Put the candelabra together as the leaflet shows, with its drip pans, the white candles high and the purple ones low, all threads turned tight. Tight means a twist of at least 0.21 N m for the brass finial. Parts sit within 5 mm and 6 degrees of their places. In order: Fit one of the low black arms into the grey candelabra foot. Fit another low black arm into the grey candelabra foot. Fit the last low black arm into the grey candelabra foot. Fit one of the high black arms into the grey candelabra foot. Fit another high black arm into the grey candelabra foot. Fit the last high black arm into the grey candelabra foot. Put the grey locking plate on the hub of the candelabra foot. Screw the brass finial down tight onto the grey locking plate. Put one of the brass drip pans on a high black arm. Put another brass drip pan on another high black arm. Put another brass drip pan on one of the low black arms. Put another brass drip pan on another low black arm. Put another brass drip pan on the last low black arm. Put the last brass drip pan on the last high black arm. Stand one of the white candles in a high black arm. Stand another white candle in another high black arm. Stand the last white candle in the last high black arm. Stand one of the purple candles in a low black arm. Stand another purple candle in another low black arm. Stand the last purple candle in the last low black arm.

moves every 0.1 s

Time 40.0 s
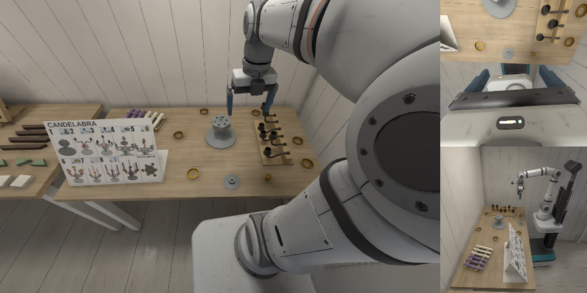C550 R521581357500600500599500515110e532512266

hold
R505501504500499500500
R512503511500497500494
R522511521500493500500
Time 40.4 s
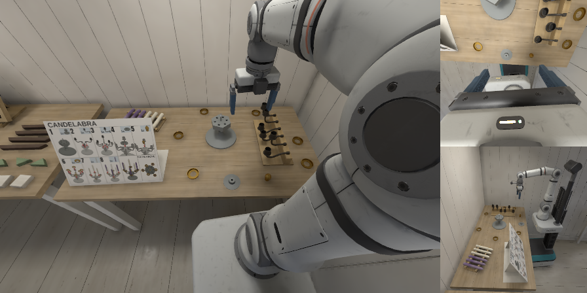C550 R524582360499600500598500518110e531511268

R531521530500488499468
R538530536500483499500
R541535539501479499460
R542538539501475498460
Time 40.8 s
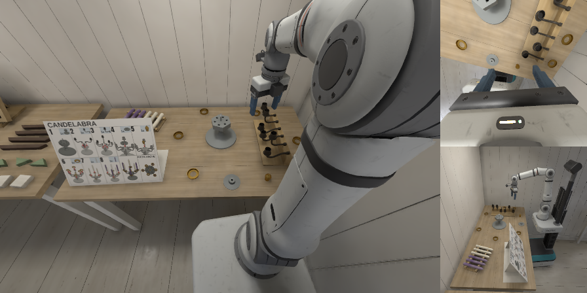C550 R540594375500600500590500543078e532512283

R542539539501472498460
R542540540500469498460
R542541539500466497462
R541541539500464497500
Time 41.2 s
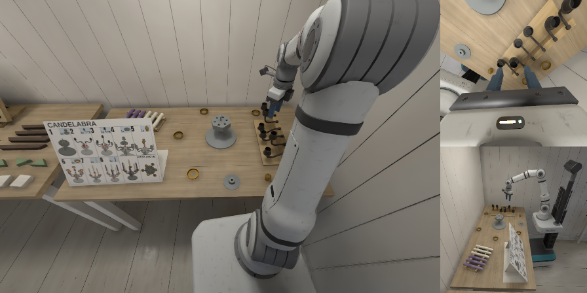C550 R555609390502600501566498575046e537516305

R540541538500463497500
R540543538499464498500
R538545538499465498500
R532547533499470498500
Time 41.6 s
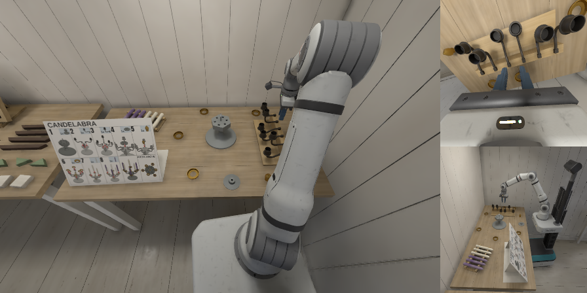C550 R573630407505600501515498599026e546527326

R524548525499478498500
R515542515500487499500
R507532507501494499500
R502520502501498499500
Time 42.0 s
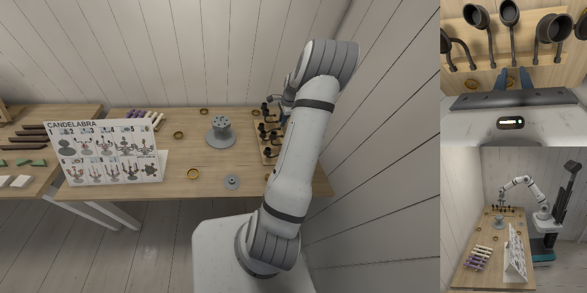C550 R579646413506600501498499600026e552537338

R500511500
R500505500
hold
hold
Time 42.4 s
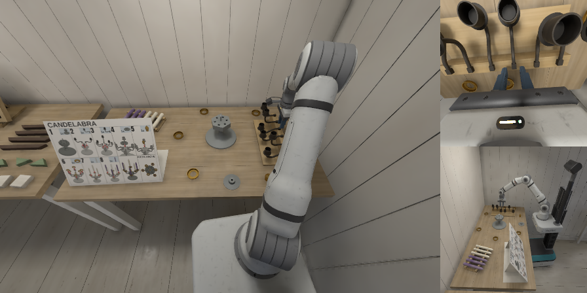C550 R579648413506600501498499600026e552538339

R500507501
R501515501
R501518501
R501516500
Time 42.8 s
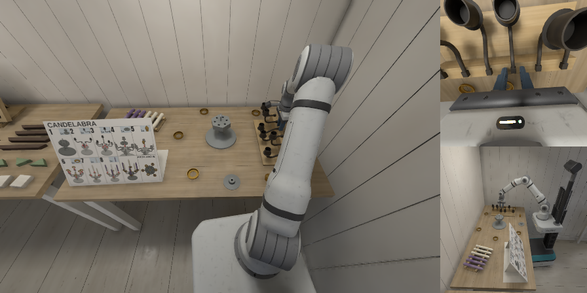C550 R579653414506600501498499600026e553541341

R501510500
R500505500500500500474
hold
R500501500
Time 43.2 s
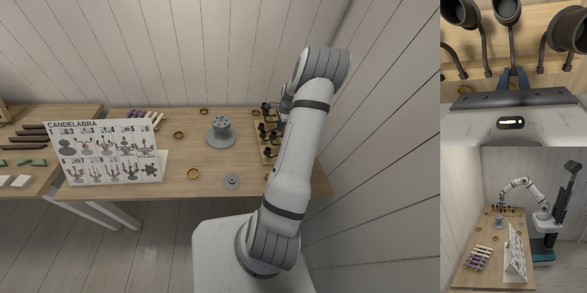C550 R579655414506600501498499600013e554542342

hold
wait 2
R500500500
R500493500
R499484500
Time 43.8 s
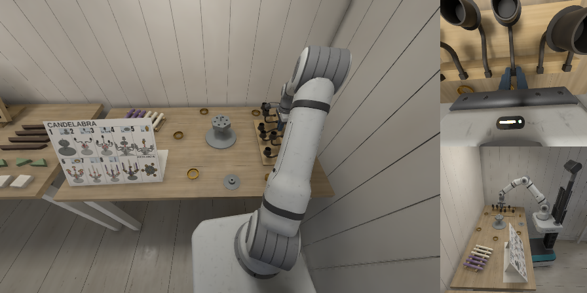C550 R579655413506600501498499600011e553541342

R496476499500502501500
R492473496500505501500
R481470492501512501500
R471469488502520501500
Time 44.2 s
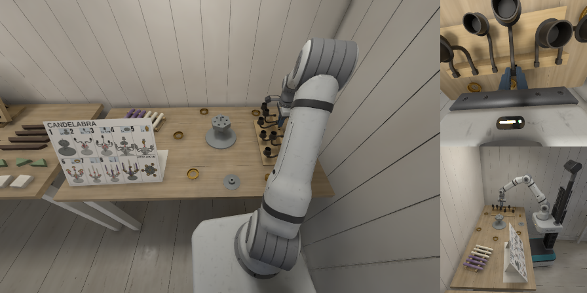C550 R575644412506600501507498600011e550536336

R459470491502528501500
R451473496501534502500
R444476503501538503500
R441478507502539503500
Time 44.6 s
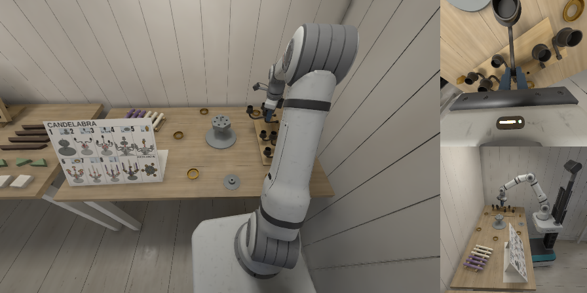C550 R556632410505600501551496586011e540529329

R440481511502539502500
R439483513501540502500
R440485513501540503500
R441487512501540503500
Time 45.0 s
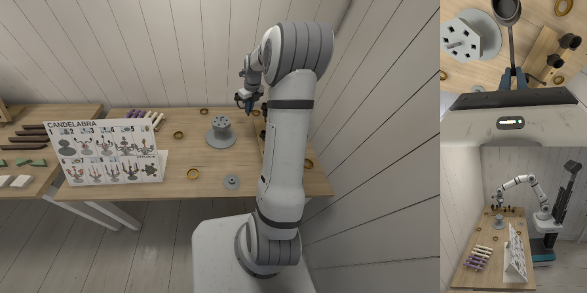C550 R530625415503600501590497544011e530528330

R444491510501540503500
R447497509501540502500
R454506506500537502500
R463512504500532502500
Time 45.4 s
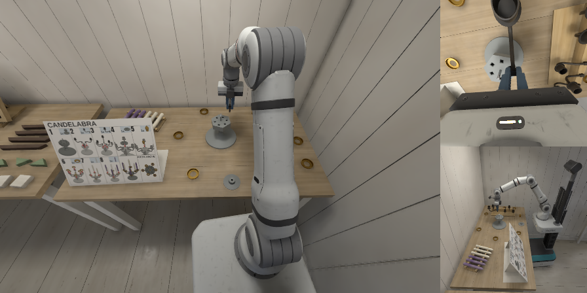C550 R510623418501600500600499494011e522531333

R477516502500522501500
R489515501501511501500
R497511500501504501500
R500506500
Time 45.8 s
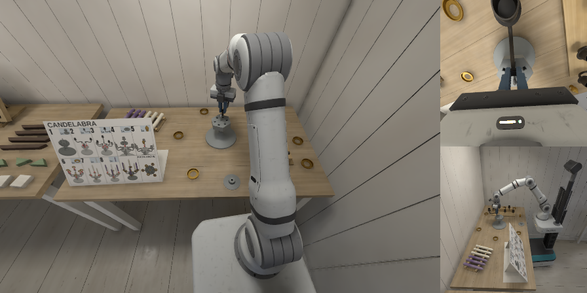C550 R501630419499600500595501467011e519534336

R500502500
hold
hold
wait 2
R501500500
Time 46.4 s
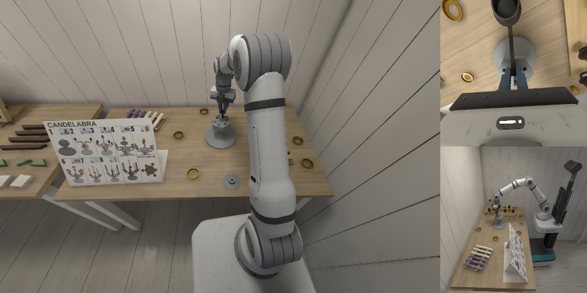C550 R501631419499600500594501467011e519534336

R501500500500500499500
R501501501
R501503501
R501504500
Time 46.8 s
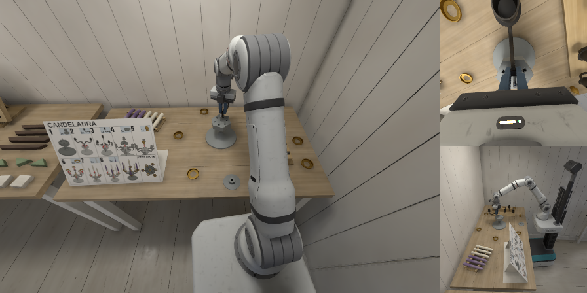C550 R502632419500600500594500467011e519535337

R500504499
R500504499
R500505500
R500505500
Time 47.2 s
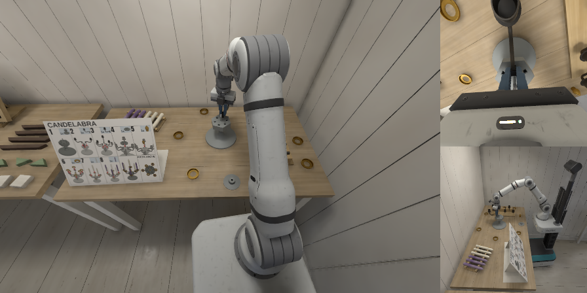C550 R502634419500600500594500467011e519535338

R500505500
R500505500
R500504500
R500504499
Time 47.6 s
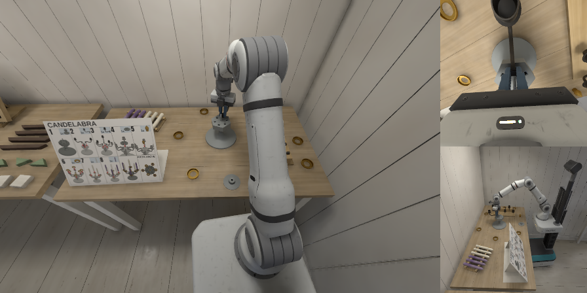C550 R502636419500600500594500467011e518536338

R500504499
R500504499
R500503499
R500502499
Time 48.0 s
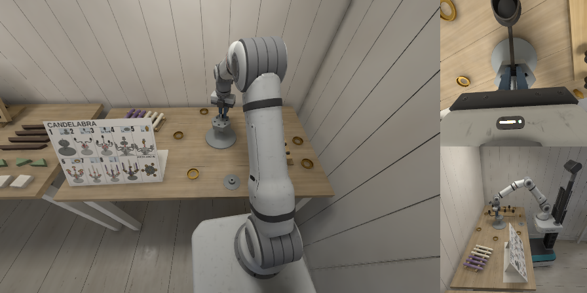C550 R502638419500600500594500467011e518536339

R500502499
R500502499
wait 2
R500499500
hold
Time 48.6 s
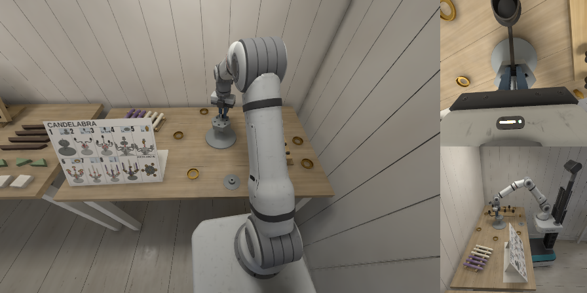C550 R502638419500600500594500467011e518537339

hold
R500499500501500500500
R500500500501500500510
R500500500500500500509
hold
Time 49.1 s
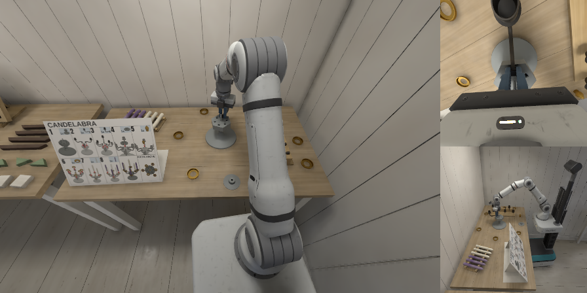C550 R502638419500600500594500467014e518537339

hold
R500497500
R500489499
R504483499
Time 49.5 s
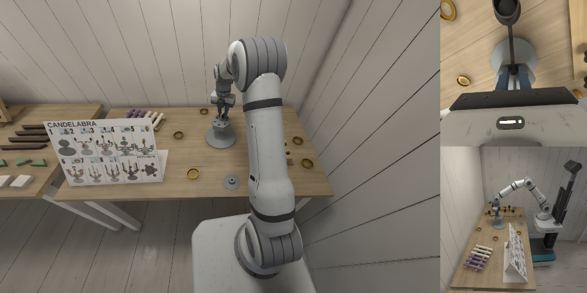C550 R502637419500600500594500467020e518536338

R512482497
R525486494
R540489491500501500500
R553492488500505500503
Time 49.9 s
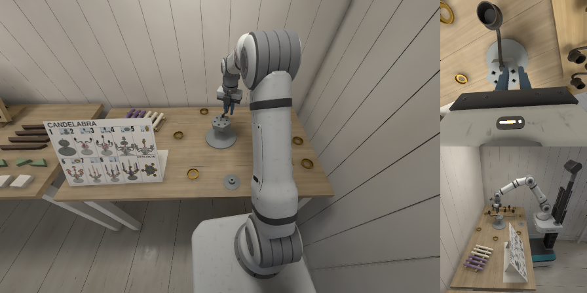C550 R512631417500600500594500467020e523532334

R561495487501513499500
R564500486501522499505
R564504486501533498500
R565509486501540498500
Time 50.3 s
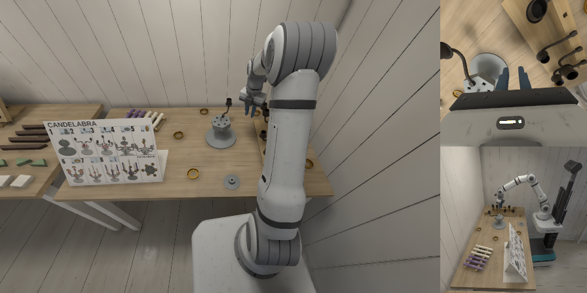C550 R538630411501600501580500439020e534528329

R564513485501542498500
R562516483501541498500
R559518481501538498500
R554520481501533498500
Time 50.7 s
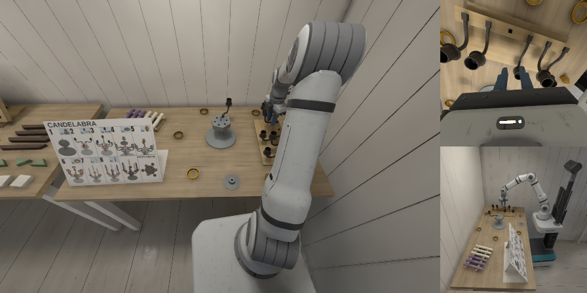C550 R561636405504600501538500407025e544528328

R545520484501527498500
R532519489501519498500
R518517494501510499500
R507514497
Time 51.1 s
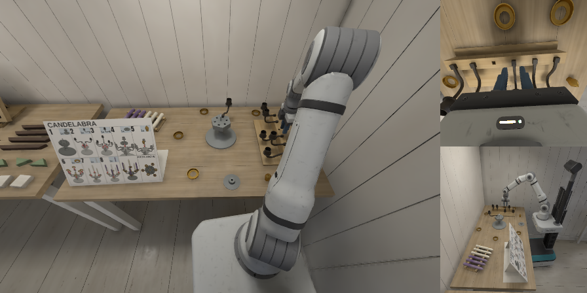C550 R579645400506600501503501400025e551531329

R502509499
R500505500
hold
hold
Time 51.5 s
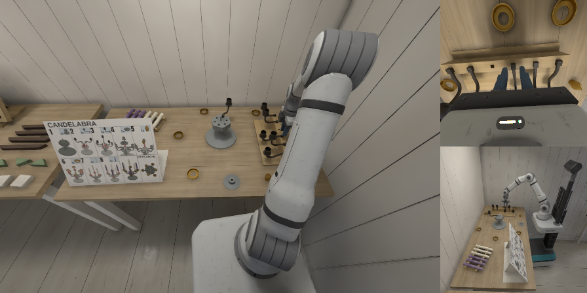C550 R579648399506600501502501400025e552531330

hold
R500507500
R500514501500501500500
R501517501
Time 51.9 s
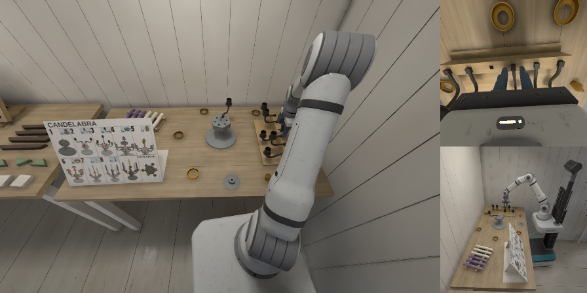C550 R579651400506600501502501400025e552533332

R501514501
R501510500
R500505500500500500475
hold
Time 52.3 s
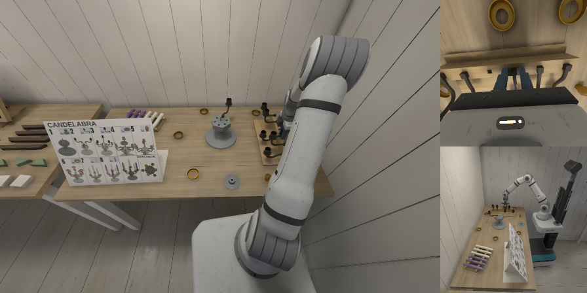C550 R580655400506600501502501400025e553535334

hold
hold
hold
R500500500
R500499500
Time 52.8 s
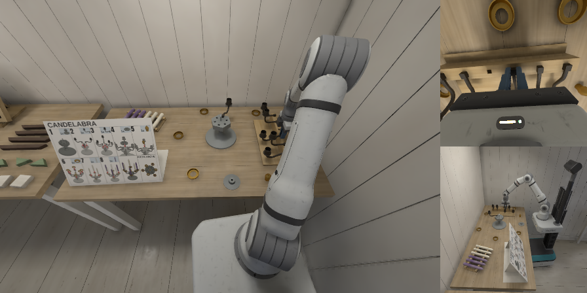C550 R580655400506600501502501400011e553535334

R500491500
R499482500
R496474500
R492471500
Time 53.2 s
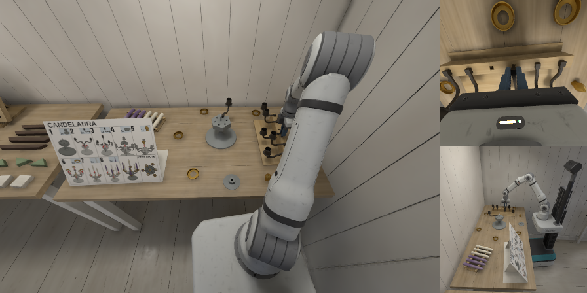C550 R579649400506600501502501400011e552532331

R480465502
R467461503
R455462505
R449465506
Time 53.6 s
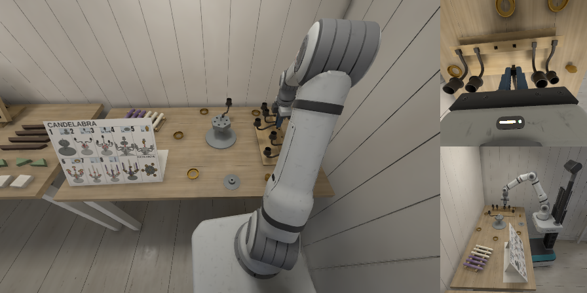C550 R569636401507600501502501400011e544526324

R446468506
R444470506
R443472506500499501500
R442474506500498501500
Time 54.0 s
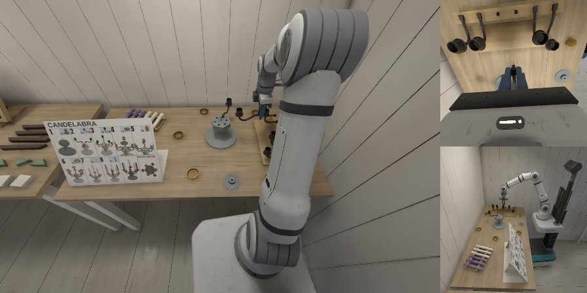C550 R543621403507600501502501400011e534522320

R441475506500498502500
R440478505500497502500
R439484506500495503500
R438493506500493503500
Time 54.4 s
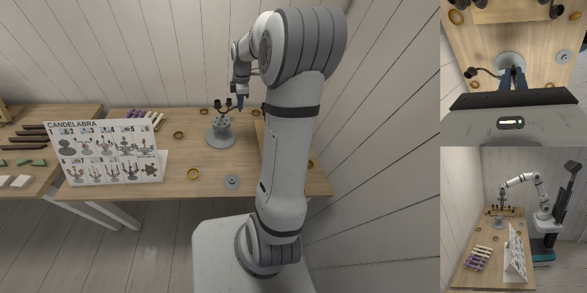C550 R518612406505600502507501400011e526522319

R441508508499493503500
R447522510499493503500
R459533510499495503500
R472537508499496503500
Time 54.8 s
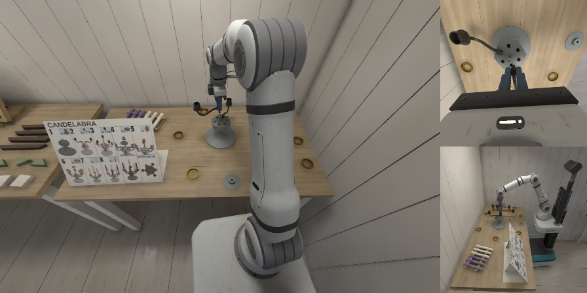C550 R495619409501600500517500401011e517527326

R486531504
R495523502
R499513500
R500506500
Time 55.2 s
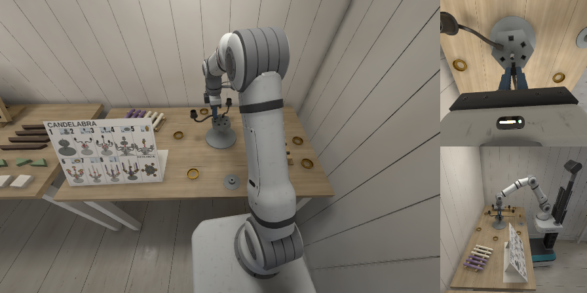C550 R491630410500600500518500402011e515531331

R500502500
hold
hold
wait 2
R501501499501500501500
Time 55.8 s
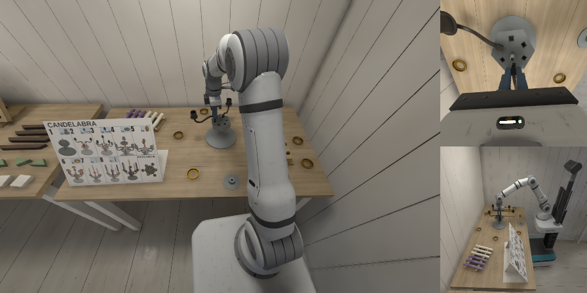C550 R491630410500600500518500402011e515531331

R501503499
R500504499
R499504500
R499504500
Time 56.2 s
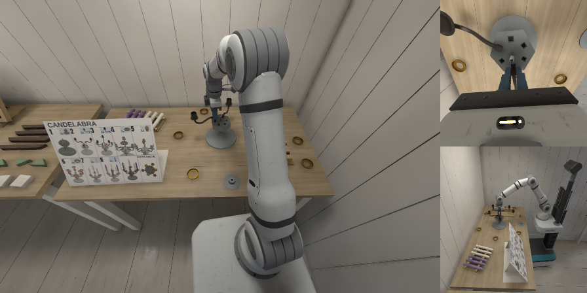C550 R491632410499600501518501402011e515531331

R500504500
R500504500
R500505500
R500505500
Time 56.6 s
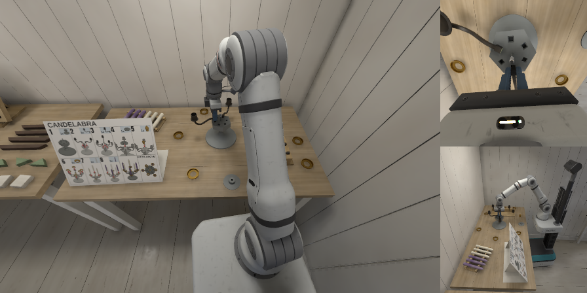C550 R491634410499600501518501402011e515531332

R500504500
R500504500
R500504499
R500504499
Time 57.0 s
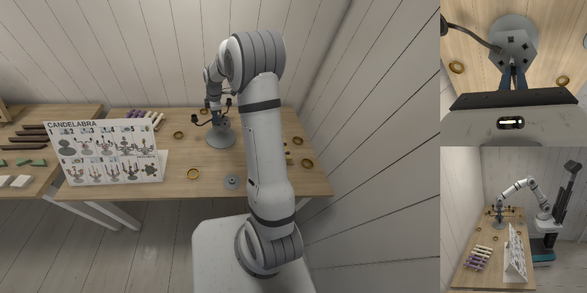C550 R491637410499600501518501402011e514532333

R500504500
R500503500
R500502500
R500502499
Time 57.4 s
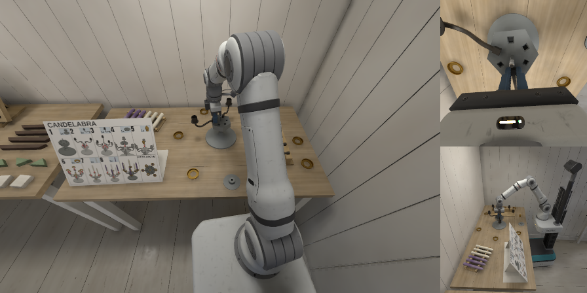C550 R491638410499600501518501402011e514533333

R500502499
hold
hold
R500499500
hold
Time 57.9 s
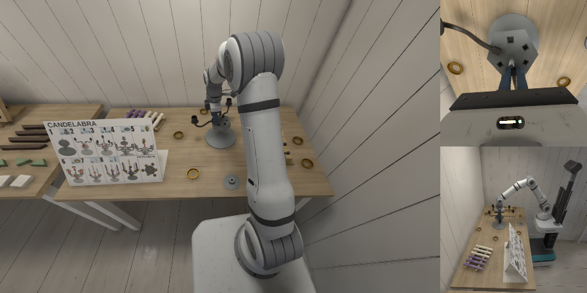C550 R491638410499600501518501402011e514533333

hold
hold
R500500500500500500510
R500500500500500500509
hold
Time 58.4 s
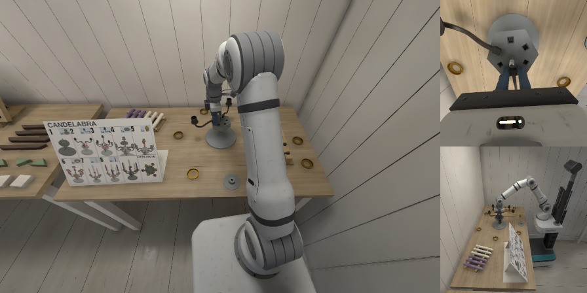C550 R491638410499600501518501402021e514533334

hold
hold
R500493499
R500484499
R505471497501501500500
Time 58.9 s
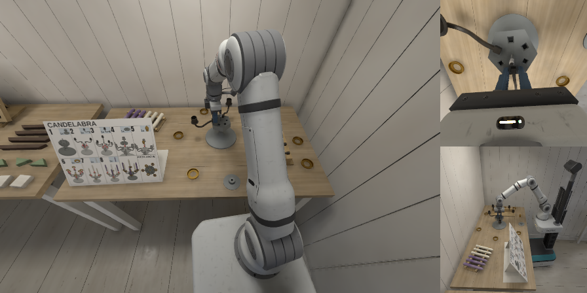C550 R491635410499600501518501402020e515532332

R513462495501503499500
R527460489500505498500
R540464483500508496503
R551473478500508496500
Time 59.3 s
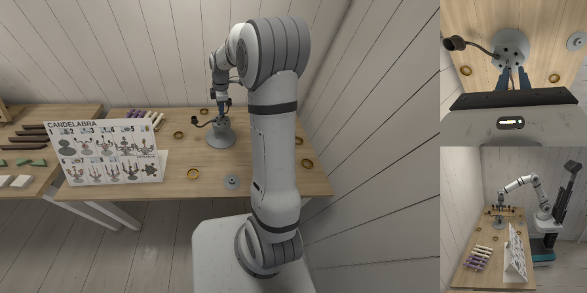C550 R502620406502600502511501401020e520524322

R556482476500506497504
R559492475499504498500
R559499475499503499500
R559504474
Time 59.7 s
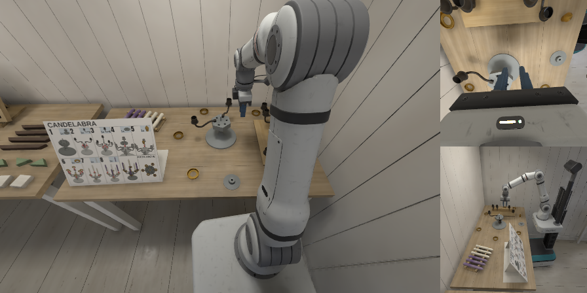C550 R526615396505600501504501400024e529518311

R559508474499501499500
R558510474
R557512473500501499500
R556515473
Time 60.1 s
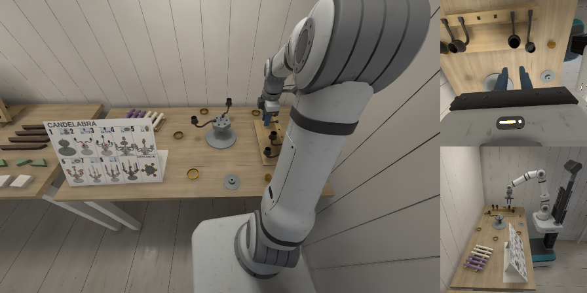C550 R551619384505600501503501400024e536516304

R556519474
R553527476
R548535478
R537541484
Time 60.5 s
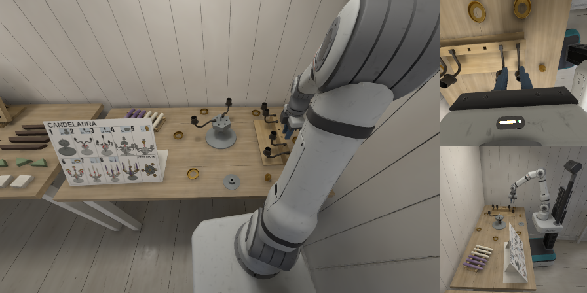C550 R573630374505600501502501400024e543517304

R524544490
R513538496
R506527498
R502516500
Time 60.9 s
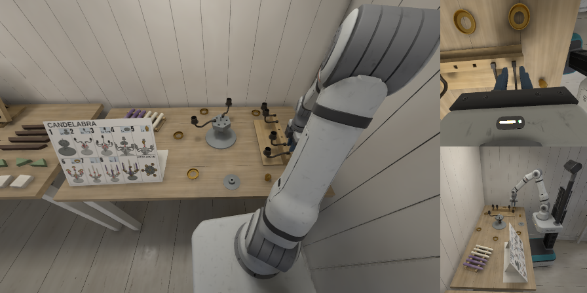C550 R580645372506600501502501400024e549521312

R500508500
R500503500
R500501500
hold
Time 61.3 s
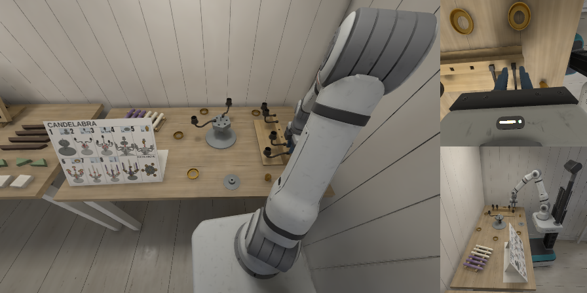C550 R580648372506600501502501400024e550522314

hold
hold
R501507500499501500500
R501514500
R501517500
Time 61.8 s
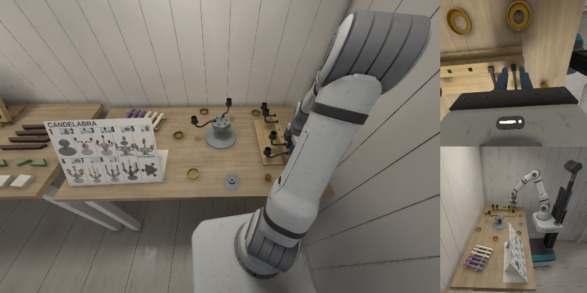C550 R580651372506600500501500400024e551523316

R501514500
R501509500
R501505500500500500476
R500502499
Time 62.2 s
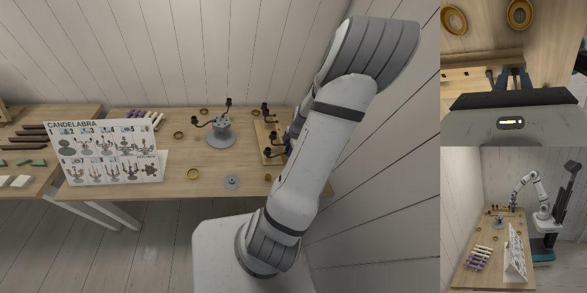C550 R581655372506600500502500400024e553525319

hold
hold
hold
hold
R500498500
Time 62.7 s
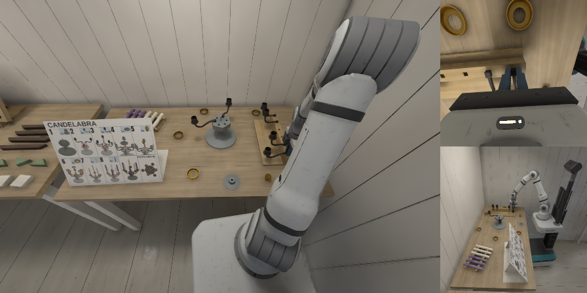C550 R581655372506600500502500400011e553525319

R499491500
R498482500
R495477499500498500500
R490477497500494500500
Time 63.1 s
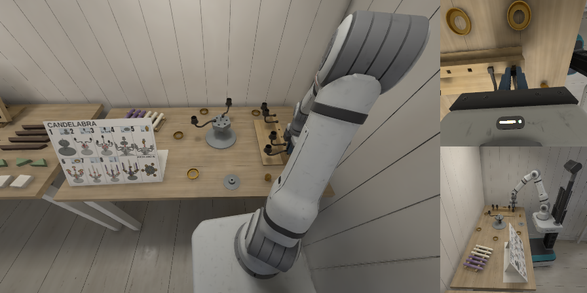C550 R580649372507600500503500400011e550522315

R478476493499485500500
R465475489499475501500
R453474492498465501500
R446475499498458502500
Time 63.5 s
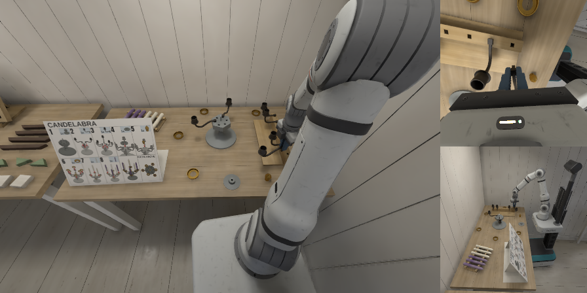C550 R566639368507600501536498407011e541517305

R443476512497453502500
R444477523497451502500
R446479533498451502500
R448482538498452502500
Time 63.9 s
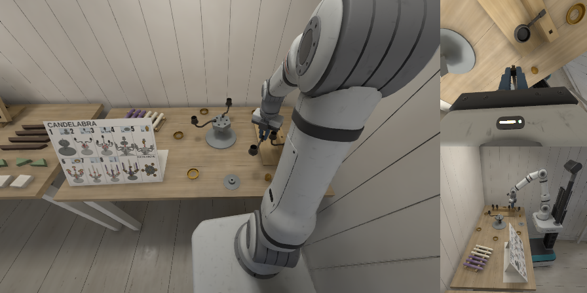C550 R543629376505600501588496452011e534515302

R448484541498452502500
R448487542498452502500
R448492541499453502500
R449498539499455502500
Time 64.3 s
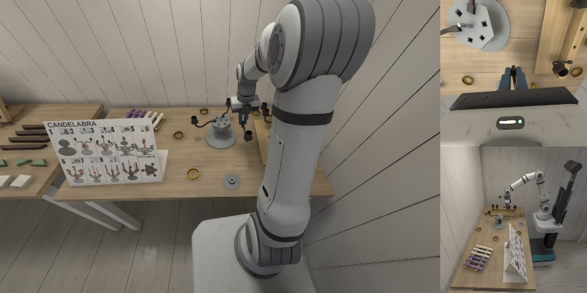C550 R521624393502600501598498520011e528519313

R455505535499460502500
R463510529499468502500
R476513518500480501500
R488513509500490501500
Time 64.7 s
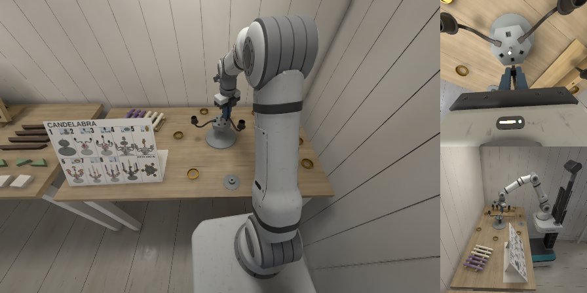C550 R505627405500600500578500563011e521526325

R496509503500496500500
R500506500500499500500
hold
hold
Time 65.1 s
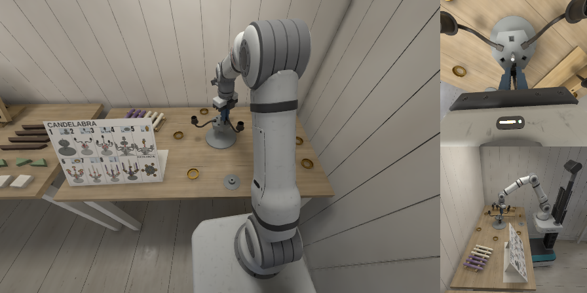C550 R504631406499600500576500565011e521527327

hold
hold
R500500500
R500501501500500499500
R500503501
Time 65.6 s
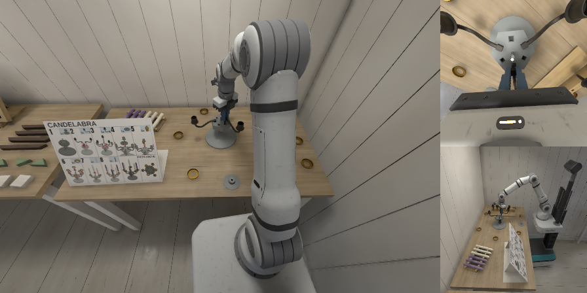C550 R504631406500600500576500565011e521527327

R500504500
R501505499
R501504499
R500504500
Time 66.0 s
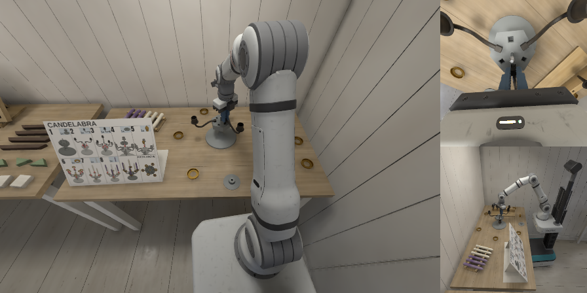C550 R504633406500600500576500565011e520528328

R500505500
R500505500
R500505500
R500504500
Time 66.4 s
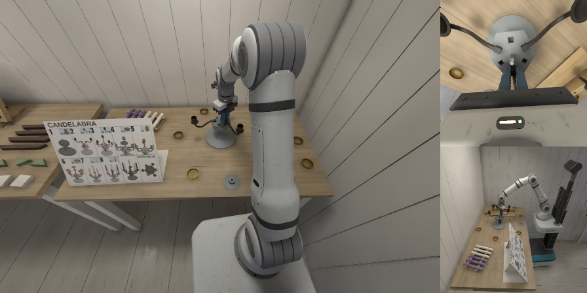C550 R504635406500600500576500565011e520528329

R500504500
R500504500
R500505500
R500504500
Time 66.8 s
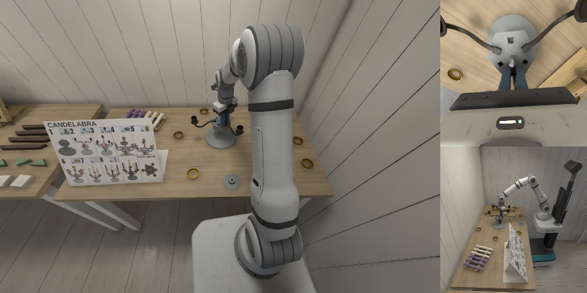C550 R504637406500600500576500565011e520529330

R500503500
R500502500
R500503500
hold
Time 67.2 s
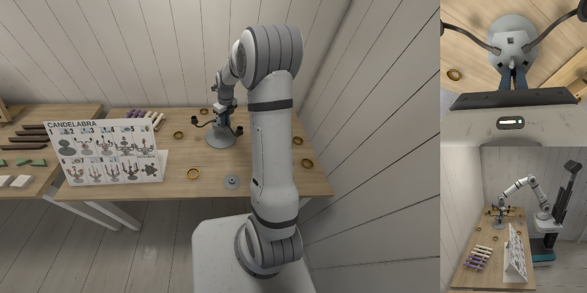C550 R504638406500600500576500565011e520529330

hold
R500499500
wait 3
R500500500500500500510
R500500500500500500509
hold
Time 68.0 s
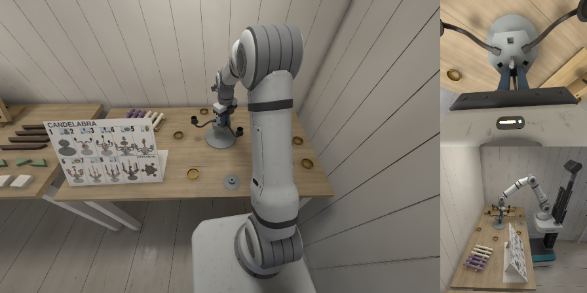C550 R504638406500600500576500565018e520529330

hold
R500497500
R500490500
R503483501500498500500
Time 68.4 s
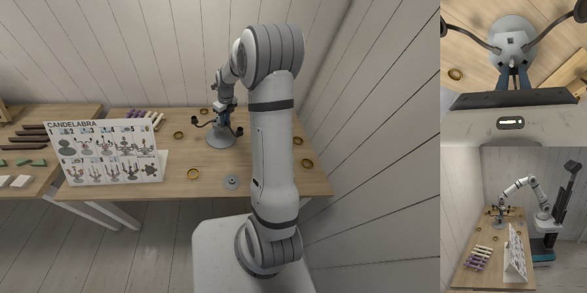C550 R504636406500600500576500565020e520529329

R511479503500494500500
R523479508500488499500
R537479514500480499500
R548479519500473498503
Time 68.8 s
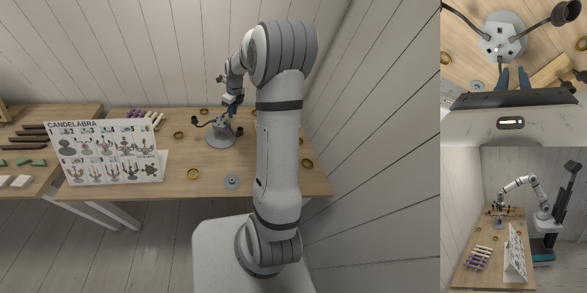C550 R516627411501600501559499581020e524527328

R554479523500467497500
R555482526499465497505
R555488528498466497500
R555494530498471497500
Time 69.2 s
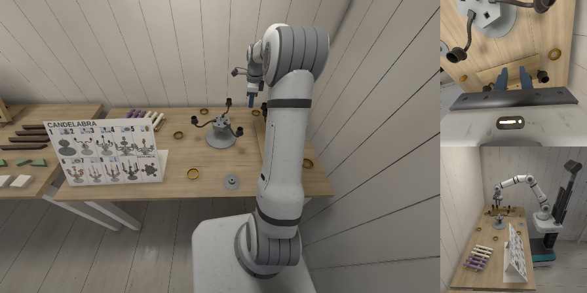C550 R539620422505600500514499599025e532531333

R556501529499480498500
R556508528500488499500
R556514528500494499500
R553520527
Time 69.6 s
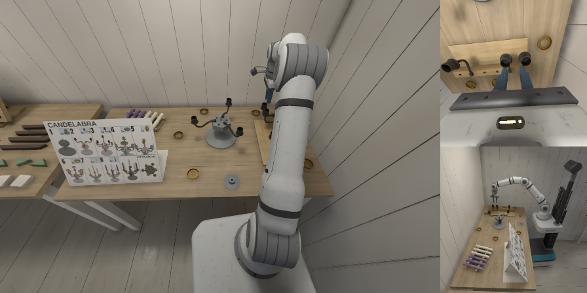C550 R563624434506600500498500600025e543541344

R548530524
R539538518
R526542512
R515539507
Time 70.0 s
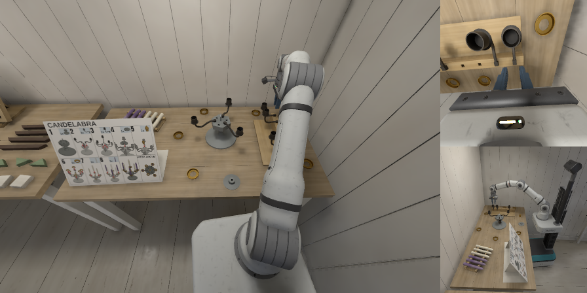C550 R577640441506600500498500600025e552555354

R507530502
R503520500501499500500
R500511500
R500505500500500500500
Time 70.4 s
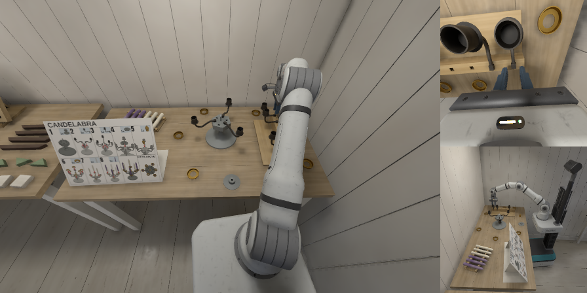C550 R579647442506600501498499600025e553559356

hold
hold
hold
R499507500
R499514500
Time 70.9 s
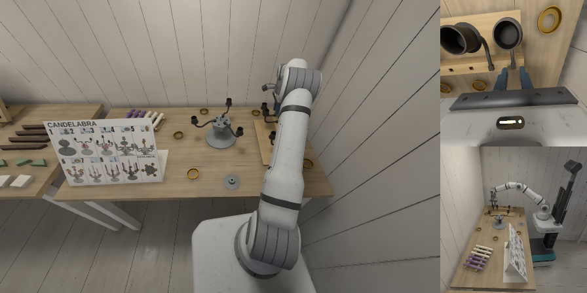C550 R578648442506600501498499600025e553560357

R500517500
R501514500
R501509499
R501505500500500499475
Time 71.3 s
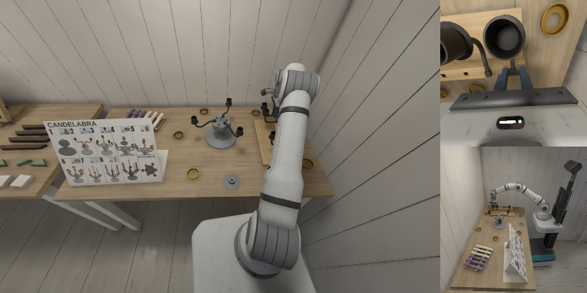C550 R579655442506600501498500600025e554562358

R500502500
hold
hold
hold
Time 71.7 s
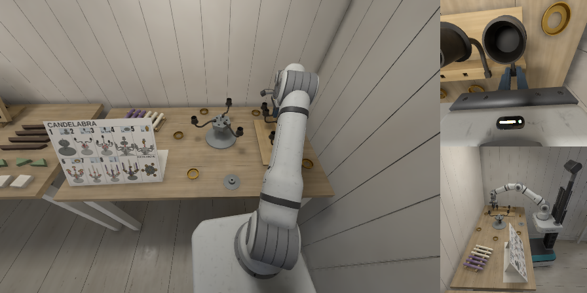C550 R579655442507600500498500600011e554562358

hold
R500498500
R500490500
R499480500
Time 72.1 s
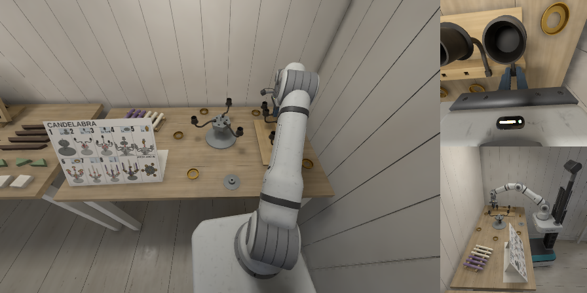C550 R579653442507600500498500600011e553562358

R497470499
R495464499
R487454499500502501500
R476448499501505501500
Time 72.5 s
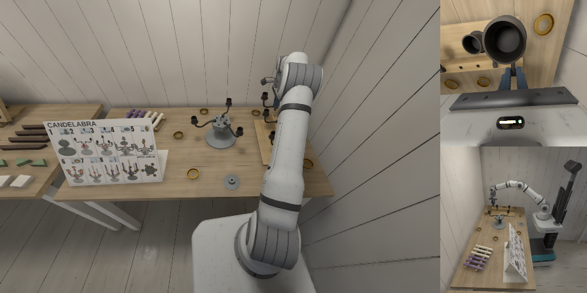C550 R574636441507600501500499600011e551555354

R460451497501507501500
R447461495500510501500
R439472494500513502500
R435480492501516502500
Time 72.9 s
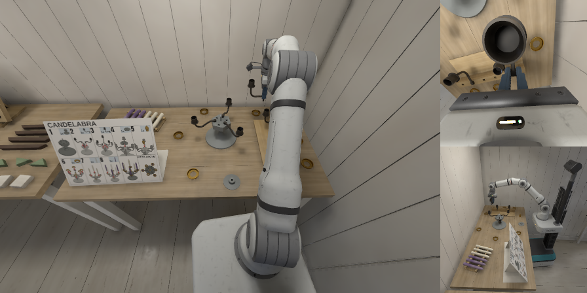C550 R552621439505600501516498599011e541546349

R434485487501521503500
R435487482501525503500
R437492475501529503500
R438498471501531503500
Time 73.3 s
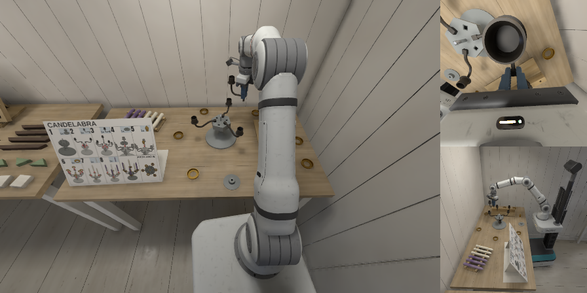C550 R525617430503600501552498585011e529537341

R438507471500526503500
R440514474499520503500
R446519478499514502500
R454520482500510501500
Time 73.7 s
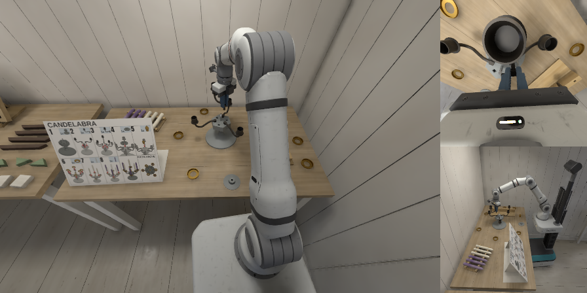C550 R501624420500600500573500568011e520533335

R469519488500506501500
R484517494500503501500
R494512498
R498506499
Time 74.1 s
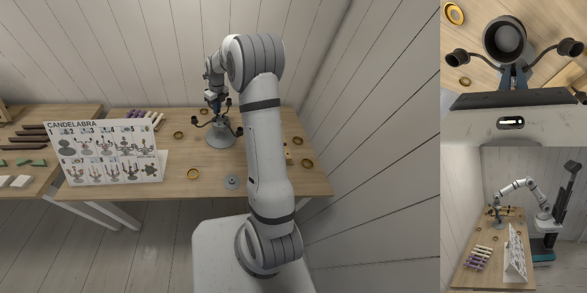C550 R494630417500600500576500565011e516534336

R500501500
hold
hold
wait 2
R500501500
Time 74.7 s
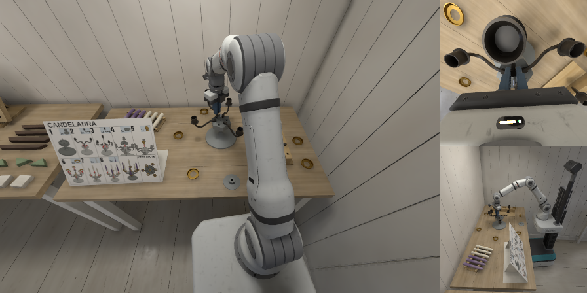C550 R494630418500600500576500565011e516534336

R501502501
R501503501
R500504500
R500505499
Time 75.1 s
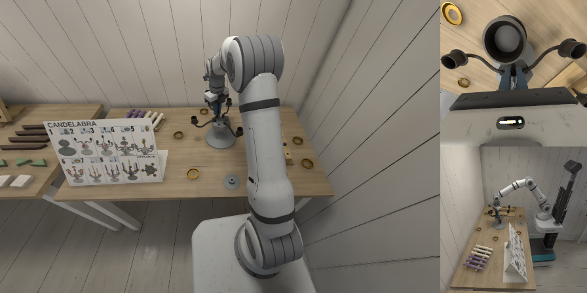C550 R494632418500600500576500565011e516535337

R500505500
R500504500
R500504500
R500505500
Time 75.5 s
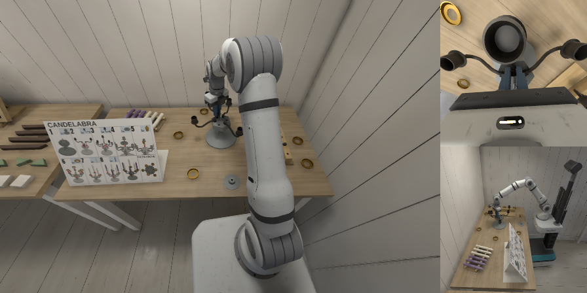C550 R494634418499600500576501565011e515535337

R501506500
R501505500
R501504500
R501504500
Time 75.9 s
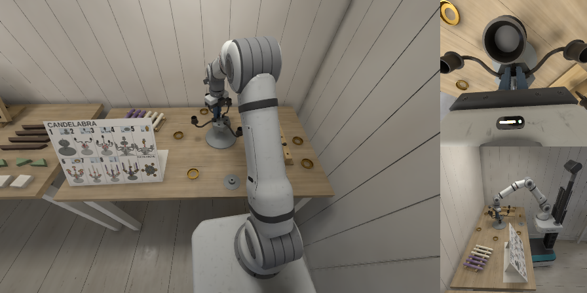C550 R494636418499600500576501565011e515536338

R501504500
R501504500
R501503500
R501502500
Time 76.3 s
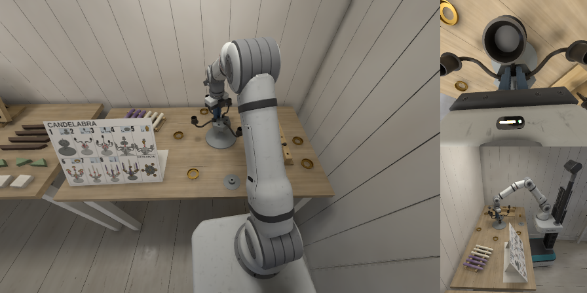C550 R494638418499600500576501565011e515537339

R501502500
hold
hold
R500499500
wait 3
R500500500500500500510
R500500500500500500509
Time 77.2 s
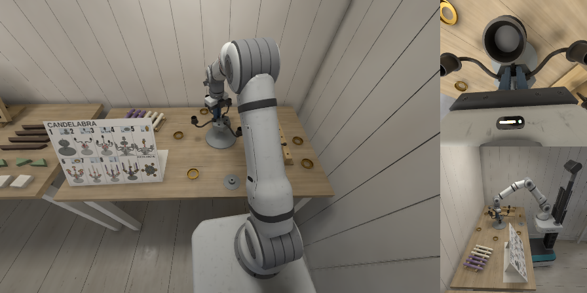C550 R494638418500600500576500565011e515537339

hold
hold
R500496500
R500487500
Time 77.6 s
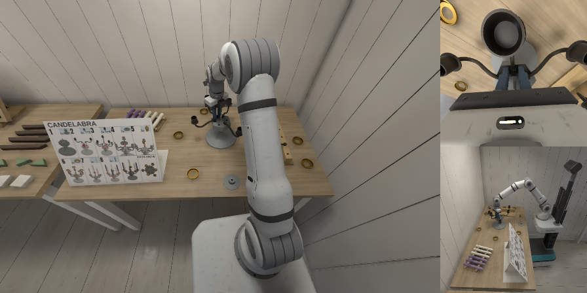C550 R494638418500600500576500565020e515537339

R503475500500502500500
R510462502500507500500
R522457505501515500500
R537461509501526500500
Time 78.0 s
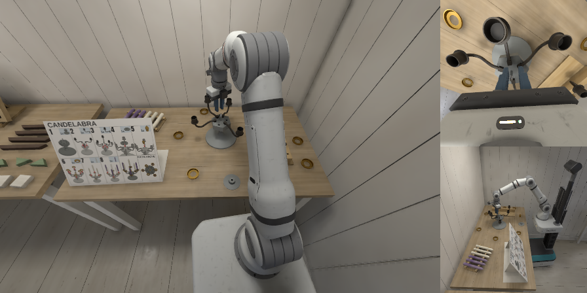C550 R498624419500600501582500557020e518533334

R550471510500535499503
R560483510500543499500
R565493508501548499505
R568500506501550499500
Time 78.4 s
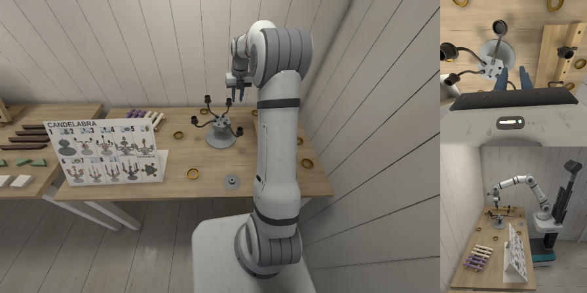C550 R522616423501600501600499500025e528531334

R568504505501551498500
R568508505502551498500
R567510504502551498500
R565515504502551499500
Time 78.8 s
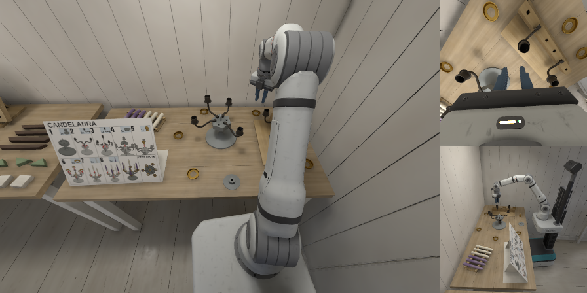C550 R551618425503600501573498432025e539534337

R561522504502549499500
R552530504502544498500
R541538503502537498500
R529546503502526499500
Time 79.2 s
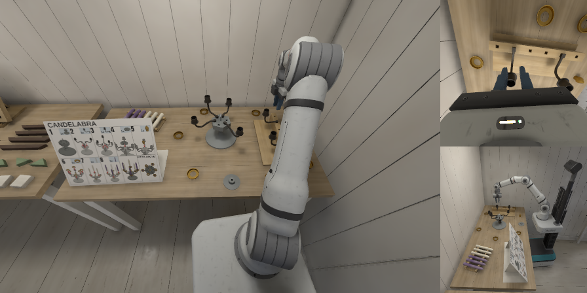C550 R573631427506600501517500401025e549541342

R519545502501516499500
R509536500501508500500
R503523499
R501512499
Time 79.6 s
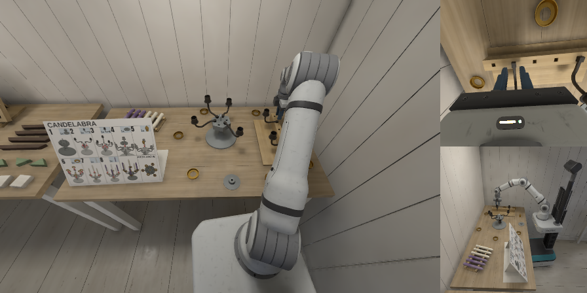C550 R579646427506600501501501400025e553547347

R500506500
hold
hold
hold
hold
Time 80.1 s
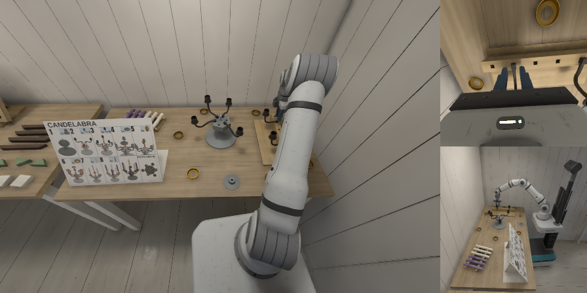C550 R579648428506600501502501400025e553547348

R500507500499500499500
R500514500
R501517501
R501514500
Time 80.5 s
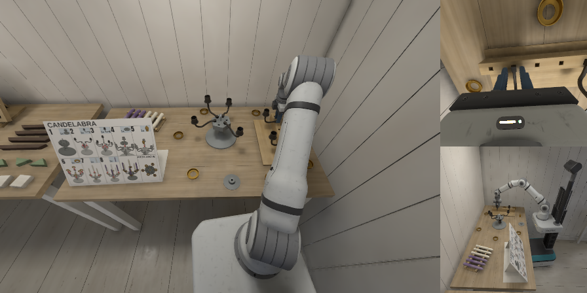C550 R579652428507600500502500400025e553549349

R501509499
R500504500500500500475
R500501500
hold
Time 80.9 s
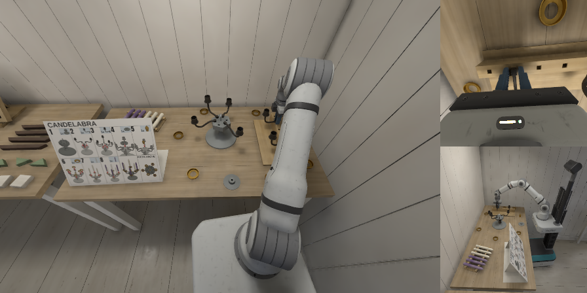C550 R579655428507600500502500400015e553551350

hold
hold
hold
R500498500
R500490500
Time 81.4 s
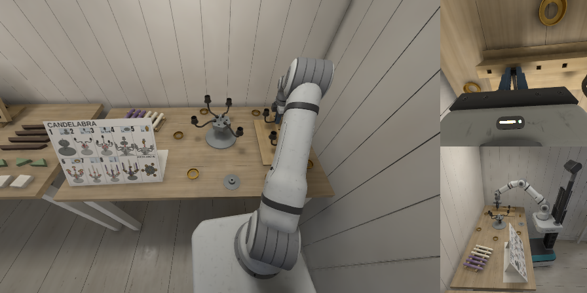C550 R579655428507600500502500400011e553551350

R499481500500498500500
R496474499499490500500
R492473498499479501500
R488477498498465501500
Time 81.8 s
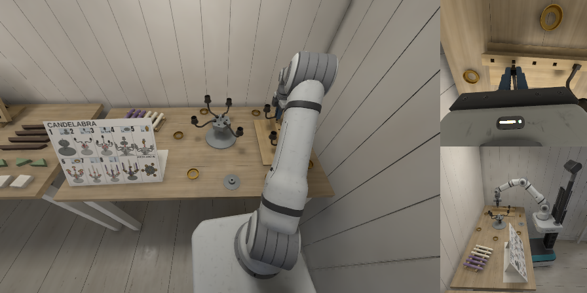C550 R577644427506600501523499403011e552546347

R483481497497455501500
R474484495497450501500
R465485492497448501500
R456484490497448501500
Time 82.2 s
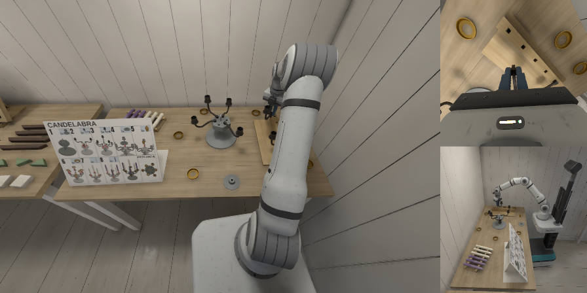C550 R567639425505600501577497436011e546540343

R449484489497449501500
R443484488497449501500
R439483487498449501500
R437483487498449501500
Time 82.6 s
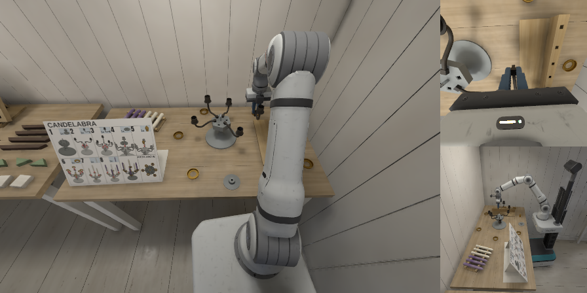C550 R540631420503600502599496515011e536533336

R437484487498448501500
R441485488498448501500
R446487489498449501500
R454490491498449501500
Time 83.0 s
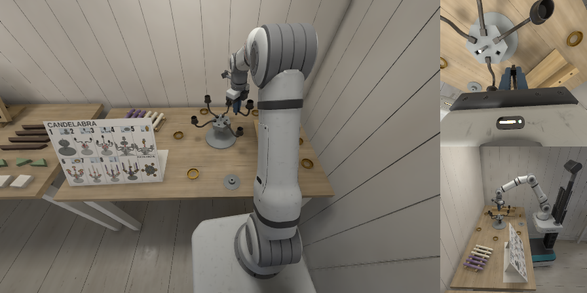C550 R516625415502600501561498579011e526529331

R463494493498449501500
R477499497499449501500
R489504499499453501500
R496510500500465501500
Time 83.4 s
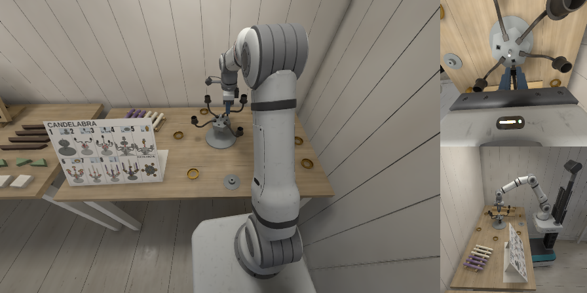C550 R507626413500600500496500600011e522529330

R498514500500478501500
R499512500500489500500
R500507500
hold
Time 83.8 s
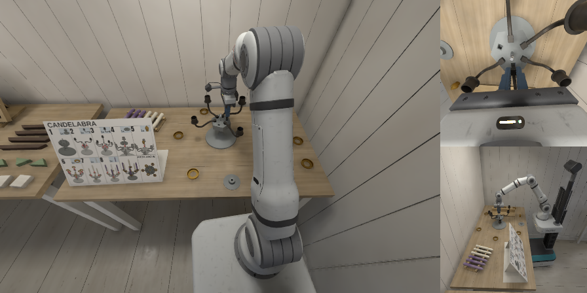C550 R507630413499600500481500598011e521530332

hold
hold
hold
R501500500
R501502499
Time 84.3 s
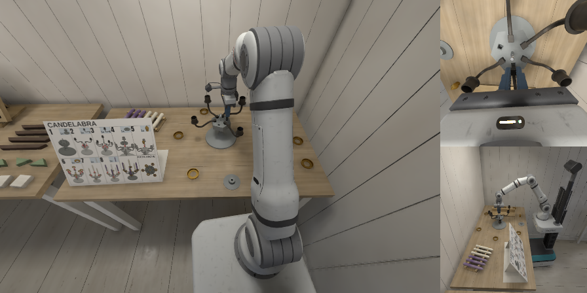C550 R507631413499600500481500598011e521530332

R501503499
R500504500
R500504500500500500500
R500505500
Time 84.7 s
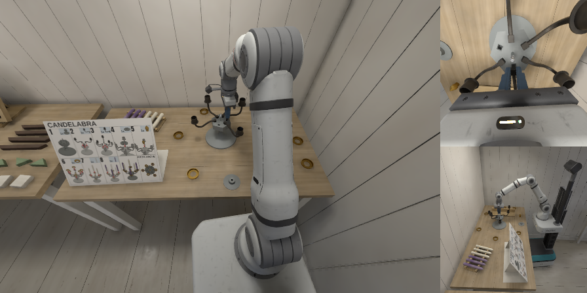C550 R507633413499600500481500598011e521531332

R500504500
R500504500
R500504500
R500505499
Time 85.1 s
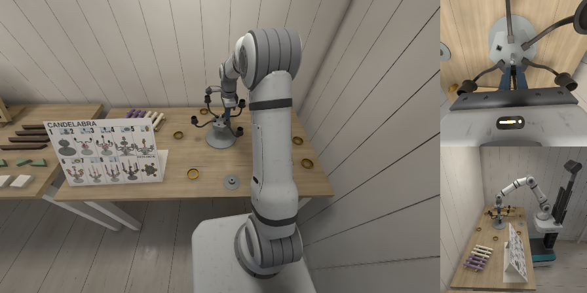C550 R507635413499600500481500598011e521531333

R500505499
R500504499
R500504500
R500505500
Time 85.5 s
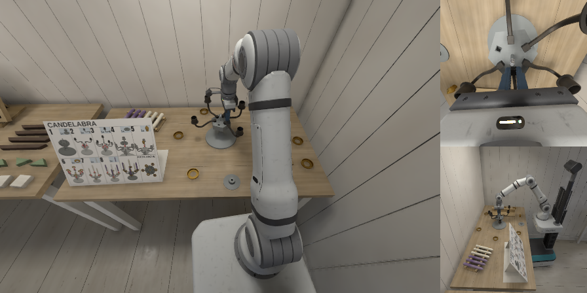C550 R507637413499600500481500598011e521532334

R500504499
R501503499
R500502499
R500502499
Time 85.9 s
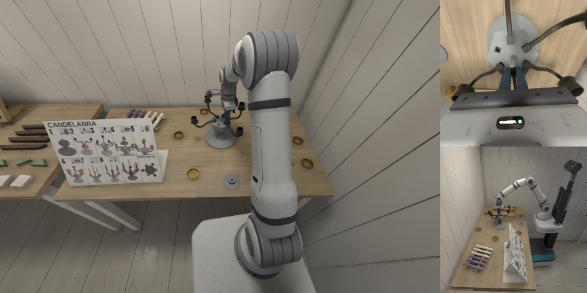C550 R507638413499600500482500598011e521532335

R500502499
hold
R500499500
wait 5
R500500499500500500510
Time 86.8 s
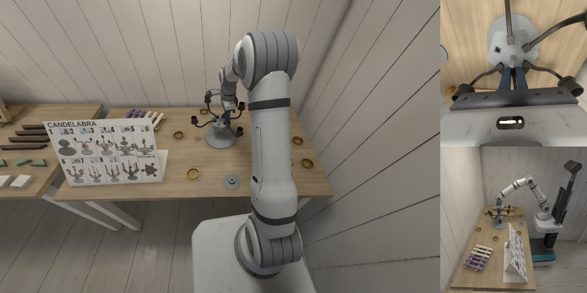C550 R507638413499600500481500598011e521533335

R500500499500500500509
hold
hold
hold
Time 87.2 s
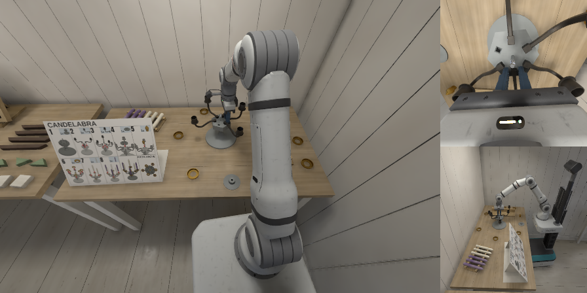C550 R507638413499600500481500598020e521533335

R500494500
R500485500
R503477495500501500500
R508474487500502500500
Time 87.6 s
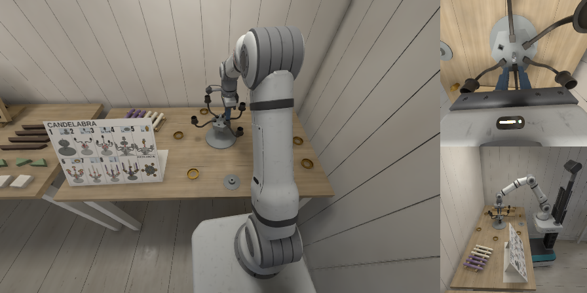C550 R508632412499600500482500598020e522530332

R517471477500504499500
R525468469501505498500
R535473470501507498500
R544483478500508498500
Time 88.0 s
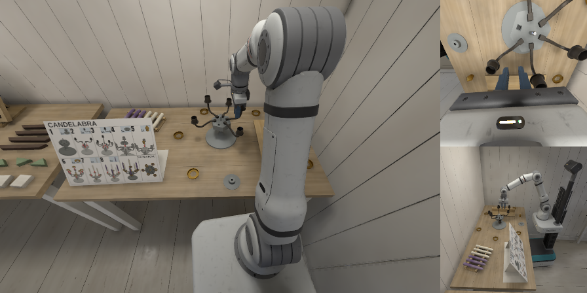C550 R520620401501600502491499600020e526522319

R550498493499507498500
R553509507499506498500
R550520520500505499500
R546528530
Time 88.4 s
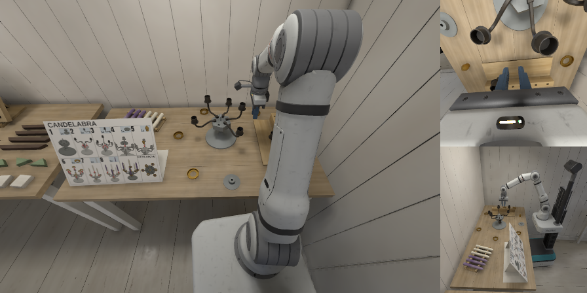C550 R541625405503600501499499600020e533523321

R542529530
R540525525
R533516515500500499500
R524509508
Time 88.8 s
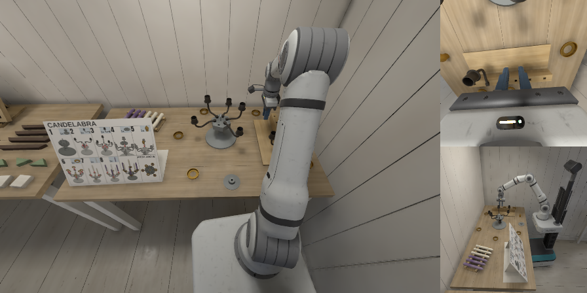C550 R556634413503600500499500600020e541531333

R515504503
R509502501
hold
hold
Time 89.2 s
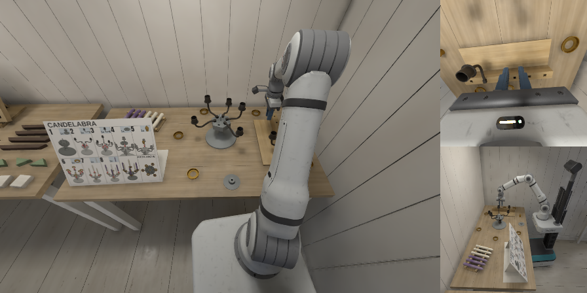C550 R560635414504600501499500600020e543532334

hold
B498500501
B489500508
B476500519
B464499531
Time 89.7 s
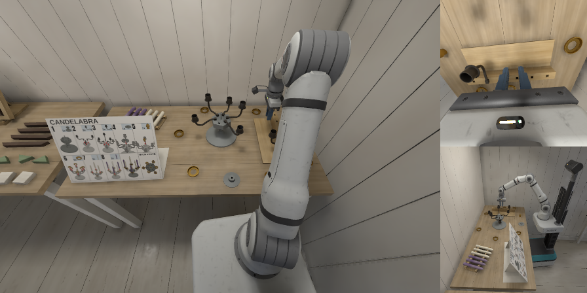C550 R560635414504600500499500600020e543532333

B456499539
R499500500 B456500543
B463500542
B476501536
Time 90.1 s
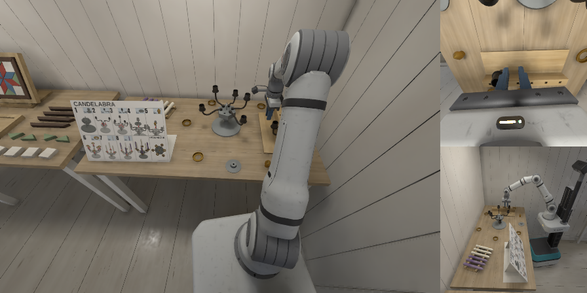C550 R559635414504600501499499600020e543532334

hold
hold
R502501501
hold
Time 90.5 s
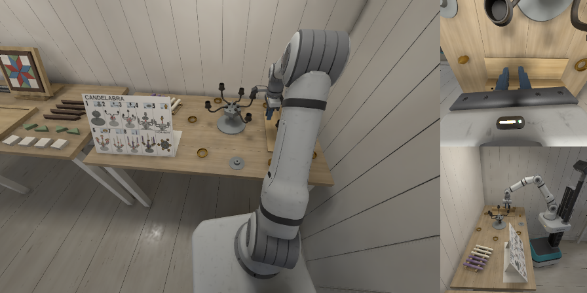C550 R559635414504600500499500600020e543532333

hold
hold
R505492497500501500500 B500500500
R510483494500503499503
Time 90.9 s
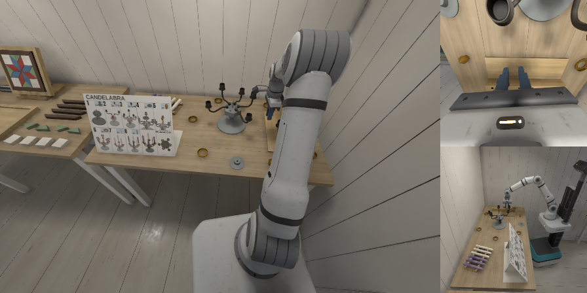C550 R560635414504600500499500600020e543532333

R514477492500505499500
R518476491500506499506
R529481490500505499500
R540491487499504499500
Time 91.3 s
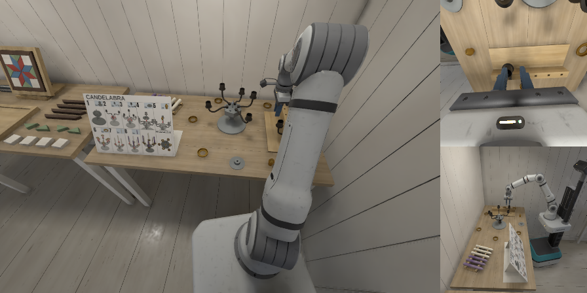C550 R569625410505600501507499600026e545528328

R548510486499503499500
R550528485
R541540487
R527545491
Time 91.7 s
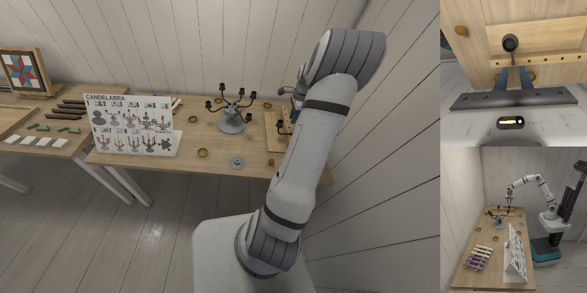C550 R588634404506600499510500599026e554531329

R514538496
R506527498
R502515500
R500508500
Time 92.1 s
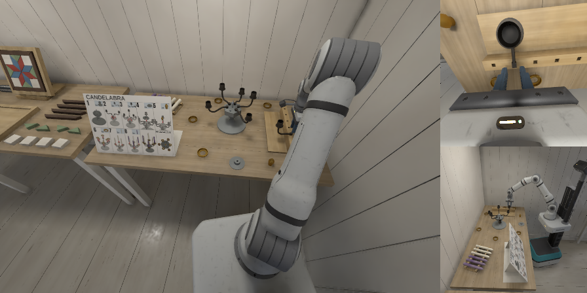C550 R592646403506600499510500600026e558536334

hold
hold
hold
hold
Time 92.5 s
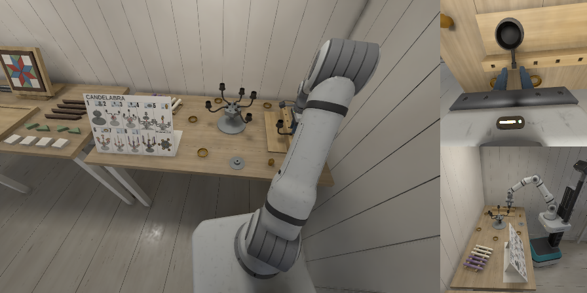C550 R592647403506600499510500600026e558536334

R500507501
R500514501
R501518501
R501515500
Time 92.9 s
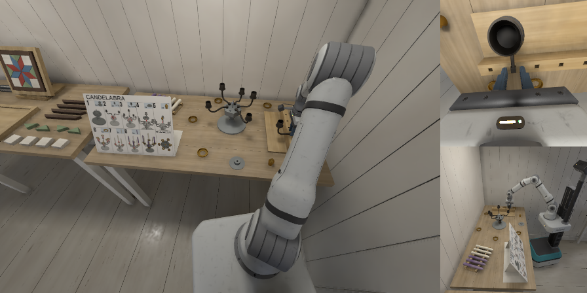C550 R592653404506600499510500600026e559538336

R500510499
R500505500501500500474
hold
hold
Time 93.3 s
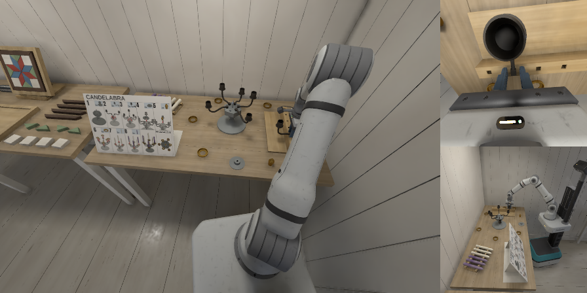C550 R593655404506600500510499600021e560539337

hold
hold
hold
R500498500
R500491500
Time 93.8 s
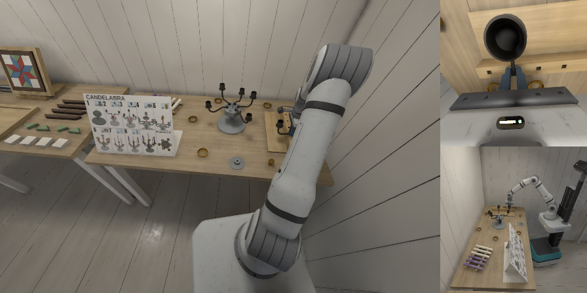C550 R593655404506600500510499600011e560539337

R499481500
R496473501
R492468503499499501500
R481462507499497501500
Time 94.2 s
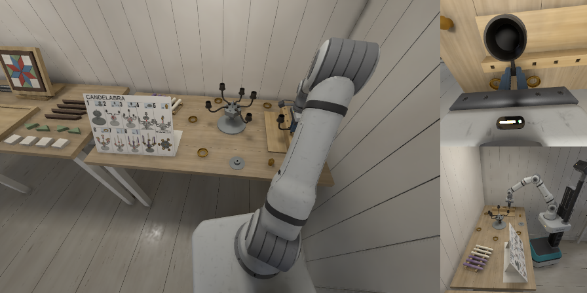C550 R591645404506600500509500600011e557535333

R469458512500494501500
R457459517500492500500
R451463520499491500500
R447467522499489501500
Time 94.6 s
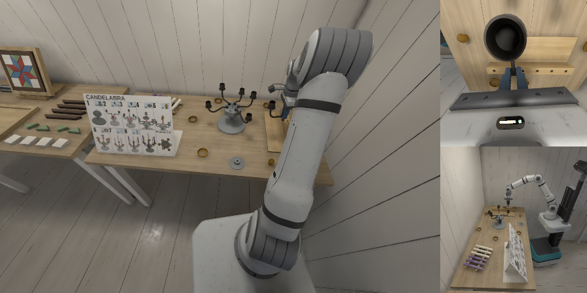C550 R574628411506600500499500600011e548530330

R446469522500487502500
R444473521500483502500
R442478521499479501500
R439487520499472502500
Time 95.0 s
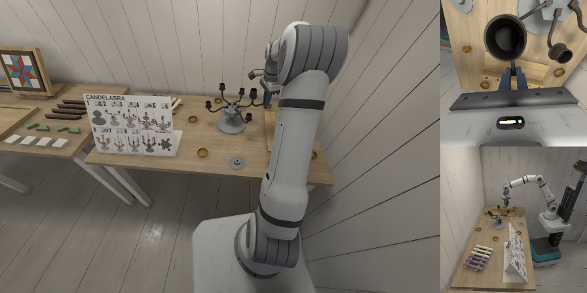C550 R551617419505600500474501597011e538530332

R437495518499465503500
R438506518499461503500
R441515519499461503500
R449523519499465503500
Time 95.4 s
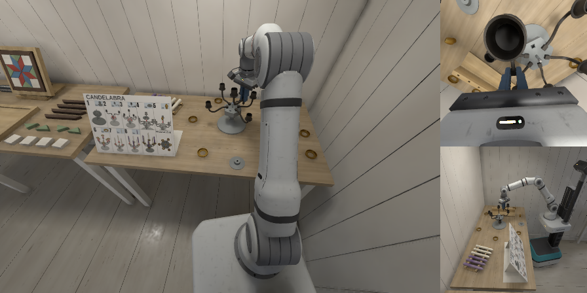C550 R525618427502600500428501569011e528535338

R459525516500471502500
R474524510500481501500
R487519505500491501500
R497513501500497501500
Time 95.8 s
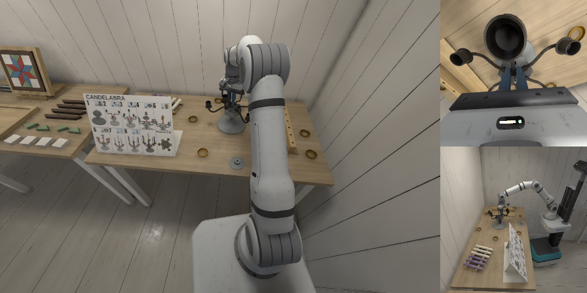C550 R512628432500600500411500545011e523541345

R500506499
R500502499
hold
hold
R500500500
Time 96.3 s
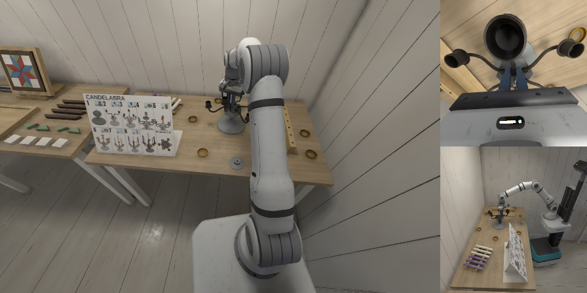C550 R512630432500600500410500544011e523542345

R501501500
R501503499
R500504499
R500504499
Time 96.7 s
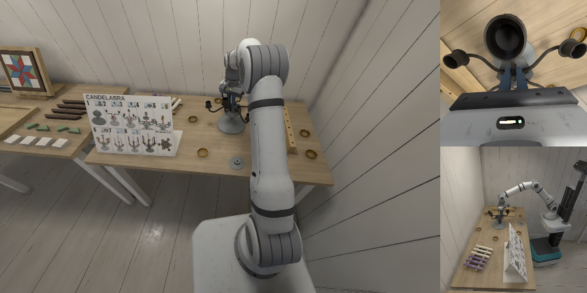C550 R512631432500600500410500544011e523542346

R500505500
R500505500
R500505500
R500504499
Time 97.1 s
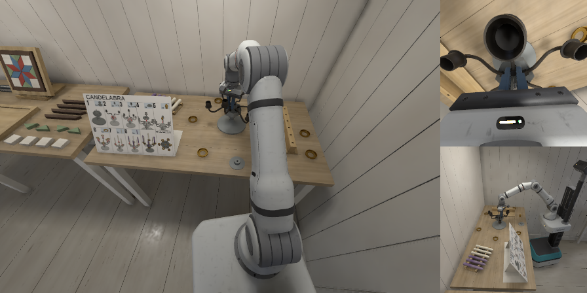C550 R512634432500600500410500544011e523543346

R500504499
R500504500
R500504500
R500504500
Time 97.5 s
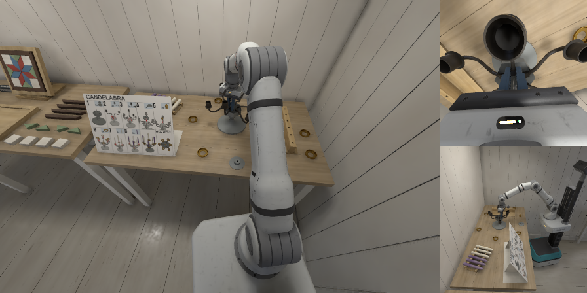C550 R512636432500600500410500544011e523543347

R500504499
R500504500
R500503500
R500503500
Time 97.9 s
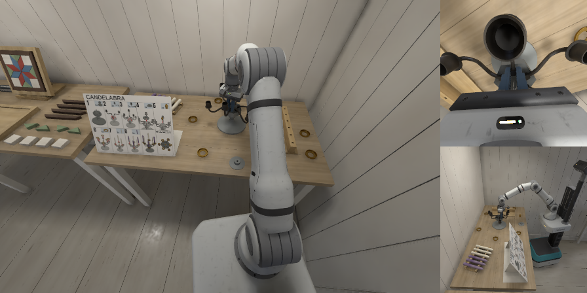C550 R512638432500600500410500544011e523544347

R500502499
R500503499
R500503499500499500500
R500499500500500500500
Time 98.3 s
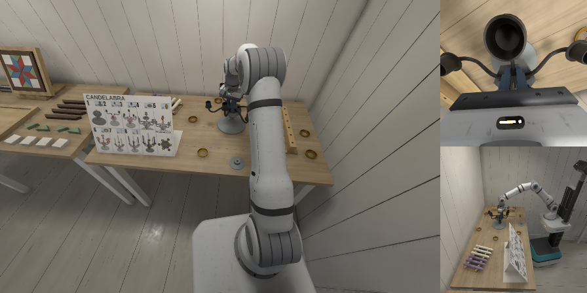C550 R512638432500600501410499544011e523544347

hold
hold
hold
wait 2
R500500499500500500510
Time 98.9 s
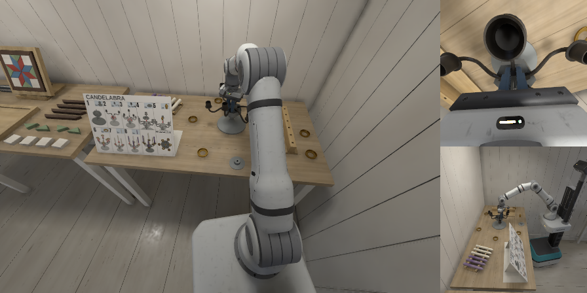C550 R512638432500600501410499544011e523544347

R500500499500500500509
hold
hold
R500497500
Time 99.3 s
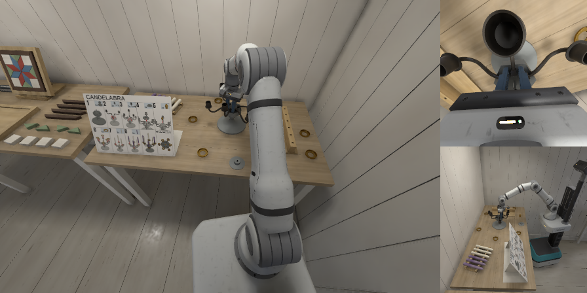C550 R512638432500600501410499544020e523544347

R501489500
R503480498
R509473491
R517468480500500500512
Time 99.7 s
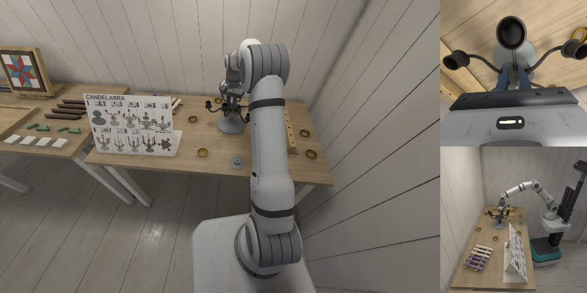C550 R514631431500600501410499544020e524540344

R525465468500501500500
R528468457500501500522
R522481448499502500500
R514498443499502500512
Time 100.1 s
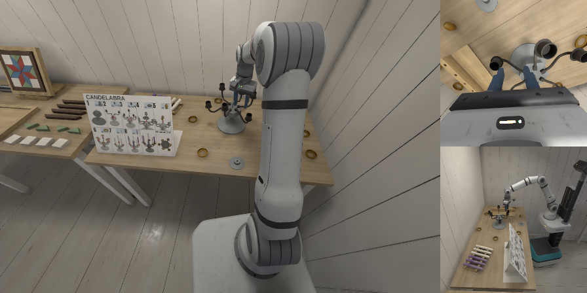C550 R524619414499600501411499546042e529527328

R505517441499502500500
R499531442499502500500
R494542446
R492548451
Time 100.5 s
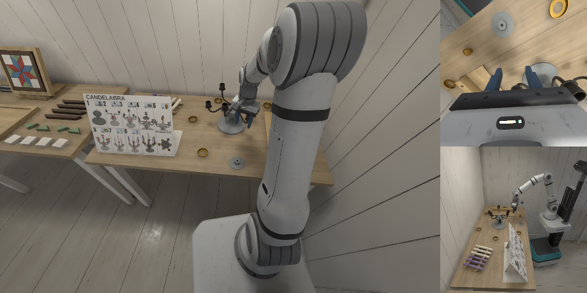C550 R524631390499600500412499548050e529520314

R491551454
R492550458
R493546464
R494539473
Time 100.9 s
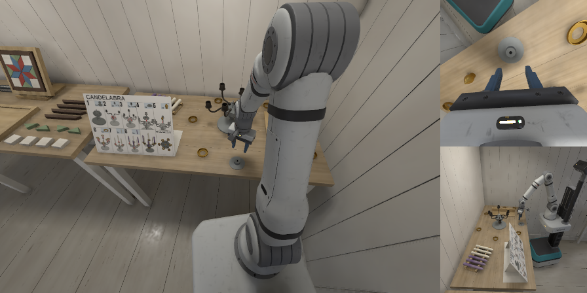C550 R521652372500600500412500548050e527520316

R496530484
R498521493
R500513498
R500506500
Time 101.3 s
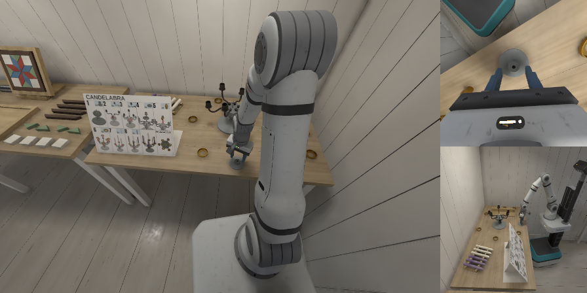C550 R520662368500600500412500548050e526523321

hold
R500500500
hold
hold
R500507501
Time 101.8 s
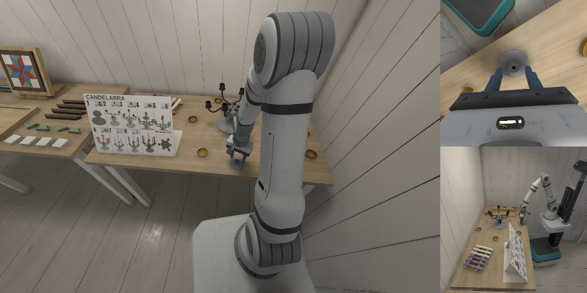C550 R520663368500600500412500548050e526524322

R500514501501501500500
R500517501
R500514500
R500509499
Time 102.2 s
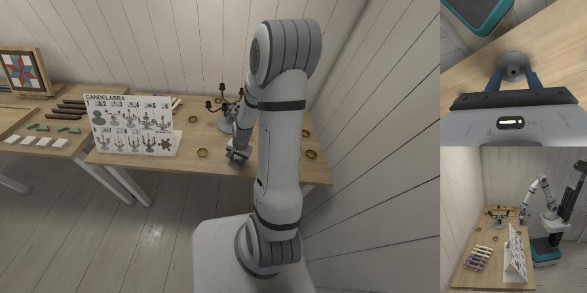C550 R520668368500600501413499549050e525527327

R499505500500500500475
hold
R500500500
hold
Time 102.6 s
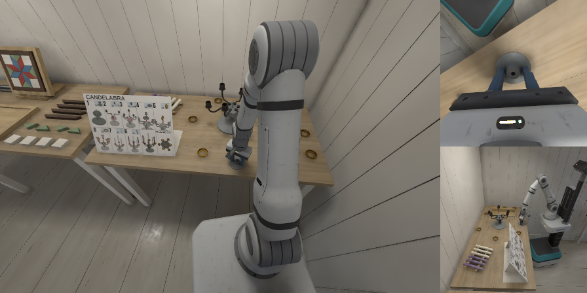C550 R520670368500600501413499549036e525528328

hold
hold
R500498500
R500491500
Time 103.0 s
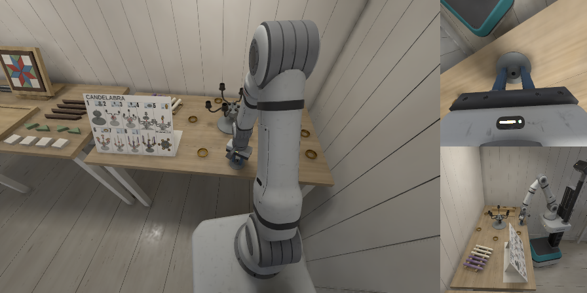C550 R520670368500600501413499549029e525527328

R500480500500500500494
R500466501
R501455504
R502446510
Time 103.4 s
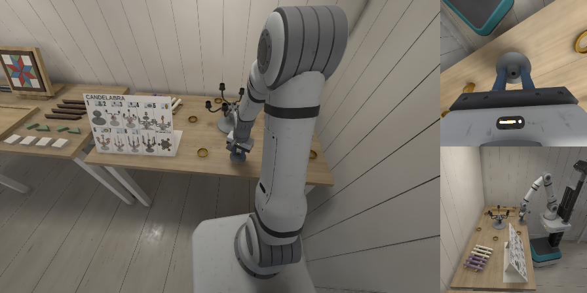C550 R520654369500600501413499549029e526521317

R503441517
R504441526
R506444533
R507451542
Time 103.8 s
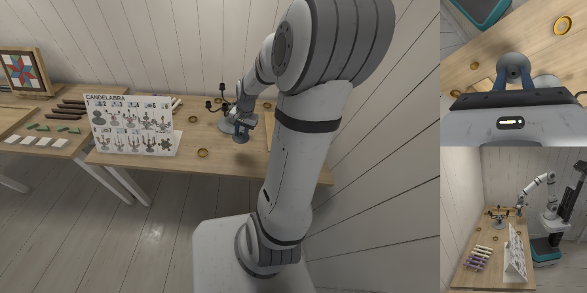C550 R522630381499600500413499549029e528517306

R508457548500501500500
R508463553
R508466556500501500500
R505471557500502500500
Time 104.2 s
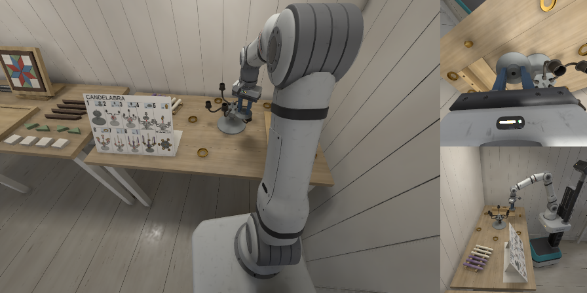C550 R525616400499600500413499550029e529520316

R502477557
R497487554501503500500
R491498551501505500500
R485509547501507500500
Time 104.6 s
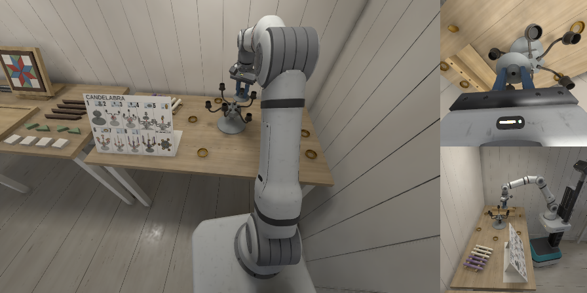C550 R523610426499600500416500555029e529531333

R481517543501508500500
R482520533501509500500
R486520522501509500500
R492518512501506500500
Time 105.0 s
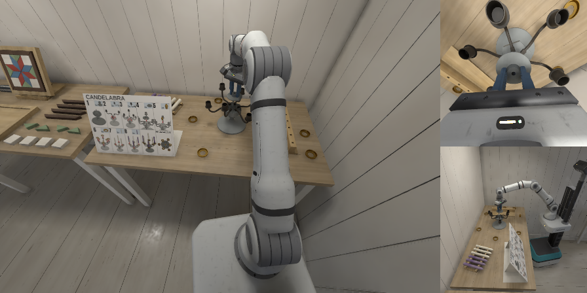C550 R516619438499600500424499565029e525543347

R495516505500503500500
R498512502
R499506500
R500501499
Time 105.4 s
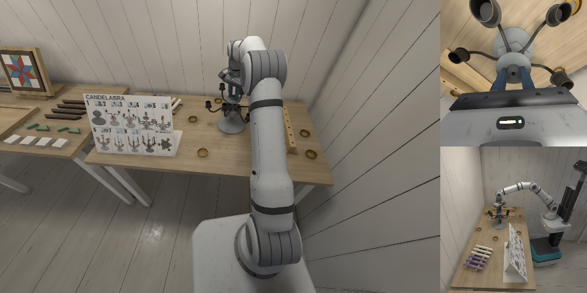C550 R515624439499600500425500566029e524546349

hold
hold
R501499500
R501499499501500500500
R501500499
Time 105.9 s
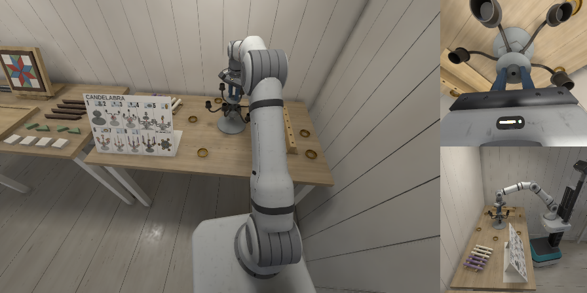C550 R516624439499600501425499566029e525545349

R500501499
R500503500
R500505500
R500504500
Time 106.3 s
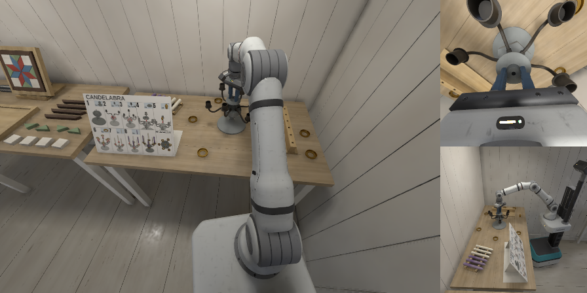C550 R516626439500600501425499566029e525545349

R500504500
R500504499
R500505499
R500504500
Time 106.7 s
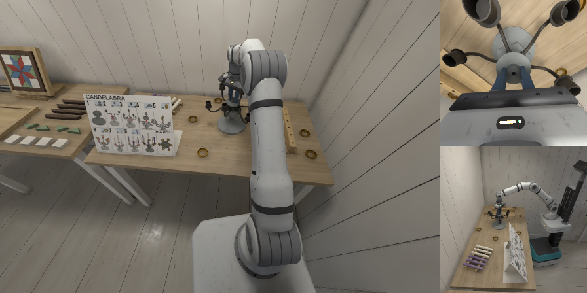C550 R516628439500600501425499566029e525546349

R500504500
R500504500
R500505499
R500505499
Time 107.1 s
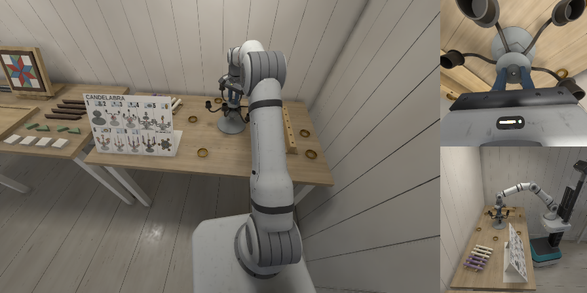C550 R516630439500600501425499566029e524547350

R500504499
R500504500
R500504500
R500504500
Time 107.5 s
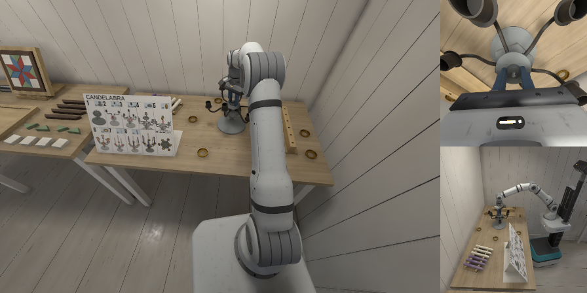C550 R515633439500600501425499566029e524547350

R500503499
R500502499
R500501500
R500501500
R500502500
hold
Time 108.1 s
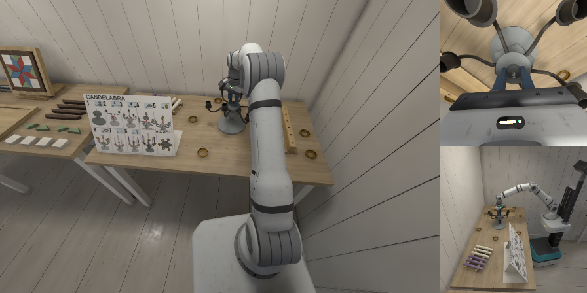C550 R515634439500600501425499566029e524548351

R500499500
hold
hold
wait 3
R500500499500500500513
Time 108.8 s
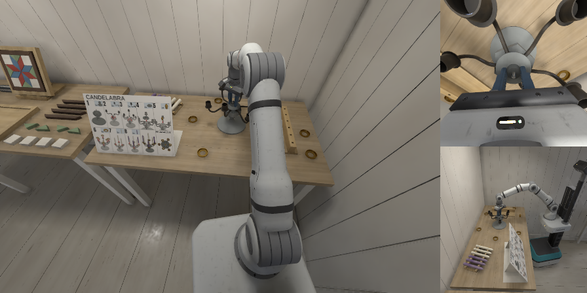C550 R515634439500600501425499566029e524548351

hold
hold
hold
R500499500
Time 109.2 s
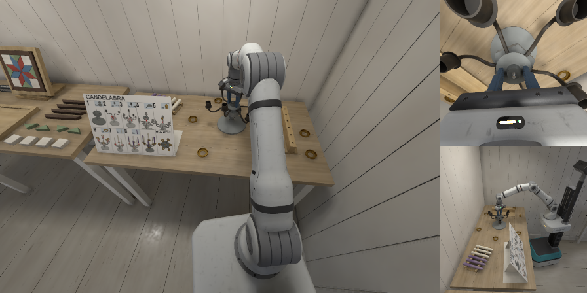C550 R515634439500600501425499566042e524548351

R500492500
R501482500
R504474494500504500500
R509470486500509500500
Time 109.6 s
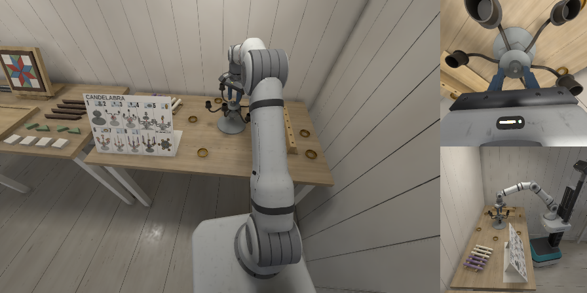C550 R517626437500600501428499569042e525545349

R516468474500514500500
R522468463500518500500
R528475453499517500500
R533485446499514500503
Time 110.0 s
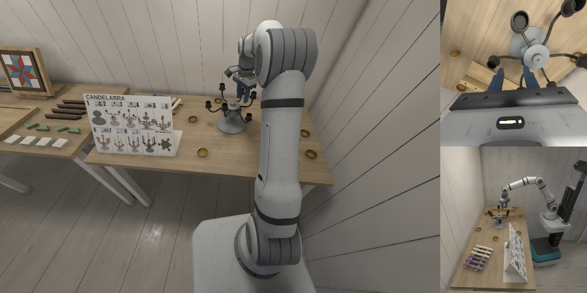C550 R527615421500600501446499584042e529532335

R536499444499509500500
R536509443500506500500
R535520445499503500500
R534527447499502500500
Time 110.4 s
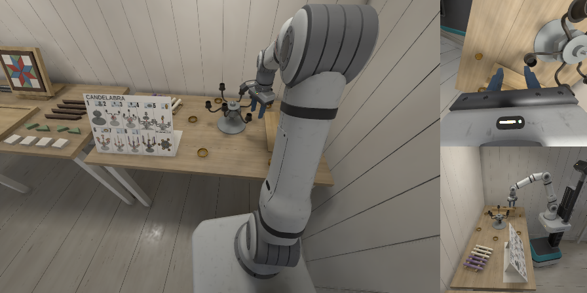C550 R542620398499600501453499588045e534521317

R532533449
R531536451
R529540454
R528543457
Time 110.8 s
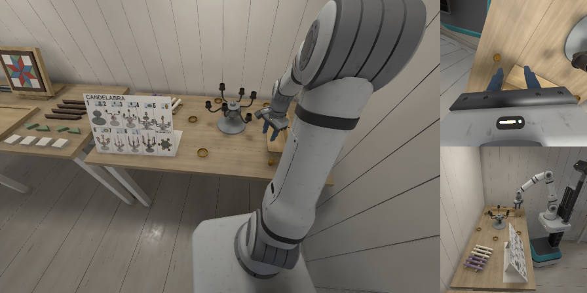C550 R555636378499600501453499588045e539518309

R524545462
R519544470
R512538482
R505529492
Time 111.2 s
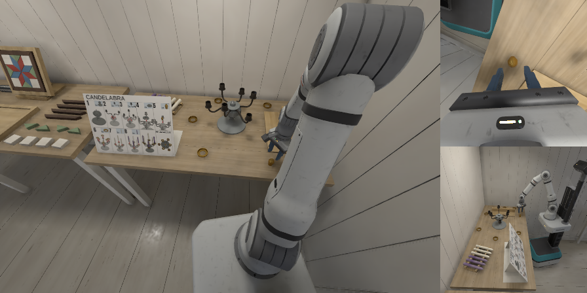C550 R562654367499600500453499588045e544520313

R501517498
R500509500
hold
R500501500
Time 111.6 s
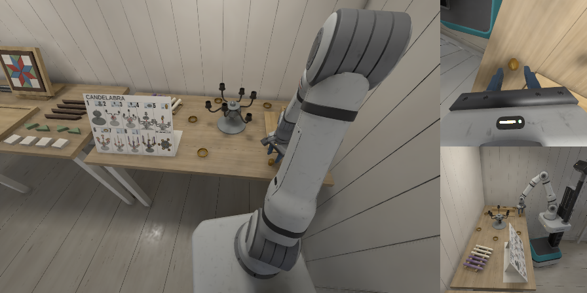C550 R562657367500600500453500588045e546522317

hold
hold
R500506500
R500513500
R500519500
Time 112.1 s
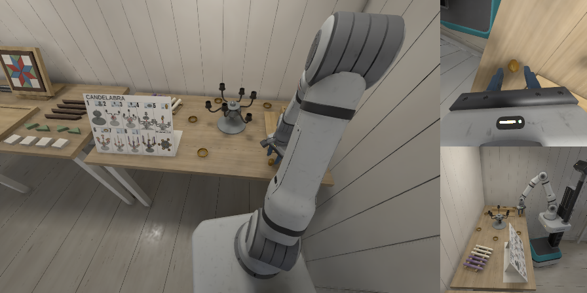C550 R562661367500600500453500588045e547523319

R500520500
R500517500
R500513500
R500508500
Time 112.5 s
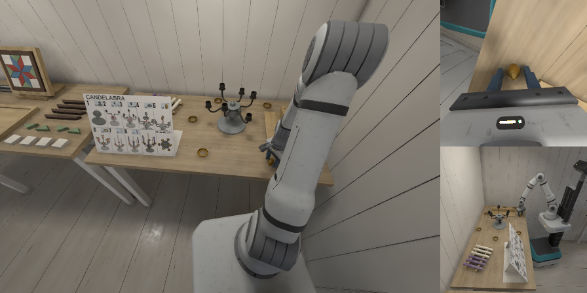C550 R562668367500600500453500588045e549527325

R500504500501501499460
R500501500501501499460
R500500499500500500460
R500500500500500500460
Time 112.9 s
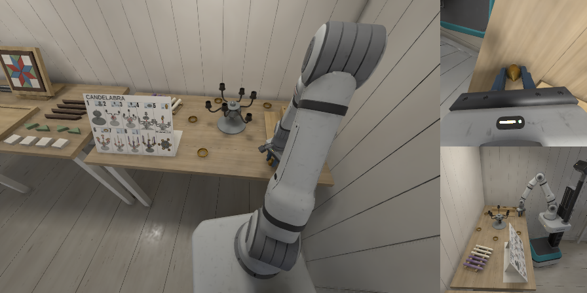C550 R562668367500600501454499589028e549528326

R500500500500500500500
R500500500
R500498500
R500490500
R499480501
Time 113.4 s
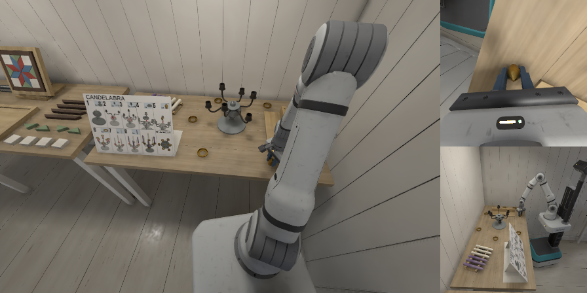C550 R562667366500600501454500589027e548527324

R496467506
R492457513500499500500
R485450523
R480448532500498500500
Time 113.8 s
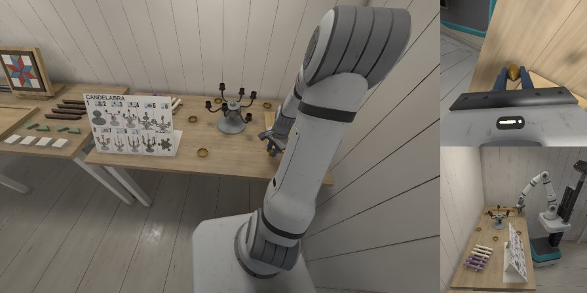C550 R558650372500600501453499588027e542521314

R476449538499498500500
R474451540499498501500
R473454542500496501500
R472457543501494501500
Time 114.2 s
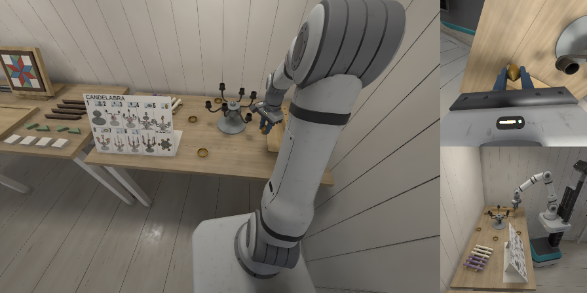C550 R547629388500600500449500586027e537519312

R471461546500490500500
R469465548500485500500
R468476550500478500500
R467487552501472501500
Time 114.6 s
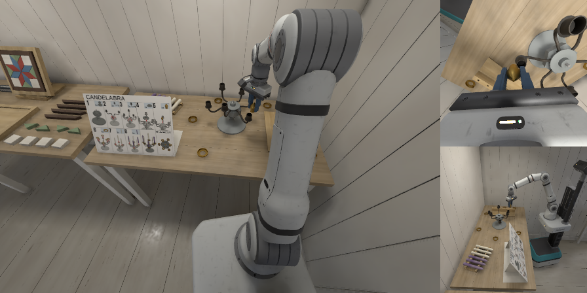C550 R534615408500600500432500573027e532524322

R466498555501471501500
R466505556501473500500
R469510551500478500500
R474513543500484500500
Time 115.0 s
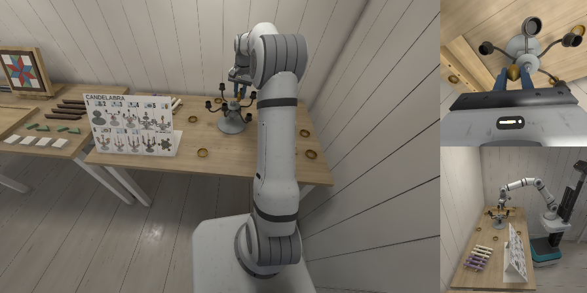C550 R520615431500600500409500542027e527537341

R484515528501490501500
R492515515501495501500
R497510505501498500500
R499506501
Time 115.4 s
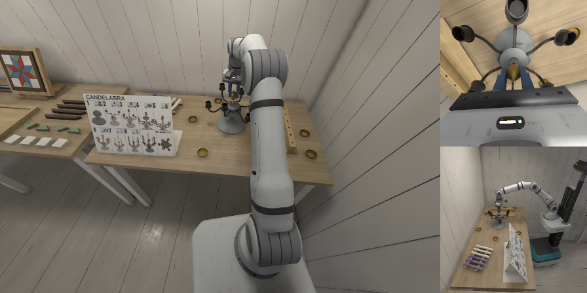C550 R515621439499600500405499532027e524545349

R500502500
hold
hold
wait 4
R500500499
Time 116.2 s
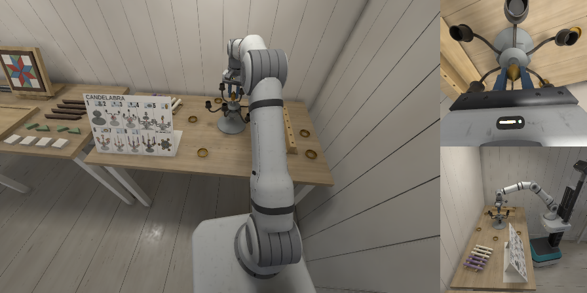C550 R515622439500600500405500532027e524545349

R500502499
R500503500
R501504500
R501504500
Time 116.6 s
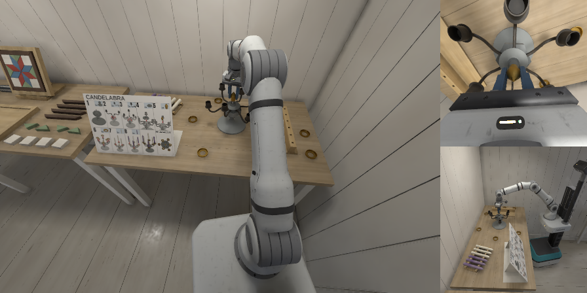C550 R515623439500600500405500532027e524545349

R500504499
R499504499
R500504500
R500503500
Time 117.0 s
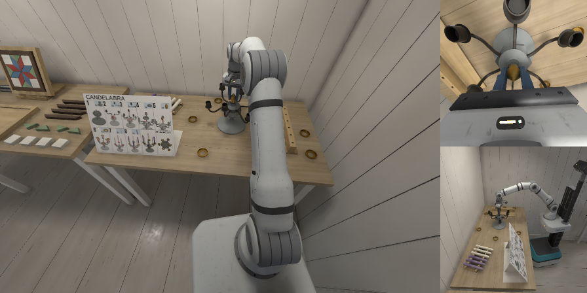C550 R515626439500600500405500532027e524546349

R500502500
R500502499
hold
R500499500
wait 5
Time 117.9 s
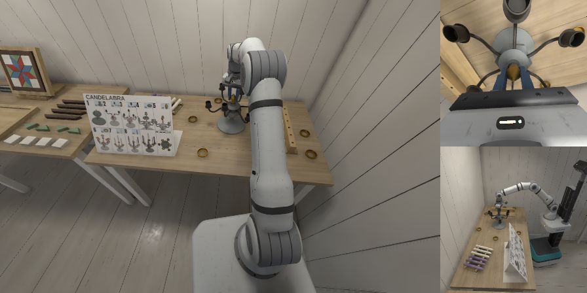C550 R515626439500600500405500532027e524546349

R500499499500516500500
R500499499501534500500
R500499499500547500500
R500499499500554500500
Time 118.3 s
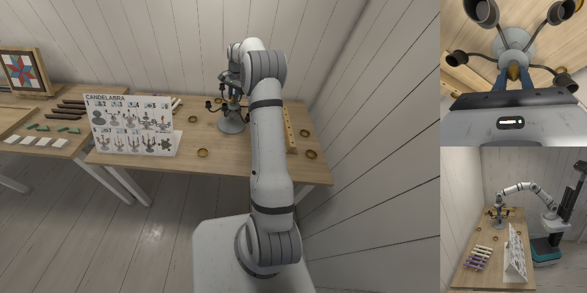C550 R515626439500600500434500575027e524546349

R500500499500557500500
R500500500500558501500
R500500500501558501500
R500500499501558500500
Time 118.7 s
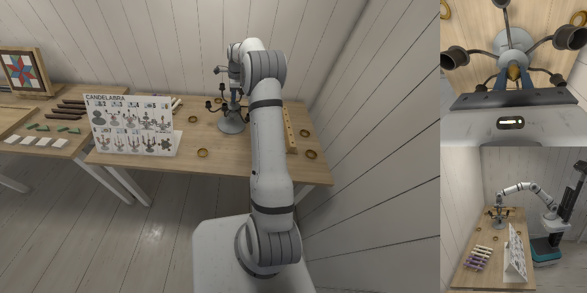C550 R515626439500600500512500599027e524546349

R500500499501558501500
R500500499501558501500
R500500499500558500500
R500500499500558500500
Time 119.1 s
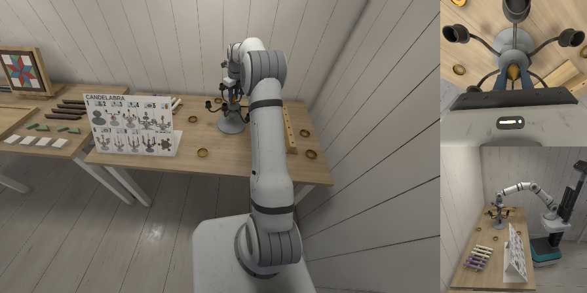C550 R515626439500600500582500557027e524546349

R500500499500558500500
R500500499500558500500
R500500499500558500500
R500500499500558500500
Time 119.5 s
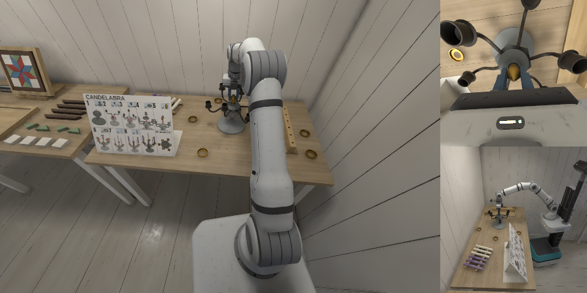C550 R515626439500600500597500476027e524546349

R500500499501558500500
R500500499501558500500
R500500499500558501500
R500500499500558501500
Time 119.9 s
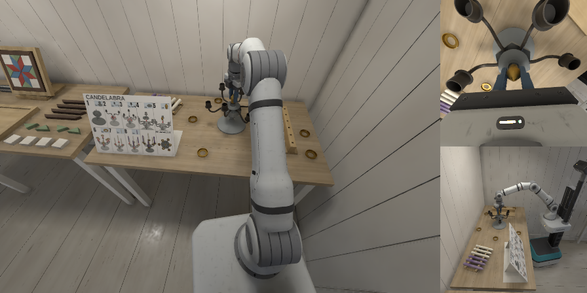C550 R515626439500600500547500411027e524546349

R500500499501558500500
R500500499501558501500
R500500499501558501500
R500500500501558500500
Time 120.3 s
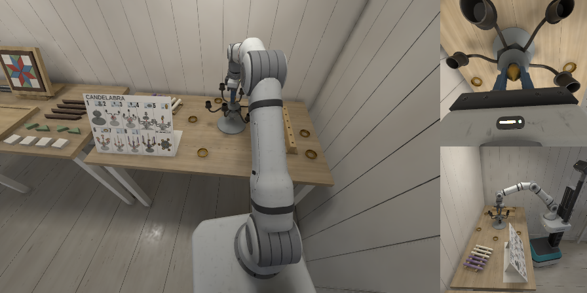C550 R515626439500600500465500406027e524546349

R500500500501558500500
R500500500501557500500
R500500500501551500500
R500500500501542500500
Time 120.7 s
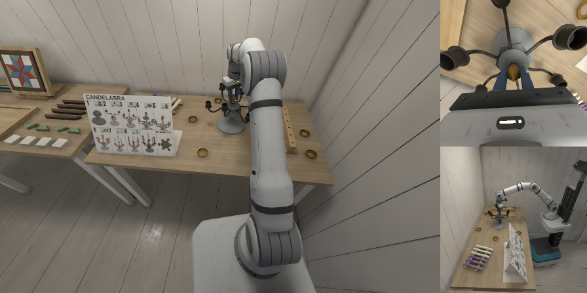C550 R515626439500600500409500458027e524546350

R500500500501525500500
R500500500501510500500
hold
hold
R500500500501499500511
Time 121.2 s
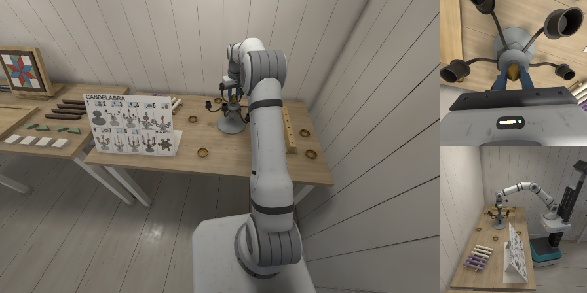C550 R515626439500600500404500473027e524546350

hold
hold
hold
hold
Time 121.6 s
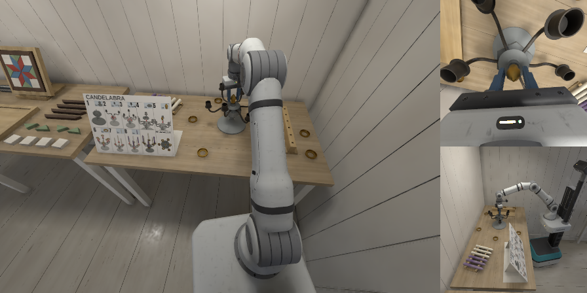C550 R515626439500600501404500472038e524546349

hold
R500500499500498500500
R500500499500484500500
R500499500500469500500
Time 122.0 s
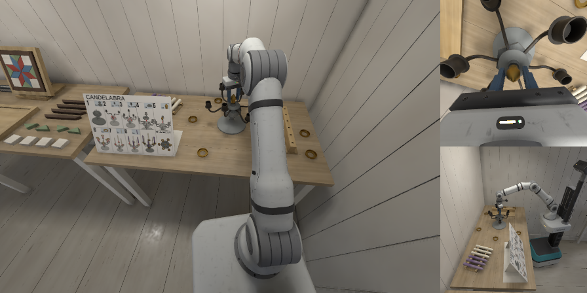C550 R515626439500600501410500457038e524546349

R500499500500456500500
R500500500500448500500
R500500500500444500500
R500500500500444500500
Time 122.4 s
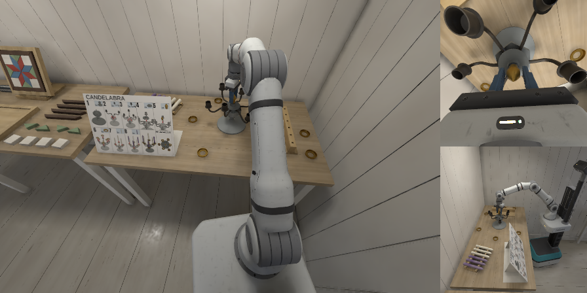C550 R515626439499600501463500407038e524546349

R500500500500444499500
R501500500500444499500
R500499500500444500500
R500499500500444500500
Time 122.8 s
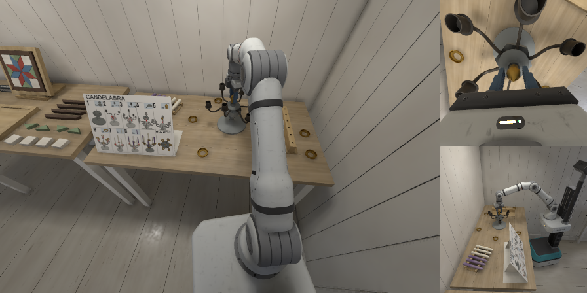C550 R515626439499600501543501410038e524546349

R500500499500444500500
R500500499500443499500
R500500500500444499500
R500499500500444500500
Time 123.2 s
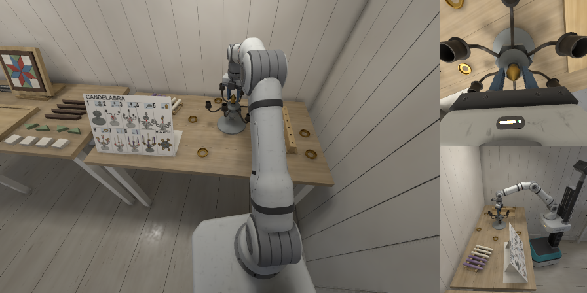C550 R515626439500600501595500470038e524546349

R500500500500444500500
R501500500500444500500
R500500500500444499500
R500499500500444499500
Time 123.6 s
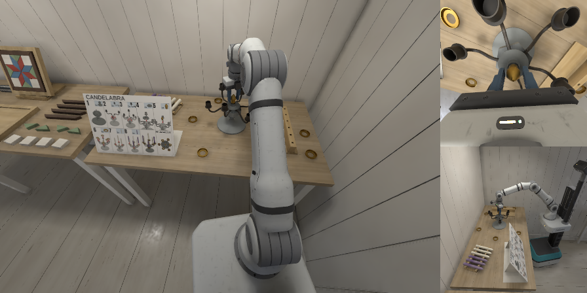C550 R515626439500600501587500549038e525546349

R500499499500444500500
R500500499500444500500
R500500500500443500500
R500500500500443499500
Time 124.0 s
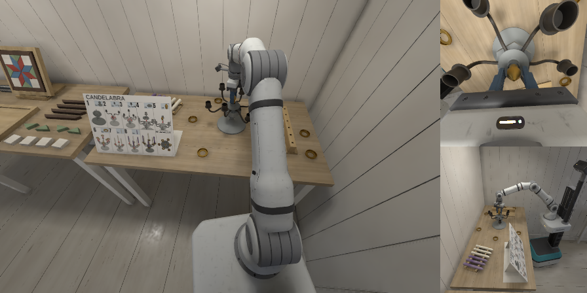C550 R515626439499600501523500597038e525546349

R500500500500444499500
R500500500500444500500
R500499500500444500500
R500499500500445500500
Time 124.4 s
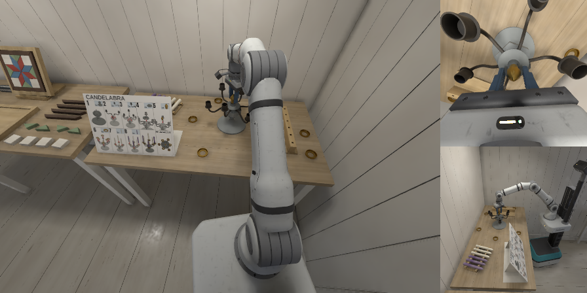C550 R515626439500600500445499583038e524546349

R500499499500451500500
R500500500500460500462
R500500500501476500500
hold
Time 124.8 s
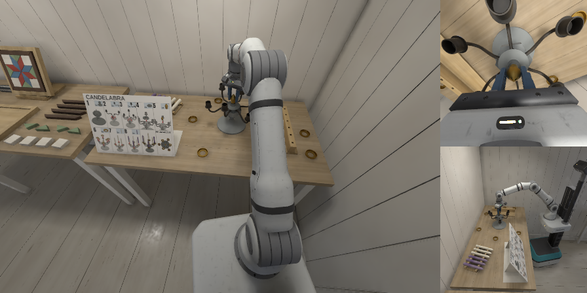C550 R515626439499600501413499549031e525546349

R500500499500499500500
hold
R500499499500500500500
R500500499500503500500
R500500499500516500500
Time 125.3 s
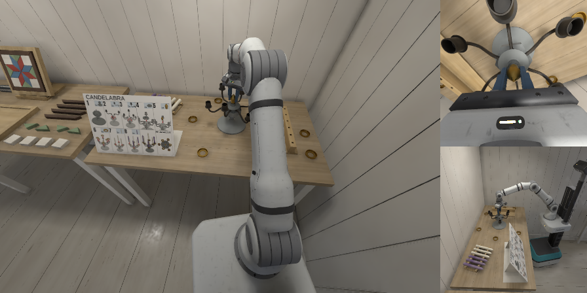C550 R515626439499600501413499549027e524546349

R500500499500531500500
R500500499500545500500
R500500499500553500500
R500500499500556501500
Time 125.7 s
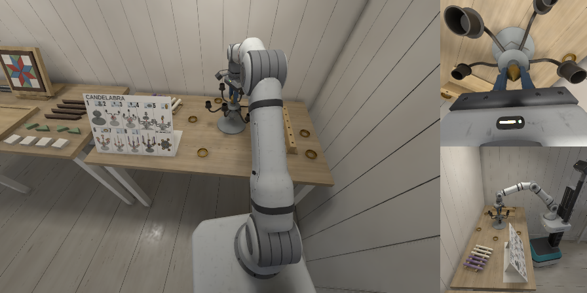C550 R515626439500600501455499589027e524546349

R500500499500557501500
R500500499500557501500
R500500499500557501500
R500500499500557501500
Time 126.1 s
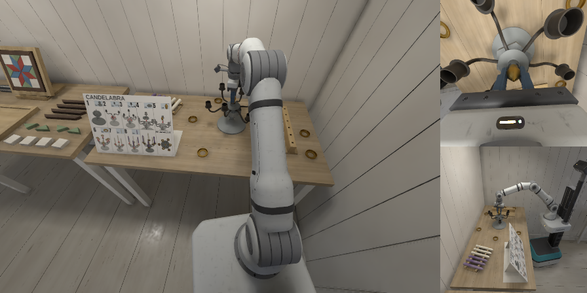C550 R515627439500600501534499594027e524546349

R500500499500557501500
R500500499500557501500
R500500499501557501500
R500500499501557501500
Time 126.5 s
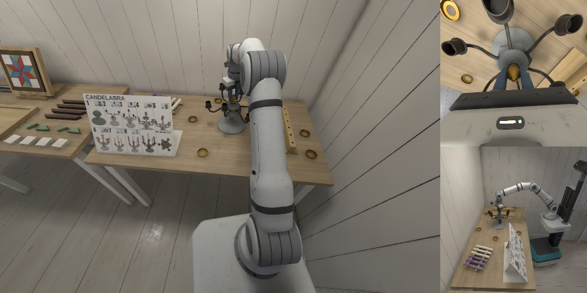C550 R515627439500600500592500539027e524546349

R500500499501557501500
R500500499500557501500
R500500499500556501500
R500500499500556501500
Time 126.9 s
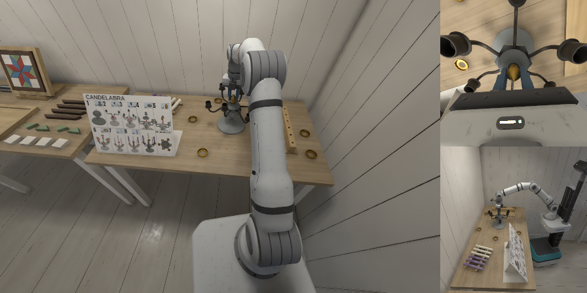C550 R515627439500600500591500459027e524546349

R500500499501557501500
R500500499501557501500
R500500499501557501500
R500500499501557501500
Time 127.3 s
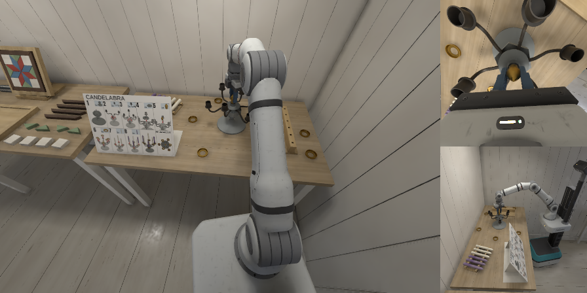C550 R515627439500600500533500405027e524546349

R500500500501557501500
R500500500501557501500
R500500500501556501500
R500500500501556501500
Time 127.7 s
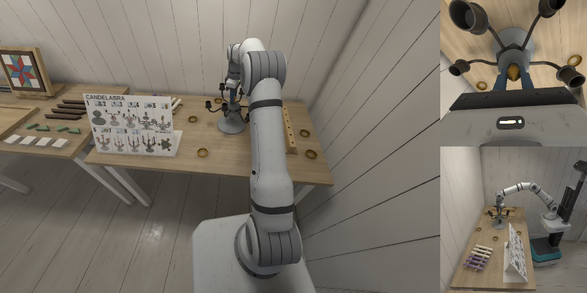C550 R515627439500600500462500408027e524546350

R500500500501555500500
R500500500501550500500
R500500500501541500500
R500500500501524500500
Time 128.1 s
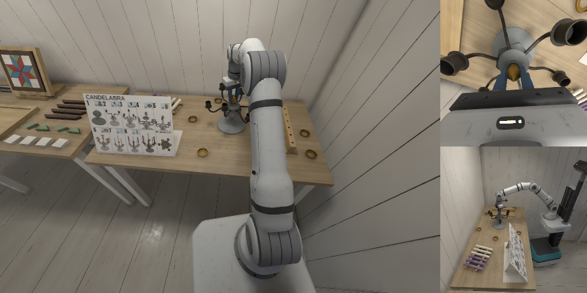C550 R515627439500600500407500465027e524546350

hold
hold
hold
R500500500501500500511
hold
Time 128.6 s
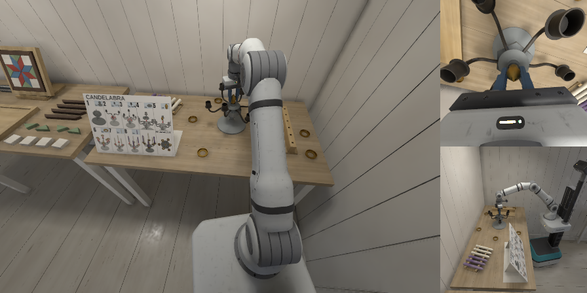C550 R515627439500600500404500472027e524546350

hold
hold
R500499500500491500500
R500499500500476500500
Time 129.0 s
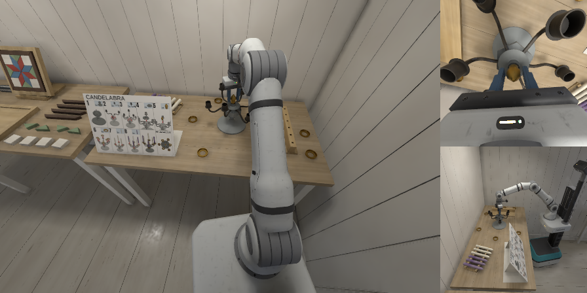C550 R515627439500600501406500467038e524546349

R500500500500462500500
R500500499500451500500
R500500499500446500500
R500499500500444500500
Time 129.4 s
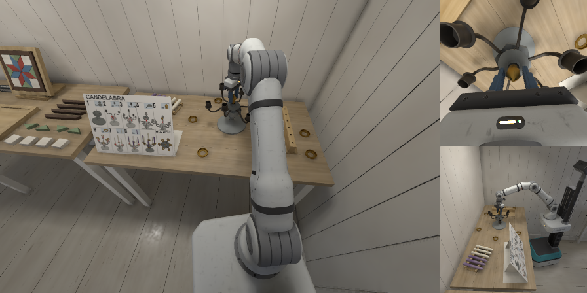C550 R515627439499600501445500416038e524546349

R500499500500444500500
R500500500500444499500
R500500500500444499500
R500500500500444500500
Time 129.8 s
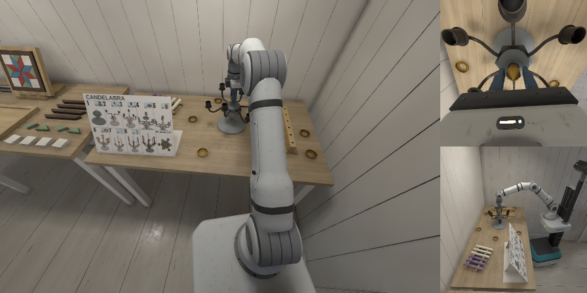C550 R515627439500600501524501403038e524546349

R501500500500444500500
R501500499500444500500
R500499499500444500500
R500499500500444500500
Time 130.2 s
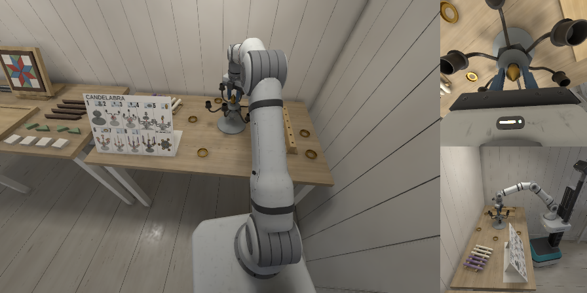C550 R515627439499600501587501451038e525546349

R500500500500443499500
R500500500500443499500
R499500500500444500500
R500500500500444500500
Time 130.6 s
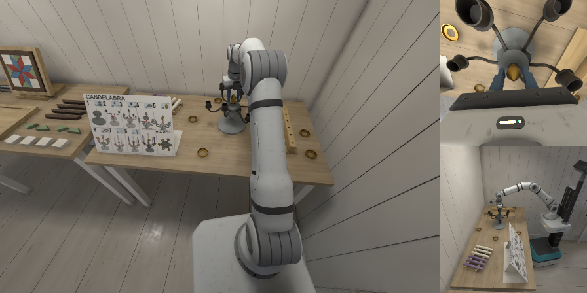C550 R515627439499600501595500531038e524546349

R500500500500444500500
R500499500500444499500
R500500500500444499500
R500500499500444500500
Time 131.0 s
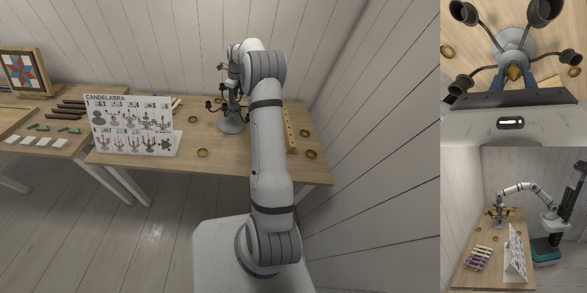C550 R515627439500600501542499591038e524546350

R500500499500444500500
R501499500500444500500
R500499500500444500500
R500500500500444500500
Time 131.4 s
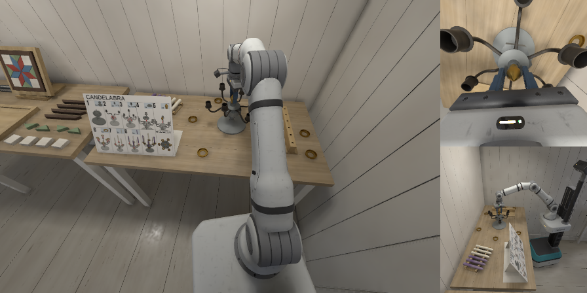C550 R515627439499600500463499593038e525546349

R500500500500447500500
R500500500501454500500
R500500500501468500462
R500499499500484500500
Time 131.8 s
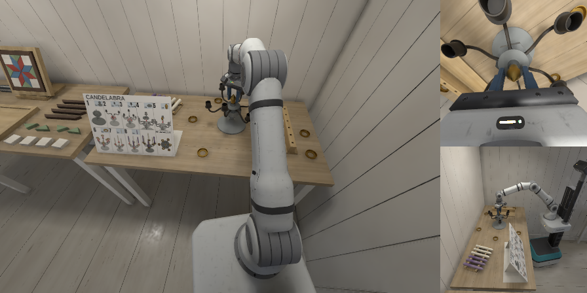C550 R515627439499600501416499554038e525546349

hold
R500500500
hold
hold
R500500500500509500500
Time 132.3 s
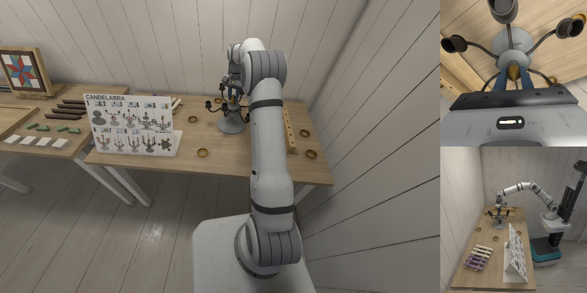C550 R515627439499600501412499547027e525546349

R500500500500524500500
R500500500500539500500
R500500500500549500500
R501500500500554500500
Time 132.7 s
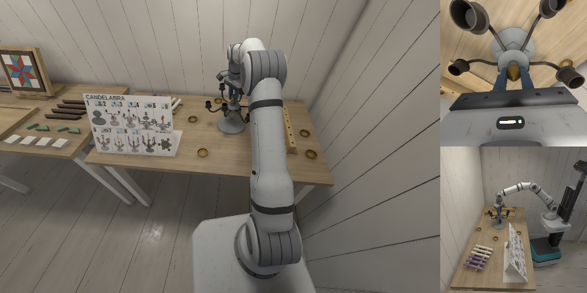C550 R515627439499600501438499578027e524546349

R501500500500556500500
R501500500500557500500
R501500499500556501500
R501500499500556501500
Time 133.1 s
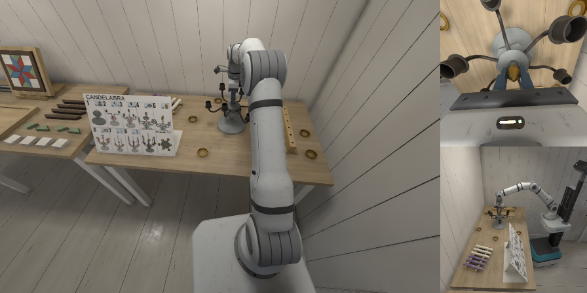C550 R515627439500600501524499597027e524546349

R501500499500556501500
R500500499500557501500
R500500499500557501500
R500500499500556501500
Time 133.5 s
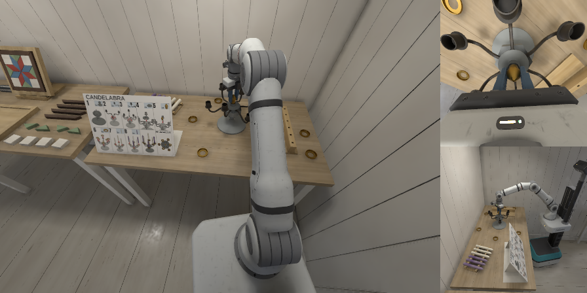C550 R515627439500600501588500548027e524546349

R500500499500556501500
R500500499500556501500
R500500499501556501500
R500500499501556501500
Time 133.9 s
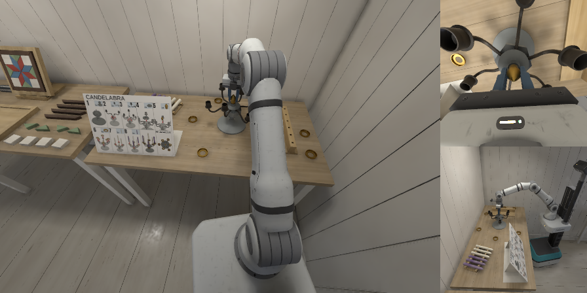C550 R515627439500600500598500479027e524546349

R500500499500557501500
R500500499500557501500
R500500499501556501500
R500500499501556501500
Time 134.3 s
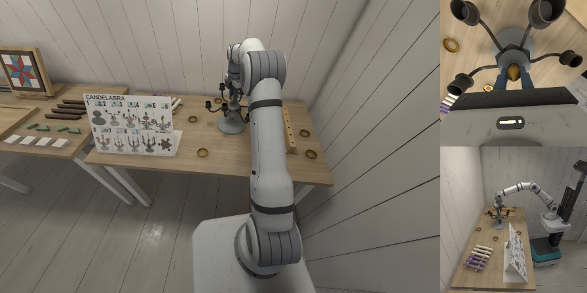C550 R515627439500600500542500409027e524546349

R500500499501556501500
R500500499501556501500
R500500500501557501500
R500500500501557501500
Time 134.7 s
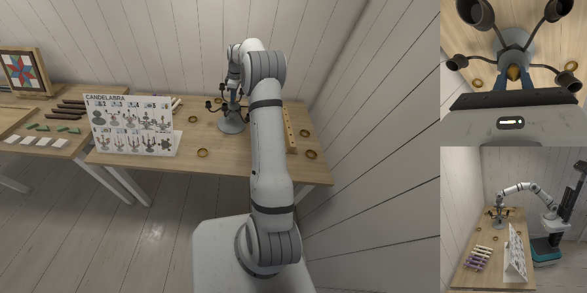C550 R515627439500600500462500408027e524546350

R500500500501556501500
R500500500501552500500
R500500500501546500500
R500500500501533500500
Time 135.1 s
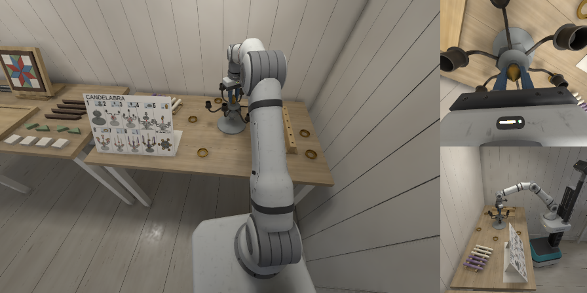C550 R515627439500600500409500459027e524546350

R500500500501516500500
hold
hold
R500500500501500500511
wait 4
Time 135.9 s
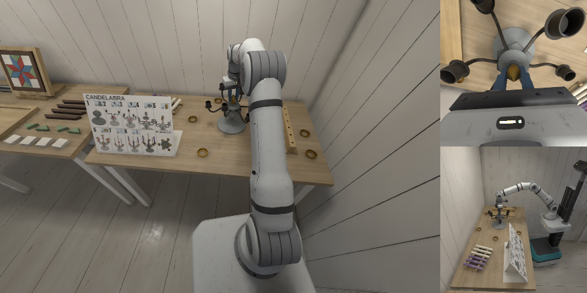C550 R515627439500600500404500472027e524546350

hold
hold
hold
R500500500500497500500
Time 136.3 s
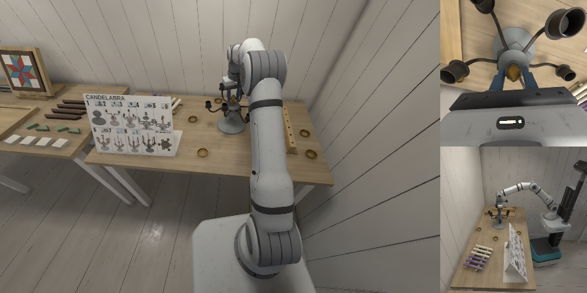C550 R515627439500600501404500472038e524546349

R500500500500484500500
R500500500500469500500
R500499500500455500500
R500499500500448500500
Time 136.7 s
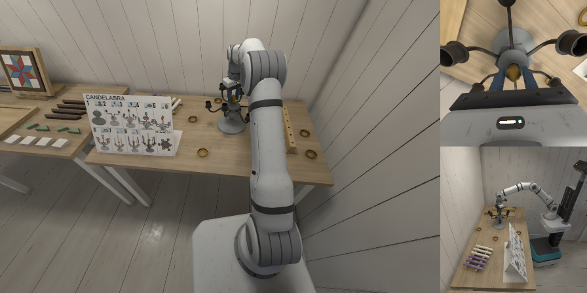C550 R515627439500600501423500436038e524546350

R500500500500445500500
R500500499500444500500
R500500499500443500500
R500500500500444500500
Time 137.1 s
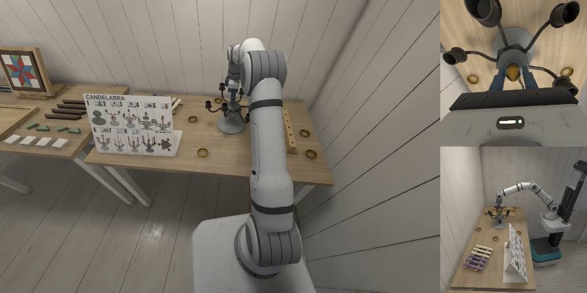C550 R515627439499600501493501400038e524546349

R500500500500444499500
R500500500500444499500
R500499500500444500500
R501499500500444500500
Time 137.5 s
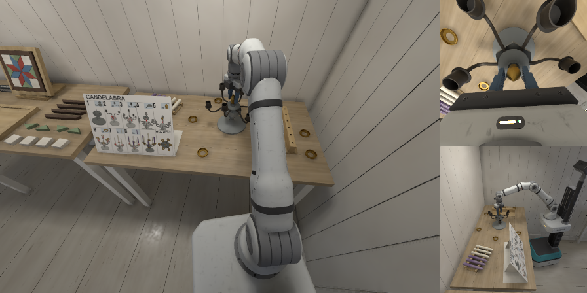C550 R515627439500600501568501427038e524546350

R501500500500444500500
R500500499500444500500
R500500500500444500500
R500499500500443499500
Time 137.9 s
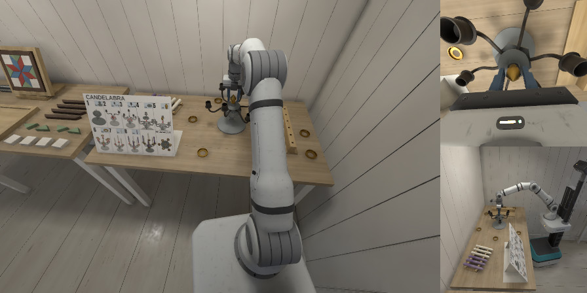C550 R515627439499600501600501500038e525546349

R500499500500443499500
R499500500500444500500
R500500500500444500500
R500500500500444500500
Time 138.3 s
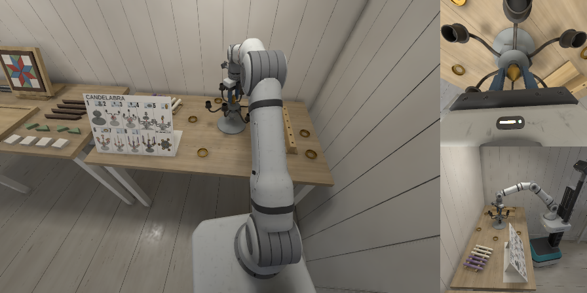C550 R515627439499600501568500573038e524546350

R500499499500444500500
R500500499500444499500
R500500500501444499500
R500500500500444500500
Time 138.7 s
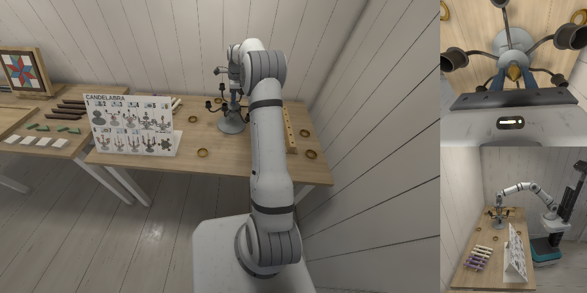C550 R515627439500600501493499600038e524546349

R500499500500444500500
R500500500500445500500
R500500500500450500500
R500500500500459500462
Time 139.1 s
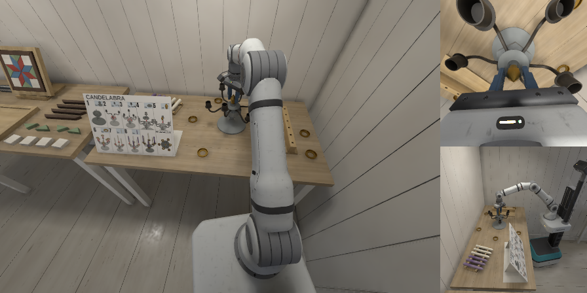C550 R515627439499600500424499565038e525546350

R500500500500476500500
R500499499
hold
R500499499500503500500
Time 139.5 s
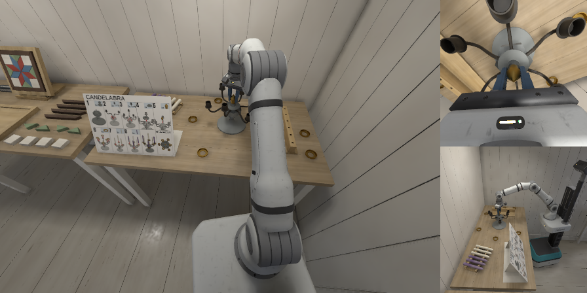C550 R515627439499600500412499548027e525546349

R500499499500516500500
R500499499500532500500
R500499499500545500500
R500499499500552500500
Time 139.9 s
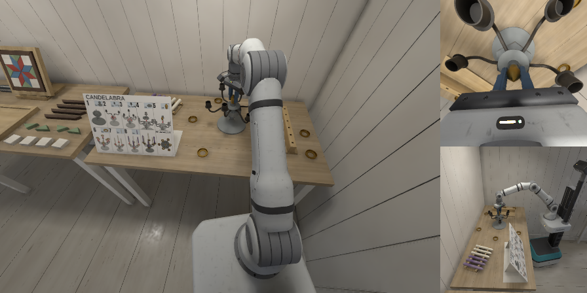C550 R515627439499600500438499579027e524546349

R500499499500555500500
R500499499500556500500
R500499499500556500500
R500499499500557500500
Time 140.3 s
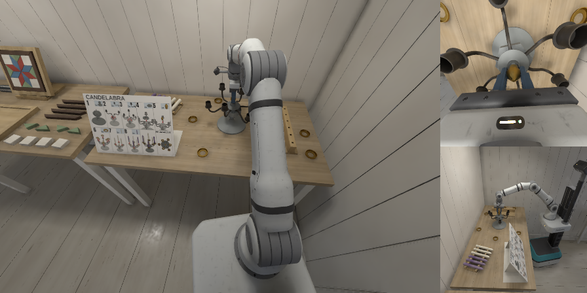C550 R515627439500600500515500599027e524546349

R500499499500557500500
R500499499500556501500
R500499499500556501500
R500499499500556501500
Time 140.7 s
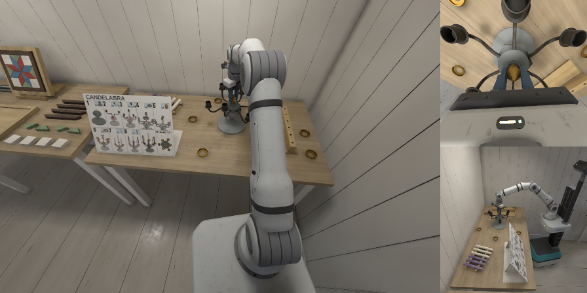C550 R515627439500600500582500557027e524546349

R500499500501556501500
R500500500501556501500
R500500500501556501500
R500500499500557501500
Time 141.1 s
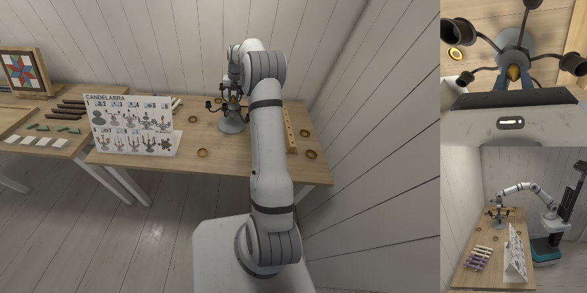C550 R515627439500600500598500479027e524546350

R500500499500557501500
R500500499500556501500
R500500500501556501500
R500500500501556501500
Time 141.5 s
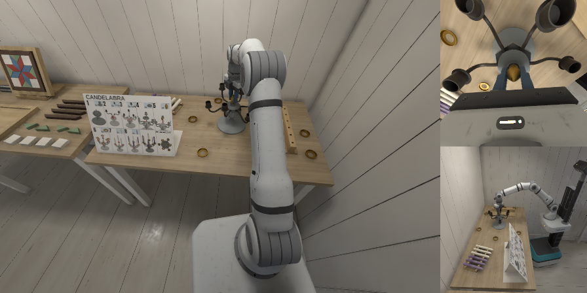C550 R515627439500600500551500414027e524546350

R500500500501556501500
R500500500501556501500
R500500500501556501500
R500500500501556500500
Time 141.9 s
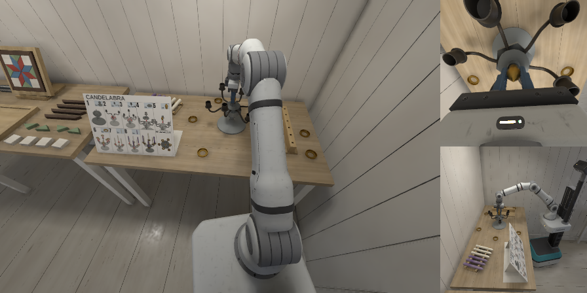C550 R515627439500600500472500404027e524546350

R500500499501557500500
R500500499501556500500
R500500499501549500500
R500500499501540500500
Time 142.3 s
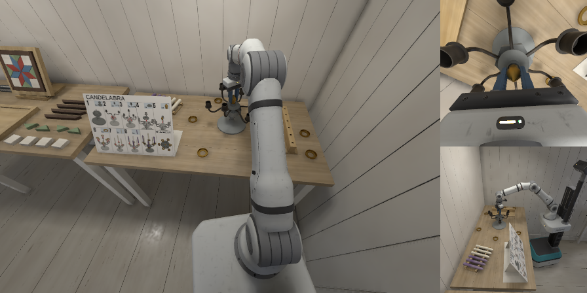C550 R515627439500600500412500452027e524546350

R500500499501524500500
hold
hold
R500500499500500500500
hold
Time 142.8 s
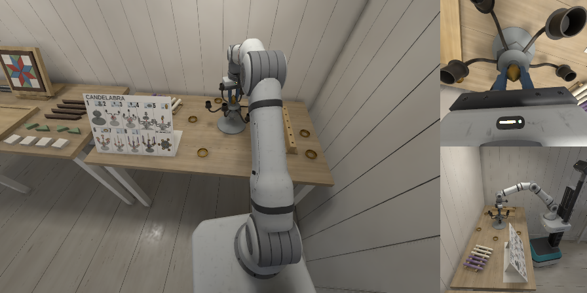C550 R515627439500600500404500472027e524546350

hold
R500500500500500500500
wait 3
R500500500500500500511
hold
hold
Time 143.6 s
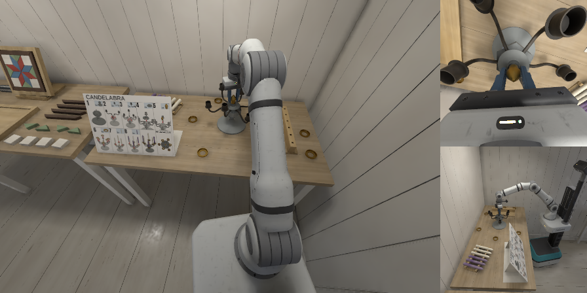C550 R515628439500600500404500473036e524546350

hold
R500499499500499500500
R500499499500486500500
R500499500500471500500
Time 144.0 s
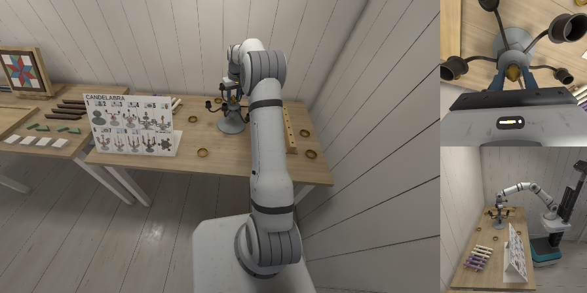C550 R515627439500600500408500460038e524546350

R500500500500457500500
R500500500500449500500
R500500500500445500500
R500499500500444500500
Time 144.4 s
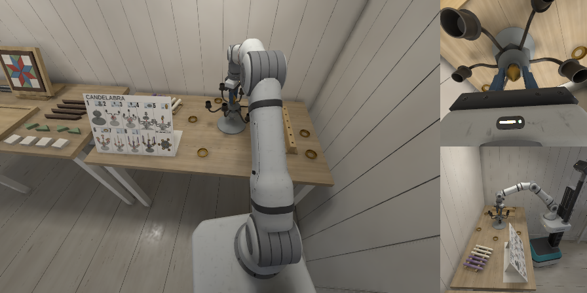C550 R515627439500600500460500408038e524546350

R500500499500444500500
R500500499501444500500
R500500500500444500500
R501499500500444499500
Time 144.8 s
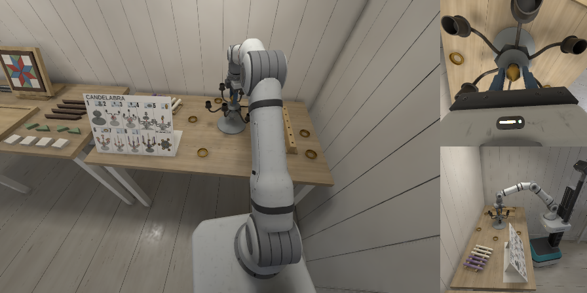C550 R515627439499600501539501408038e524546350

R500500500500444499500
R500499499500444500500
R500500500500444500500
R501500500500444500500
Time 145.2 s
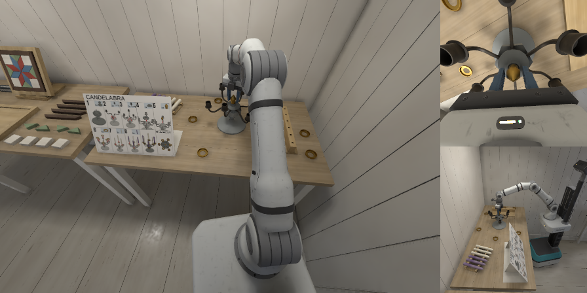C550 R515627439499600501590501456038e524546349

R500500500500443500500
R500499500500443499500
R500500500500444499500
R499500500500444500500
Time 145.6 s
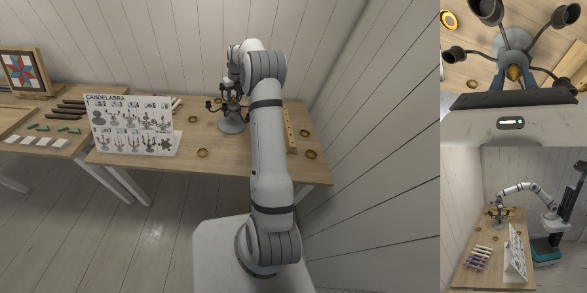C550 R515628439500600501589500546038e524546350

R500500500500444500500
R501499500500444500500
R500499499500444499500
R500500499500444499500
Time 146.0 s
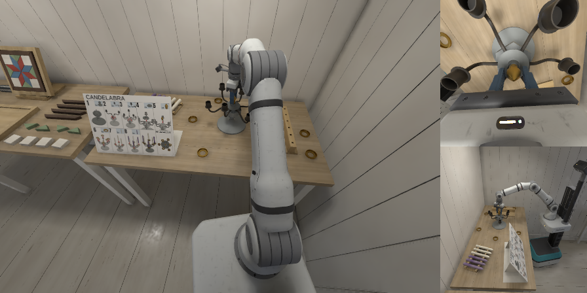C550 R515627439500600501527500596038e524546350

R500500500500444500500
R500500500500444500500
R500500500500444500500
R499500500500444500500
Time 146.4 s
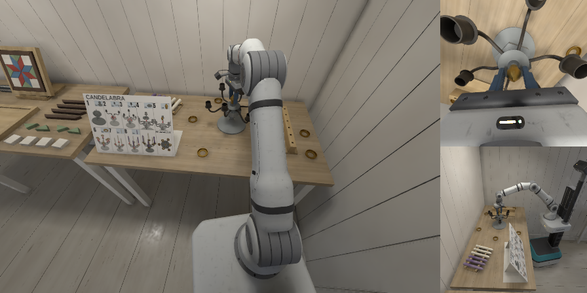C550 R515627439499600500448499585038e525546350

R500500500500449500500
R501500500501457500462
R500499499501473500500
R500499499500489500500
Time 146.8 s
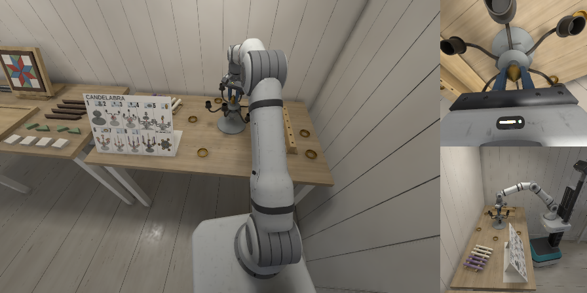C550 R515628439499600501412499548027e525546349

hold
R500499500500501500500
R500499500500514500500
R500500500500530500500
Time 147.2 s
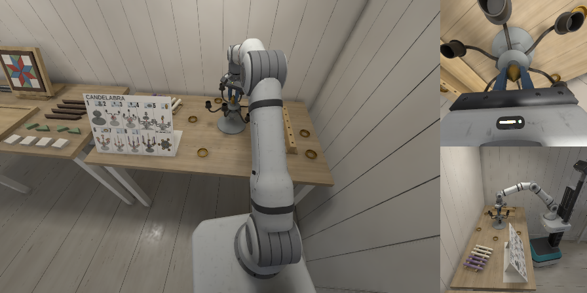C550 R515628439499600501416499554027e524546349

R500500500500545500500
R500500500500554500500
R500500500500558500500
R500500499500559501500
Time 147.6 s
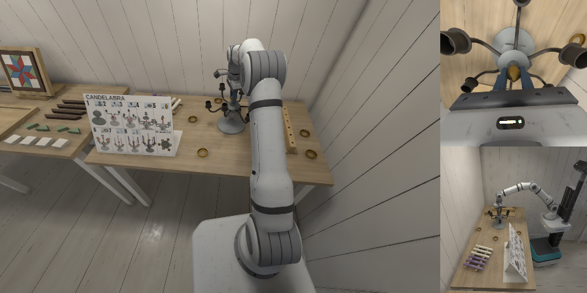C550 R515628439500600501485499599027e524546350

R500500499500559501500
R500500499500559501500
R500500499500560501500
R500500499500560501500
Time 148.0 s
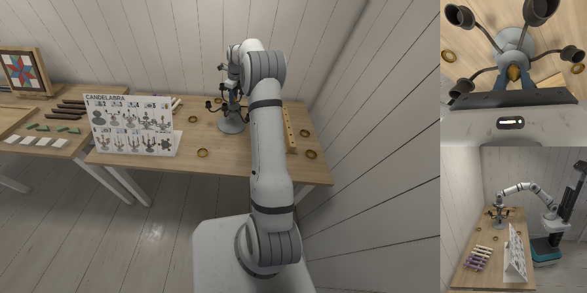C550 R515628439500600500565499576027e524546350

R500500499500559501500
R500500499501559501500
R500500499501560501500
R500500499501559501500
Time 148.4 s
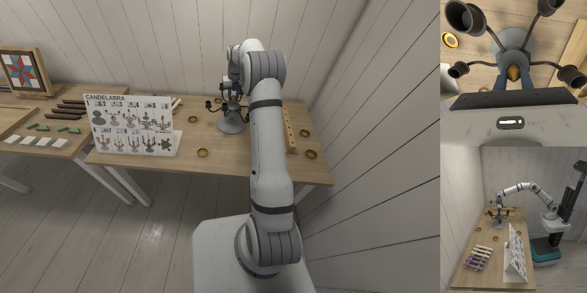C550 R515628439500600500600500500027e524546350

R500500499500547501500
R500500499500532501500
R500500499500523501500
R500500499501520501500
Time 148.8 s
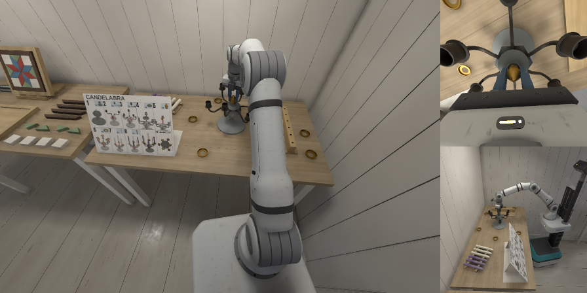C550 R515628439500600500589500455027e524546350

R500500499501520501500
R500500499500521501500
R500500499500533501500
R500500499500546501500
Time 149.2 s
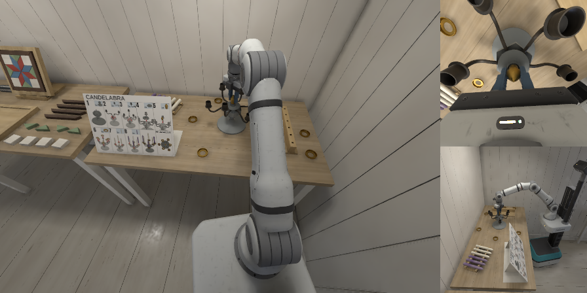C550 R515628439500600500564500423027e524546350

R500500499501542501500
R500500499501527501500
R500500499501517501500
R500500499500514501500
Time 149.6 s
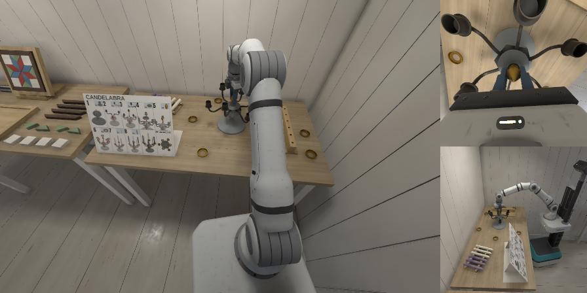C550 R515628439500600500530500405027e524546350

R500500499500514501500
R500500499500514501500
R500500499501509501500
hold
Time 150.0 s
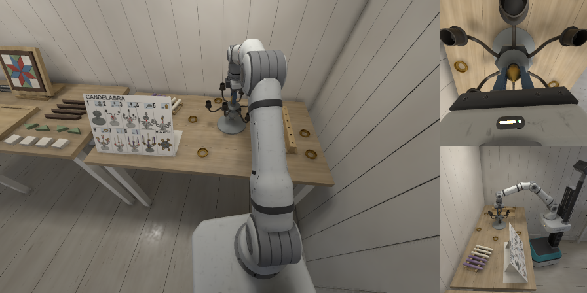C550 R515628439500600500515500401027e524546350

R500500499500501500500
hold
hold
R500500499500503500500
R500500499500507500500
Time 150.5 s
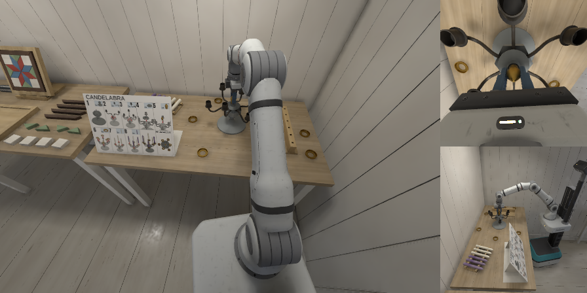C550 R515628439500600500513500401027e524546350

R500500499500510500500
R500500499500511500500
R500500499500511500500
R500499499500510500500
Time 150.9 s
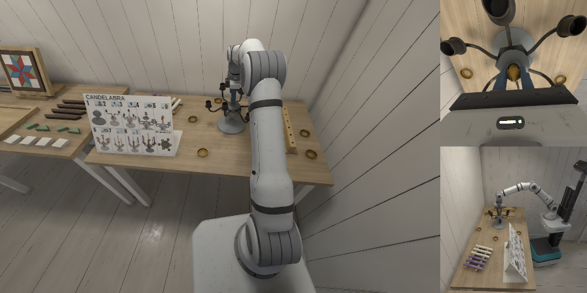C550 R515628439500600501498500400027e524546350

R500499499500510500500
R500499499500509500500
hold
R500499499500503500500
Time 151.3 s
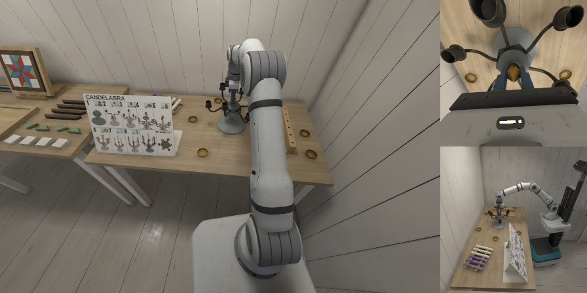C550 R515628439500600500488500401027e524546350

hold
hold
R500499499500501500511
hold
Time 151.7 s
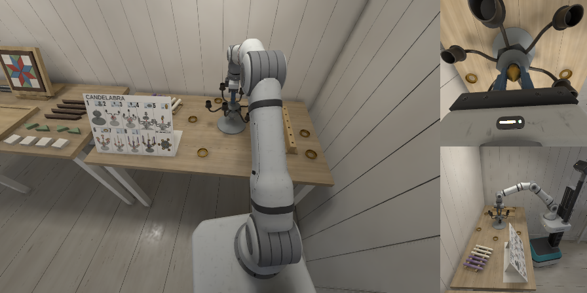C550 R515628439500600500487500401030e524546350

hold
R500500500
R500499501
R500491500500499500500
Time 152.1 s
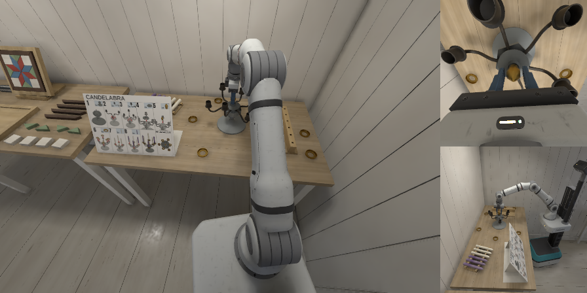C550 R515627439500600500486500401038e524546350

R500481500
R499474500500499500500
R496472500500497500500
R485476497500488500500
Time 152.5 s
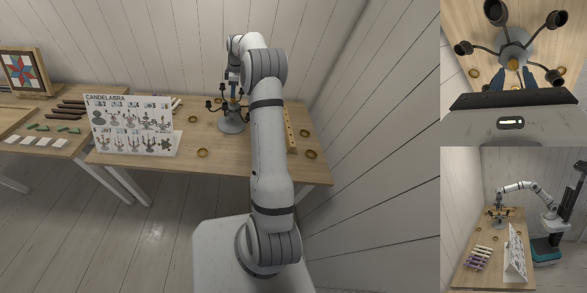C550 R514617439500600500491500400038e524544348

R471482494500477500512
R454489491500464500500
R444495488500454500524
R444503480500450500500
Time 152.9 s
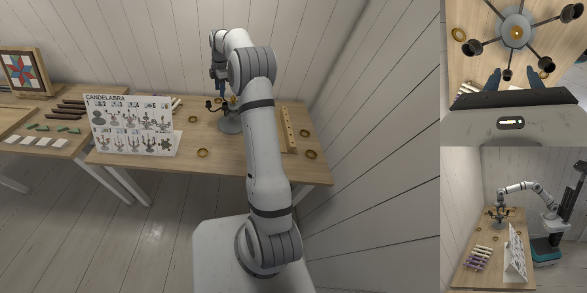C550 R494613434500600501545501411060e517543345

R450511471500449500517
R459519461500449500500
R466525454500449500507
R475531450499449500500
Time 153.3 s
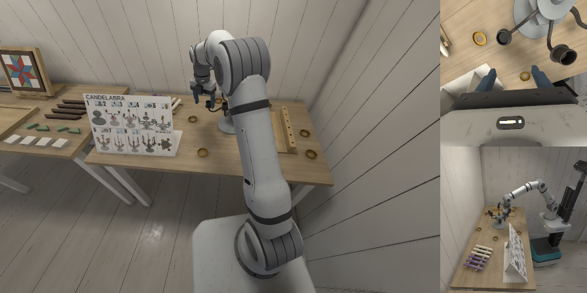C550 R478622418500600501594500465078e509536336

R482536449499449500500
R488540452499448500500
R494542455500448500500
R499545458500449500500
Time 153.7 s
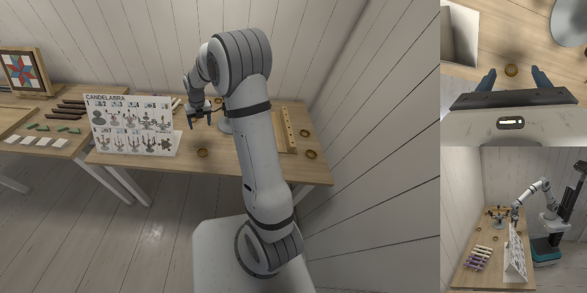C550 R474640398500600501592500539078e507531328

R503546460499450500500
R504544465499455500500
R504541472500462500500
R502532482500476500500
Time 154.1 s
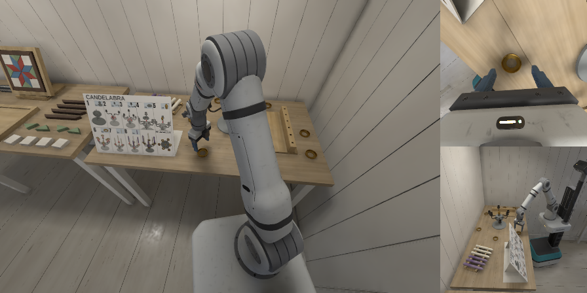C550 R475658384500600500553500585078e504531328

R501523492500489500500
R501514498500496500500
R501507500
R500502500
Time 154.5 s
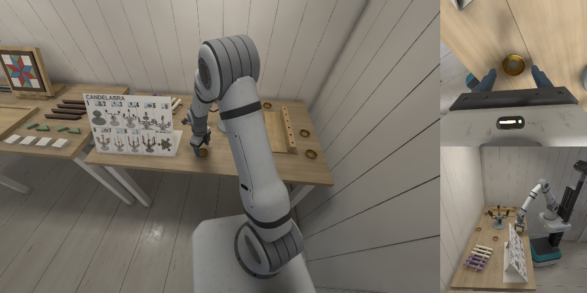C550 R475663383500600500548500588078e503534330

hold
hold
hold
R499507500
R499514500499501500500
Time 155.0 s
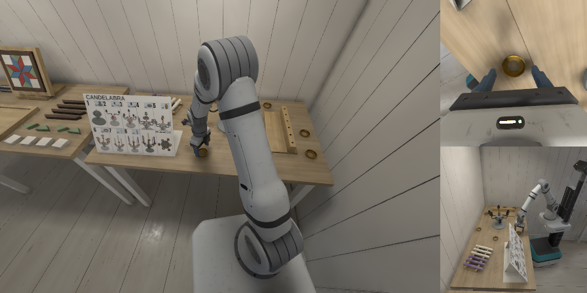C550 R475665383500600500548500588078e502534331

R499516501
R500513500
R500508499
R500505500500500500476
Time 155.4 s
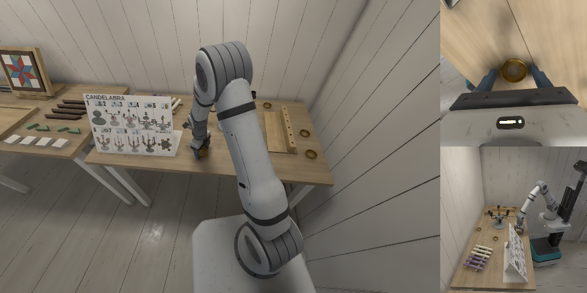C550 R475670383500600500549501587078e501537334

hold
hold
hold
hold
R500500499500500500494
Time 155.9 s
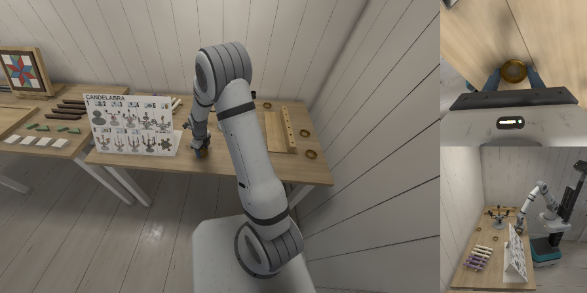C550 R475671383500600499549501587057e500538335

R500498499
R500490500
R500480500
R501468501
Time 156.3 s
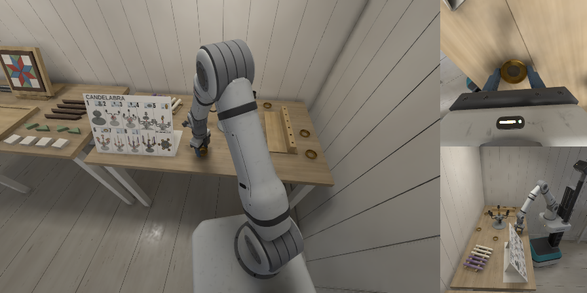C550 R475667383500600500549501587057e502536332

R502457501
R504446504
R507439507
R511437511500500500500
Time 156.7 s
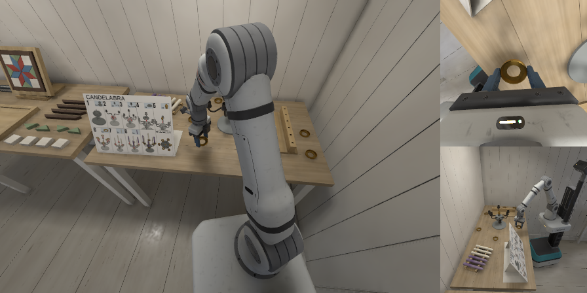C550 R476645385500600500549500587057e508527322

R515439515
R520443521
R524446525500501500500
R527451529500504500500
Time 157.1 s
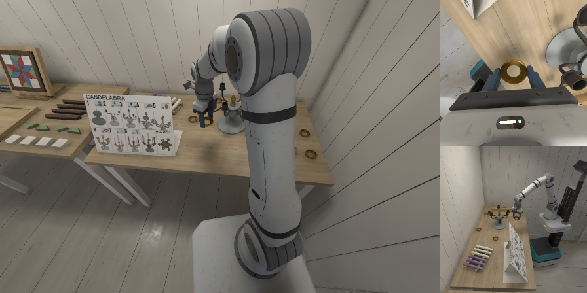C550 R484620393499600500549501587057e515522316

R529456530500507500500
R529469531500514499500
R528482531500521499500
R527497532500526500500
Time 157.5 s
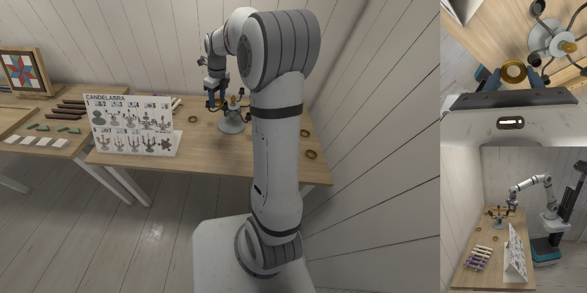C550 R496606406499600500565501576057e519523320

R525508532500526500500
R517515523501518500500
R508516512501508499500
R502511503501503499500
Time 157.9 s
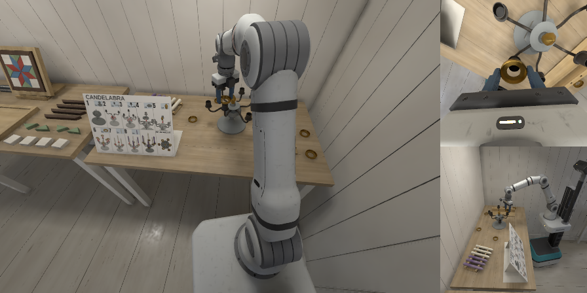C550 R504611416499600500583500556057e521528328

R500507501500501500500
R500503500
hold
hold
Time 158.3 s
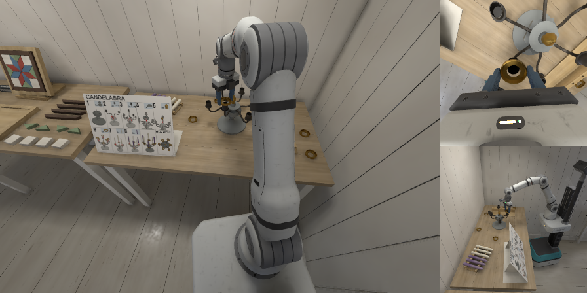C550 R504613416499600500583500555057e521528329

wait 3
R499500500
R499502500
R500504500
R500505500
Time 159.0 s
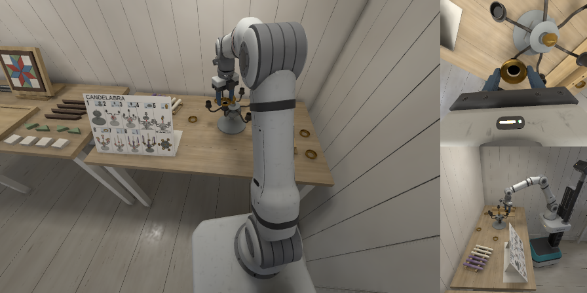C550 R504614416499600500583500555057e521529329

R500505500
R500505499
R500505499
R500504500
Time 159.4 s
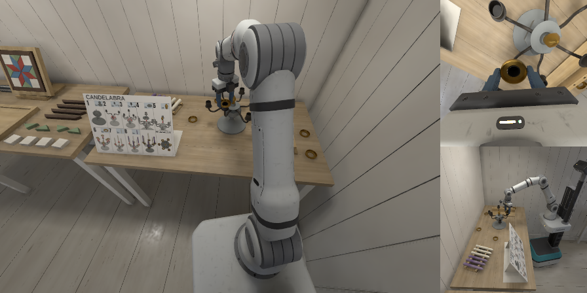C550 R504616416499600500583500555057e521529330

R500504500
R500505500
R500505500
R500505500
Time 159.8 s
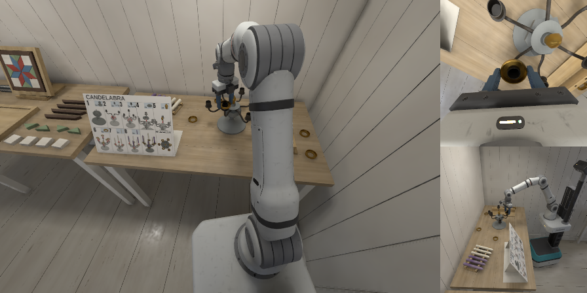C550 R504618416499600500583500555057e521529330

R500505499
R500505499
R500505500
R500504500
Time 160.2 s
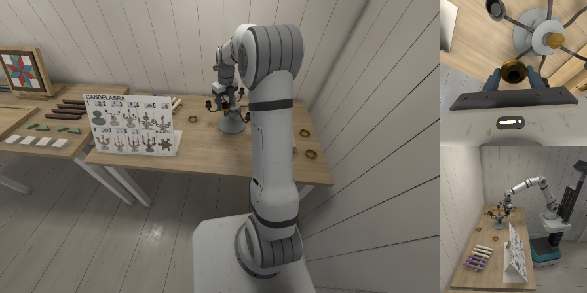C550 R504621416500600500583500555057e520530331

R500503500
R500503500
R500503499
R500500500
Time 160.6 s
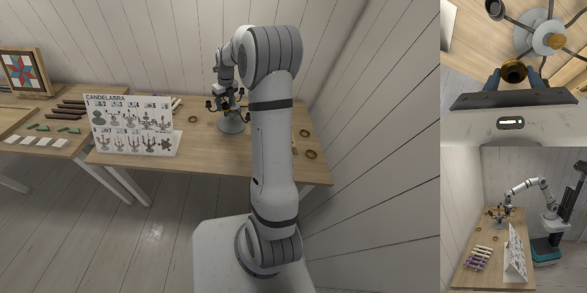C550 R504622416499600500583501555057e520530331

hold
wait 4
R500500499500500500513
hold
hold
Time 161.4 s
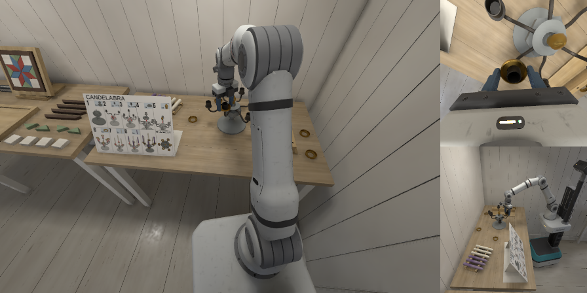C550 R504622416499600500583501555063e520530331

hold
R500499500
R500491500
R501481500
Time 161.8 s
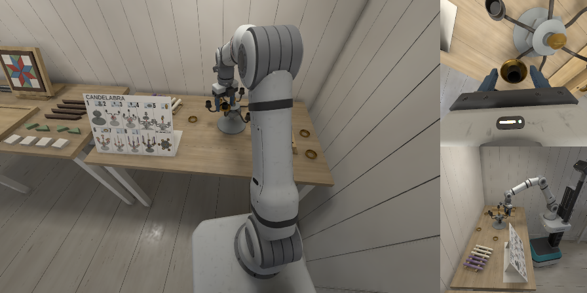C550 R504620416499600500583501555070e521530331

R509471500500501500500
R521467499500502500500
R539472498500504500500
R555482497500507500503
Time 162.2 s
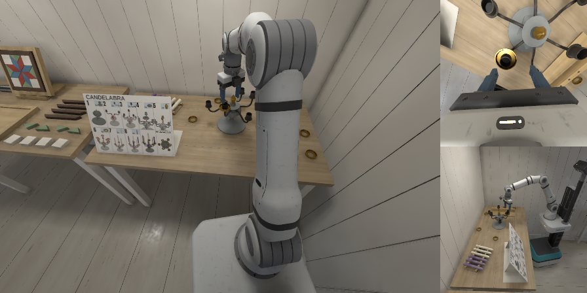C550 R512608416499600500585500553070e525527327

R565493497500515500500
R568503497500524500504
R567513499500532500500
R565521500500536499500
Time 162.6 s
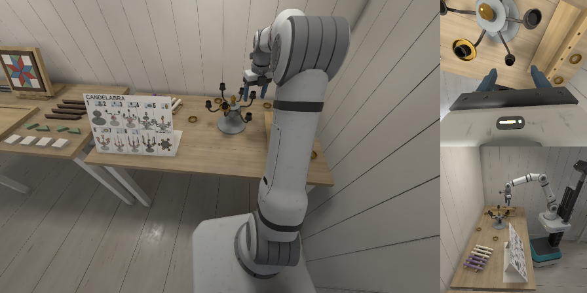C550 R540609415499600501597501523074e535526326

R563527501500532499500
R561530502500524499504
R560533503500516500500
R560534503500510500500
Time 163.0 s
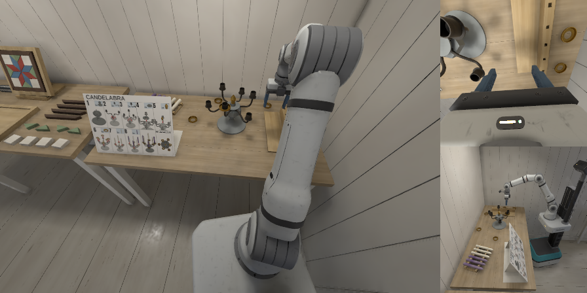C550 R566621416499600500599501486078e546531331

R559534503500506499500
R559535503500504499500
R558536504
R558536504500502500500
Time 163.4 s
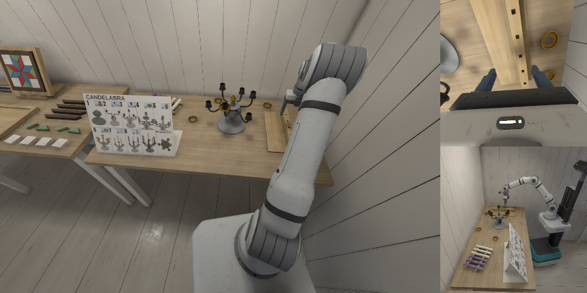C550 R591636417499600500598501479078e559541339

R557537503
R556538503500501499500
R549537503
R540535503501501499500
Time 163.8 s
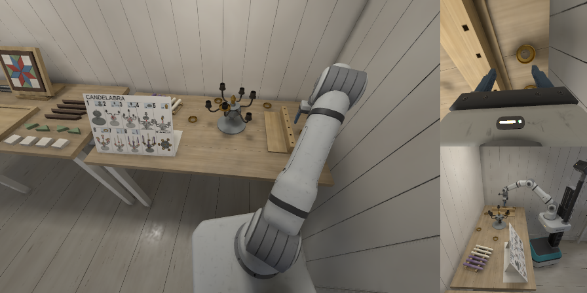C550 R615652419499600500597501477078e573556346

R526529502
R513522501
R503514500
R500508500
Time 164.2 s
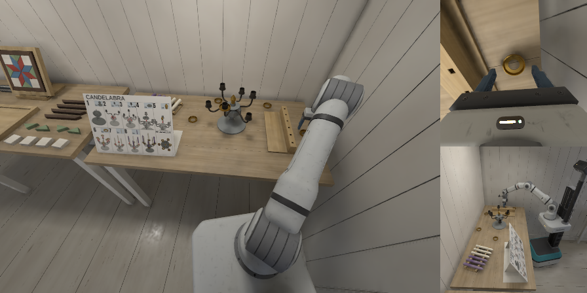C550 R622662419500600500597500476078e578564348

R500503500
hold
hold
R500507500
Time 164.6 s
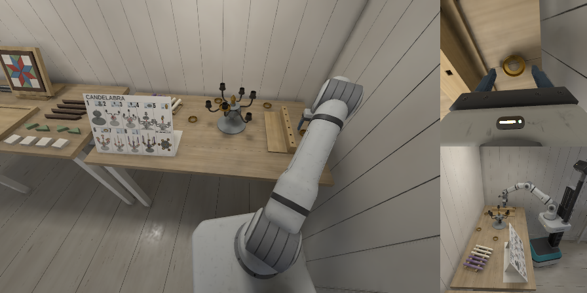C550 R622663419500600501597500476078e578564348

R500514500
R500517500
R500514500
R500509500
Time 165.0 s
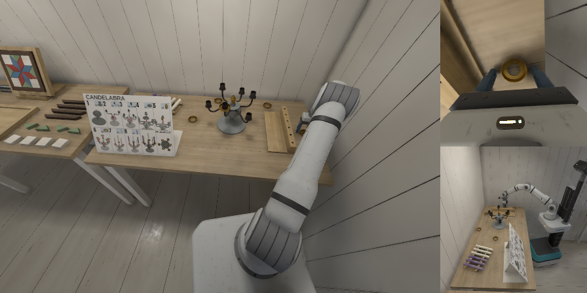C550 R622670420500600501597500476078e579567350

R500505499500500500475
hold
hold
hold
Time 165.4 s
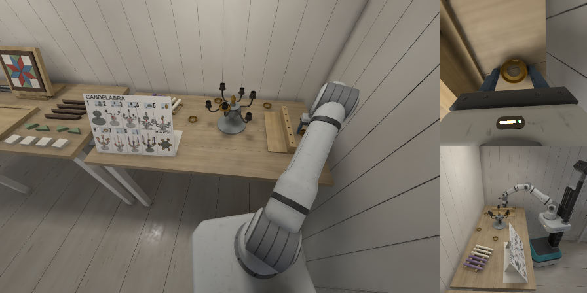C550 R622670419500600501597500476062e579568350

hold
R500500500
R500498500
R500490500
R499480501500500500496
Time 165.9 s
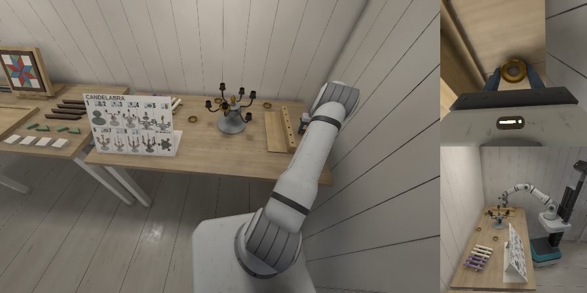C550 R622669419500600501597500476056e579567349

R494467502
R487456504
R474449506
R463448509
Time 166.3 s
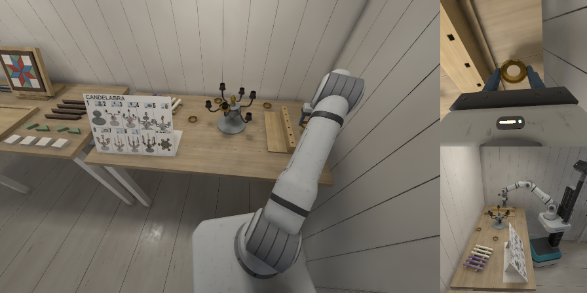C550 R616652421500600501597500476056e574557347

R455451512
R452455514
R449458514
R448458514500499501500
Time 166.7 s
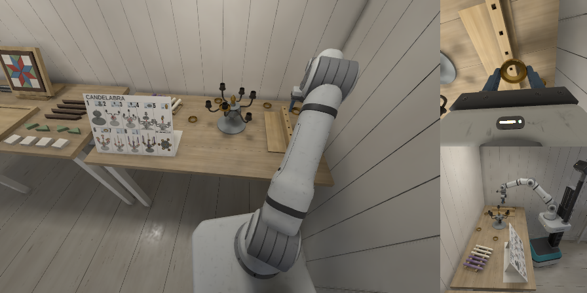C550 R596633426500600501597500476056e562547344

R448458514500498501500
R449458514500496500500
R448459514500494500500
R447460514500491501500
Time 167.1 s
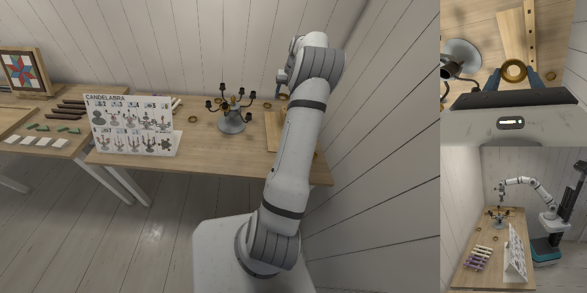C550 R574615432500600501598500482056e550542343

R444469515500489501500
R441481516500487500500
R444497516500487500500
R452508514500489500500
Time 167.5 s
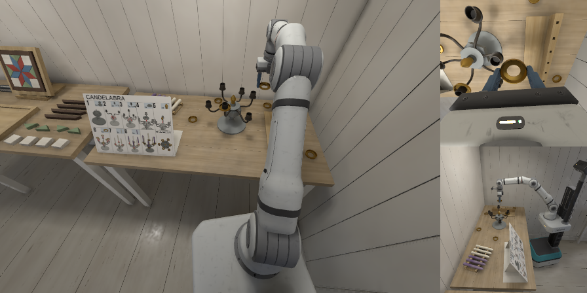C550 R550606438500600501600500500056e540543346

R469514509500493501500
R483515504500496501500
R494512501
R499507500500500500500
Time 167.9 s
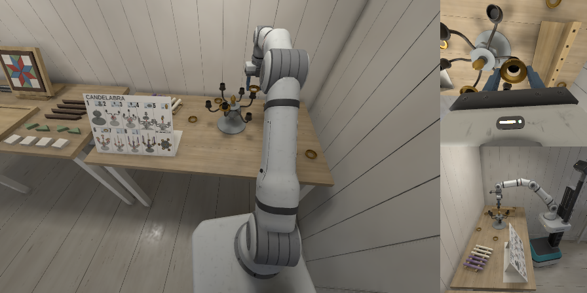C550 R541612441499600500600501507056e536545349

R500502500
hold
hold
R501500500
R501501499501500500500
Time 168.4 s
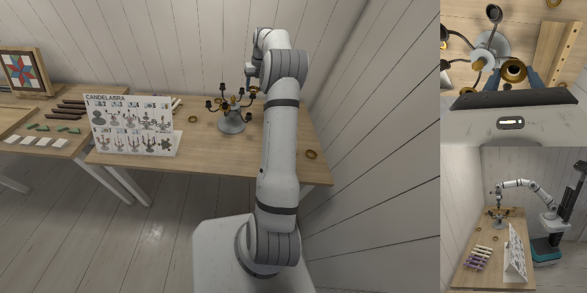C550 R541613441499600500600501507056e536545349

R501503499
R500504499
R500505500
R500505500
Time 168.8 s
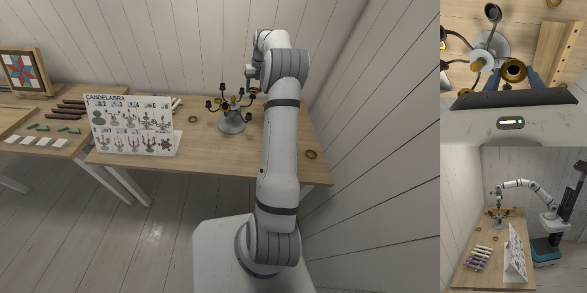C550 R541615441499600501600500507056e536545348

R500505500
R500505500
R500505500
R500504500
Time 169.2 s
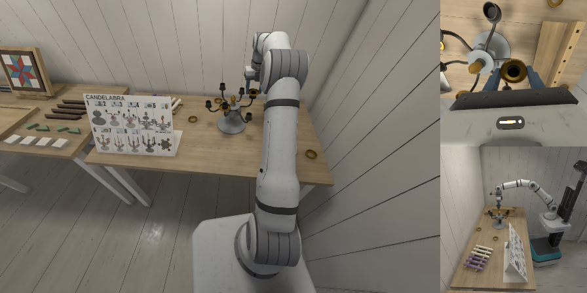C550 R541617441499600501600500507056e536545349

R500504500
R500505500
R500505499
R500505499
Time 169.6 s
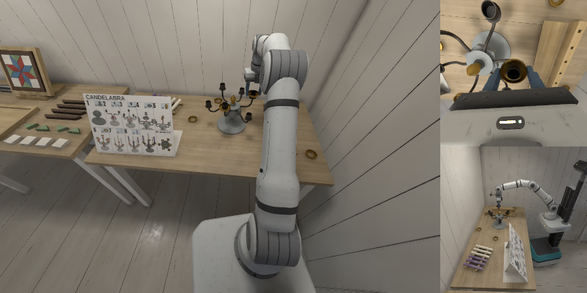C550 R541619441499600501600500507056e536545349

R500504500
R500504500
R500504500
R500504500
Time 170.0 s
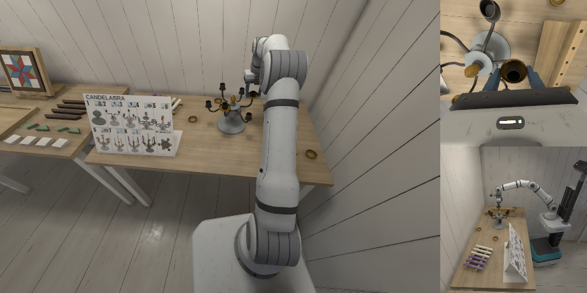C550 R541621441499600501600500507056e536546349

R500503500
R500503500
hold
R500500500
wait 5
R500500500500500500514
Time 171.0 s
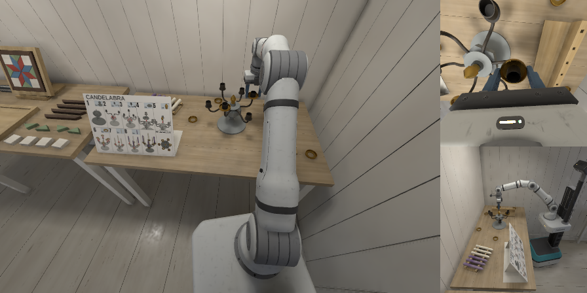C550 R541621441500600501600500507056e536546350

hold
hold
R500500500501500500500
hold
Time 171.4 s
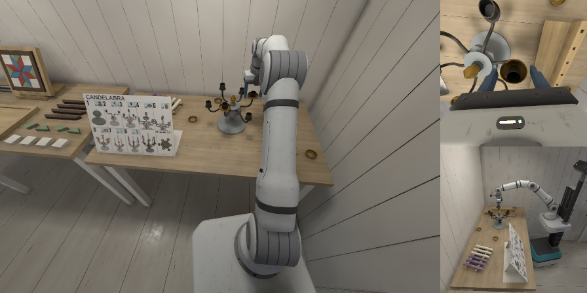C550 R541622441500600501600500507070e536546349

R500494499500500500500
R500486499
R503482493
R508482483
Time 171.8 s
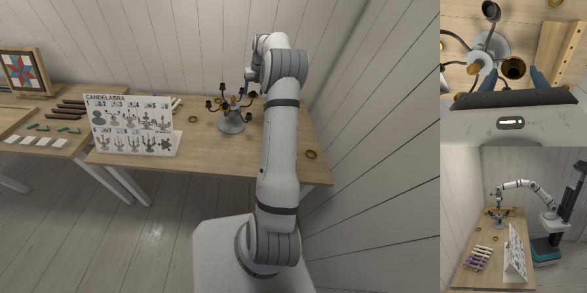C550 R541617440500600501600500507070e536544348

R517484470
R525487457499502500503
R534496451499507500500
R542507452500514500505
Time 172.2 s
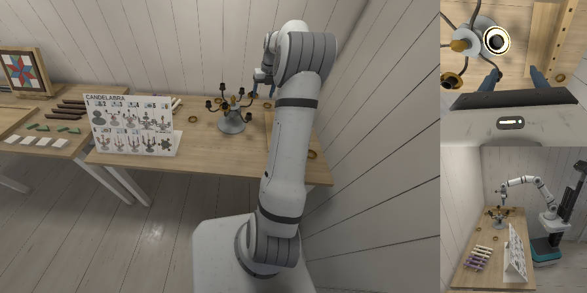C550 R551613424500600501600500502072e540532335

R547517457500520500500
R549524462499524500500
R550529466499524500500
R550532469499521500503
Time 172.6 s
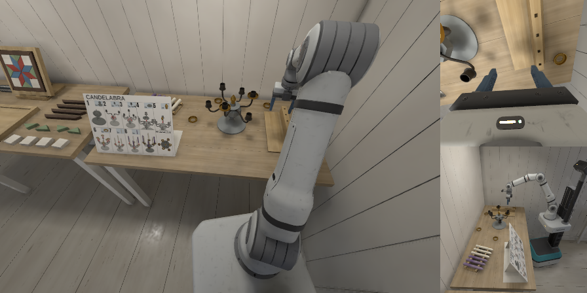C550 R572622407499600501596501470075e547527326

R550533470499516500500
R549535471499512500500
R549537472500507499500
R548537473500504499500
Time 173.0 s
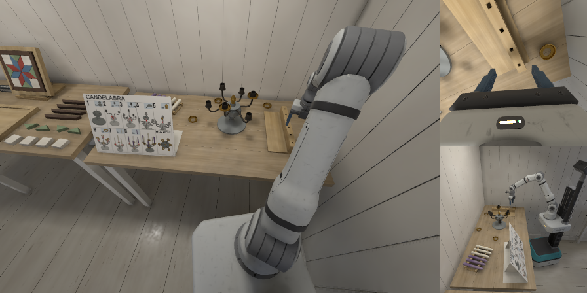C550 R593637395499600500588501453078e558530325

R547538473
R546539474
R540536477
R532531481
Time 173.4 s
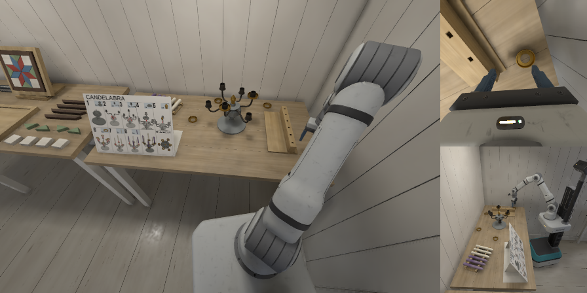C550 R610652386499600500588501452078e570536327

R521525488
R511520494
R503513499
R500508500
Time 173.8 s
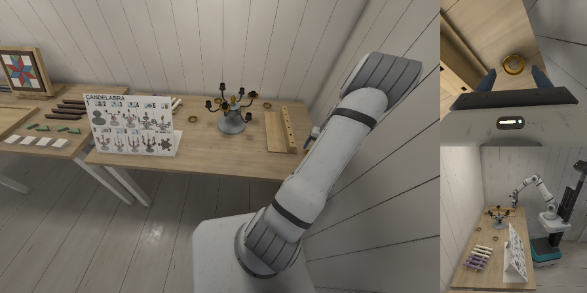C550 R618662381500600500588500452078e576541328

R500504500
hold
hold
R500500500
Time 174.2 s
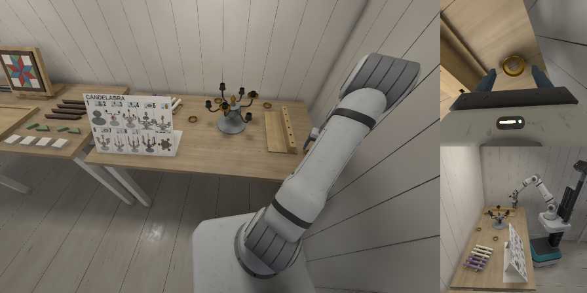C550 R618663381500600500588500452078e576541329

R500506500
R500513499
R500516499
R500514499
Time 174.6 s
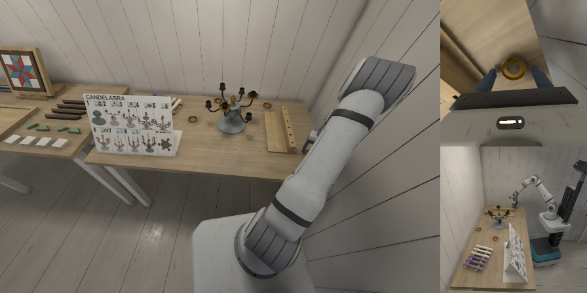C550 R618669381500600500588500452078e578543330

R500509500
R500505500501500500475
hold
R500500500500500500500
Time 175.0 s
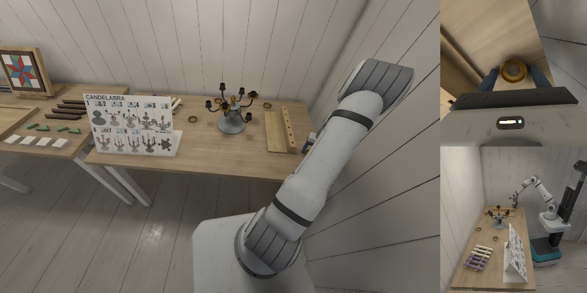C550 R618671381500600501588501452069e579545331

hold
hold
hold
R500498500
R500490500500500500496
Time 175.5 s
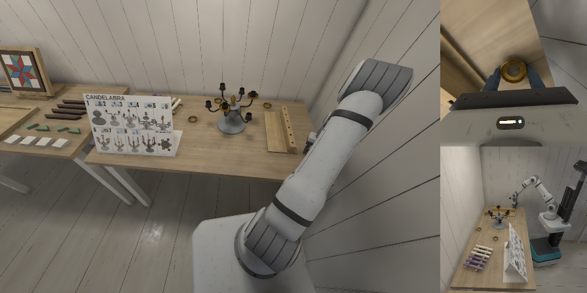C550 R618670381500600501588500452056e578545331

R498480500
R492468502
R485460506
R472456511
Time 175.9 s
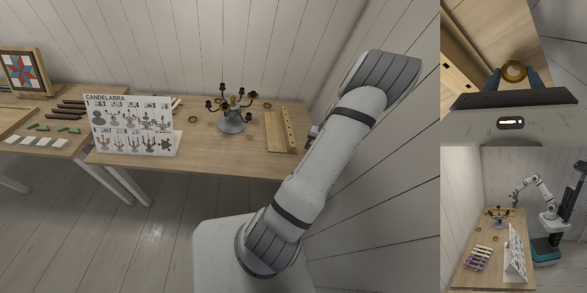C550 R615658382500600501588500452056e573538327

R459456515
R450460518500499500500
R447465519
R446468520500498501500
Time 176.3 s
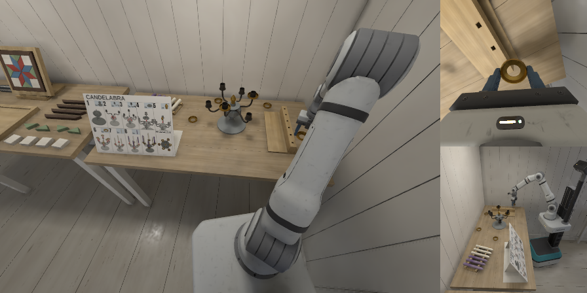C550 R595641389501600501588500453056e559529323

R445470521499498501500
R444470521500497501500
R444470521500495500500
R445469521500491500500
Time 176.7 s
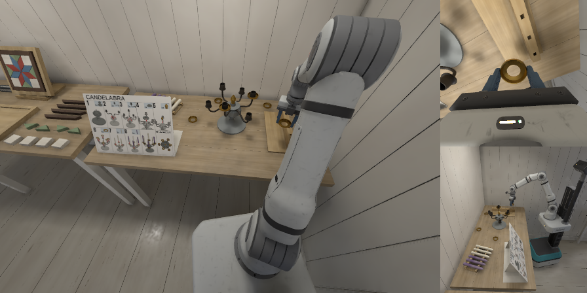C550 R572628398500600500590500457056e547525321

R445470521500487501500
R444475521500482501500
R443482521500477501500
R446497519500475501500
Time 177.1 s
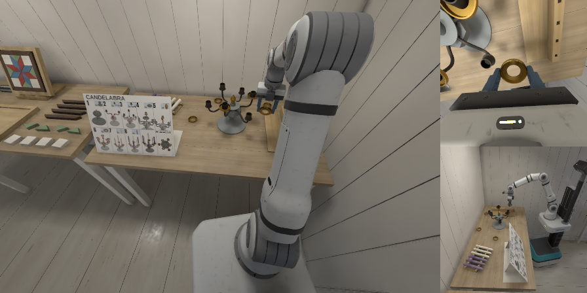C550 R548618407500600500598500481056e537524322

R455509516500477500500
R471516510500484500500
R485516505500491501500
R495512501
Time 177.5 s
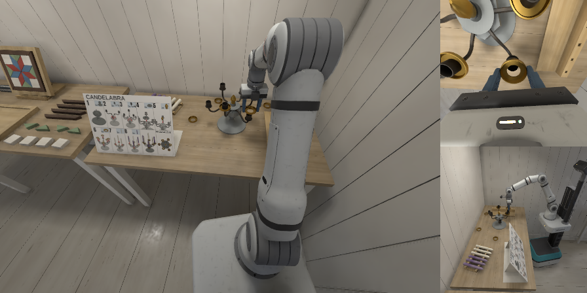C550 R534623411500600500600500506056e533527327

R499507500
hold
hold
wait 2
R500500500
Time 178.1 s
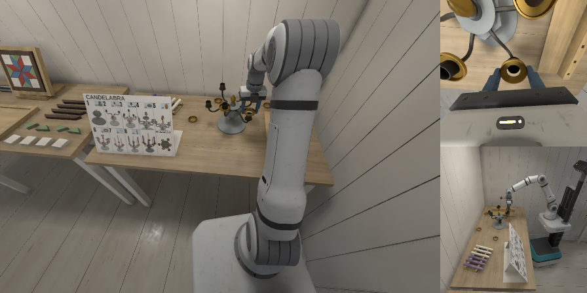C550 R534625411499600500600501506056e533527328

R501501501501500500500
R501502501
R501503500501500500500
R500504500
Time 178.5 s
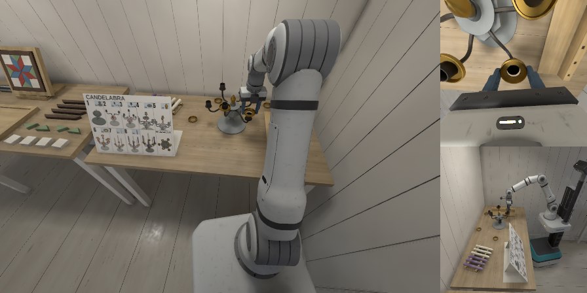C550 R534626412499600501600501506056e533527328

R500505500
R500505500
R500505500
R500505500
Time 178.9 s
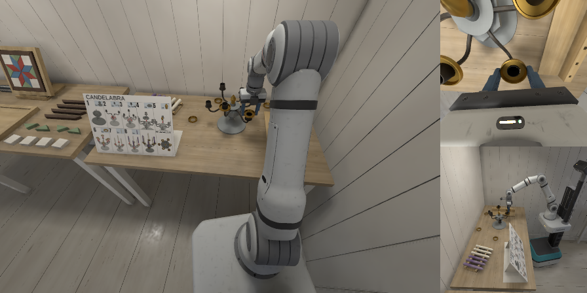C550 R534628412499600501600501506056e533528329

R500505500
R500505500
R500505500
R500505500
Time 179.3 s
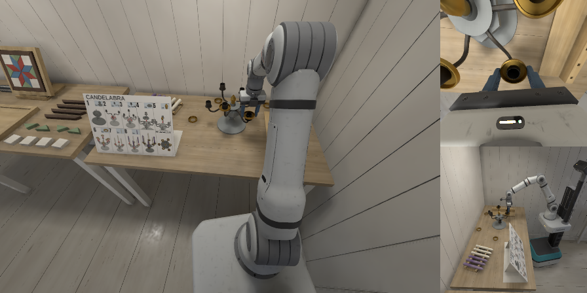C550 R534631412499600501600501506056e533528330

R500505500
R500504500
R500504500
R500504500
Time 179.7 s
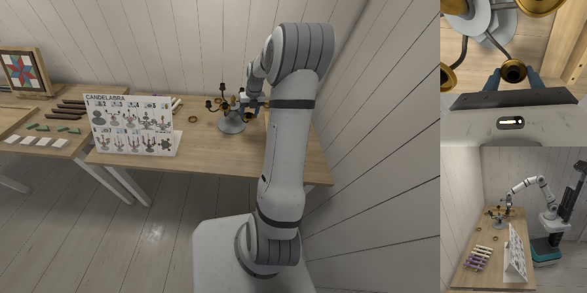C550 R534633412499600501600501506056e533529330

R500504500
R500503500
R500503500
R500503500
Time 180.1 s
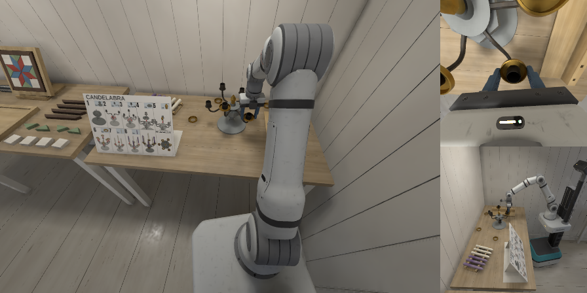C550 R534634412499600501600501506056e533529331

hold
hold
R500500500
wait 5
R500500500500500500514
hold
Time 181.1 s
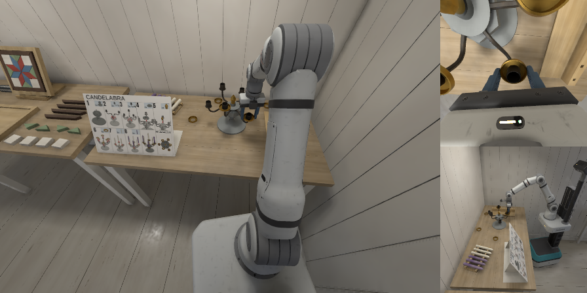C550 R534634412499600501600501506056e533529331

hold
hold
R500495500
R500485499
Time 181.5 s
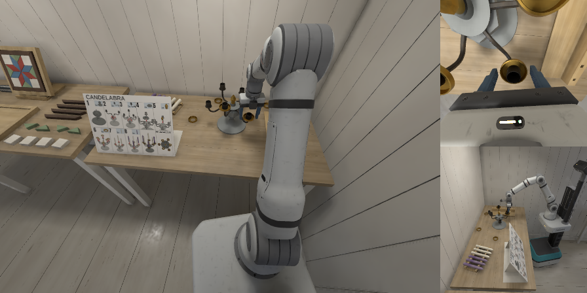C550 R534633412499600501600501506070e533529331

R504473498500501500500
R512463496499503500500
R519464494497505500500
R522473492496507500500
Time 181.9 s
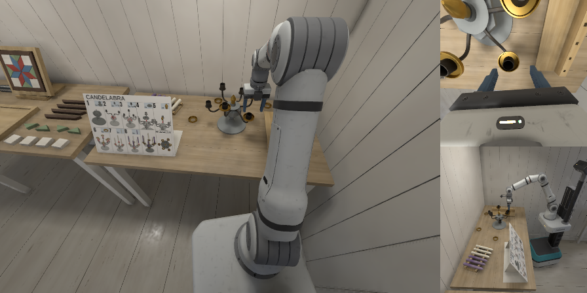C550 R538620410499600500600501502070e534526326

R526490490496508500500
R530507489496508500500
R530515489496506500500
R525514492497504500500
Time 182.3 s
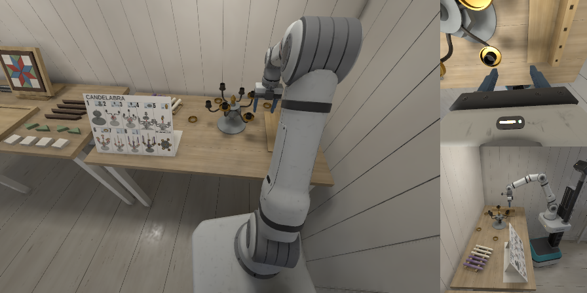C550 R550620406499600494600501492070e539526325

R517508495
R510503497
R504500498
hold
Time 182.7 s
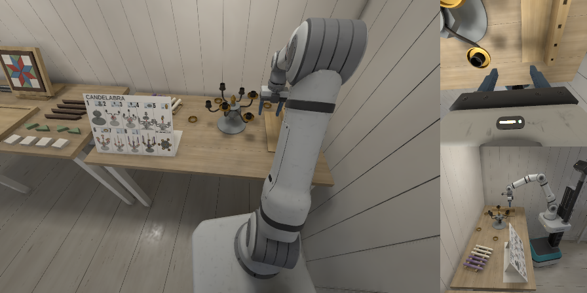C550 R555622404498600493600501490070e541526326

hold
R500500500
hold
R500498500
R500492500e500492500
R500483500e500483500
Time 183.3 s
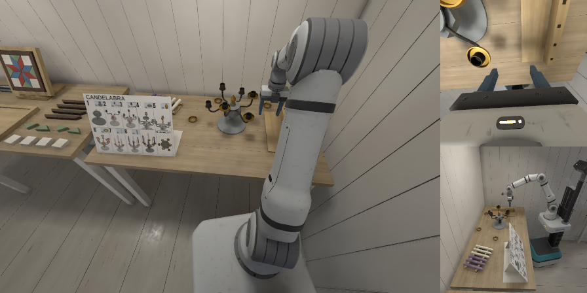C550 R555622404499600493600501490070e541526326

R500476500e500477499
R500473500e500477498
R500475500e500478499
R500479500e500479500
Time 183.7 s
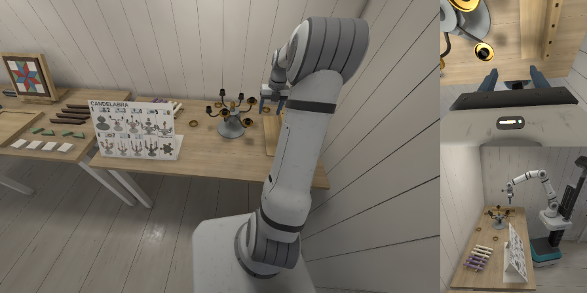C550 R555620404499600493600501490070e541526325

R501480500e500479500
R500481500e500479500
R500485500e500480502
hold
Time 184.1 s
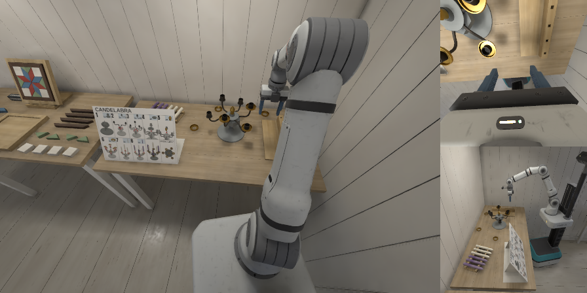C550 R555621404499600493600501490070e541525326

hold
hold
hold
hold
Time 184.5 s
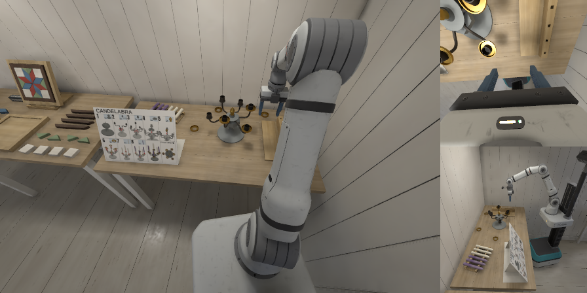C550 R555623404499600493600501490070e541526326

B500500501
B503500509
B507500524
R499500501 B512500544
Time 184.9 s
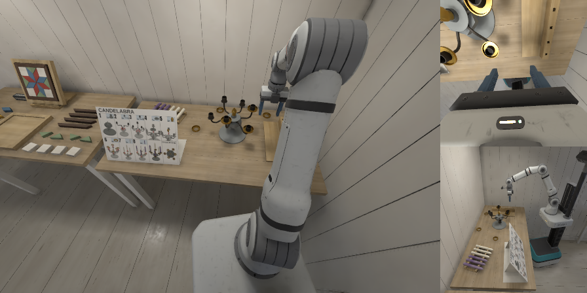C550 R555622405499600493600501490070e542526325

B516501563
R498500500 B519502578
B521503589
R499500500 B522505595
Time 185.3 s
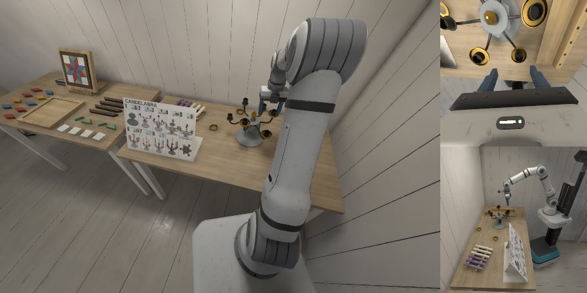C550 R555622405498600493600501490070e543526325

B522507593
B520508583
B517510565
B513513542
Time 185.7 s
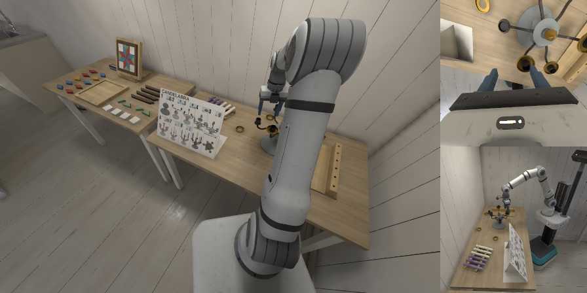C550 R555623405499600493600500490070e542526325

R500500500 B508515523
R502499498
R503499499 B506517502
B512517503
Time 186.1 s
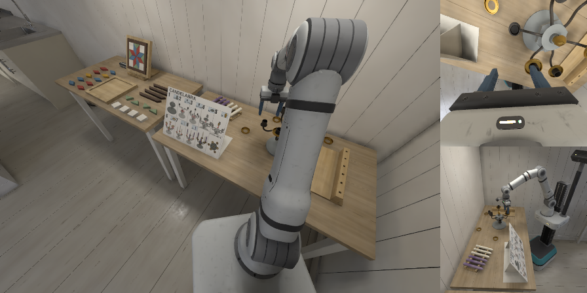C550 R555622405499600493600501490070e541526326

R499500501 B520517503
B528517501
B535516502
R501501501 B540516504
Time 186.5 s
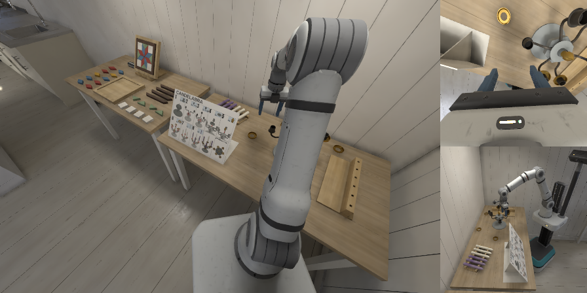C550 R555622404499600493600501490070e541526324

B544516505
B547516506
B549516509
R499500500 B550516509
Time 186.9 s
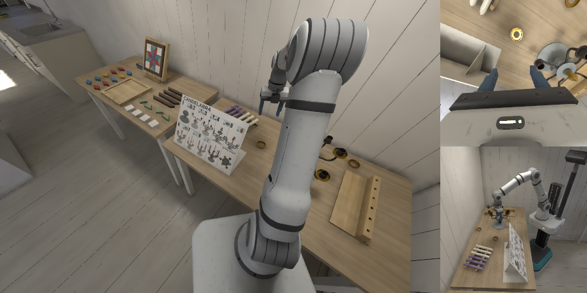C550 R555622404499600493600501490070e542526323

B549516509
B547516509
B544516507
B539516505
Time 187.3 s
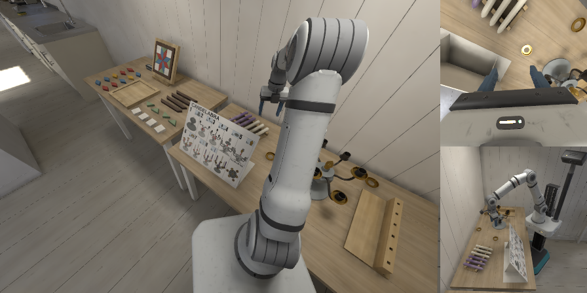C550 R555622404499600493600501490070e542526323

B533517502
B527517498
B520518494
B511518490
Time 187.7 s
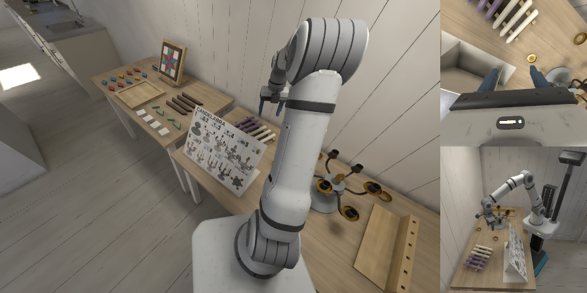C550 R555623404499600492600501490070e541526324

hold
hold
hold
hold
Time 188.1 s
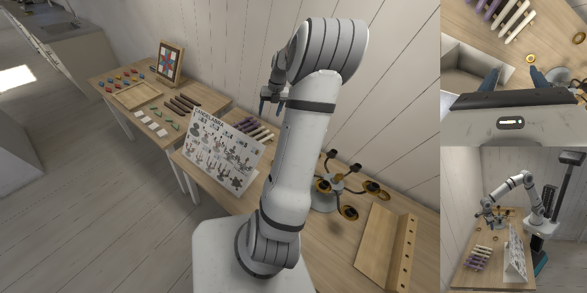C550 R555623404499600493600501490070e541526325

hold
hold
hold
hold
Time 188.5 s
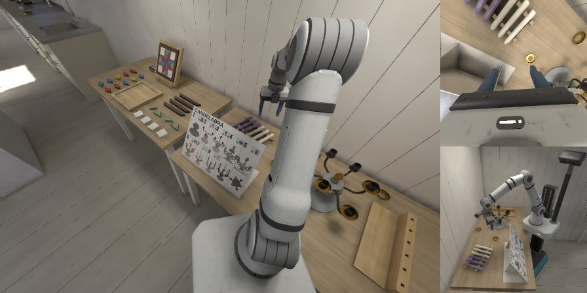C550 R555622404499600493600501490070e541526326

R505504494 B500500500
R511510487500501500500
R515524482499502500500
R517537478498504500505
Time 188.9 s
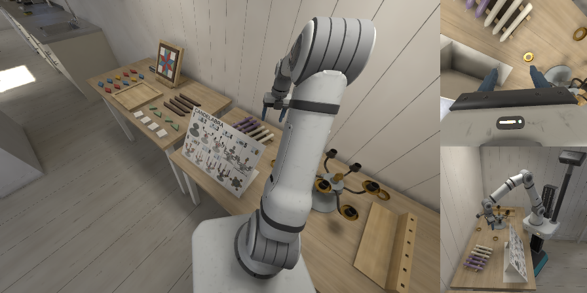C550 R560630399498600492599501488070e543526325

R517546477495508501500
R517549477493512501508
R519551478494512501500
R521553479495510501500
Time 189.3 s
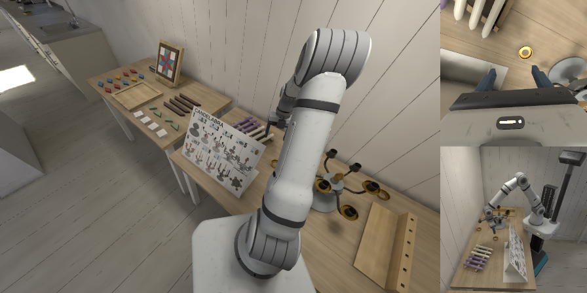C550 R568651389495599484596501473078e549531331

R523554480497507501500
R522555481498505500500
R517551483498503500500
R511545485
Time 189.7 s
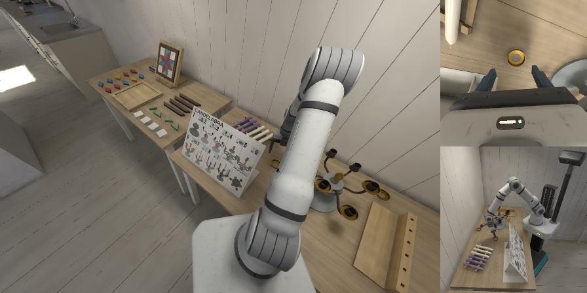C550 R576673382493598481594500466078e558541340

R505534490
R501523494
R500512497
R500506499
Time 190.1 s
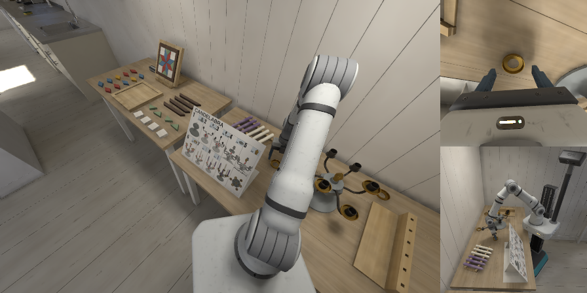C550 R577682380493598481594500466078e562547344

R500502500
hold
hold
R499507499500501500500
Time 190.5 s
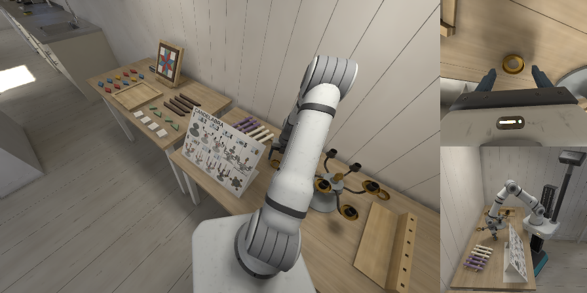C550 R577683380493598481594500466078e562548345

R498514498
R498517497500501500500
R498514497
R499509498
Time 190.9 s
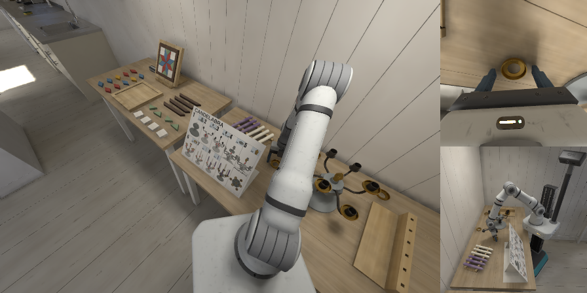C550 R576689379493598481594500465078e563551347

R500505499500500500475
R500502499
hold
hold
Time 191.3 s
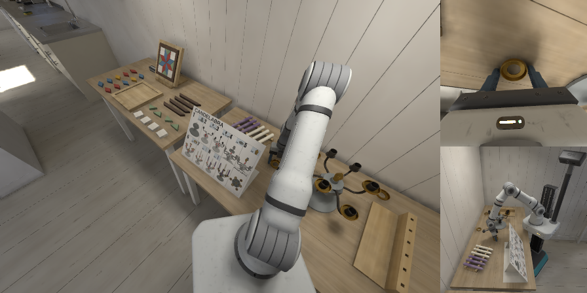C550 R576690378493598481594500465059e563552348

hold
hold
R500498500
R500491500500500500494
R500481500
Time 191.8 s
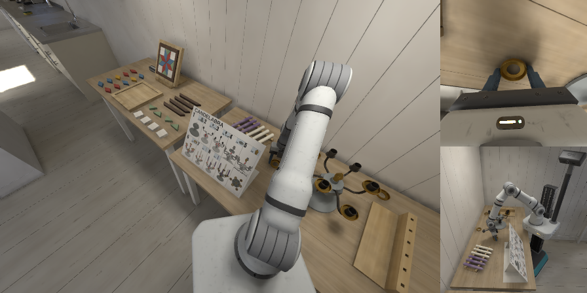C550 R576690378493598481594500465057e563551347

R500468499
R501457498
R503446496
R504439493
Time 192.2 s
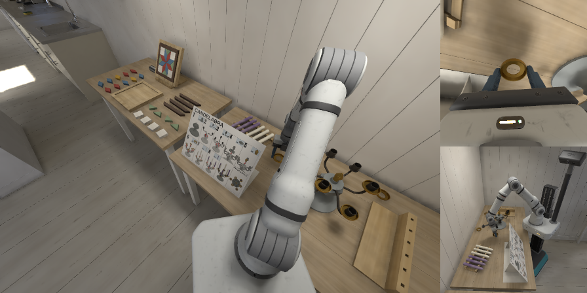C550 R576672378493598481594500465057e559540338

R507437488
R510439482
R514445475
R517454469499502500500
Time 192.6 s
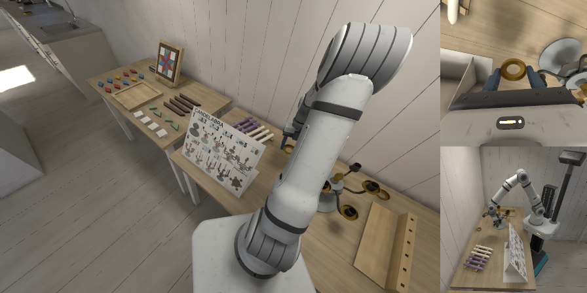C550 R580649372493598481594500465057e555526320

R519470466499505500500
R519487467500508500500
R517499470500511500500
R514506474499513500500
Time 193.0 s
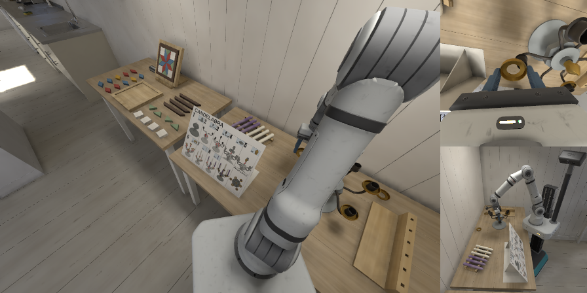C550 R588639356491598482589500455057e555521309

R509512484499510500500
R505516494500506500500
R501513499
R500507499
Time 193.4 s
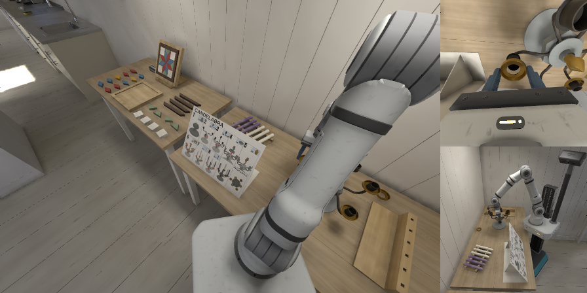C550 R591644352488598483584500446057e558522309

hold
hold
hold
R500501500
R500502500500500499500
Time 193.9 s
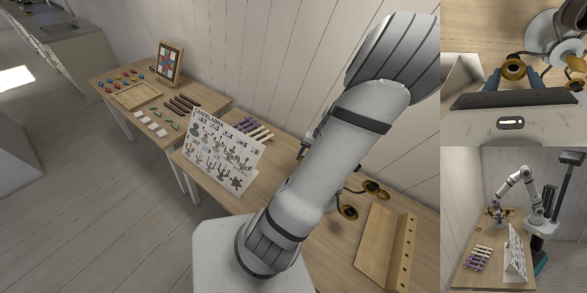C550 R591645352489598483584500446057e558522310

R500503499
R500504499
R500505500
R500505500
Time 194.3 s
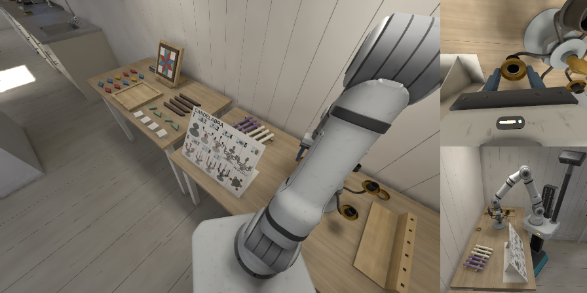C550 R591647352489598483584500446057e559523311

R500505500
R500505500
R500505500
R499505500
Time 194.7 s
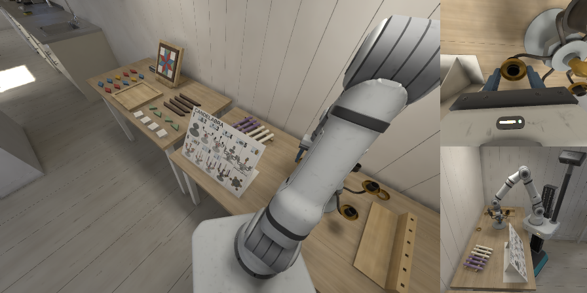C550 R591649352489598483584500446057e560523312

R499505500
R500505500
R500504500
R500504500
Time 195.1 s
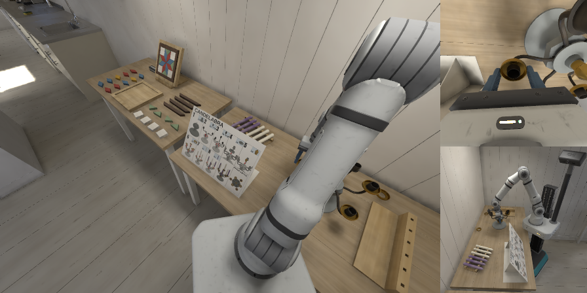C550 R591651352489598483584500446057e561524313

R500505500
R500505500
R500505499
R500503499
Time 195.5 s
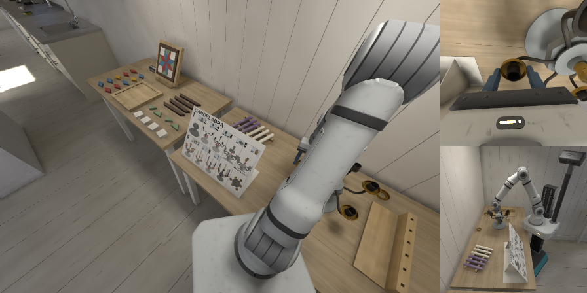C550 R591653352489598483584500446057e562525314

R500503500
R500503500
hold
R500500500
hold
R500500500
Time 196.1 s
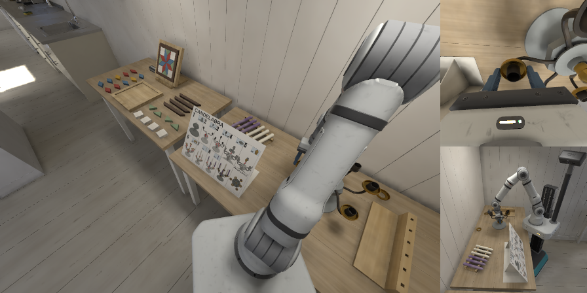C550 R591654352489598483584499446057e562525314

hold
hold
hold
R500500500500500500513
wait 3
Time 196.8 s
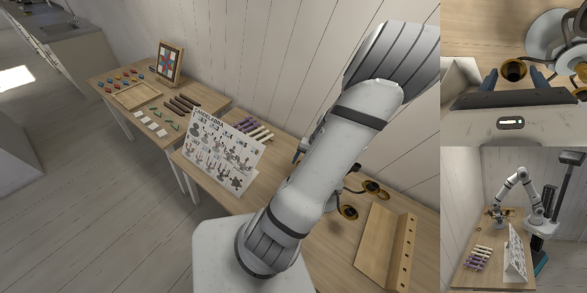C550 R591654352489598483584499446070e562525314

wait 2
R501495501
R502486503
R506473503501502500500
R516461501502506499500
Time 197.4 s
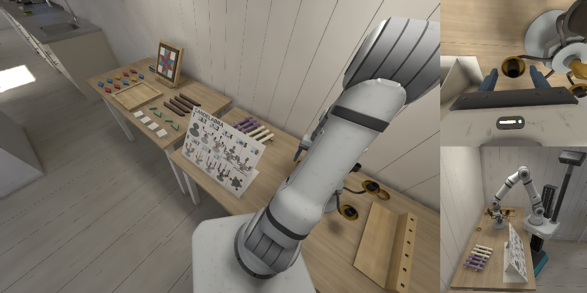C550 R592648353489598483584500445070e560523311

R529456498503512497503
R543458492505518496500
R554464487506522495504
R561472484506523494500
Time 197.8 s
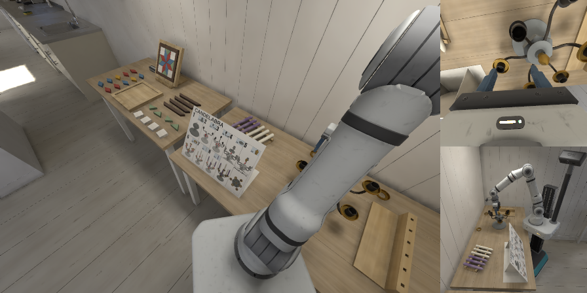C550 R609630350492599493568500427074e559519301

R562483484504521494500
R563496485503517495500
R564507487502512496503
R564517488501508497500
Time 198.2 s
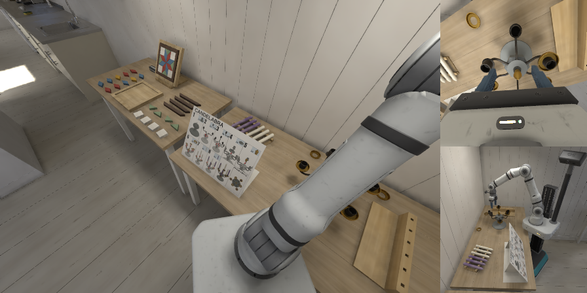C550 R635627344497600499547501412077e570523299

R564525490501505497500
R563530491
R562532491500501499500
R560534492
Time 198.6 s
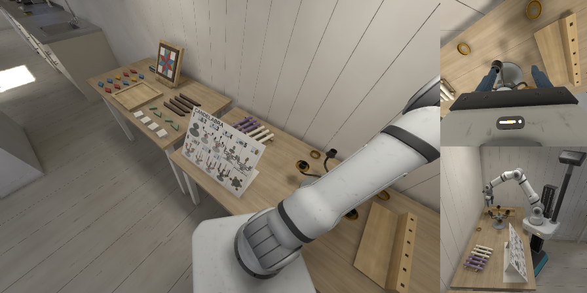C550 R662638339499600500543501409077e590535302

R558538493
R556541493
R552546494
R547552495
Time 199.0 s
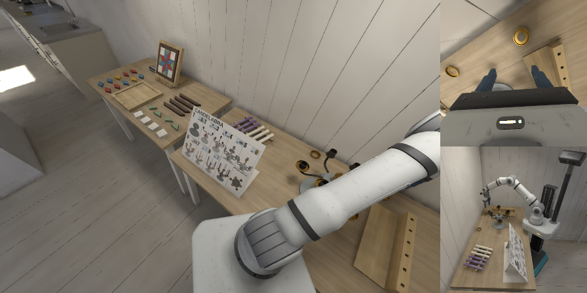C550 R686654336499600500542501409077e609556304

R538556496
R527557498
R515551499
R506539500
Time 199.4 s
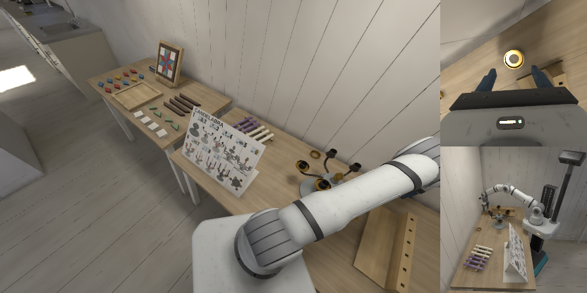C550 R698676335499600500542501409077e620578305

R501525501
R500514501500500499500
R500507501
hold
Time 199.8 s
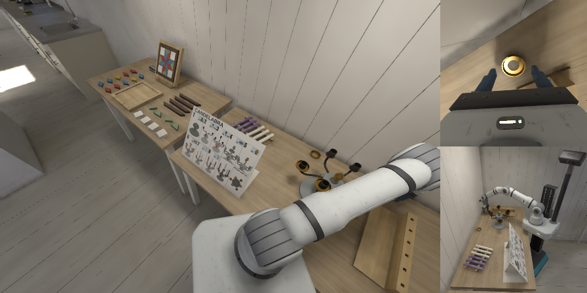C550 R699683335500600500542500409077e621582306

hold
hold
R500507500
R499514500
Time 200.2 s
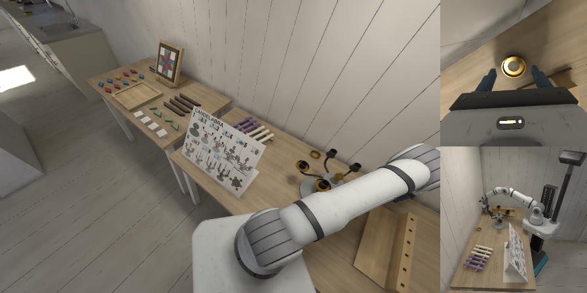C550 R699685335500600500542500409077e622583306

R499517500
R500513501
R500509500
R500505500500500500477
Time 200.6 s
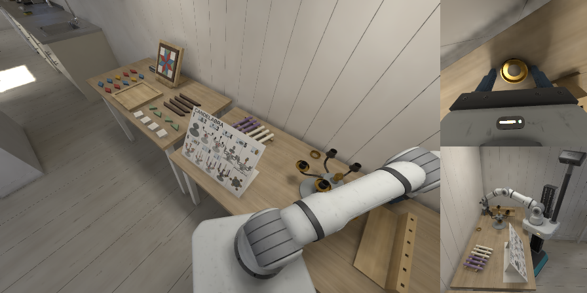C550 R698690335500600500542500409077e622587306

hold
hold
hold
hold
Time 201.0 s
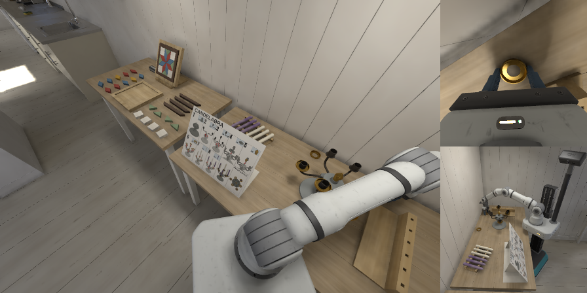C550 R698691335500600500542500409056e623587306

R500500500500500500495
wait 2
R500498500
R500491500
R499480500
R495467502
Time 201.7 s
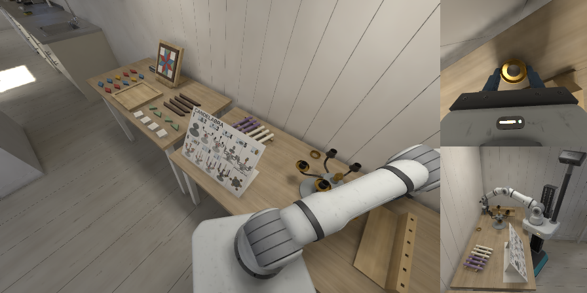C550 R698685335500600500542500409056e622584306

R489458504
R479450507
R470446509500499500500
R464445512
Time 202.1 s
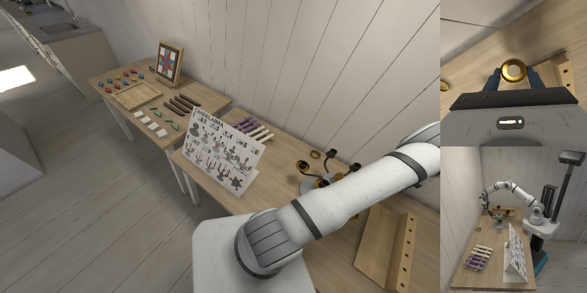C550 R688664338501600500543500410056e614566306

R461447513
R458450513500499501500
R456453514
R452461516500499501500
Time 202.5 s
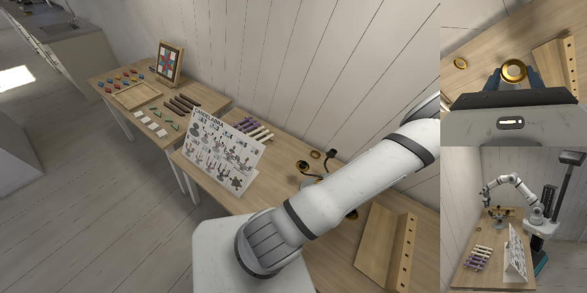C550 R670644344501600501544500410056e599545306

R449473516500499501500
R451490516500498501500
R457504514
R471513510
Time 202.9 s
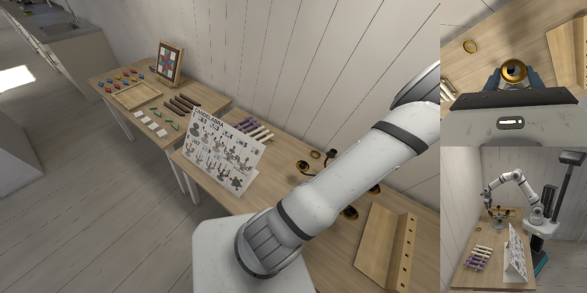C550 R651641350500600500546500411056e586534307

R485514505500499500500
R495511501
R499507500
hold
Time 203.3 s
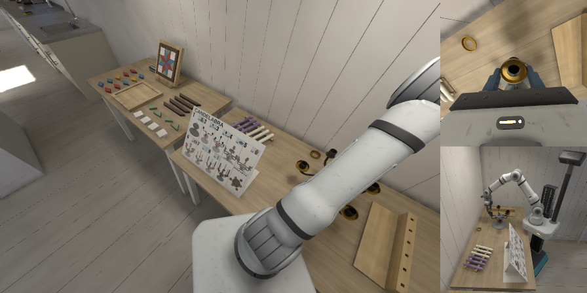C550 R649645350500600500546500411056e585534308

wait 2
R500500500
R500502500499500501500
R500504499
R500505500
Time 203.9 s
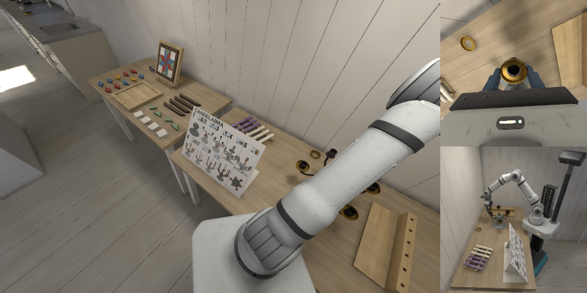C550 R649646350499600500546500411056e585535309

R499505499
R499505500
R500505500
R500505500
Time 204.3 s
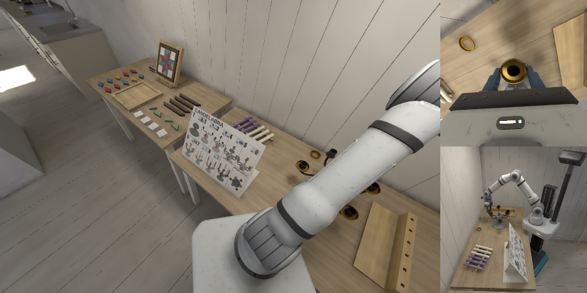C550 R649648350499600499546500411056e586536309

R500505500
R500505500
R500505500
R500505500
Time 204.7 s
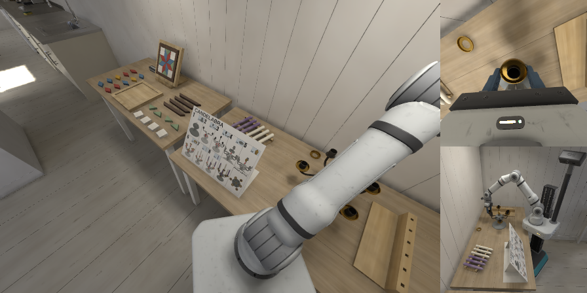C550 R649651350499600499546500411056e587537310

R500505500
R500505500
R500505500
R500505500
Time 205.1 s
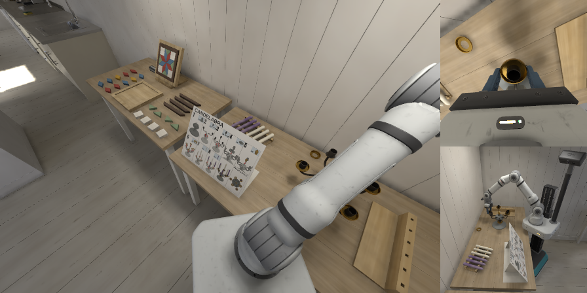C550 R649653350499600500546500411056e588538310

R500505500
R500504500
R500503499
R500503499
R500500500
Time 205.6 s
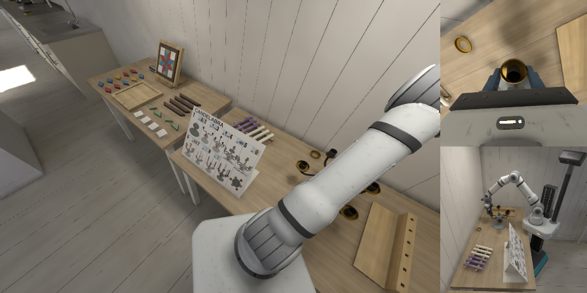C550 R649654350499600500546500411056e589538311

hold
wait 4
R500500500500500500514
hold
hold
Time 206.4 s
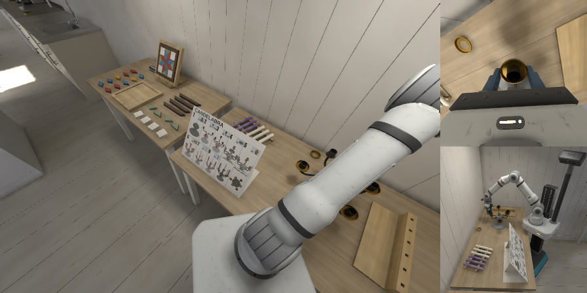C550 R649654350499600500546500411059e589538311

hold
hold
R500494500
R500486500
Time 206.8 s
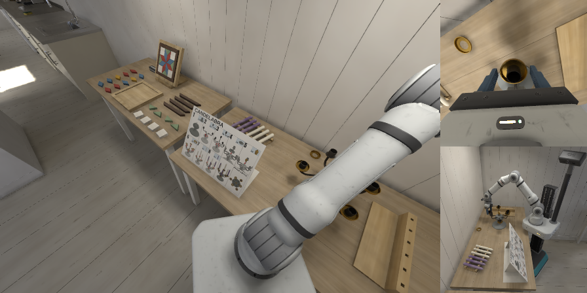C550 R649653350499600499546500411070e588538310

R500476507500499500500
R502470518500497500503
R502473531500494500500
R500482539500492500505
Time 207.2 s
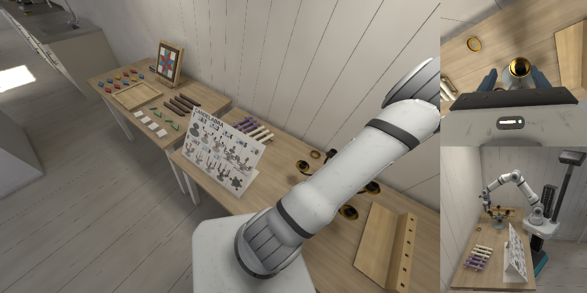C550 R649642357500600500550500414073e585536312

R495499545501490500500
R490517548501489500500
R486532548500491500500
R484542545500495500500
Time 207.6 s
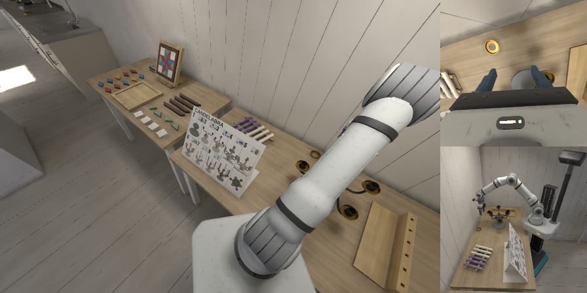C550 R645648377499600500562500422076e586544323

R484548540501497499500
R485552535501499499503
R487552528
R490549521501500500500
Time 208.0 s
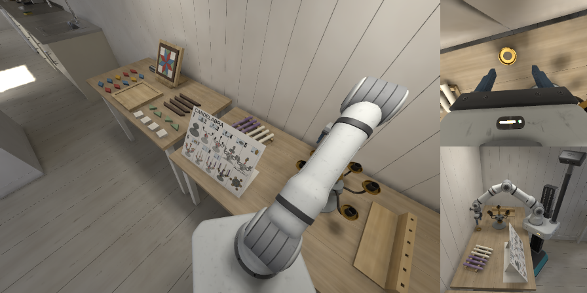C550 R639669392500600500564500423079e588558336

R495540512
R498529505
R499518501
R500509500
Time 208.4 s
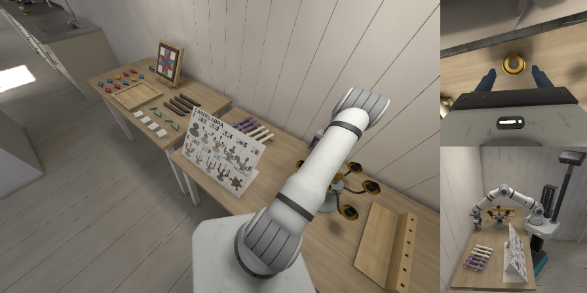C550 R638682395500600500564500423079e590566341

R500503500
hold
R500500499
hold
hold
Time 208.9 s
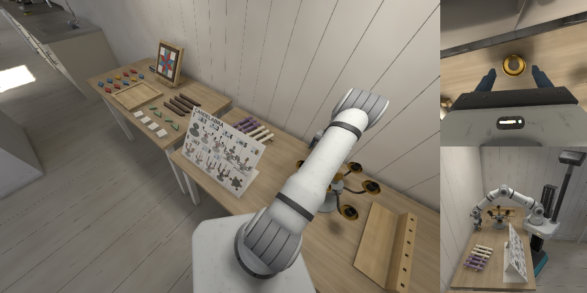C550 R638683395500600501564500423079e591567341

R500501500
R500507500
R501513500
R501516500
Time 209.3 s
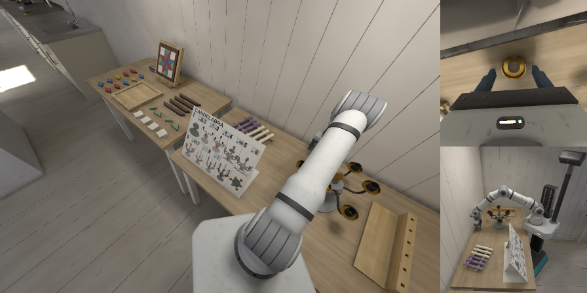C550 R638687395500600500564500423079e591568341

R501514500
R500509500500499500500
R500505500499499500475
R500502500500500500500
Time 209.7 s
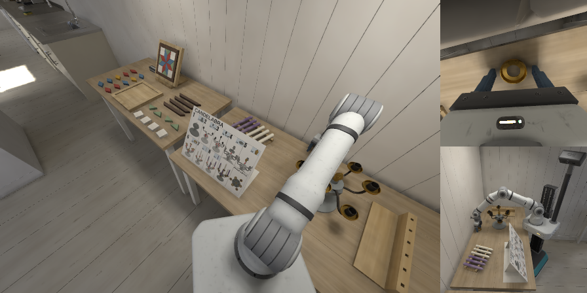C550 R638691396500600500565500424078e592572342

hold
hold
hold
hold
R500498500500500500495
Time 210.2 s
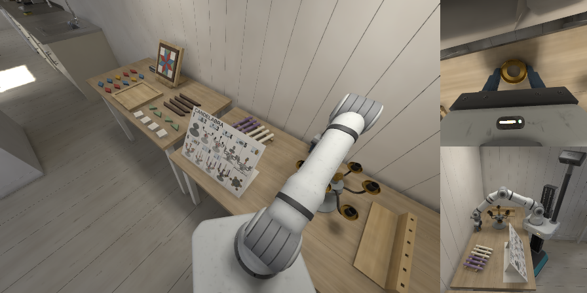C550 R638691396500600500564500424057e592572342

R500490500
R500479499
R499465499
R499454498
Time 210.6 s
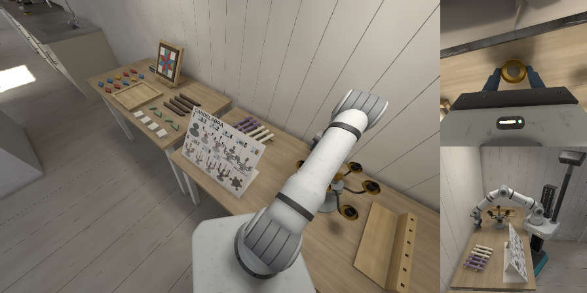C550 R638683395500600501564500424057e591566340

R497443495
R496436492
R494433487
R491435482
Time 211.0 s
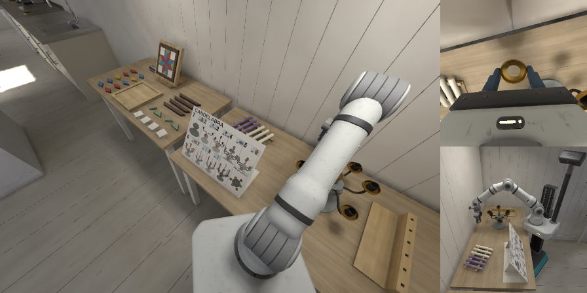C550 R636657392500600501564500424057e584550332

R487439476
R484443470499501501500
R481450463499503501500
R479459458500504500500
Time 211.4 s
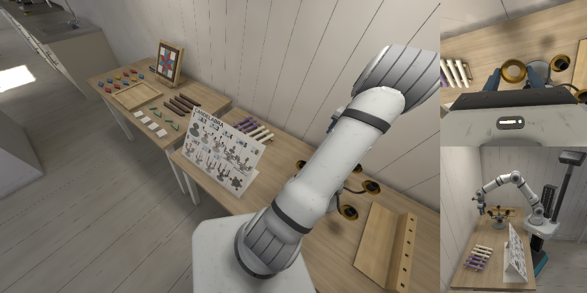C550 R630633379500600500563501422057e574533319

R479477456500506500500
R480493459499509500500
R485503469499511501500
R490505480500510501500
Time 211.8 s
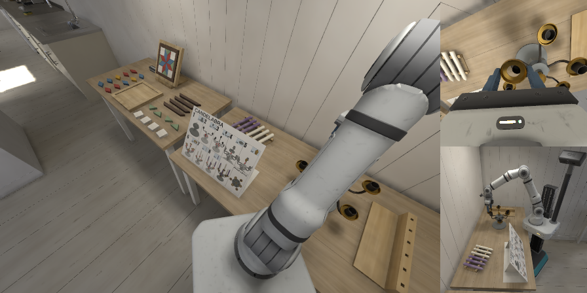C550 R622627363500600501553500415057e565523306

R495510490500508500500
R499515497499505500500
R500513500
R500508500
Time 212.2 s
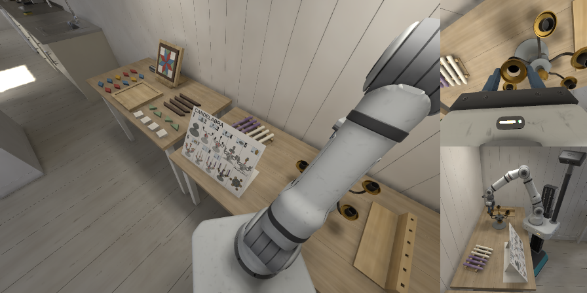C550 R620632360499600500546500411057e565523306

hold
R500501500
hold
hold
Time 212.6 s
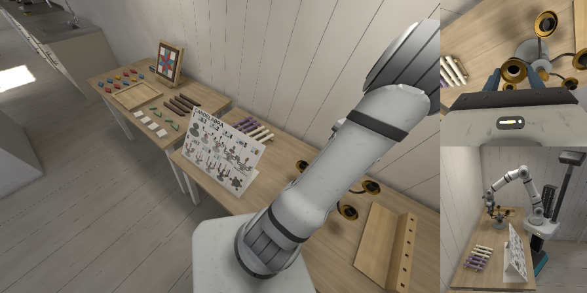C550 R620633360500600500546500411057e566523307

hold
R500500500
R501502501500500499500
R501503501
R500504500
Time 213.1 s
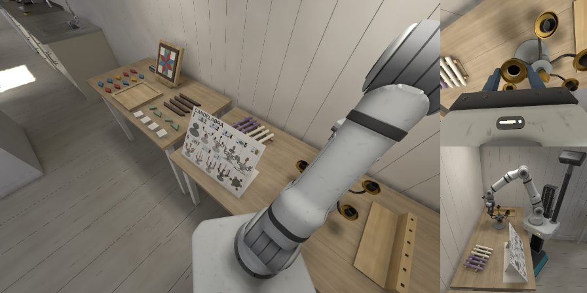C550 R621634361500600500546500411057e566524307

R500505500
R500505500
R500505500
R500505500
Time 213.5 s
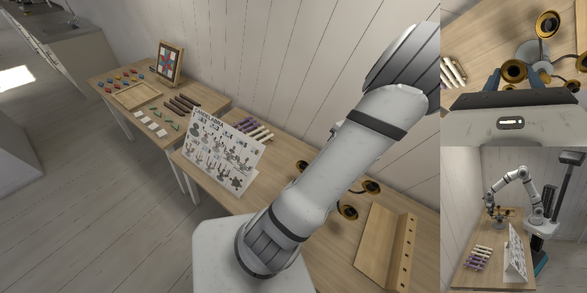C550 R621637361500600500546500411057e566524308

R500505500
R500505500
R500505500
R500504500
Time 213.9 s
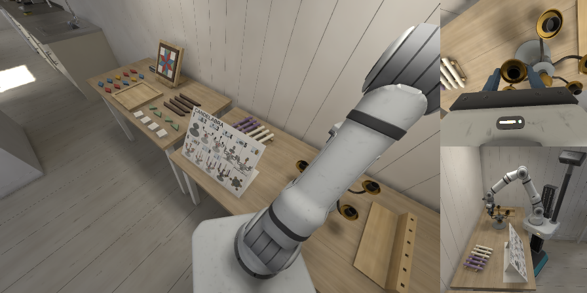C550 R621639361500600500546500411057e567525309

R500504500
R500505500
R500505500
R500505500
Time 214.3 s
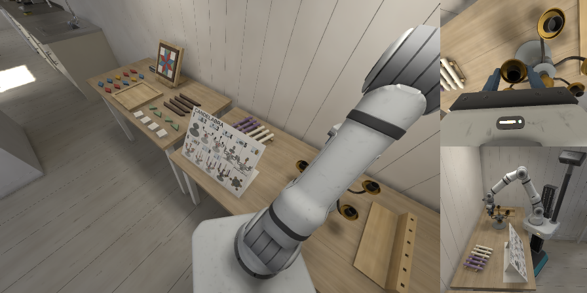C550 R621641361500600500546500411057e568526310

R500504500
R500504500
R500503500
R500503500
R500503500
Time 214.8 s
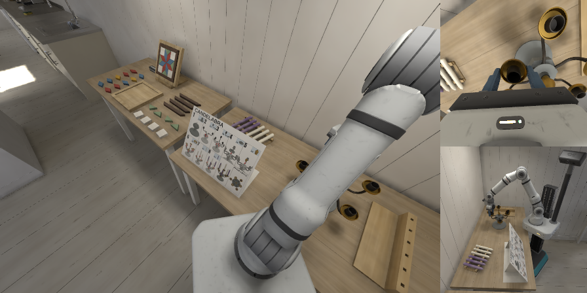C550 R621642361500600500546500411057e569526310

R500500500
hold
hold
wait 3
R500500500500500500513
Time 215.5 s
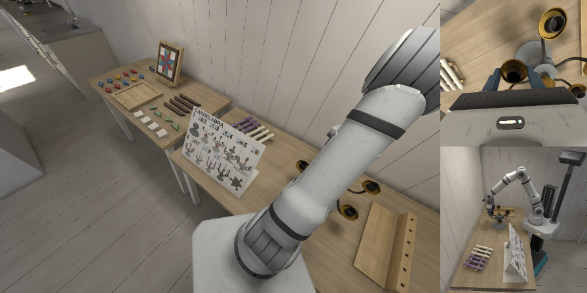C550 R621642361500600500546500411057e569526310

hold
hold
hold
R500498500
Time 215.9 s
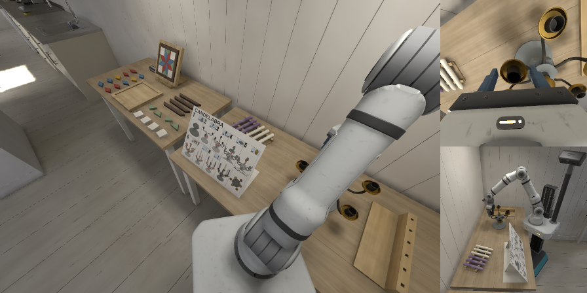C550 R621642361500600500546500411070e569526310

R500490500
R498481502
R490473509500499500500
R480470519500498500494
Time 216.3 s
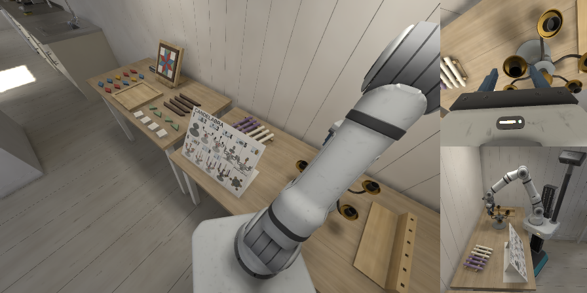C550 R619635362500600500547500412070e565524308

R469473530500497500500
R461481539500496501485
R458498545500496501500
R458515548500496500488
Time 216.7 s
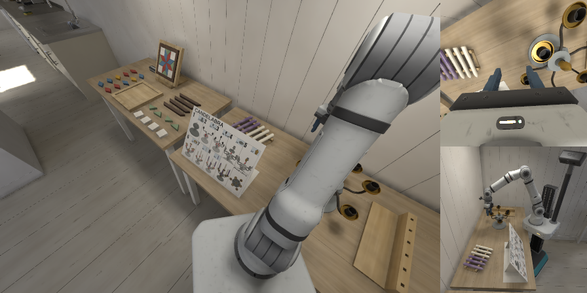C550 R604628377500600500551500414055e558523312

R461527548501497500500
R463532548501498501490
R465535548
R465537548500499500495
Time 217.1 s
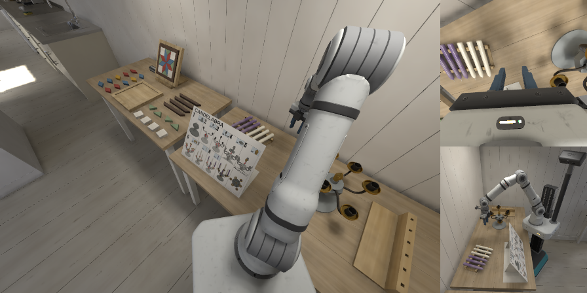C550 R588640398500600500554500416036e556531328

R465537548
R466537547
R467538547
R467539547
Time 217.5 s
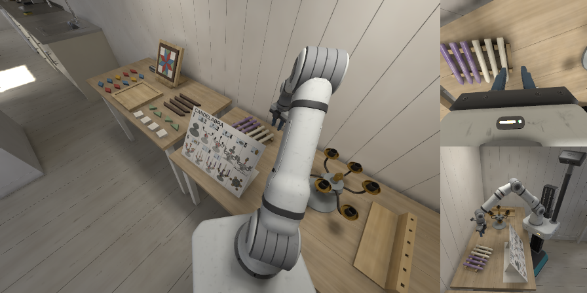C550 R573656418500600499555499416031e552544345

R468539547
R469539544
R474535537
R481529528
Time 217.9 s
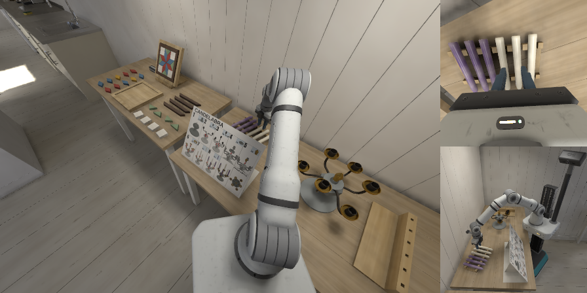C550 R560671436500600499555499416031e547562360

R490522517
R495517507
R499511502
R501506501
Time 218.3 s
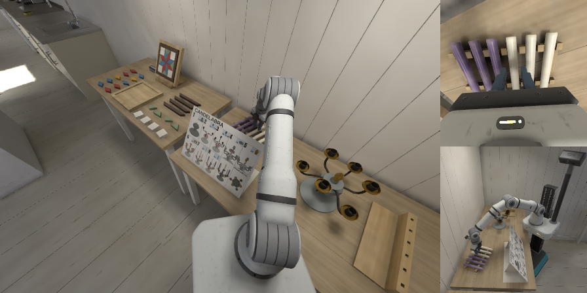C550 R557679440500600500555500416031e545570364

R501503500
hold
hold
hold
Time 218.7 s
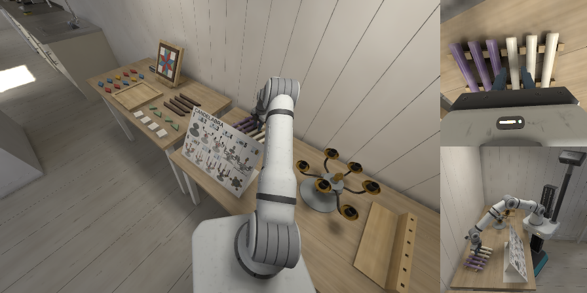C550 R557680441500600500555500416031e546570364

R500507500501499501500
R500515499
R501518499
R501515500
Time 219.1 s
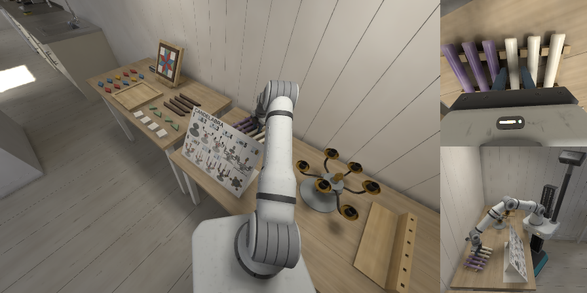C550 R557685440499600501555501417031e546573365

R500510500
R500506500500500500485
hold
hold
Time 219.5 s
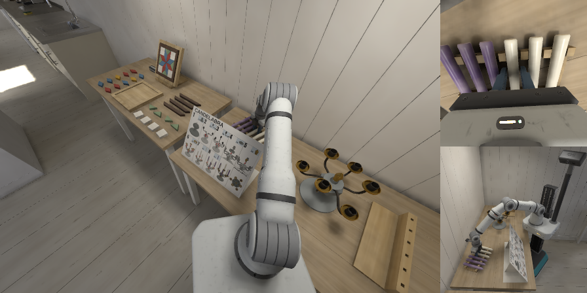C550 R557688441499600501555501417024e546575366

hold
hold
hold
R500498499
R500490499500500500495
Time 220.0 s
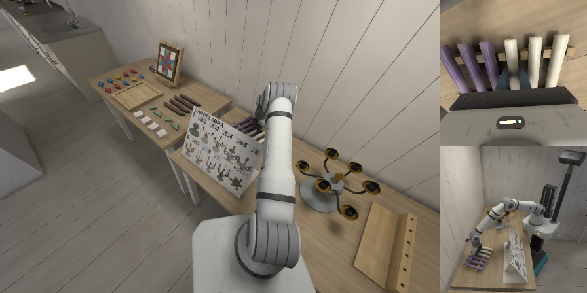C550 R557687440499600501555501417020e546575366

R500481499500501500500
R502475495498503502500
R505473487496506504500
R511467476494512508500
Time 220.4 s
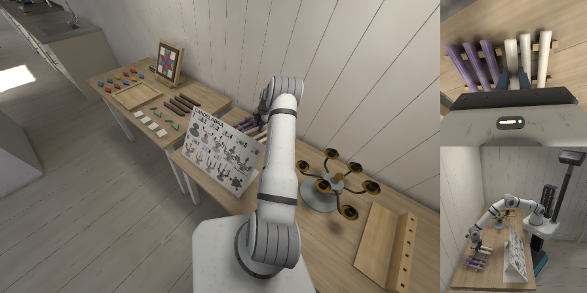C550 R558677437495600497550500413020e547569363

R515461464492518512500
R519457457491522516500
R521457454491524518500
R521458453493525520500
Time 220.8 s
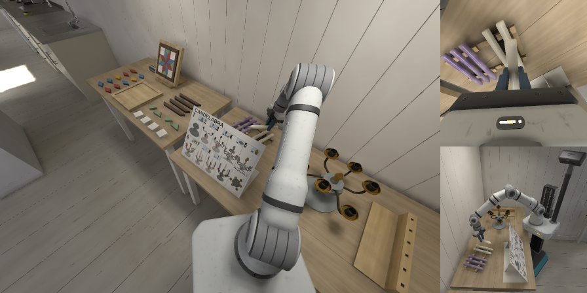C550 R566659419470595491520497402020e557555352

R521458452494525521500
R522458453497525522500
R523459454499525522500
R524461454501525521500
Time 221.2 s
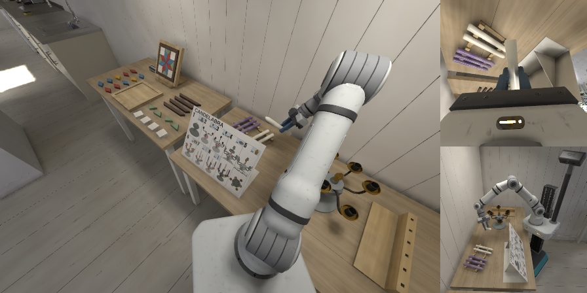C550 R575644402444583502489495401020e569542335

R525462454503524521500
R526464454506524520500
R528467454508525519500
R530470453510525518500
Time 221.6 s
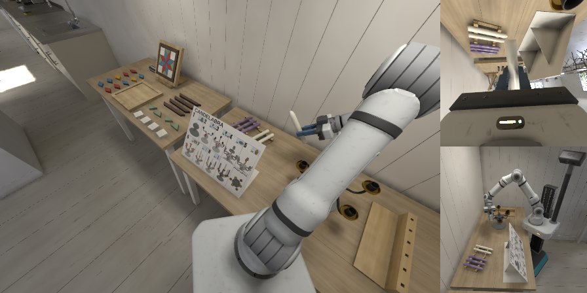C550 R586629382429563532456495411020e576532315

R532472452511524517500
R534475452512524516500
R536478452513524514500
R539481452514523511500
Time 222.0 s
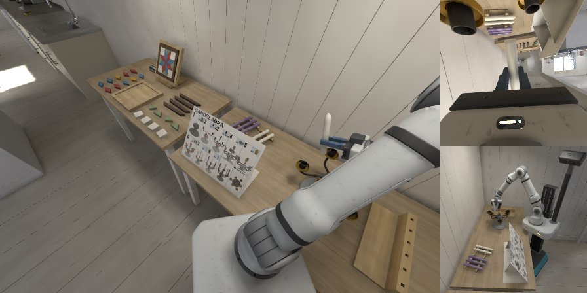C550 R603617360437534570425496434020e582528297

R542484452514522509500
R544488453514521507500
R547491453513520506500
R549495455512517504500
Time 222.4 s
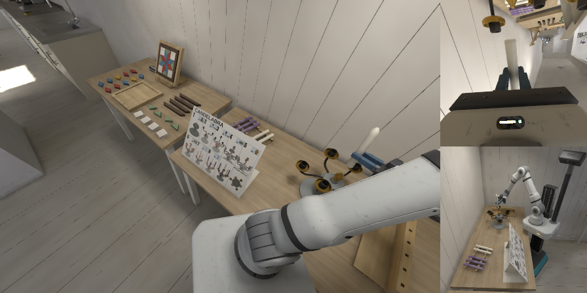C550 R622612339460513591408498460020e589530281

R550500458511515503500
R545504464509513502500
R536506471507511501500
R523509482504507500500
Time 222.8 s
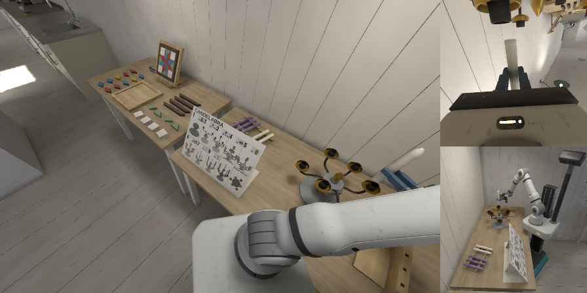C550 R639613325477500597403501477020e598538271

R512511491502503500500
R505509497
R501506500
R500503501
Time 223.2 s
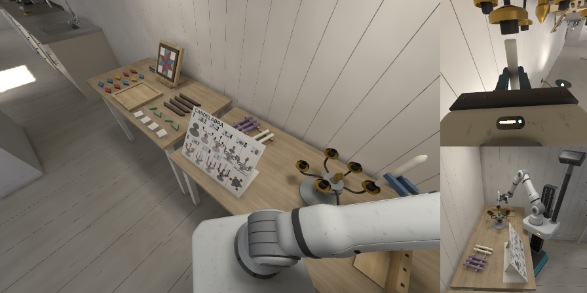C550 R641617323478499598402501478020e602541269

hold
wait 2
R499500501
R499501501500500501500
R499502501
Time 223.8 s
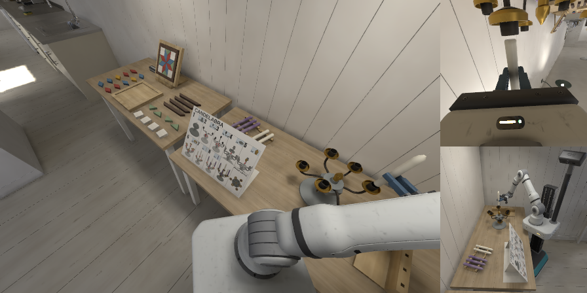C550 R641617323478499598402500478020e602541269

R499503501
R499503501
R500504500
R500505500
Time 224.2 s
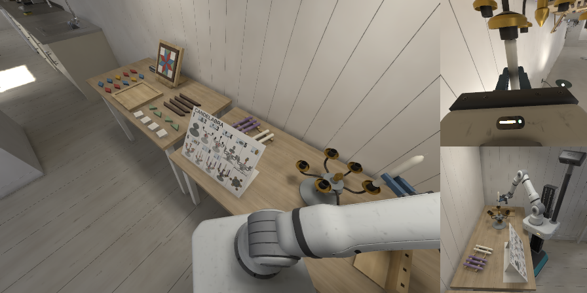C550 R641619324478499598402500478020e603542269

R500506500
R500506500
R500506500
R500506500
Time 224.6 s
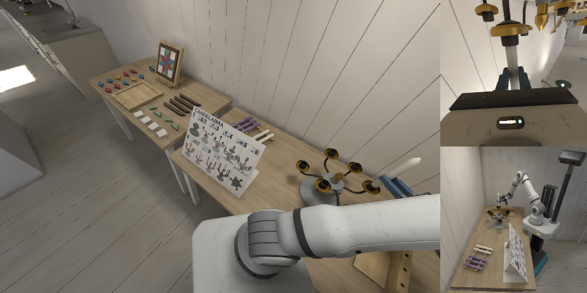C550 R641621324478499598402500478020e605544269

R500506500
R500506501
R500506501
R499505500
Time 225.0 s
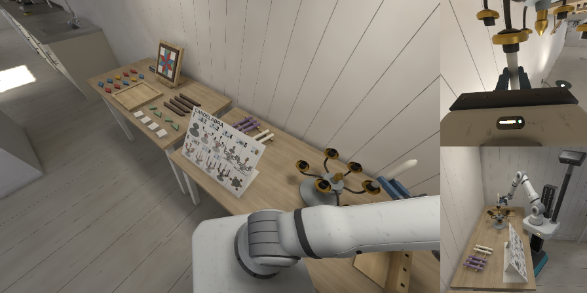C550 R641624324478499598402500478019e606545269

R499504500
R500503500
R500503501
R500504501
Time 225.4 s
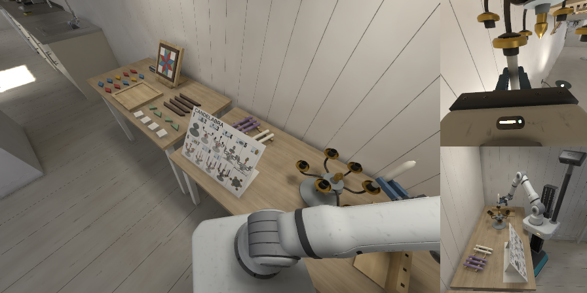C550 R641625324478499598402500478020e607546269

hold
R500500501
hold
hold
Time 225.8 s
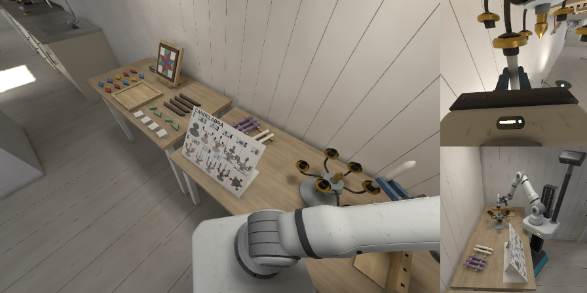C550 R641625324478499598402500478020e607546269

hold
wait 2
R500500500500500500512
hold
hold
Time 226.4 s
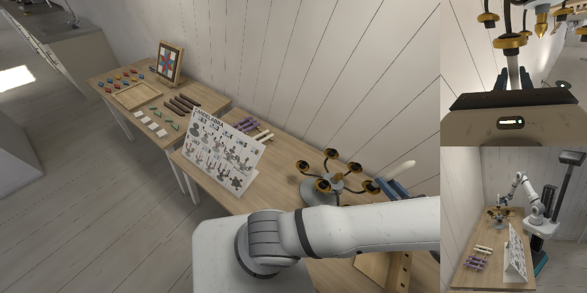C550 R641625324478499598402500478030e607546269

hold
R501500495
R503500485
R503499477
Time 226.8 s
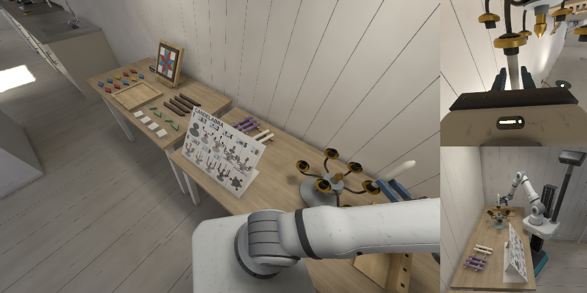C550 R642625321478499598402500478032e607547267

R500498473
R489496476
R472492482
R455488493500499499500
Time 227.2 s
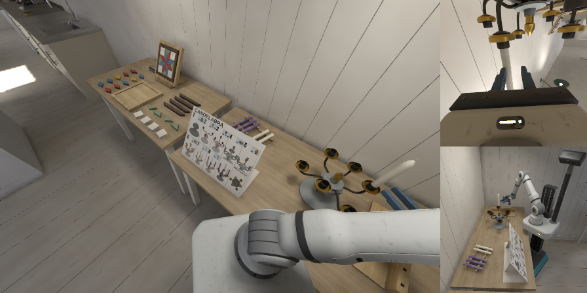C550 R637623311478499598402500478032e603544261

R442485503499497497500
R437487516497494494500
R437492528495490489500
R442499539493485483500
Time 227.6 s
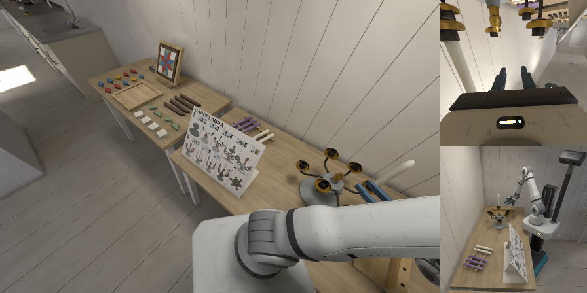C550 R612618317471505596405508471032e591531265

R448505547492480479500
R454509552490477476500
R460512555489475473500
R464515556489475471500
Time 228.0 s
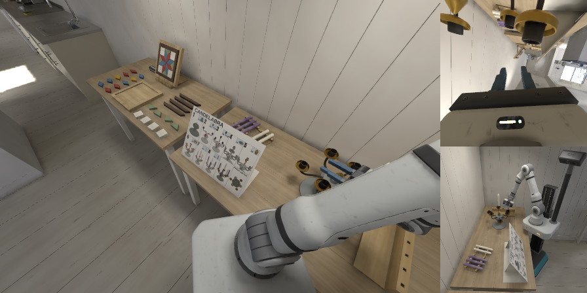C550 R592622337450531581425531441032e577523282

R469517557489475471500
R472518558488475471500
R475518559489475472500
R477519559490476473500
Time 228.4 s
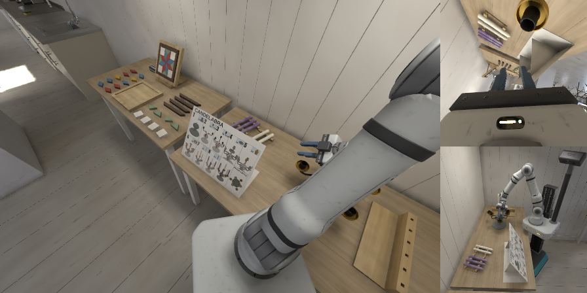C550 R579629361445564553467541415032e564520297

R480521559490478474500
R481522560491479475500
R483523561492480476500
R485525561492482478500
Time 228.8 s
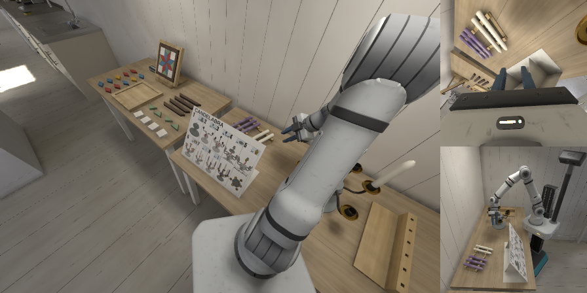C550 R571639385460588526510533406032e558524314

R487526561493483480500
R488528561494484482500
R489531561494486483500
R490535559495487484500
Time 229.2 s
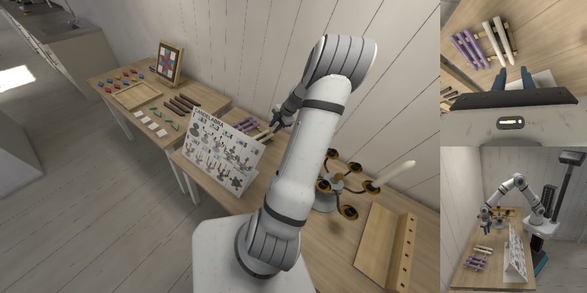C550 R566650410480598509538516409032e554536336

R491540555495487486500
R492545546496489488500
R494549536497492491500
R496544523499495494500
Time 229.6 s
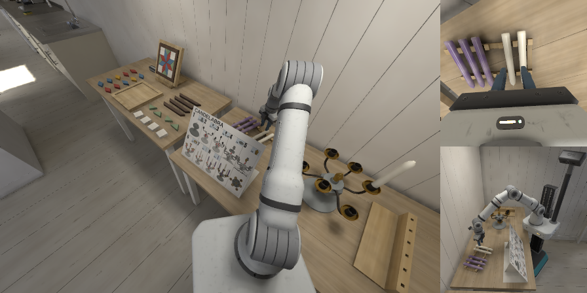C550 R563669429497600500553502415032e550556355

R498535511
R499522503
R499512501
R499505500
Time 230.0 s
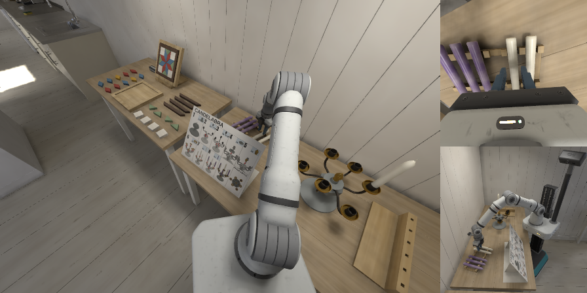C550 R563679432499600500555501416032e549564360

hold
R500500500
hold
hold
hold
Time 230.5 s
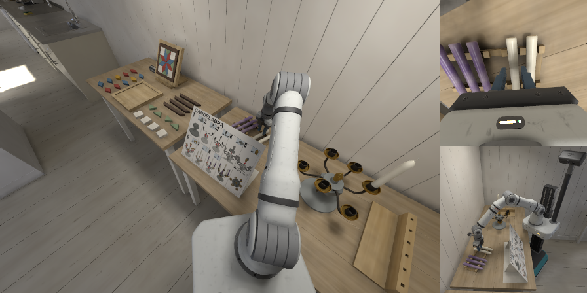C550 R563680432499600500555501416032e549564360

R500507500500500499500
R500515500
R499518499
R499516499
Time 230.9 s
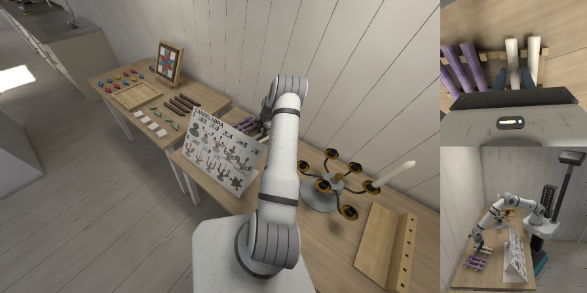C550 R563685432500600500555500416032e549567362

R500510500
R500506500499500500485
hold
R500500500500500500500
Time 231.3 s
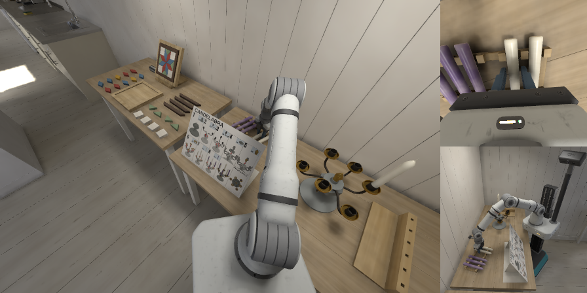C550 R563688432500600499555499416032e549569363

hold
hold
hold
hold
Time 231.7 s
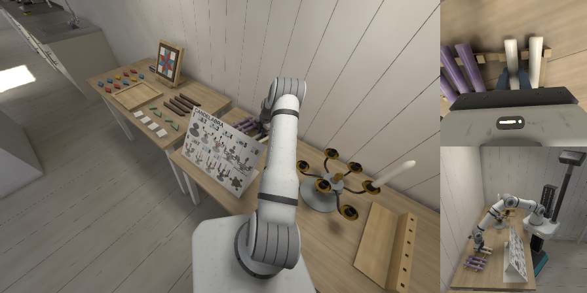C550 R563688432500600500555500416020e550569363

hold
R500498500
R500490499500500500495
R500482499
R501478494499498500500
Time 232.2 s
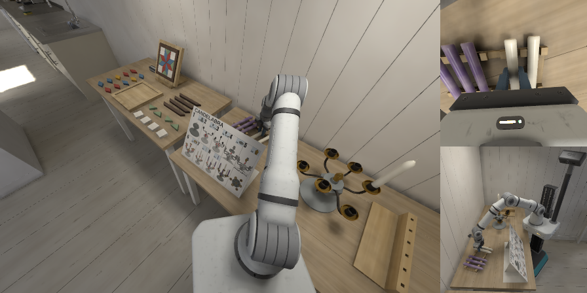C550 R563683432500600500555500417020e549567362

R503477487496496499500
R507472474491492498500
R511467461487488498500
R514463450484485499500
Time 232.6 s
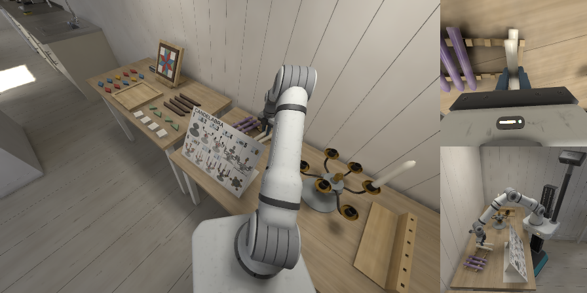C550 R566671419503599487566488426020e549558356

R515460444482484499500
R516459441479482499500
R517458441476481499500
R518459441474480501500
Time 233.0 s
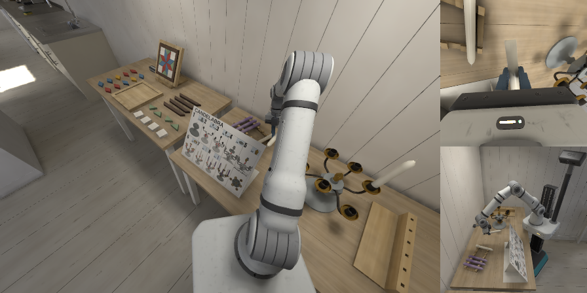C550 R573654395512591460582468452020e549546347

R519458440472479502500
R520458439469479503500
R521457440467479504500
R521457441466480505500
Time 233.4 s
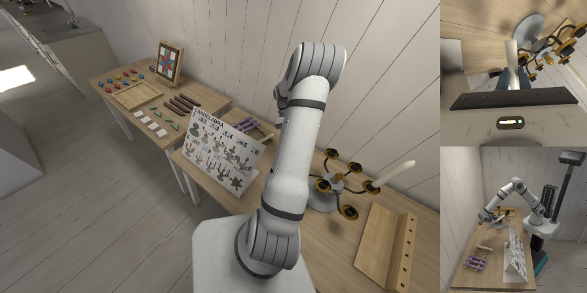C550 R581636369525567430592462495020e549540341

R521456441465482506500
R521458440464484506500
R521460441464485507500
R521464440466487507500
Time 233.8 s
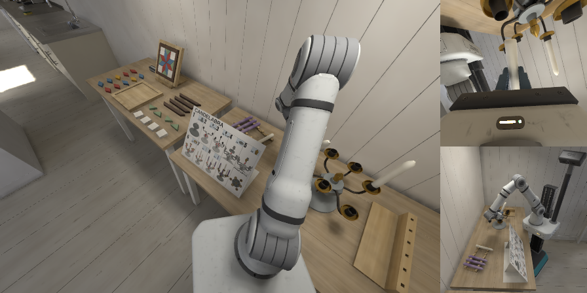C550 R589621348537535414592475529020e550535336

R520471440468490506500
R517482445474493505500
R514493455481496504500
R509503470488498502500
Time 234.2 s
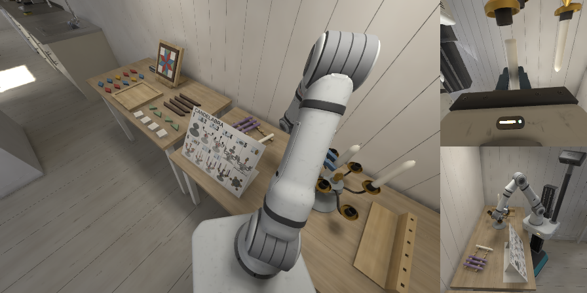C550 R597613323545503411589498545020e553532331

R505509484493498501500
R502510494
R500507498
hold
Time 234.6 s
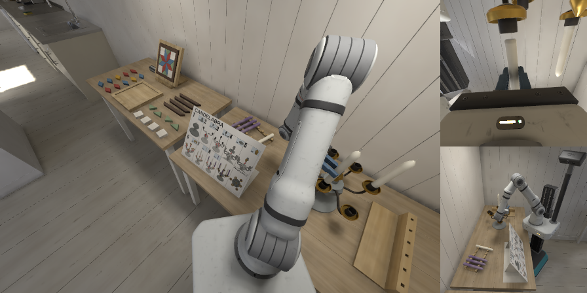C550 R598617321546500411589500546020e555535333

hold
hold
R500501499
R500502499
R500503499
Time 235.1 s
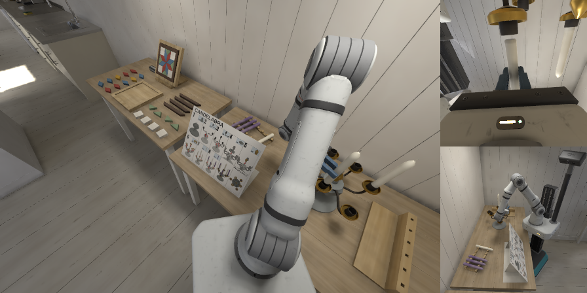C550 R598617321546500411589500546020e555535334

R500505499
R500506499
R500505500
R500505500
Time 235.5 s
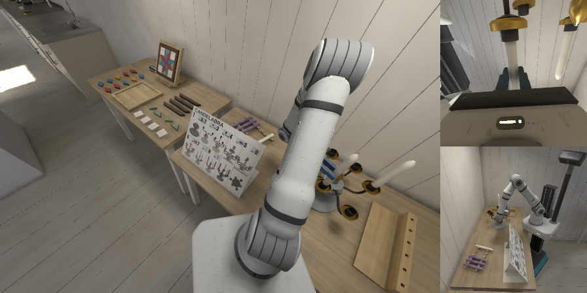C550 R598620320546500411589500546020e556536335

R500505500
R500505500
R500506500
R500506500
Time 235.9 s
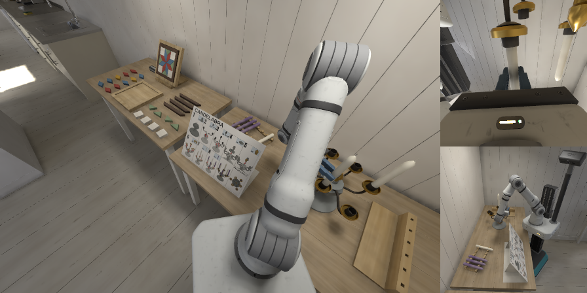C550 R598622320546500411589500546020e557538337

R500506500
R500507500
R500507500
R500506500
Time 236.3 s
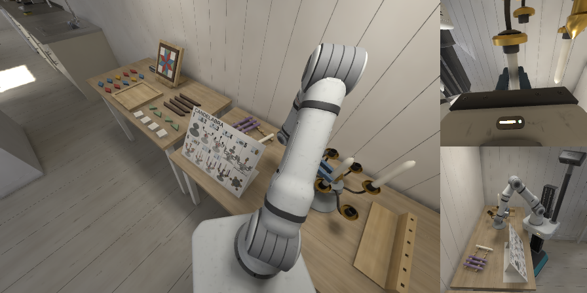C550 R598624320546500411589500546020e557539338

R500504500
R500504500
R500504500
R500500500
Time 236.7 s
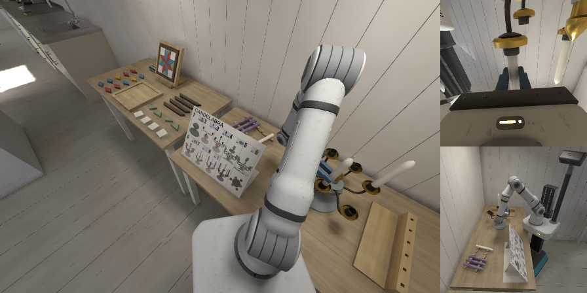C550 R598625320546499411589499546020e558540339

hold
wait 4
R500500500500500500512
hold
hold
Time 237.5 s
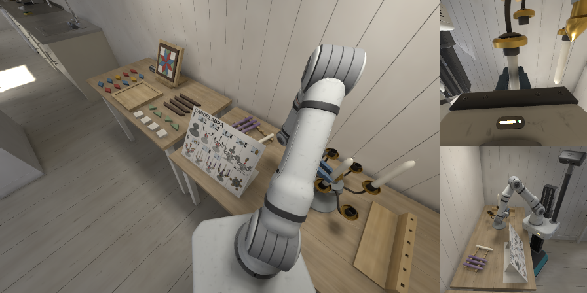C550 R598625320546500411589500546020e558540339

hold
hold
hold
R499500501
R496500508
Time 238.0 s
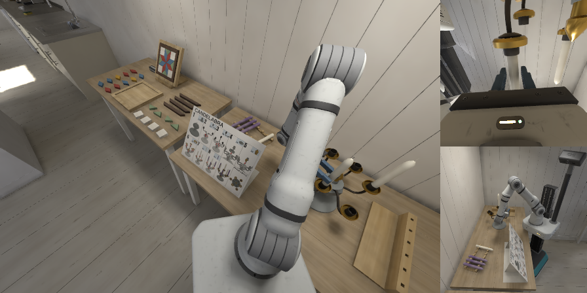C550 R598625320546500411589500546032e557540339

R491500517501500500500
R487502527504501499500
R483505534509503498500
R480512544520506497500
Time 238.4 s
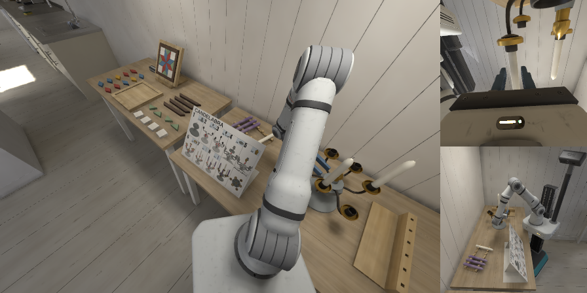C550 R592626331545505411589495545032e553542342

R479519553529510495500
R480525559534513494500
R482529562536515493500
R483532563536517493500
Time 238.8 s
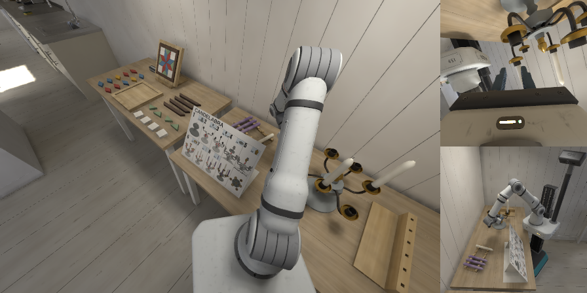C550 R584636355532543415594472521032e550543344

R483534564535519493500
R485535565535520494500
R486535566535522494500
R486535566534524495500
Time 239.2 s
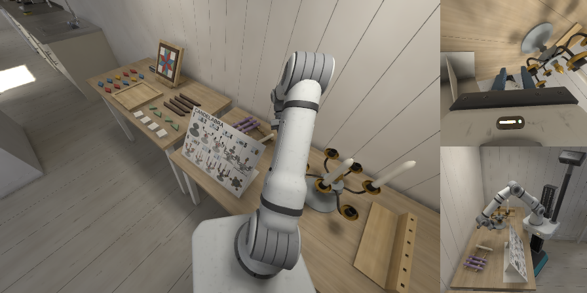C550 R577650382516578439590463477032e550547348

R486537566534525496500
R487538565534527498500
R488539563533528499500
R491537555528525500500
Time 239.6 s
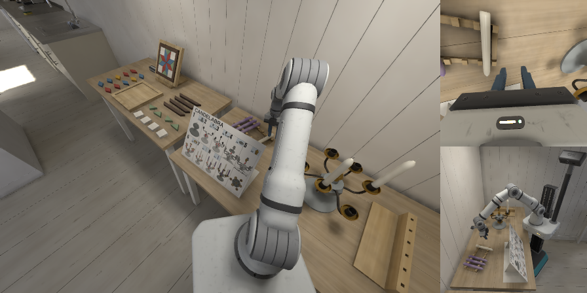C550 R572663407504596472574478437032e551552352

R493535544523520501500
R496529527515513501500
R499522512508507501500
R500514504
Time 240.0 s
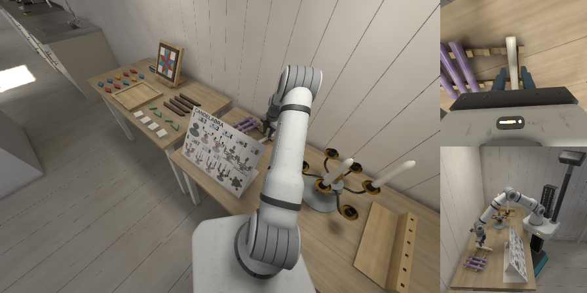C550 R569678423500600499555499417032e552558356

R500508500
hold
hold
hold
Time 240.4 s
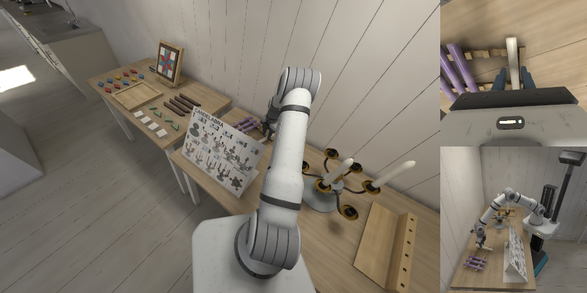C550 R569680423500600500555500416032e553559356

R501508500
R501516500
R500519500
R500515500
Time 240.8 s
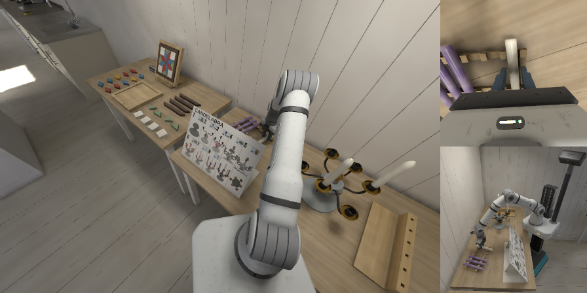C550 R569685423500600500555500416032e553562358

R500510499
R500506500500500500485
hold
hold
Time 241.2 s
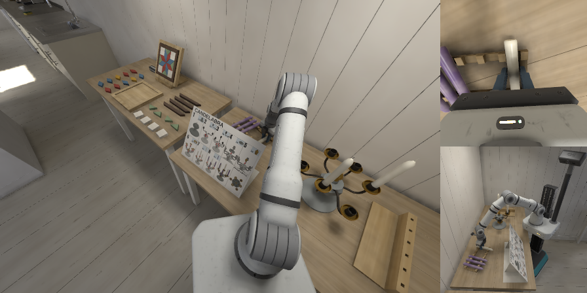C550 R569688423500600500555500416023e553564359

hold
R500498499
R500491499
R501483499500499500495
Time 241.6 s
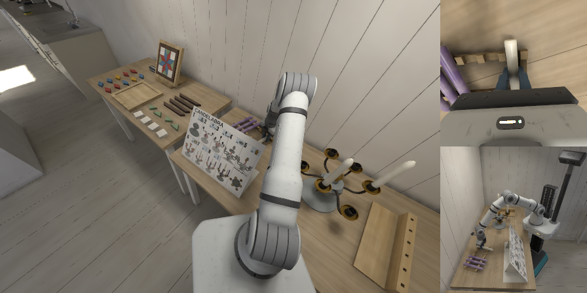C550 R569688423500600500555500416020e553563359

R502478497498496499500
R505475492495492498500
R511469483489484496500
R518462473483475494500
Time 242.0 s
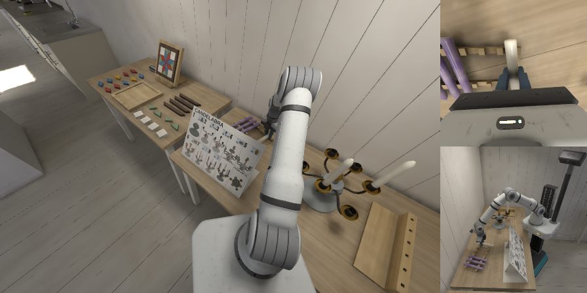C550 R571676419503600492565492424020e553558355

R523455466477468493500
R526451462472465492500
R528449461470465493500
R529449461469466493500
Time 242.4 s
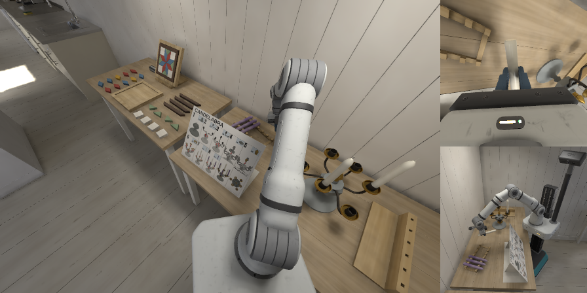C550 R582657404524590464589465471020e550551351

R530449460467468494500
R531448461466470494500
R532449462466472494500
R533449463466474494500
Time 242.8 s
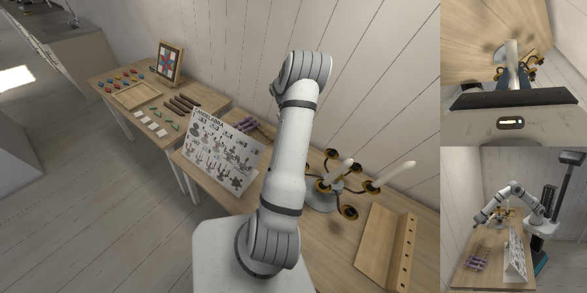C550 R595636388551565444586458530020e548545347

R535450462466477494500
R536453462466480493500
R538461461466482493500
R538471462466484492500
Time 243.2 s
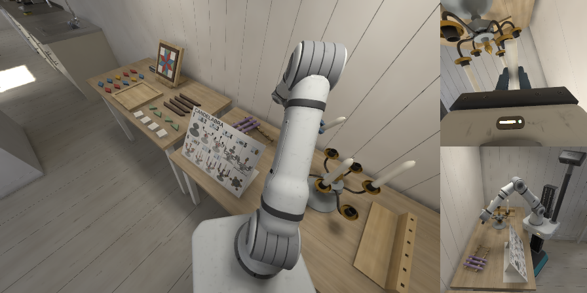C550 R610616372574530439567476570020e549538340

R535486466470487492500
R529498472475490493500
R519507482484494496500
R509511491493497498500
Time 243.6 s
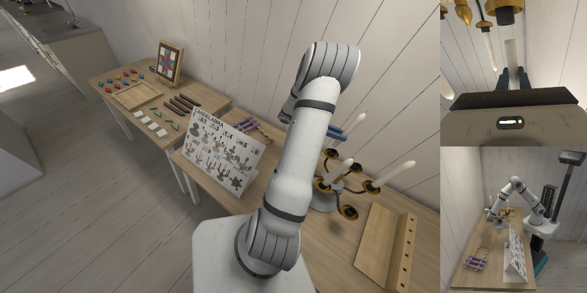C550 R622614360584502445555498584020e554539339

R503510496498499499500
R501506499
R500502500
hold
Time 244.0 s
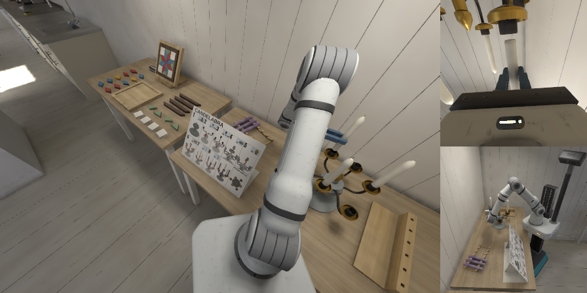C550 R623617359584500446554499584020e556541341

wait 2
R500500499
R500501499
R501503498499500500500
hold
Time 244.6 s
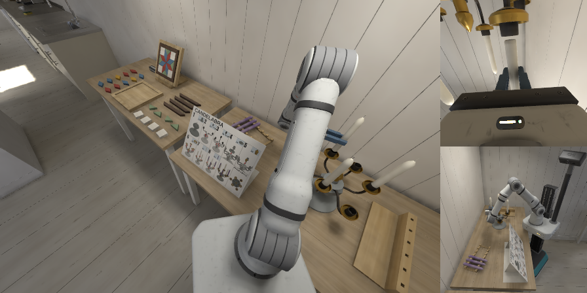C550 R623618359584500446554500584020e556542341

R501503499
R500503500
R500504500
R500505500
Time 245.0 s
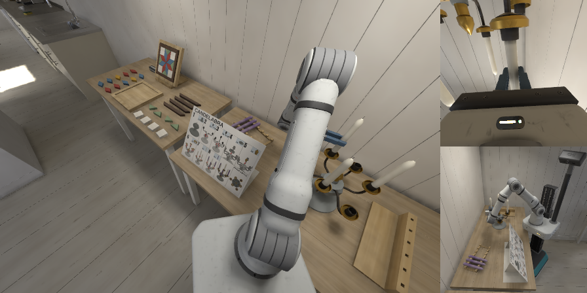C550 R623619359584499446554500584020e556542342

R500505500
R500504500
R500504500
R500505499
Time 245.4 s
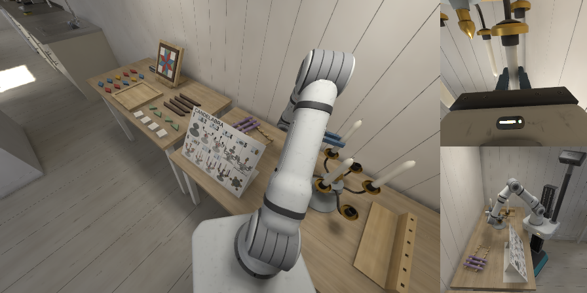C550 R623621359584499446554500584020e557544343

R500506499
R500506500
R500505500
R500504500
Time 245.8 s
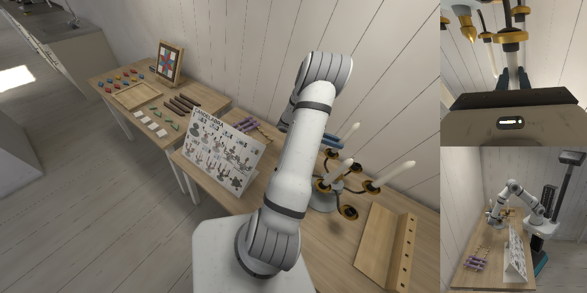C550 R623623359584499446554500584020e557545344

R500504499
R500504499
R500504500
R500503500
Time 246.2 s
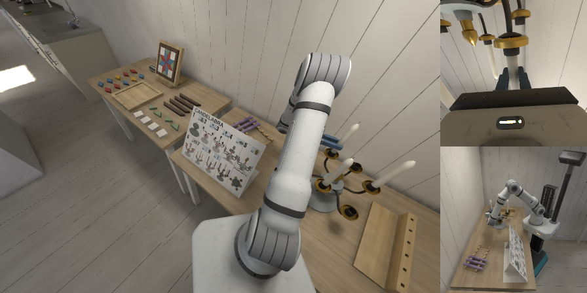C550 R623625359584499446554500584020e558546345

R500503500
R500504499
R500505499
R500500500
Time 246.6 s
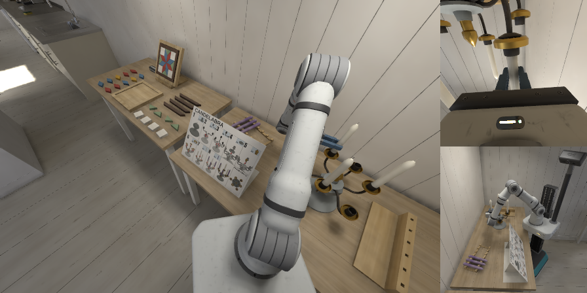C550 R623625359584499446554500584020e558547346

hold
hold
hold
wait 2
R500500499500500500512
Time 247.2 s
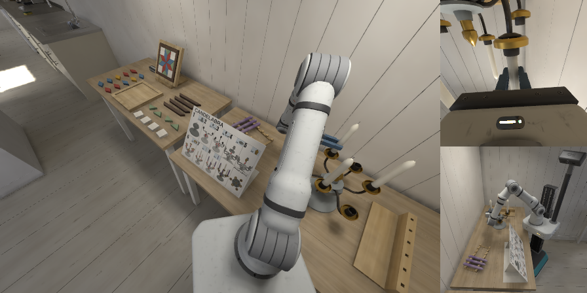C550 R623625359584499446554500584020e558546345

hold
hold
R500500500
R496500503
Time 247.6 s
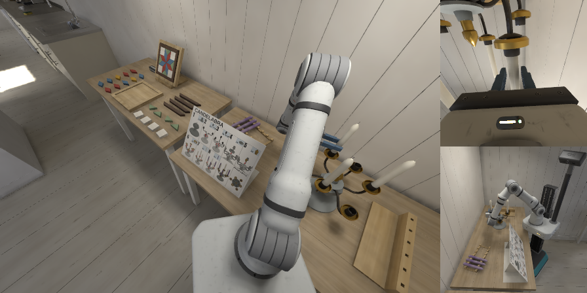C550 R623625358584499446554500584032e558546345

R488500508
R480500514501500500500
R474502518502501500500
R470508525510502500500
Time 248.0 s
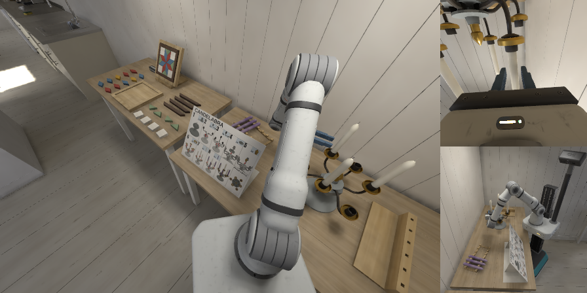C550 R614626365584501445555498584032e553548348

R466517535522503500500
R463525542532505501500
R462529546539508502500
R462529548544511502500
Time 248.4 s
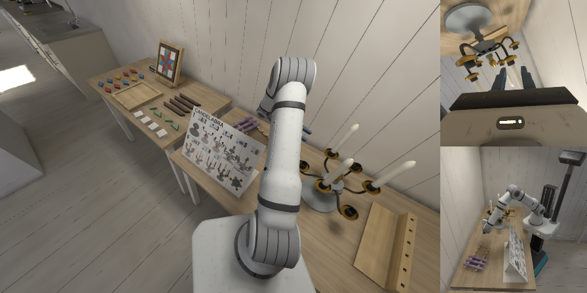C550 R598636383579529445562460568032e544551353

R462528549546514502500
R461528550545516503500
R461528551543518504500
R461528551541519505500
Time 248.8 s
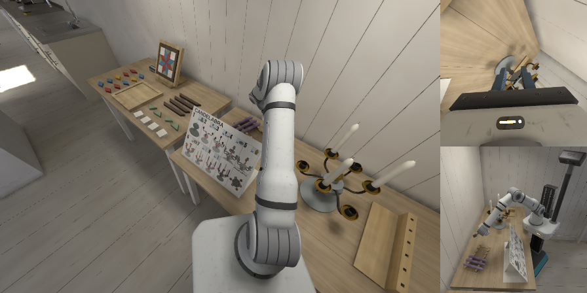C550 R581648404565564458574435516032e539554356

R461528551539520506500
R461528552536521508500
R462528552534521509500
R463528553532521510500
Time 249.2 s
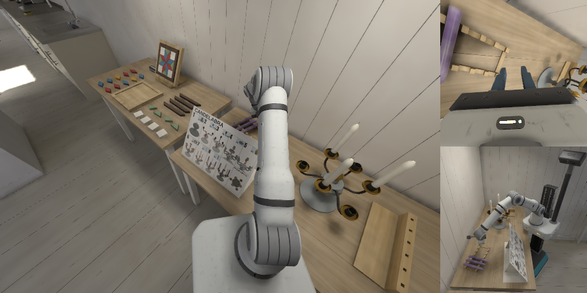C550 R565660426547586480577449462032e535559359

R463527553531522511500
R463527552529523512500
R465527550526522512500
R471525543522519512500
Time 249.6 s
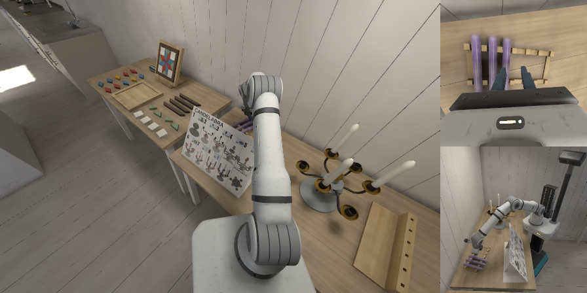C550 R549671448529596504564484425032e533568364

R479522534518515510500
R488518522512510507500
R496515512
R501512505502501501500
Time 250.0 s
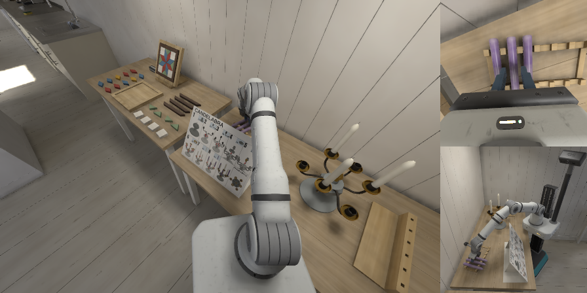C550 R544679456522597514555499416032e532575367

R502508501
R502504500
R501501500
hold
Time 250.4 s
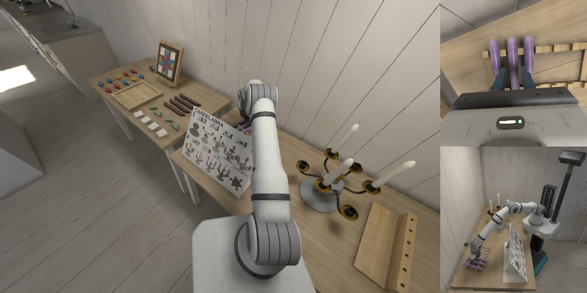C550 R545680456522597514555500416032e532577368

hold
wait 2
R502507500500500501500
R503514501
R504517502
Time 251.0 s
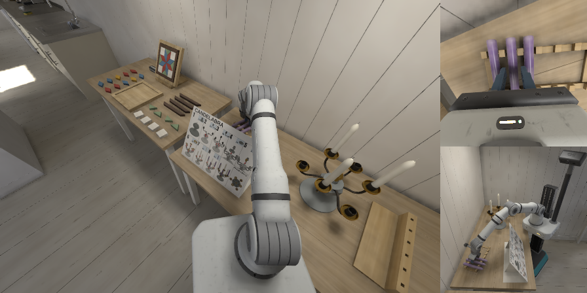C550 R546683457521597514555501416032e533579369

R503514503
R503510501
R502505501500500500485
hold
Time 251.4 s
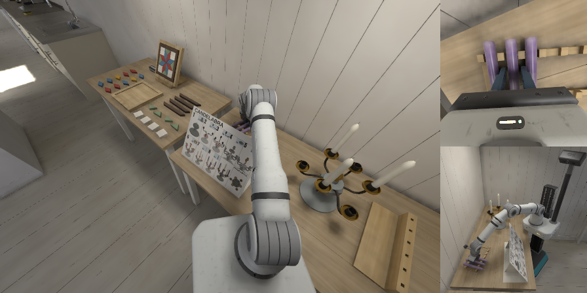C550 R547688457521597514555500416032e534583370

hold
hold
hold
hold
R500498499500500500495
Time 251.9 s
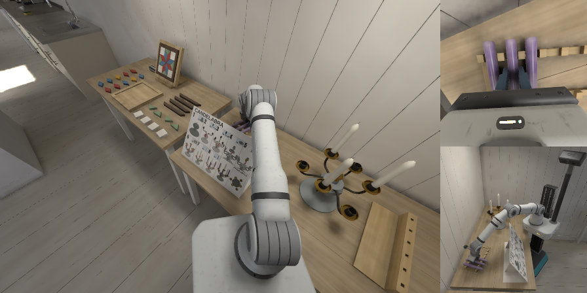C550 R547688457521597514555500416020e534583370

R500491499
R500482499
R502479496
R504478491501501501500
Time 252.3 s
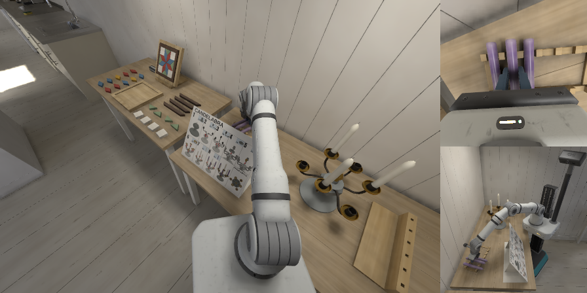C550 R547682457521597514555501416020e534578368

R509474481501503503500
R514466471501504505500
R518459461501504506500
R519455456501505507500
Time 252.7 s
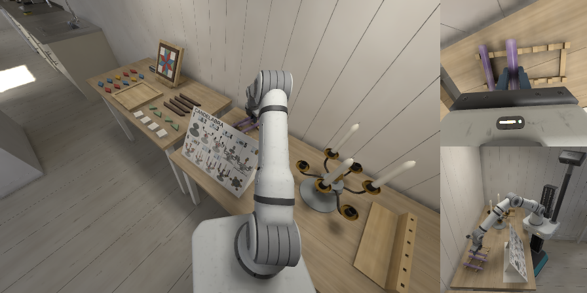C550 R552669445516598516551506414020e538560359

R520453454501505507500
R521453454501505507500
R521454454501505507500
R521455454501506507500
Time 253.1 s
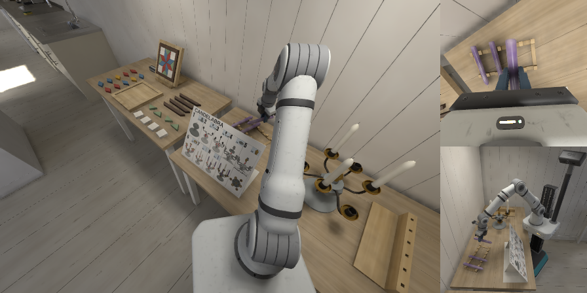C550 R561649426507598517543513411020e544539341

R521455453501506507500
R521454453501505507500
R521454453501505507500
R522455454501506507500
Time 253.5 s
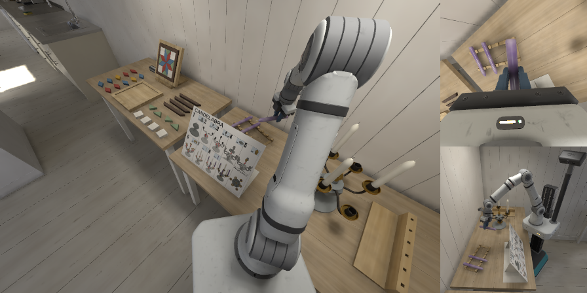C550 R569633409499598519536518408020e546524320

R522456453501506508500
R522456453501506509500
R522457452502507509500
R523458451502508510500
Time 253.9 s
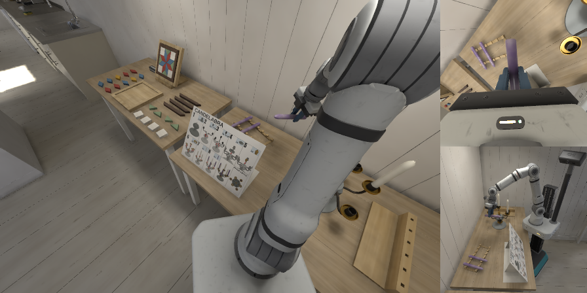C550 R579612386489597523523525406020e545516300

R524460450502508511500
R525462450503509513500
R525465450503511515500
R526467448503512516500
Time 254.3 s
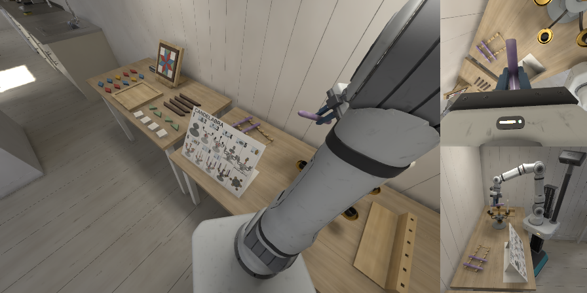C550 R589596365475592530505533406020e542513285

R528472447504514519500
R530478446506517523500
R531490446507521528500
R532500447508524531500
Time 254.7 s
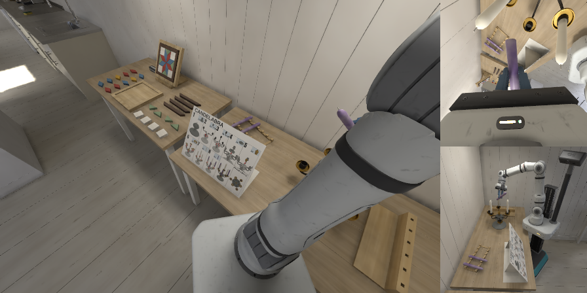C550 R601588343457577546470536412020e546513280

R532511449508525533500
R531519450508525534500
R528528451508524532500
R523536453508521528500
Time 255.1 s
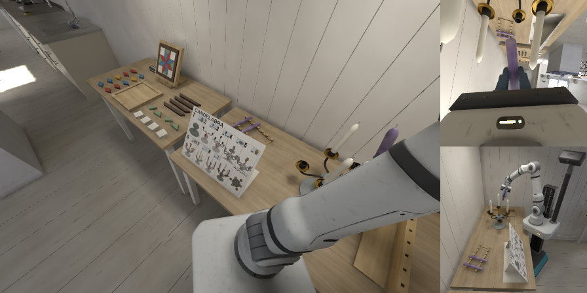C550 R613595322448547572428521434020e566518275

R514546459506517522500
R506553465504513517500
R501554473502508512500
R500551481501505508500
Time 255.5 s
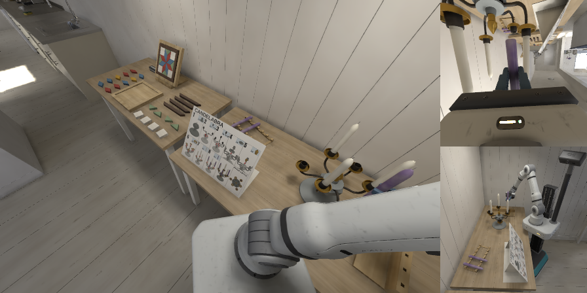C550 R617615307454528584413504451020e586528265

R500541489501503504500
R500529495
R499516499
R500508500499500500500
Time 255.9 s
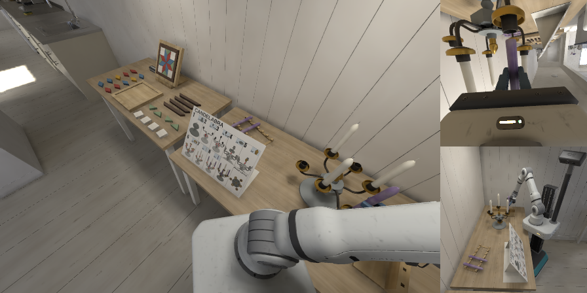C550 R617628304455525586411501454020e595536262

hold
hold
hold
hold
R499501501501500500500
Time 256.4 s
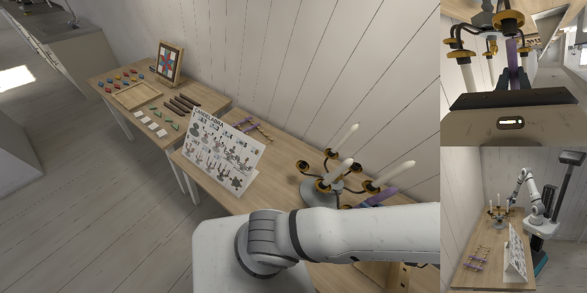C550 R617629304455526586411501454020e596536262

R499503501
R499504501
R500505500
R500505500
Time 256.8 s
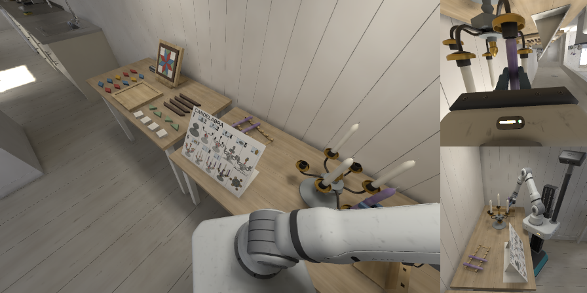C550 R617631304455525586411501454020e597537261

R500505500
R500505500
R500505500
R500506500
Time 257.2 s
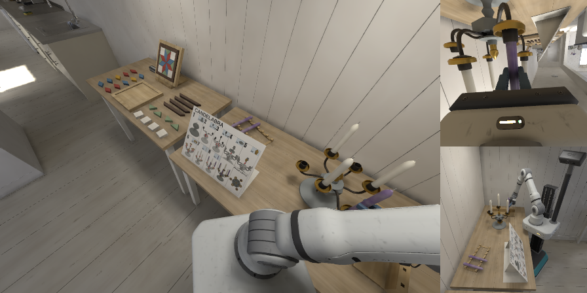C550 R617633304455525586411501454020e598538261

R500506500
R500506500
R500506500
R500506500
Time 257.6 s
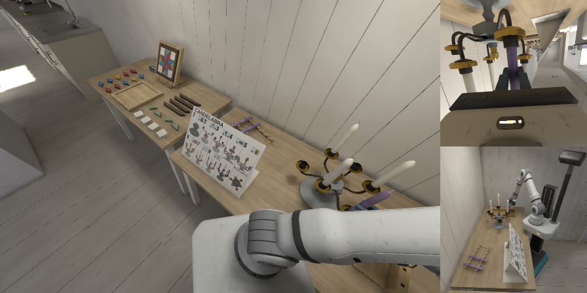C550 R617635304455525586411501454020e600540261

R500506500
R500505500
R500504500
R500503500
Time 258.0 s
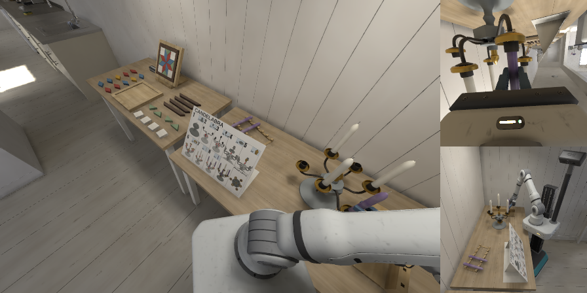C550 R617637304455525586411501454020e601541260

R500503500
R500503500
R500504501
R500500500500500500500
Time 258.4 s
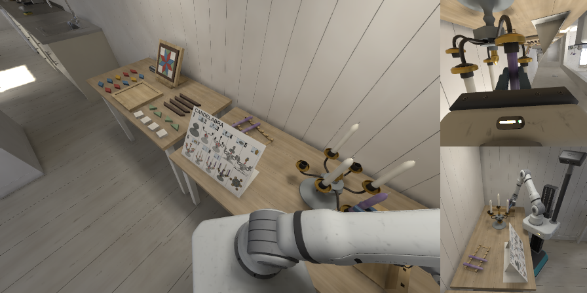C550 R617638304455524586411501454020e602542260

hold
R500500501499500500500
hold
hold
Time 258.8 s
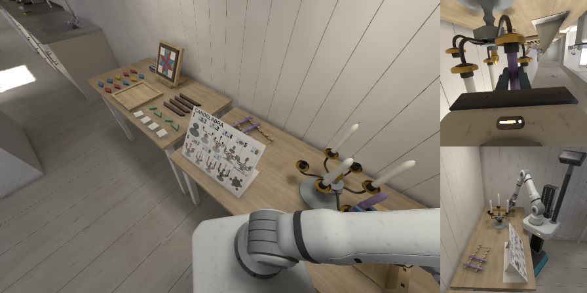C550 R617638304455525586411501454020e601541260

hold
R500500500
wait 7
R500500500500500500512
hold
hold
hold
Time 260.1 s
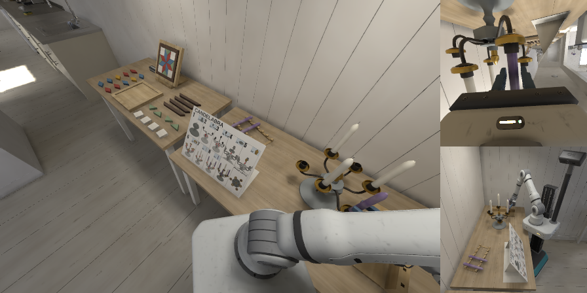C550 R617638304455525586411501454032e601541260

hold
R503498494
R508496485
R512491477500499499500
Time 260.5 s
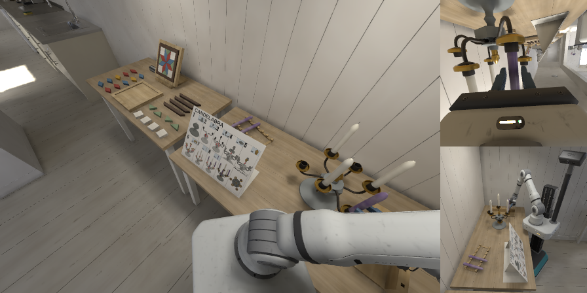C550 R619637301455525586411501454032e601542259

R514484474499498496500
R515470479497494490500
R514455487495490483500
R511445498494486476500
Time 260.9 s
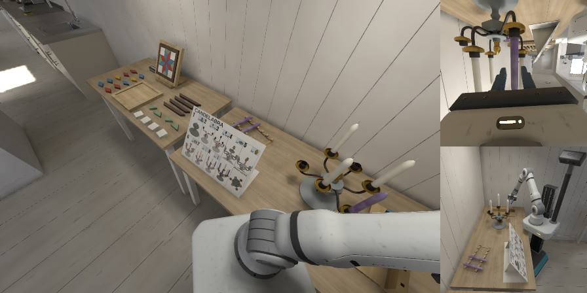C550 R625625292453535581416511446032e593535258

R508440506493484473500
R504442516492482469500
R499449525491480465500
R492461535490478462500
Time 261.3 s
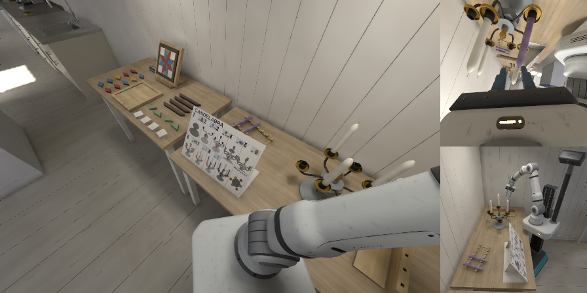C550 R626601298457565563445536425032e571520269

R487473543490477461500
R483485550490476461500
R480494554490477461500
R477502556491479463500
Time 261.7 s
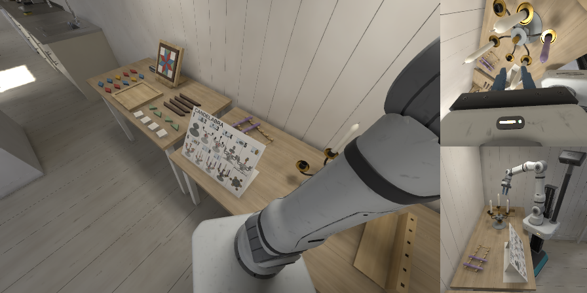C550 R621594315480588542491541409032e543512276

R475508557492481467500
R473513557493484473500
R472517557495487478500
R470520556496490482500
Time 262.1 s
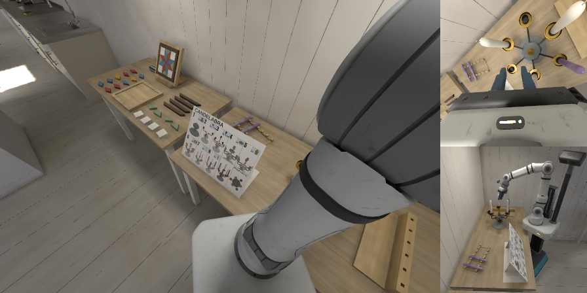C550 R608598342516594530534523409032e529511273

R469523555497492485500
R468525555497493488500
R467526554498494490500
R467528554498496492500
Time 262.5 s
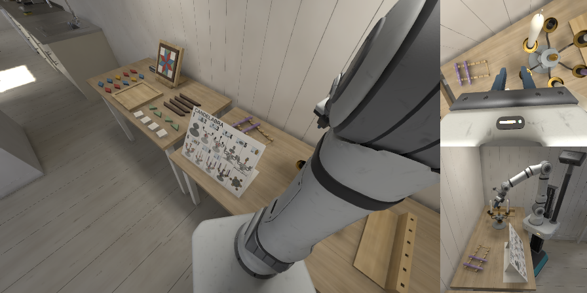C550 R597606362530591528546512412032e534511279

R466530553498497494500
R466531552499497495500
R466532551499498496500
R466532551499499498500
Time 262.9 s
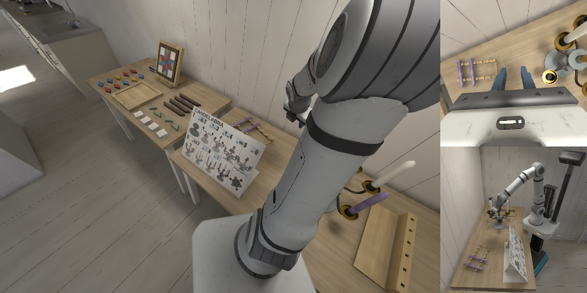C550 R582618384537588528552505415032e538514298

R467534551499499498500
R467534550
R466534549500500499500
R467535550
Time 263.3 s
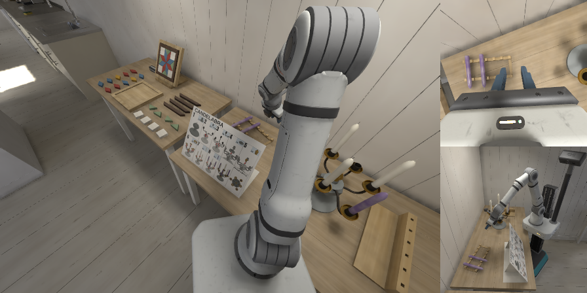C550 R566632408540587528554502416032e536523321

R467536550500500500500
R468536550500500500500
R469536549500500499500
R470538549
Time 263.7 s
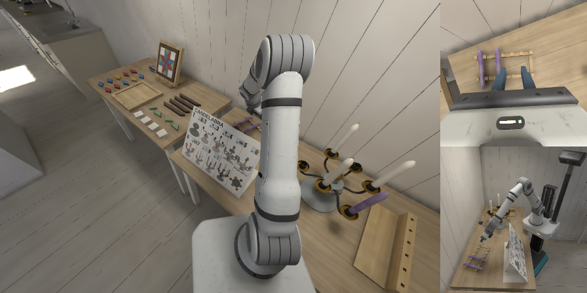C550 R551646430540587528554502416032e530537341

R471540549
R474541549500500500500
R476543548500500499500
R482545544
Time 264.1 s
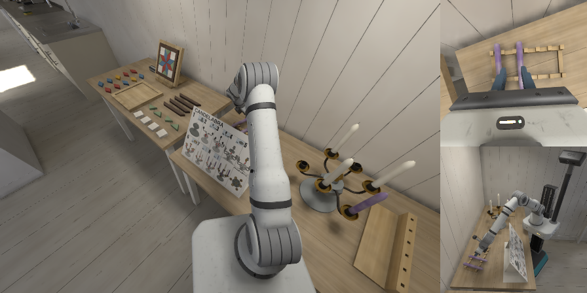C550 R539662451541587528555501416032e523559359

R489545539
R499539528500500500500
R506530516
R508519506
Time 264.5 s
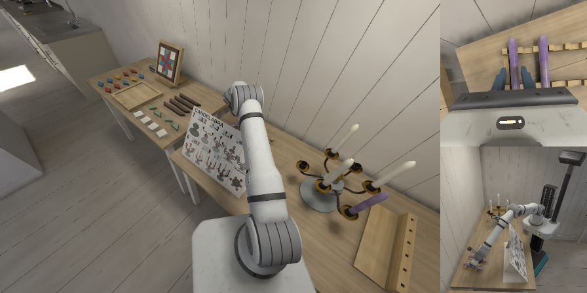C550 R537678463542587528555500417032e521579368

R506510502
R504505501
hold
hold
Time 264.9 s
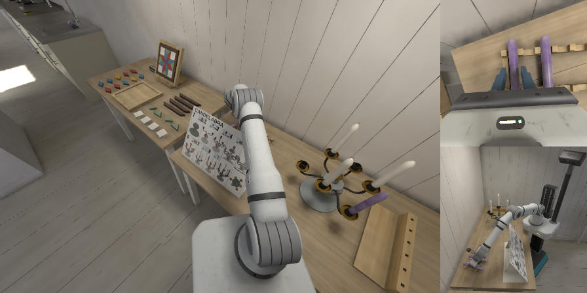C550 R538681464541587528555500416032e522582369

hold
R504506501
R507512503
R508515504
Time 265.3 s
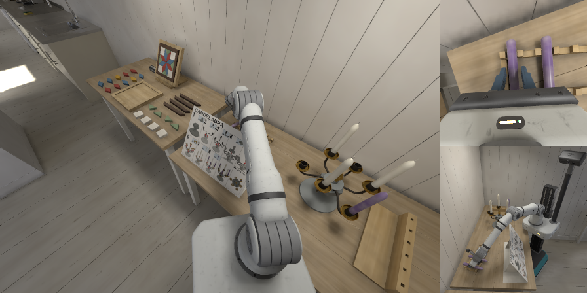C550 R540684465541587527555500416032e523584370

R506513504
R504509503
R502504502500500500485
R501501500
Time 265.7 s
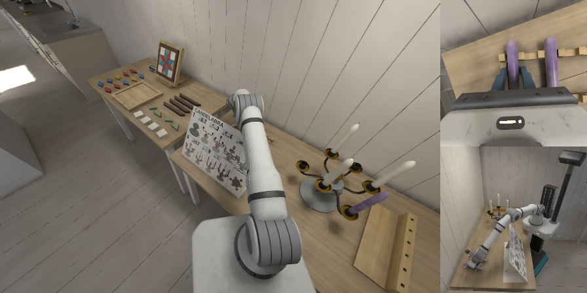C550 R541687466541587527555500416031e524588371

hold
hold
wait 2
R500498500500500500495
R500491500
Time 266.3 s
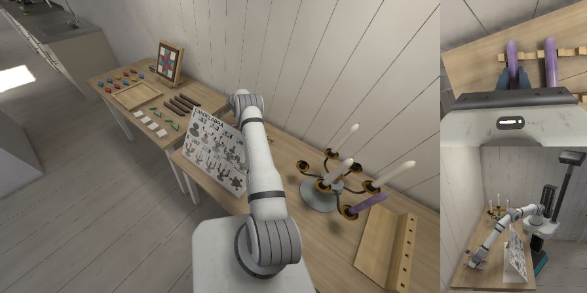C550 R542687466541587527555500416020e524588371

R501482500
R504478496500501501500
R509477492500502503500
R520477483501504507500
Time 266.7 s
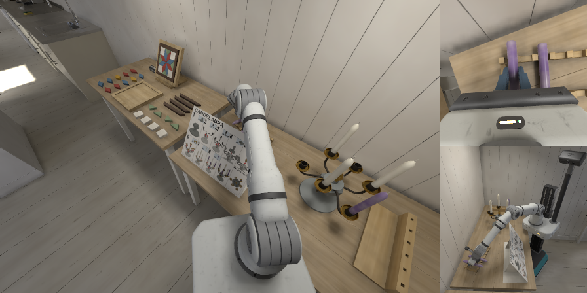C550 R543679465540587527554501416020e526581369

R530474475501507510500
R538472467501509513500
R542472464501509514500
R544474463502510515500
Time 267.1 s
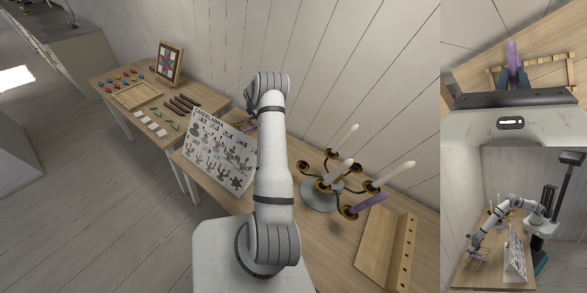C550 R558668452528593525543512410020e538562361

R545475463502510515500
R545475462501510515500
R545475462501509515500
R545475463501509515500
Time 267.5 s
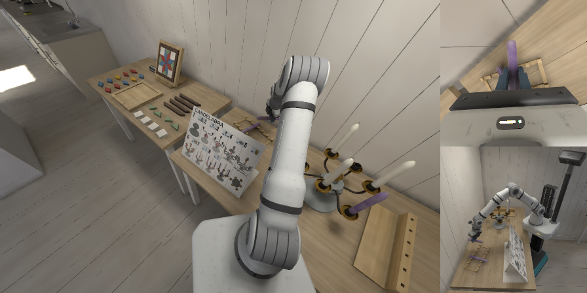C550 R577658436510596525526522406020e552548349

R545475463501510514500
R544475463501510514500
R544475463502509514500
R545474463502509514500
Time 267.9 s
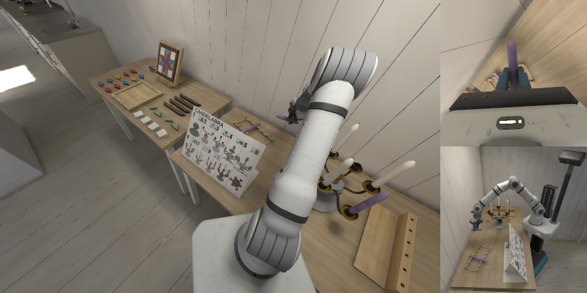C550 R596647421493596528508528404020e564540336

R545475463501509514500
R544475463501509513500
R545475463501508513500
R544474462501508513500
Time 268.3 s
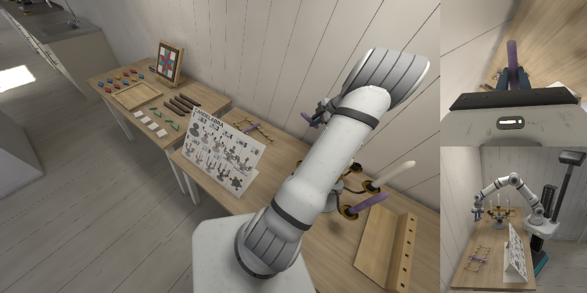C550 R615636405478592532490530405020e576538325

R544476460501509514500
R541478458502511516500
R538481454502512518500
R534485450503514521500
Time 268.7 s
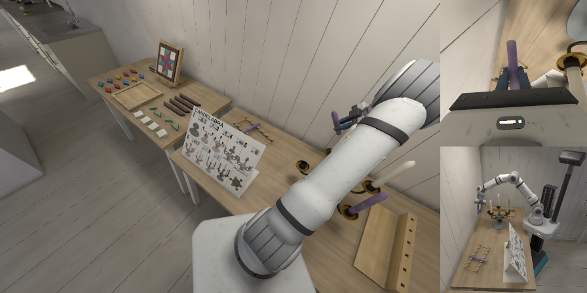C550 R633627387463585538469528409020e587539314

R529488447503516524500
R524493445503518528500
R519497444503519529500
R516503450503517527500
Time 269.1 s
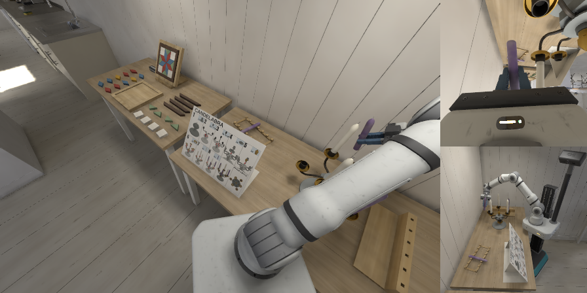C550 R644623364446564554439513422020e599544301

R513508459503514522500
R508513475502509514500
R503515488501504507500
R500511496
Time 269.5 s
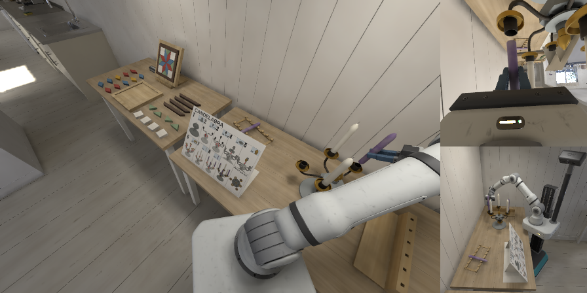C550 R648628352441549564427500432020e607550294

R500507499
R501503500
hold
hold
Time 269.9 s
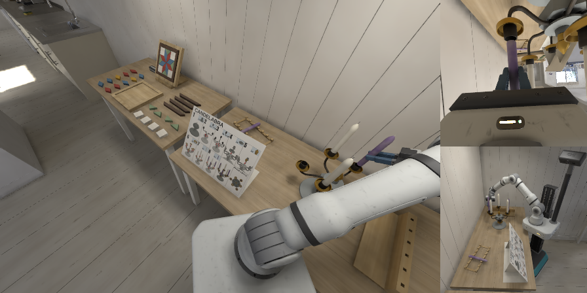C550 R648630352441549564427500432020e608551294

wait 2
R499501501
R499502502
R499504501
R500505500
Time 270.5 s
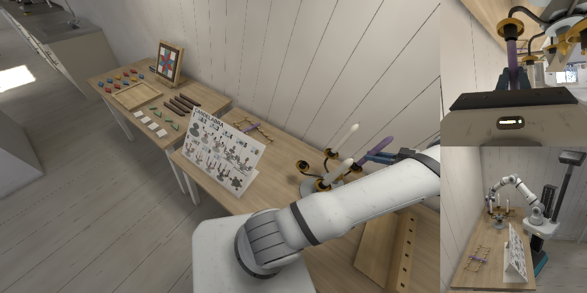C550 R648631352441549564427500432020e608551294

R500505500
R500505500
R500505500
R500505500
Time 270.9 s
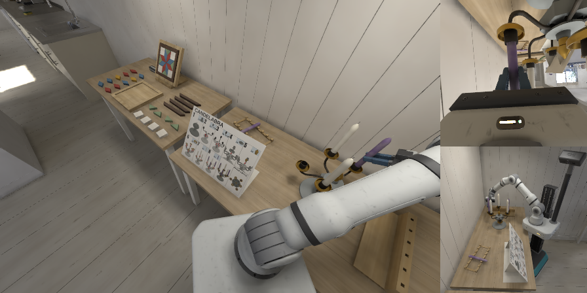C550 R648633352441549564427500432020e609552294

R500505500
R500505500
R500506500
R500506500
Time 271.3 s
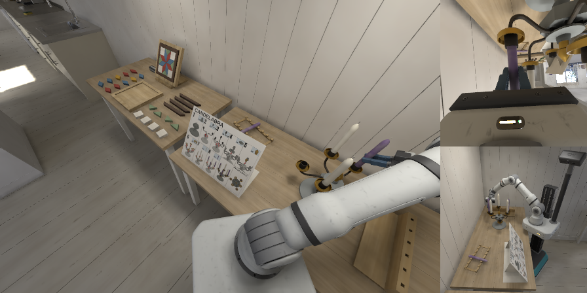C550 R648635352441549564427500432020e610553294

R500506500
R500505500
R500504500
R500504500
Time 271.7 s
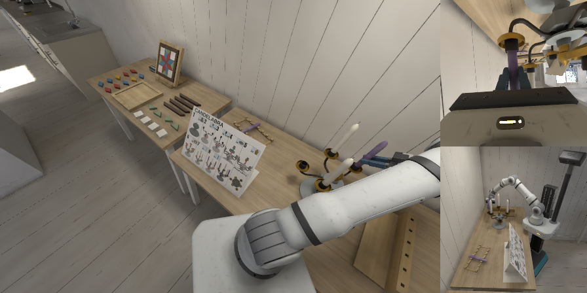C550 R648637352441549564427500432020e611554295

R500503500
R500503500
R500503500
R500504500
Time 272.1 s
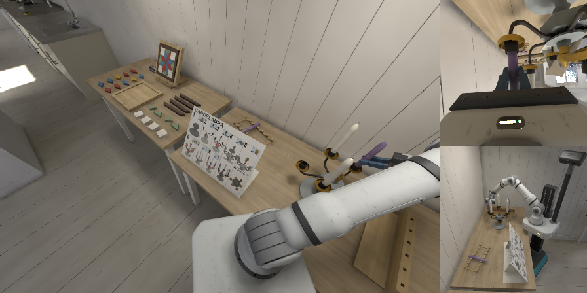C550 R648638352441549564427500432020e611555295

R499504500499500499500
R500500500
R500500500499500500500
hold
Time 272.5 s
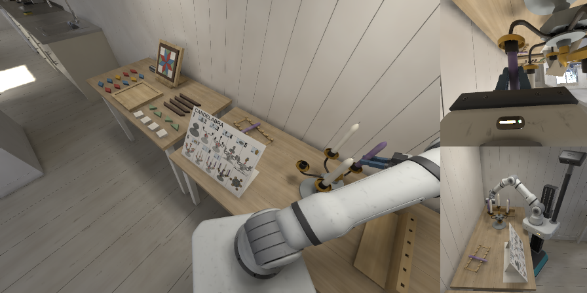C550 R648638352441549564426500432020e611554295

R500501500500500500500
hold
hold
R500500500
hold
hold
hold
R500500500
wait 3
R500500500500500500512
hold
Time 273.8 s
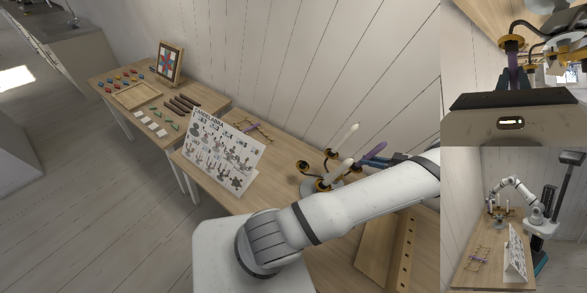C550 R648638352441549564426500432020e611554295

hold
hold
R501499499
R506495493
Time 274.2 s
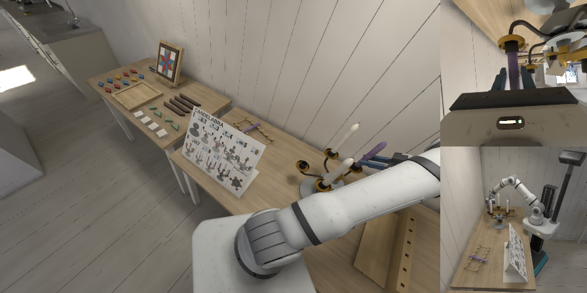C550 R648638352441549564426500432032e611554295

R513490486
R519484481500499499500
R522479482500496496500
R525473491499490489500
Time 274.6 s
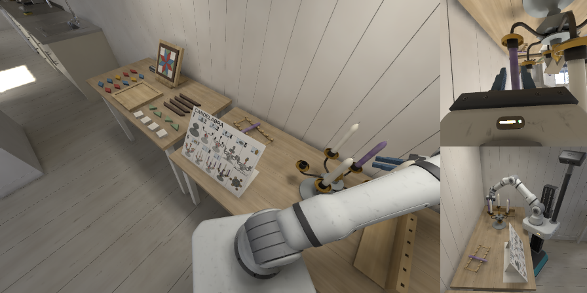C550 R655632345441551563428502431032e612555291

R526469504497484481500
R523467521496478473500
R517470533496473469500
R504477541496471467500
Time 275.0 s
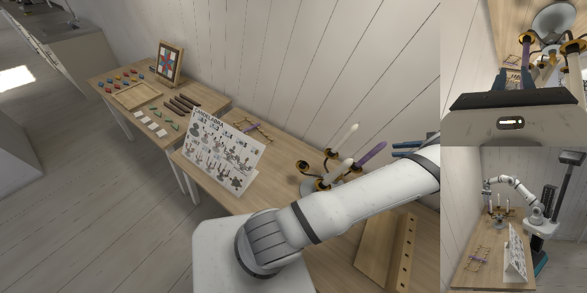C550 R664620350445570546450517415032e610555299

R489485545496472467500
R473493545497474468500
R463500544497476471500
R457506541497478474500
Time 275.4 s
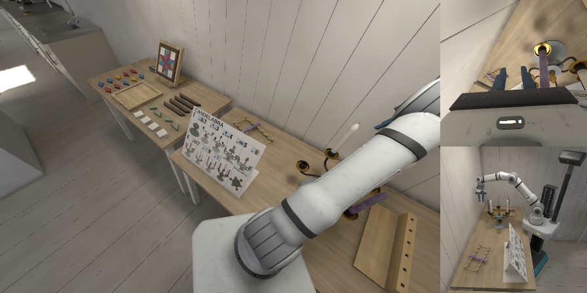C550 R655615371474594522503524403032e593542311

R453510539497481477500
R451513536498484481500
R451515535498486483500
R451518535499487485500
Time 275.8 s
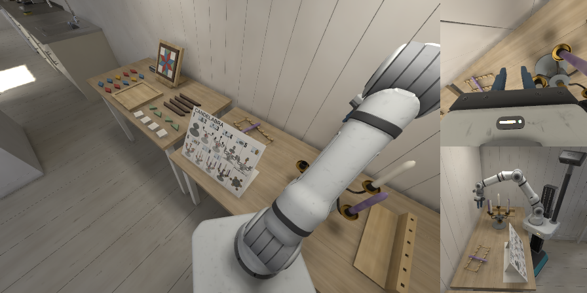C550 R635621386499599515533514407032e574531316

R451519535499489487500
R451522535499491490500
R452524535499493491500
R452526535499494493500
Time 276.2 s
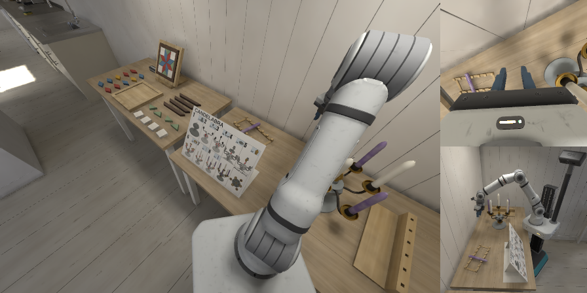C550 R614630401514598514548506412032e562530323

R452527534499495494500
R453529534500496496500
R453531533500497497500
R453532533500498498500
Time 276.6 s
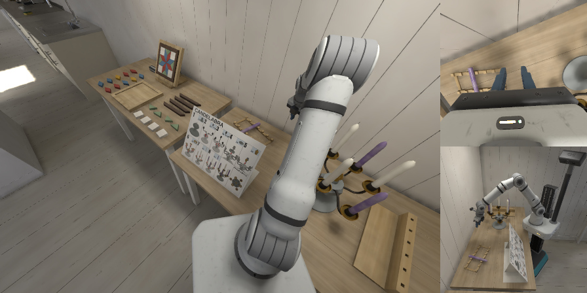C550 R594642415520597514553501415032e555535335

R453532533
R453533533
R454534533
R454534533500499500500
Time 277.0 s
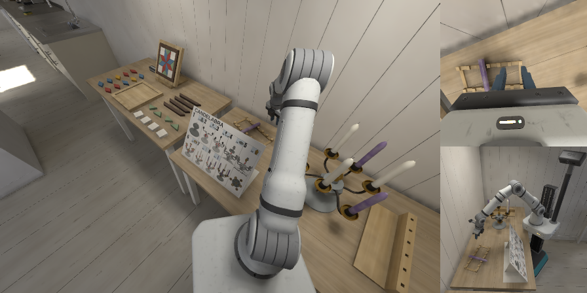C550 R574656430521597514554500416032e547546348

R455534532
R456534531
R460533529
R468528523
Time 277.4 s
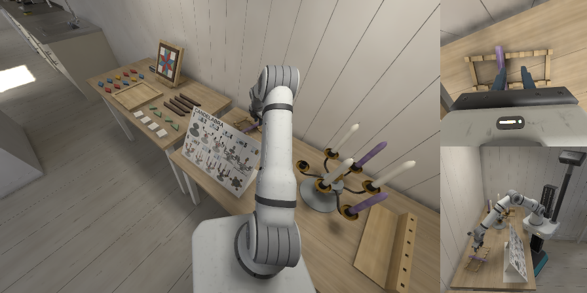C550 R556671443521597513555500416032e538560360

R478522517
R490516510501500500500
R498513505
R501509502
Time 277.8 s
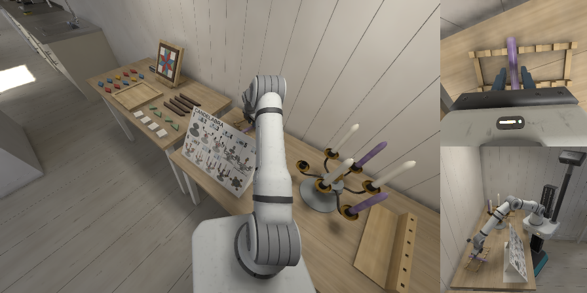C550 R550679448521597514555500416032e535569364

R501505500
R501502500
hold
hold
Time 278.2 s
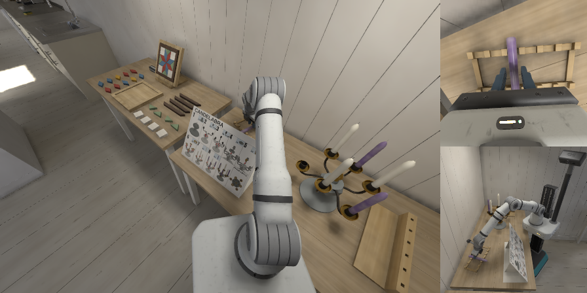C550 R550680448521597514555500416032e535570365

hold
R502506501
R504513502
R504517503500499500500
R503514503
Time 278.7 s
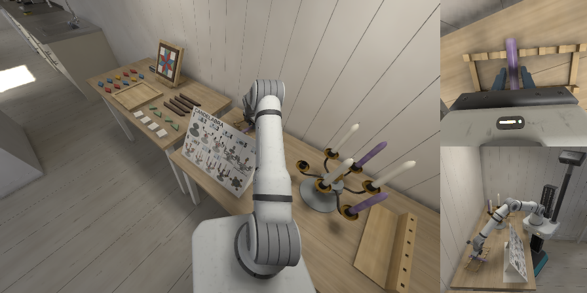C550 R551685449521597514555500416032e536573366

R502509501
R502505500500500500485
hold
hold
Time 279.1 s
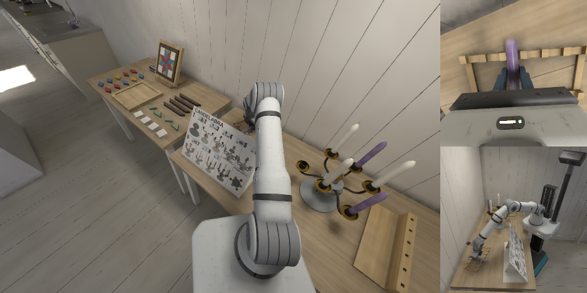C550 R552688450521597514555500417026e536575367

hold
R500498500
R500490500
R500482499500500500495
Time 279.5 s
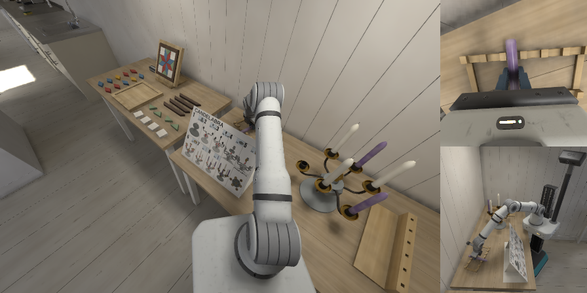C550 R552687449521597514555500417020e536574367

R502478494498498500500
R504479487494496501500
R509475474487491502500
R514471460480485502500
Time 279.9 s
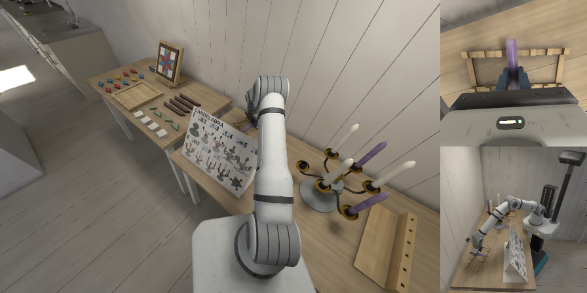C550 R553678446520598510559496419020e538567363

R518466448475481503500
R521464442472479503500
R523463439470478504500
R523462438469477504500
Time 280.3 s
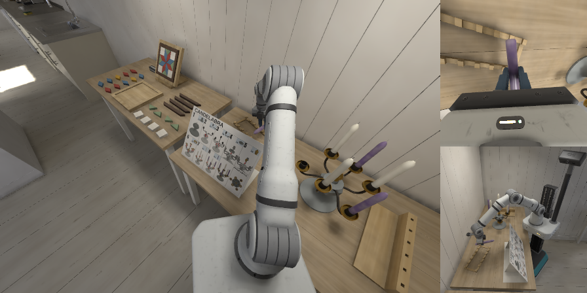C550 R561664424517596480579474445020e542557357

R524461438467476504500
R524461438466475503500
R525460439464474503500
R526459440463473504500
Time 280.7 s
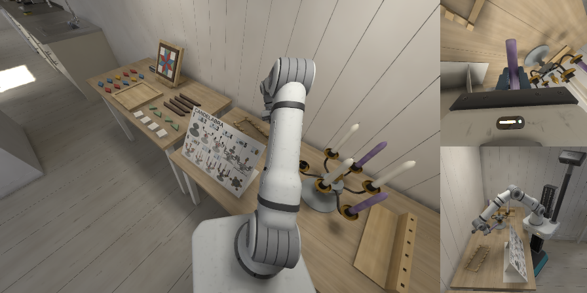C550 R572646395528576442593464498020e544551353

R527460441463472504500
R528461441464472504500
R527464441466474503500
R527470442469477503500
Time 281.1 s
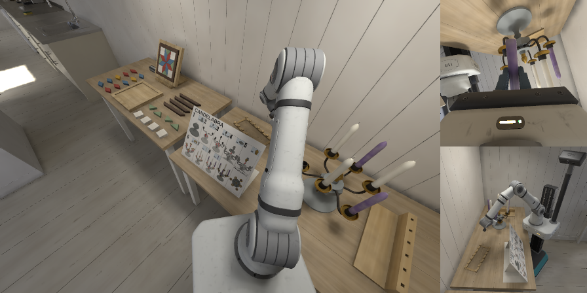C550 R584631370551544427585482549020e543543346

R524482447476483502500
R520493456484488501500
R513503471491493500500
R506509484495497500500
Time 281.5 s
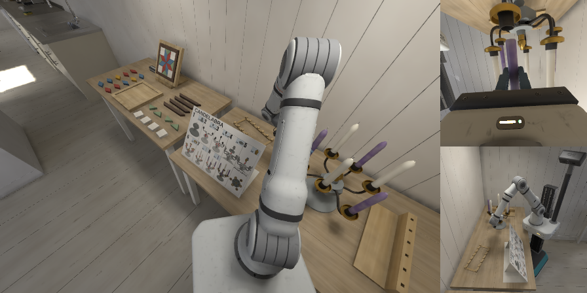C550 R592626352564527428575498566020e544537340

R502510494498499500500
R501507499
R500503500
hold
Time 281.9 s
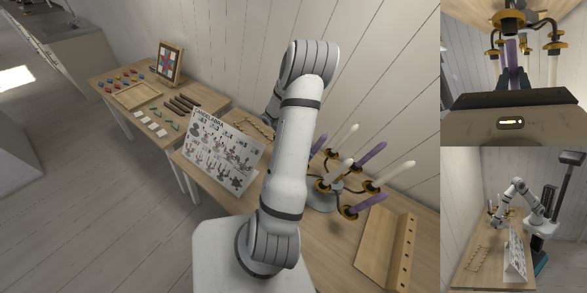C550 R593630350565525428574500567020e545538341

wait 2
R500500500
R500502501
R499504501
R499505500
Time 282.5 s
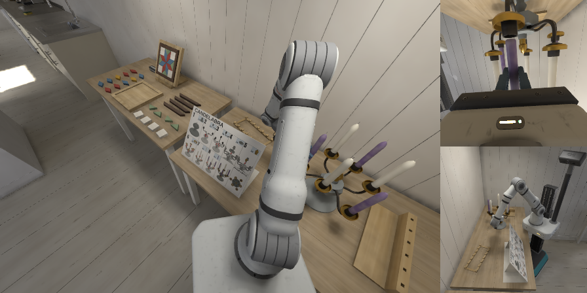C550 R593630351565526428574499567020e545539342

R500505500
R500505500
R500505500
R500505500
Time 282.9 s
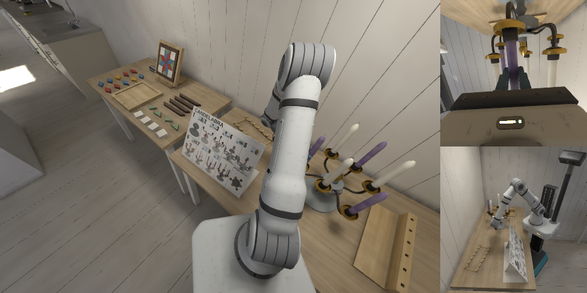C550 R593633351565526428574499567020e545540343

R500505499
R500505500
R500505500500500501500
R500506500
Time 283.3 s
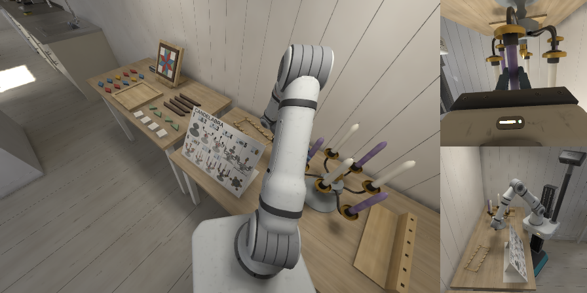C550 R593635351565525428574499567020e545542344

R500506500
R500506500
R500505500
R500504500
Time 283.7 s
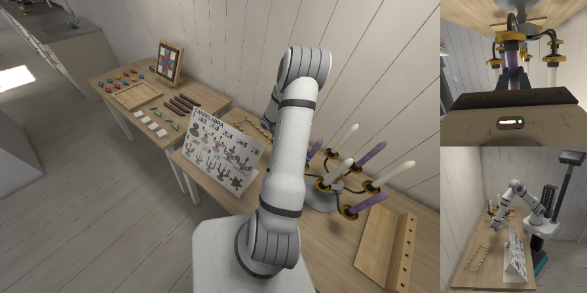C550 R593637351565526428574500567020e546543346

R500503500
R500503500
R500503500
R500504500
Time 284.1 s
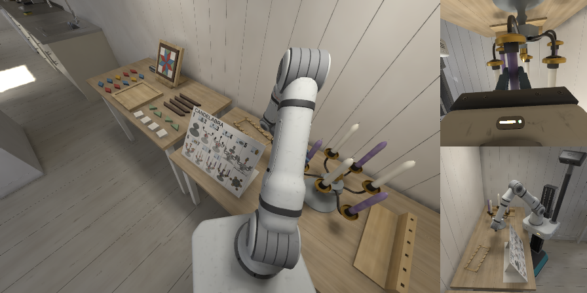C550 R593638351565525428574500567020e546544346

hold
R500500500
hold
hold
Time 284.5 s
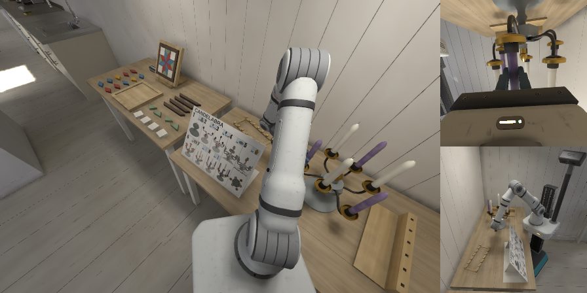C550 R593638351565525428574500567020e546544346

hold
hold
hold
R500500500500500500500
hold
hold
hold
R500500500
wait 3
R500500500500500500512
hold
hold
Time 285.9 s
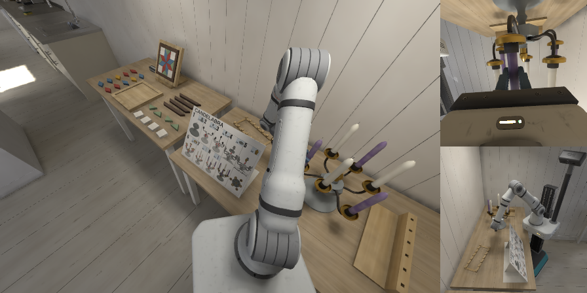C550 R593638351565525428574500567024e546544346

hold
R499499501
R493498507
R487496514500500500517
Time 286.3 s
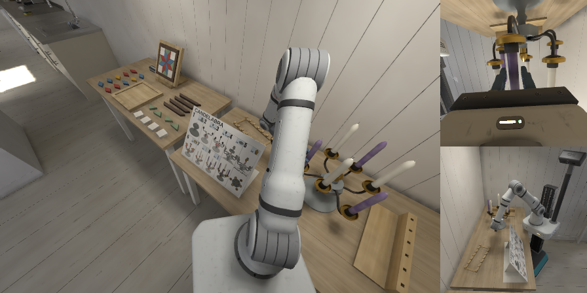C550 R592638352565525428574500567032e545544347

R481494520
R476493524500500500539
R469494526
R466497525
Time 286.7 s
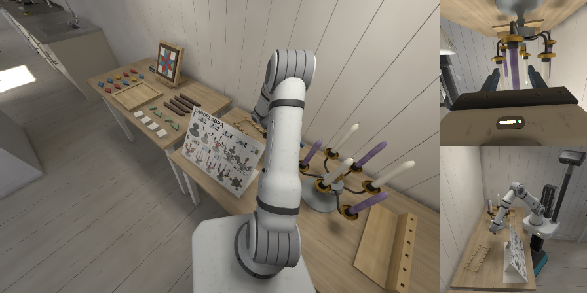C550 R581635361565525428574500567066e539546349

R472501518
R481504509
R489504504
R494502501
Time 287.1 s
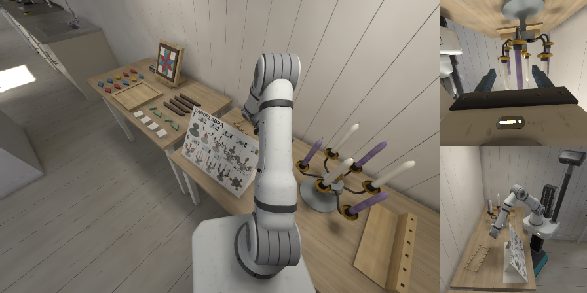C550 R572636367565525429574500567079e533548352

hold
hold
hold
R500500500
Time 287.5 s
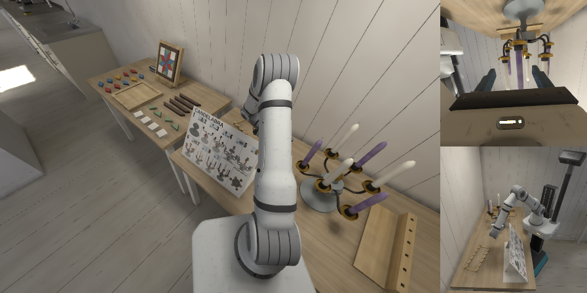C550 R572636367565525428574500567079e533549352

hold
hold
hold
hold
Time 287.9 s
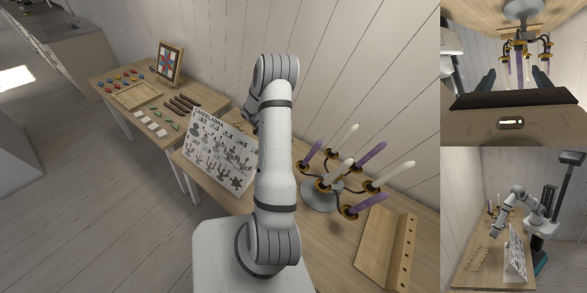C550 R572636367565525428574500567079e533549352

done
